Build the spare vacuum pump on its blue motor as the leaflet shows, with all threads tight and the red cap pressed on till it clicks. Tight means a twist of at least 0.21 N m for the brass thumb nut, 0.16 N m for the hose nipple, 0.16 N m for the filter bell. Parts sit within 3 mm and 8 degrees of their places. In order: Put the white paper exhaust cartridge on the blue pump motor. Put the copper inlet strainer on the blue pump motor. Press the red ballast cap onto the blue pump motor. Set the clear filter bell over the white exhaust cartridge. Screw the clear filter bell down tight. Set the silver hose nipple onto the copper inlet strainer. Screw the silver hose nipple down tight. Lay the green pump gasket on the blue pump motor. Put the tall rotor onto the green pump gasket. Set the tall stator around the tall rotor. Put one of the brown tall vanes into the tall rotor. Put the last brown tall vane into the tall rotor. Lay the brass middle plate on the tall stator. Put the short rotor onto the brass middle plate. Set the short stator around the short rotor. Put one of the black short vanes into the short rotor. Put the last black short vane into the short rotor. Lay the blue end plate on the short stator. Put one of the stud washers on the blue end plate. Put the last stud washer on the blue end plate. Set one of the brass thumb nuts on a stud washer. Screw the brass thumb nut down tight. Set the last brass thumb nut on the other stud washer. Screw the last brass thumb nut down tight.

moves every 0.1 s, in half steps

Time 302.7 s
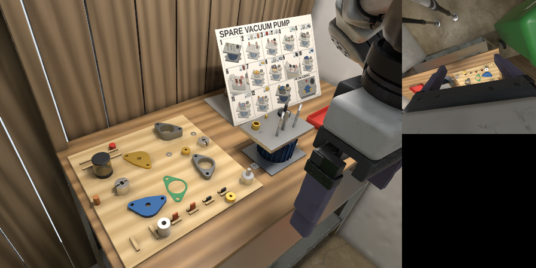C539 R540561297500600500413500451110e573539372

hold
B501502500
B503506500
B506513500
B508520501
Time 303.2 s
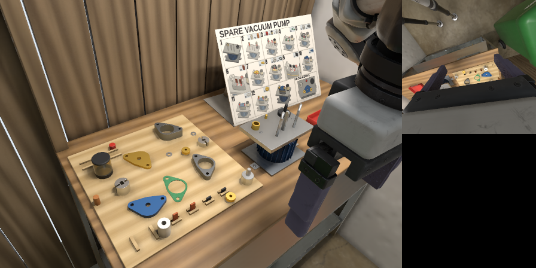C539 R538560296500600500413500451110e571539371

B511526501
B513532501
B516536501
B517540501
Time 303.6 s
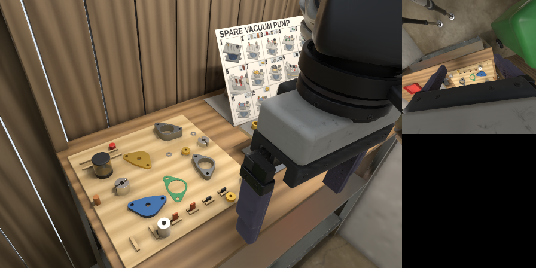C539 R525561294500600500413500451110e558539369

B518542502
B519544502
B519544502
B519544501
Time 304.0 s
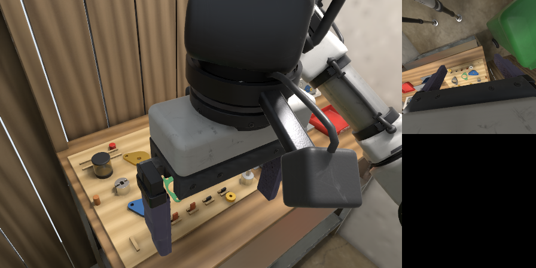C539 R506561291500600500413500450110e538539367

B518542501
B517539501
B515535501
B513530501
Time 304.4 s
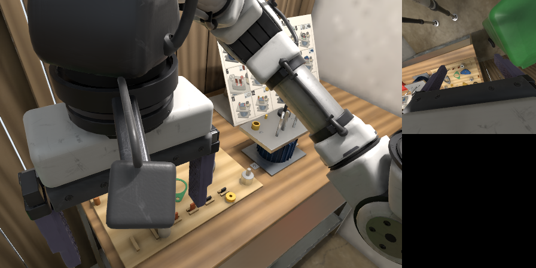C539 R488561289500600500413500450110e520539364

B511525501
B508519501
B505512500
B502506500
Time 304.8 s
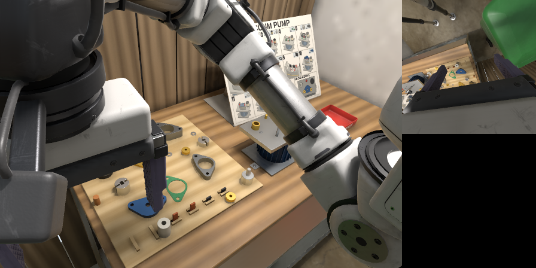C539 R479561288500600500414500450110e511539363

hold
hold
hold
hold
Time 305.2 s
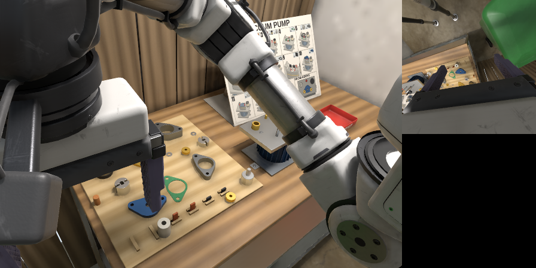C539 R479561287500600500414500450110e511539363

R501504515500502500460
R503512531500504500460
R507542551500510500460
R509574561500516500500
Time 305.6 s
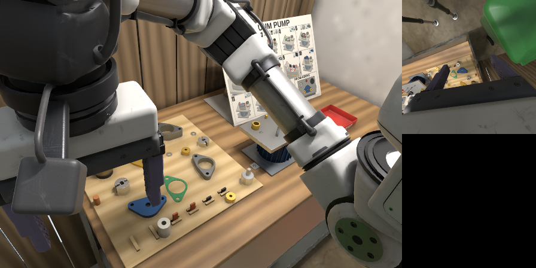C539 R480566295500600500411500454089e514542368

R507592567500522500460
R507594567500526500463
R509594568500530500500e566536560
R509594568500534500500e580518555
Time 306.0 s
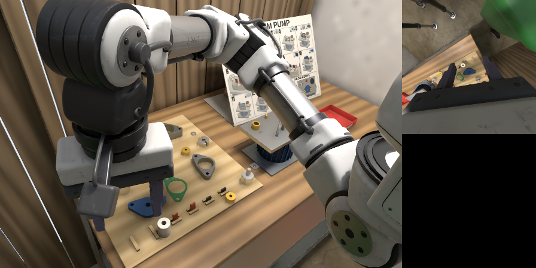C539 R482586308500600500404500472054e524552381

R509594568500536500500e577520548
R510594566500538500500
R507596567500538500500
R507594567500538500500
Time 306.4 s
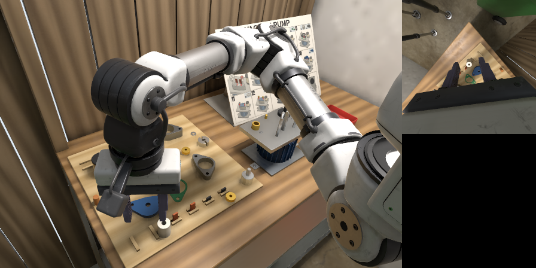C539 R484605322500600500400500498045e539558390

R509594568500538500500
R509594568500536500500
R508592565500534500500
R508588563500532500500
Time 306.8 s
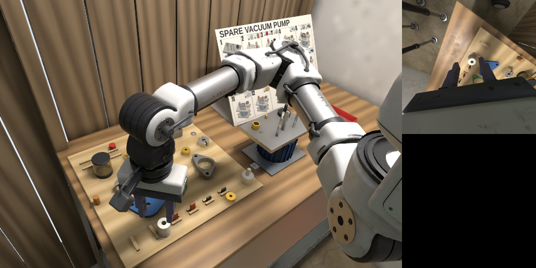C539 R486624335500600500403500523045e551568395

R507578557500528500500
R506566546500524500500
R503546533500520500500
R503530521502516500500
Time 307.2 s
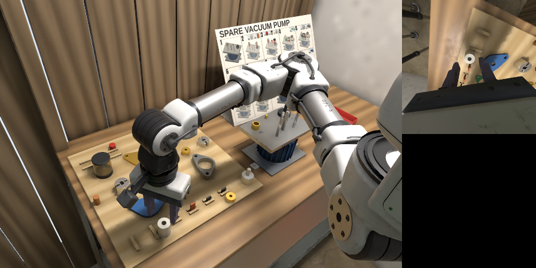C539 R487636344501600499408501539045e559575397

R502514511
hold
hold
R500520500
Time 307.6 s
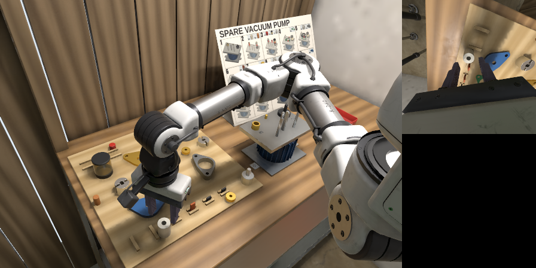C539 R487637345500600500409500541045e560575397

R500540498502500502500
R500554498
R500552500
R500536500
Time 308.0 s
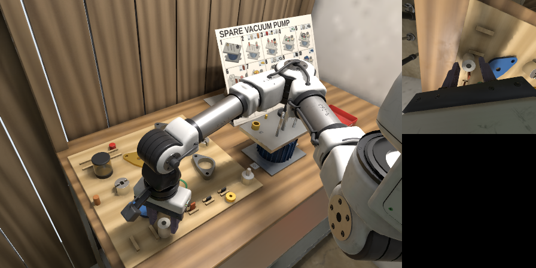C539 R487648345499600501409499541045e560579397

R500520500
hold
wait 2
R500500500500500500471
hold
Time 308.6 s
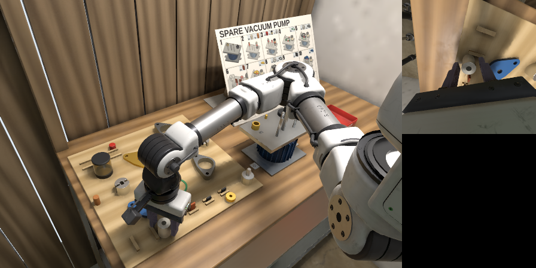C539 R487649344499600501409499541045e560581397

hold
hold
hold
hold
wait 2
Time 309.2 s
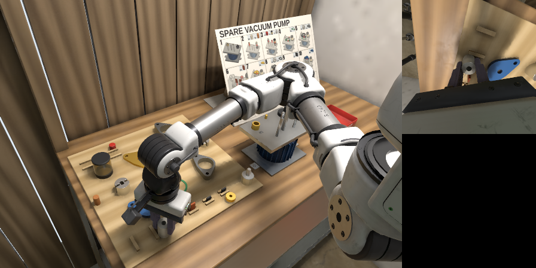C539 R487649344499600501409499541027e560581397

R500472500
R505444505e509478498
R523428526500504500500e547472502
R546432550500506500500
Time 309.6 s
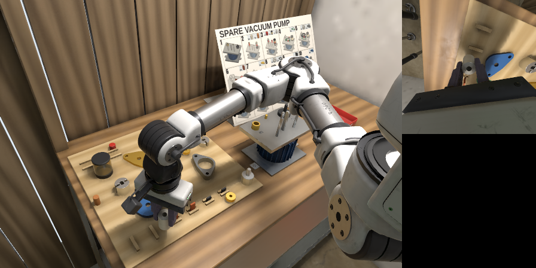C539 R489640346499600501409499541027e563577397

R562440570500510498500
R571450578500512498500
R574456580500516498500
R574458580500518500500
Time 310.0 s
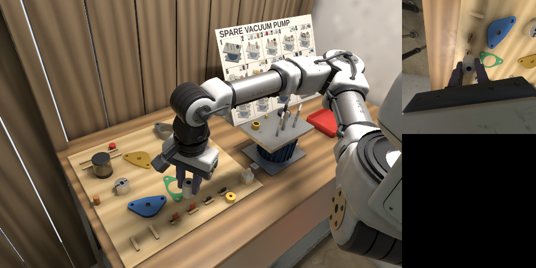C539 R503629361499600501413499549027e587572395

R574458580500522500500
R574458582500524500500
R574456582500526500500e594496458
R574456582500526498500e585498458
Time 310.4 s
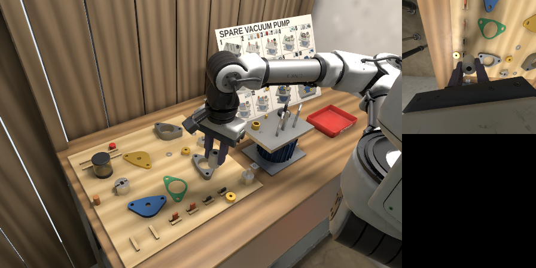C539 R519621377499600501422499562027e608570386

R574458580500526498500
R574458580500528498500
R574458580500528500500
R574458580500530500500e552458450
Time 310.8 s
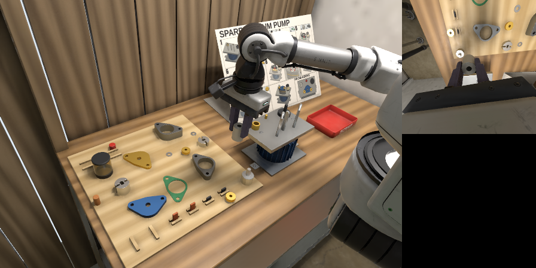C539 R534612392500600501435499576027e622569377

R574456582500528500500e542448452
R574456582502528498500
R574460582502528500500
R575468583502528500500
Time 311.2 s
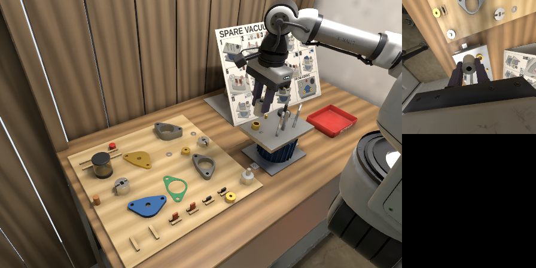C539 R549603408499600501452499588027e629562369

R577486583500526500500
R577506583500524498500
R574526582500522498500
R572538580500522498500
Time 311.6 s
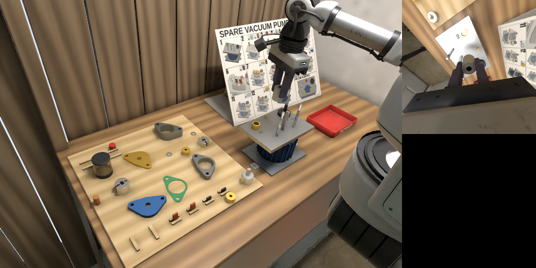C539 R565603425500600500467499595027e632563366

R563542568502520500500
R549540554502516500500
R533532536502512500500
R519522523500508498500
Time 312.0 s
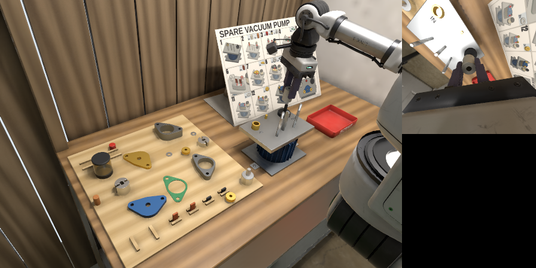C539 R576611436499600501479499598027e633567367

R508512510
R501504504500502500500
hold
R500500500
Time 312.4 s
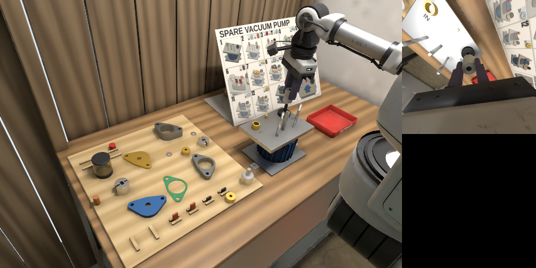C539 R577612437500600501481499598027e633568367

hold
R500504498
R499508496
R499512496
R498516498
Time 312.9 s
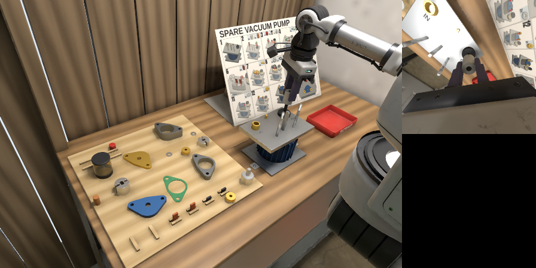C539 R577613437500600501481499598027e633569367

R500526500498500498500
R500540500
R498540500500500500500
R500528500
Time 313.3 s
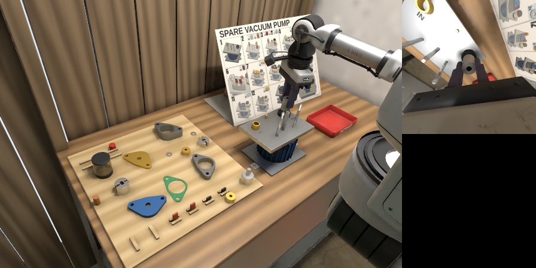C539 R577620437500600500481500598027e633572367

R500512500
hold
hold
R500500500500500500515
R500500500500500500513
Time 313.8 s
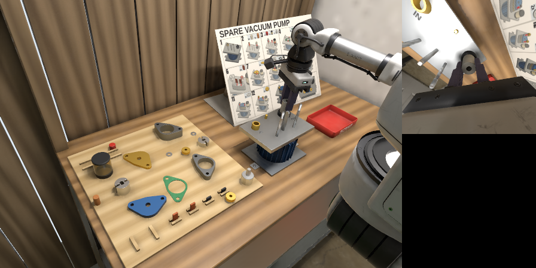C539 R577622437500600501481499598027e634573367

hold
hold
R500494500
R498472500
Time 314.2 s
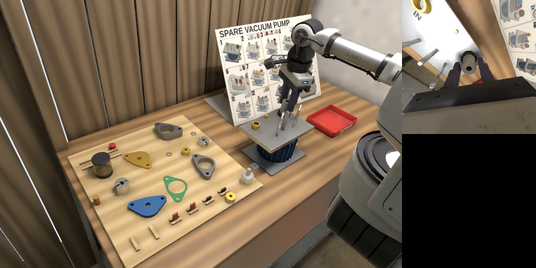C539 R577622437500600501481499598040e634573367

R489448493
R456452476
R422472456
R402498445
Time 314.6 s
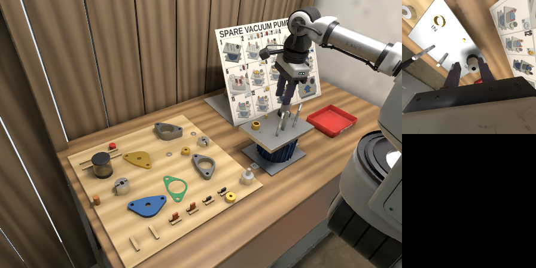C539 R569613432500600501481499598040e631568368

R398512442500500500489
R398522442
R398524442
R398526442
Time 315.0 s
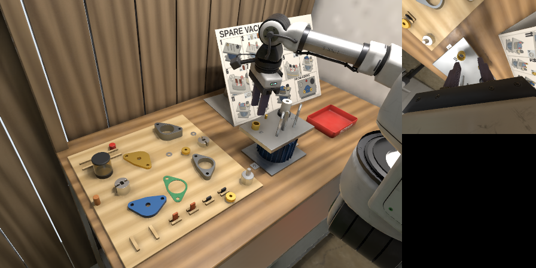C539 R548617421501600501481499598040e625567375

R398526442
R398526442
R398526442
R398526442
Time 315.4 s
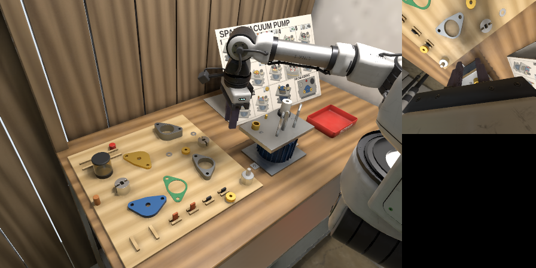C539 R527622410501600501481499598029e613567383

R398524442
R398524442
R400526442
R400526442500498502500e405516532
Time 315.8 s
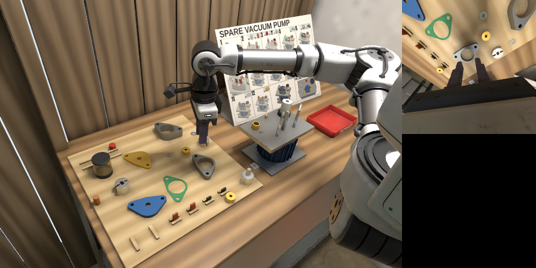C539 R507627399501600501481499598029e596568391

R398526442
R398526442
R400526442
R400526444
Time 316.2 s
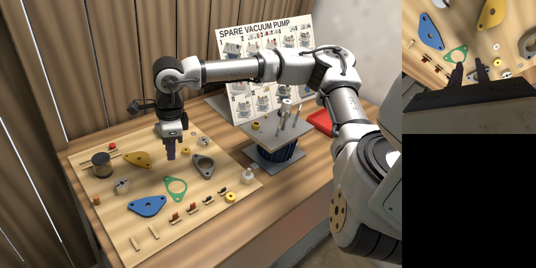C539 R486633388500600501481499598029e575570396

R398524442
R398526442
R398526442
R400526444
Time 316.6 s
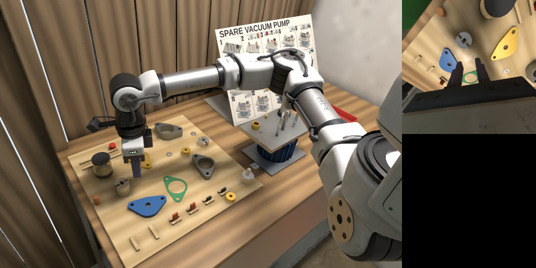C539 R467637378500600501481499598029e552573396

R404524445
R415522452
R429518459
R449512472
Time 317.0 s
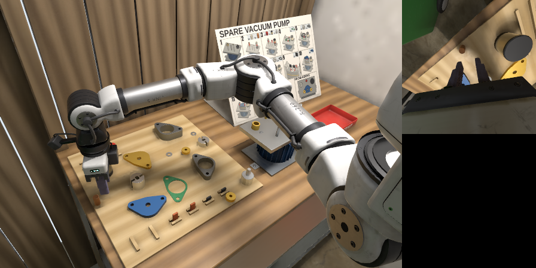C539 R447642368500600501481499598029e533576391

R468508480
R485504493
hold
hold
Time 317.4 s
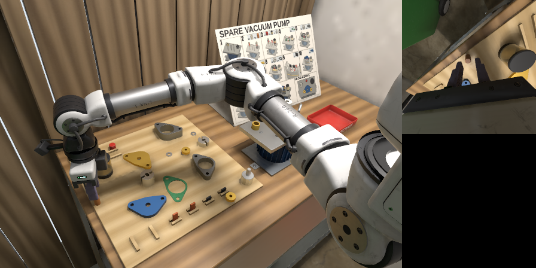C539 R443643365500600501481499598029e529577389

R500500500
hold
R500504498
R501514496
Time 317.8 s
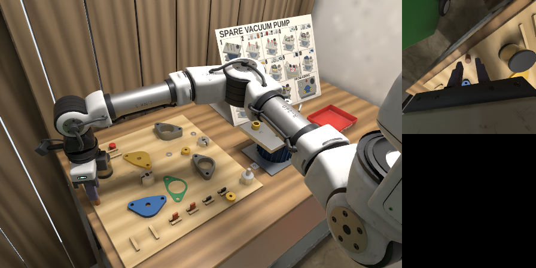C539 R443644365500600501481499598029e529577389

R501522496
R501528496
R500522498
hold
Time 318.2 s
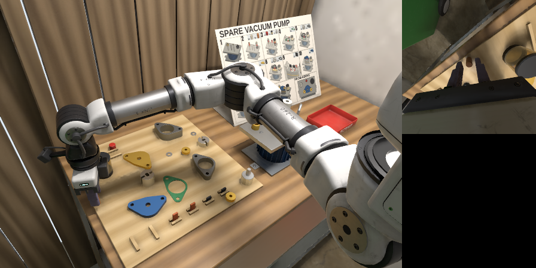C539 R443649365500600501481499598029e529579389

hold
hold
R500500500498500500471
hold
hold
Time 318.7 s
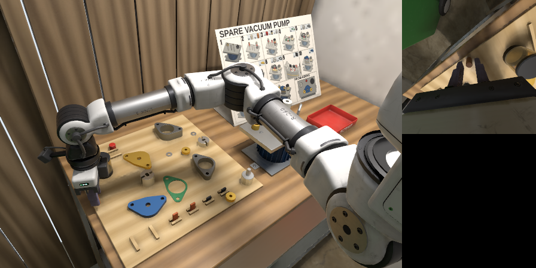C539 R443649364500600500481500598019e529579389

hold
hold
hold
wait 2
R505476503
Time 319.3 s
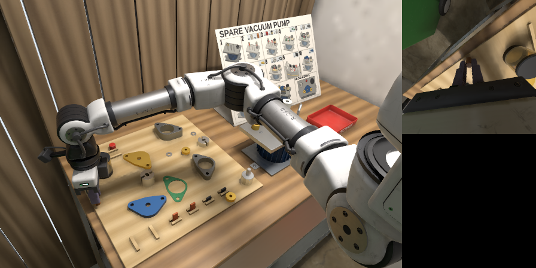C539 R443649364500600500481500598013e529579389

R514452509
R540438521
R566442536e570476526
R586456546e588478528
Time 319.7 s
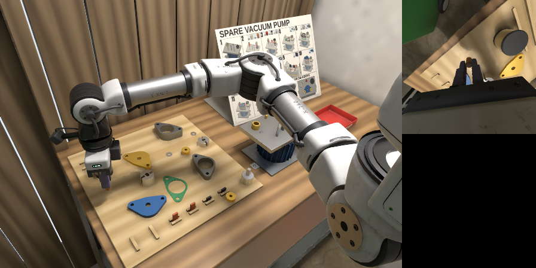C539 R452637369499600500481500598013e537574392

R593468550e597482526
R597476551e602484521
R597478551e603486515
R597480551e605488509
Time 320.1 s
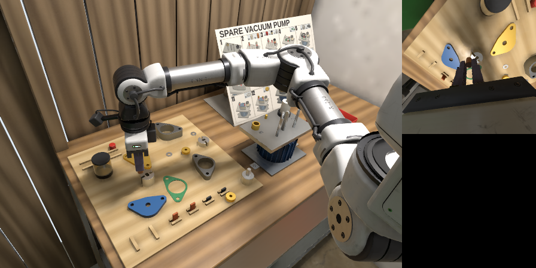C539 R472632379499600500481500598013e558571396

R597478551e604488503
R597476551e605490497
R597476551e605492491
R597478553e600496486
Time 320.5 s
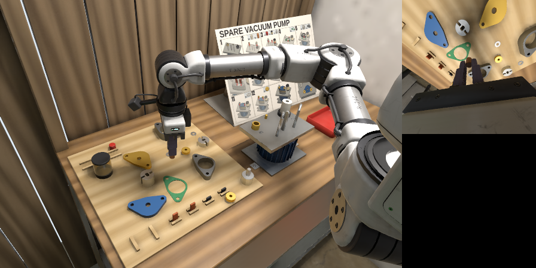C539 R492627389499600500481500598013e580569395

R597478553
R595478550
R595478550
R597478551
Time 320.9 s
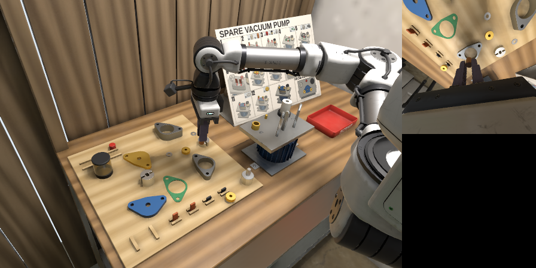C539 R512623399500600500480500598013e599568390

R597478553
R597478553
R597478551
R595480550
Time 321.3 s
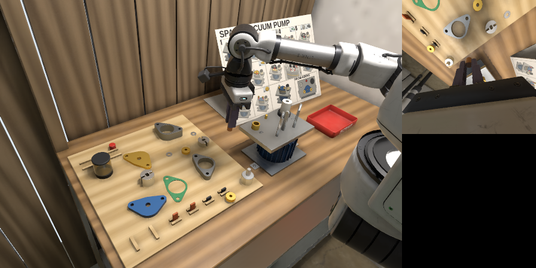C539 R529619407500600500480500598013e616567381

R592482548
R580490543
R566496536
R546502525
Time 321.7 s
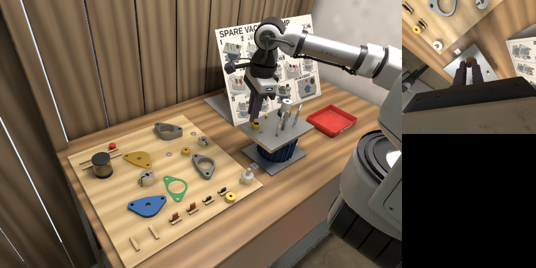C539 R548616416500600500481500598013e626568374

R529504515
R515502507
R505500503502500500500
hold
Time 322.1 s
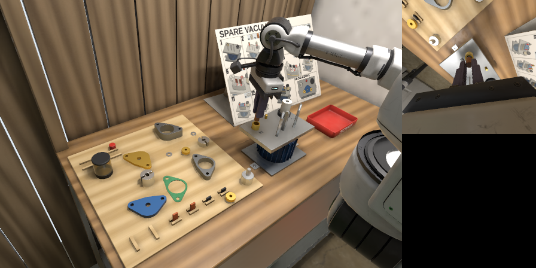C539 R550617417500600500480500598013e628569372

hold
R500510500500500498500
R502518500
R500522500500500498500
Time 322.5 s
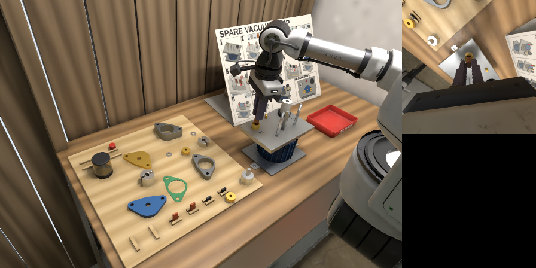C539 R551619417501600501480499598013e628569372

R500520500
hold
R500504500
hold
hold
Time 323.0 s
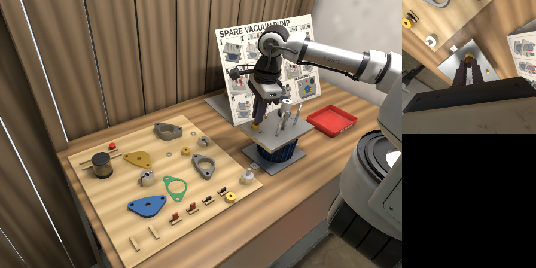C539 R550621417501600501481499598013e628570372

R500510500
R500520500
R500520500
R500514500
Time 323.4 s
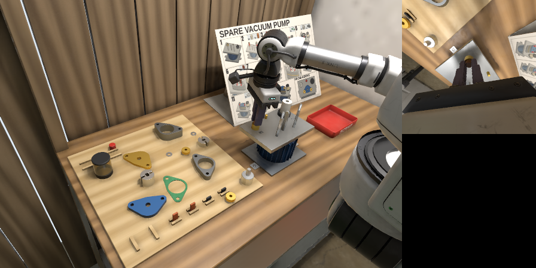C539 R550624417501600501480499598013e628572373

hold
hold
R500502500500500500514
R500502500500500500512
hold
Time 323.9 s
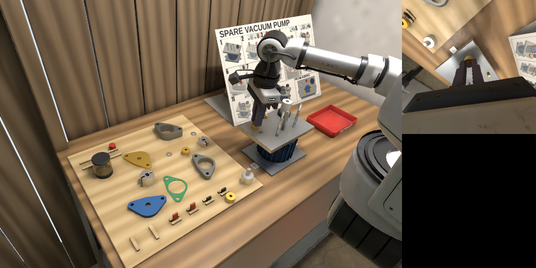C539 R550625417501600501480499598020e628572373

hold
R498496502
R490480500
R473464500
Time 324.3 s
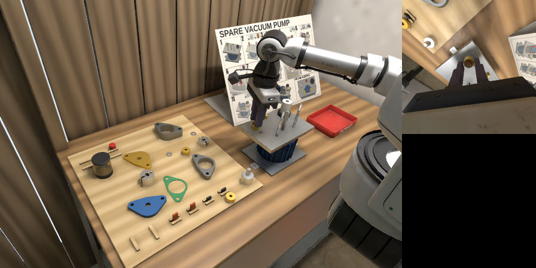C539 R550623418501600501481499598025e627571373

R441470499
R410490498500500500509e431494550
R392512496e420502556
R390524495e414510554
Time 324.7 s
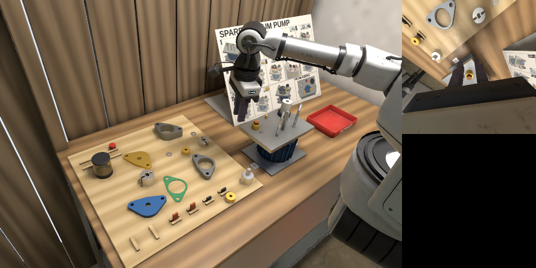C539 R534621418501600501480499598025e616569382

R392526496
R392528496
R392530496
R392530496
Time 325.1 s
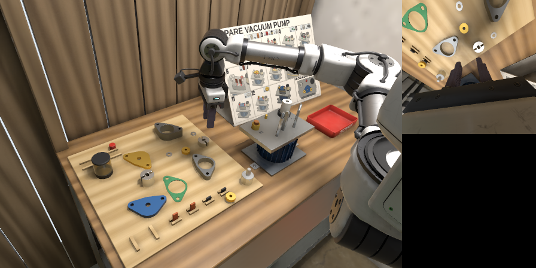C539 R512626418501600501481499598034e598571391

R392528496
R392528496
R392528496
R394528498
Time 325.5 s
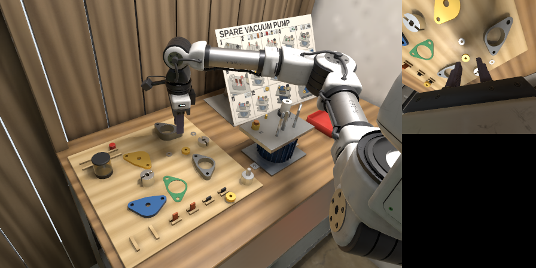C539 R490632417501600501481500598034e577574397

R394528498
R394530496
R392530496
R392528498
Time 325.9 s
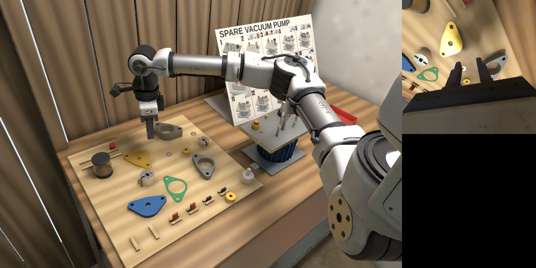C539 R468638417501600501481500598034e556577397

R394528498
R400526498500498502500
R413524496
R429518498502500502500
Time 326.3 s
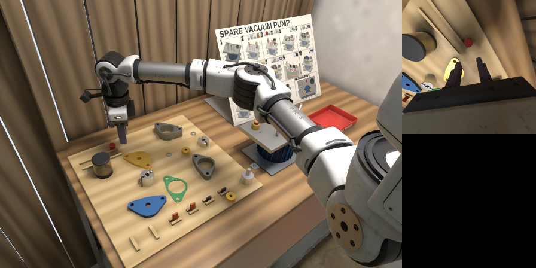C539 R448643417501600500480500598034e534581392

R451514499
R469508501
R483504502
hold
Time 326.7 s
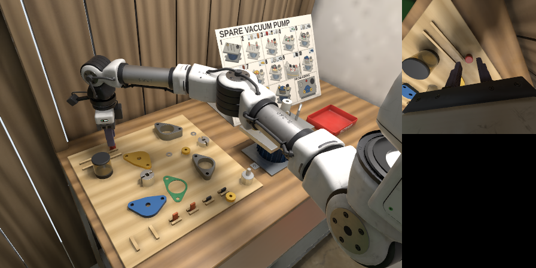C539 R441645417500600500480500598034e526583388

hold
hold
R500510500
R500520498
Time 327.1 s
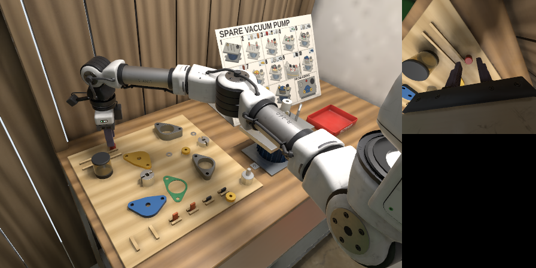C539 R440646417500600501480499598034e526583388

R500526498
R500522500
R500518500
R500514500
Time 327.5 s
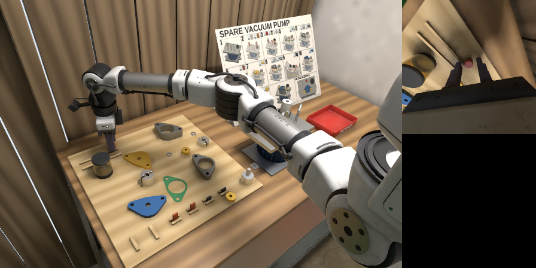C539 R440651417500600501480499598034e526585388

hold
hold
hold
R500500500498500500474
hold
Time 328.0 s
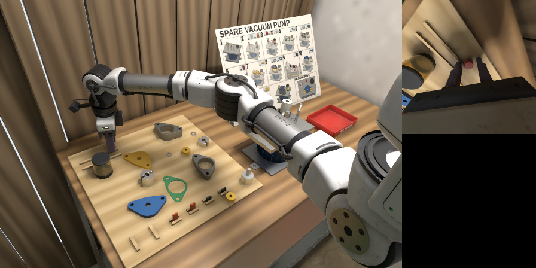C539 R441651417500600500480500598034e526586388

hold
hold
hold
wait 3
R510478500
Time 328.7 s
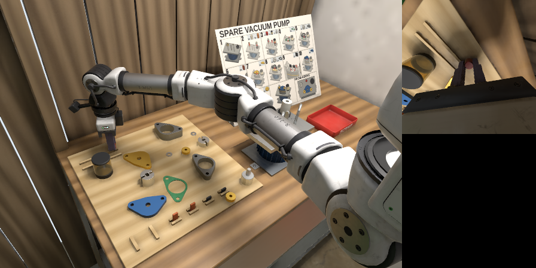C539 R440651417500600500480500598019e525586388

R528458504
R559450509
R590462512500500500500
R605470516
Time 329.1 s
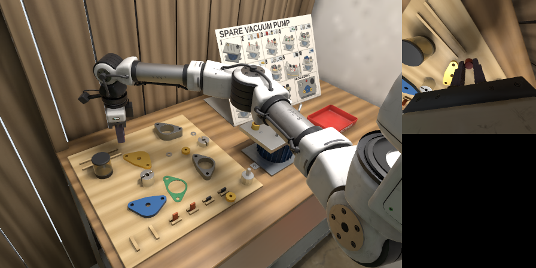C539 R451643418500600501480499598019e538581393

R609472515
R608472514e610488521
R608472514
R607472516
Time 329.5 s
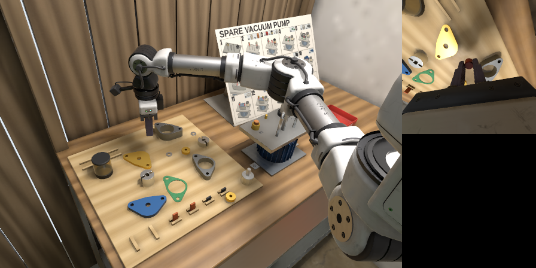C539 R473638421499600501480499598019e560578397

R609470517
R609470515
R609472515
R608472514
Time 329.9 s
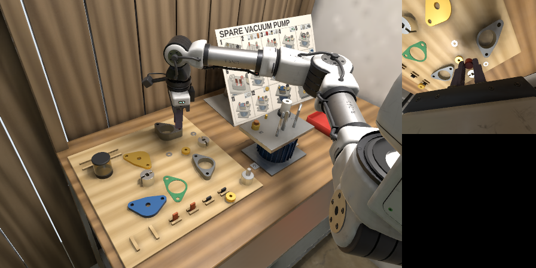C539 R495632423499600501480499598019e581574396

R607472516
R607470516
R609472517
R607472516
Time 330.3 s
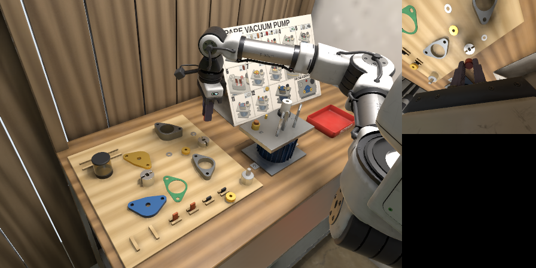C539 R517626426500600501480499598019e600571390

R607472516
R608472514500500498500e577494460
R608472514e573494457
R605480516e567500458
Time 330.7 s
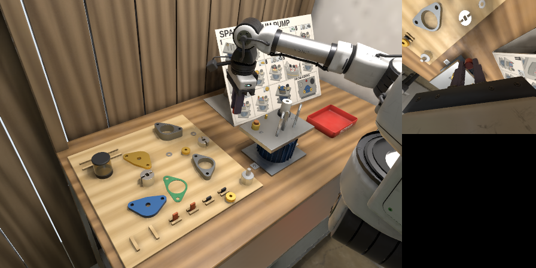C539 R539620428500600501480499598019e616570382

R601488515
R589502514
R573510511
R552514508
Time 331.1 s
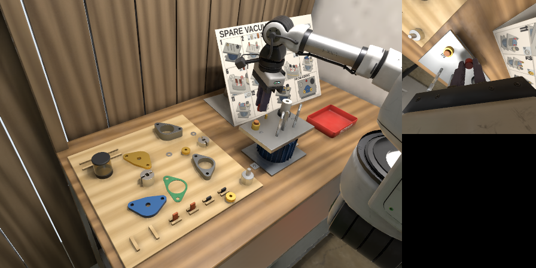C539 R557619430500600501480499598019e626571374

R532512505
R516506504
R506502501
hold
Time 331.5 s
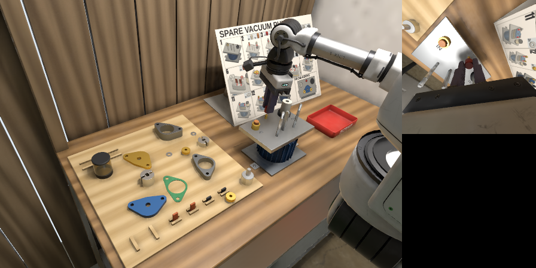C539 R561621431500600501480499598019e629571372

hold
R500508500
R500516500
R500520500
R500518500
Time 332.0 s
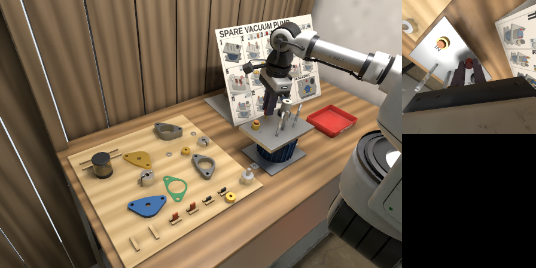C539 R561624431500600501480499598019e629573372

R500516500
R500518500
R500520500
R500520500
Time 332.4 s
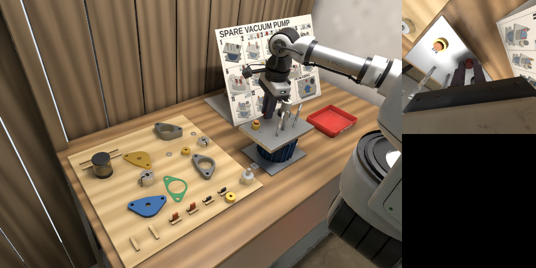C539 R561627431500600501480499598019e629574372

R500518500
hold
hold
R500508500
R500500500
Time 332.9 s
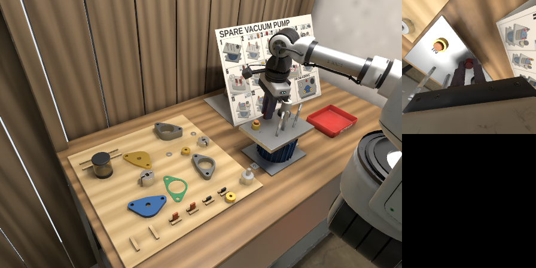C539 R561627431500600501480499598019e629574372

R500498500
hold
hold
R500496500500500500515
R500496500500500500511
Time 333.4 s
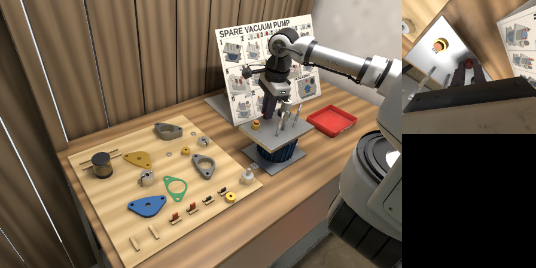C539 R561627431501600500480500598019e629574372

hold
hold
hold
R500502500
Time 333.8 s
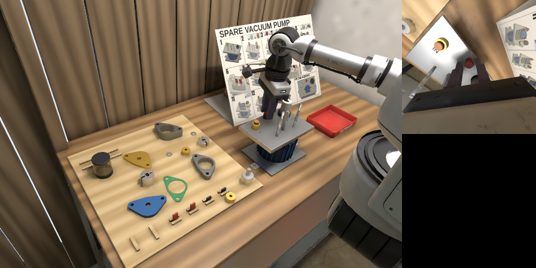C539 R561626431501600501480500598030e629574372

R500486500
R500458500
R483438494
R455440483500498500500
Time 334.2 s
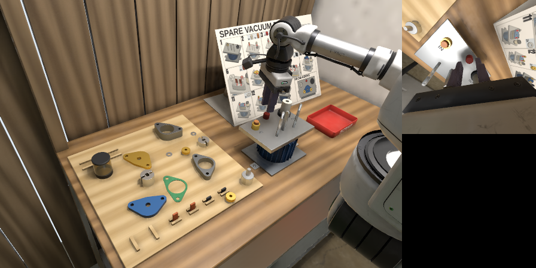C539 R559618430501600501480499598030e628570372

R424464472500494500500
R403492466500492500500
R392514461500488500534
R388520460500486500500
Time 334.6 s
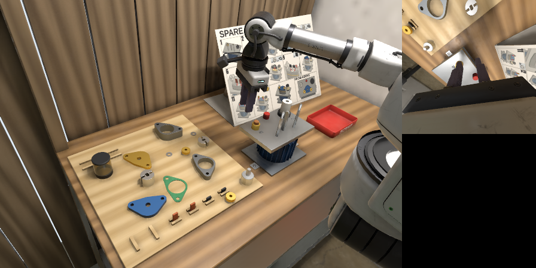C539 R540616424501600501474499596030e619567379

R388520460500484502500
R387520458500484502500
R389522458500482500500
R388522460500480500500
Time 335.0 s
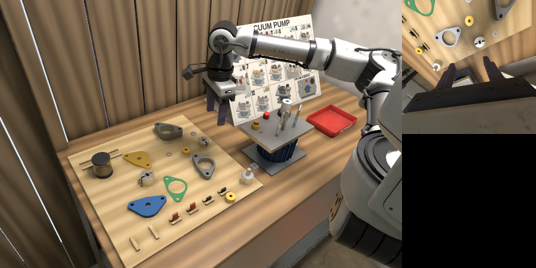C539 R517621416501600501462499593064e604568388

R388520460500478500500
R388520460500478502500
R388520460500478502500
R388522460500478502500
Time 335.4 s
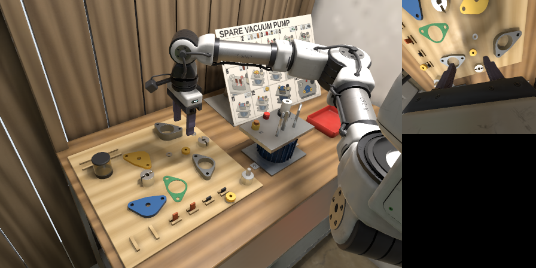C539 R494625409500600501448500586064e585569395

R389522458500478500500
R388520460500478500500
R388520460500478500500e389520501
R388520460500480502500
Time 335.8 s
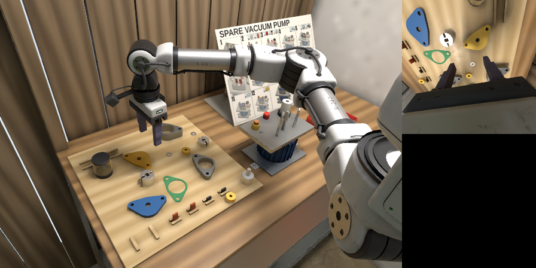C539 R471629401501600500436500577064e563572397

R388522460502482502500
R390520461502482502500
R398518462502484500500
R411516467500486500500
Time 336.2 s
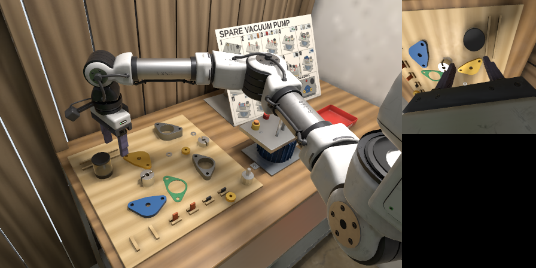C539 R449633394500600501427500569064e541575394

R432512476500488500500
R454508485500490502500
R473504492502494502500
hold
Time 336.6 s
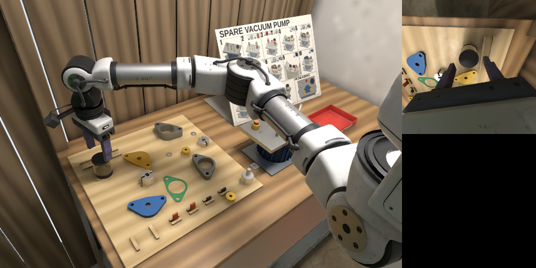C539 R440634391500600500423500564064e531576390

hold
hold
R500500500
R500502500
R500516500
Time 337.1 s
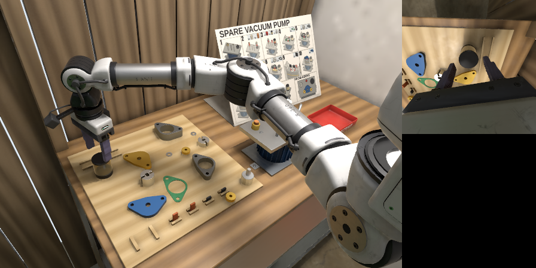C539 R440635391500600501423499564064e530576390

R502532498
R502544498
R500546500
R500534500
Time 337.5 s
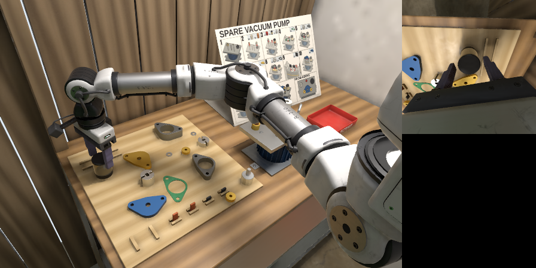C539 R440642391500600501423499564064e530580390

R500518500
R500506500
R500502500
R500500500498500500480
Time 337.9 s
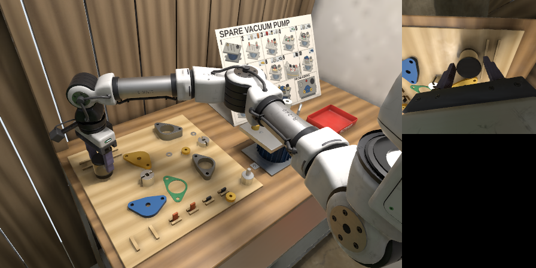C539 R440644391500600501423499564064e530581390

hold
R500500500500500500500
hold
hold
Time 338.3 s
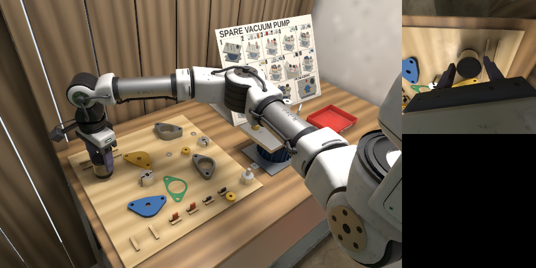C539 R440645391500600500423500564064e530581390

hold
hold
hold
hold
R500500500500500500493
R500500500500500500504
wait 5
R513476505
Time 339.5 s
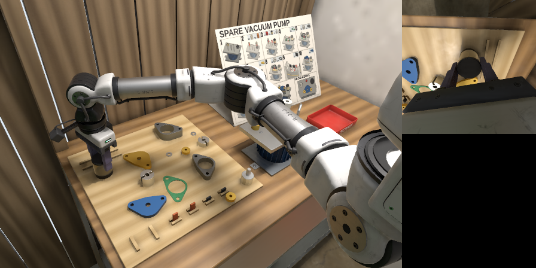C539 R440644391500600500423500564049e530581390

R530454511500498500500
R562448524500496500500
R591458533500494500500
R608466539498492498500
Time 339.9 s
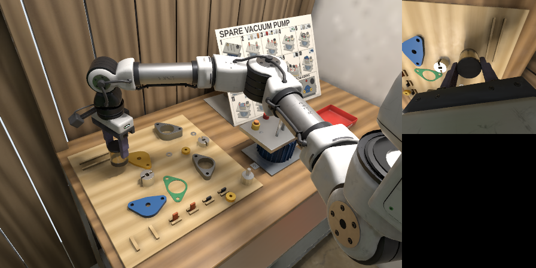C539 R455635396499600501421499562049e542576394

R610466539498488498500
R610466539498486500500
R610466539500486500500
R610466541500486498500e604492503
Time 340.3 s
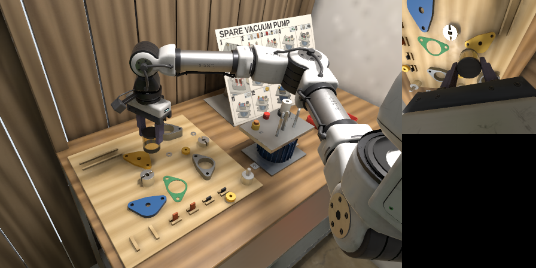C539 R477628403499600501416499554049e564572397

R610466541500484498500e601492496
R610468541498482500500
R610466541500482500500
R610466539500482498500
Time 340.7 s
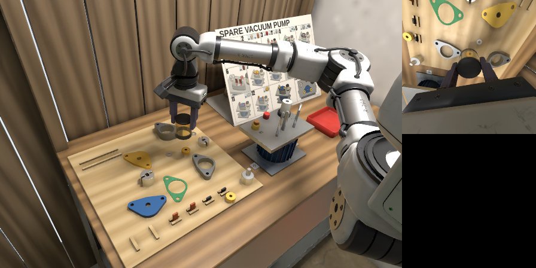C539 R499622411499600501410499543049e585571395

R610466539500480498500
R608466539498480498500
R608466541500480500500
R610466541500482498500
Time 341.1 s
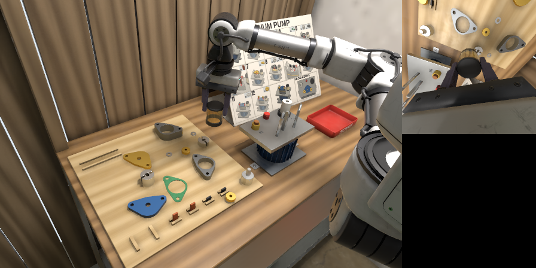C539 R522615418500600501405499530049e603569388

R610468539500482498500
R610468539500482498500e569484458
R610470541500482500500e564470453
R610470541500482500500e558472454
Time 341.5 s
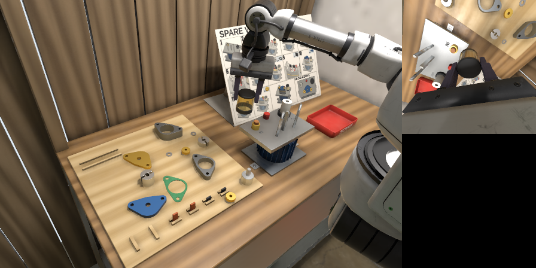C539 R544608426500600501402500518049e618566379

R610472539500484500500
R610476541500486498500
R608482539500486498500e538476459
R595490534500488498500e531474462
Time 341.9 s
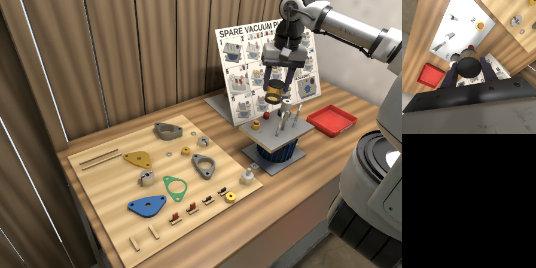C539 R566604433500600501400500507049e627563371

R582496529500490498500e525488471
R557504521500492500500e518504484
R538508515500494500500
R517506506
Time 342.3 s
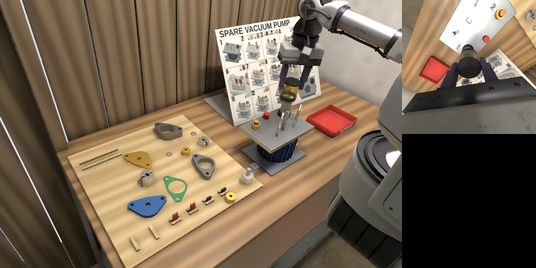C539 R577605436500600501400500502049e631562366

hold
hold
R500508502
R500514502
R500518500
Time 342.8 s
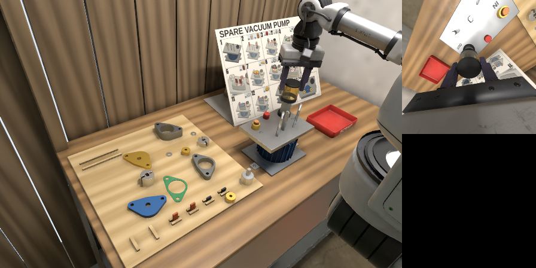C539 R577606437500600501400500502049e632563366

R500520500
R500528500
R500538500
R500544500
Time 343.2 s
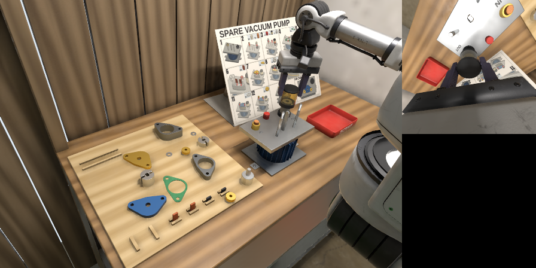C539 R577612437500600501400500502049e632565366

R500544500
R500532500
R500518500
R500506500
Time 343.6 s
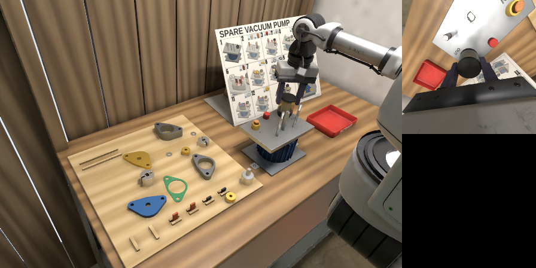C539 R577618437500600501400500502049e633569366

hold
hold
R500502500500546500500
R500502500500594500500
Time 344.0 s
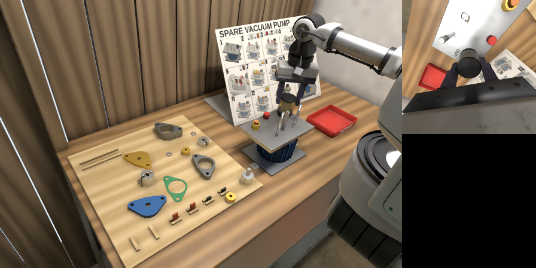C539 R577618437500600501402500522049e633568366

R500502500500620502500
R500502500500620502500
R500502500500622502500
R500502500500622502500
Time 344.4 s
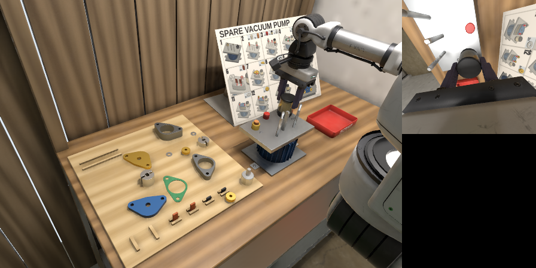C539 R577618437500600500452500588049e633565366

R500502500500622502500
R500502498500622500500
R500502498500622500500
R500502498500620500500
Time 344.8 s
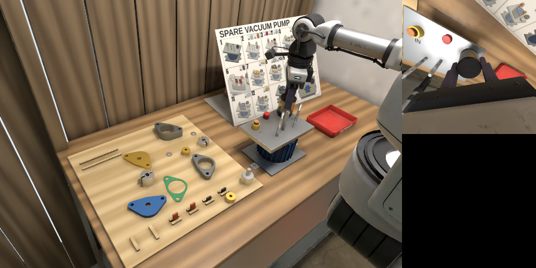C539 R577619437500600500534500594049e632561365

R500502498500620500500
R500502498500622500500
R500502498500622500500
R500502498500622500500
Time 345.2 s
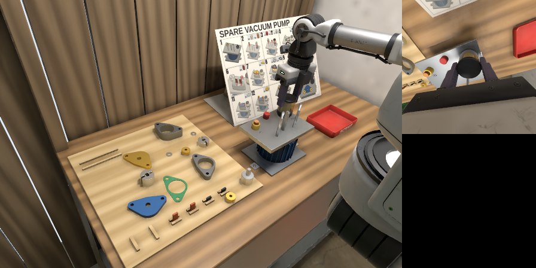C539 R577619437500600500593500537049e631556364

R498502498500622500500e498496500
R498502498500622500500
R498502498500620500500e498496500
R498502498500620500500e504510501
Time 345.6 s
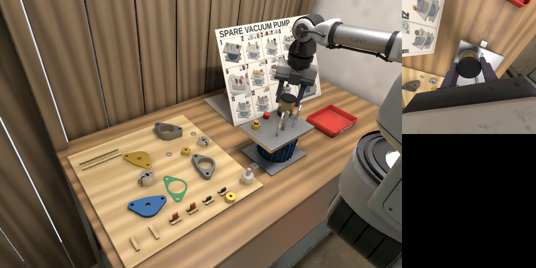C539 R577619437500600500589500455049e630554364

R498500500500622502500
R498500500500622502500e500498500
R498500500500622500500e502504500
R498500500500620500500
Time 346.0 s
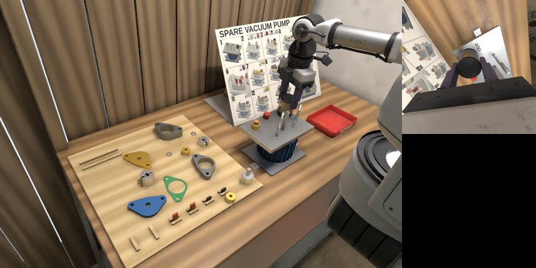C539 R577619437501600500525500403049e630554364

R498500500500620502500
R498500500500614500500
R500500500500576500500
hold
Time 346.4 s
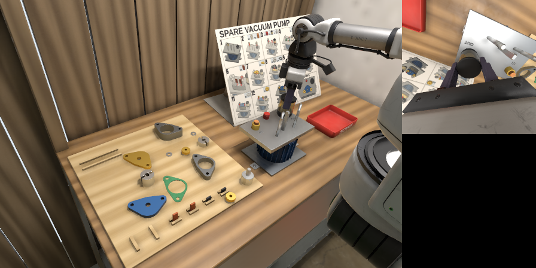C539 R577619437500600500462500408049e629551364

hold
hold
R498500500500500500514
R498500500500500500509
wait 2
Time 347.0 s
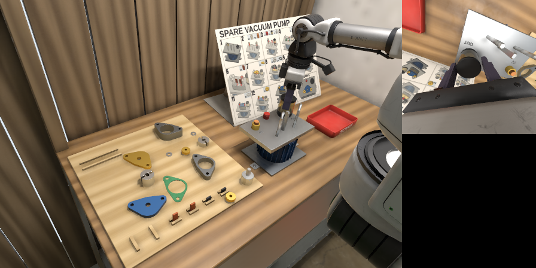C539 R577619437500600500461500408058e629550364

hold
hold
R502500500500474500500
R502500500500430500500
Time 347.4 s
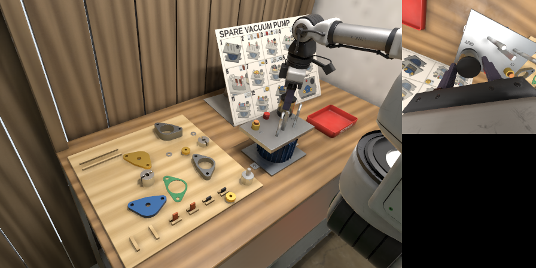C539 R577619437500600500473500404058e629551364

R500500500500394500500
R500502500500382500500
R500500500500380500500e511536505
R500500500500378500500
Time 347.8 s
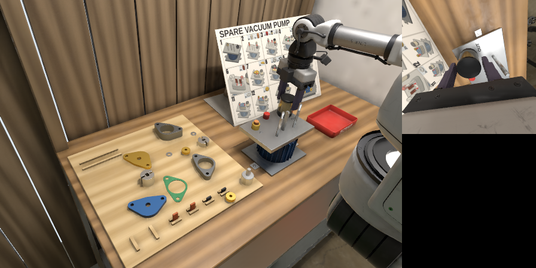C539 R577619437500600500551500414058e631556365

R500500500500378500500
R500500500500378500500
R500502500500380500500
R498500500502380500500
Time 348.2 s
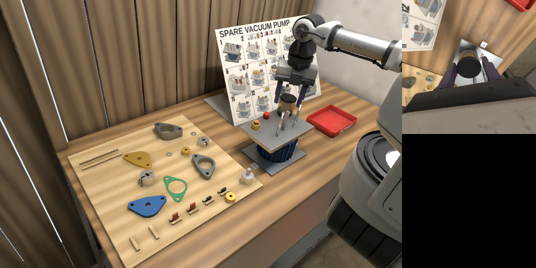C539 R577619437500600500598500482058e632562365

R500500500500380500500
R500500500500378498500
R500500500500378500500
R500500500500378500500
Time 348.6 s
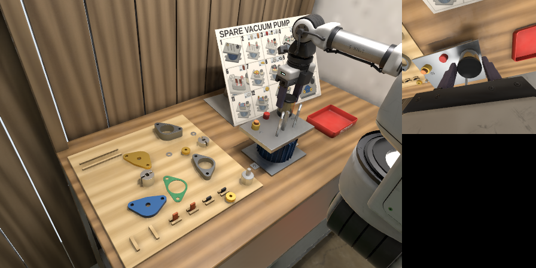C539 R577619437500600500579500562058e633566366

R500500500500380500500
R498500500500380500500
R500500500500380500500
R500500500500378500500
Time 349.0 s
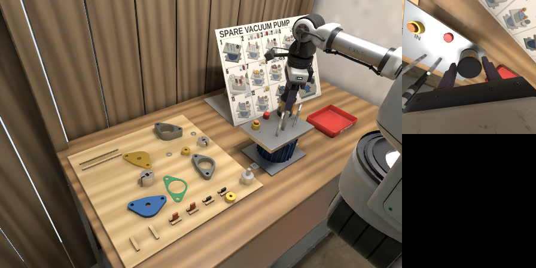C539 R577619437500600500506500600058e633569367

R500500500500378500500
R500500500500378500500
R500502500500380500500
R500502500500380500500
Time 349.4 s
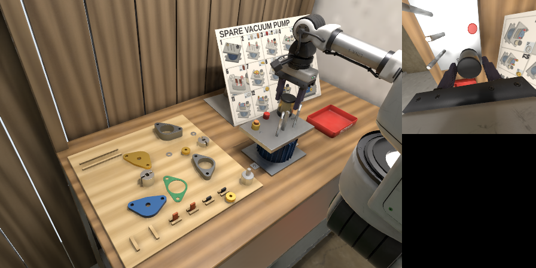C539 R577619437500600500437500578058e633572367

R500500500500380498500
R500498500500378498500
R500500500500378500500
R500500500500378500500
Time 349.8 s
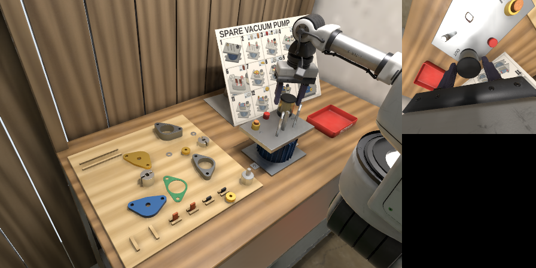C539 R577619437500600500400500494058e633574367

R500502500500404500486
R500500500500450500500
R500500500500486500500
hold
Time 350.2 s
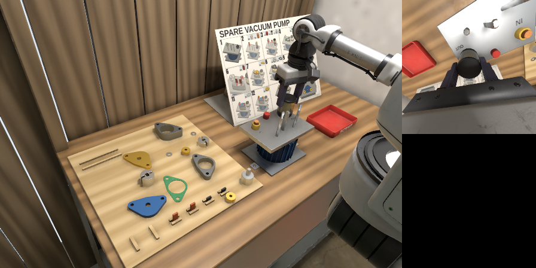C539 R577619437500600500408500462049e633575368

hold
hold
R500498500500526500493
R500498500500572500504e500500500
R500500500500608500500
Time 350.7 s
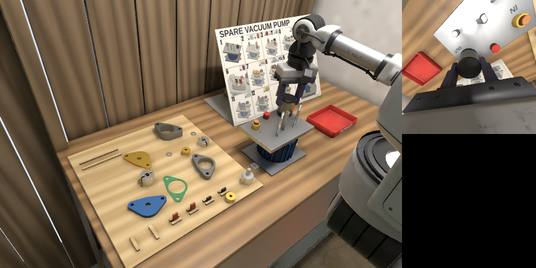C539 R577619437500600500400500492049e633575368

R498500500500620500500
R498500500500622500500
R500500500500622500500
R500500500500622500500
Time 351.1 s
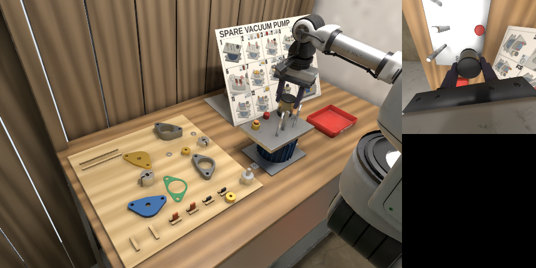C539 R577619437500600500428500570049e633573367

R500500500500622500500
R500500500500624500500
R500500500500624500500
R500500500500622500500
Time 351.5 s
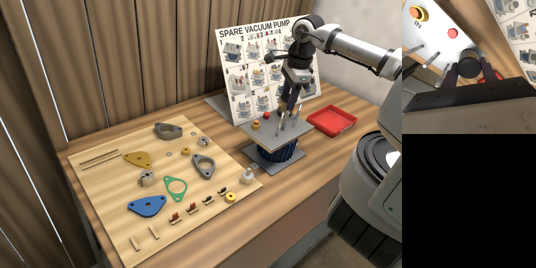C539 R577619437501600500506500600049e633570367

R500500500500622500500
R500500500502622500500
R500500500502624500500
R500500500500624500500e501486494
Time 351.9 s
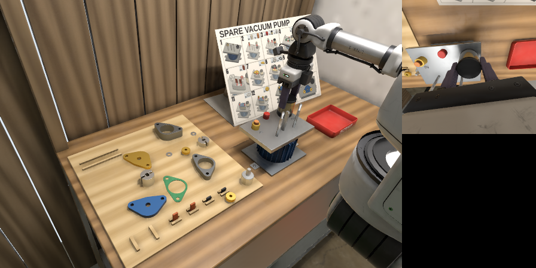C539 R577619437500600500579500561049e633566366

R500500500500622500500
R500500498500622500500
R500500498500622500500
R500500498500622500500
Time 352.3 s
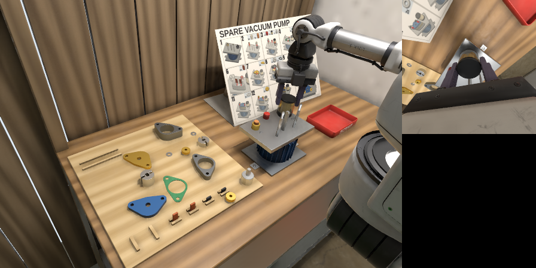C539 R577619437500600500598500480049e632563366

R500500498500622500500
R498500500500624500500e497482497
R498500500500624500500
R498500500500622500500
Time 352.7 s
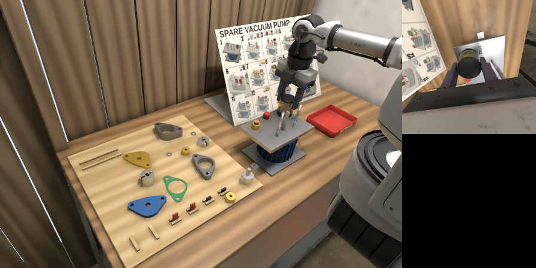C539 R577619437500600500549500413049e632559365

R500500500500622500500
R500500500500622500500
R500500500500622500500
R500500500500598500500
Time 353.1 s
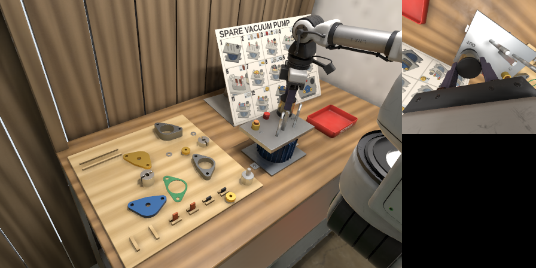C539 R577619437500600500468500405049e630553364

R498498500500552500500
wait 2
R500498500
R500498500500500500514
R500498500500500500509
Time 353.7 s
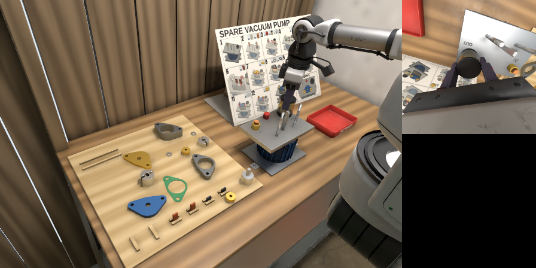C539 R577619437500600500455500410049e629551364

hold
hold
R500500500500492500500
R500502500500452500500
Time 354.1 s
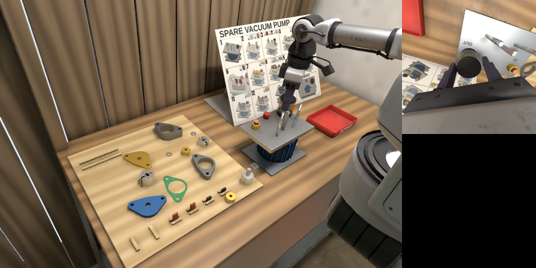C539 R577619437500600500457500410058e629551364

R500502500500408500500
R500502500500384500500
R500500500500378500500e511536505
R500500500500378500500
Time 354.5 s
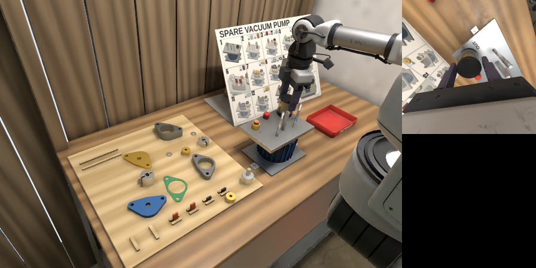C539 R577619437500600500527500404058e631556365

R500500500500378500500
R500500500502378500500
R500500500502376500500
R500500500500376498500
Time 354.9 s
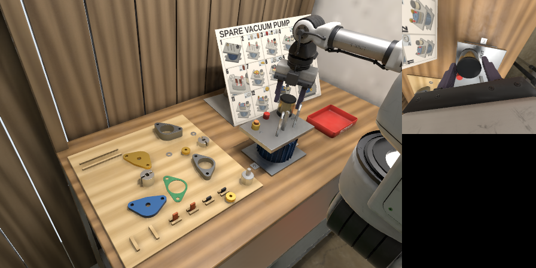C539 R577619437500600500591500458058e632562365

R500500500500378498500
R500500500500378500500
R500500500500378500500
R500500500500378500500
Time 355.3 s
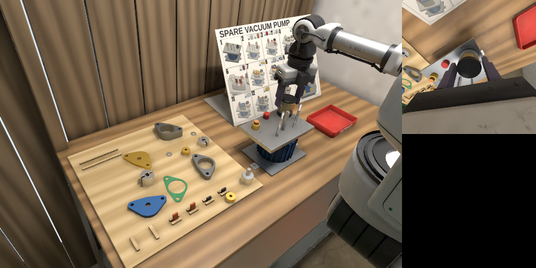C539 R577619437500600500591500541058e633566366

R500500500500378500500
R500500500500378500500
R500500500500376498500
R500500500500376498500
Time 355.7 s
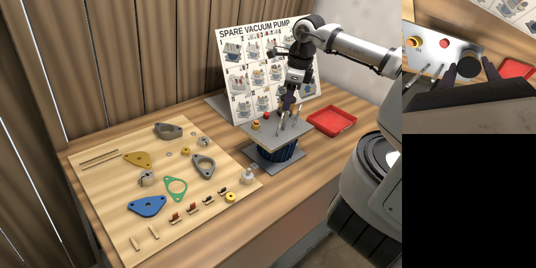C539 R577619437500600500529500596058e633569366

R498500500500378500500
R500500500500378500500
R500500500500378500500
R500500500500378500500
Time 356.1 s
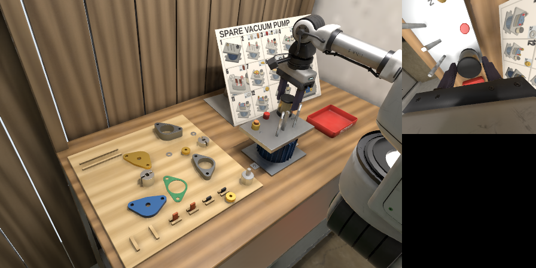C539 R577619437500600501447500585058e633572367

R500502500500384500486
R500500500500424500500
hold
hold
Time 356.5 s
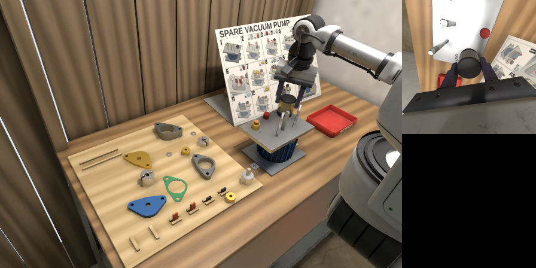C539 R577619437500600500411500545049e633573367

R500500500500508500500
R500500500500546500493e497502503
R500500500500592500504
R500500500500618500500
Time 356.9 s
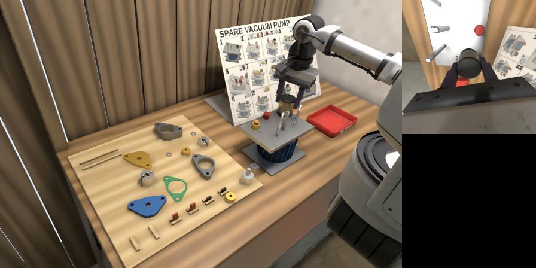C539 R577619437500600500421500562049e633573367

R500500500500622500500
R500500500500622500500
R500500500500622500500
R500500500500622500500
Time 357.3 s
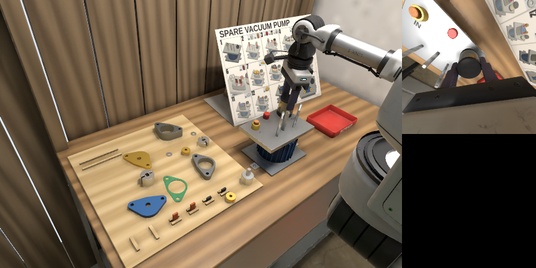C539 R577619437500600501505499600049e633570367

R500500500500622502500
R500500500500624502500
R500500500500624500500
R500500500498622500500
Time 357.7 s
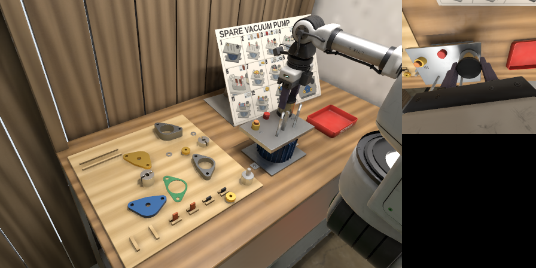C539 R577620437500600501579499561049e633567366

R500500500500622502500
R500500500500622502500e498486498
R500500500500622502500
R500500500500624502500
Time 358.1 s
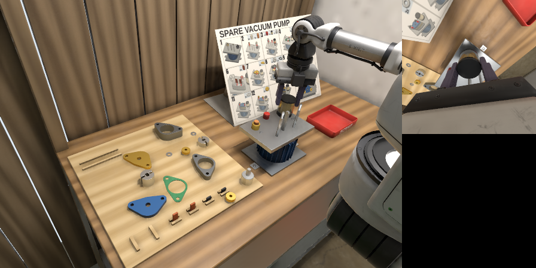C539 R577620437501600500598499481049e632563366

R500500500500624502500
R498500500500622502500
R498500500502622502500
R500500500502622502500e497480495
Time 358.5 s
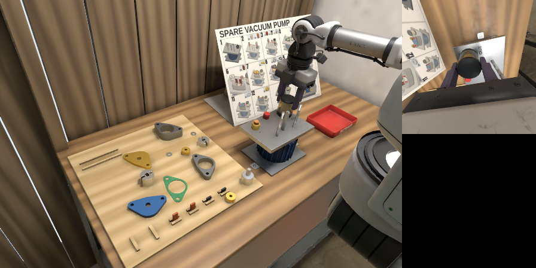C539 R577620437501600500550499413049e631558365

R500500500502622500500
R500500500502622500500
R500500500502616500500
R500500500502576500500
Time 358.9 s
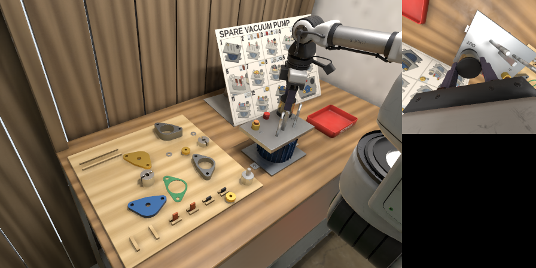C539 R577620437500600500469500405049e630553364

R500500500502532500500
hold
hold
R500500500502500500514
R500500500502500500509
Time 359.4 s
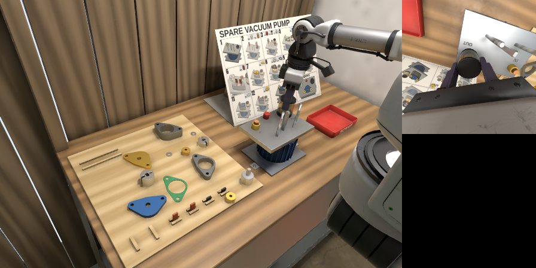C539 R577620437500600500455500410049e629552364

hold
hold
R500498502500492498500
R500500502500452498500
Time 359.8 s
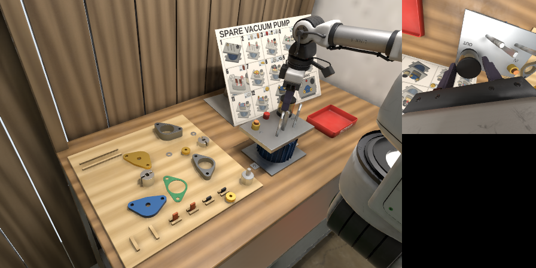C539 R577620437500600500457500410058e630552364

R500500500500408500500
R500500498500382500500e511534505
R500500500500378500500
R500500500500378500500
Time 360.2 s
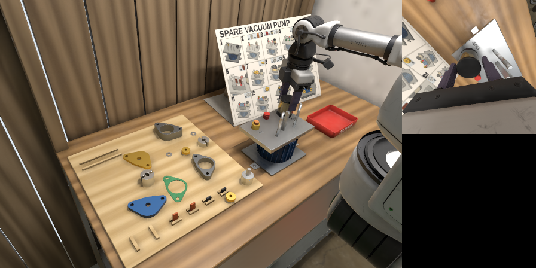C539 R577620437500600500528500404058e631557365

R500500500500378500500
R500500500500378500500
R500502500500376498500
R500500500500376500500
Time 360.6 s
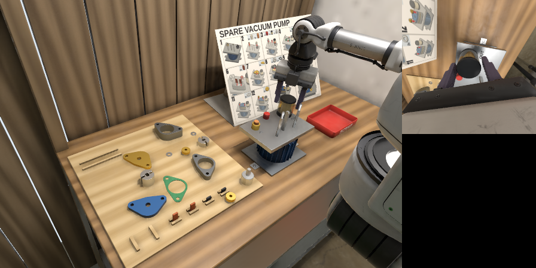C539 R578620437500600500591500458058e632562365

R498500500500378500500
R500500500500378500500
R498500500500378500500
R500500500500378500500
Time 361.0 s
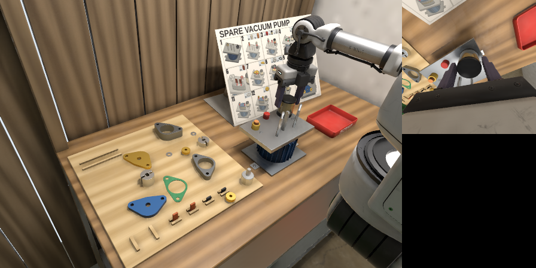C539 R577620437500600500591500541058e633566366

R500500500500378500500
R500500500500376500500
R500500500500376500500
R500502500500378500500
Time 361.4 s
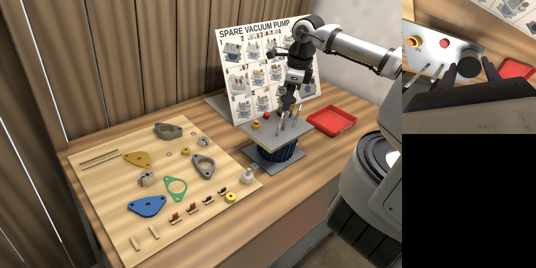C539 R577620437500600500529500596058e633569367

R500502500500378500500
R500500500500378500500
R500498500500378500500
R500500500500378500500
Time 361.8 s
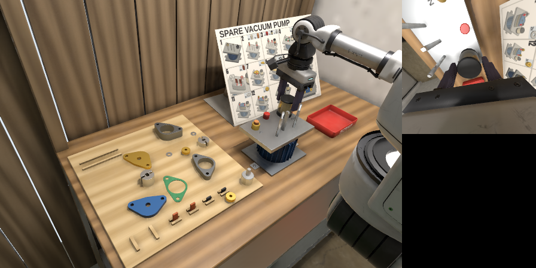C539 R577620437500600500447500585058e633572367

R500500500500384500486
R500500500500424500500
R500500500500468500500
hold
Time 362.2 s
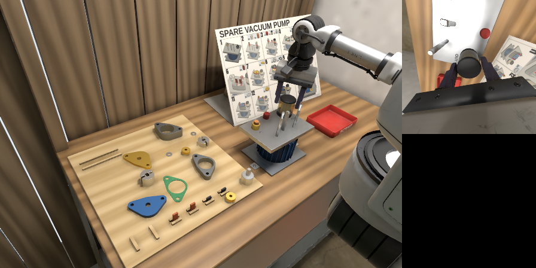C539 R577620437500600500410500544050e633573367

hold
hold
R500500500500508500493
R500500500500546500504e500502500
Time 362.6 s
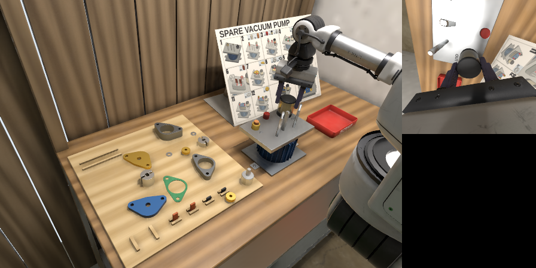C539 R577620437500600500412500548049e633573367

R500500500500588500500
R500500500500612500500
R500500500500618500500
R500500500500618500500
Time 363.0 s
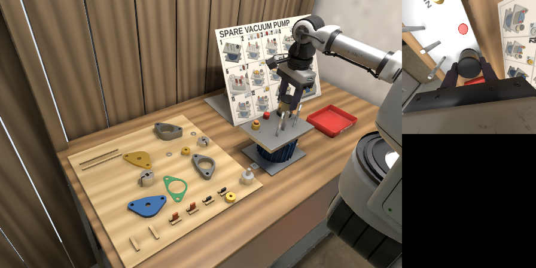C539 R577620437500600500470500595049e633572367

R500500500500618500500
R500500500500618500500
R500500500500618500500
R500500500500618500500e500492498
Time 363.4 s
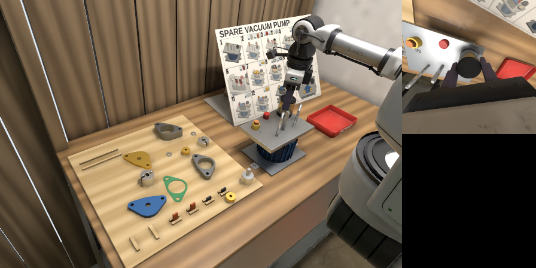C539 R577620437500600500549500587049e633569367

R500500500500618500500
R500500500500618500500
R500500500500618500500
R500500500500618500500
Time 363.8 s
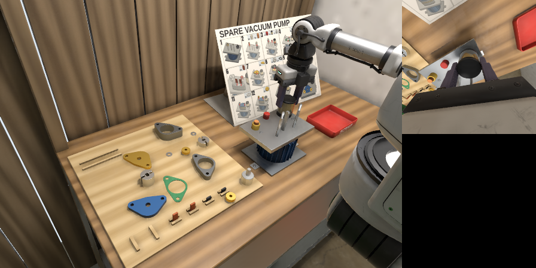C539 R577620437500600500597499523049e633566366

R500500500500618500500
R500500500500618500500
R500500500500618500500
R500500500500618500500
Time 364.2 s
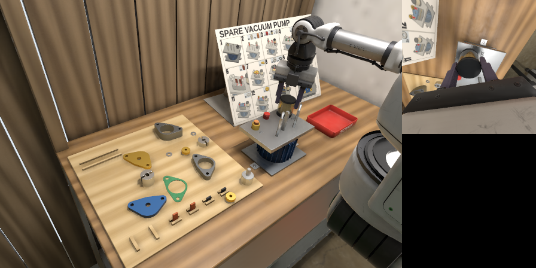C539 R577620437501600500583499444049e632562366

R500500500502618500500
R500500500502620500500
R500500500500612500500
R500500500500578502500
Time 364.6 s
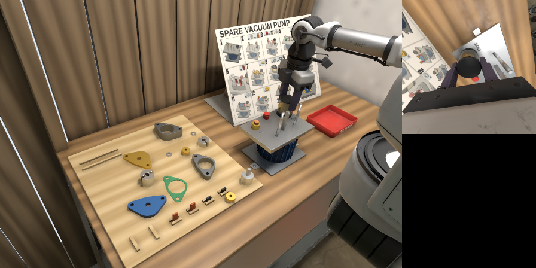C539 R577620437501600500522500402049e631557365

R500500500
hold
hold
R500500500500504500515
R500500500500504500512
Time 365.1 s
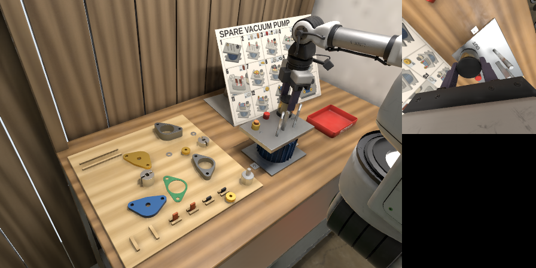C539 R577620437500600500516500401048e631556365

hold
hold
hold
hold
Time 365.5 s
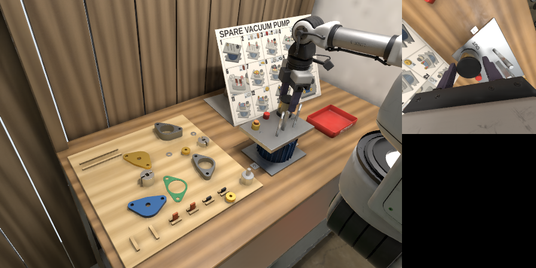C539 R577620437500600500514500401060e631556365

R500486500
R500460500e498490498
R495438493500494500500
R488430481500484500500
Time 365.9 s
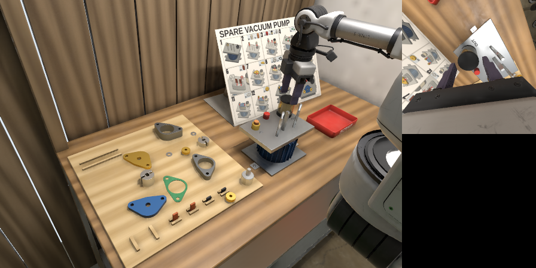C539 R577611436500600500517500401060e631554364

R477442464500470500500
R467464447500458500500
R459486437500446500500
R456496433498434500500
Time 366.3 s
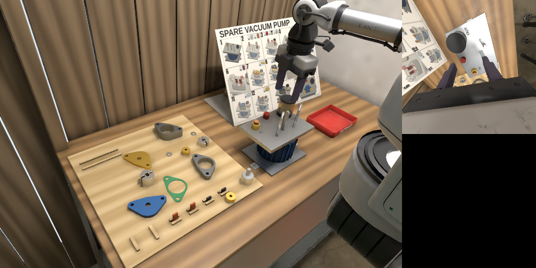C539 R569605425500600501547501412060e632550361

R456500431498426500489
R456500431500418500500
R454500432500412500500
R454500432498406500500
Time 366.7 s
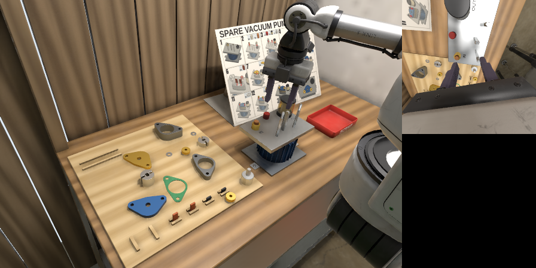C539 R560605412501600501588500453049e634553360

R456504433498402500500e501532515
R456508433500400502500e500540518
R461522438500398500500
R467542447500398500500
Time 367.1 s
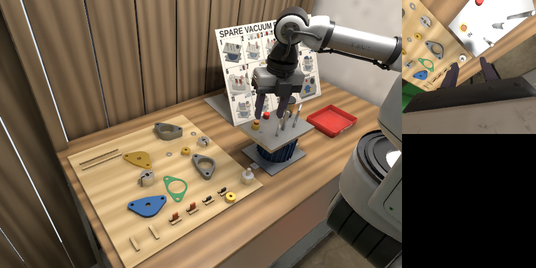C539 R551608399500600501598499521049e634559363

R471560455498398500500
R472566459498400500500
R474568461500402500500
R475568464500406500500
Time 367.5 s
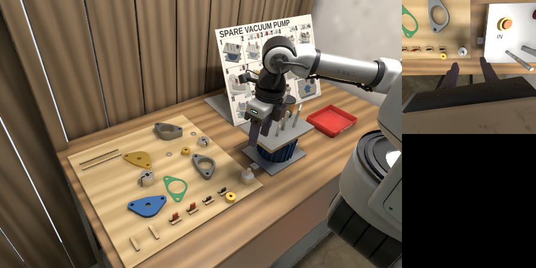C539 R546621391500600501561499579049e633571368

R482564471500414500500
R486560478500420500500
R492554488500428500500
R495546493500436500500e499540504
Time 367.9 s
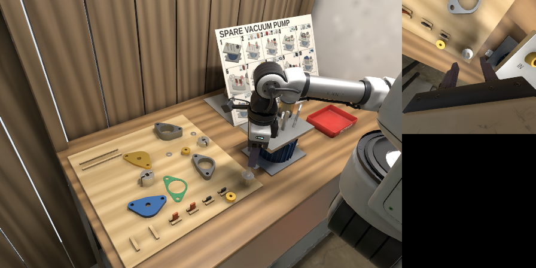C539 R543633387500600501511499599049e631579370

R497536495500446500500
R498524498500458500500
R500514498500472500500
hold
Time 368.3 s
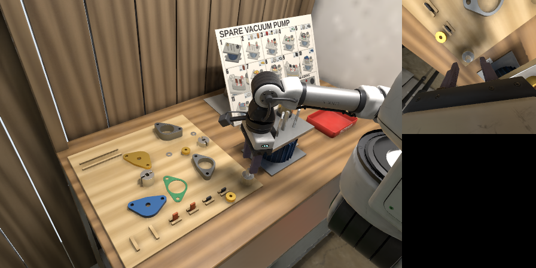C539 R543638387500600500484500599049e631584370

hold
hold
R500516498500500500500
R503536497
R503558497
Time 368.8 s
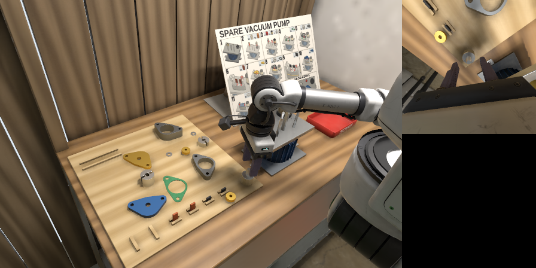C539 R543641386500600500484500599049e632586370

R500566498
R500552500
R500526502
R500508500
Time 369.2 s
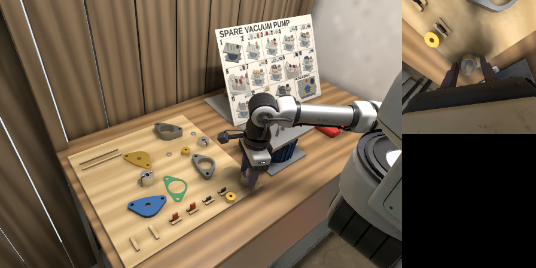C539 R543651386500600500484500599049e632590370

hold
R500500500
R500500500500500500472
hold
R500500500
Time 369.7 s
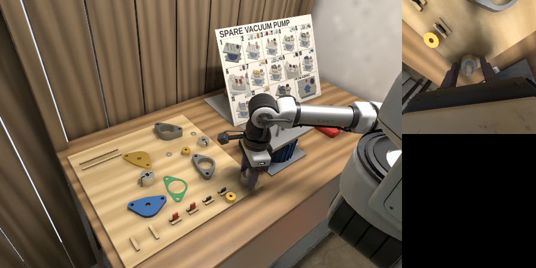C539 R543651386500600500484500599049e632590369

hold
hold
hold
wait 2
R500474502500494500500
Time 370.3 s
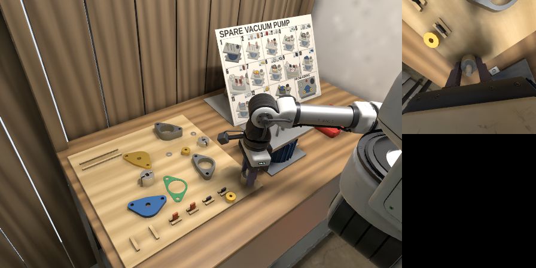C539 R543651386500600500484500599034e632590370

R501448504500486500500
R502420509500468500500
R505408515500450500500
R504400526500430500500
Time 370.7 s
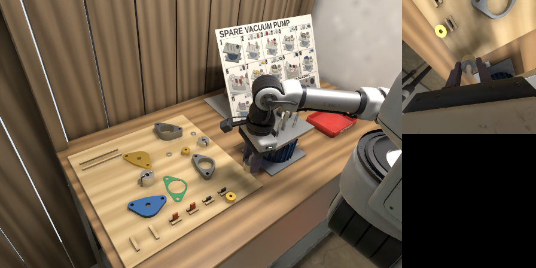C539 R544637388500600501464500593034e632582370

R506404536500418498500e492470506
R510418554500408498500e490478508
R514436573500402500500e493464503
R517454586500402500500e491464504
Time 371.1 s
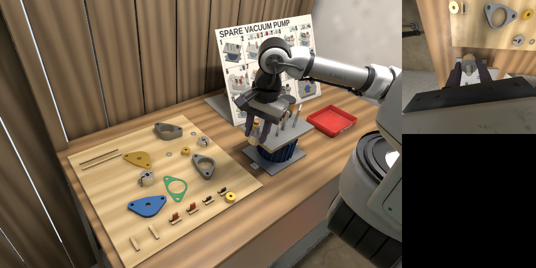C539 R546620398500600500416500555034e631576371

R517470586500404500500e488466506
R515486577500410498500e488474508
R514496565502418498500e488490509
R510502545502434498500e492506508
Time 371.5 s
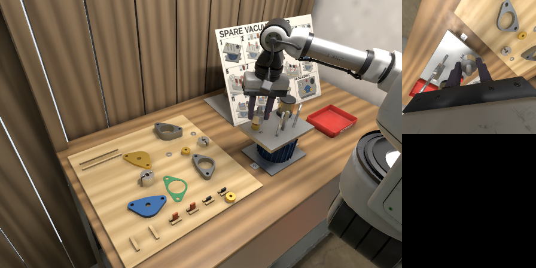C539 R550616413501600500400501495034e628571372

R505504530502452500500
R503502515500472500500
hold
hold
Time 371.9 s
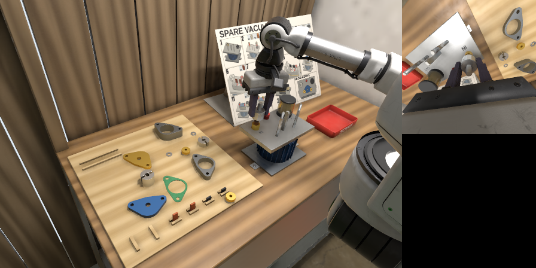C539 R551617417500600500404500472034e627572373

R500500500
hold
R500504500
R500512500502500500500
R500518500
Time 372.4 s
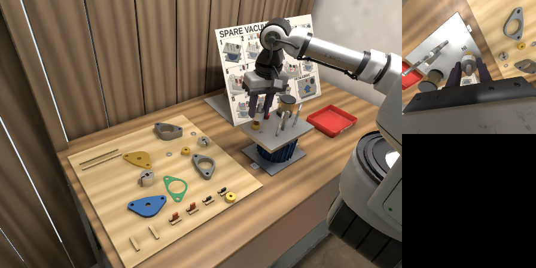C539 R551618417500600501404501473034e628573373

R500518500
R500520500
R500524500
R500522500
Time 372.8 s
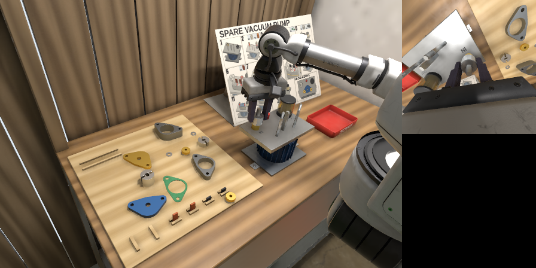C539 R551622418500600501404501473034e628575373

R500516500
R500508500
hold
hold
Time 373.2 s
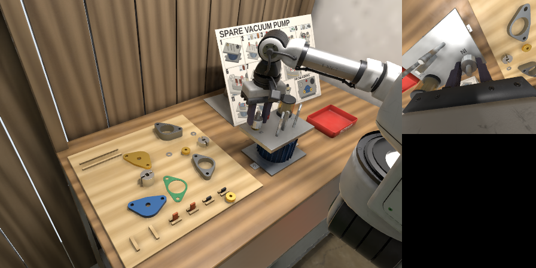C539 R551624418500600501404501473034e628576373

R500500500500546500500
R500500500500592500500
R498500500500618500500
R498500500500618502500
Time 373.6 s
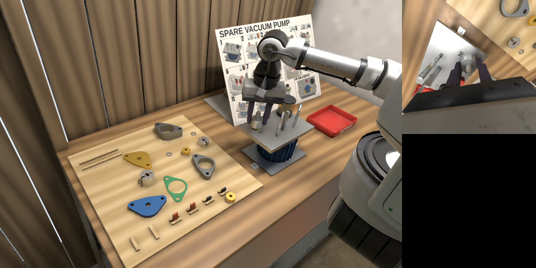C539 R551624418501600501403501523034e628574373

R498500500500620502500
R498500500502620502500
R498500500502620502500
R498500502502618502500
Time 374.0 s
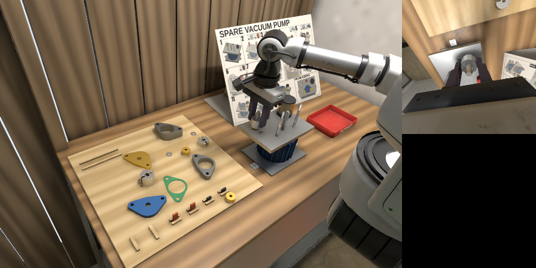C539 R551624418501600501451500587034e628570372

R498500502502620502500
R498500502502620502500
R498500502502620502500e501486496
R497500503503620503500
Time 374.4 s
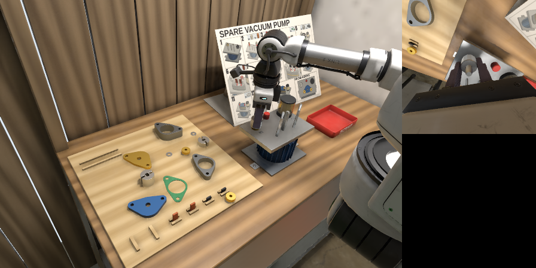C539 R551624418501600500532500595034e627566372

R497500503503620503500
R499500504504620501500
R499500504502620500500
R499500504502620500500
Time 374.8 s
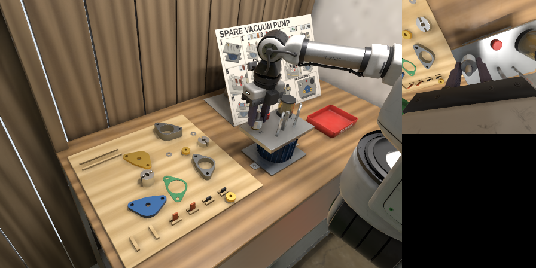C539 R551624417500600500592500540034e627562371

R499500504502620500500
R501500504502620500500
R501500504502620500500
R502500502502620500500e495476493
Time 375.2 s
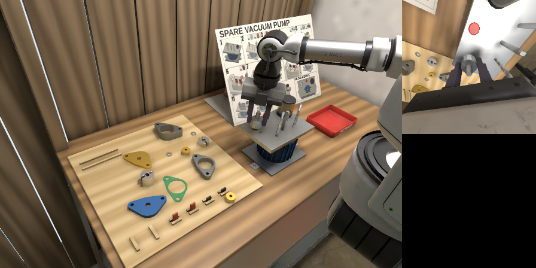C539 R551624417501600500591500459034e626556370

R502500502502620500500e502502498
R502500502502618500500e502506500
R502500502502620500500
R502500502502612500500
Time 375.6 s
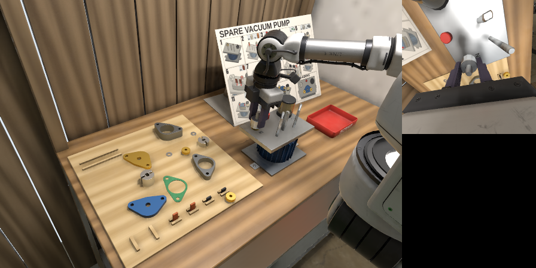C539 R551624418501600500531500405034e625554369

R502500502502574500500
hold
R502500500502506500500
hold
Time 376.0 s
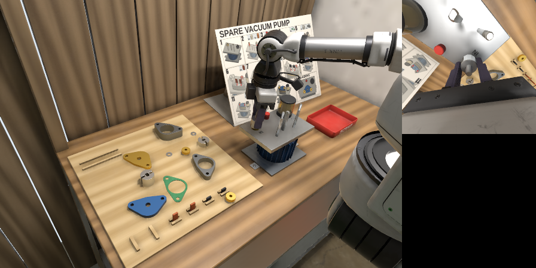C539 R551625418501600500498500400034e625552369

hold
R502500500502500500514
R502500500502500500509
hold
hold
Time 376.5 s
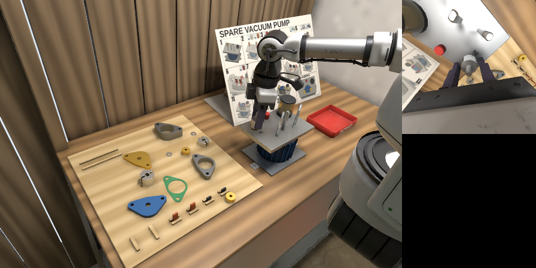C539 R551625418500600500498500400048e625552369

hold
hold
hold
hold
R500500502500474500500
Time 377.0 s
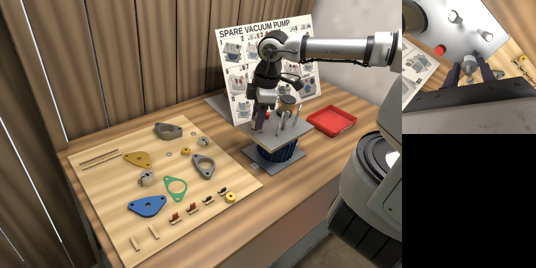C539 R551625418500600501498501400043e625552368

R500500502500428498500
R500500500500394498500e508534508
R500502500500382498500
R500502500500380500500
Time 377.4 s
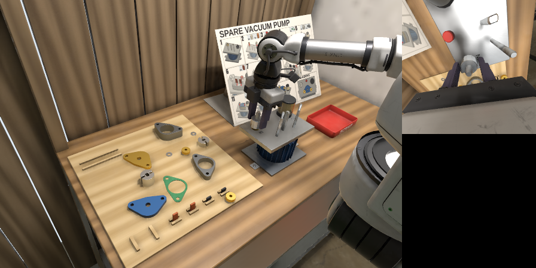C539 R551624418501600501548501412043e626557370

R500500500500378500500
R498500500500378498500
R500500500500378498500
R500500500500380498500
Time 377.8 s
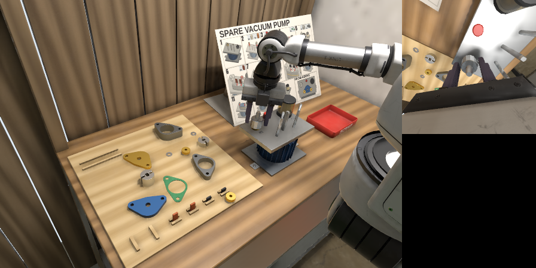C539 R551625418500600501599500488043e627562371

R500500500498380498500
R500500500500378498500
R500500500500378500500e503530505
R500500500500380500500
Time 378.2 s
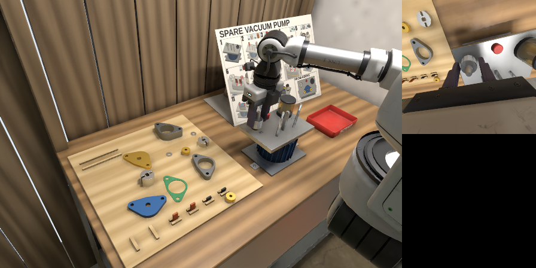C539 R551625418501600501575499567043e628567371

R500500500500380500500
R500502500500378498500
R500502500500378498500
R500500500500380498500
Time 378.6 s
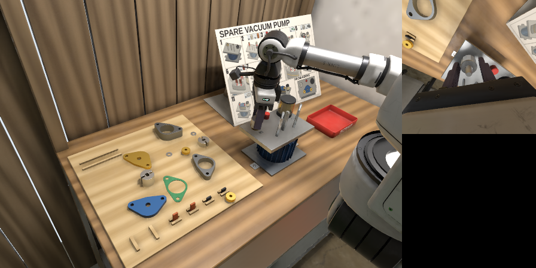C539 R551625418500600501500499600043e628571372

R500500500498380498500
R498500500498378498500
R498500500500378498500
R500500500500380500500
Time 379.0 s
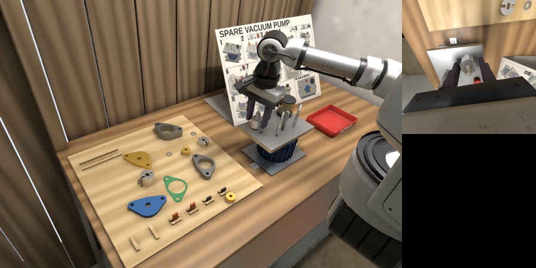C539 R551625418501600501425500566043e628574373

R500500500500380500500e500520502
R500500500498378498500
R500500500500378498500
R500500500500380498500
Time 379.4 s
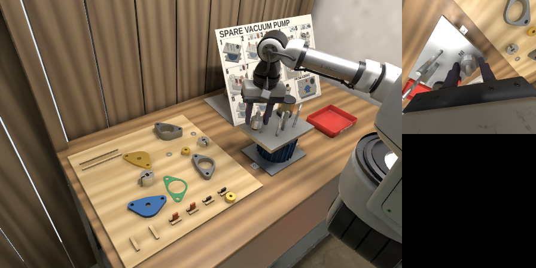C539 R551625418501600501400501498043e628577373

R500500500500380500500
R500500500498404500478
R500500500500448500500
hold
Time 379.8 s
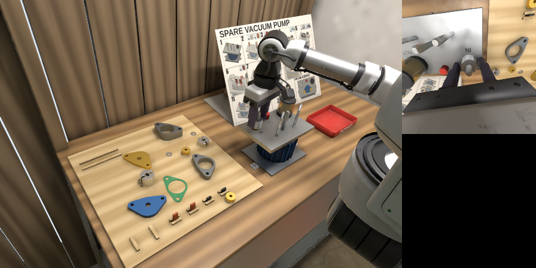C539 R551625418500600501428501431043e628579373

hold
hold
R500500500
hold
hold
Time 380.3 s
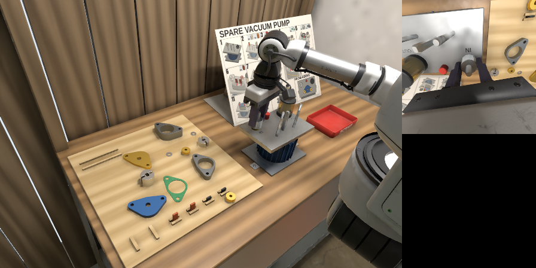C539 R551625418500600501428501430034e628579373

R500500500500526500500
R500500500500572500500
R500500500500608500500
R500500500500620500500e500492500
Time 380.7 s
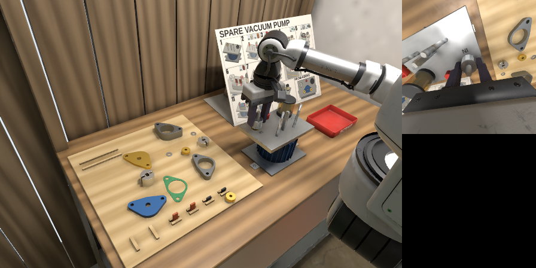C539 R551625418501600501406501466034e628578373

R500500500500622502500
R500500500500622502500
R500500500500622502500
R500500500502622502500
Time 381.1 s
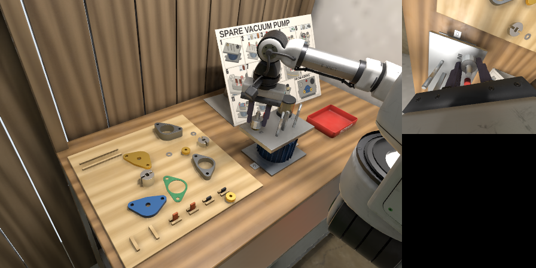C539 R551625418501600501408501538034e628575373

R498500500502624502500
R498500500502624502500
R498500500502622502500
R500500500502622502500e503488495
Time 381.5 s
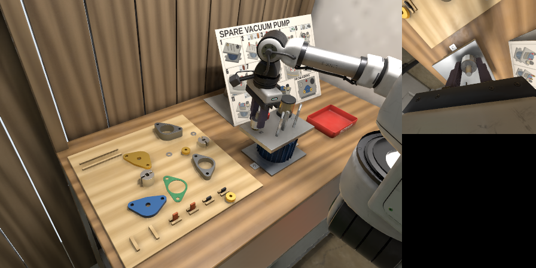C539 R551625418501600500479500598034e628572373

R500500502503622503500
R498500502503624503500
R498500502502624500500
R500500502502622500500
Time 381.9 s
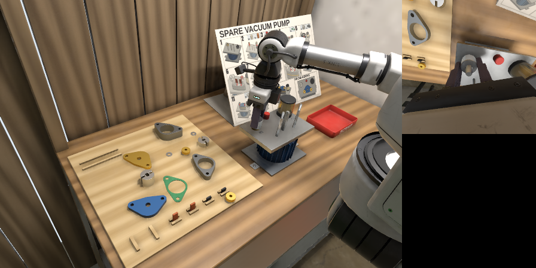C539 R551625417500600500560500580034e628568372

R500500502502622500500e501482496
R500500502502622500500
R500500502502624500500
R500500502502624500500
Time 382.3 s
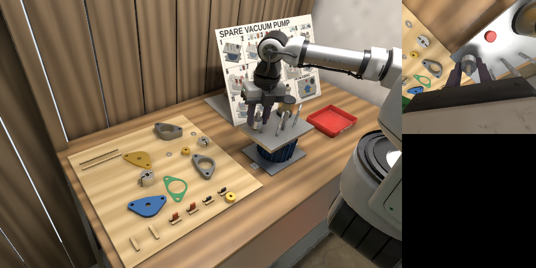C539 R551625417500600500600500507034e628564371

R500500502502622500500
R500500502502622500500
R500500502502622500500
R500500502502624500500e495476495
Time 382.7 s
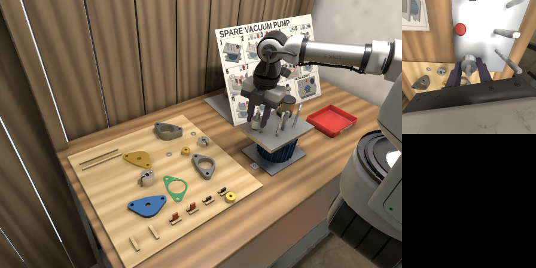C539 R551625417501600501571500430034e626558370

R500500502502624502500
R502500502502622502500
R502500502502596502500
R502500502502552500500
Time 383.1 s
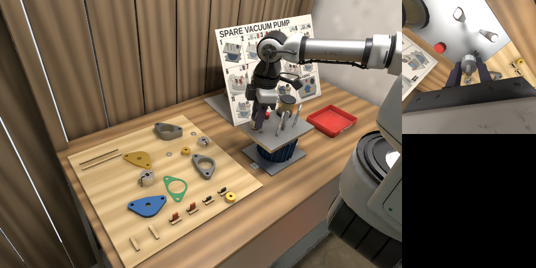C539 R551625418500600500499500400034e625553369

hold
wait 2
R502500500502500500514
R502500500502500500509
hold
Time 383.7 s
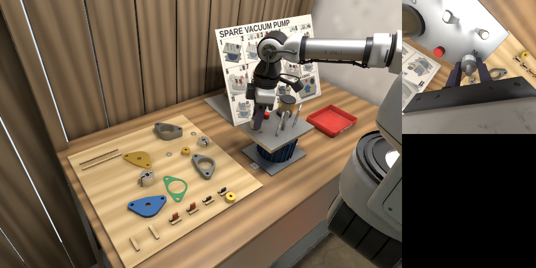C539 R550625418500600500491500400034e625553369

hold
hold
hold
R500500500500474500500
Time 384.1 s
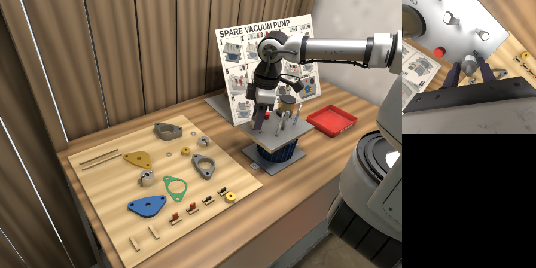C539 R551625418500600501491501400043e625552369

R500500500500428498500
R500500500500392498500
R498500500500380498500
R498500500500378500500
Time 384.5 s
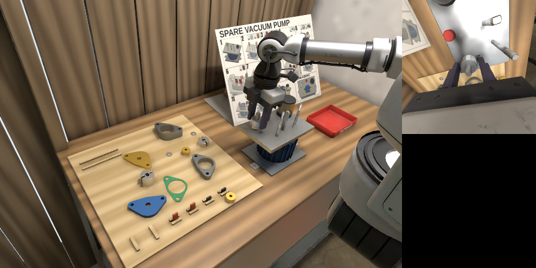C539 R551625418501600501560501420043e626557370

R500500500500376500500e506536508
R500502500498378498500
R500500500500378498500
R500500500500378498500
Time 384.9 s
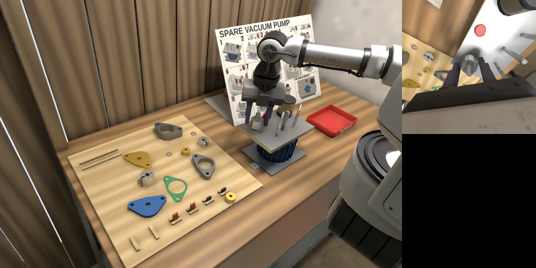C539 R551625418500600501600500494043e627563371

R500500500500376500500
R500500500500376500500
R500500500500378498500
R500500500500378498500e501524504
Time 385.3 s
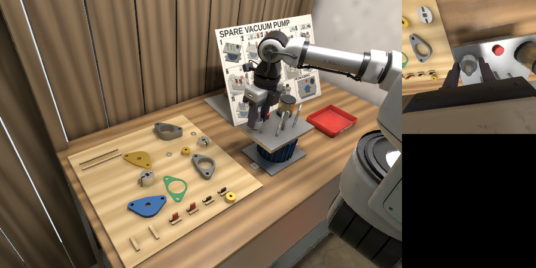C539 R551625418501600501570499571043e628567371

R500500500500378498500
R500500500500378500500
R500500500498378498500
R500500500498376498500
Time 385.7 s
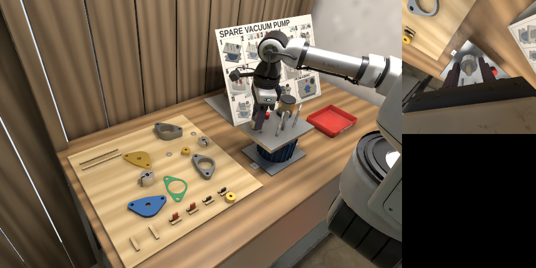C539 R551625418501600501492499600043e628571372

R498500500500376498500
R500500500500378500500
R500500500500378500500
R500502500498378500500
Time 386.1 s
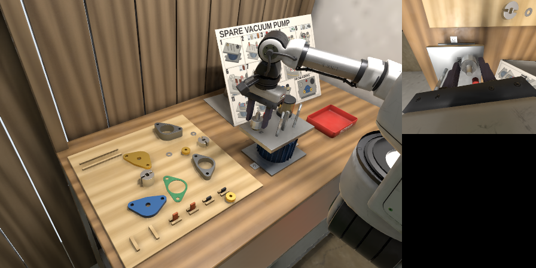C539 R551625418500600501419499559043e628575373

R500502500500378498500
R500500500500402498478e497514503
R500500500500448498500
R500500500500484500500
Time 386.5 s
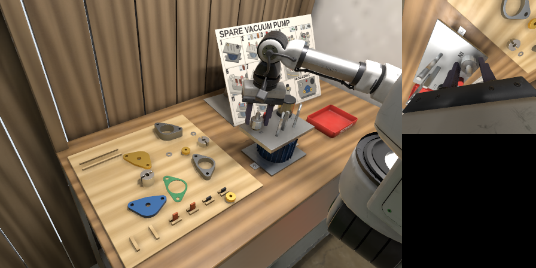C539 R551625418501600501400501508041e628577373

hold
hold
hold
R500500500500526500500
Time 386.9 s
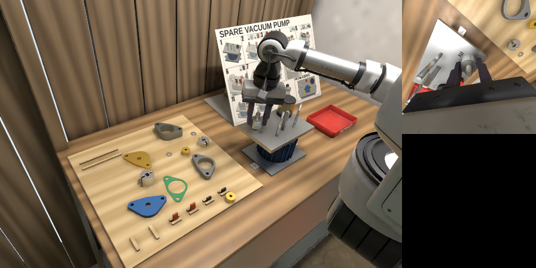C539 R551625418501600501400501509034e628577373

R500500500500572502500
R500500500500608502500
R500500500500620502500
R500500500502622502500
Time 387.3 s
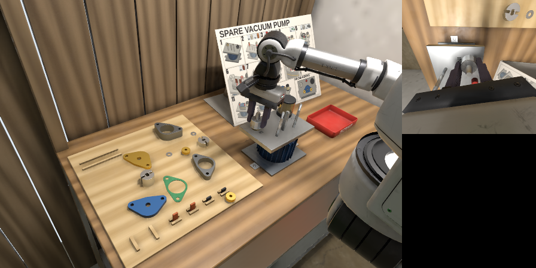C539 R551625418501600501431500573034e628575373

R500500500502624502500e500490498
R500500500502624502500
R500500500502622502500
R500500500502622502500
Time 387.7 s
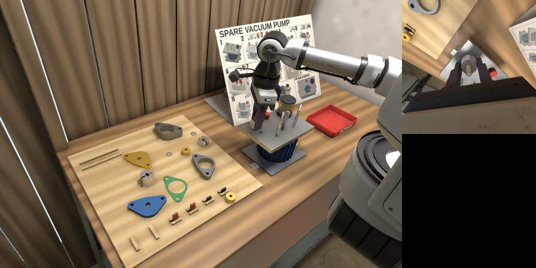C539 R551625418501600500510500599034e628572373

R500500500502622500500
R500500500502622500500
R500500500502624500500
R500500500502624500500
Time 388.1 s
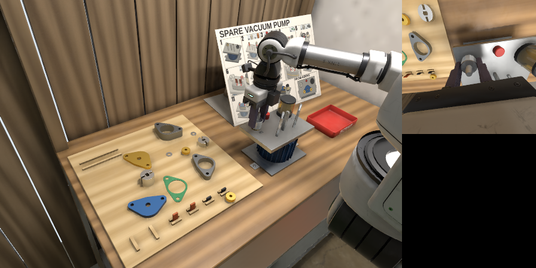C539 R551625418500600500582499557034e628568372

R500500500502622500500e501486496
R500500500502622500500
R500500500502622500500
R500500500500624500500
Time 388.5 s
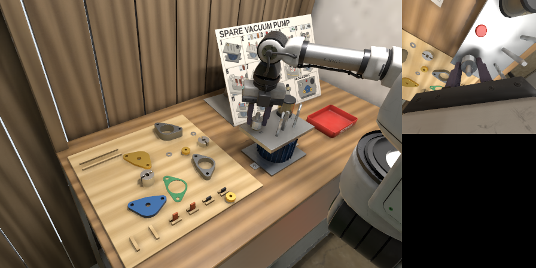C539 R551625418501600501597500476034e628564371

R500500500500624502500
R500500500502622502500
R500500500502622502500
R500500500502622502500
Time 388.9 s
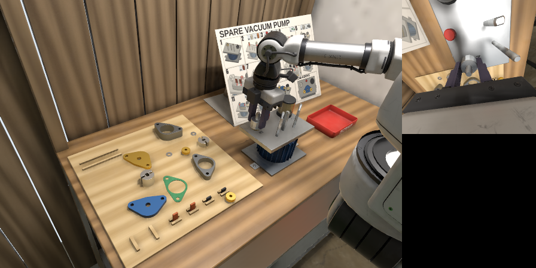C539 R551625418501600501545500411034e626558370

R500500500502624502500
R500500500502598502500
R500500500502552500500
hold
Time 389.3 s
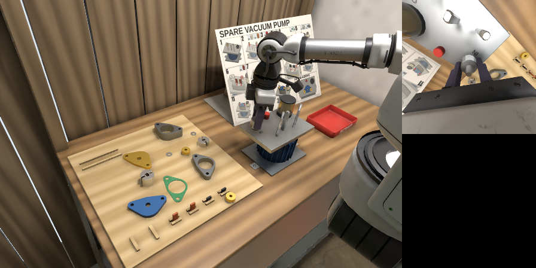C539 R551625418501600501492501400034e625553369

hold
hold
R500500500502500500515
R500500500502500500509
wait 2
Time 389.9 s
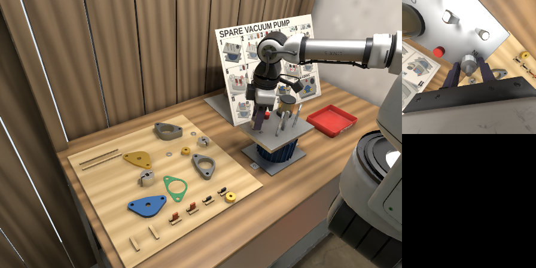C539 R551625417500600501492501400043e625553369

hold
R500498502500500500500
R500500500500474500500
R500500500500428500500e507526506
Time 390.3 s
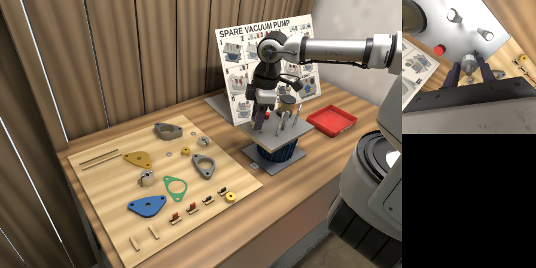C539 R551625418500600501504501400043e625553369

R500500500500392498500
R500500500500380498500
R500500500500378498500
R500500500498378498500
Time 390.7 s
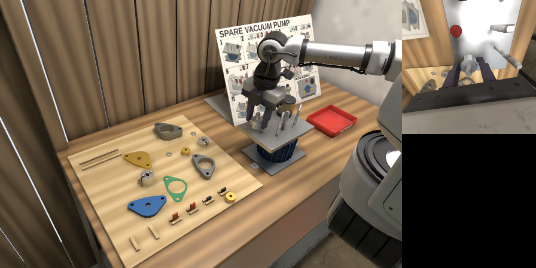C539 R551625417501600501576500435043e627559370

R500500502498378498500
R500500500500378500500e505534505
R500502500500378500500
R500502500500376500500
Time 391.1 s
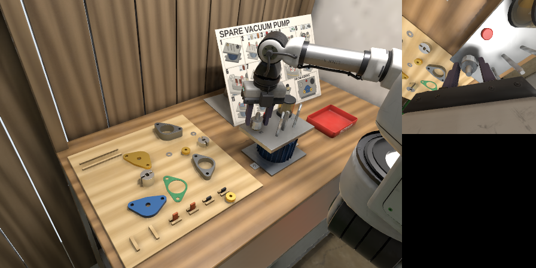C539 R551625418500600501599499515043e628565371

R500500500500376498500
R500500498500378498500
R500500500500378498500
R500500500500378500500
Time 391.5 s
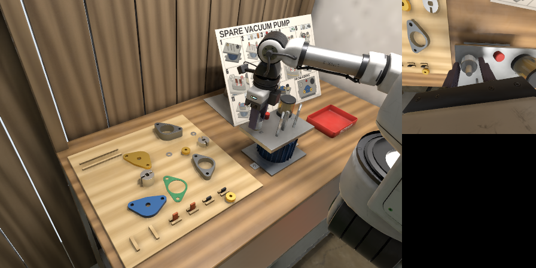C539 R551625418501600501553499585043e628569372

R500500500498378500500
R500500500500378498500
R500500500500376498500
R498500500500376500500
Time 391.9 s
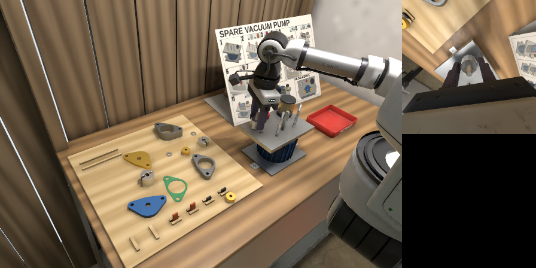C539 R551625418501600501470499596043e628572372

R500500500498378500500e499522504
R500500500500378498500
R500500500500378498500
R500500500500376498500
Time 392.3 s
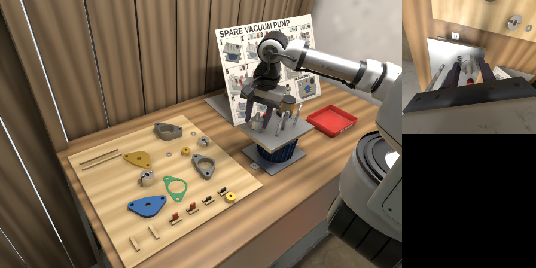C539 R551625418500600501409500541043e628576373

R500500500500402498478
R500500500500448500500
hold
hold
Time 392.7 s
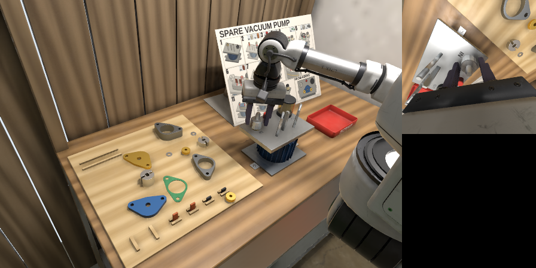C539 R551625418500600501400500508038e628577373

hold
hold
R500502500500526500500
R500502500500570500500
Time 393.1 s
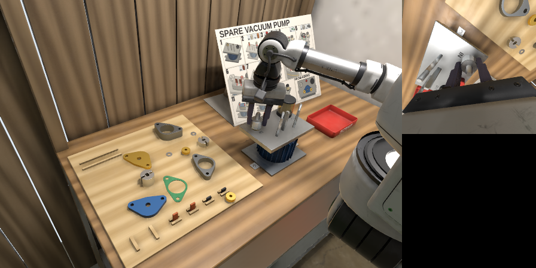C539 R551625418500600501402500520034e628577373

R500502500500604500500
R500502500500618502500
R500502500500620502500e500492498
R500502500500620502500
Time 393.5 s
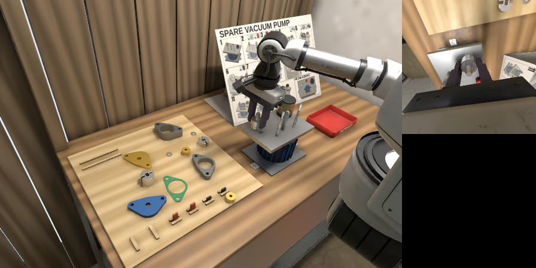C539 R551625418501600501447500585034e628574373

R500502500502620502500
R500502500502620502500
R500502500502620502500
R500500500502620500500e500488498
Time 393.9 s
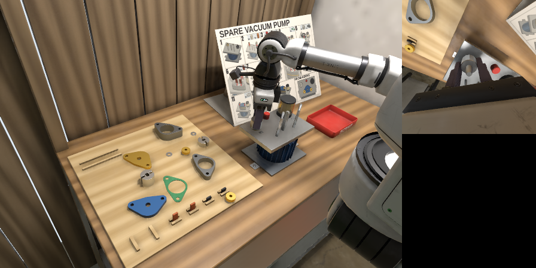C539 R551625418500600501527499596034e628571372

R500500500502620500500
R500500500502620500500
R500500500502620500500
R500500500502622500500
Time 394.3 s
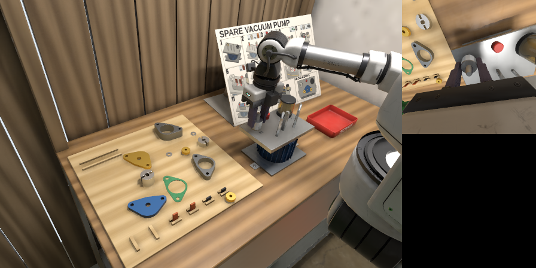C539 R551625418501600501590499544034e628568372

R500500500500622502500
R500500500500620502500
R500500500500620502500
R500500500502620502500
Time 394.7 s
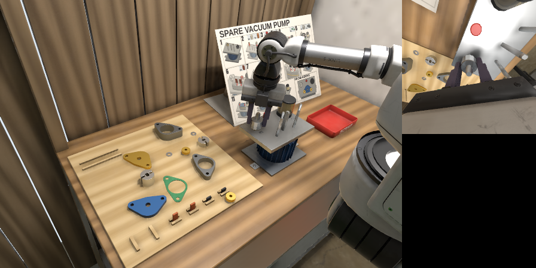C539 R551625418501600501593500463034e627563371

R500500500502622502500e497480495
R500500500502622502500
R500500502500596500500
R502500500500554502500
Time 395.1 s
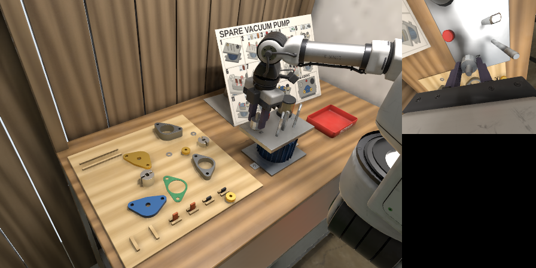C539 R551625418501600501546501411034e626558370

R500500500
R500500500500506500500
R500500500500504500500
R500500500500504500514
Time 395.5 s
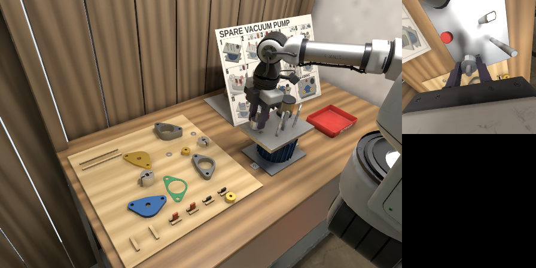C539 R551625418501600501544500410034e626558370

R500500500500504500511
hold
hold
R500496500
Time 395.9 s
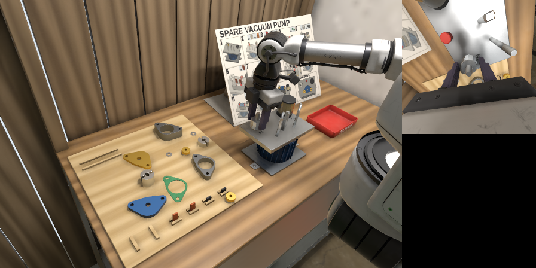C539 R551625418501600501542500409045e626558370

R500474500
R500444500
R498414500e498472489
R491406494500498500500e496490499
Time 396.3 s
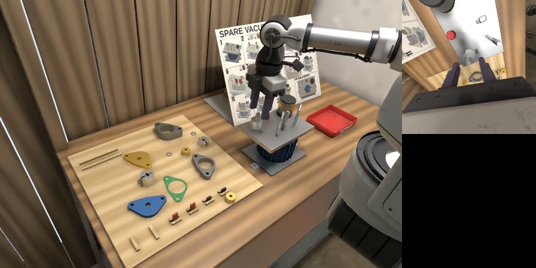C539 R550613417501600501542501409045e626554369

R463444475500488500500e486506515
R433496454500476500500e472514531
R415536440498462500500
R415550440498452500527
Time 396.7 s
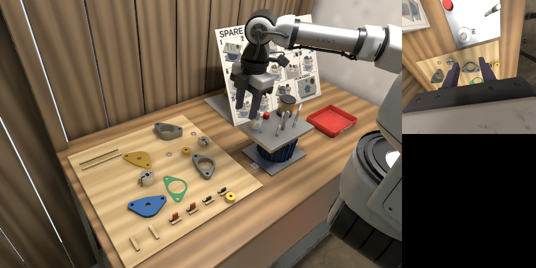C539 R539611410501600501555501417045e621556374

R419558442500442500500
R421562443500436500500
R421564443500430500500
R421562443500426500500
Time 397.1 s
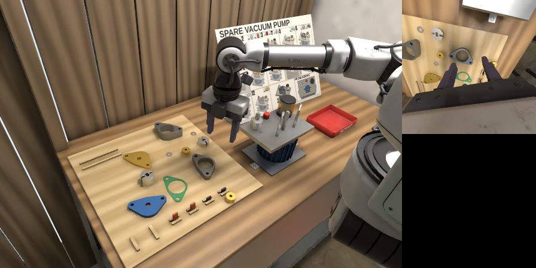C539 R521625398501600501589500454065e611561383

R421562443500424502500
R420562445498424502500
R422562445500428500500e422544538
R426560446500432500500
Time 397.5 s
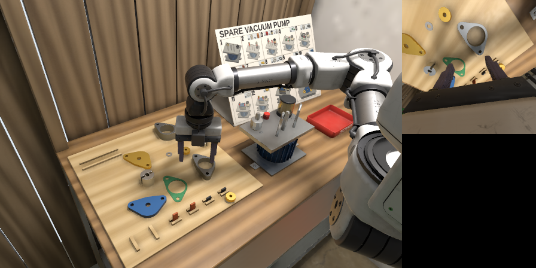C539 R504638387501600501600499504072e596569392

R435552452500438500500
R447542463500446502500
R461530473500456502500
R475520482500468500500
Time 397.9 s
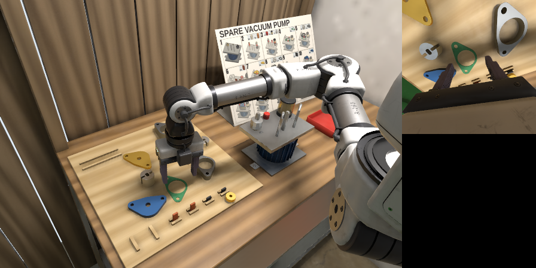C539 R494645380500600500592500539072e583575396

R488508491500482500500
hold
hold
hold
hold
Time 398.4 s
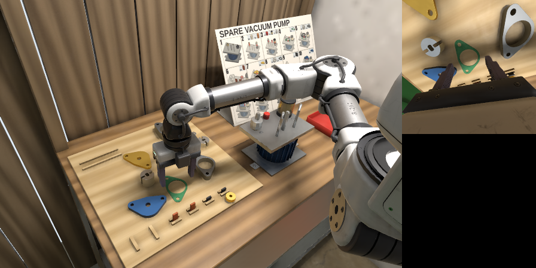C539 R493646380500600500590500544072e581576396

R500514500
R498526500
R498534500
R498530500
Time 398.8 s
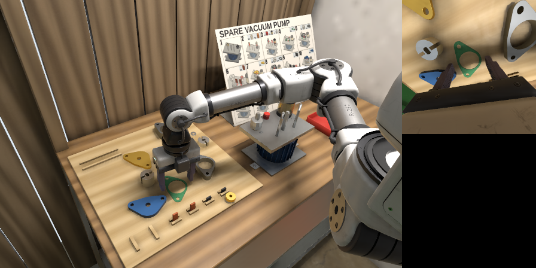C539 R493651379500600500590500544072e580578396

R502524500
R500514502
hold
R500502500
hold
R500500498500500500494
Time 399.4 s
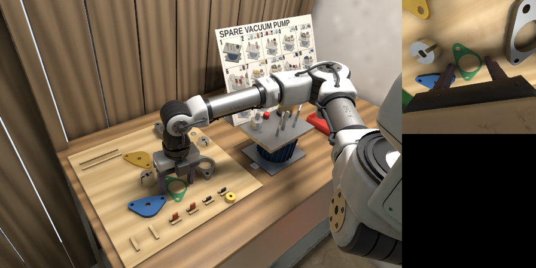C539 R493654380500600501590500544072e580580397

hold
R500500500
hold
R500500500500500500494
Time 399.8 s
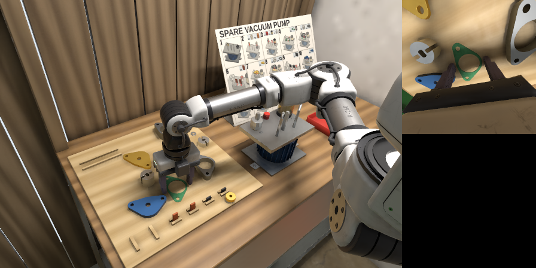C539 R493654380500600500590500544060e580580397

R500500500
R500500500500500500494
hold
hold
R500500500500500500494
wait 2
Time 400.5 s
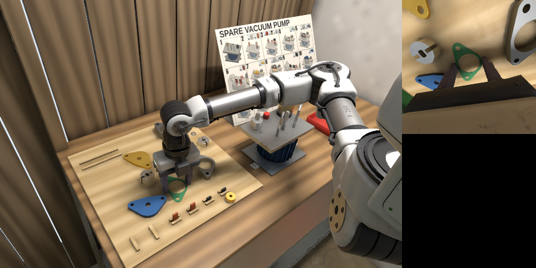C539 R493654380500600500590500544057e580580397

R500474500
R503448503
R524426514500494500500
R546422523500486500500
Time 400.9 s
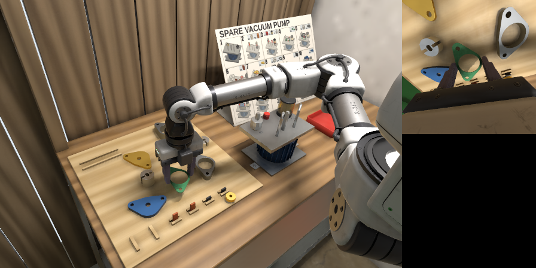C539 R496643381500600501589500546057e583575396

R568426534500476500500e577470479
R579436541500466498500
R584442546500456498500
R584442546500450500500
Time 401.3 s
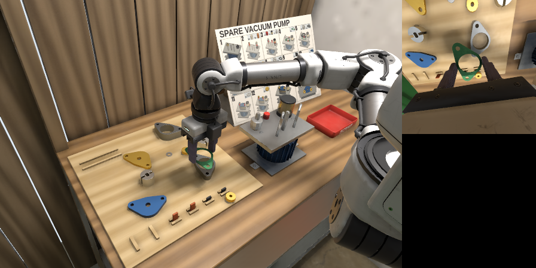C539 R512630389500600501574499567057e600569390

R586442544500444500500
R586442544500440498500
R584442544500436498500e569502460
R584442546500432498500
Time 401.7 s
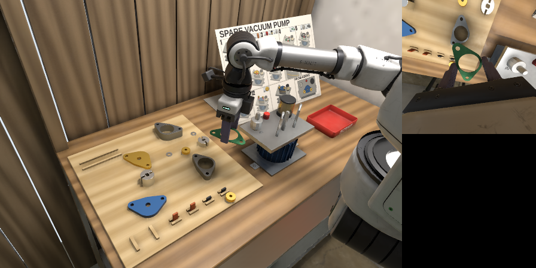C539 R530618397500600501540499592057e616568381

R584442546498430498500
R586444546500430498500e554472451
R588450545500432498500e551466448
R592458548500434500500e550464444
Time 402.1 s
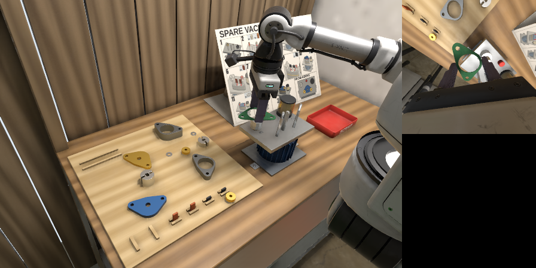C539 R547607406500600501493499600057e627565371

R592476548500438500500e544484451
R591492550500442498500e540478450
R582500543500448498500e532490460
R568500536500456498500
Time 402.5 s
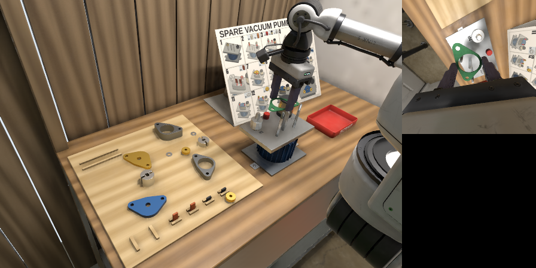C539 R565605414500600500456500590057e635561361

R548502525500464500500
R531504517500474500500
R517502508500486500500
R504500501500494498500
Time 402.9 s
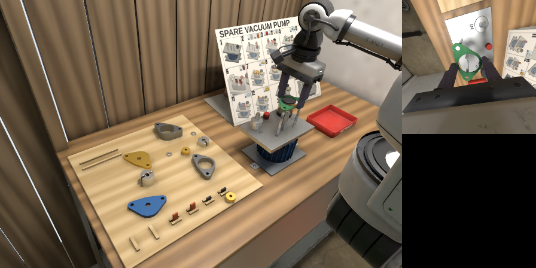C539 R571605417500600500442500582057e638564359

hold
hold
hold
R500510500500500502500
R502518502
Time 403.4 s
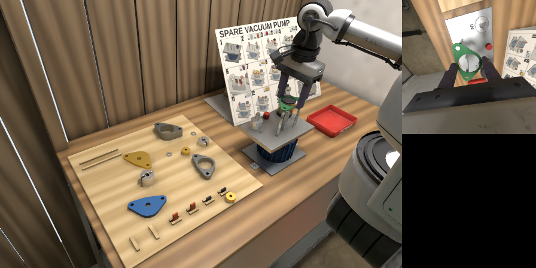C539 R571606417500600500442500581057e638564359

R502520502
R500520500
R500536498
R500554500
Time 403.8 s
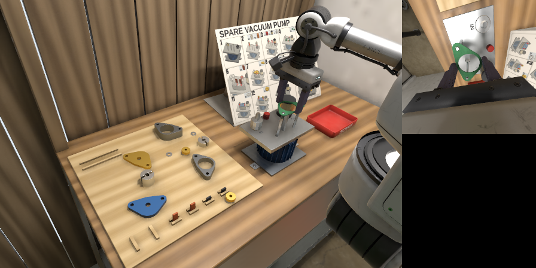C539 R571611417500600500442500581057e638567359

R500564500
R500564500
R500562500
R500560500
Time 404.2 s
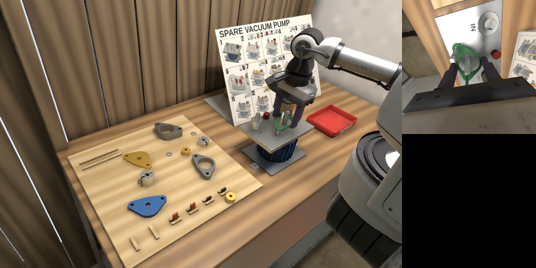C539 R571624417500600500442500581057e640573360

R500542500
R500522500
R500506500
hold
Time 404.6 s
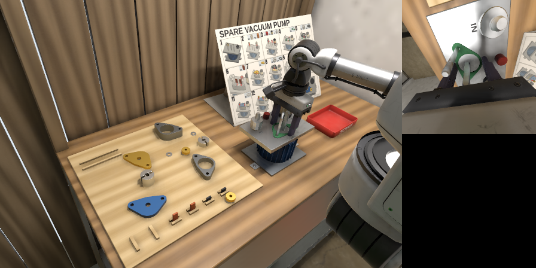C539 R571629417500600500442500581057e640576360

hold
R500502500500500500514
R500502500500500500511
hold
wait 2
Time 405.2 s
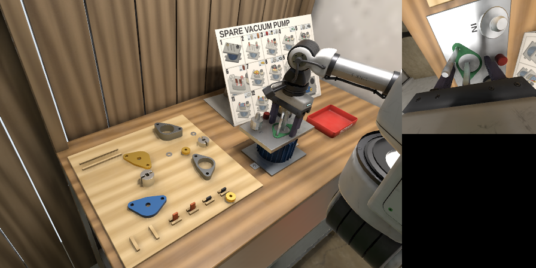C539 R571629417500600500442500581068e640576360

hold
R500486500
R500460500
R502428500
R500402500
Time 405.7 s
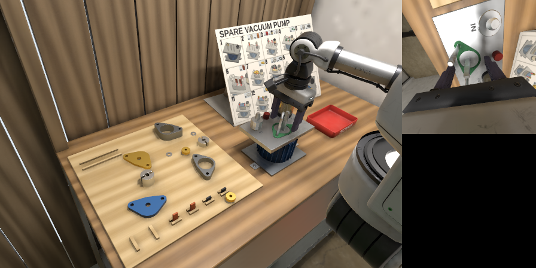C539 R571622417500600500442500581068e639572359

R485400494
R456418484
R428450473
R405478466
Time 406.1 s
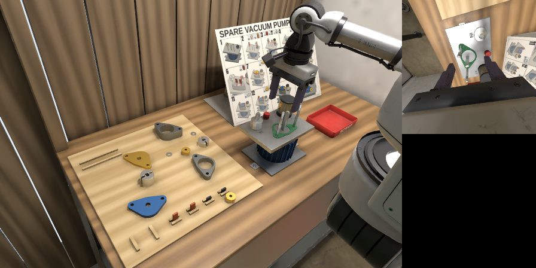C539 R564606415500600500442500581068e635563362

R396502462500498500500
R392518459
R396532460500498502494
R398542462500496502500
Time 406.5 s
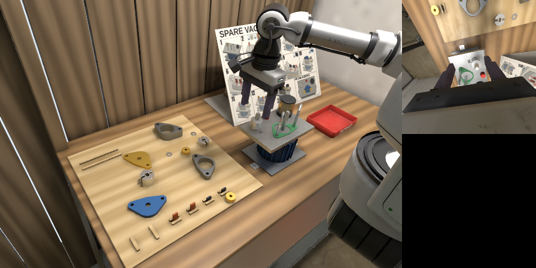C539 R542608408500600501441500581068e624561373

R402548463
R402550463500496500500
R402548463500498500494
R400548461500496500500
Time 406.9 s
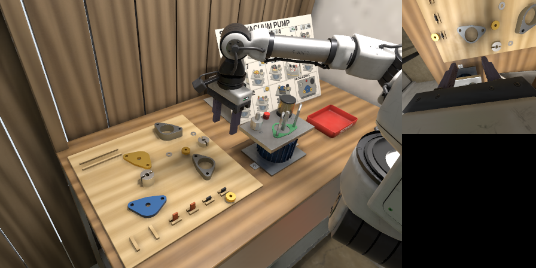C539 R522618401501600500439500579056e610562384

R400548463500496502495
R402550463500496502500
R402550463
R402550463502498500500
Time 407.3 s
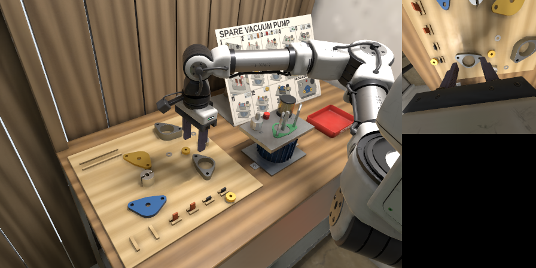C539 R502628394500600500437500578051e591566392

R402548463502496500500
R404546464
R411544465500498502500
R425538471500498502500
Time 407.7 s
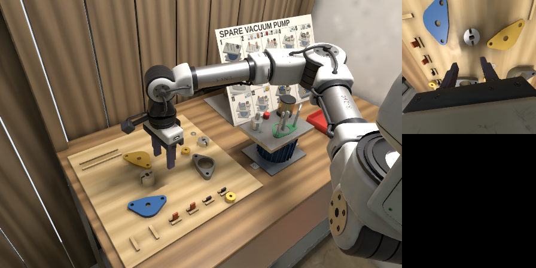C539 R482638387500600501436500577051e571570396

R441528478
R460518485500498500500
R477510493
hold
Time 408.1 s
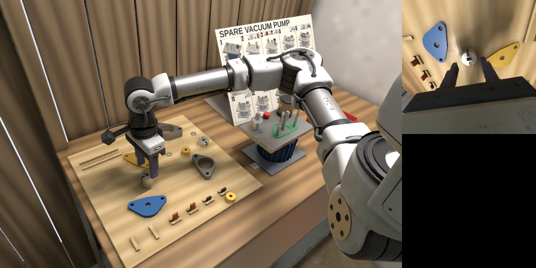C539 R473642384500600500435500576051e561573397

R498502500
hold
hold
R500514500
R498528498
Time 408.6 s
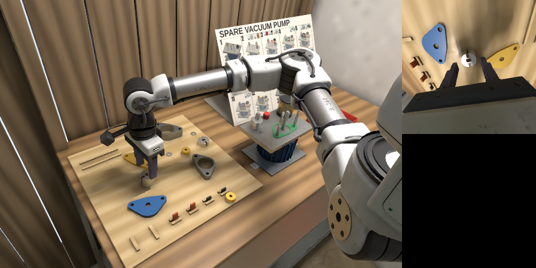C539 R473643384500600500435500576051e561573397

R498538498
R498534500502500500500
R502526500
R502514500
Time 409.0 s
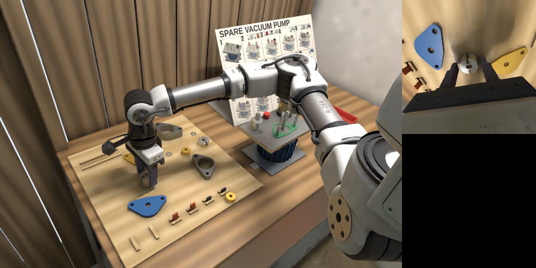C539 R472650383500600501435499576051e560576397

R500506500
hold
hold
R500500500500500500472
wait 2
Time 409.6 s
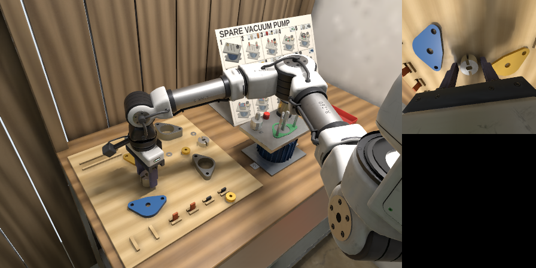C539 R472651384500600501435499576051e560577397

hold
hold
hold
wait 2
R509476504
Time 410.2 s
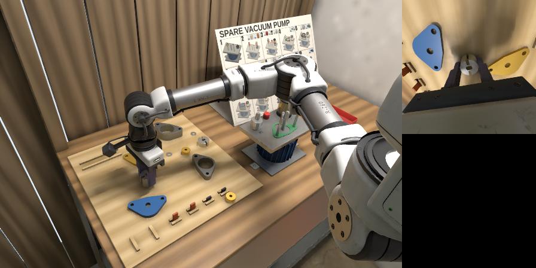C539 R472651384500600501435499576037e560577397

R523452509
R549436519500502500500
R576438528
R592442535e606474493
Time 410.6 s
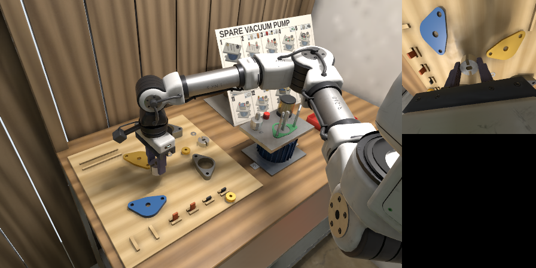C539 R481640387500600501435499576037e570570397

R599446535500502500500
R599448535
R597446534498502500500
R596446536498502500500
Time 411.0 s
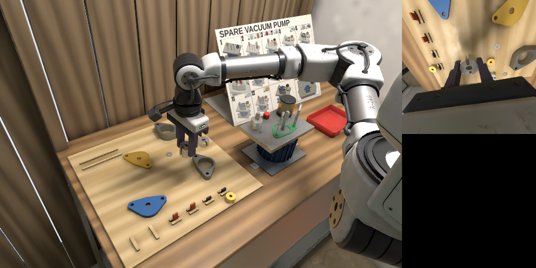C539 R501629393500600501436499577037e592566392

R596446536500504500500
R598448537500504498500
R596448536
R596448536500502498500
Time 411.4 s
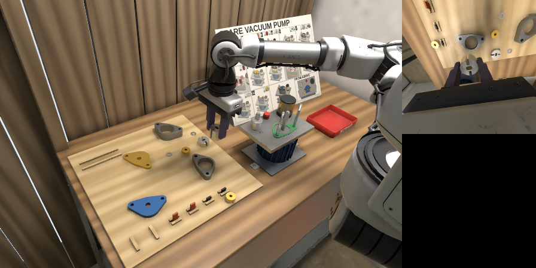C539 R521619400500600501438499578037e610562384

R596446536500504500500
R598446537
R598446537
R597450534500502498500
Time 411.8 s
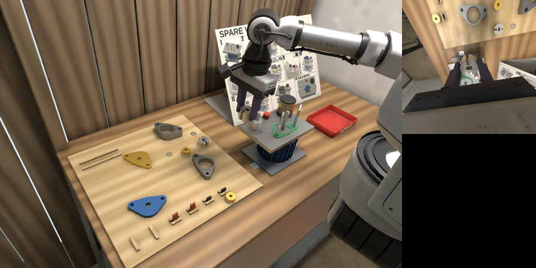C539 R541608406500600501439499579037e624560372

R599456535500504498500
R602470538
R600488537
R587506532500502500500
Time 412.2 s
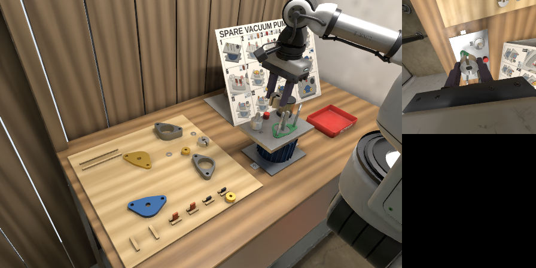C539 R562602413500600501441499580037e634560362

R568516526
R540522515500502498500
R517524506
R502516500
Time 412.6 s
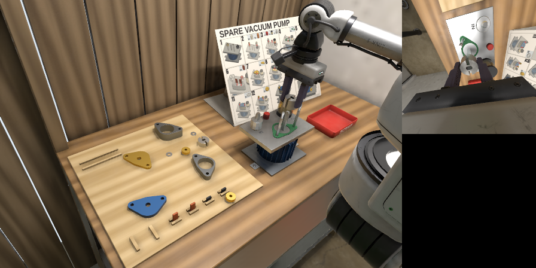C539 R571606416501600501442500581037e638564358

hold
R500498500
hold
hold
R500508500
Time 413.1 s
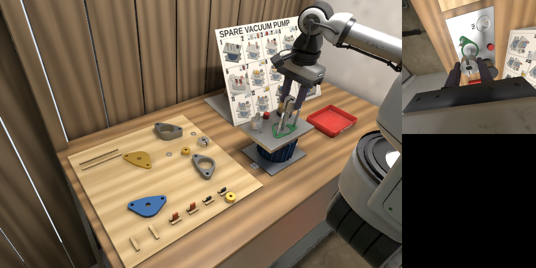C539 R571607416501600501442500581037e638564358

R500516500
R500518500
R500518500
R500528498
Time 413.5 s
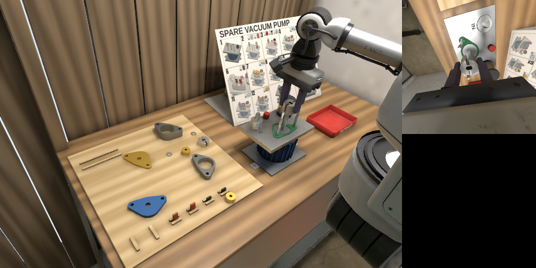C539 R571610416501600501442500581037e639566358

R500540498
R500548500
R500548500
R500548500
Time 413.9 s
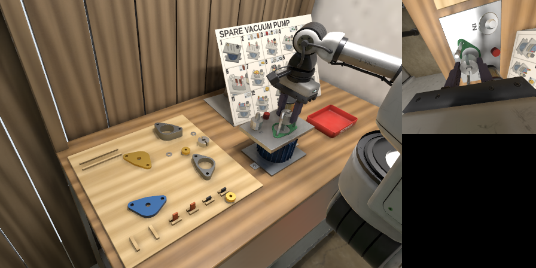C539 R571620416501600501442500581037e640570359

R500544500
R500532500
R500518500
hold
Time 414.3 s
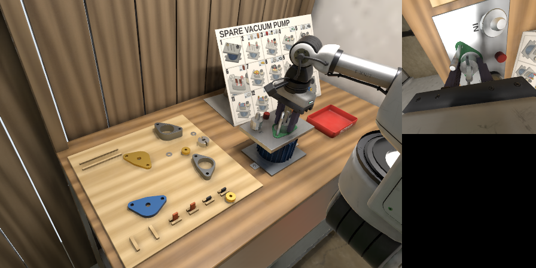C539 R572626416501600501442500581037e640574359

R500502500
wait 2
R500504500500498500514
R500504500500498500510
hold
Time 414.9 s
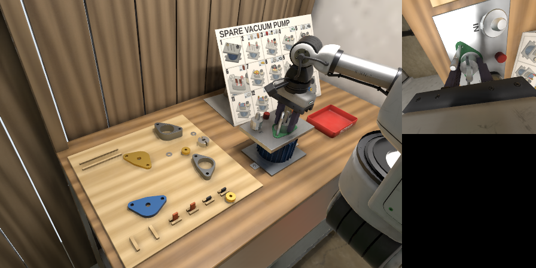C539 R571626416501600501441500581037e640574359

hold
hold
hold
R500484500
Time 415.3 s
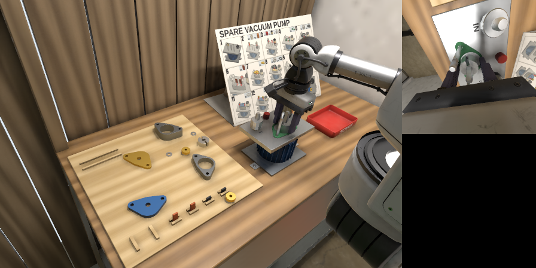C539 R572627416501600501441500581047e640574359

R500458500
R500428500
R500406500
R479408503500502500500
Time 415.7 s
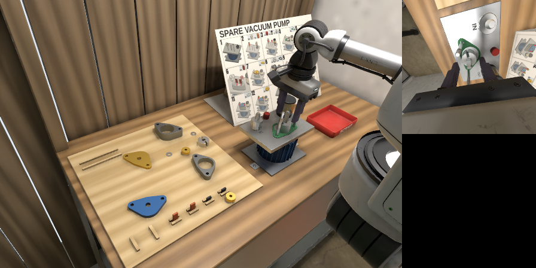C539 R571614416501600501441499581047e639568358

R444434512500506500500
R410468516498512500500
R393494521500516500500
R391512520500520500525
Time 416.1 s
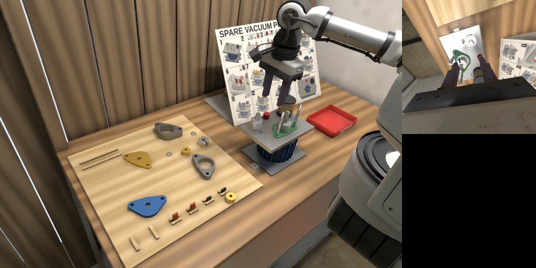C539 R556606420501600501447500585047e629561369

R393528521500524500500
R395538519500528502500
R395546519502532502500
R397550520502534502500
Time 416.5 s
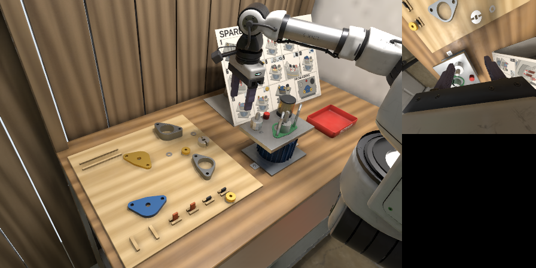C539 R535612424500600500464500593072e613561381

R399554518500534500500
R401556519500534500500
R403558519502534500500
R403558519502536502500
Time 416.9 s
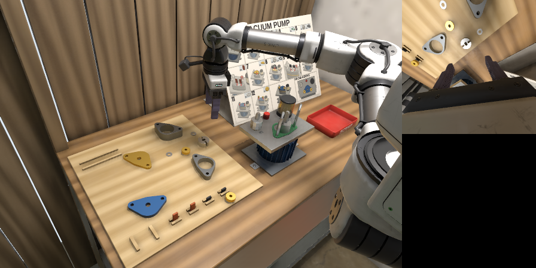C539 R515623429501600500487500599072e596565391

R401558519502534502500
R403558519502532500500
R404558517502530500500
R414552517502528500500
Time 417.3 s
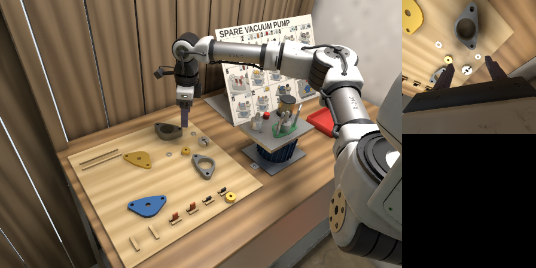C539 R495635433501600500511499599072e577571396

R425544514500524502500
R444534512500520502500
R461524508502516500500
R478512505502510500500
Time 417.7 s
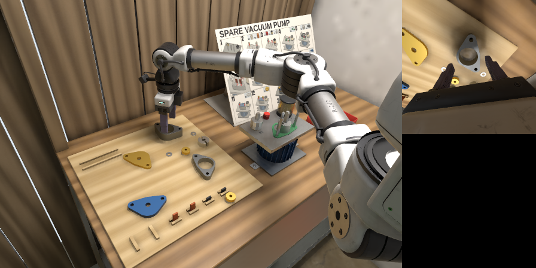C539 R484642435500600500524500597072e564575397

R491504502
hold
hold
R500500500500502500500
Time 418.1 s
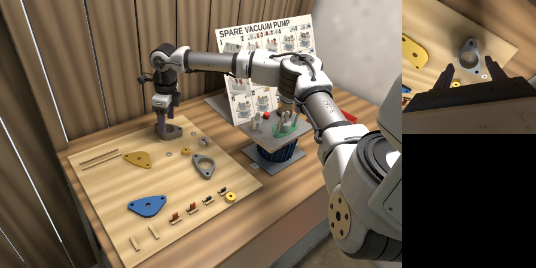C539 R482643436500600500527500596072e563576397

R500502500
R500516500
R502530498
R502538498
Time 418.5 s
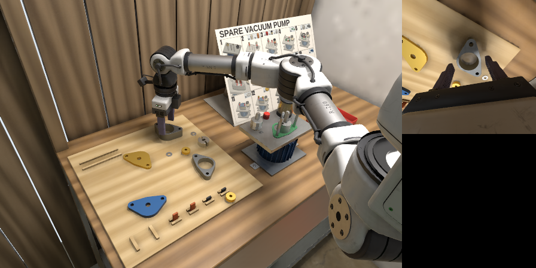C539 R482645436500600500528500596072e563577397

R502536500
R500526500
R500516500
hold
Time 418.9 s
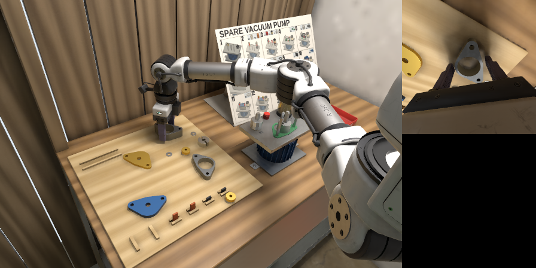C539 R482651436500600500528500596072e563580398

R500502500
R500500500500500500472
hold
hold
hold
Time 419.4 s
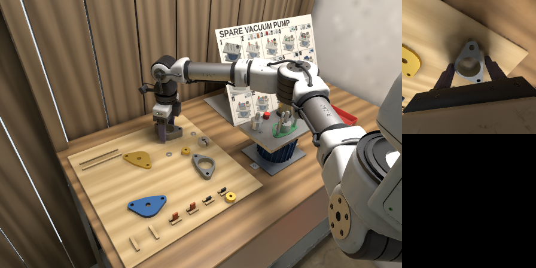C539 R482651436500600500528500596062e563580398

hold
hold
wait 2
R509476498500504500500
R524452495500510500500
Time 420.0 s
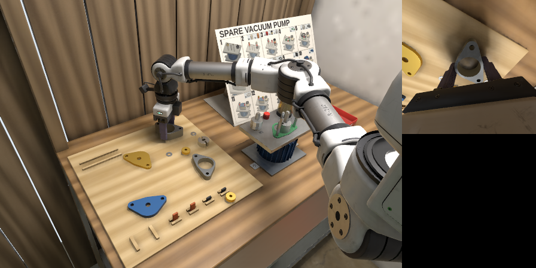C539 R483649435500600500530500596058e563580397

R551432493500522500500
R575428486500532500500
R589430486500544500500
R592432484500554500500
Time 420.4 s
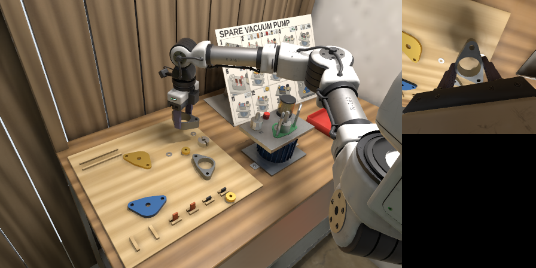C539 R498636433500600501552499585058e578571396

R592434484498562500500e587460479
R592432484498568500500
R592432482498574500500
R592432484500578500500
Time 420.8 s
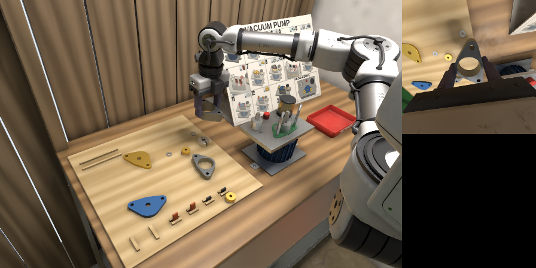C539 R516623429500600500586500551058e595562390

R592432484500582500500
R594434484500584498500e575456451
R596438483500584500500e577478452
R599444481500582500500e578484448
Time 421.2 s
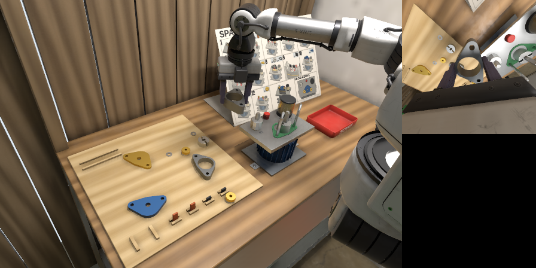C539 R535611425500600501600500496058e611554380

R602450482498580500500e575480441
R602456482498576500500e573494443
R605468481500572500500e573504439
R602480482500568500500
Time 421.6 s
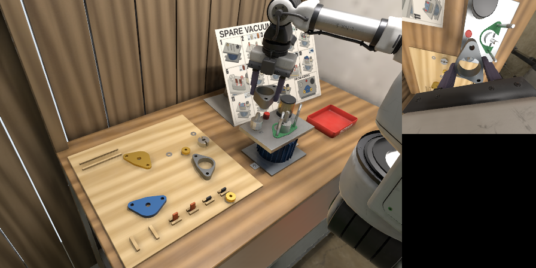C539 R556603420500600501585500447058e626553368

R592488484500560500500
R575494486500552500500
R553500492498540500500
R536502494498530500500
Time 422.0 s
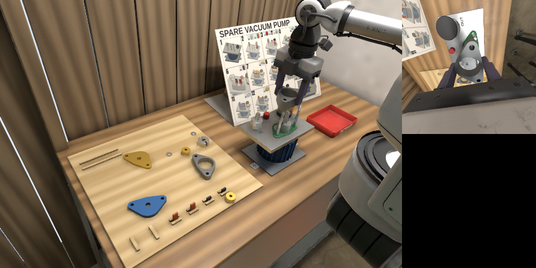C539 R569603418500600500562500422058e635551357

R517500498500518500500
hold
R500496500500500498500
hold
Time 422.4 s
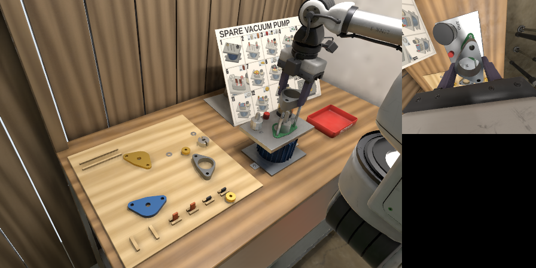C539 R571603417501600501558500419058e636550355

hold
R500504500498500502500
R500512500
R500518500
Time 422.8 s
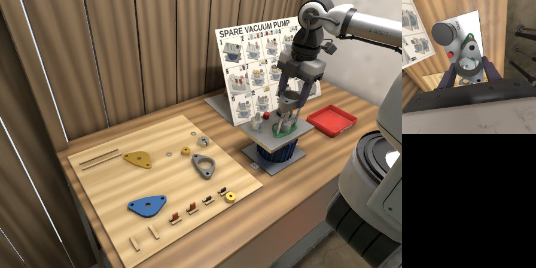C539 R571605417500600499558500419058e636551355

R500520500
R500532500
R500548500
R500558498
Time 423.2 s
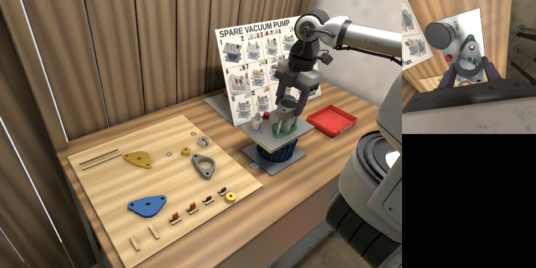C539 R571613417500600499558500419058e637554356

R500560498
R500560498
R498556498
R500538500
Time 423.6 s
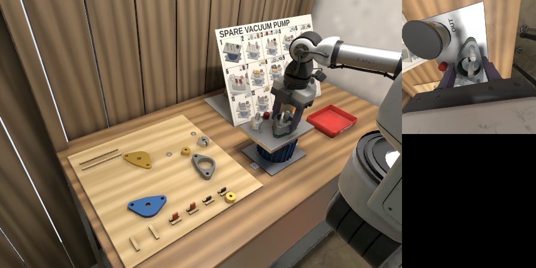C539 R571626417500600500558500419058e638559357

R500518500
hold
R500500498
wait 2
R500502500500500502514
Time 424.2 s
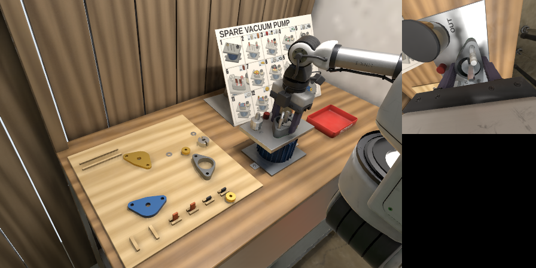C539 R571627417500600500558500419058e638560358

R500502500500500502510
hold
hold
R500486500
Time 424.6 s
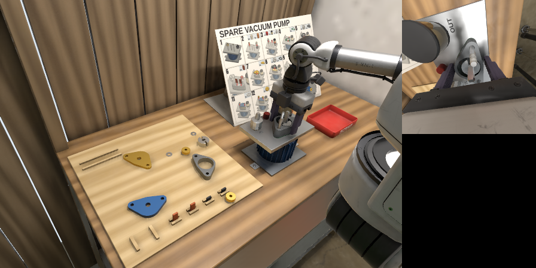C539 R571627417500600500558500419068e638560358

R500460500
R500428500e495474493
R500404500
R486408489500494500500
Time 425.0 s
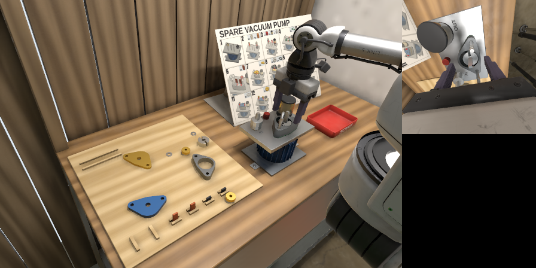C539 R571614417500600500558500419068e637556356

R466432470498484500500
R446464451498470500500
R435486442500458500500
R432498439500446500500
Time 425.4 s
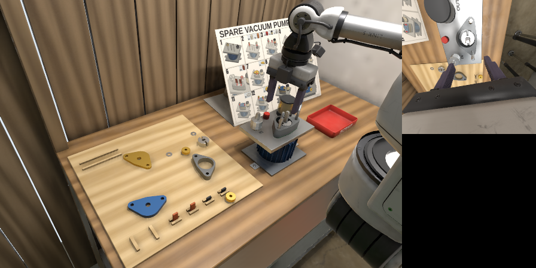C539 R562605409500600500572500431068e635551357

R430504437500436500500
R432516439500428500460
R435532442500420502460
R439542445500412502460e477546546
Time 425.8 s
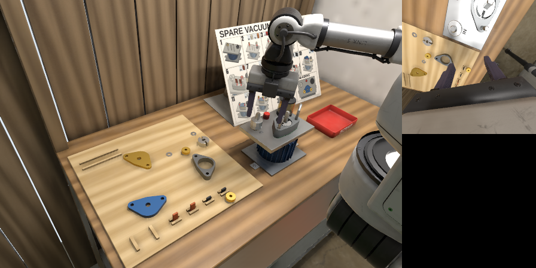C539 R548608397500600500596500473061e631554364

R441548445500406500460e472550551
R441548445500404500472
R441548445500400500500
R442548448500398502500
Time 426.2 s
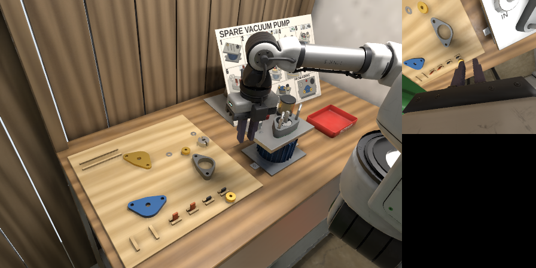C539 R535618387501600500592499540018e624563374

R442548448500398502500
R441548445500400502500
R441548445500400500500
R441548445500402500500
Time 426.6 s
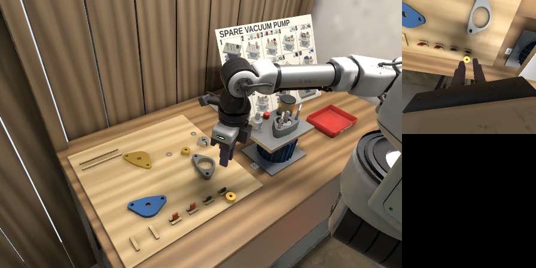C539 R523628376500600500543500590018e613571384

R442548448502408500500
R444546448502414500500
R448544451500420500500e425534532
R454538459500428502500
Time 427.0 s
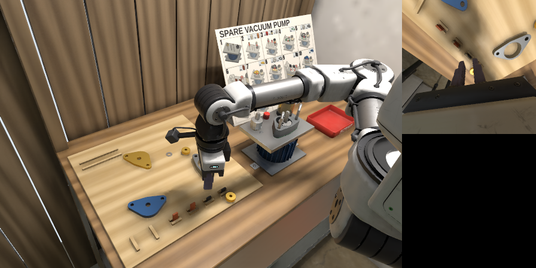C539 R511637366501600501483499599018e597576392

R462530467500436502500
R471522475500446500500
R480516481500458500500
R488510489500472500500
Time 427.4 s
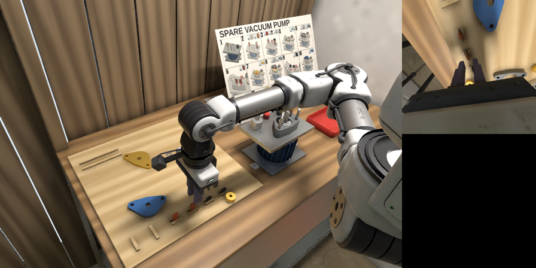C539 R505642361500600501446500584018e588580395

hold
hold
hold
R502510500500498500500
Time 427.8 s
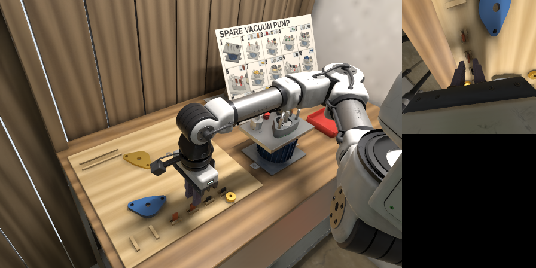C539 R504643360500600501442500581018e587580395

R503518503500496500500
R503524503
R502520502
R500516500
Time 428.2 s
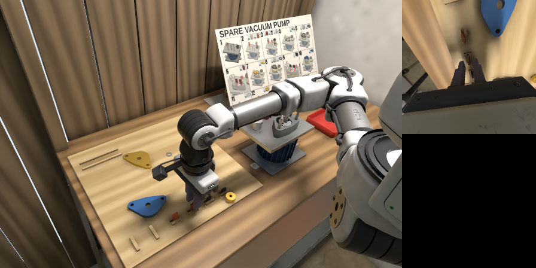C539 R505647361500600500440500580018e587582395

R500512500
hold
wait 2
R500500500500500500494
hold
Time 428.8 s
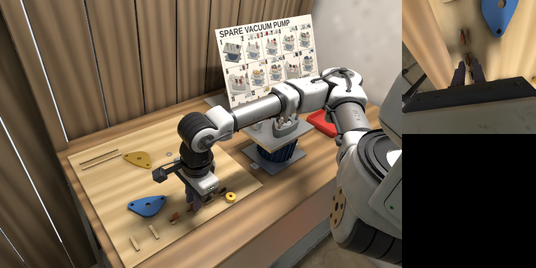C539 R505648361500600501440500580018e587583395

hold
R500500500500500500504
R500500500500500500504
R500500500500500500504
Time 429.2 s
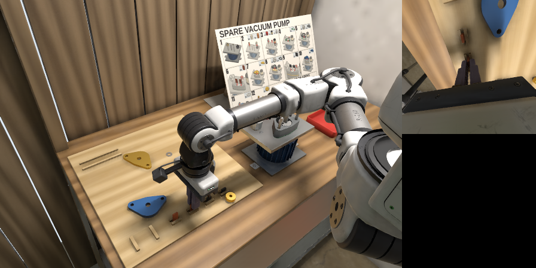C539 R505648361500600501440500580006e587583395

R500500500500500500504
R500500500500500500504
R500500500500500500504
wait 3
R505474505
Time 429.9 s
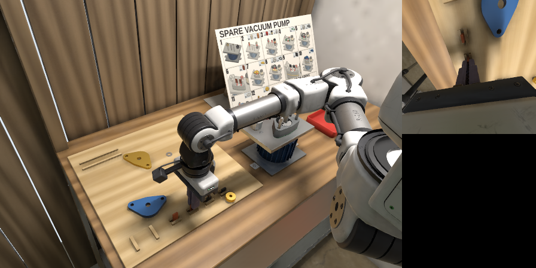C539 R505648361500600501440500580004e587583395

R515450514
R538436533e559470483
R556436550e588476473
R568438561e601478463
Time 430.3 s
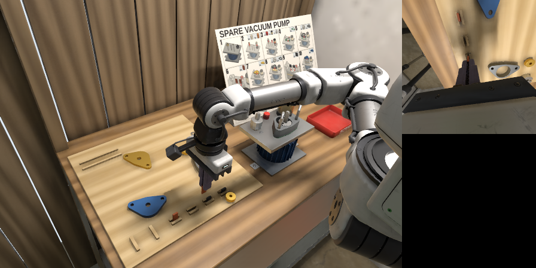C539 R513635368500600501440499580004e598578392

R572438564e594478458
R572440564
R571440565
R574442564
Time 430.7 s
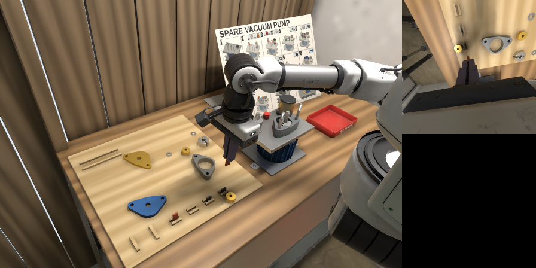C539 R528623380500600500440500580004e616573382

R574442564500502500500
R574440564
R571440565e549454448
R573442566e543444446
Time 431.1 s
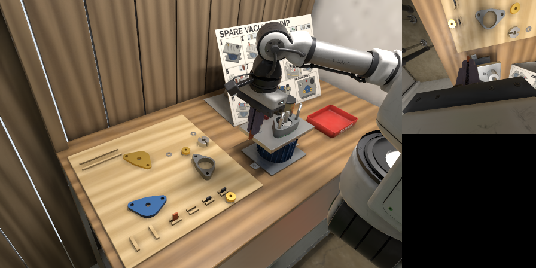C539 R543611393500600500441500581004e628569372

R574442564e535436444
R574444564e530454451
R575450566500502498500
R579468569
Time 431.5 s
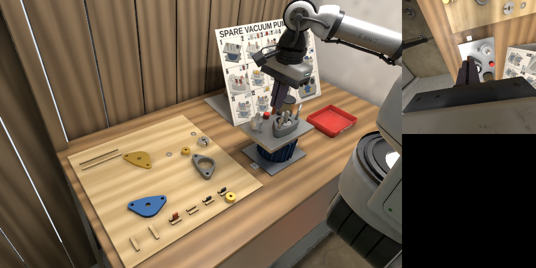C539 R559600406500600500441500581004e635560362

R579486569e518492475
R570498563e512478474
R558500552e509480479
R541502536
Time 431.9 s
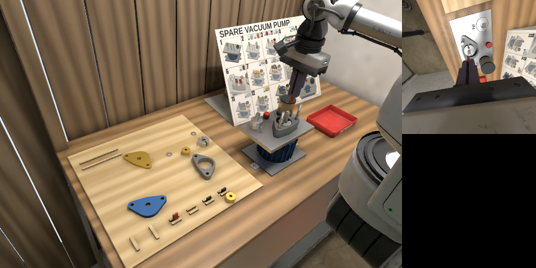C539 R573599417500600500442500581004e637557357

R527504525
R514504511
hold
R500500500
hold
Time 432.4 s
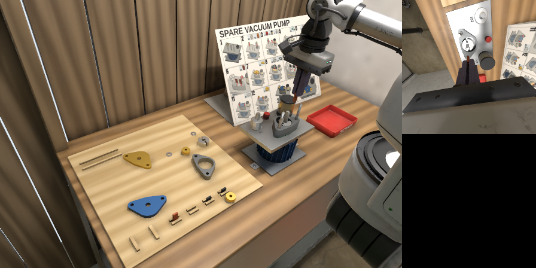C539 R575600419500600500442500581004e638558357

hold
R500526500
R500552500502500500500
R500568500
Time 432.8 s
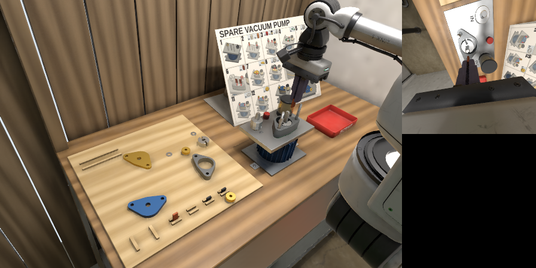C539 R575606419500600501442500581004e639560357

R500564500502500502500
R498550500
R500532500
R500522500
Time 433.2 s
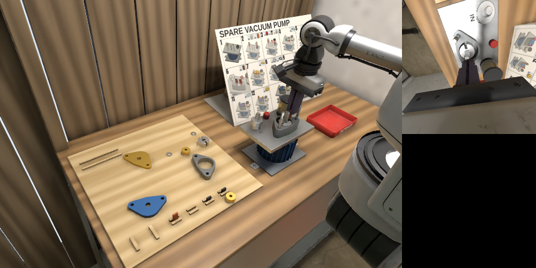C539 R575615419500600501442499581004e640566357

R500518500
R500512500
hold
hold
hold
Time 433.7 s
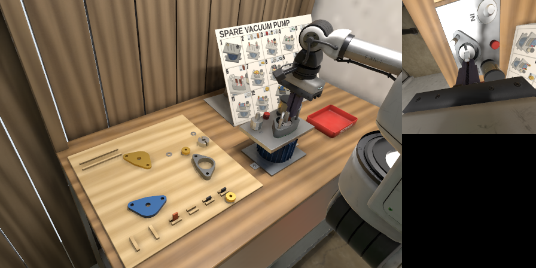C539 R575617419500600501442499581004e640567357

R500514500
R500526500
R500526500
R500514500
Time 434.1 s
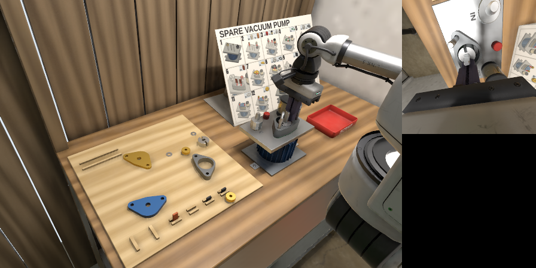C539 R575621419500600501442499581004e641569357

R500506498
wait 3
R500500500500500500515
R500500500500500500510
hold
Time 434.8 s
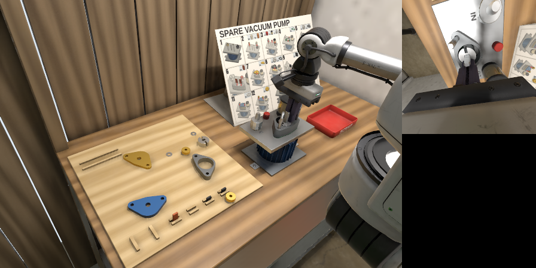C539 R575622419500600501442499581004e641569357

hold
hold
hold
R500484500
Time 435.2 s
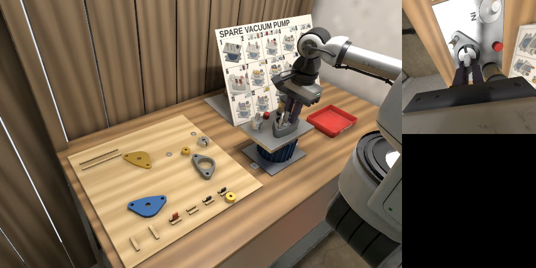C539 R575622419500600501442499581014e641569357

R500458500
R493430494
R479414485
R457428464
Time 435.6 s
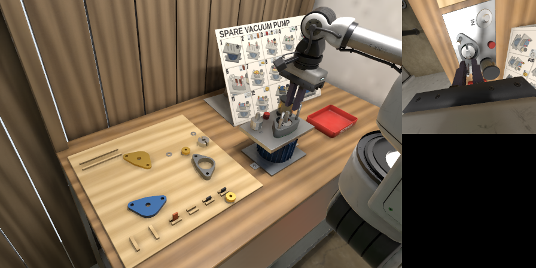C539 R573608417500600502442498581014e640563357

R431460441
R414494427500500500504
R409514422
R411528422
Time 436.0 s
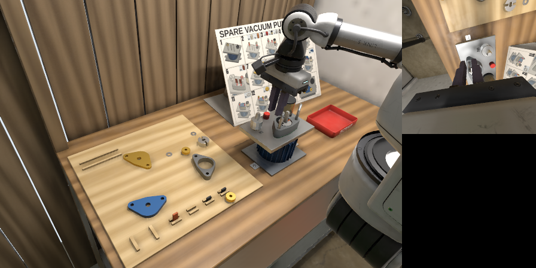C539 R555607403500600502442498581014e636558360

R415538425
R416548428498500500500
R418552428
R416552428
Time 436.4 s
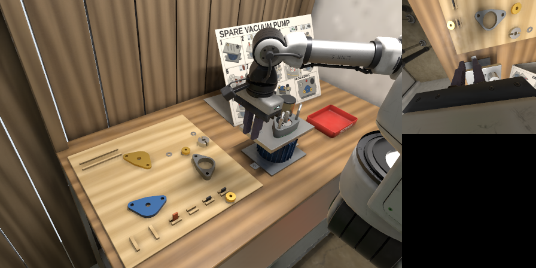C539 R538616389501600501442499581018e627557369

R416550428
R416550428
R418550428
R418550428498500502500
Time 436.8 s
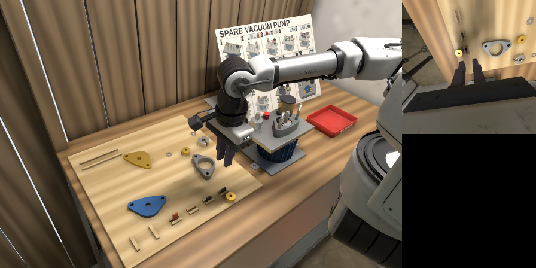C539 R521627375501600501442499581018e612557381

R418550430
R418550428
R418548430
R425544434
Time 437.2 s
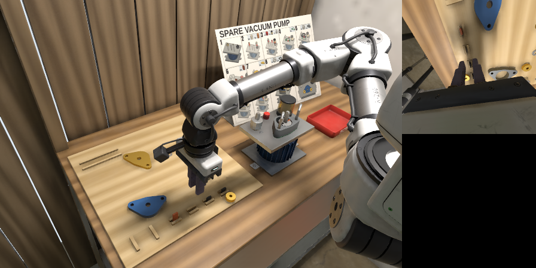C539 R504637361500600501442500581018e589558391

R435540442
R451530456
R465520472
R481512483500500500500
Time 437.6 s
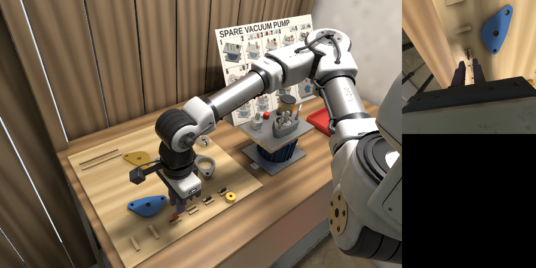C539 R494642353500600501442500581018e572561395

R492506492
hold
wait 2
R498508500
R497518497
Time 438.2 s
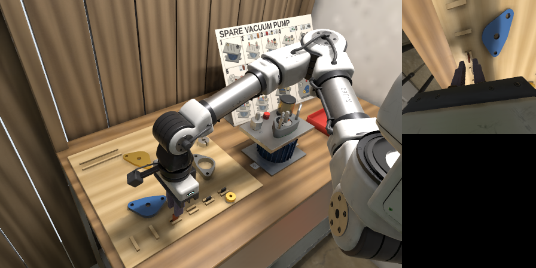C539 R494643353500600501442500581018e570562395

R498526498
R500526500
R500518500
hold
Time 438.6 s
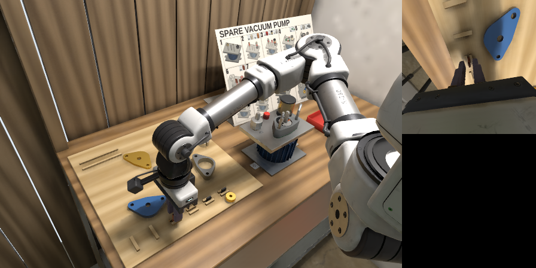C539 R493648352500600500442500581018e568564396

R500500500502498500500
R500500500502498500494
R500500500
hold
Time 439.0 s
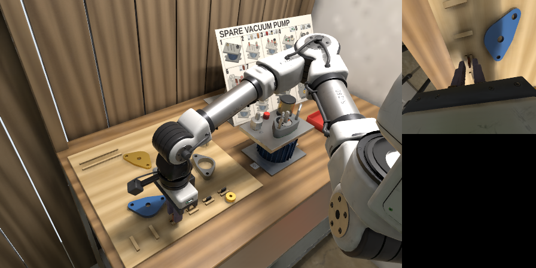C539 R493648352500600501441499581012e568564396

R500500500500500500496
hold
R500500500500500500497
hold
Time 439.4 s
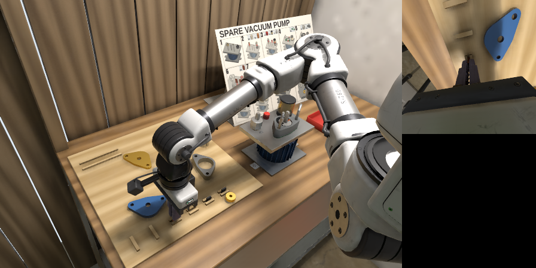C539 R493648352500600501441499581004e568564396

hold
hold
hold
R508476508
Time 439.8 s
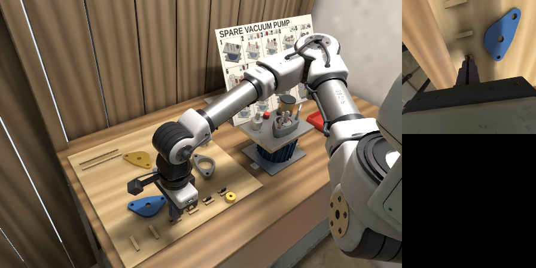C539 R493648352500600501441499581004e568564396

R520452519
R543438538
R563442555
R575446566
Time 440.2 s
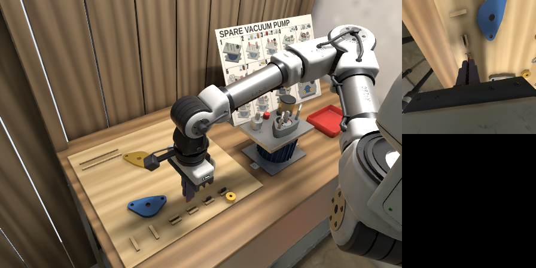C539 R503636361500600501441499581004e582558393

R577446569
R577446567
R579446569
R579448569
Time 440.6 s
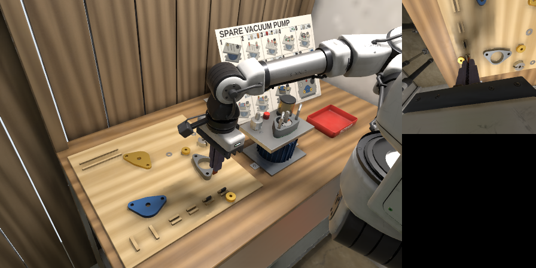C539 R519625374500600501441499581004e606555383

R577448569498502500500
R577448569
R577446569
R579446569
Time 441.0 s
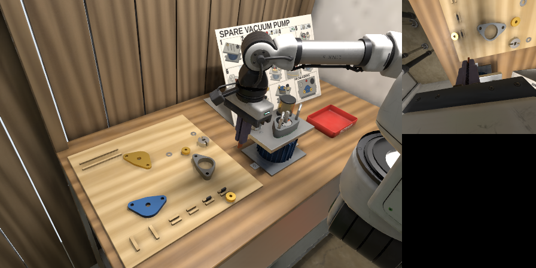C539 R536614387499600500442500581004e623555372

R579446569
R577448567
R577448569
R579452569
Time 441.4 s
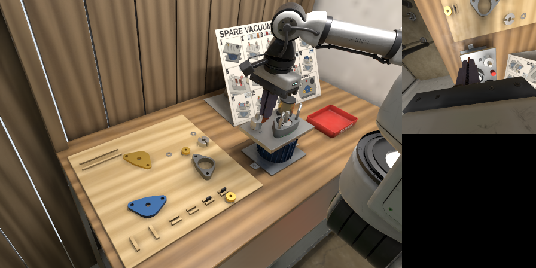C539 R552603401499600500442500581004e632555363

R579462567500500498500
R570478561
R558492552
R543502538
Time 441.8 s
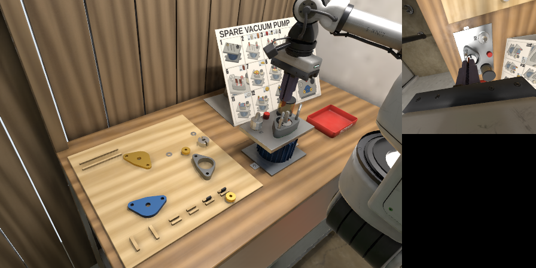C539 R565599412500600500442500581004e636557359

R529502525
R514502511
hold
hold
hold
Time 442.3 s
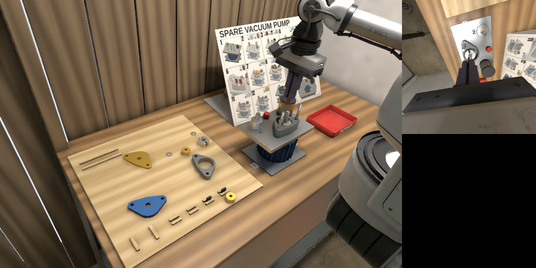C539 R568600414500600500442500581004e637558358

R500526500
R500554500
R500570500
R498564500
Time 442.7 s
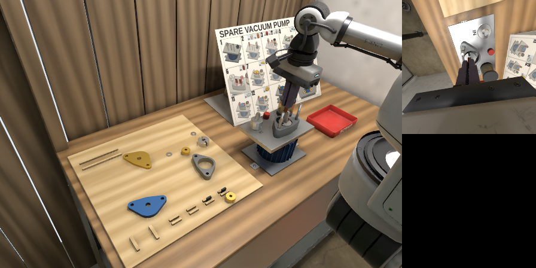C539 R568608414500600500442500581004e638562359

R498548500
R500532500
R500522500
R500518500
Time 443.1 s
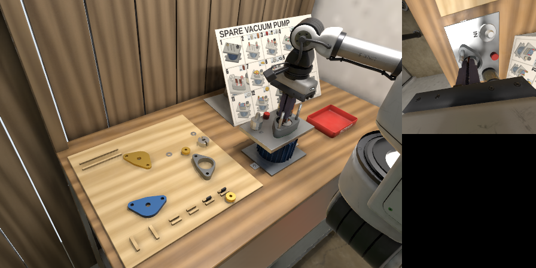C539 R568616414500600500442500581004e639566359

R500512500
hold
hold
hold
R500512500
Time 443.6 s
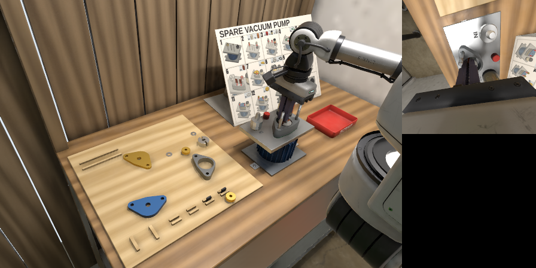C539 R568618414500600500442500581004e639566359

R500526500
R500526500
R500516500
hold
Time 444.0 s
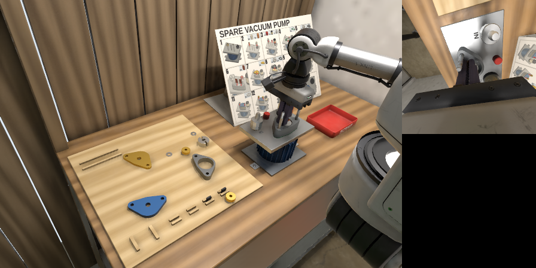C539 R568622414500600500442500581004e639568359

hold
hold
R500500500500498500514
R500500500500498498510
hold
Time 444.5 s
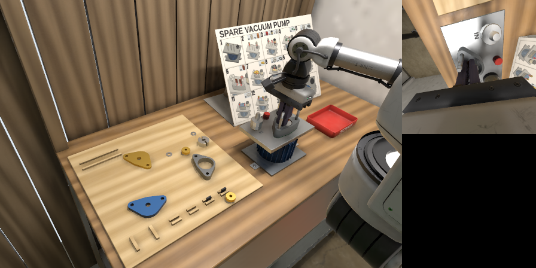C539 R568622414501600500441500581011e639568359

hold
R500486500
R500462500
R494434499
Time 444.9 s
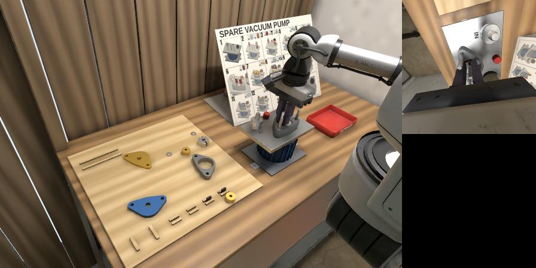C539 R568619414501600500441500581014e639567359

R484414498500502500500
R460424497500506500500
R424458493500510500500
R398494489500514500540
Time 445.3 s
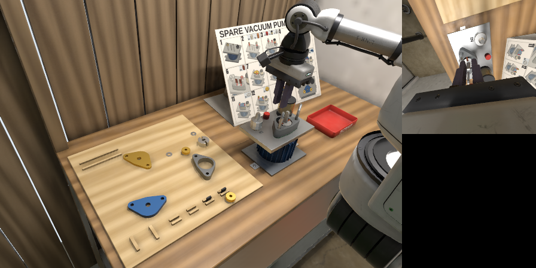C539 R560605413501600500444500583014e633559363

R390514487500520502540
R394528488500524502540
R398538489500528500540
R400546489500530500540
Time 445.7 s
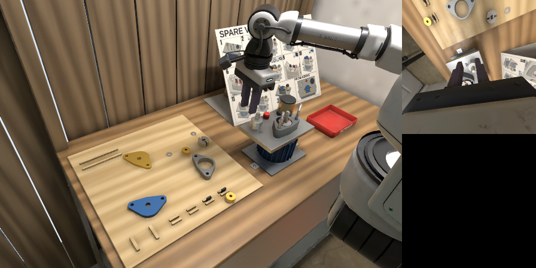C539 R539610412501600500458500591035e620556375

R400548489500532500537
R398548489502534502500
R398548489502536502500
R400548488502538502500
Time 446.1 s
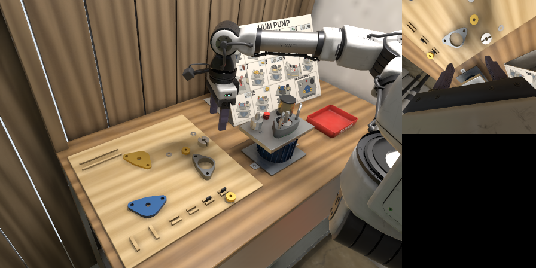C539 R518620410501600500481500598072e604557385

R400548488500538500500
R400548489500538500500
R400548489502538502500
R400548489502536502500
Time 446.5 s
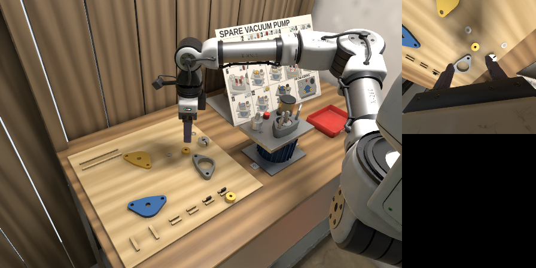C539 R498630408501600500508500600072e585560393

R400546489502534500500
R402546490500534500500
R404546488500532502500
R412542490502528502500
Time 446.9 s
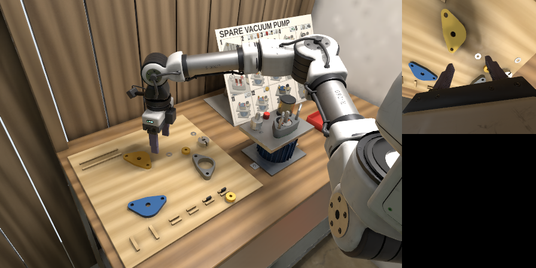C539 R478639407501600500531500595072e565565396

R424536493502524500500
R442528495502520500500
R462520495500516502500
R478510497500510502500
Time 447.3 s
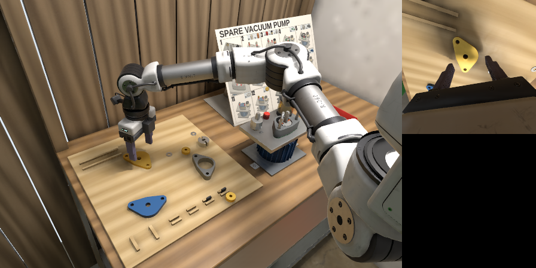C539 R465645406501600500545500589072e552570395

hold
hold
hold
hold
hold
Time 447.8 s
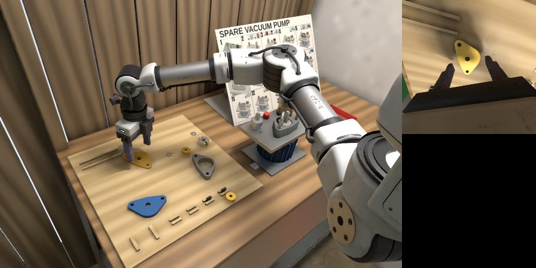C539 R464645406500600500546500589072e552570395

R500514500
R500526502
R500534502
R500530500
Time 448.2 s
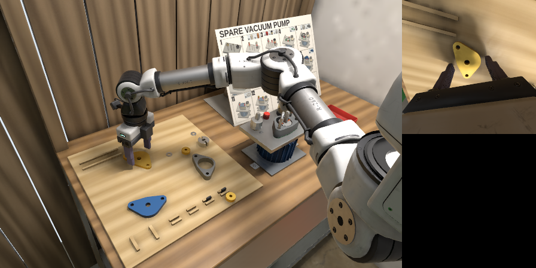C539 R464650406500600500546500589072e551572396

R500524498
R500514500
R500506500
R500502500
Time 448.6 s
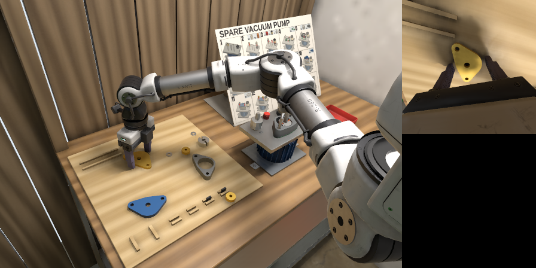C539 R464653406500600500546500589072e551574396

R500500500500502500472
R500500500
hold
hold
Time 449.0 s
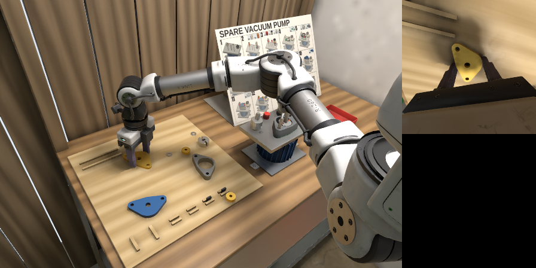C539 R464653406500600500547500588058e551574396

hold
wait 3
R510476502500498500500
R524452503500496500500
R554438508500492500500
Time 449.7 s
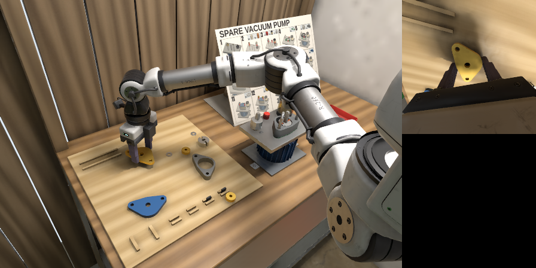C539 R467647406500600500546500589058e553571396

R582438510500486500500
R601442515500482500500
R604444513498478500500
R604446513498474498500
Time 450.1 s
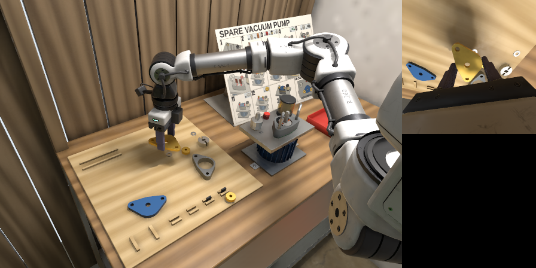C539 R487636408500600500533500594058e572564395

R601446515500470498500
R603446515500468500500
R603446515500466500500
R604446513498464500500
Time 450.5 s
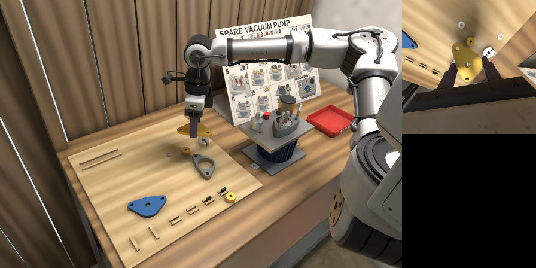C539 R507626411500600501511499599058e592558390

R602446513498462500500
R603446515498462498500
R603446515500462498500
R603446515500462500500
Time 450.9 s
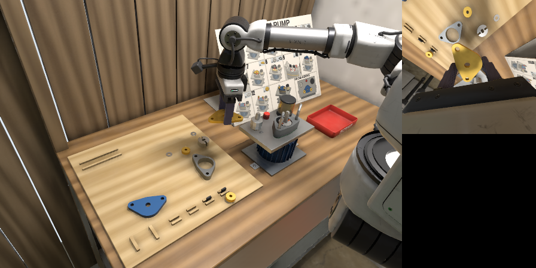C539 R528615413500600501484499599058e610555381

R604448513500464500500
R604450513498466500500
R605454516498466500500
R607468516500468500500
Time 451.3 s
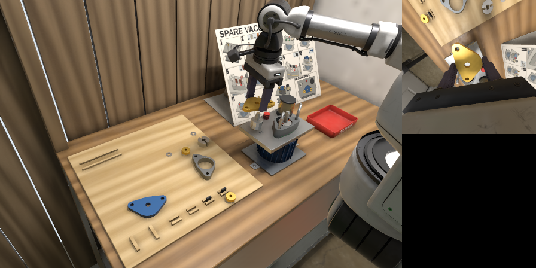C539 R547606415500600500463500593058e625555370

R607486516500472498500
R596496512500476498500
R580500510500478500500
R555500509500482500500
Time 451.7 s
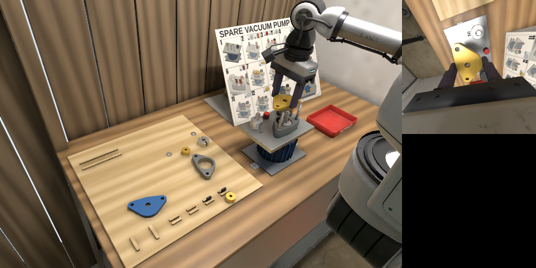C539 R568605417500600500446500584058e635559360

R536502506500486500500
R516500502
R506500499
R500498500500500498500
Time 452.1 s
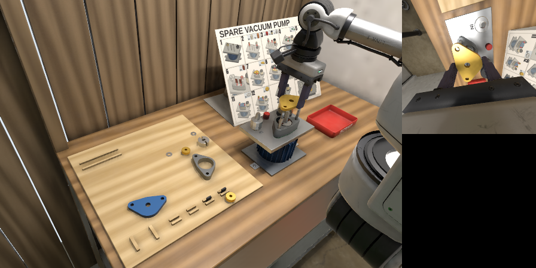C539 R571605417500600500442500581058e638560358

hold
hold
R500506500
R500512500
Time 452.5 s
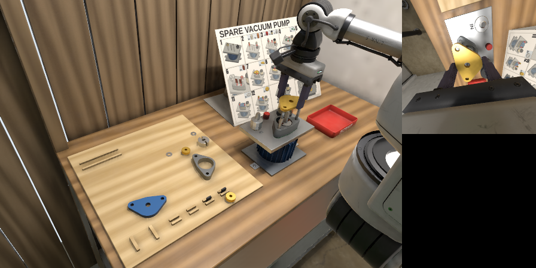C539 R571605417501600500442500581058e637560358

R500516500
R500518500
R500532498
R500548498
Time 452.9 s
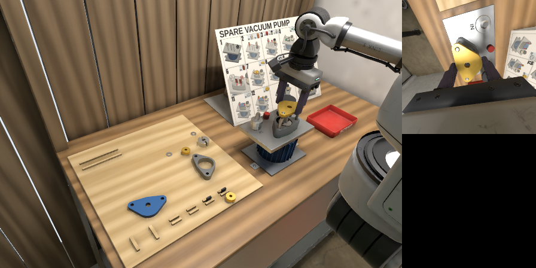C539 R571612417501600500442500581058e638562358

R500558500
R500556500
R500538500
R502518500
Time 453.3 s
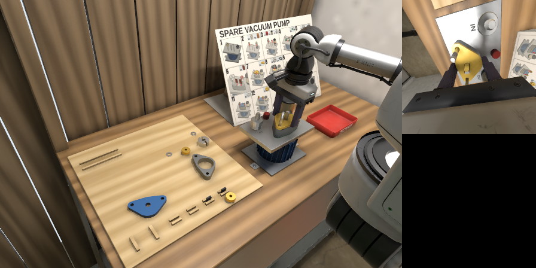C539 R571621417501600500442500581058e639568359

R502504500
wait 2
R500502500500500500515
R500502500500500500510
hold
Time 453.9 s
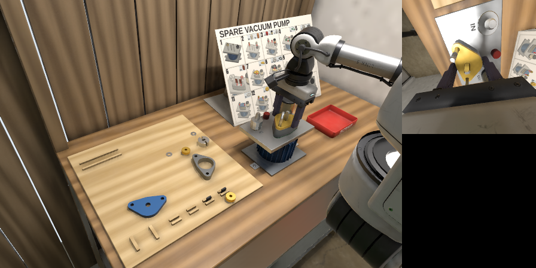C539 R571622417501600500442500581067e639568359

hold
R500496500
R500474500
R498450500
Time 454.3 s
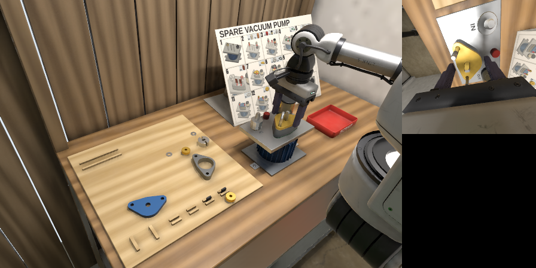C539 R571619417501600500442500581068e639567359

R489424502500498500500
R477416503500496500500
R443440507500486500500
R411476511500474500500
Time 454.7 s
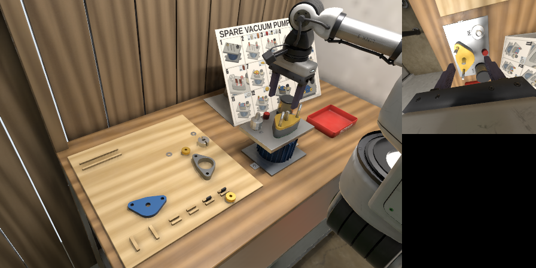C539 R563605418501600500437500577068e635560362

R393506512500462500500
R393522512500454500483
R396532513500444500500
R399540512500438500500
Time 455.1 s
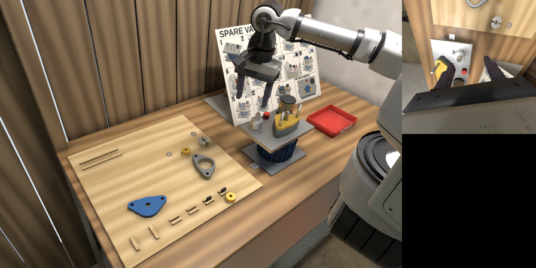C539 R542609422501600500414501551068e621562376

R409554512500434500500
R418570510500432502500
R428580508500432502500
R435586508502432500500
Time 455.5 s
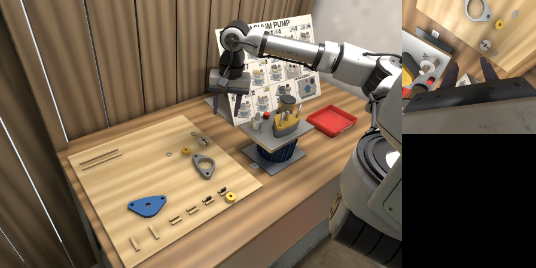C539 R526624424500600500400500506051e609570386

R441588507502434500500
R445588506502438500500
R456576504500444500500
R464562504502452500500
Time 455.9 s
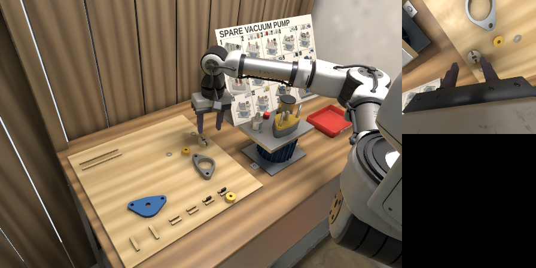C539 R516640426501600500406501465051e599579391

R475542502502462500500
R483528502500472502500
R491514502500484500500
hold
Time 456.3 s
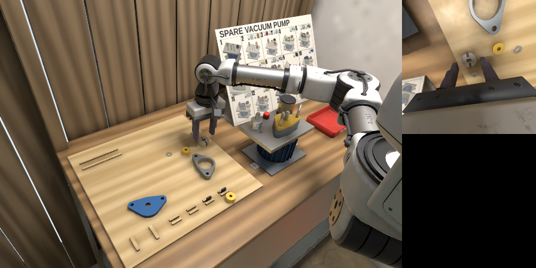C539 R513646426501600500414501449051e596583393

hold
hold
hold
R500510498500500502500
R500520498
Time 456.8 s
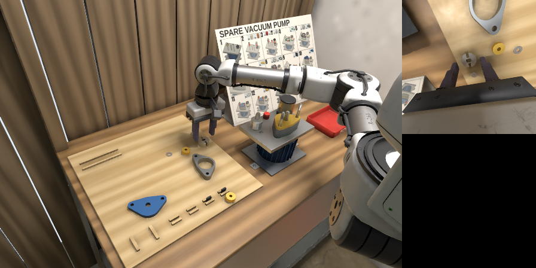C539 R513647426500600501414500449051e596583393

R502526498
R502522500
R500518500
R500512500
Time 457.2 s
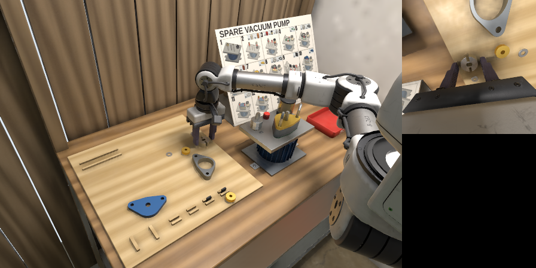C539 R513651426500600500414500449051e596585393

hold
R500502500
R500500500500500500472
hold
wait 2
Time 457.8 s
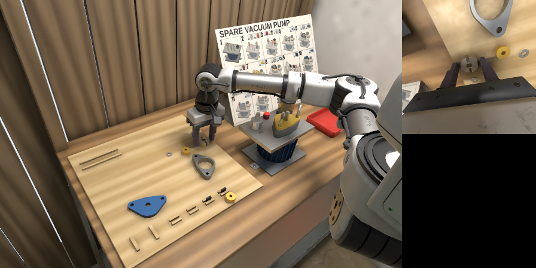C539 R513651426500600500414500449044e596586393

hold
hold
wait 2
R506474499502504500500
R515446497500508500500
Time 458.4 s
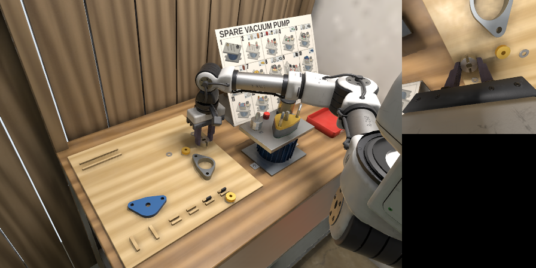C539 R513651426500600500414500449037e597585392

R534418495500520500500
R551408493500530500500
R561402493500540500500
R563402492498548500500
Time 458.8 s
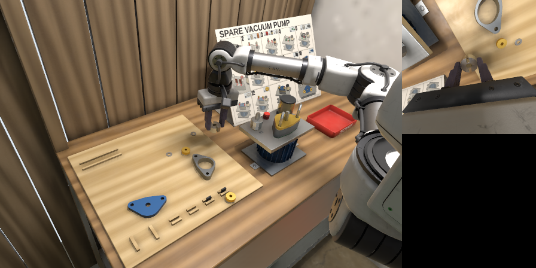C539 R522633424499600501406500467037e605576389

R565404492498556500500
R570408491498562500500
R576416491498564500500
R584424490498566500500
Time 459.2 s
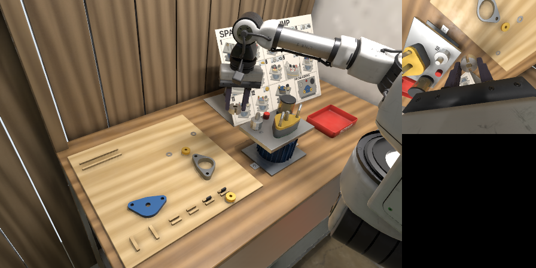C539 R536614422500600501400500508037e616565381

R595438489500568500500
R604452487500566500500
R608468486498562500500
R606482487498558500500
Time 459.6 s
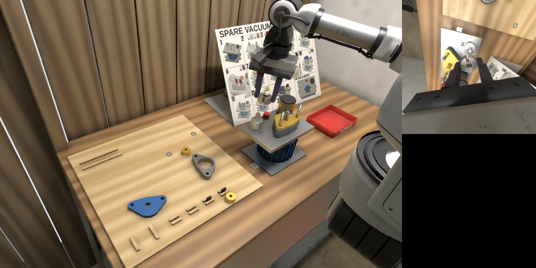C539 R556604419500600501414499552037e629559368

R591500488498554498500
R572514490500546498500
R542522495500536500500
R519524498500528500500
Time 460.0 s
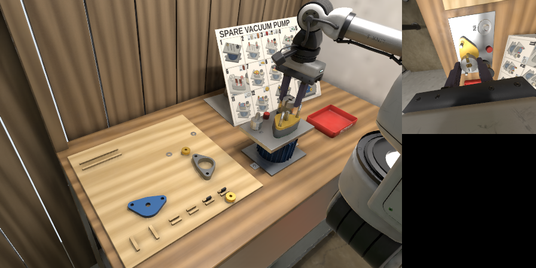C539 R571606417500600500436500577037e638559357

R504516499500516500500
hold
R500500500500500500500
hold
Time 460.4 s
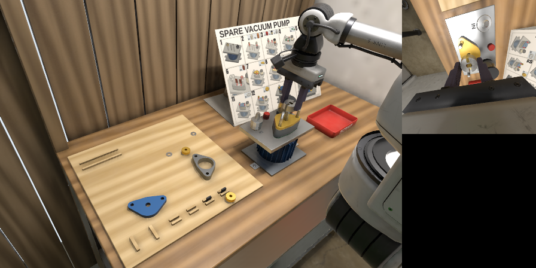C539 R572608416500600500442500581037e638559357

hold
R500506500
R500514500
R500518500
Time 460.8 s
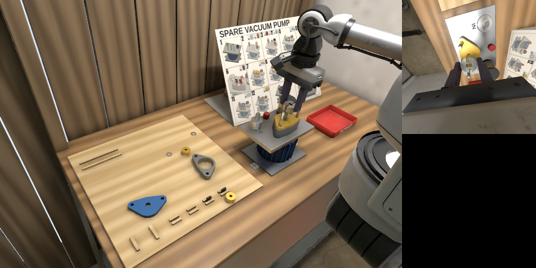C539 R572609416501600500442500581037e638560357

R500520500
R500532500
R500542500
R500536500
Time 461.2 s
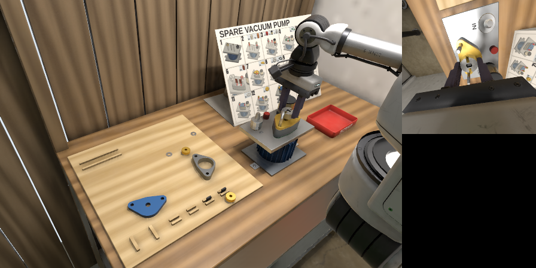C539 R572615417501600500442500581037e639563357

R500520500
hold
hold
R500502500500500500514
R500502500500500500510
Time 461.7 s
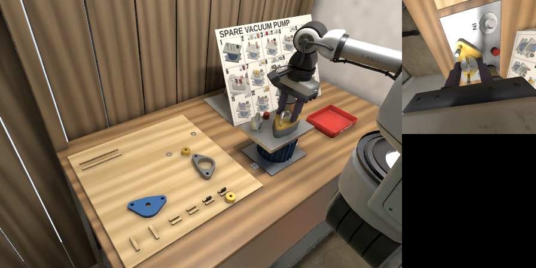C539 R572618417500600500442500581037e639564357

hold
hold
hold
hold
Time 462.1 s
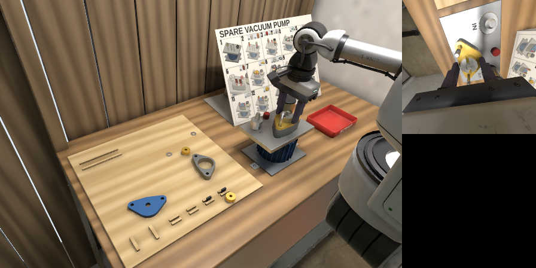C539 R572618417500600500442500581047e639564357

R500484500
R500458500
R485438494500504500500
R456436486500510500500
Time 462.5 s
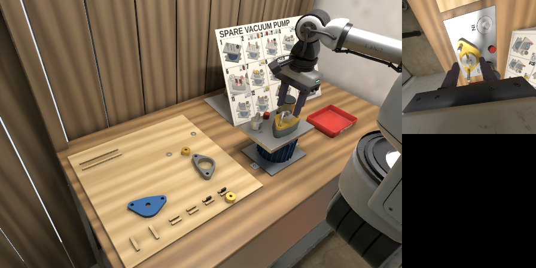C539 R570609416500600500443500582047e638561357

R424452474500522500500
R401478467500538500500
R393504465500554500525
R393526465500568500500e445492553
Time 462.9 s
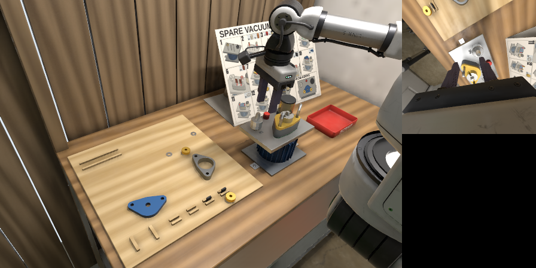C539 R550606410501600501469500595047e629553364

R401548467500576502500e446516557
R411568469500582502500e449518552
R422582474500588502500e445506545
R428588475502590502500e446504541
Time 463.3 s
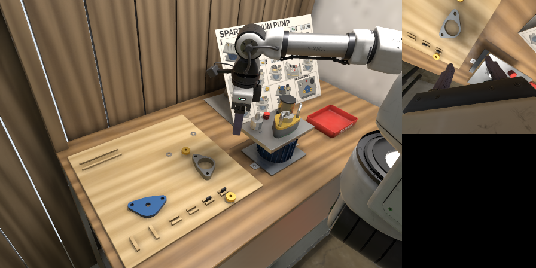C539 R532620405501600500527500596072e618554375

R432592476502588502500
R432592476500584502500
R437586478500578502500
R447574482500572500500
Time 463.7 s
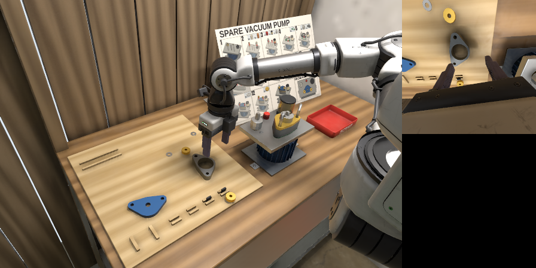C539 R519638401500600500575500567072e606557384

R460556487502560500500
R471538491502546500500
R482520496502530502500
R494508499500514502500
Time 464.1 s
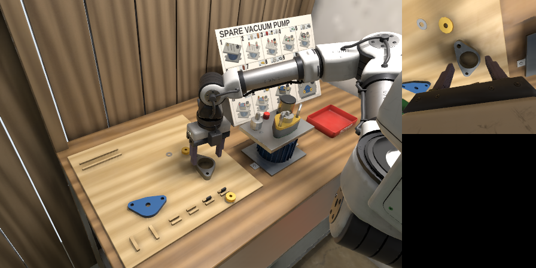C539 R514645399500600501591500542072e599560388

R500502500500504500500
hold
hold
R500510500
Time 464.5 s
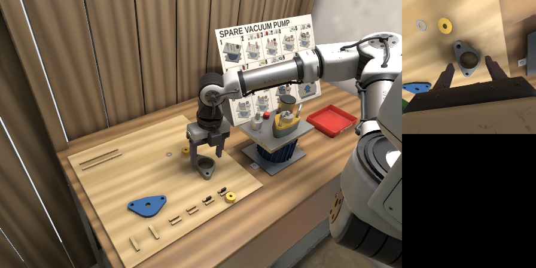C539 R514646399500600501591499542072e599560388

R500520498498500500500
R498526498
R498524500
R500518500
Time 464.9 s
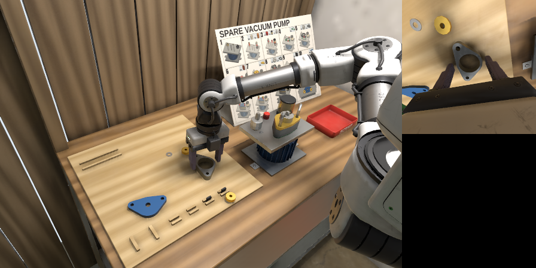C539 R513650399501600500591500542072e598562389

R502512500
R500506500
hold
hold
R500500500500500502472
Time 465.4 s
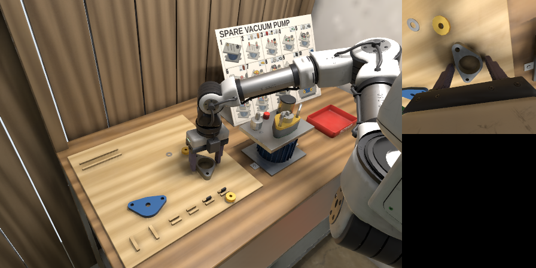C539 R513652399501600500591500542072e597563390

hold
R502500500500500500500
hold
R500500500
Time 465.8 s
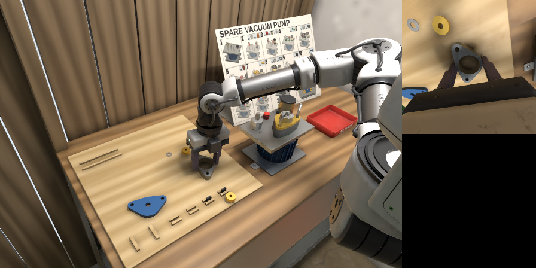C539 R514651399500600500591500542058e598563390

hold
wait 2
R506476501500496500500
R515448506500490500500
R532420511500478500500
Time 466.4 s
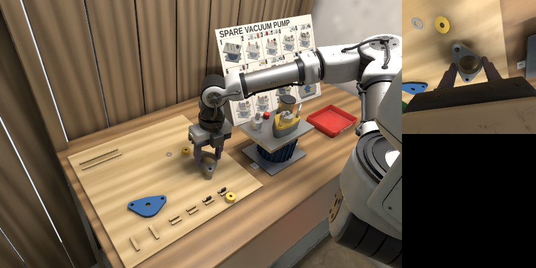C539 R516645400500600500589500546058e600561388

R547406517500464500500
R559402522500452500500
R561404522500442500500
R561406522500434500500e558488460
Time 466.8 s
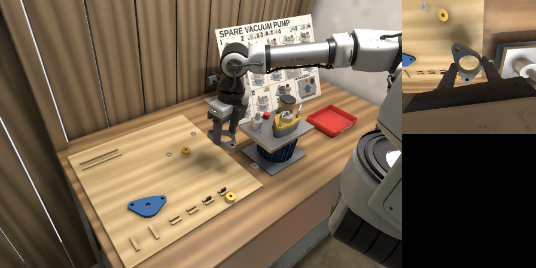C539 R527626403500600500567500574058e611553380

R561406522500428500500
R564410525500424500500
R570414526500420500500
R582428529500420500500
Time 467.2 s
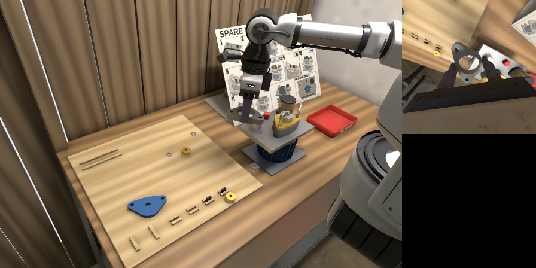C539 R541608408500600500520500598058e622552372

R591446533500422498500
R599470535500424498500
R599488535500428498500
R591498533500436500500
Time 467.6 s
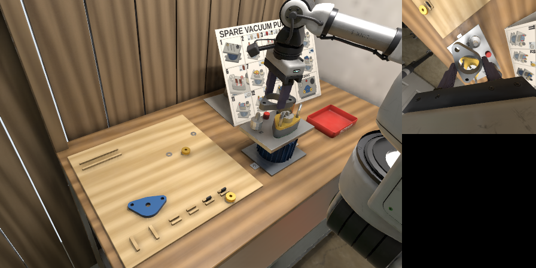C539 R561602414500600500468500595058e632558364

R574500527500444500500
R551502520500456498500e519506480
R534504512500466498500e509480479
R517502506e503478486
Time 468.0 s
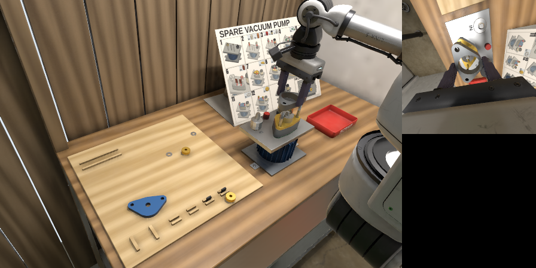C539 R571603417501600500442500582058e637560359

R506498501500494500500e501490494
hold
hold
R500506500
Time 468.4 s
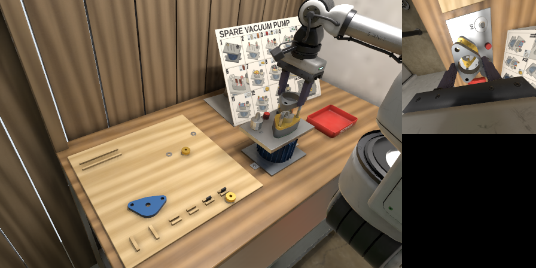C539 R571603417501600500442500581058e637559358

R500514500500498500500
R500518500
R500518500
R500528500
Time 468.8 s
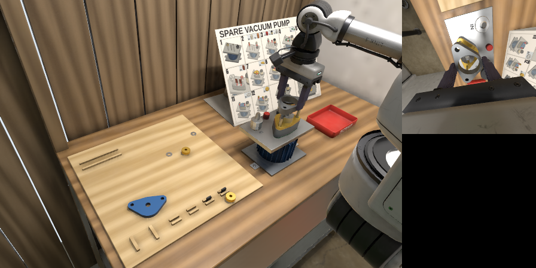C539 R571606417501600500441500581058e638561358

R500540500
R500548500
R500544500
R500532500
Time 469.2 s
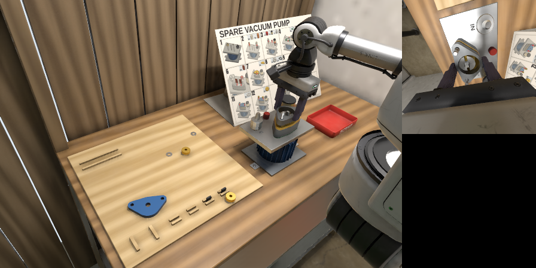C539 R571616417501600500441500581058e639565359

R500516500
R500506500
hold
hold
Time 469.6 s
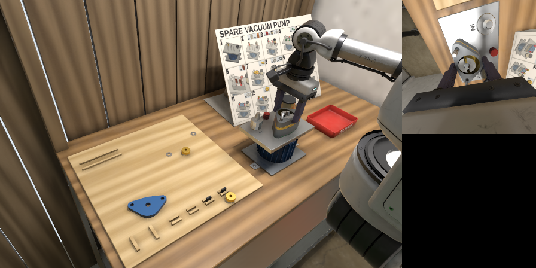C539 R571618417500600500441500581058e639566359

R500502500500500500514
R500502500500500500510
hold
hold
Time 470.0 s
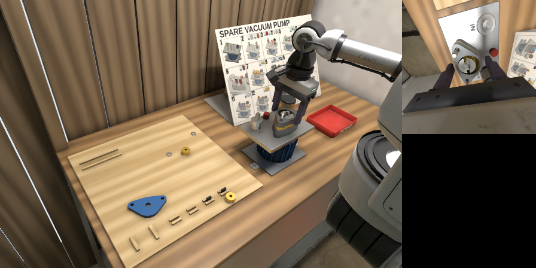C539 R571618417500600500441500581072e639567359

R500484500
R500456500
R489438487
R464438467
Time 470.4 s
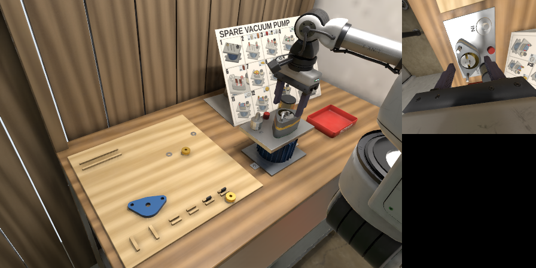C539 R569609416500600500441500581068e638563359

R441454443
R424478427
R420506420
R421532423
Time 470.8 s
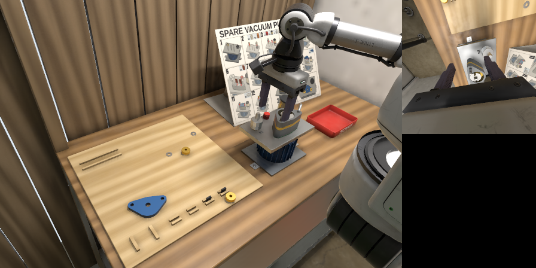C539 R554606402501600500441500581068e634558361

R430554431500500500460
R436574438500500502460
R442586442500500502460
R443590444
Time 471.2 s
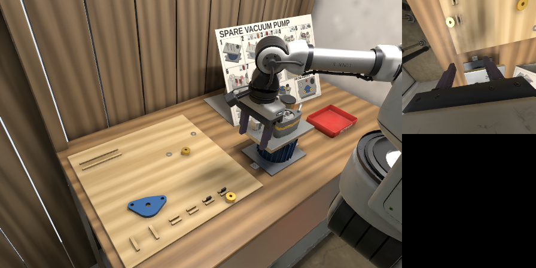C539 R541622390501600501441500581056e629560368

R443590446500500500460
R445588446500502500460
R448580449
R457570455500500502500
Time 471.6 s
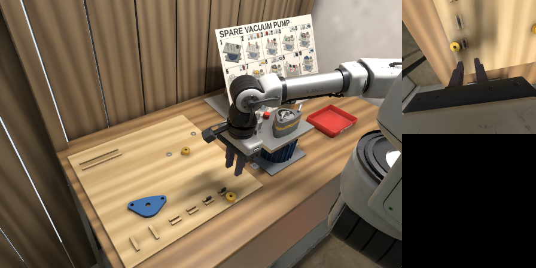C539 R531637381501600501442500582025e620565378

R467554466
R477536476
R485520486
hold
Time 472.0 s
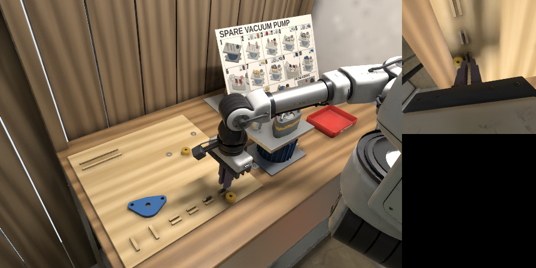C539 R525646375500600501442500581009e613569383

hold
hold
hold
R502508500
R503518503
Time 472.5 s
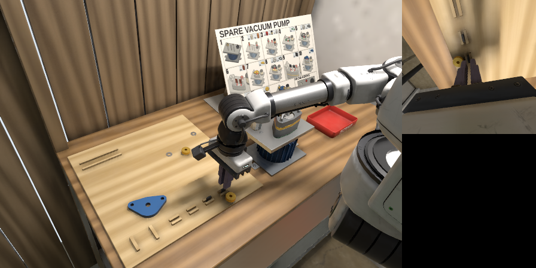C539 R525646375500600501442500581009e613570383

R503526503
R502526500
R500516500
hold
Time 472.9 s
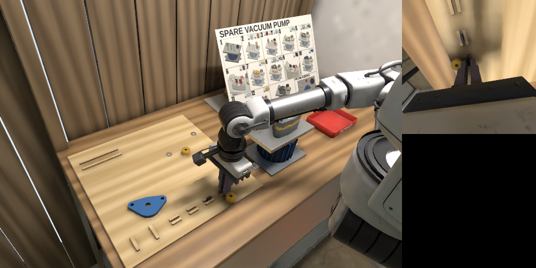C539 R526651376500600500442500581008e613572384

hold
R500500500500500500497
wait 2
R500500500500500500504
R500500500500500500504
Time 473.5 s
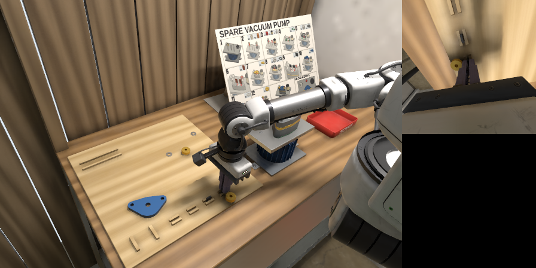C539 R526651376500600500442500581004e613572384

hold
hold
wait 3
R503472503
R510444509
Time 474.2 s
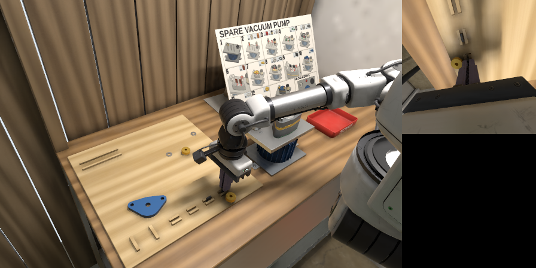C539 R526647376500600501442499581004e614571383

R529424525
R546420543
R557416556
R560416559
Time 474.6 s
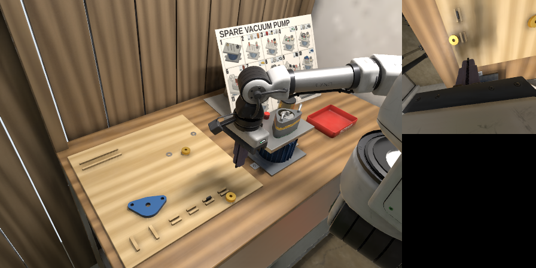C539 R536631385500600500442499581004e623563375

R561418557
R563420557
R562420559
R562420559
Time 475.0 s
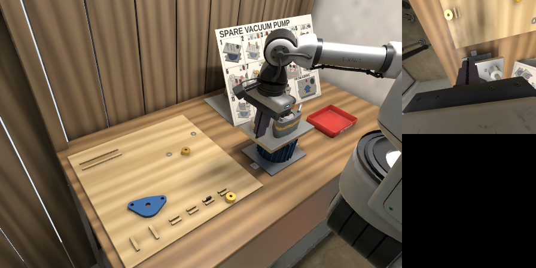C539 R548614396500600500442500581004e632558364

R562422559
R566428562500500498500
R573452568
R576478571
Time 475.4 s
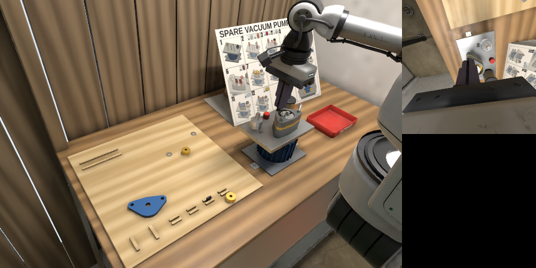C539 R563602408500600500442500581004e636556358

R571496565
R559500557
R544502541
R529504527
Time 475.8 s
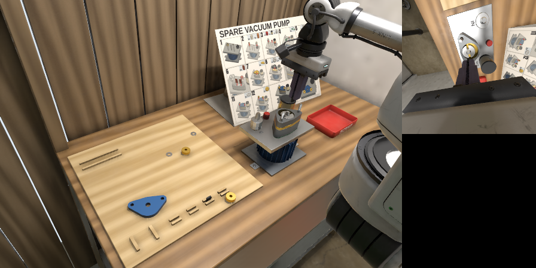C539 R574602418500600500442500581004e638558357

R513502513
hold
R500500500
hold
hold
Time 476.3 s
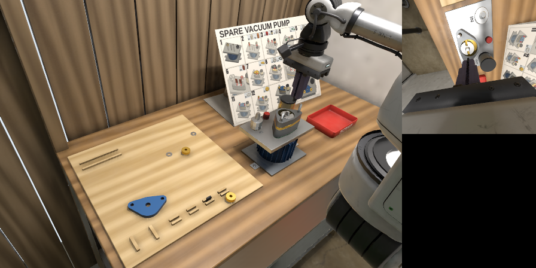C539 R575602419500600500442500581004e638559357

R498528500500502500500
R498554500
R500554500
R500534500
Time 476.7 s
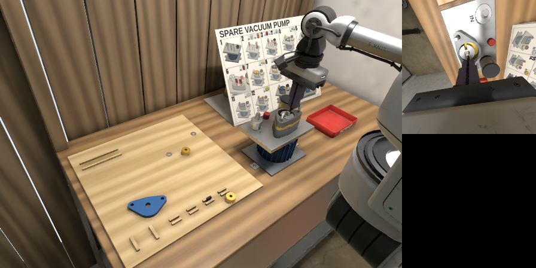C539 R575610419500600500442500582004e639562357

R500520498
R500518498
R500512500
hold
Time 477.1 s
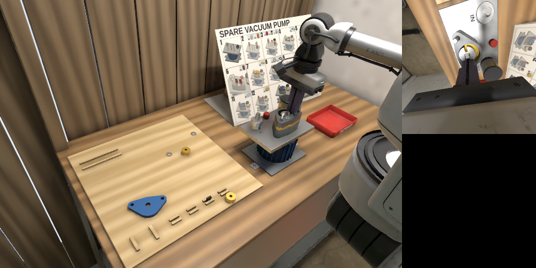C539 R575614419500600500442500582004e640564357

hold
R500500500
hold
R500504500
R500512500
R500514500
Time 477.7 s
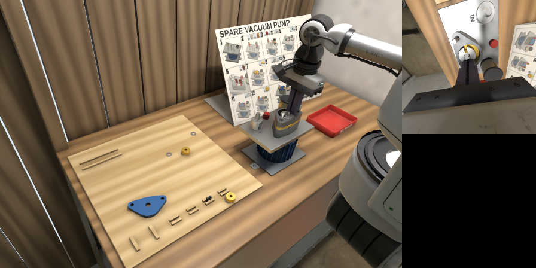C539 R575615419500600500442500582004e640564357

hold
hold
hold
R500500500500500500514
R500500500500500500510
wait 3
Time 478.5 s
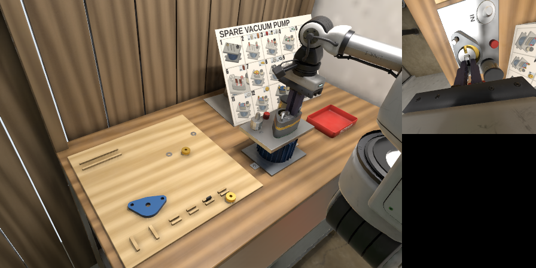C539 R575615419500600500442500582015e640565357

hold
R500486500
R500460500
R483444486
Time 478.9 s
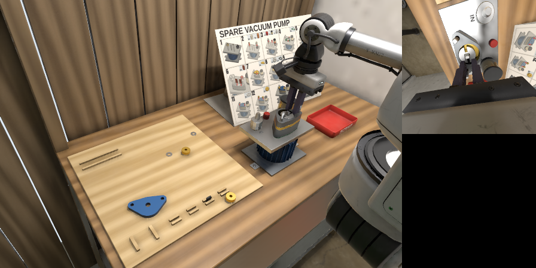C539 R575612419500600500442500582014e639563357

R454450459
R430470437
R418488426
R416512426500500500504
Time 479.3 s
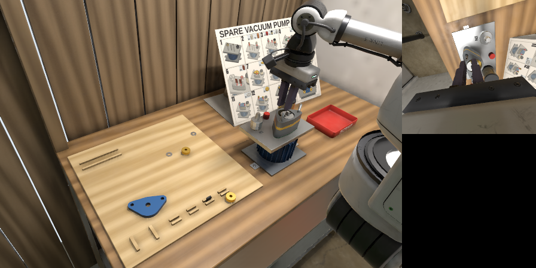C539 R563605409501600501442500582014e637558358

R420536428
R425556432
R427566434
R429568435
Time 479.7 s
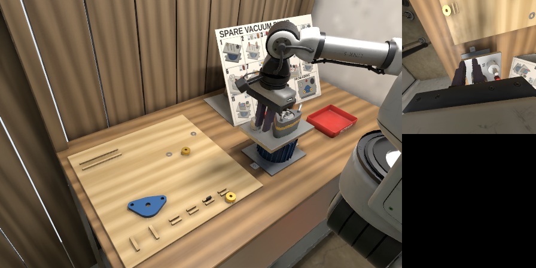C539 R547615395501600501442500582018e631558365

R428568436
R430570437
R430570437
R430568437
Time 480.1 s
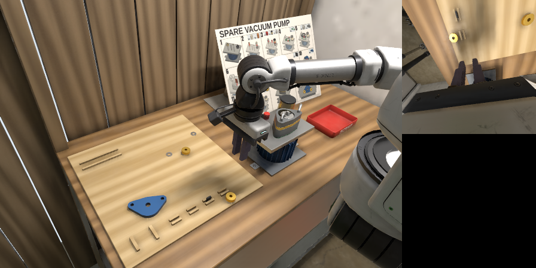C539 R532629383501600501442500582018e621561376

R430566437
R436562440498498502500
R446554451
R459542462
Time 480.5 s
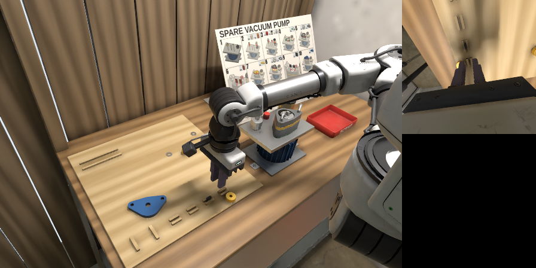C539 R520640373501600500442500581018e605565387

R471528473
R483516484
hold
hold
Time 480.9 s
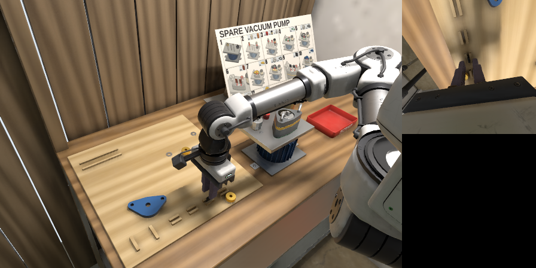C539 R515646368500600500442500581018e599567390

hold
hold
R498510498500498500500
R498518498
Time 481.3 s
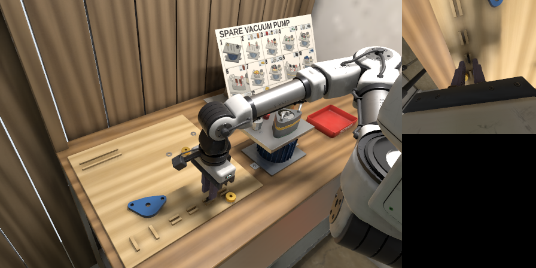C539 R515647368500600500441500581018e599568390

R498524498500498500500
R500520500
R500516500
R500510502
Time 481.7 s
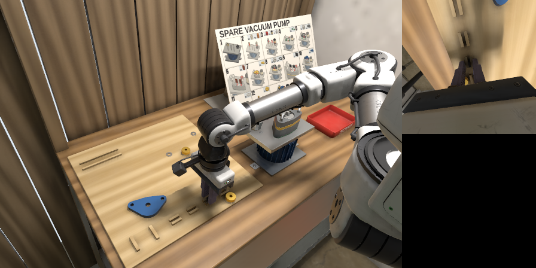C539 R515651368500600500441500581018e599570391

R500506502
hold
hold
R500500500500500500494
hold
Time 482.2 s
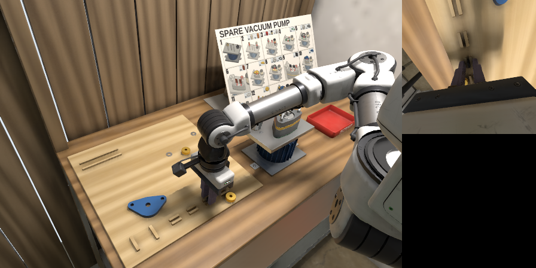C539 R515651368500600500441500581018e598570391

hold
R500500500500500500496
hold
R500500500500500500497
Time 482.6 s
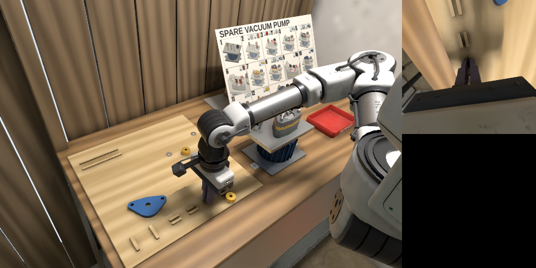C539 R514651368500600500441500581004e598570391

hold
hold
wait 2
R507474506
R517448514
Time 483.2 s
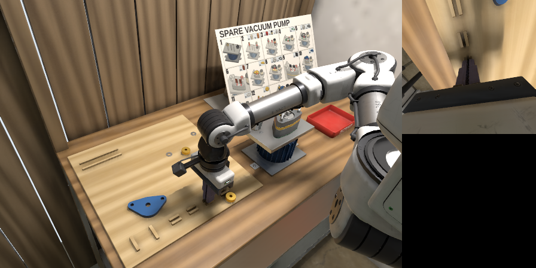C539 R515650368500600500441500581004e599569390

R537430535
R556428552
R568428563
R569428565
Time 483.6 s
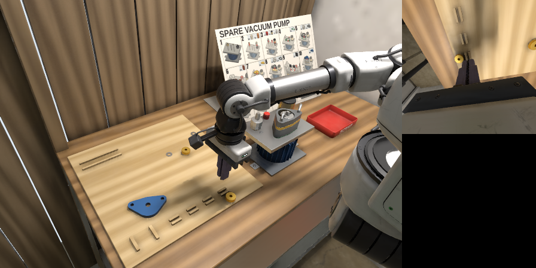C539 R525635377500600500441500580004e614562381

R569428565
R569428565
R569430565
R569430565
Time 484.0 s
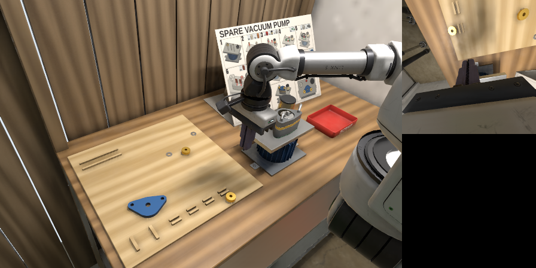C539 R539621389500600500441500580004e627558369

R569430565500502498500
R571430565
R571436565
R573446566
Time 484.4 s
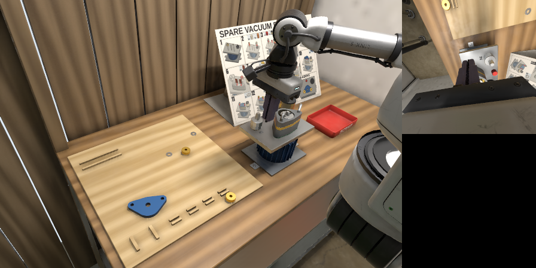C539 R554607402500600500441500581004e634555361

R568468563
R559488555
R542500540
R527502527
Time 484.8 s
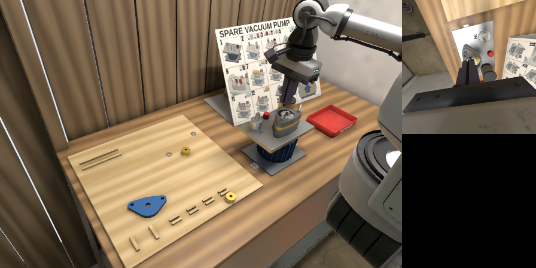C539 R566602412500600500441501581004e636557358

R513502513
hold
hold
hold
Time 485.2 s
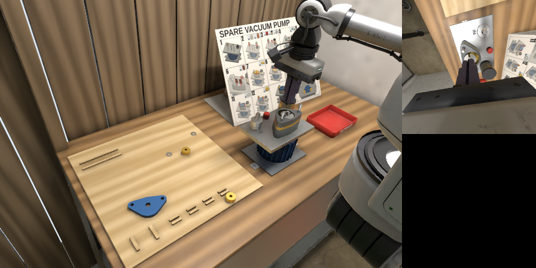C539 R568603414501600500441500581004e637557358

R500528500502502500500
R500554500502504500500
R500554500
R500532500
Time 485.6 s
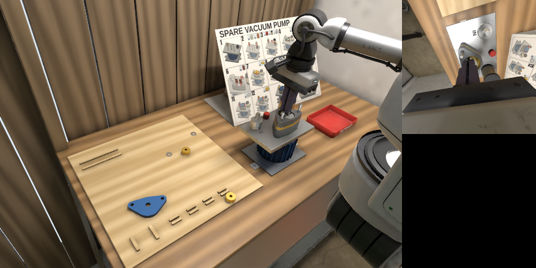C539 R568611414501600501443500582004e638560358

R500520500
R500518500
R500514500
hold
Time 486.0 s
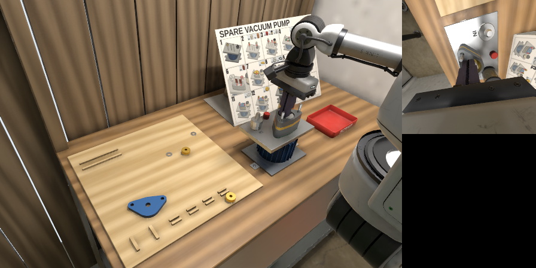C539 R568614414501600501443500582004e638562358

hold
hold
R500504500
R500510500
hold
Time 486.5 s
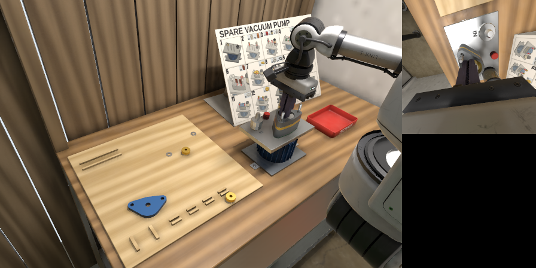C539 R568615414501600501443500582004e638563358

R500504500
hold
hold
R500500500500500500514
R500500500500500500510
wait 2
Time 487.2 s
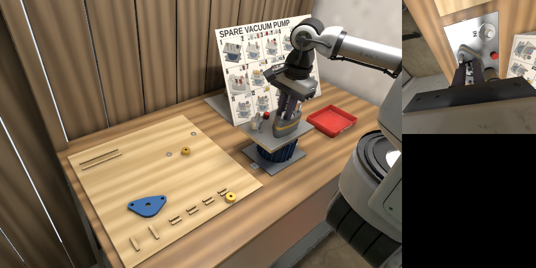C539 R568615414501600501443500582018e638563358

R500486500
R498460500
R480444489
R449450470500502500500
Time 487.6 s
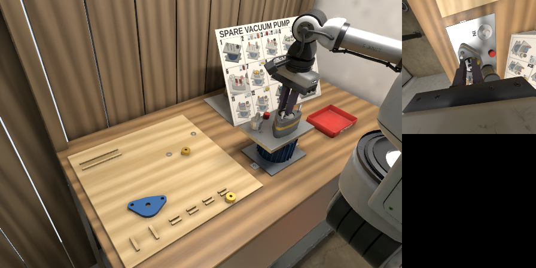C539 R567609413500600501443500582014e637560358

R421470451500504500500
R407490442500506500500
R403512441500506502540
R405532441498508502540
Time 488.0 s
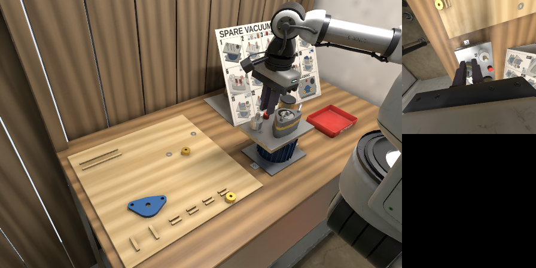C539 R549606403501600501446499584014e630554364

R406544444498508502540
R408548444500510500540
R410550445500510500540
R410550445500512500540
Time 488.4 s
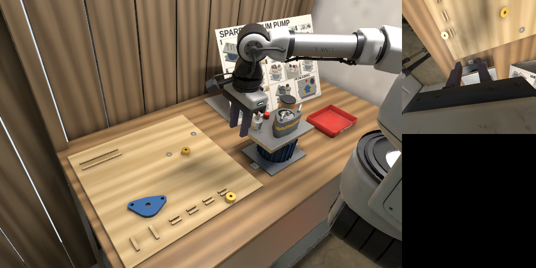C539 R530615393501600501452500587041e618553375

R410550445500512502531
R410550445500512502500
R410550445500510502500
R410550445500510502500
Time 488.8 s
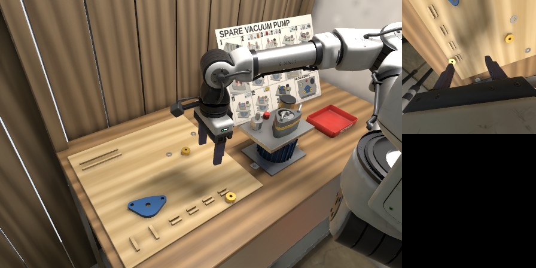C539 R512626382501600501459500591072e600554386

R410550445500512502500
R410550445500512500500
R410550445500510500500
R412550447500510502500
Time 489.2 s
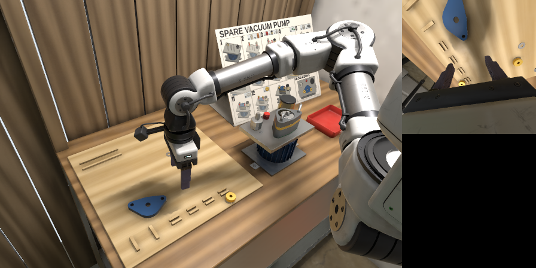C539 R496635373501600501466500594072e577557393

R419546451500508502500
R432538458500508500500
R446530467502506500500
R464520477502504502500
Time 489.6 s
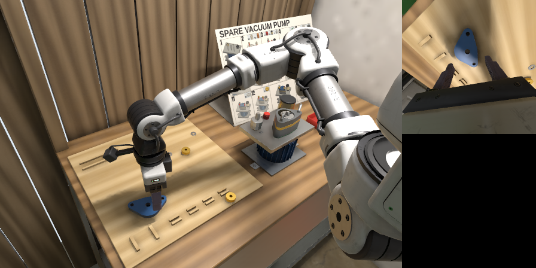C539 R479644363501600501472500596072e559561395

R478510487500502502500
hold
R498502500
hold
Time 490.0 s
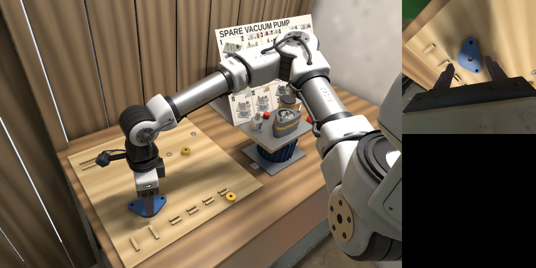C539 R476646362500600500473500596072e556562394

hold
R500512500
R500526500502502500500
R500532500
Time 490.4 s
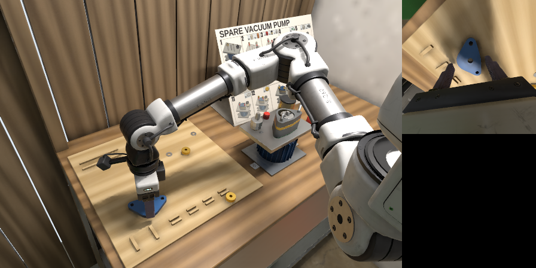C539 R476649362500600501473499596072e555564395

R500530500500500500500
R500522500
R500514500
hold
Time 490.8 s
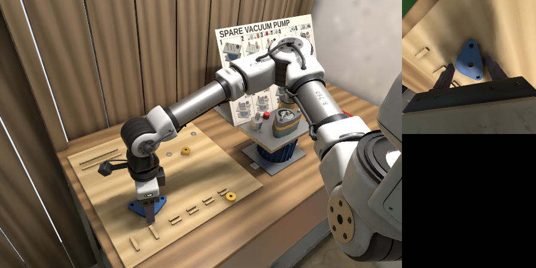C539 R476653362500600501473499596072e554566395

hold
R500500500
R500500500500500500472
hold
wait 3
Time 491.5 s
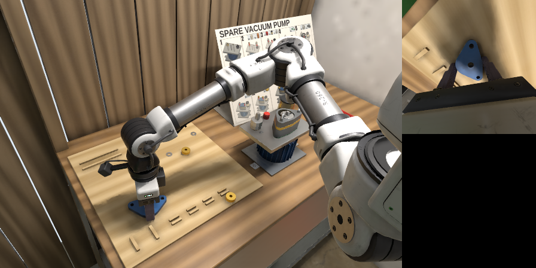C539 R476653361500600501473499596058e554566395

hold
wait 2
R509476506500504500500
R521452515500510500500
R548436532500522500500
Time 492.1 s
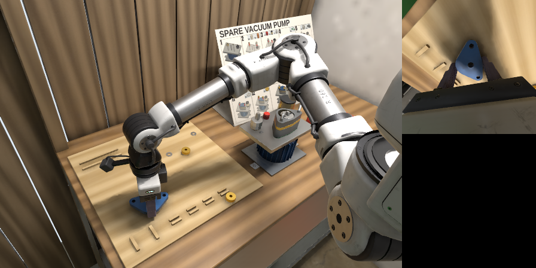C539 R478649363500600501476499597058e557563395

R572438545500534500500
R586442554500546500500
R590444555500556500500e618480486
R590444555500566500500e617496482
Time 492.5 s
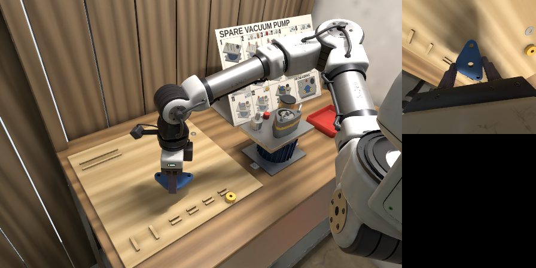C539 R494637372500600501506499600058e579556393

R590446555500574500500e615486471
R588446557500580500500e610496468
R588446557500586500500e605500462
R588446557498590500500e596494456
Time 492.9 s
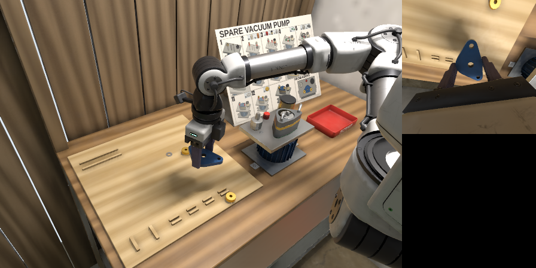C539 R512626383500600501557499582058e602555386

R589446557498592500500e591498453
R590444555500594498500e583498451
R590446555500594498500
R588446557500594498500e565492449
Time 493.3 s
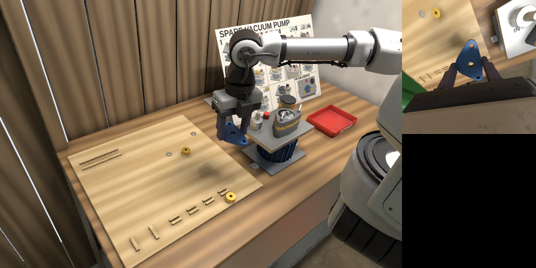C539 R531615394500600501596500530058e619554375

R589446557500592500500e561500450
R589450557500588500500
R593458558500584500500
R593474558500578500500
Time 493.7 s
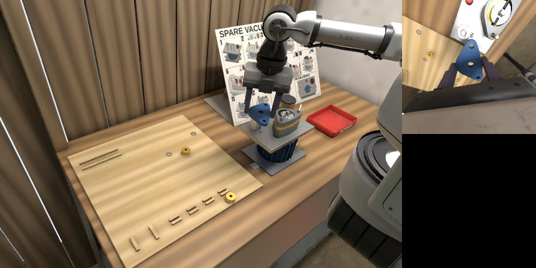C539 R549606405500600500595500468058e629552364

R593490560500572500500
R584498554500564498500e527506471
R570500545500556498500e524528487
R551502530500544500500e518526492
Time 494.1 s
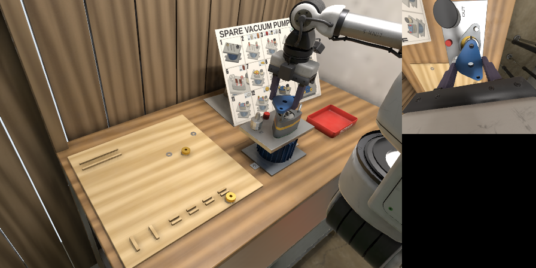C539 R567604415500600500570500429058e635553357

R532502520500532500500e510510494
R516500510500518498500
hold
hold
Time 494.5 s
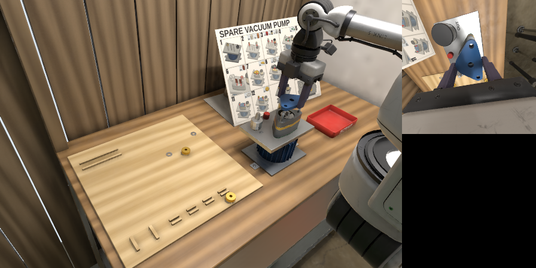C539 R571605417501600500558500419058e636554356

hold
R500506500500500502500
R500514500499502504500
R500518500
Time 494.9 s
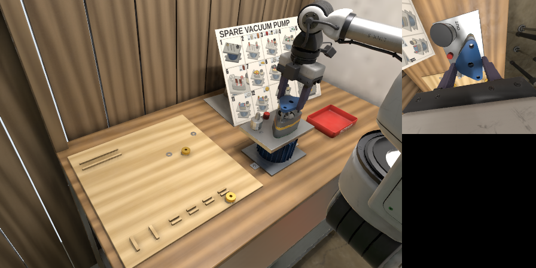C539 R571607417499600500558500418058e637555356

R498518500
R498530500
R498540500
R500534500
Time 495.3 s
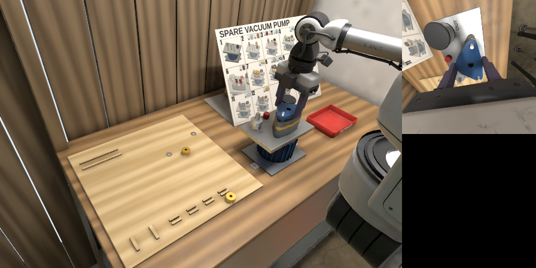C539 R571614417499600500558500418058e638558357

R500518500
R500506500
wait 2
R500502500500500500514
R500502500500500500510
hold
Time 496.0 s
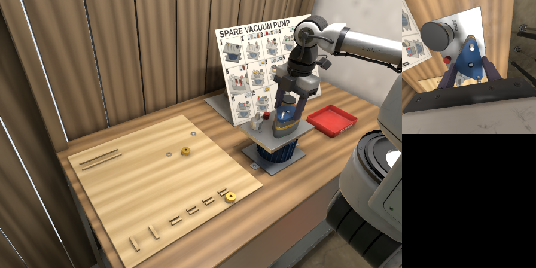C539 R571615417499600499558500418058e638559357

hold
hold
R500502500
R500486500
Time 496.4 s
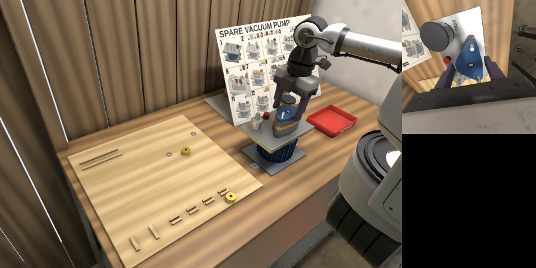C539 R571615417499600499558500418068e638559357

R500462500
R482448506500498500500
R450452513
R419470523500494500500
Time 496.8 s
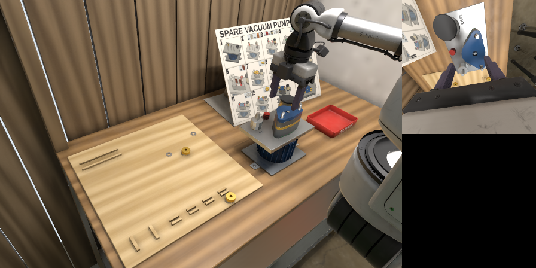C539 R565606419499600499559500419068e634554360

R404494527500492500500
R399514530500490500500
R399528528500488500500
R404542527502486500466
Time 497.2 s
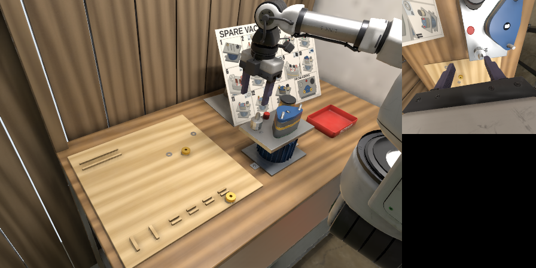C539 R545609426500600499565499424068e621554373

R408552526502484500500
R414562526502484500500
R419570523502484500500e436544549
R423576521502484500500
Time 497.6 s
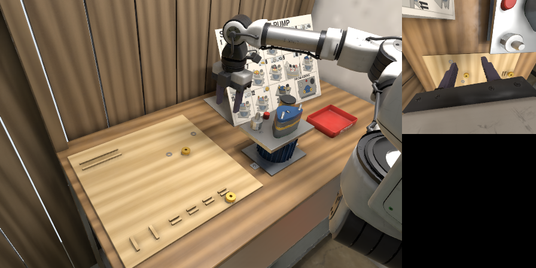C539 R528622431500600500573500431048e607560385

R425578522502482500500
R425576522502482500500
R428574520502484500500
R434568518502486500500
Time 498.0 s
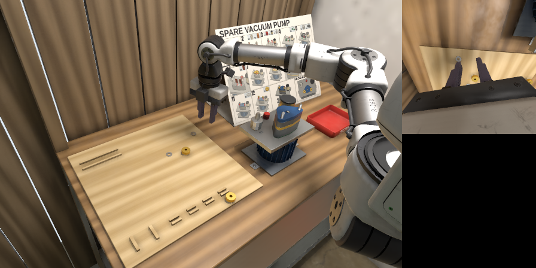C539 R513637436500600500580500440034e593569392

R445558516502488500500
R459544511502490500500
R473528508502492500500
R485516505
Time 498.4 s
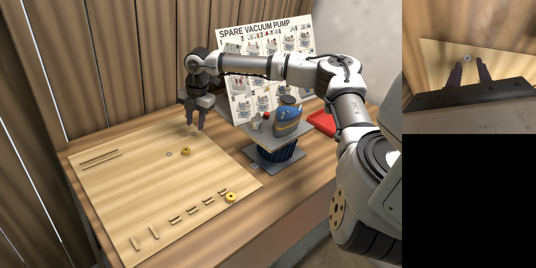C539 R505645438500600501584500446034e584575396

R493506503500498500500
hold
hold
hold
R500514502
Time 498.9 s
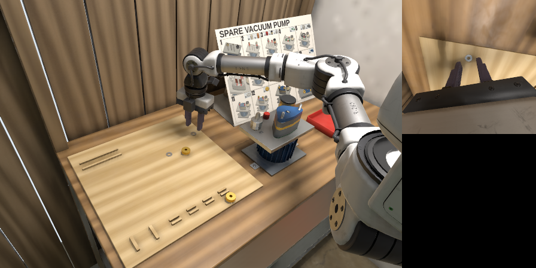C539 R505646438500600500584500446034e583576396

R498528502
R498536500498500500500
R500534500
R500524500
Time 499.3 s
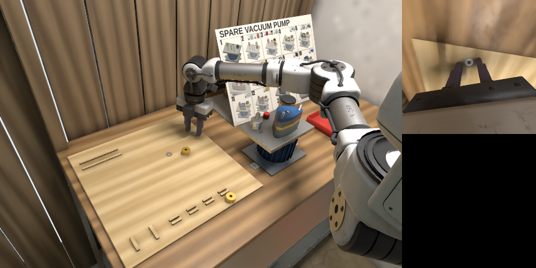C539 R504653439500600500584499446034e582579396

R500514500
R500506500
hold
R500502500500500500497
hold
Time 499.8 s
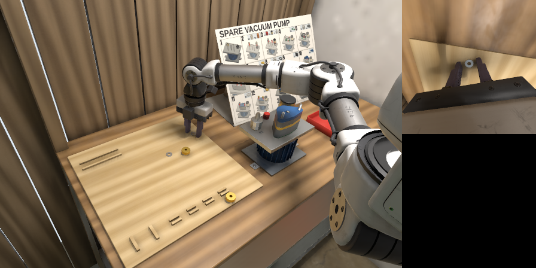C539 R504654439500600500584500446034e582580396

hold
hold
R500502500500500500497
hold
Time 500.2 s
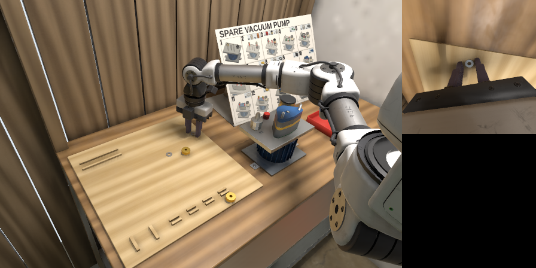C539 R504654439500600500584500446028e582580396

R502502500500500500497
hold
R502502500500500500497
hold
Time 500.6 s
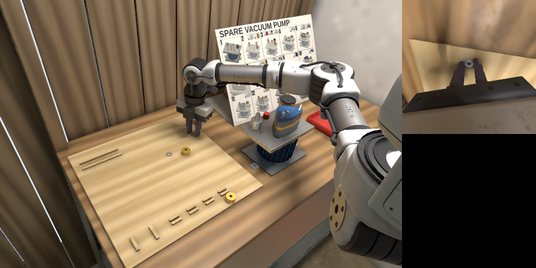C539 R504654439500600500584500446021e582580396

R500502500500500500497
hold
R500502500500500500497
hold
R500502500500500500497
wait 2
R509478498
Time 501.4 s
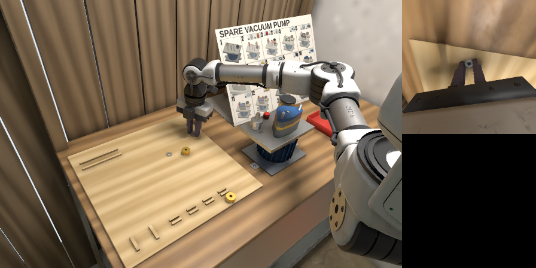C539 R505654439500600500584500446018e582580396

R522454495500498500500
R547432492500496500500
R569428485500494500500
R584426484500492500500
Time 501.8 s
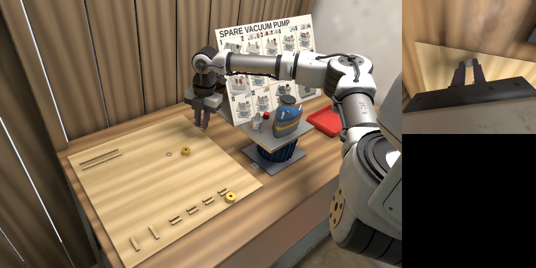C539 R513642437500600500586500448018e591573394

R584426482498492500500
R584428482498490500500
R584428482498488500500e575468460
R586428481500488500500e573474457
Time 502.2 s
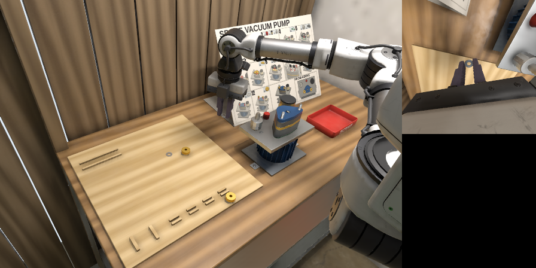C539 R530628432500600500589500455018e607565386

R588428483500488500500e568470454
R588432481498486500500e567470450
R592436482498486500500
R597446481500486500500
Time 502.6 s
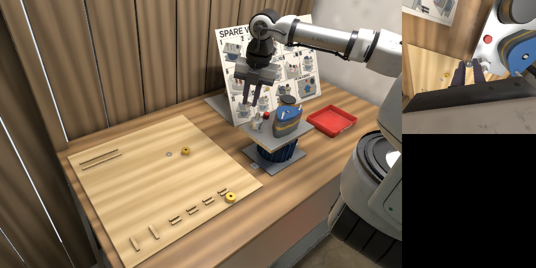C539 R548614428500600500593500463018e621559375

R601458480500488500500
R603466478498488500500
R601472480498490500500
R588482481500490498500
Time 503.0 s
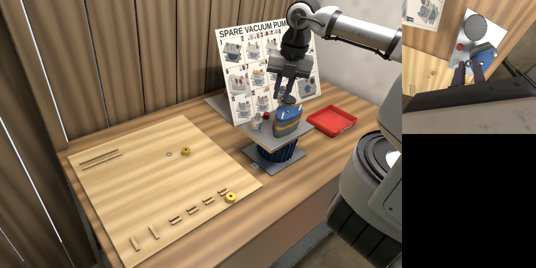C539 R569606423500600500596500471018e634557362

R573492484500492498500
R554500490500492500500
R536502494
R517502496
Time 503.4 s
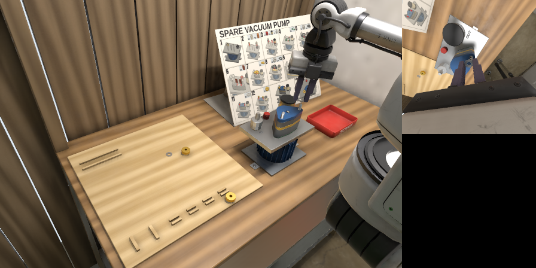C539 R580605421500600500597500476018e640558354

hold
R500500500498500498500
hold
hold
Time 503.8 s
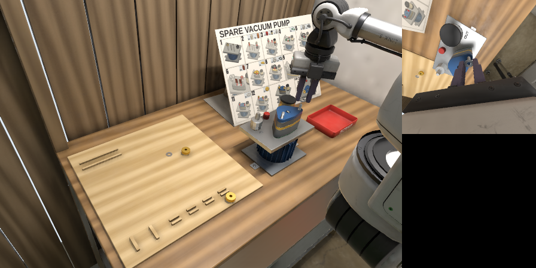C539 R581605420501600500597499476018e640558354

R500510500
R500518500500500502500
R500522500
R500520500
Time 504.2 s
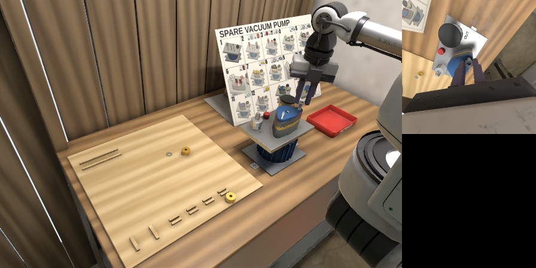C539 R581608420500600500597500476018e640560354

R500522500
R500524500
R500520500
R500514500
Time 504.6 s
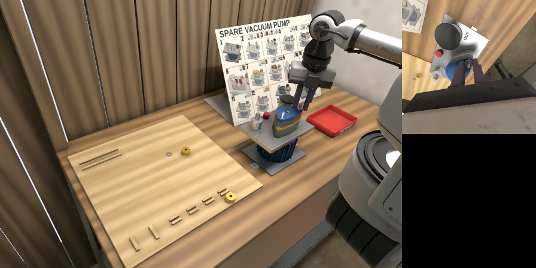C539 R581612420500600500597500476018e641562354

hold
hold
R500502500498500500514
R500502500498500500512
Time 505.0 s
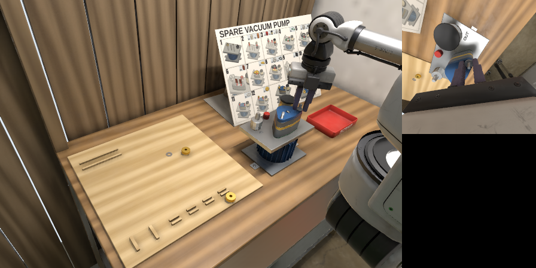C539 R581613420500600499597500476018e641562354

hold
hold
hold
hold
R498498500
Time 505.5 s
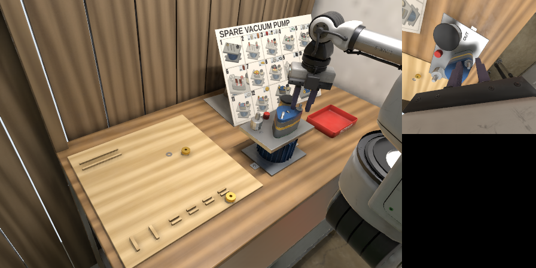C539 R581613420500600499597500476030e641562354

R494476501
R484452498
R450454495
R412474490500498500504
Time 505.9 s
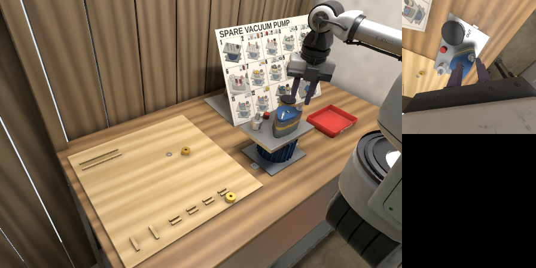C539 R577606420500600499597500476030e638558356

R386494486e450488556
R382504487500498500500e445496561
R384518486502498500500
R388532487
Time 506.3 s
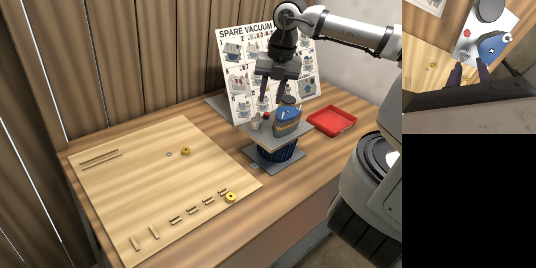C539 R554606418500600499597500477034e628556368

R392544488500496500500
R394550488
R396556489500496502500
R398560487
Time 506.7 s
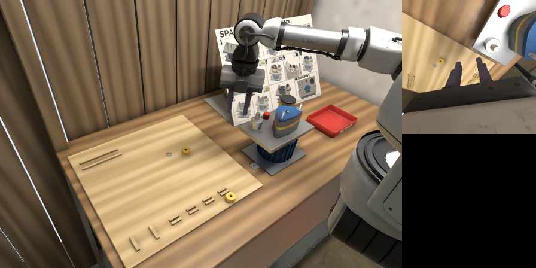C539 R532616416501600499598499480034e614558380

R402562488502496500500
R402562488502496500500
R400562489
R400562489502498500500
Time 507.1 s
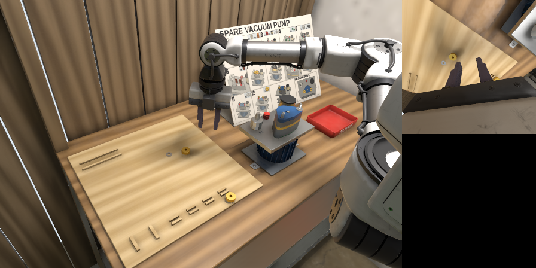C539 R512629414500600500598500482034e598563390

R402562488502496500500
R406560489
R418552490
R432542493500498502500
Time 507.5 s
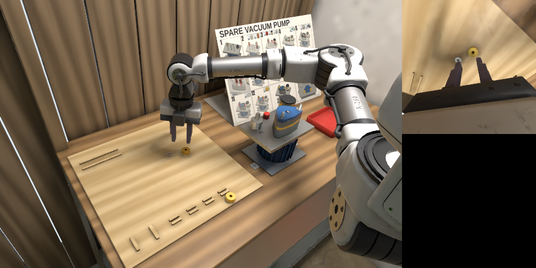C539 R493641413501600500599499484034e580570396

R452530495
R468520497
R484510498
hold
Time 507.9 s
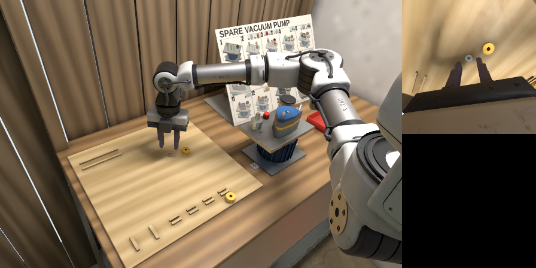C539 R486646412500600500599500484034e573573397

R500500500
hold
hold
R500514500
R500528498
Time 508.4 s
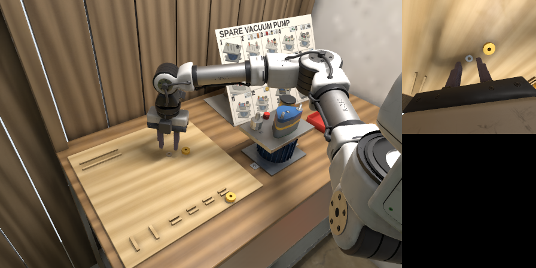C539 R485647412500600500599500484034e573573397

R500536498
R500534500
R500524500
R500514500
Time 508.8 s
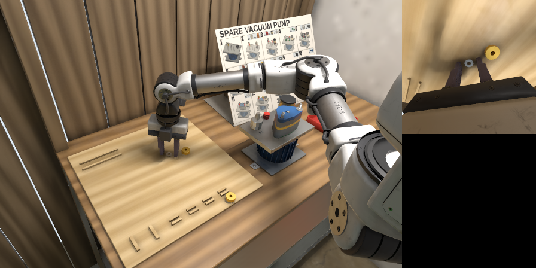C539 R485653412500600500599500484034e572577397

R500506500
hold
R500502500500500498497
hold
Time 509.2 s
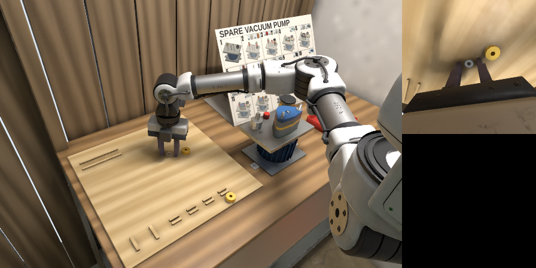C539 R485654412501600500599499484034e572577397

R500502500500500500497
R500502500500500500497
hold
R500502500500500500497
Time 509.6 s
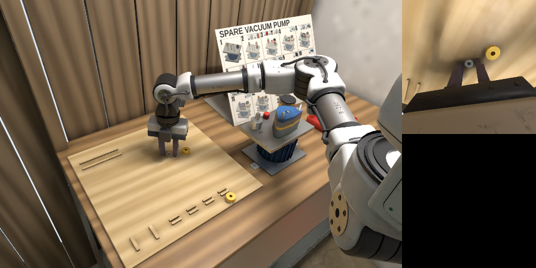C539 R485654412500600500599500484025e572577397

hold
R500502500500500500497
hold
R500502500500500500497
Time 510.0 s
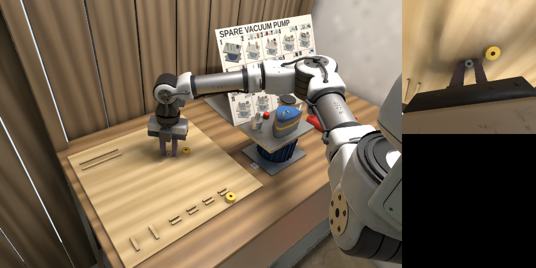C539 R485654412500600500599500484020e572577397

hold
R500502500500500500497
hold
R500502500500500500497
hold
hold
R500502500500500500497
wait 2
R506476499e513494499
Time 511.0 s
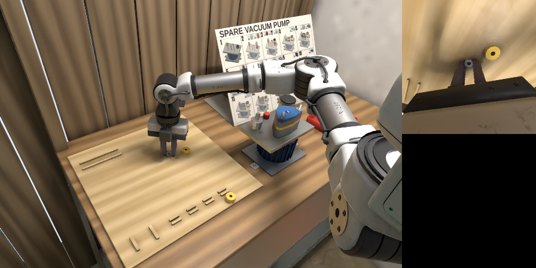C539 R485654412500600500599500484018e572577397

R518452500500498500500
R547434500
R574434500500498500500
R592436501500496500500
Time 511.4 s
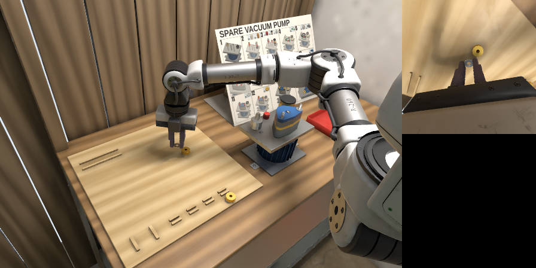C539 R494643412500600501599500485018e582571396

R597438499
R597440499498496500500
R597440498498494500500
R598440500498494500500
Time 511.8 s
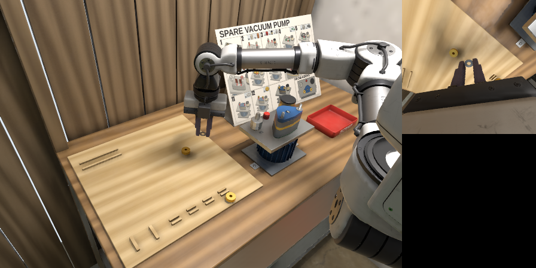C539 R513630411500600500599500489018e600564389

R597442499500494500500
R597442499498494500500
R597442499498494498500e578484448
R597440499498494498500
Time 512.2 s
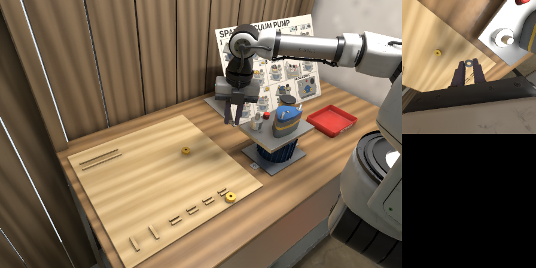C539 R533618410500600500600500493018e617559378

R597442499500494500500
R597444499500494500500
R595450499
R586468501498496498500
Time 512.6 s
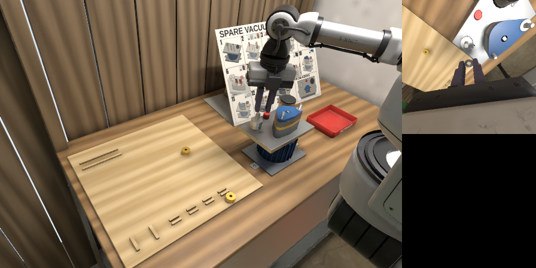C539 R553607409500600500600500497018e631556365

R574486500498496500500
R553498500
R535502500500498500500
R516504500
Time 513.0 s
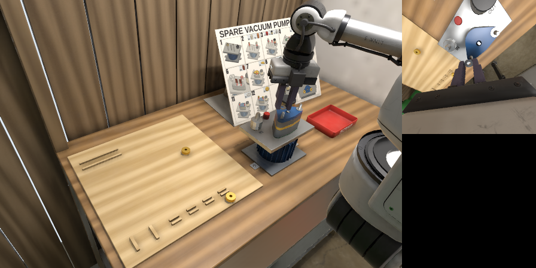C539 R564605409500600500600500499018e637557357

R506502499
hold
hold
R500510500
R500518498
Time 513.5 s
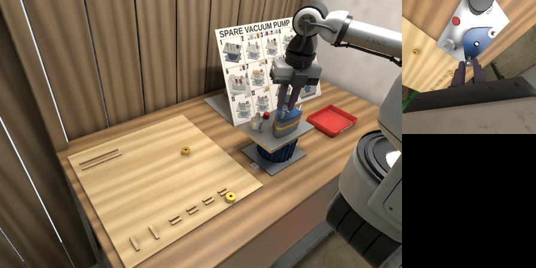C539 R565606409500600500600500499018e638558357

R500522498502500500500
R500520498
R500522500
R500524500
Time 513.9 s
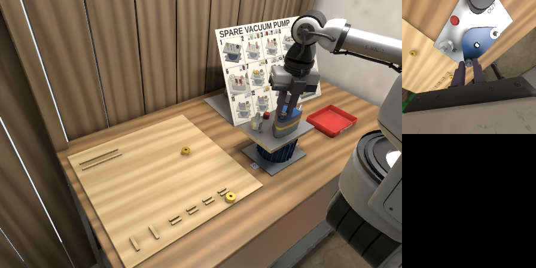C539 R565610409500600501600500499018e639560356

R500520500
R500514500
hold
hold
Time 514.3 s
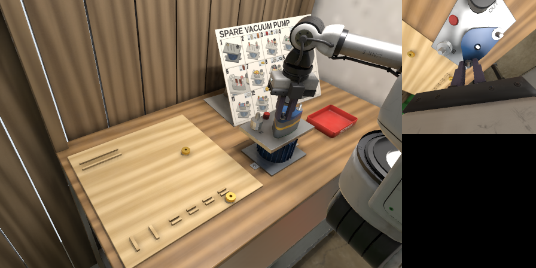C539 R565613409500600501600500499018e639561357

R500504500500500500512
hold
hold
hold
R502498500
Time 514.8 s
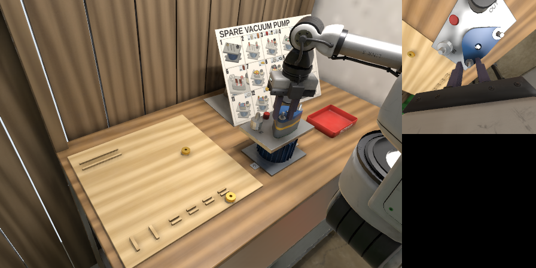C539 R565613408500600501600500499030e639561357

R498476498
R492454490500498500500
R467458464500490500500
R445484436498482500511
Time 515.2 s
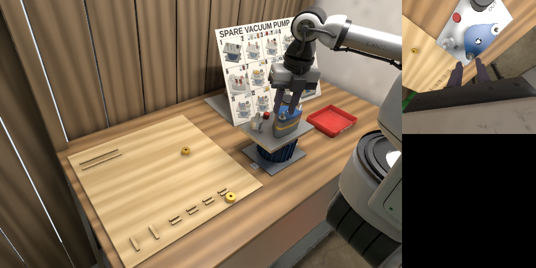C539 R563607406500600501600500502030e638557356

R435526426498472500500e484508523
R438558429500466500500e487528530
R443578434500458500500
R447580437500454500500
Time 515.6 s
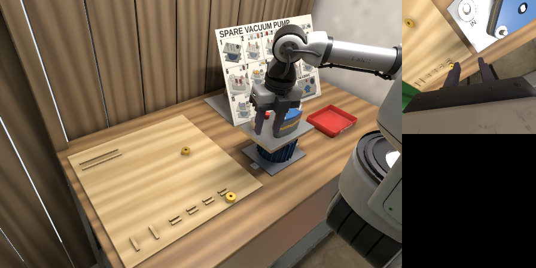C539 R550616392501600501597499525041e635561362

R446582439500452500500
R446582439500450502500
R448582439500450502500
R450578441500452500500
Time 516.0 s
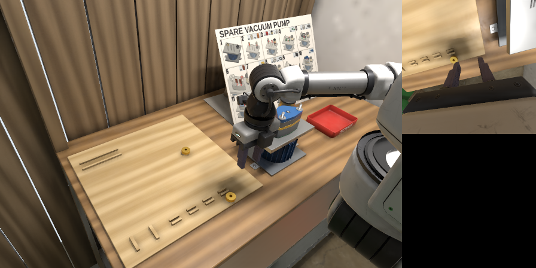C539 R539633380500600501583499556041e628569372

R455568447500456500500
R463556457500462500500
R474540469500470502500
R484526480500476500500
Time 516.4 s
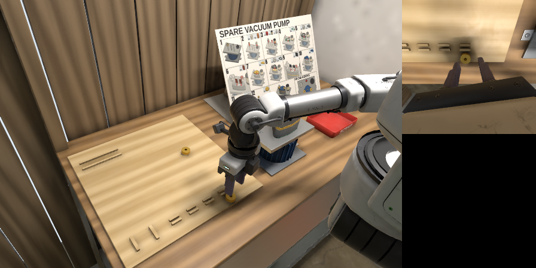C539 R531645371500600501564499576041e620574380

R492512490
R497504497
hold
hold
hold
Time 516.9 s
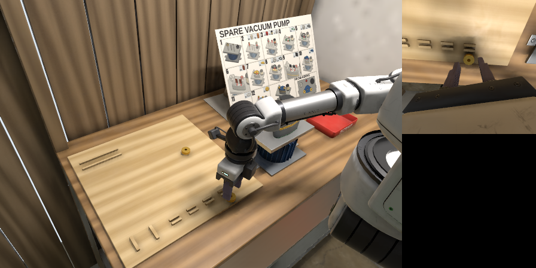C539 R530646370500600501560499580041e618575381

R500512500
R500524498
R500530498
R500528500e502520502
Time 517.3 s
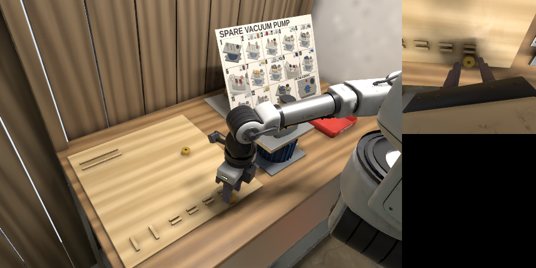C539 R530650370500600501560499580041e618577382

R500520500e500518502
R500512500
R500506502
hold
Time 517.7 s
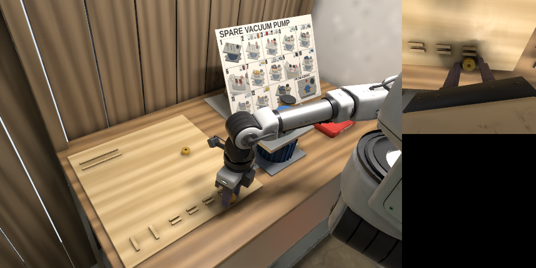C539 R530653370500600501560499580041e617579382

hold
R500500500500500500472
hold
hold
hold
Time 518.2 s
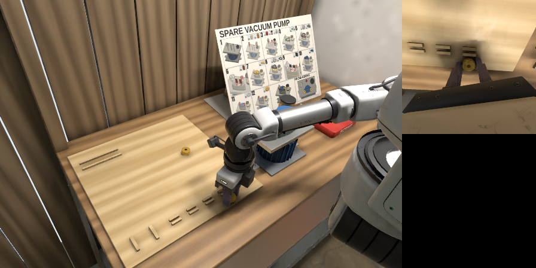C539 R530653370500600501560499580033e617579382

hold
hold
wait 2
R505474503500496500500
R512450511500490500500
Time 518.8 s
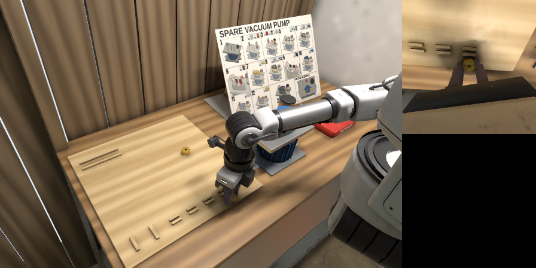C539 R530652370500600501560499580025e618578381

R528428529500476500500
R541422544500464500500
R551420555500450500500e560470446
R553420555500438500500e553484448
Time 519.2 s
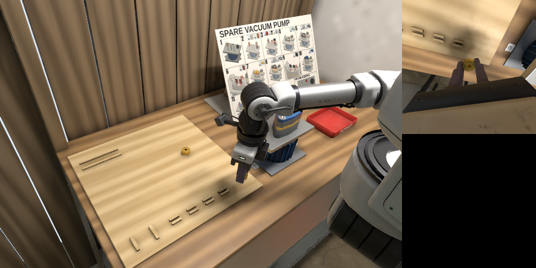C539 R538636377500600501539499592025e627570373

R555420558500428498500
R555420558500422498500
R553422557500416498500
R553420555498410500500
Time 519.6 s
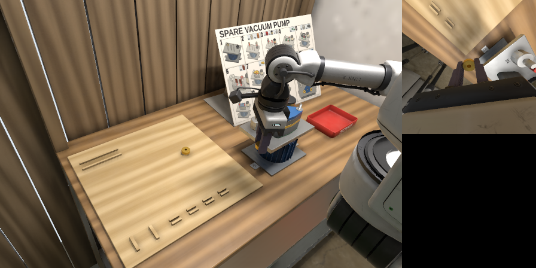C539 R549620388500600501487499599025e635569364

R555422558498408500500e518484473
R557426558500406498500e516456467
R563446566502408498500e513460468
R569470573500410498500e514476473
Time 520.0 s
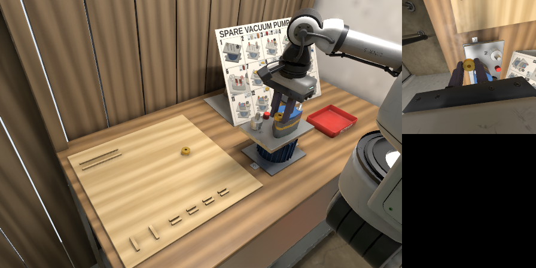C539 R561606400500600500430500571025e639563358

R572490578500416500500e513494480
R573498576500422500500e508488483
R563500566502430500500e505488487
R553502555502438498500e501496496
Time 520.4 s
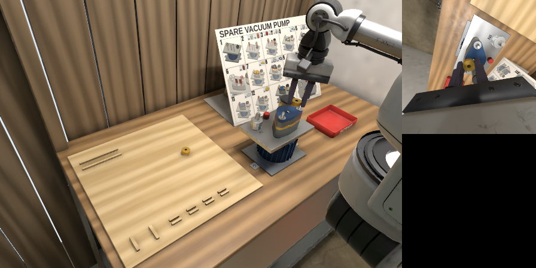C539 R575604414499600499403500525025e640561354

R536502539502450498500
R523504526500462498500
R511502513500478500500
R503502503500492500500
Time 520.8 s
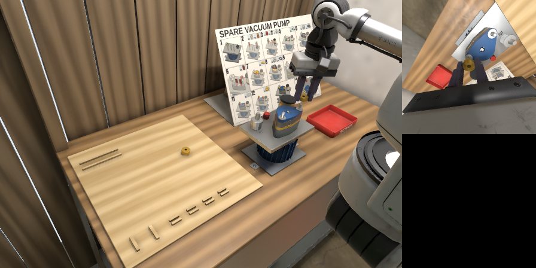C539 R581605420500600500400500497025e640563355

hold
hold
hold
R500506500
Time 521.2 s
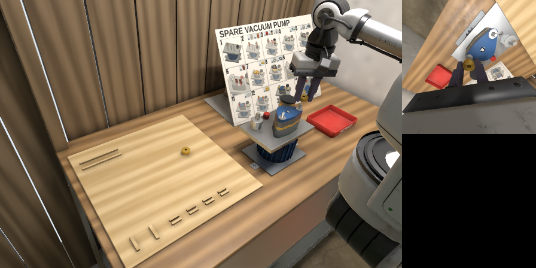C539 R581605420500600500400500497025e641563355

R498514498498500498500
R498518498
R500518500
R502520500
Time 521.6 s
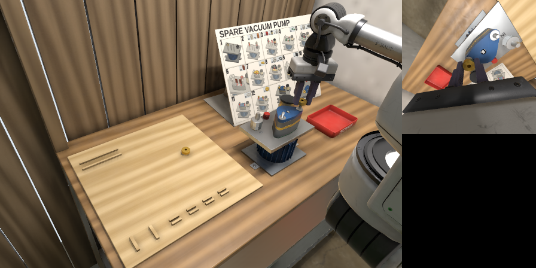C539 R581608420501600499400501497025e641564355

R500522500
hold
R500506500
hold
hold
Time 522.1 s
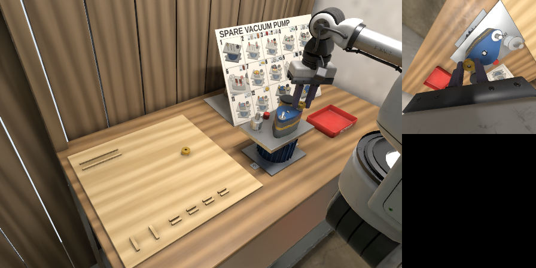C539 R581611420501600500400501497025e641566355

R500502500500546500500
R498502500500594500500
R498502500500620500500
R498502500500620500500
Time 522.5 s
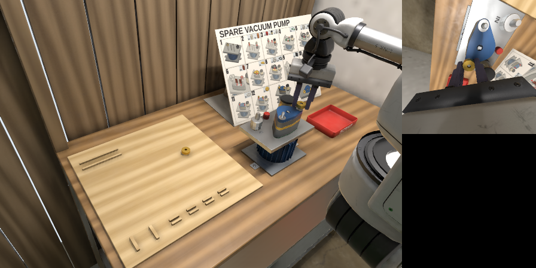C539 R581611420501600499411501546025e641562354

R500502500500620500500
R500502500500622498500
R500502502500622498500
R500502502500620498500
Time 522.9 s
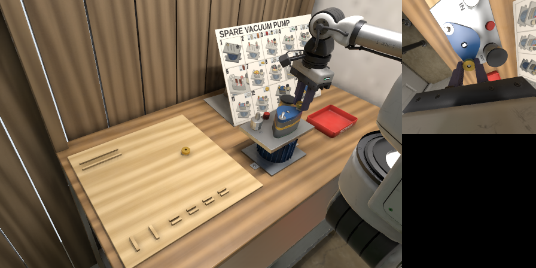C539 R581611420501600499476501597025e640556353

R500502502500620500500e496488499
R500502502500622498500e498494500
R500502502500622498500e500498500
R500502502500622498500e500502502
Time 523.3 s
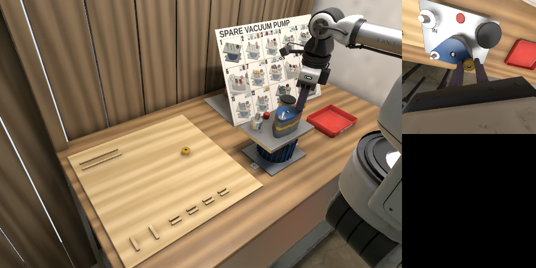C539 R581611420501600499556500583025e639554352

R500502502500620500500
R500502502500620500500e500502500
R500502502500622498500e500500500
R500502502500622498500e502508502
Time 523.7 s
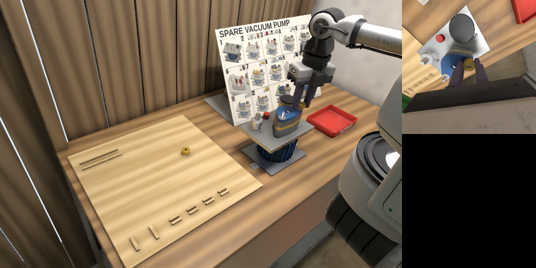C539 R581611420500600499599500513025e639554352

R502500500500620498500e502504500
R502500500500620498500
R502500500500622498500e500500500
R502500500500622498500e500498500
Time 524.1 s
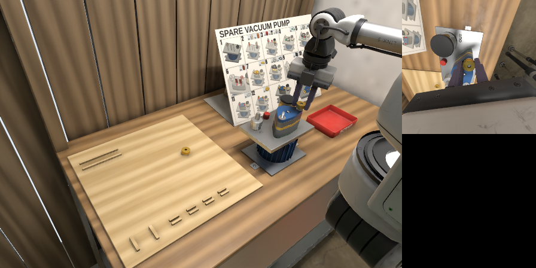C539 R581611420500600499575500434025e639553352

R500500500500620498500e501510504
R500500500501620496500e500500502
R500500500498622498500
R500500500498614498500
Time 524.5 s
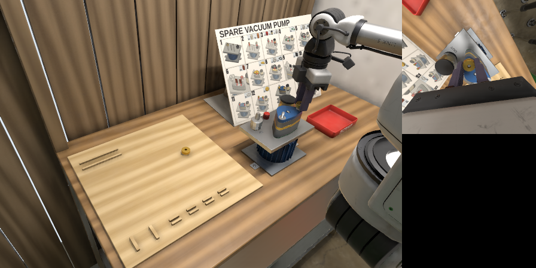C539 R581611420501600500512500401025e639553352

R502500500500574498500
R502500500500530500500
R500500500500506500500
hold
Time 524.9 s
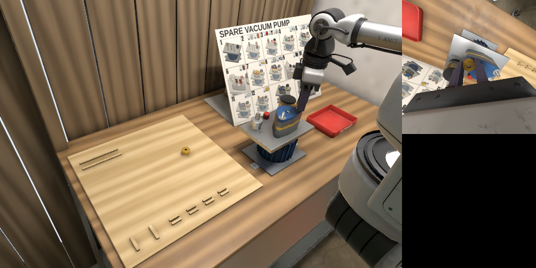C539 R581611420501600500468500405025e638550351

hold
R500500500500500500515
R502500500500500500510
hold
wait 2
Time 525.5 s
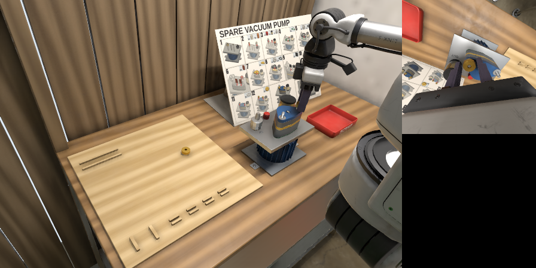C539 R581611420501600500468500405035e638550351

hold
R498500500500474500500
R498500500500430500500
R498500500500394500500
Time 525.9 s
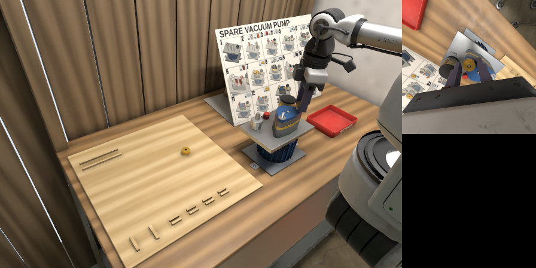C539 R581611420501600500498500400035e639552351

R500500502500380500500e507542514
R498502500498380500500
R500502500498380500500
R500500500500378502500
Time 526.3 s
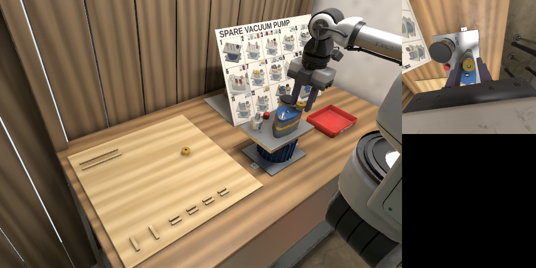C539 R581611420501600499573499432035e640559354

R500498500500378502500
R498500500500380500500
R498500500500380500500
R500502500500378500500
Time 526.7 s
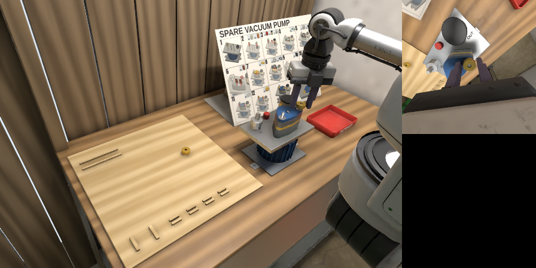C539 R581611420501600499600499510035e641565355

R502500500500378502500e500504502
R500500500500380502500
R500500500500380500500
R500500500500378500500e497502503
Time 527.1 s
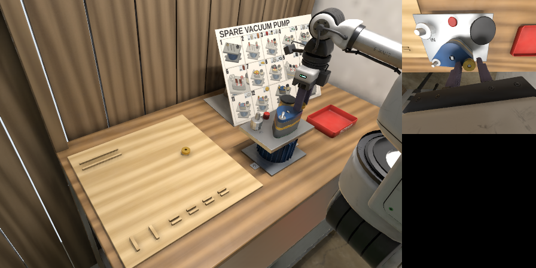C539 R581611420501600500558500581035e641567356

R500500500500378500500e498488498
R500500500500380502500
R500500500500380502500e499510504
R500500500500378500500e501492496
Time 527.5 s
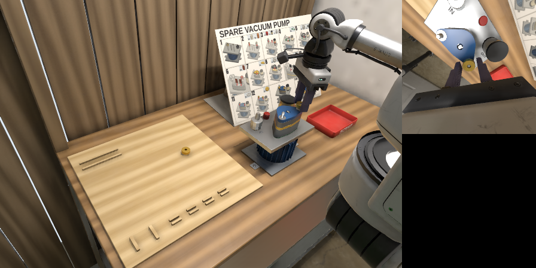C539 R581611420500600500478501598035e641567356

R500500500500378500500
R500500500500380500500
R500500500498380502500e498496502
R500500500498378500500e498486498
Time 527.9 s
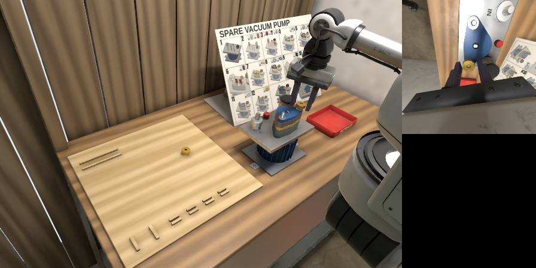C539 R581611420501600499412501548035e641567356

R500500500500378500500
R500500500500378502500
R500500500500380502500
R500500500500406500478
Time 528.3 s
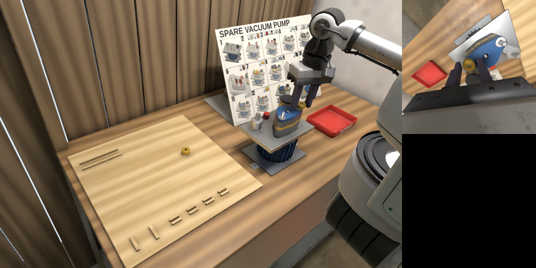C539 R581611420500600499405500467035e641570356

R500500500500450500500
hold
R500500500500498500500
R500500500
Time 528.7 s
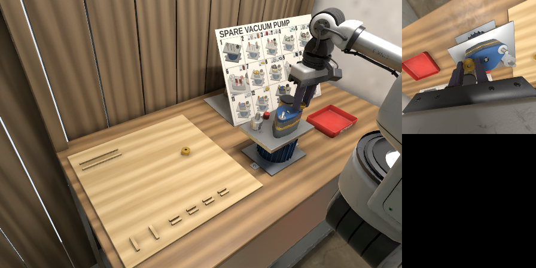C539 R581611420500600499411500455025e641571357

hold
R500500500500526500500
R500500500500572498500
R500500500500608498500
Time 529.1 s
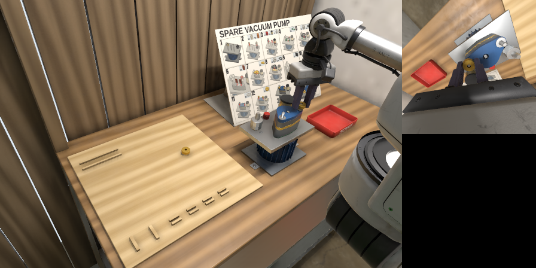C539 R581611420500600499401500485025e641570356

R500500500500620498500
R500500500500622498500e498466491
R500500500500622498500
R500500500500622498500
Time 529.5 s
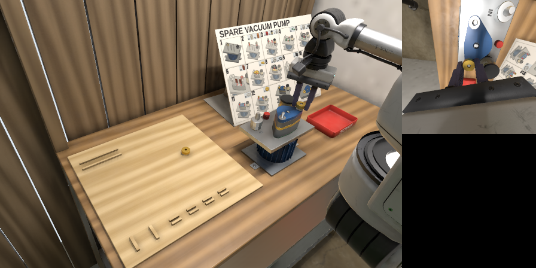C539 R581611420500600499423500564025e641564355

R500500500500622498500
R500500500500624498500
R500500500498624498500
R500500500498622498500
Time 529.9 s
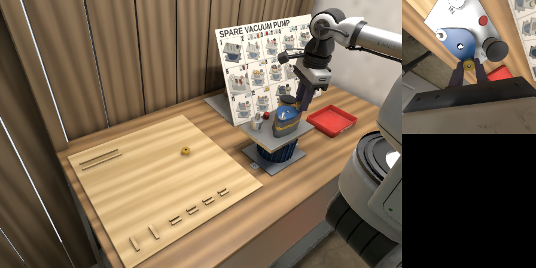C539 R581611420500600500499500600025e640558353

R500500500498622498500
R500500500500622498500e496486499
R500500500500624498500
R500500500500622498500e499504504
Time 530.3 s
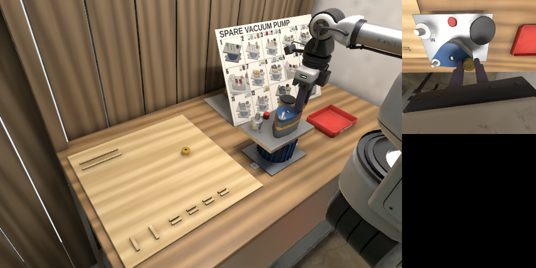C539 R581611420500600500575500566025e639553352

R500500500500622498500e500502502
R500500500500622500500e498498500
R500500500500624498500e500500500
R500500500500624498500
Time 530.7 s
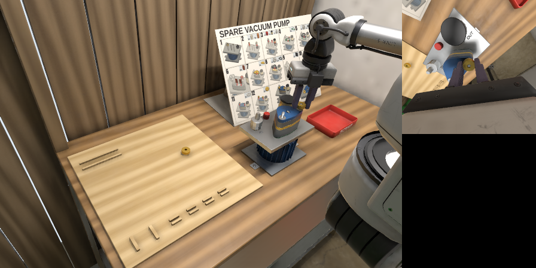C539 R581611420500600499599500487025e639554352

R500500500500622498500e502506502
R500500500500622498500e500500502
R500500500500622498500e501510504
R500500500500624498500e500500500
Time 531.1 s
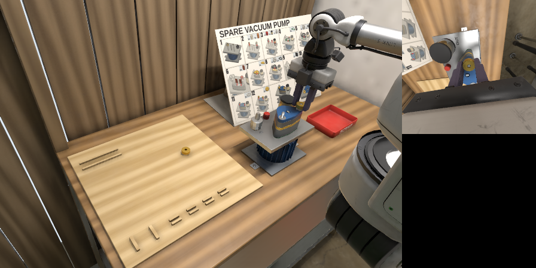C539 R581611420500600500556500417025e639554352

R500500500500624498500
R500500500500622498500e498498502
R500500500500622498500
R500500500500598500500e498494500
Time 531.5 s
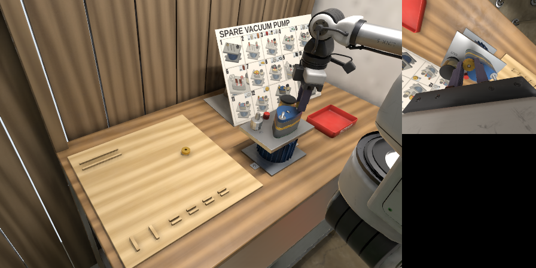C539 R581611420501600500484500401025e639554352

R500500500500552500500
hold
hold
R500500500500500500515
R500500500500500500510
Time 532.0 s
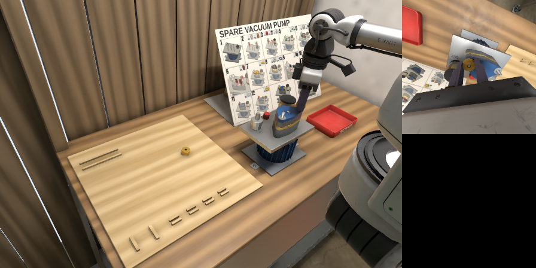C539 R581611420501600500462500407025e639552352

hold
hold
hold
hold
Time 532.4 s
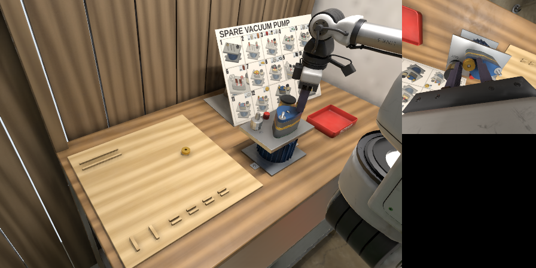C539 R581611420501600500462500407035e639552352

R500500500500492500500
R500500500498454500500
R500500500498410500500
R500500500500384502500
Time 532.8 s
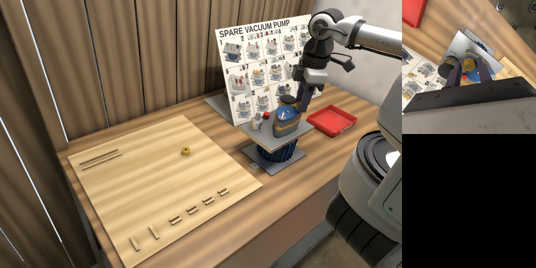C539 R581611420501600499492499400035e639555353

R500500500500380502500
R500500500500380500500
R500500500500380500500
R500500500500378500500e504536509
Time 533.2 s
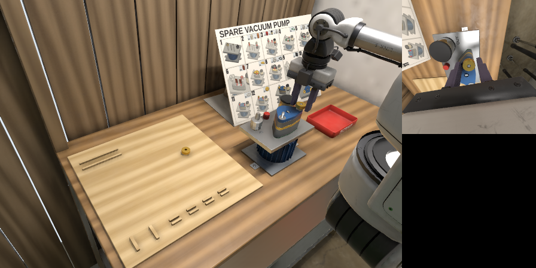C539 R581611420501600499576499435035e641561354

R500500500500378502500
R500500502500378502500
R500500500500380500500e501516504
R498500500500380500500e498494502
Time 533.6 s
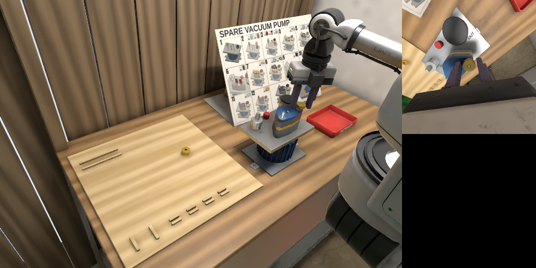C539 R581611420501600499599499514035e641567356

R500500500500378500500
R500500500500378502500
R500502500500380502500e500496498
R500502500500380500500
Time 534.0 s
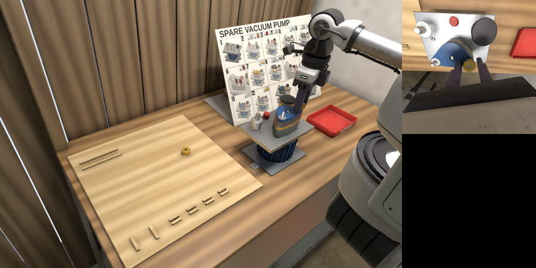C539 R581611420501600499555500583035e641567356

R502500500500378500500
R500500500500378502500e500502500
R500500500498380502500e499484496
R500498498500380500500
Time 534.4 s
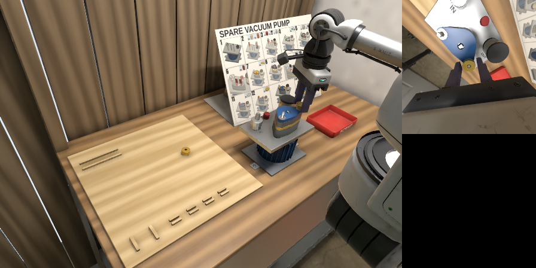C539 R581611420501600499474501597035e641566355

R500498500500378500500
R500500500500378502500e500500500
R500502500498380502500e498490500
R500500500500380500500
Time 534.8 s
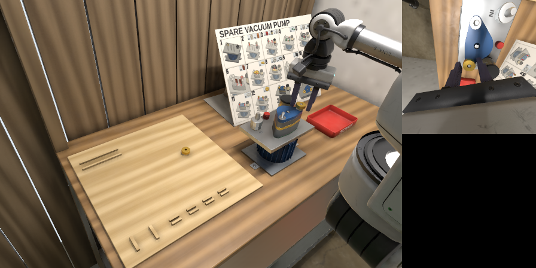C539 R581611420501600499411501545035e641566355

R500500502500378500500e499512506
R500500502500378500500e500494498
R500500500500386500478
R500500498500426500500
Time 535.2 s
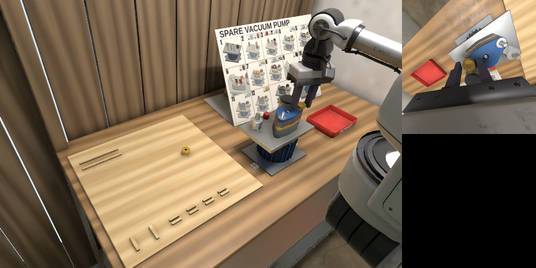C539 R581611420501600500406501467035e641567356

hold
hold
R500500500500500500500
hold
R500500500500508500500
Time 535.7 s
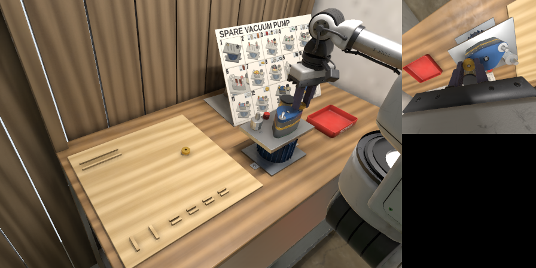C539 R581611420501600500408501462025e641568356

R500500500500546500500e499482496
R500500500500590500500
R500500500500616500500
R500500500500620500500
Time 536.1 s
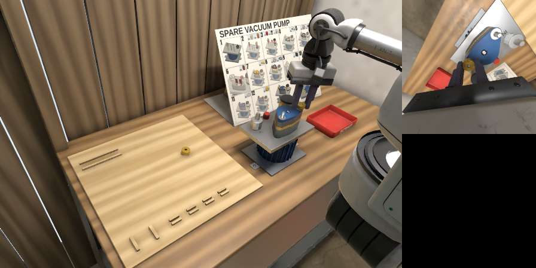C539 R581611420501600499401501512025e641564355

R500500500500620500500
R500500500500620498500
R500500500500622498500
R500500500500622498500
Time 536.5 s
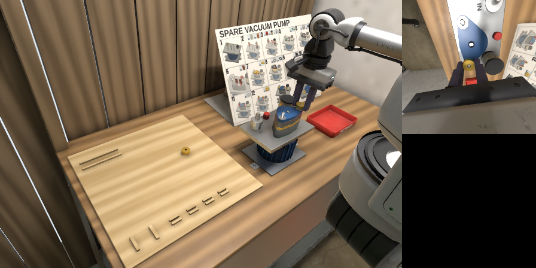C539 R581611420500600499443501582025e640558353

R500500500500620498500
R500500500500620498500e497486497
R500500500500620498500
R500500500500622498500e498498502
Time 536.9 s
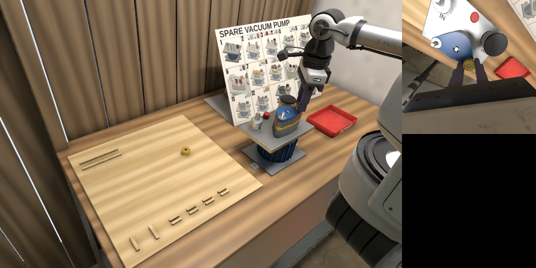C539 R581611420500600499523500597025e639554352

R500500500500622498500e500502502
R500500500500622498500e500502502
R500500500500620498500e499504504
R500500500500620498500
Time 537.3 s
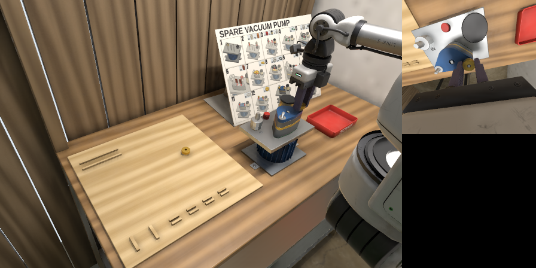C539 R581611420500600499588500547025e639554352

R500500500500620498500e500500500
R500500500500622498500e497500503
R500500500500622498500e499504504
R500500500500622498500e500502502
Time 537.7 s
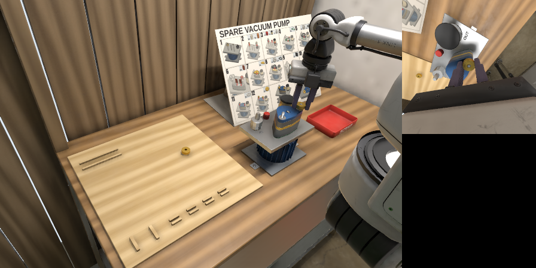C539 R581611420500600500594500465025e639554352

R500500500498620498500
R500500500498620498500e497500503
R500500500498620498500e498496502
R500500500498622498500e498496502
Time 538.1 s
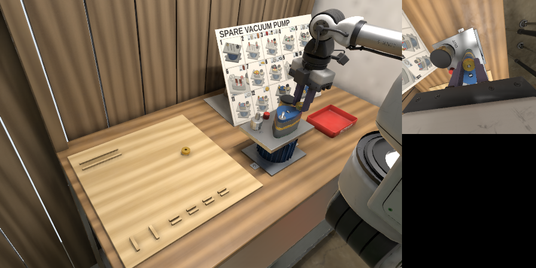C539 R581611420500600500537500407025e639554352

R500500500498622498500e500500502
R500500500498614498500
R500500500498574498500
R500500500500530500500
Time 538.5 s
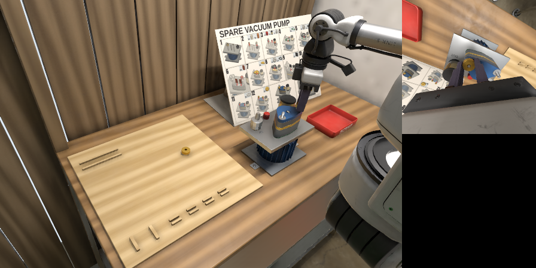C539 R581611420501600500465500406025e639552352

R500500500500506500500
hold
hold
R500500500500500500515
R500500500500500500510
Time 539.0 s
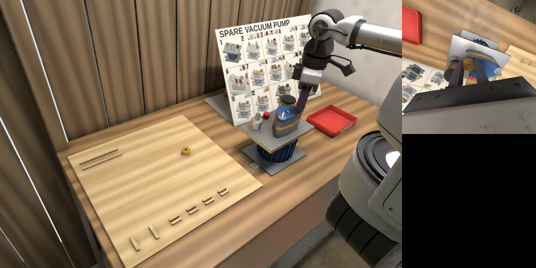C539 R581611420501600499463500407025e639552352

hold
hold
hold
hold
R500500500500474500500
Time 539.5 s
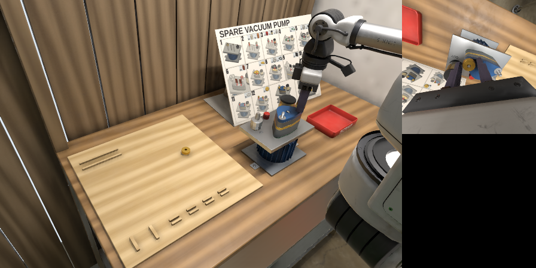C539 R581611420501600499463500407035e639552352

R500500500500428500500e506528508
R500500500500394500500
R500500500500382500500
R500500500500380500500
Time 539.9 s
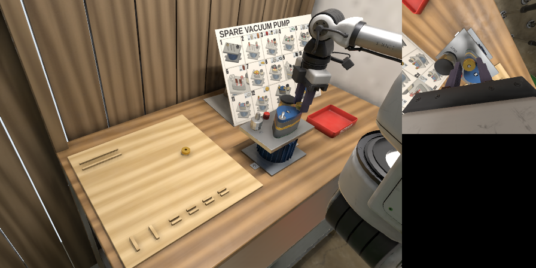C539 R581611420501600500524500403035e640558353

R500500500498378500500
R500500500498378502500
R500502500500378502500
R500500500500380502500e502536511
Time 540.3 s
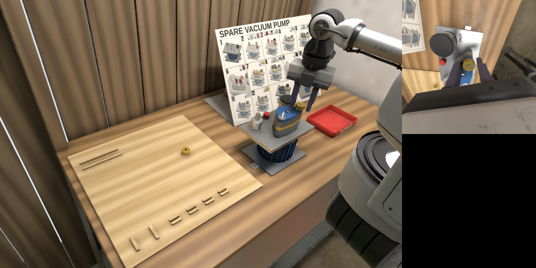C539 R581611420500600499589499454035e641564355

R500500500500380500500
R500500500500378500500e500502502
R500500500500378500500e501490496
R500500500500380500500
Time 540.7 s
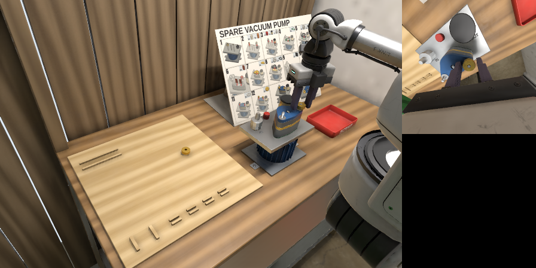C539 R581611420501600499593499536035e641566355

R500500500500380502500e500508502
R500500500500378502500e501492496
R500500500500378502500
R500500500500378500500
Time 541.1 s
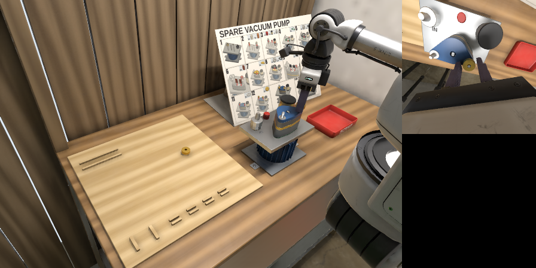C539 R581611420501600499535500594035e641567355

R500502500500380500500e500500500
R500500500500380500500e498488498
R500498500500380502500
R500500500500378502500e499512504
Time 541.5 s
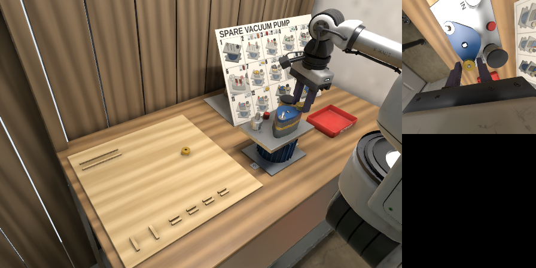C539 R581611420501600500454501589035e641567355

R500502500498378500500e498490500
R500500500500378500500
R500498500500380500500
R500500500500380502500e500506502
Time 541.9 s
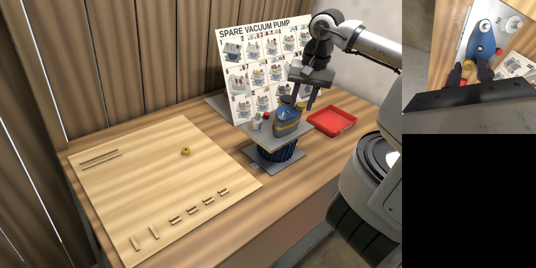C539 R581611420501600500403501524035e641568356

R500502500498380500500e498490500
R500500500500404500478
R500500500500448500500
hold
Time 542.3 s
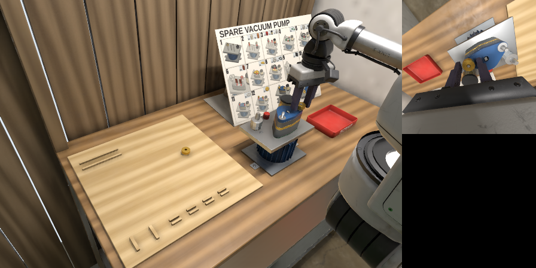C539 R581611420501600499408500461031e641568356

hold
hold
hold
R500500500500526500500
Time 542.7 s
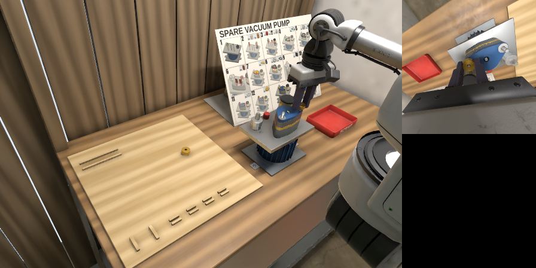C539 R581611420501600499408500461025e641568356

R500500500500570500500
R500500500500606500500e498468491
R500500500500620500500
R500500500500620498500
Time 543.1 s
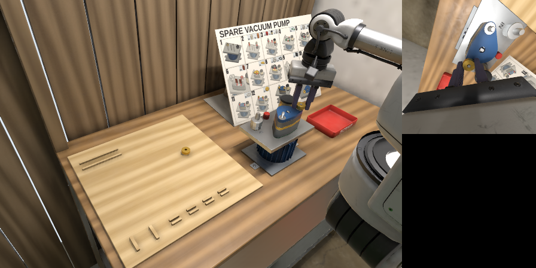C539 R581611420500600499405500532025e641563354

R500500500500620498500
R500500500500622498500
R500500500500622498500
R500500500500620498500
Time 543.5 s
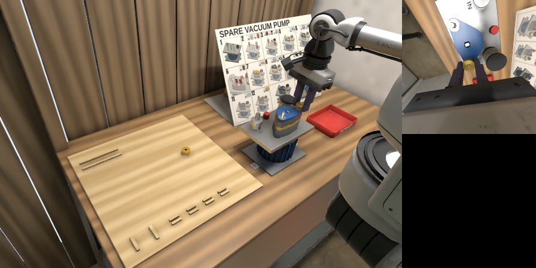C539 R581612420500600499461500592025e640557353

R500500500500620498500e495482497
R500500500500622498500e498494500
R500500500500622498500e498496502
R500500500500622498500e499502504
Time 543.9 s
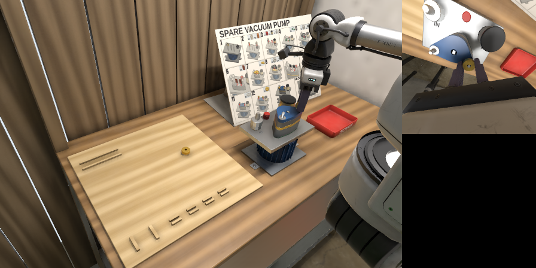C539 R581612420500600500543500591025e639554352

R500500500500620498500
R500500500500620498500e500502502
R500500500500622498500e498498502
R500500500500622498500e498496500
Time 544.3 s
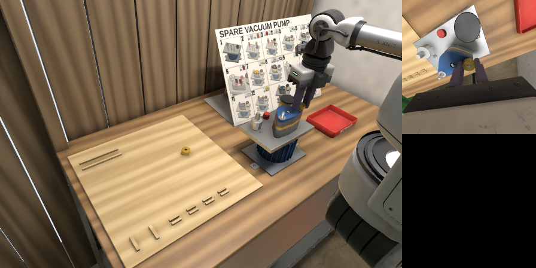C539 R581612420500600500596500528025e639555352

R500500500500622498500e500500502
R500500500500620498500
R500500500500620498500e498498502
R500500500500622498500e498500502
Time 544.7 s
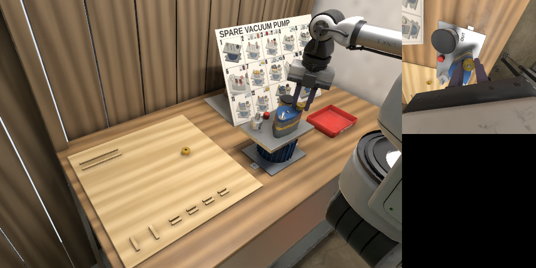C539 R581612420500600500585500447025e639554352

R500500500498622498500e500502502
R500500500498622498500e499502504
R500500500498620498500
R500500500498620498500e500500502
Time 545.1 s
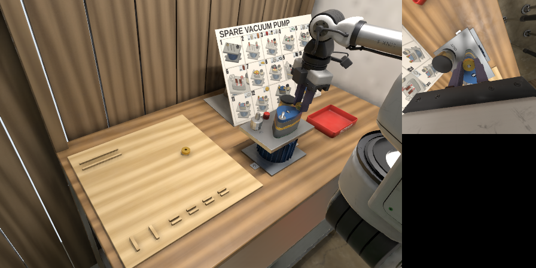C539 R581612420500600500517500401025e639554352

R500500500498622498500e497498503
R500500500500596498500
R500500500500552500500
hold
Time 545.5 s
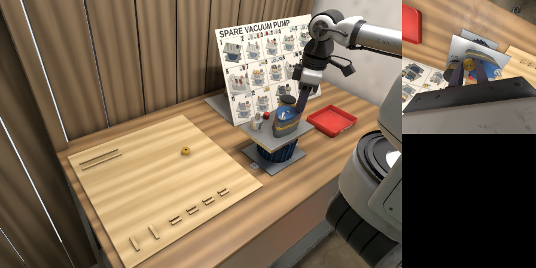C539 R581612420500600500463500407025e639553352

hold
hold
R500500500500500500514
R500500500500500500510
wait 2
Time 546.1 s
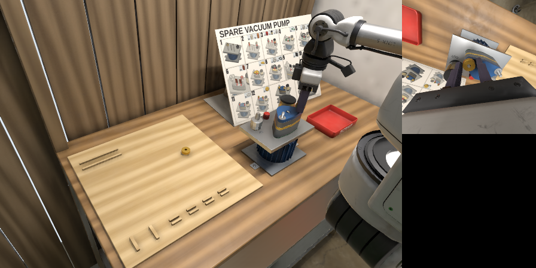C539 R581612420500600500463500407038e639553352

hold
hold
R500500500500474500500
R500500500500428500500
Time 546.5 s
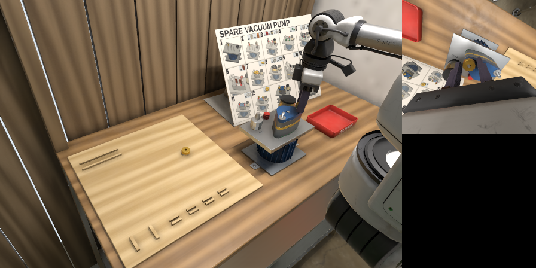C539 R581612420500600500474500403035e639553352

R500500500500392500500
R500500500500380500500e508540510
R500500500498378500500
R500502500498378500500
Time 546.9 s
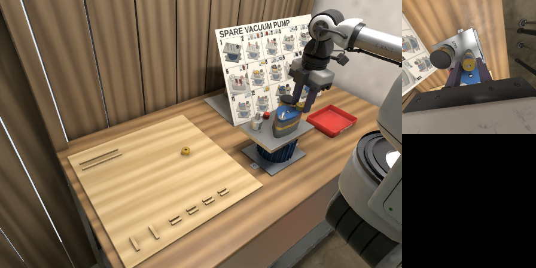C539 R581612420501600499554499416035e640560354

R500500500500376500500
R500500500500376502500
R500500500500378502500
R498500500500378502500
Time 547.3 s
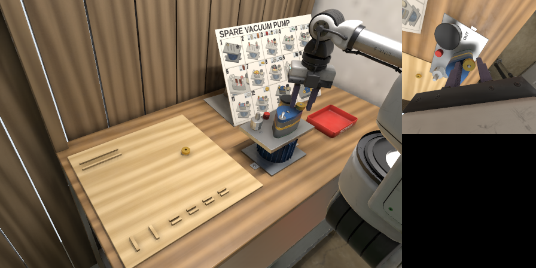C539 R581612420500600499599500486035e641566355

R500500500500378500500e500506502
R500500500500376500500e498496502
R500500500500378500500
R500500500500378502500e502508500
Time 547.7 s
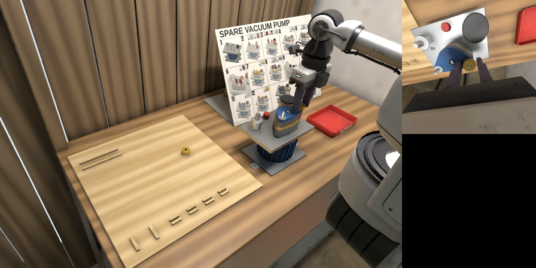C539 R581612420501600499576500566035e641567356

R500500500500378502500e501492496
R500500500500378500500
R500500500500376500500
R500500500500376502500e500500500
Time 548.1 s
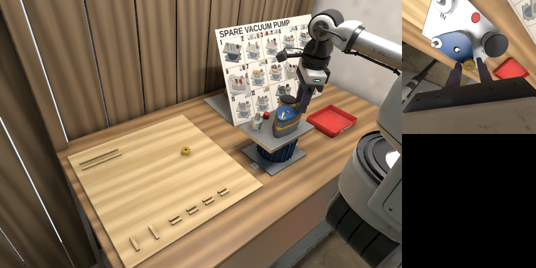C539 R581612420501600500499500600035e641568356

R500500500498378502500e501490496
R500500500500378500500
R500500500500378500500e499510504
R500500500500378500500e498492500
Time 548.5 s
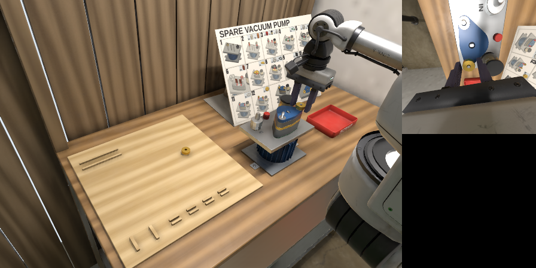C539 R581612420501600500424501565035e641568356

R500500500500402500478
R500500500500448500500
hold
hold
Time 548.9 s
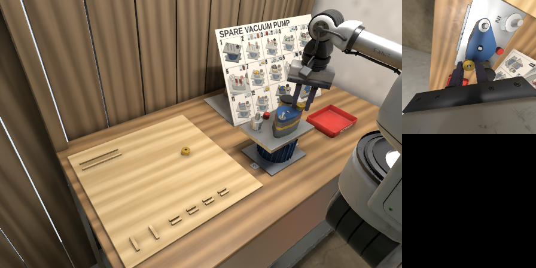C539 R581612420501600500407501537025e641567356

hold
hold
R500500500500524500500
R500500500500568500500
R500500500500604500500e497470493
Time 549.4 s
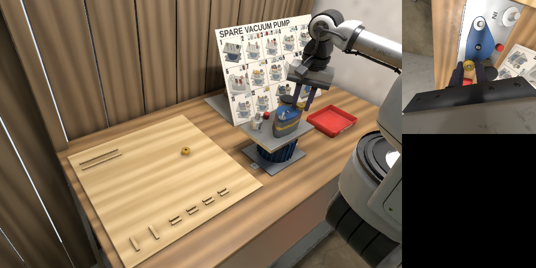C539 R581612420501600500416501555025e641566355

R500500500500618500500
R500500500500618500500
R500500500500618500500
R500500500500618498500
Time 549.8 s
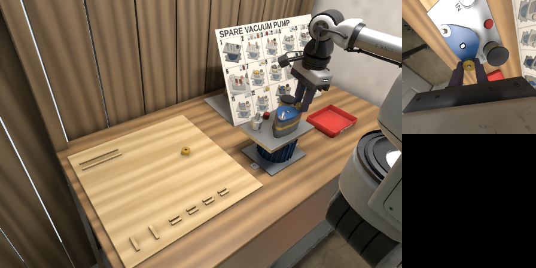C539 R581612420500600499483501598025e640560354

R500500500500620498500
R500500500500620498500
R500500500500618498500e497484495
R500500500500618498500e498494498
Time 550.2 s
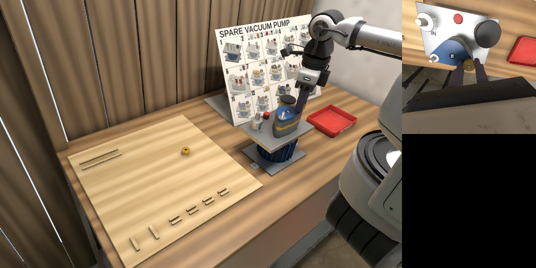C539 R581612420500600499561500579025e639554352

R500500500500618498500e500500500
R500500500500618498500e500504502
R500500500500618498500
R500500500500620498500e500502502
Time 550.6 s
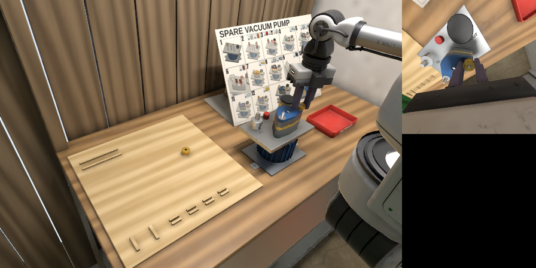C539 R581612420500600499600500509025e639554352

R500500500500620498500e500498500
R500500500500620498500
R500500500498618498500e498498502
R500500500498618498500
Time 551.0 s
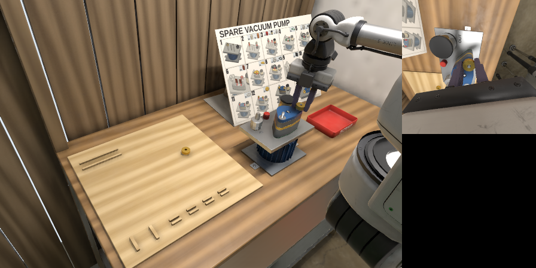C539 R581612420500600500574500432025e639553352

R500500500498618498500e501508504
R500500500500596498500e503510503
R500500500500552498500
hold
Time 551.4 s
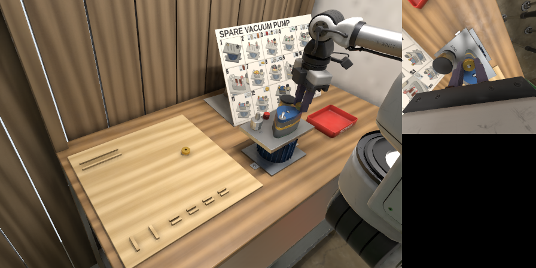C539 R581612420501600500521500402025e639555352

R500500500500504500500
hold
R500500500500502500515
R500500500500502500512
hold
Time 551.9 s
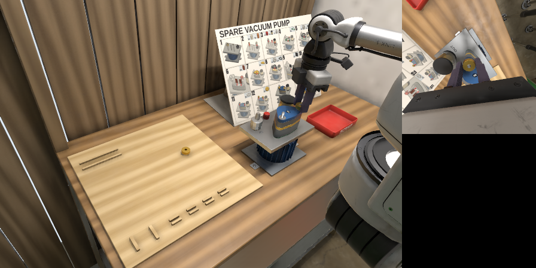C539 R581612420501600500520500402036e639555352

hold
R498496500
R490476500
R476456499500494500500
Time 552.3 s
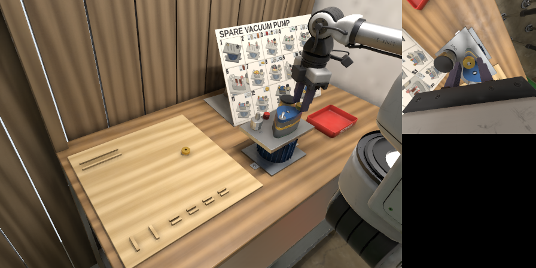C539 R580609420501600500519500402037e639554353

R442460495500480500500
R406482491500466500504
R386500488498450500500
R384508488498436502500
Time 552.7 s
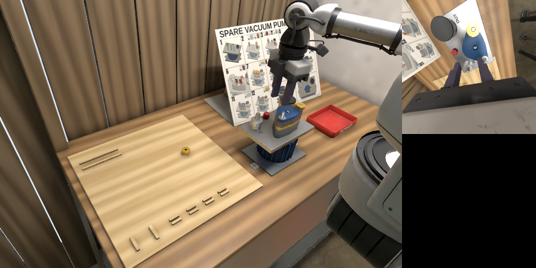C539 R564605419501600500540499408038e632551361

R386520488500424502500e445528570
R388534489502418502500
R392546490500410500500
R396554489500406500500
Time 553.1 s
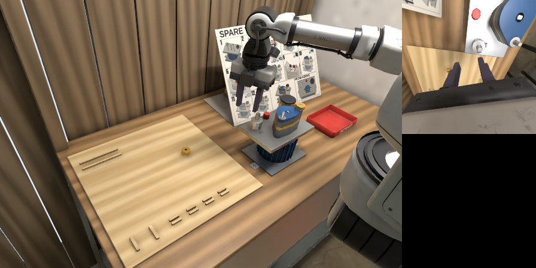C539 R539613417501600499588499452041e620557375

R404564490500402502500
R410572492502400502500
R412576492502402502500
R410576490502404502500
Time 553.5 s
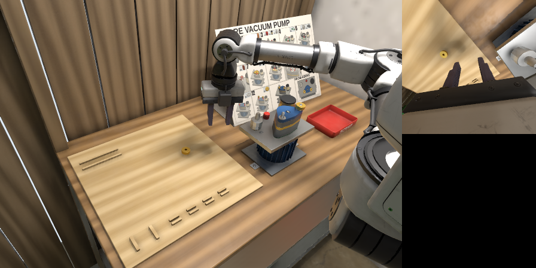C539 R520627416501600500598499518041e607567386

R412576490500408500500
R416574491500414500500
R426564493502424500500
R438554494502434502500
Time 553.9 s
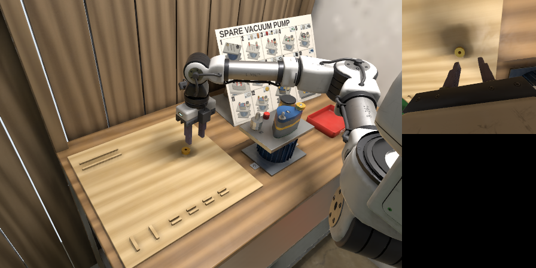C539 R504641415501600500572499569041e592576394

R456538496502448502500
R472524498500462500500
R486510499500478500500
hold
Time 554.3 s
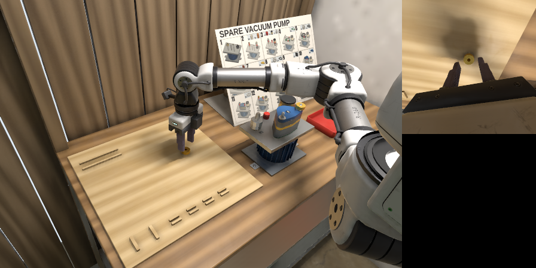C539 R499646415501600500554500584041e586579395

R500500500
hold
hold
R500512500
R500524500
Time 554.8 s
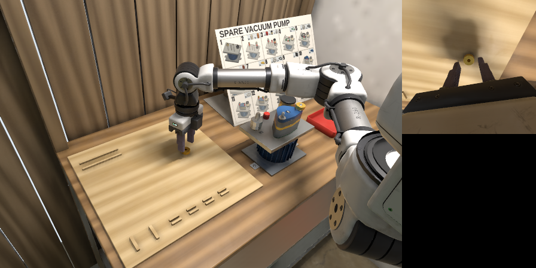C539 R499647415500600500554500584041e586580395

R500530500
R500528500e502522500
R500522500
R500514500
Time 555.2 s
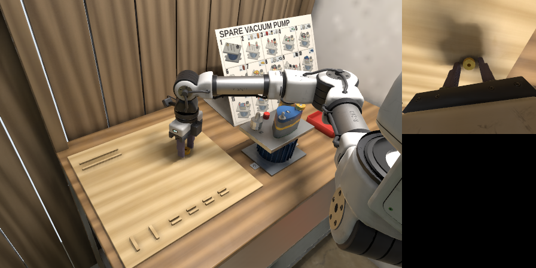C539 R499652415500600500554500584041e586584396

R500506500
hold
hold
R500500500500500500472
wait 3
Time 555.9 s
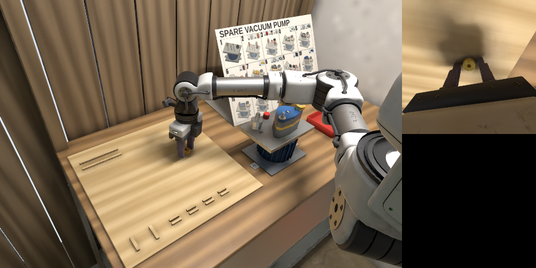C539 R499653414500600500554500584041e586584396

hold
hold
hold
hold
R510474500500494500500
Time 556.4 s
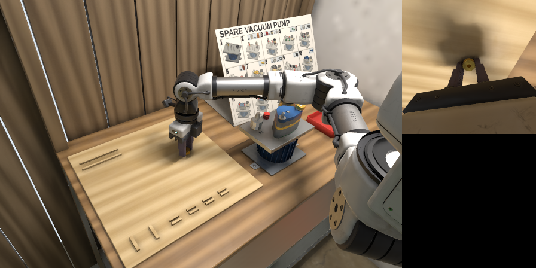C539 R499653414500600500554500584027e586584396

R523448499500486500500
R549428499500470500500
R571426496500452500500
R585426497500434500500
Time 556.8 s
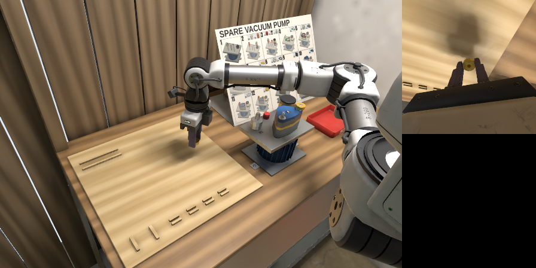C539 R507641414500600501536499593027e595577393

R587426495500422500500
R587426495498412500500
R587426495498404498500
R587426495498398498500e573488459
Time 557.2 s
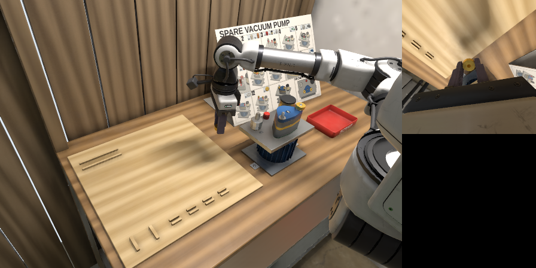C539 R525626412500600501477499597027e611571385

R587426495500394500500e567494458
R589428496498392500500e566488454
R592432494498394498500e564464445
R595440495500400498500e565448433
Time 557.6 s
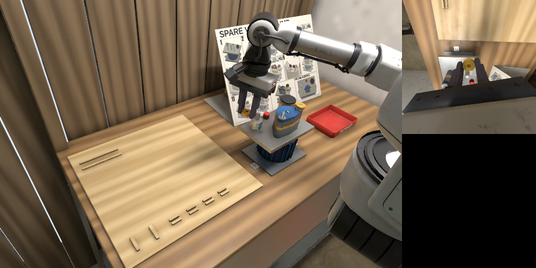C539 R543611411500600500418500557027e624568375

R595450495500406500500e563464432
R589470496498416500500e555478437
R575488497498426500500e545488447
R554500498500440498500e531498462
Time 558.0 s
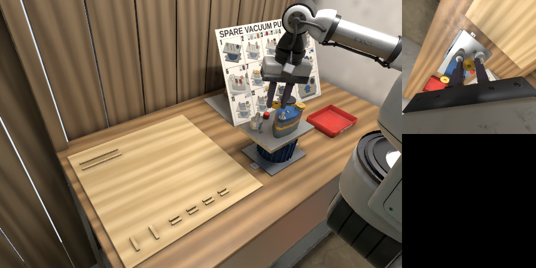C539 R560604409500600500400500500027e635562362

R535502498500454498500
R518502500500474498500
hold
R500500500
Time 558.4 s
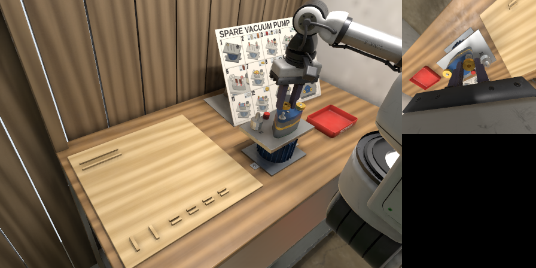C539 R565605409501600500402501479027e638564359

hold
hold
R498508500
R498516500498500500500
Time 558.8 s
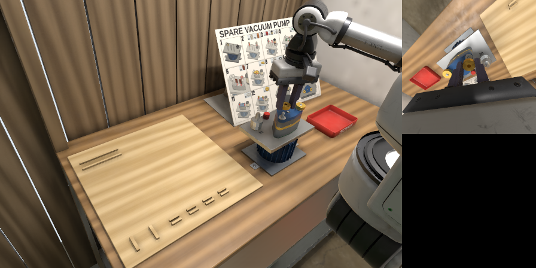C539 R565605409501600500402501479027e638564359

R500520500
R500520502
R500520500
R500520500
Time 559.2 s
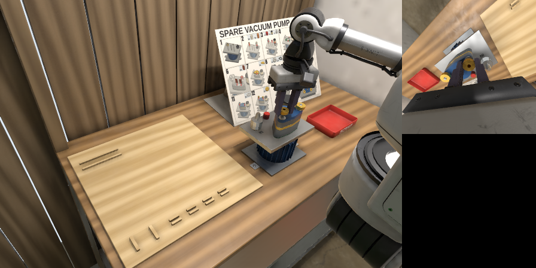C539 R565609409501600499402501479027e638566360

R500514500
hold
hold
R500504500500546500500
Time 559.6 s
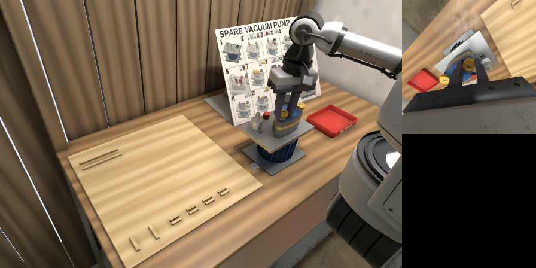C539 R565611409501600499402501479027e638566360

R500504502502592500500
R500504502502618500500
R500504502500622500500
R500504502500622498500
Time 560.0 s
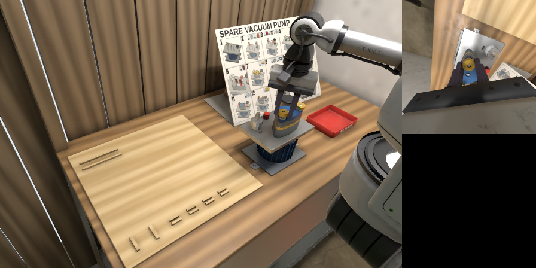C539 R565611409501600499412501548027e638561358

R500504502500622498500e493452486
R500504502500622498500
R500504500500622498500e497482495
R502502500502620498500e500498498
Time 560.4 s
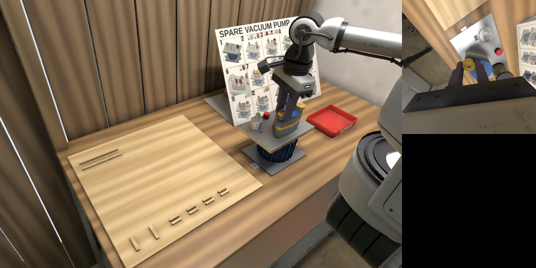C539 R565611409501600499477501597027e637553355

R500502500500620500500e503512503
R500502500500622500500e500498498
R500502500500622498500e500500500
R502502500500622498500e500500500
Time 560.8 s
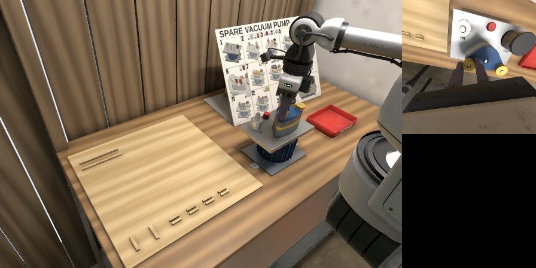C539 R565611409501600499557500582027e637554355

R502502500500620498500e500496498
R502502500502620498500e500500500
R500502500500620498500
R500502500500620498500e500502502
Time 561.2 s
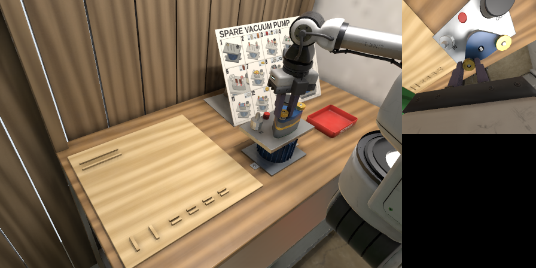C539 R565611409500600499599500512027e637553355

R500502500500620498500e500498500
R500502500500620498500e501510504
R500500500500620498500e498498502
R500500500500620498500e500502502
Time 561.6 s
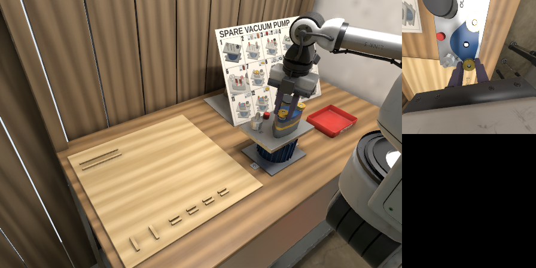C539 R565611409500600500575499434027e637554355

R500500500500620498500e498498502
R500500500500620498500
R500500500500612498500
R500500500500572500500
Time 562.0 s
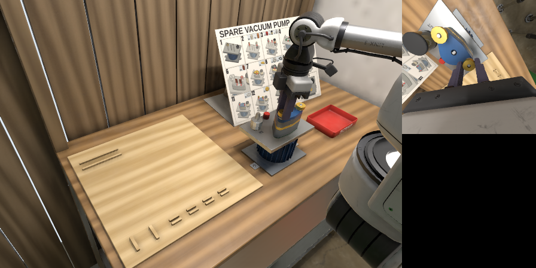C539 R565611409501600500503500400027e636550354

R500500500498530500500
hold
hold
R500500500500500500514
R500500500500500500509
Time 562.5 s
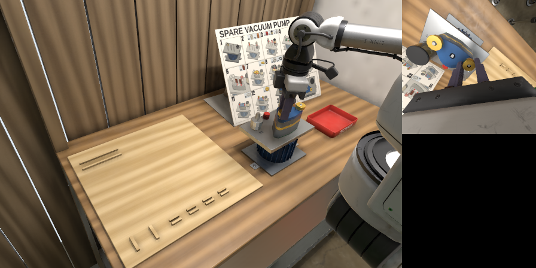C539 R565611409501600500490500400027e636549354

hold
hold
R500500500500492500500
R500500500500454500500
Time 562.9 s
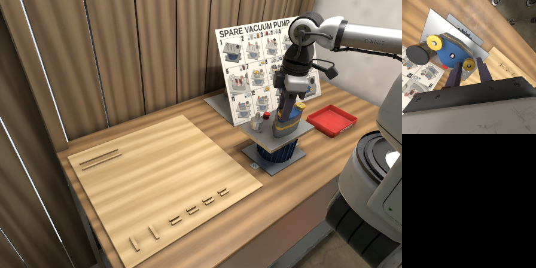C539 R565611409501600499492500400036e636549354

R500500500500410500500e512540511
R500500500500384502500
R500500500498380502500
R500500500500380500500
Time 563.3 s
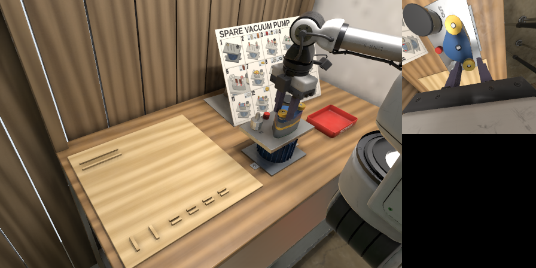C539 R565611409500600499559499419036e638557356

R500502500500378500500
R500502502500378500500
R500500502500378500500
R500500500500380500500
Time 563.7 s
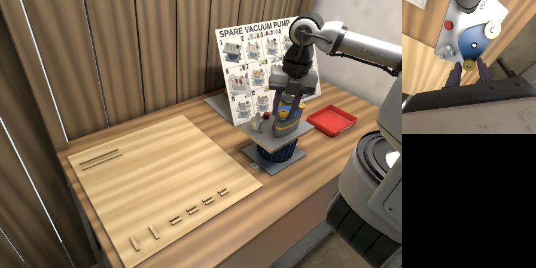C539 R565611409501600500600499490036e638564359

R500500498500380500500e500506502
R500500500498380500500
R500500500498378500500e500502502
R498500500500378502500e500498498
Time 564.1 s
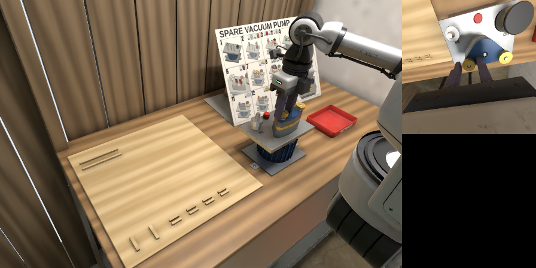C539 R565611409501600499573500568036e638567360

R500500500500378502500
R500500500500380502500e500496498
R500502500500380500500e498494500
R500500500500380500500
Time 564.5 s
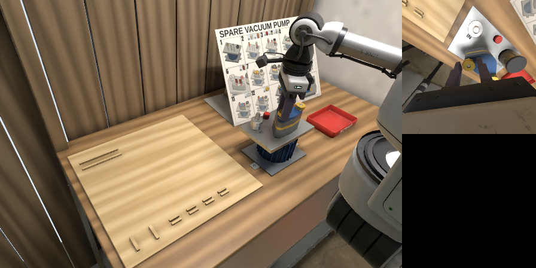C539 R565611409501600500498500600036e638565359

R500500500498378500500e500498500
R500500502498378502500e500498500
R502500500500378500500
R500500500500380502500e500498498
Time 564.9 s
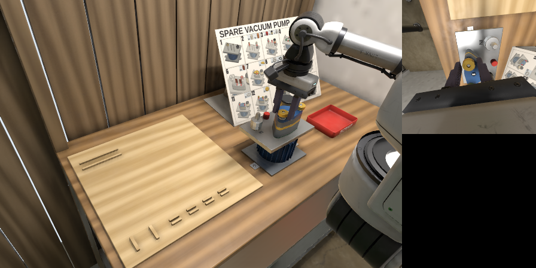C539 R565611409501600499424501564036e638567360

R500500500500380500500
R500498500500380500500e500504502
R498500500500378500500e498492500
R500500500498378500500
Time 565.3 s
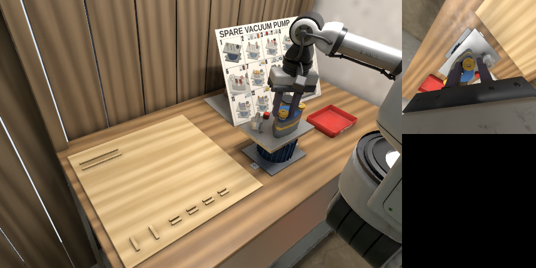C539 R565611409501600500401501486036e638566359

R500500498498386500478
R500500500500426502500
R500502500500470500500
R500500500
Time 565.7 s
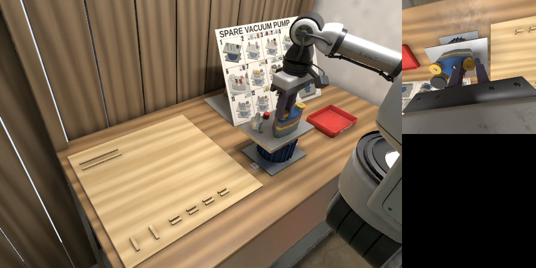C539 R565611409501600500423500437027e638569360

R500500500500508500500
R500500500500548500500
R500500500500592500500e500468490
R500500500500616498500
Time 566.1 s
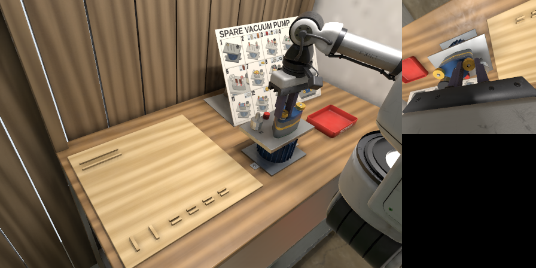C539 R565611409501600499407500463026e638566359

R500500500500622498500
R500500500500622498500
R500500500502624498500
R500500500502624498500
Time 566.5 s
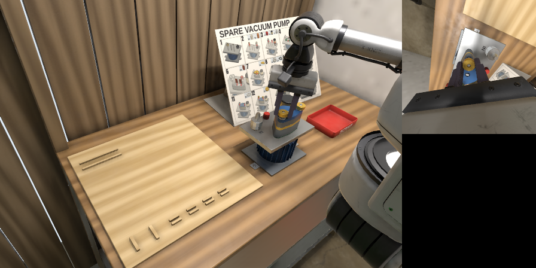C539 R565611409501600499411501546026e638559357

R500500500500622500500
R500500500500622500500e497482495
R500500500500622498500e497488497
R500500500500624498500e499506504
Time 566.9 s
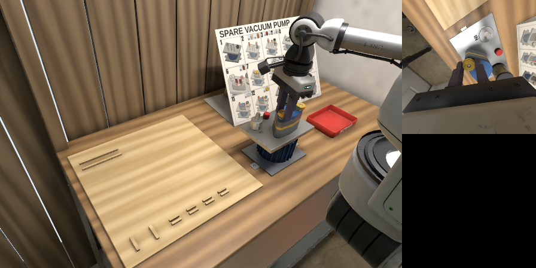C539 R565611409501600499476501597026e637554355

R500500500500624500500
R498500502500622500500e502504502
R500500502500622498500e500500502
R500500502500622498500e500502502
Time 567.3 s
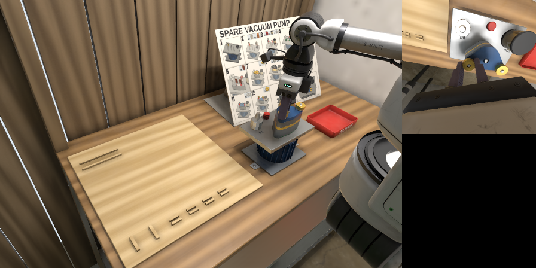C539 R565611409501600499558500581025e637554356

R500500502502624498500e500498498
R500500502502624498500e500502500
R500500502500624498500e500502502
R500500502500622498500e496492501
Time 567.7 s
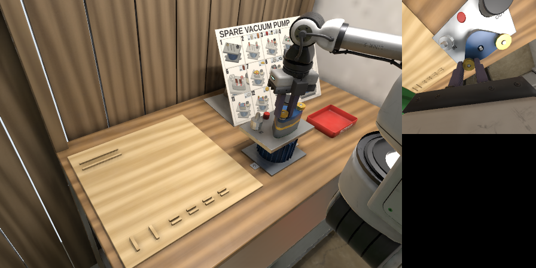C539 R565611409500600499600500509025e637554355

R500500502500622498500e500500502
R500500502500624498500
R502500502501624496500e497500503
R502500502501622496500e498496502
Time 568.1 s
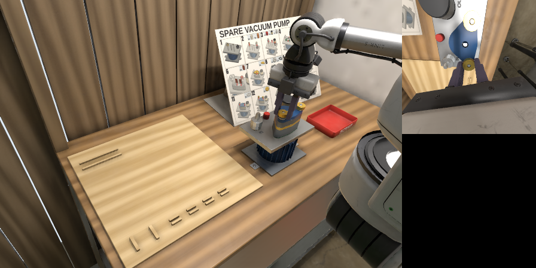C539 R565611409500600499579500439025e637553355

R502500502500622498500e501510504
R502500502500624498500e498496502
R502500502500616498500
R502500500500576498500
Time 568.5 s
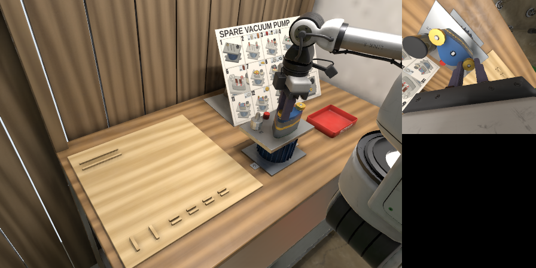C539 R565611409500600500496500400025e637553355

hold
hold
hold
R502500500500500498515
R502500500500500498510
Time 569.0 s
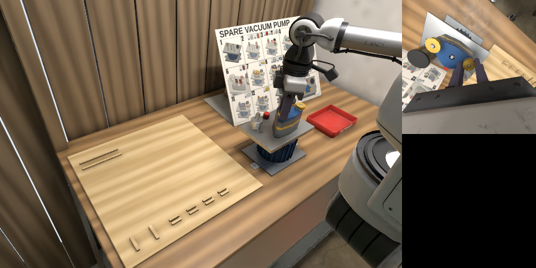C539 R565611409500600500483500401025e636551354

hold
hold
R500500500498500500500
hold
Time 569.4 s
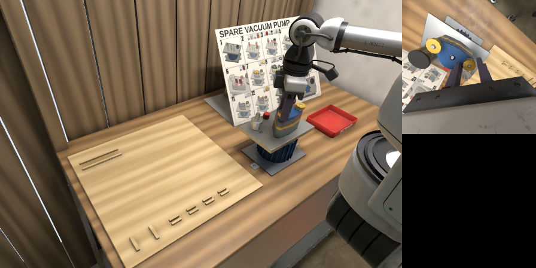C539 R565611409501600499483499402035e636551355

R498500500500474500500
R498500500500430500500
R498500500500394500500
R500500500500382502500e509550514
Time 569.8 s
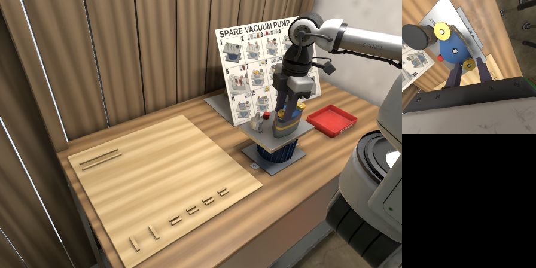C539 R565611409501600500534499406035e637555356

R500500500500380502500
R502500500500378500500
R500500500500378500500
R500500500500378500500
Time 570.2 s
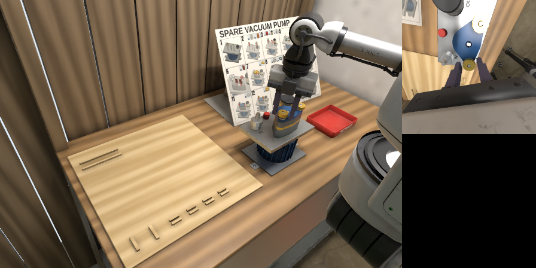C539 R565611409501600499593499463035e638563358

R500502500500380500500e501516504
R500502500500380500500e500500500
R500500498500380500500
R500498500498378500500e500502502
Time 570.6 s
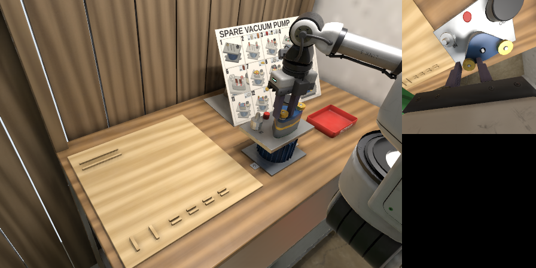C539 R565611409501600500590499544035e638566359

R500500500498378500500e500498500
R500500500500378500500
R500500500500380502500e500498498
R500500500500380502500e500498498
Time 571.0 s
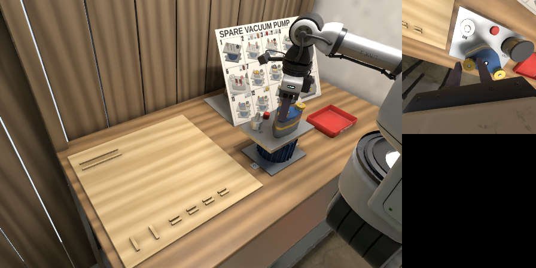C539 R565611409501600500526500597035e638567359

R500500500498380500500
R500500500500378500500e500500500
R500500502500378502500e500496498
R500500500500378502500
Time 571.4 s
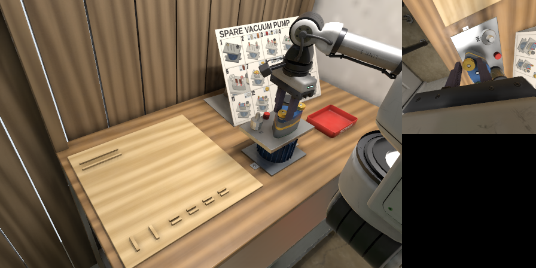C539 R565611409501600500445501583035e638566359

R500500500498380500500e500498500
R500502500500380500500e498494500
R500500500500380500500e500500500
R500500498500378502500e500498498
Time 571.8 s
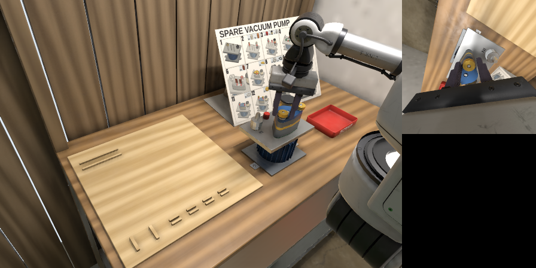C539 R565611409501600500401501514035e638567359

R500500500498378500500
R500500500500378500500
R498500500500404500478
R500500500500450500500
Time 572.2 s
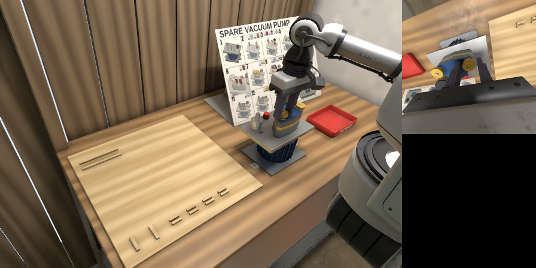C539 R565611409501600500417500444035e638570360

hold
hold
R500500500500500500500
hold
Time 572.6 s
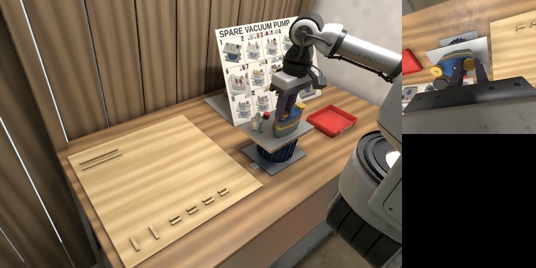C539 R565611409501600500418501443025e638570361

hold
hold
R500500500500526500500
R500500500500570500500e499476494
R500500500500606500500
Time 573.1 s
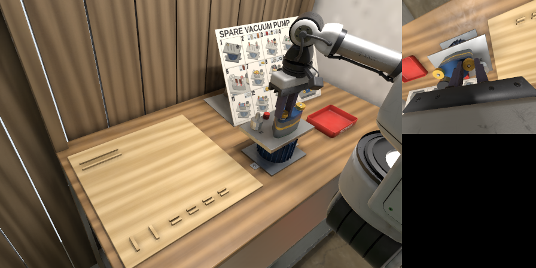C539 R565611409501600500408501461025e638568360

R500500500500618500500
R500500500500620500500
R500500500500622498500
R500500500500622498500
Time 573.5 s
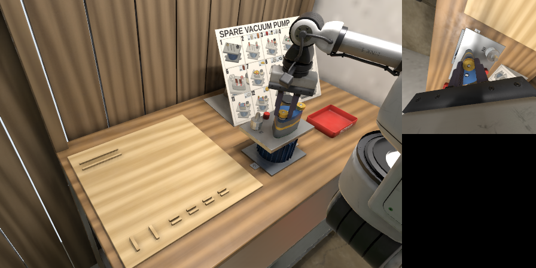C539 R565611409501600499409501542025e638561358

R500500500500620498500e493452486
R500500500500620498500
R500500500500620498500e495476493
R500500500500622498500e498492500
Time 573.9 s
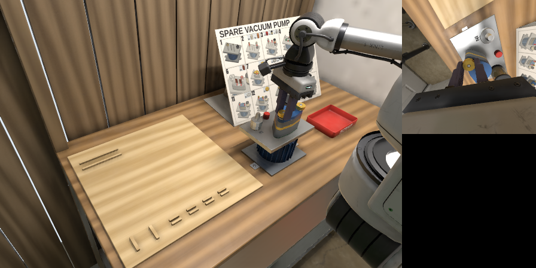C539 R565611409500600499471501596025e637554355

R500500500500622498500e499506504
R500500500500622498500e500500502
R500500500500620498500e498498502
R500500500500620498500e498498502
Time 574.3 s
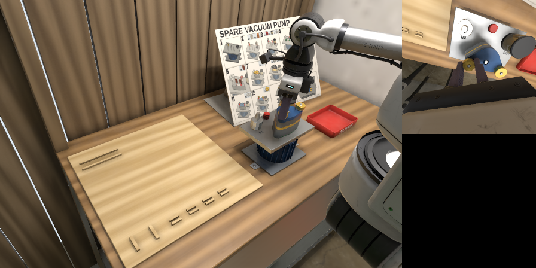C539 R565611409500600500552500585025e637554355

R500500500500620498500
R500500500500622498500e500502502
R500500500500622498500
R500500500500620498500e499504504
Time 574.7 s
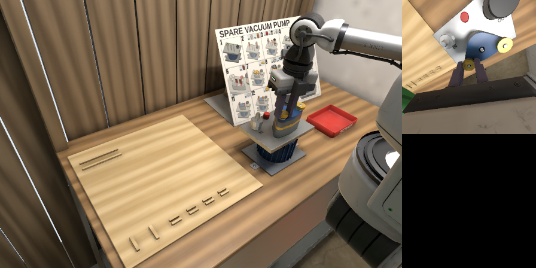C539 R565611409500600500598500518025e637554355

R500500500500620498500e498496502
R500500500500622498500e500502502
R500500500500622498500e498498502
R500500500498620498500e499504504
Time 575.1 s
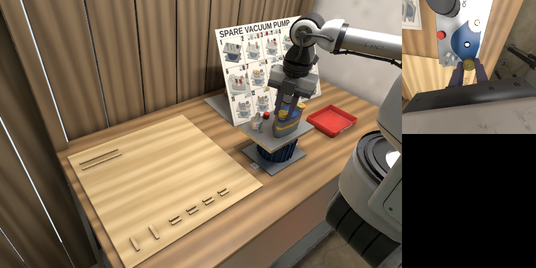C539 R565611409500600500579500438025e637554355

R500500500498620498500e499502504
R500500500498622498500
R500500500498622498500
R500500500498596498500
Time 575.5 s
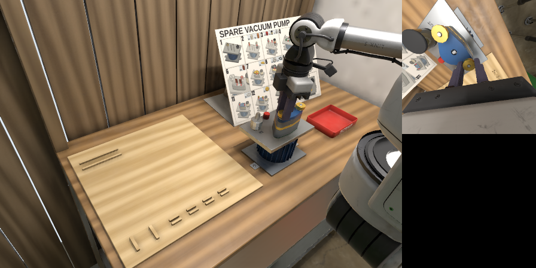C539 R565611409500600500506500400025e636551354

R500500500500550498500e495484497
R500500500500516500500
hold
hold
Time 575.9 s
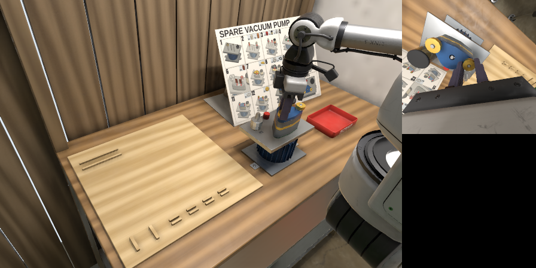C539 R565611409501600500483500401025e636549354

R500500500500498500514
R500500500500498500510
hold
hold
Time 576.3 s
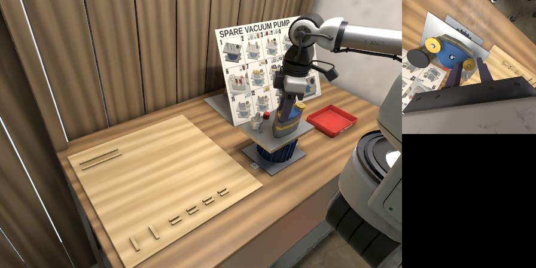C539 R565611409501600500484500401036e636549354

hold
hold
R500500500500494500500
R500500500500454500500
R500500500500410500500
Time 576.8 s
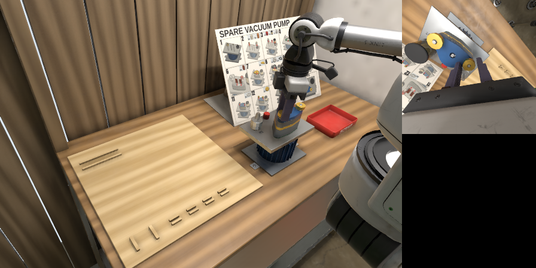C539 R565611409501600500504500400035e636550354

R500500500498384500500
R500500500498380500500
R500502500500378500500
R500500500500378502500e507550514
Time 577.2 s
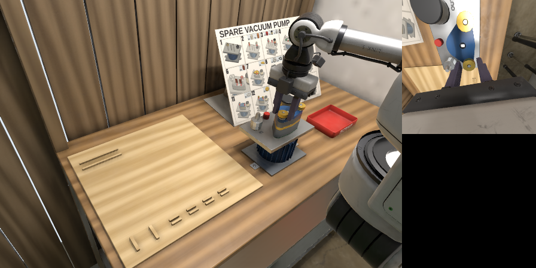C539 R565611409501600500577499436035e638558357

R500500500500378502500
R500500500500380500500
R500502500500380500500
R498500500500380500500e499514506
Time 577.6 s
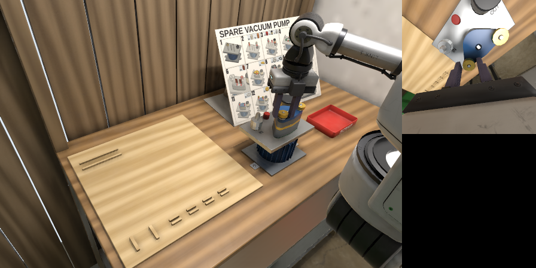C539 R565611409501600499599499515035e639566359

R500500500500378500500e500496498
R500500500500378500500
R500500500498378500500e500498500
R500500500498380500500e500498500
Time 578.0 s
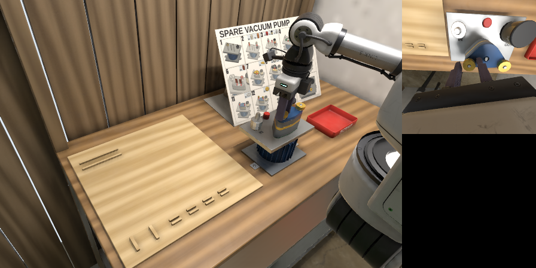C539 R565611409501600499554500584035e638567360

R500500500500380502500
R500500500500380502500e500498498
R500500500500378500500e500494498
R500500500500378500500
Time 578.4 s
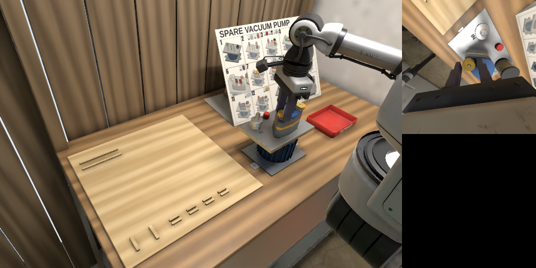C539 R565611409501600500473500596035e638566359

R500500500498378502500e500498500
R500502500498380502500
R500498500500380500500e500500500
R498500500500378500500e500494498
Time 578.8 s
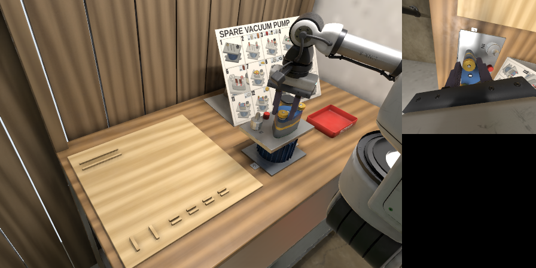C539 R565611409501600500410501544035e639568360

R500500500500378500500
R500500500500380500500e502506500
R500500500500380502500e501492496
R500500500498386500478
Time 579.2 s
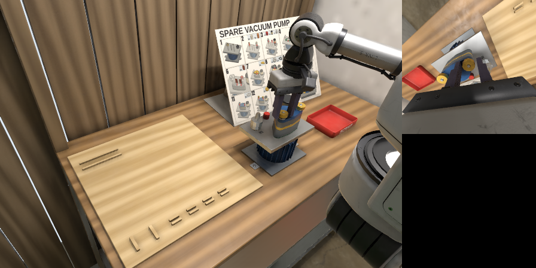C539 R565611409500600500408500462035e639567359

R500500500500426500500
R500500500500468500500
hold
R500500500500508500500
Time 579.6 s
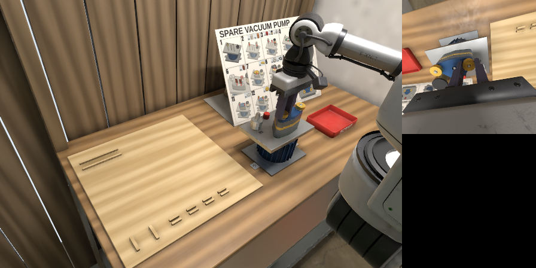C539 R565611409501600500419500441025e638568360

R500500500500548500500
R500500500500592500500
R500500500500616500500
R500500500500620498500e496458489
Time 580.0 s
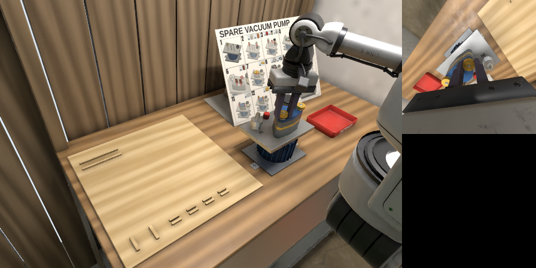C539 R565611409501600500400501500025e638564358

R500500500500620498500
R500500500500622498500
R500500500500622498500
R500500500500622498500e496472491
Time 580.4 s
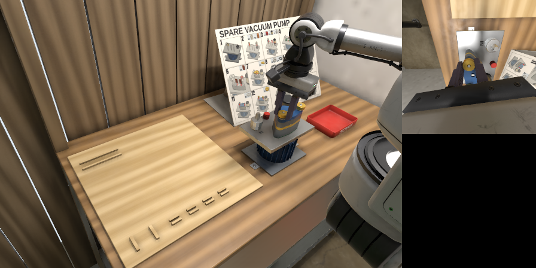C539 R565611409500600500434501575025e637556356

R500500500500620498500e497486497
R500500500500620498500e498494500
R500500500500622498500e500500502
R500500500500622498500
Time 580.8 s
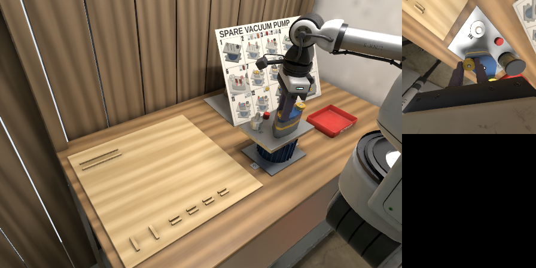C539 R565611409501600499512500599025e637554355

R500500500500622498500e500502502
R500500500500620498500
R500500500500620498500e501512504
R500500500500622498500
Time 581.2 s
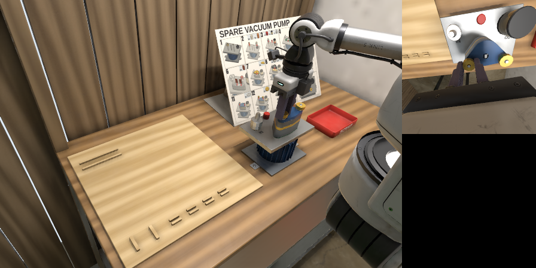C539 R565611409500600499582500557025e637554355

R500500500500622498500e501508504
R500500500500622498500e500500502
R500500500500620498500e500502502
R500500500500622498500e498496500
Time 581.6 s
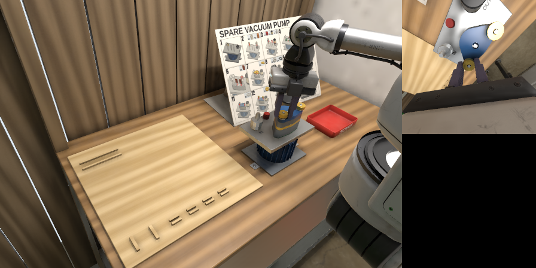C539 R565611409500600500597500476025e637554355

R500500500500622498500e496490499
R500500500500622498500e497500503
R500500500500620498500
R500500500498620498500e497500503
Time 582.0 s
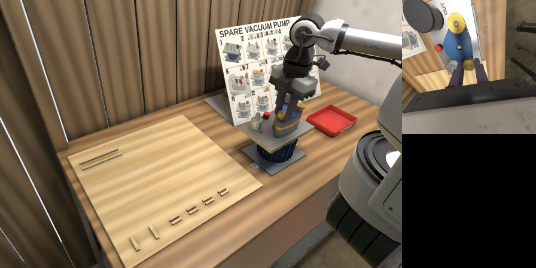C539 R565612409500600500547500412025e637554355

R500500500498622498500e498496502
R500500500498614498500
R500500500500574498500
R500500500500530500500
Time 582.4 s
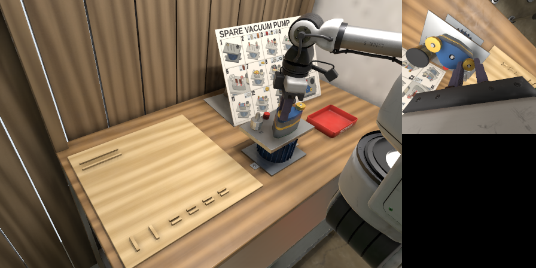C539 R565612409501600500485500401025e636551355

R500500500500506500500
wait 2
R500500500500500500514
R500500500500500500510
hold
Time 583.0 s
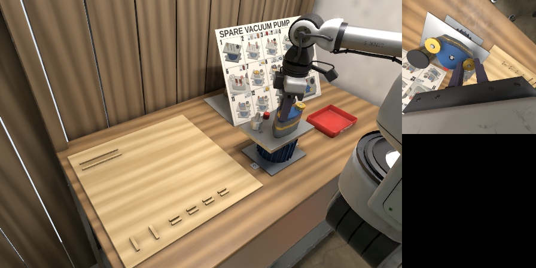C539 R565612409501600500483500401025e636550354

hold
hold
hold
R500500500500474500500
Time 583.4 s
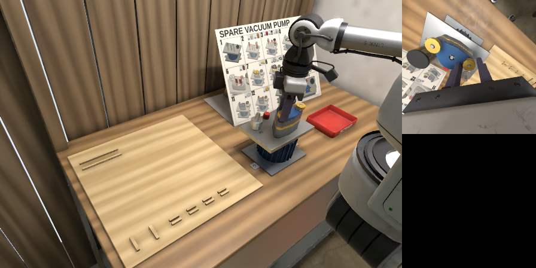C539 R565612409501600500483500401035e636550354

R500500500500428500500
R500500500498392500500e509544514
R500502500498380500500
R500502500500378500500
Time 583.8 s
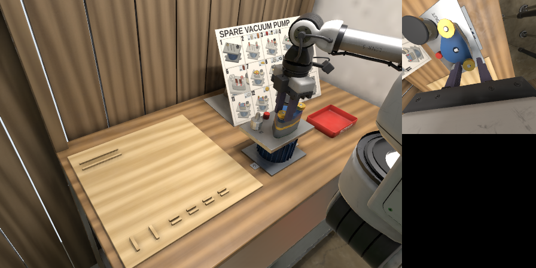C539 R565612409501600499545499411035e638557357

R500500500500378502500
R500500500500378502500
R500500500500378500500
R500500500500376500500
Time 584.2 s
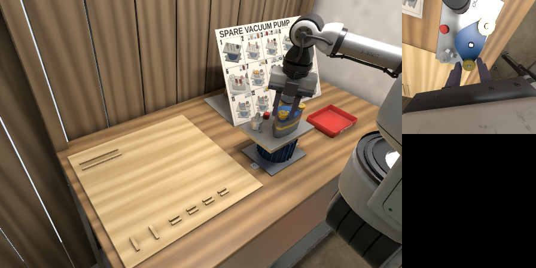C539 R565612409501600500597499475035e639565359

R498500500500376500500e499512506
R500500500500378500500e500504502
R500500500500378500500e500498500
R500500500498378500500e500492498
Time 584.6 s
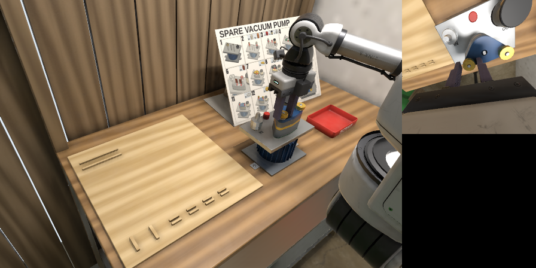C539 R565612409501600500582499557035e638567359

R500500500498376500500
R500500500500376502500e500498498
R500500500500378502500e500498498
R500500500500378500500
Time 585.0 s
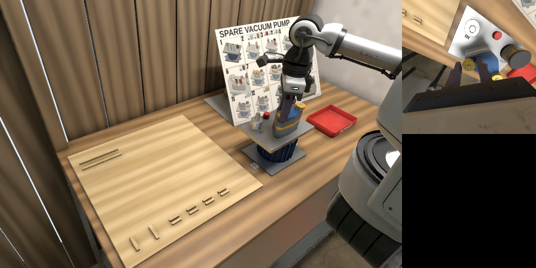C539 R565612409501600500511500599035e638566359

R500500500500378500500e500500500
R500500500498378502500e500494498
R500500500498378500500
R500500500500376500500e500500500
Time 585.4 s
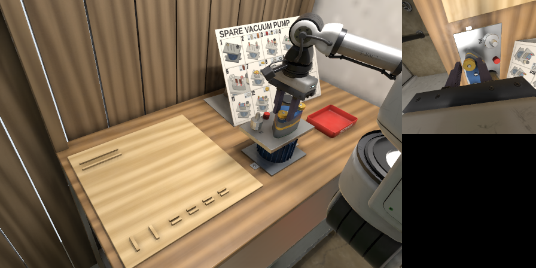C539 R565611409501600499432501573035e638567360

R500502500500376502500e501494496
R502500500498404502478
R500500500500450500500
R500500500500484500500
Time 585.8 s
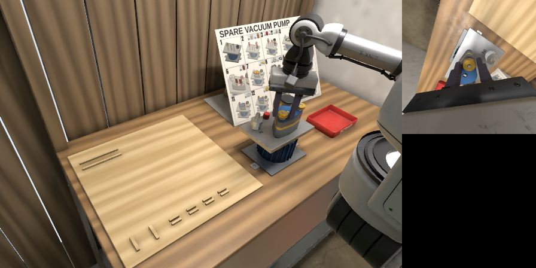C539 R565612409501600499401501517035e638567359

hold
R500500500
hold
R500500500500526500500
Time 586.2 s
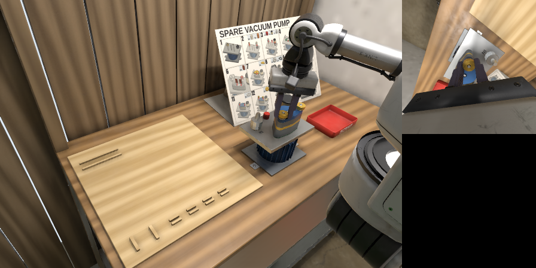C539 R565612409501600499401501516025e639567359

R500500500500570500500
R500500500500606498500
R500500500500618498500
R500500500500620498500
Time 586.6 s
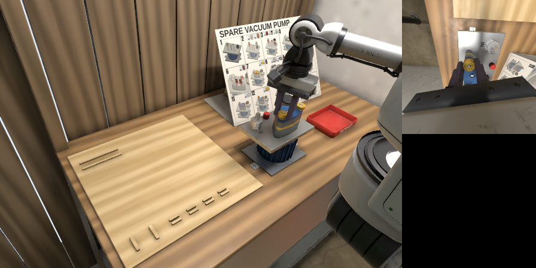C539 R565612409501600499422501563025e638562358

R500500500500620498500
R500500500500620498500
R500500500500618498500
R500500500500618498500e497486497
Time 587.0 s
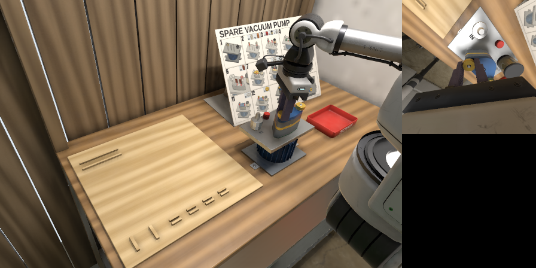C539 R565612409500600499504501600025e637555356

R500500500500620498500
R500500500500620498500e500502502
R500500500500620498500e498498502
R500500500500620498500e500502502
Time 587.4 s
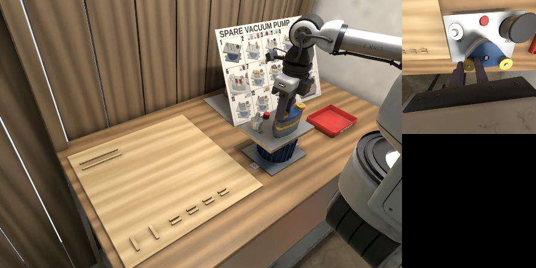C539 R565612409500600500577500564025e637554355

R500500500500620498500e500498500
R500500500500620498500e496490499
R500500500500620498500e500500502
R500500500500620498500e498494500
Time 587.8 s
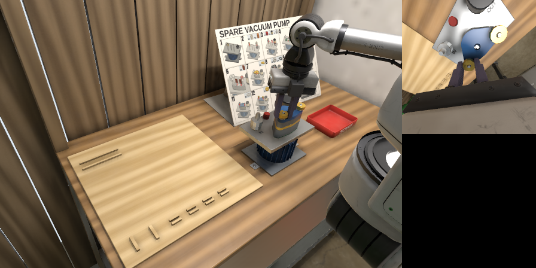C539 R565612409500600500599500486025e637554355

R500500500498620498500e499502504
R500500500498620498500e495496503
R500500500498620498500e501508504
R500500500500596498500e499506504
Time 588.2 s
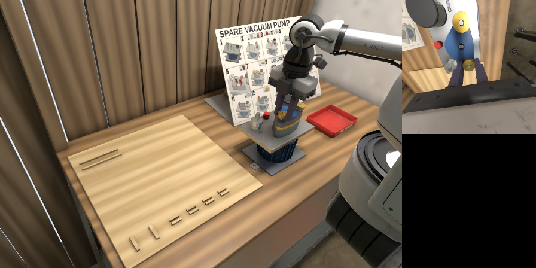C539 R565612409500600500556500417025e637554355

R500500500500552498500
hold
hold
hold
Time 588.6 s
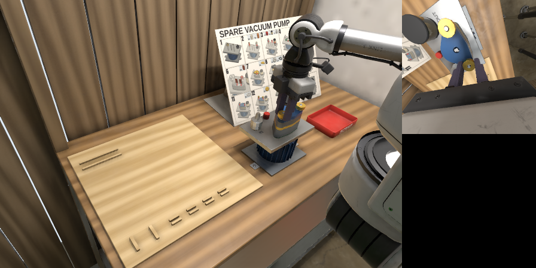C539 R565612409501600500537500407025e637555356

R500498500500536500500
R500498500500566500500
R500498500500556500500
hold
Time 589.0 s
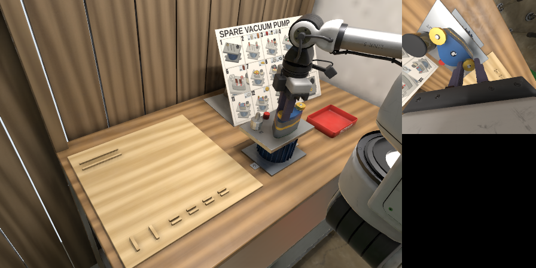C539 R565612409501600500508500400025e637551355

hold
R500498500500504500500
hold
hold
R500498500500502500514
R500498500500502500512
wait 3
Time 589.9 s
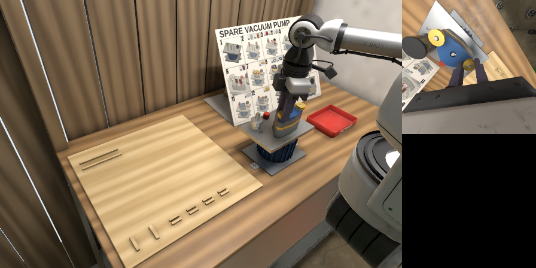C539 R565612409501600500506500400025e636551354

hold
hold
hold
R500488500e500502502
R500466500
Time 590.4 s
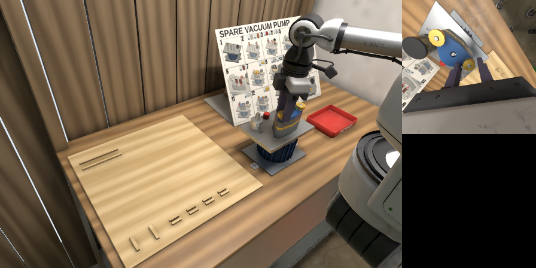C539 R565611409501600500506500400037e636551354

R500442490
R504426472e504486482
R507420452e516502477
R511428435e522500466
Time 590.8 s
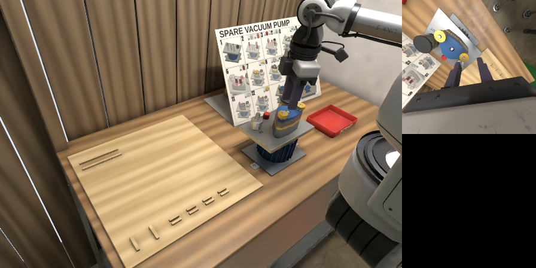C539 R566597404501600500506500400037e638549351

R511436423
R512440421e519484451
R510446428e519498463
R509454441498500502500e515502471
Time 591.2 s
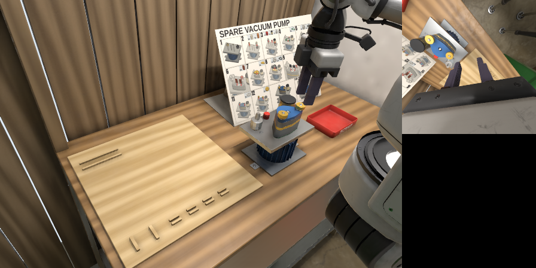C539 R568585389501600501506501400037e641547342

R506466456e512498476
R503476468
R502486482500500500500
hold
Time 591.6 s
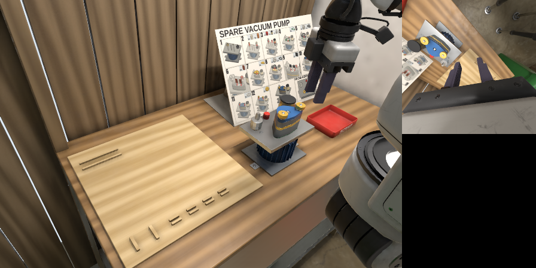C539 R568579382500600500506500400037e643546338

R500500498
hold
hold
hold
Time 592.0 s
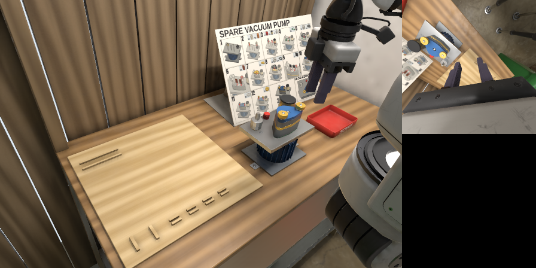C539 R568579381500600500506500400037e643546338

hold
hold
hold
hold
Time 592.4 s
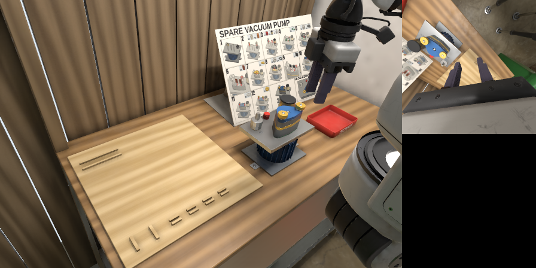C539 R568579381500600500506500400037e643546338

done
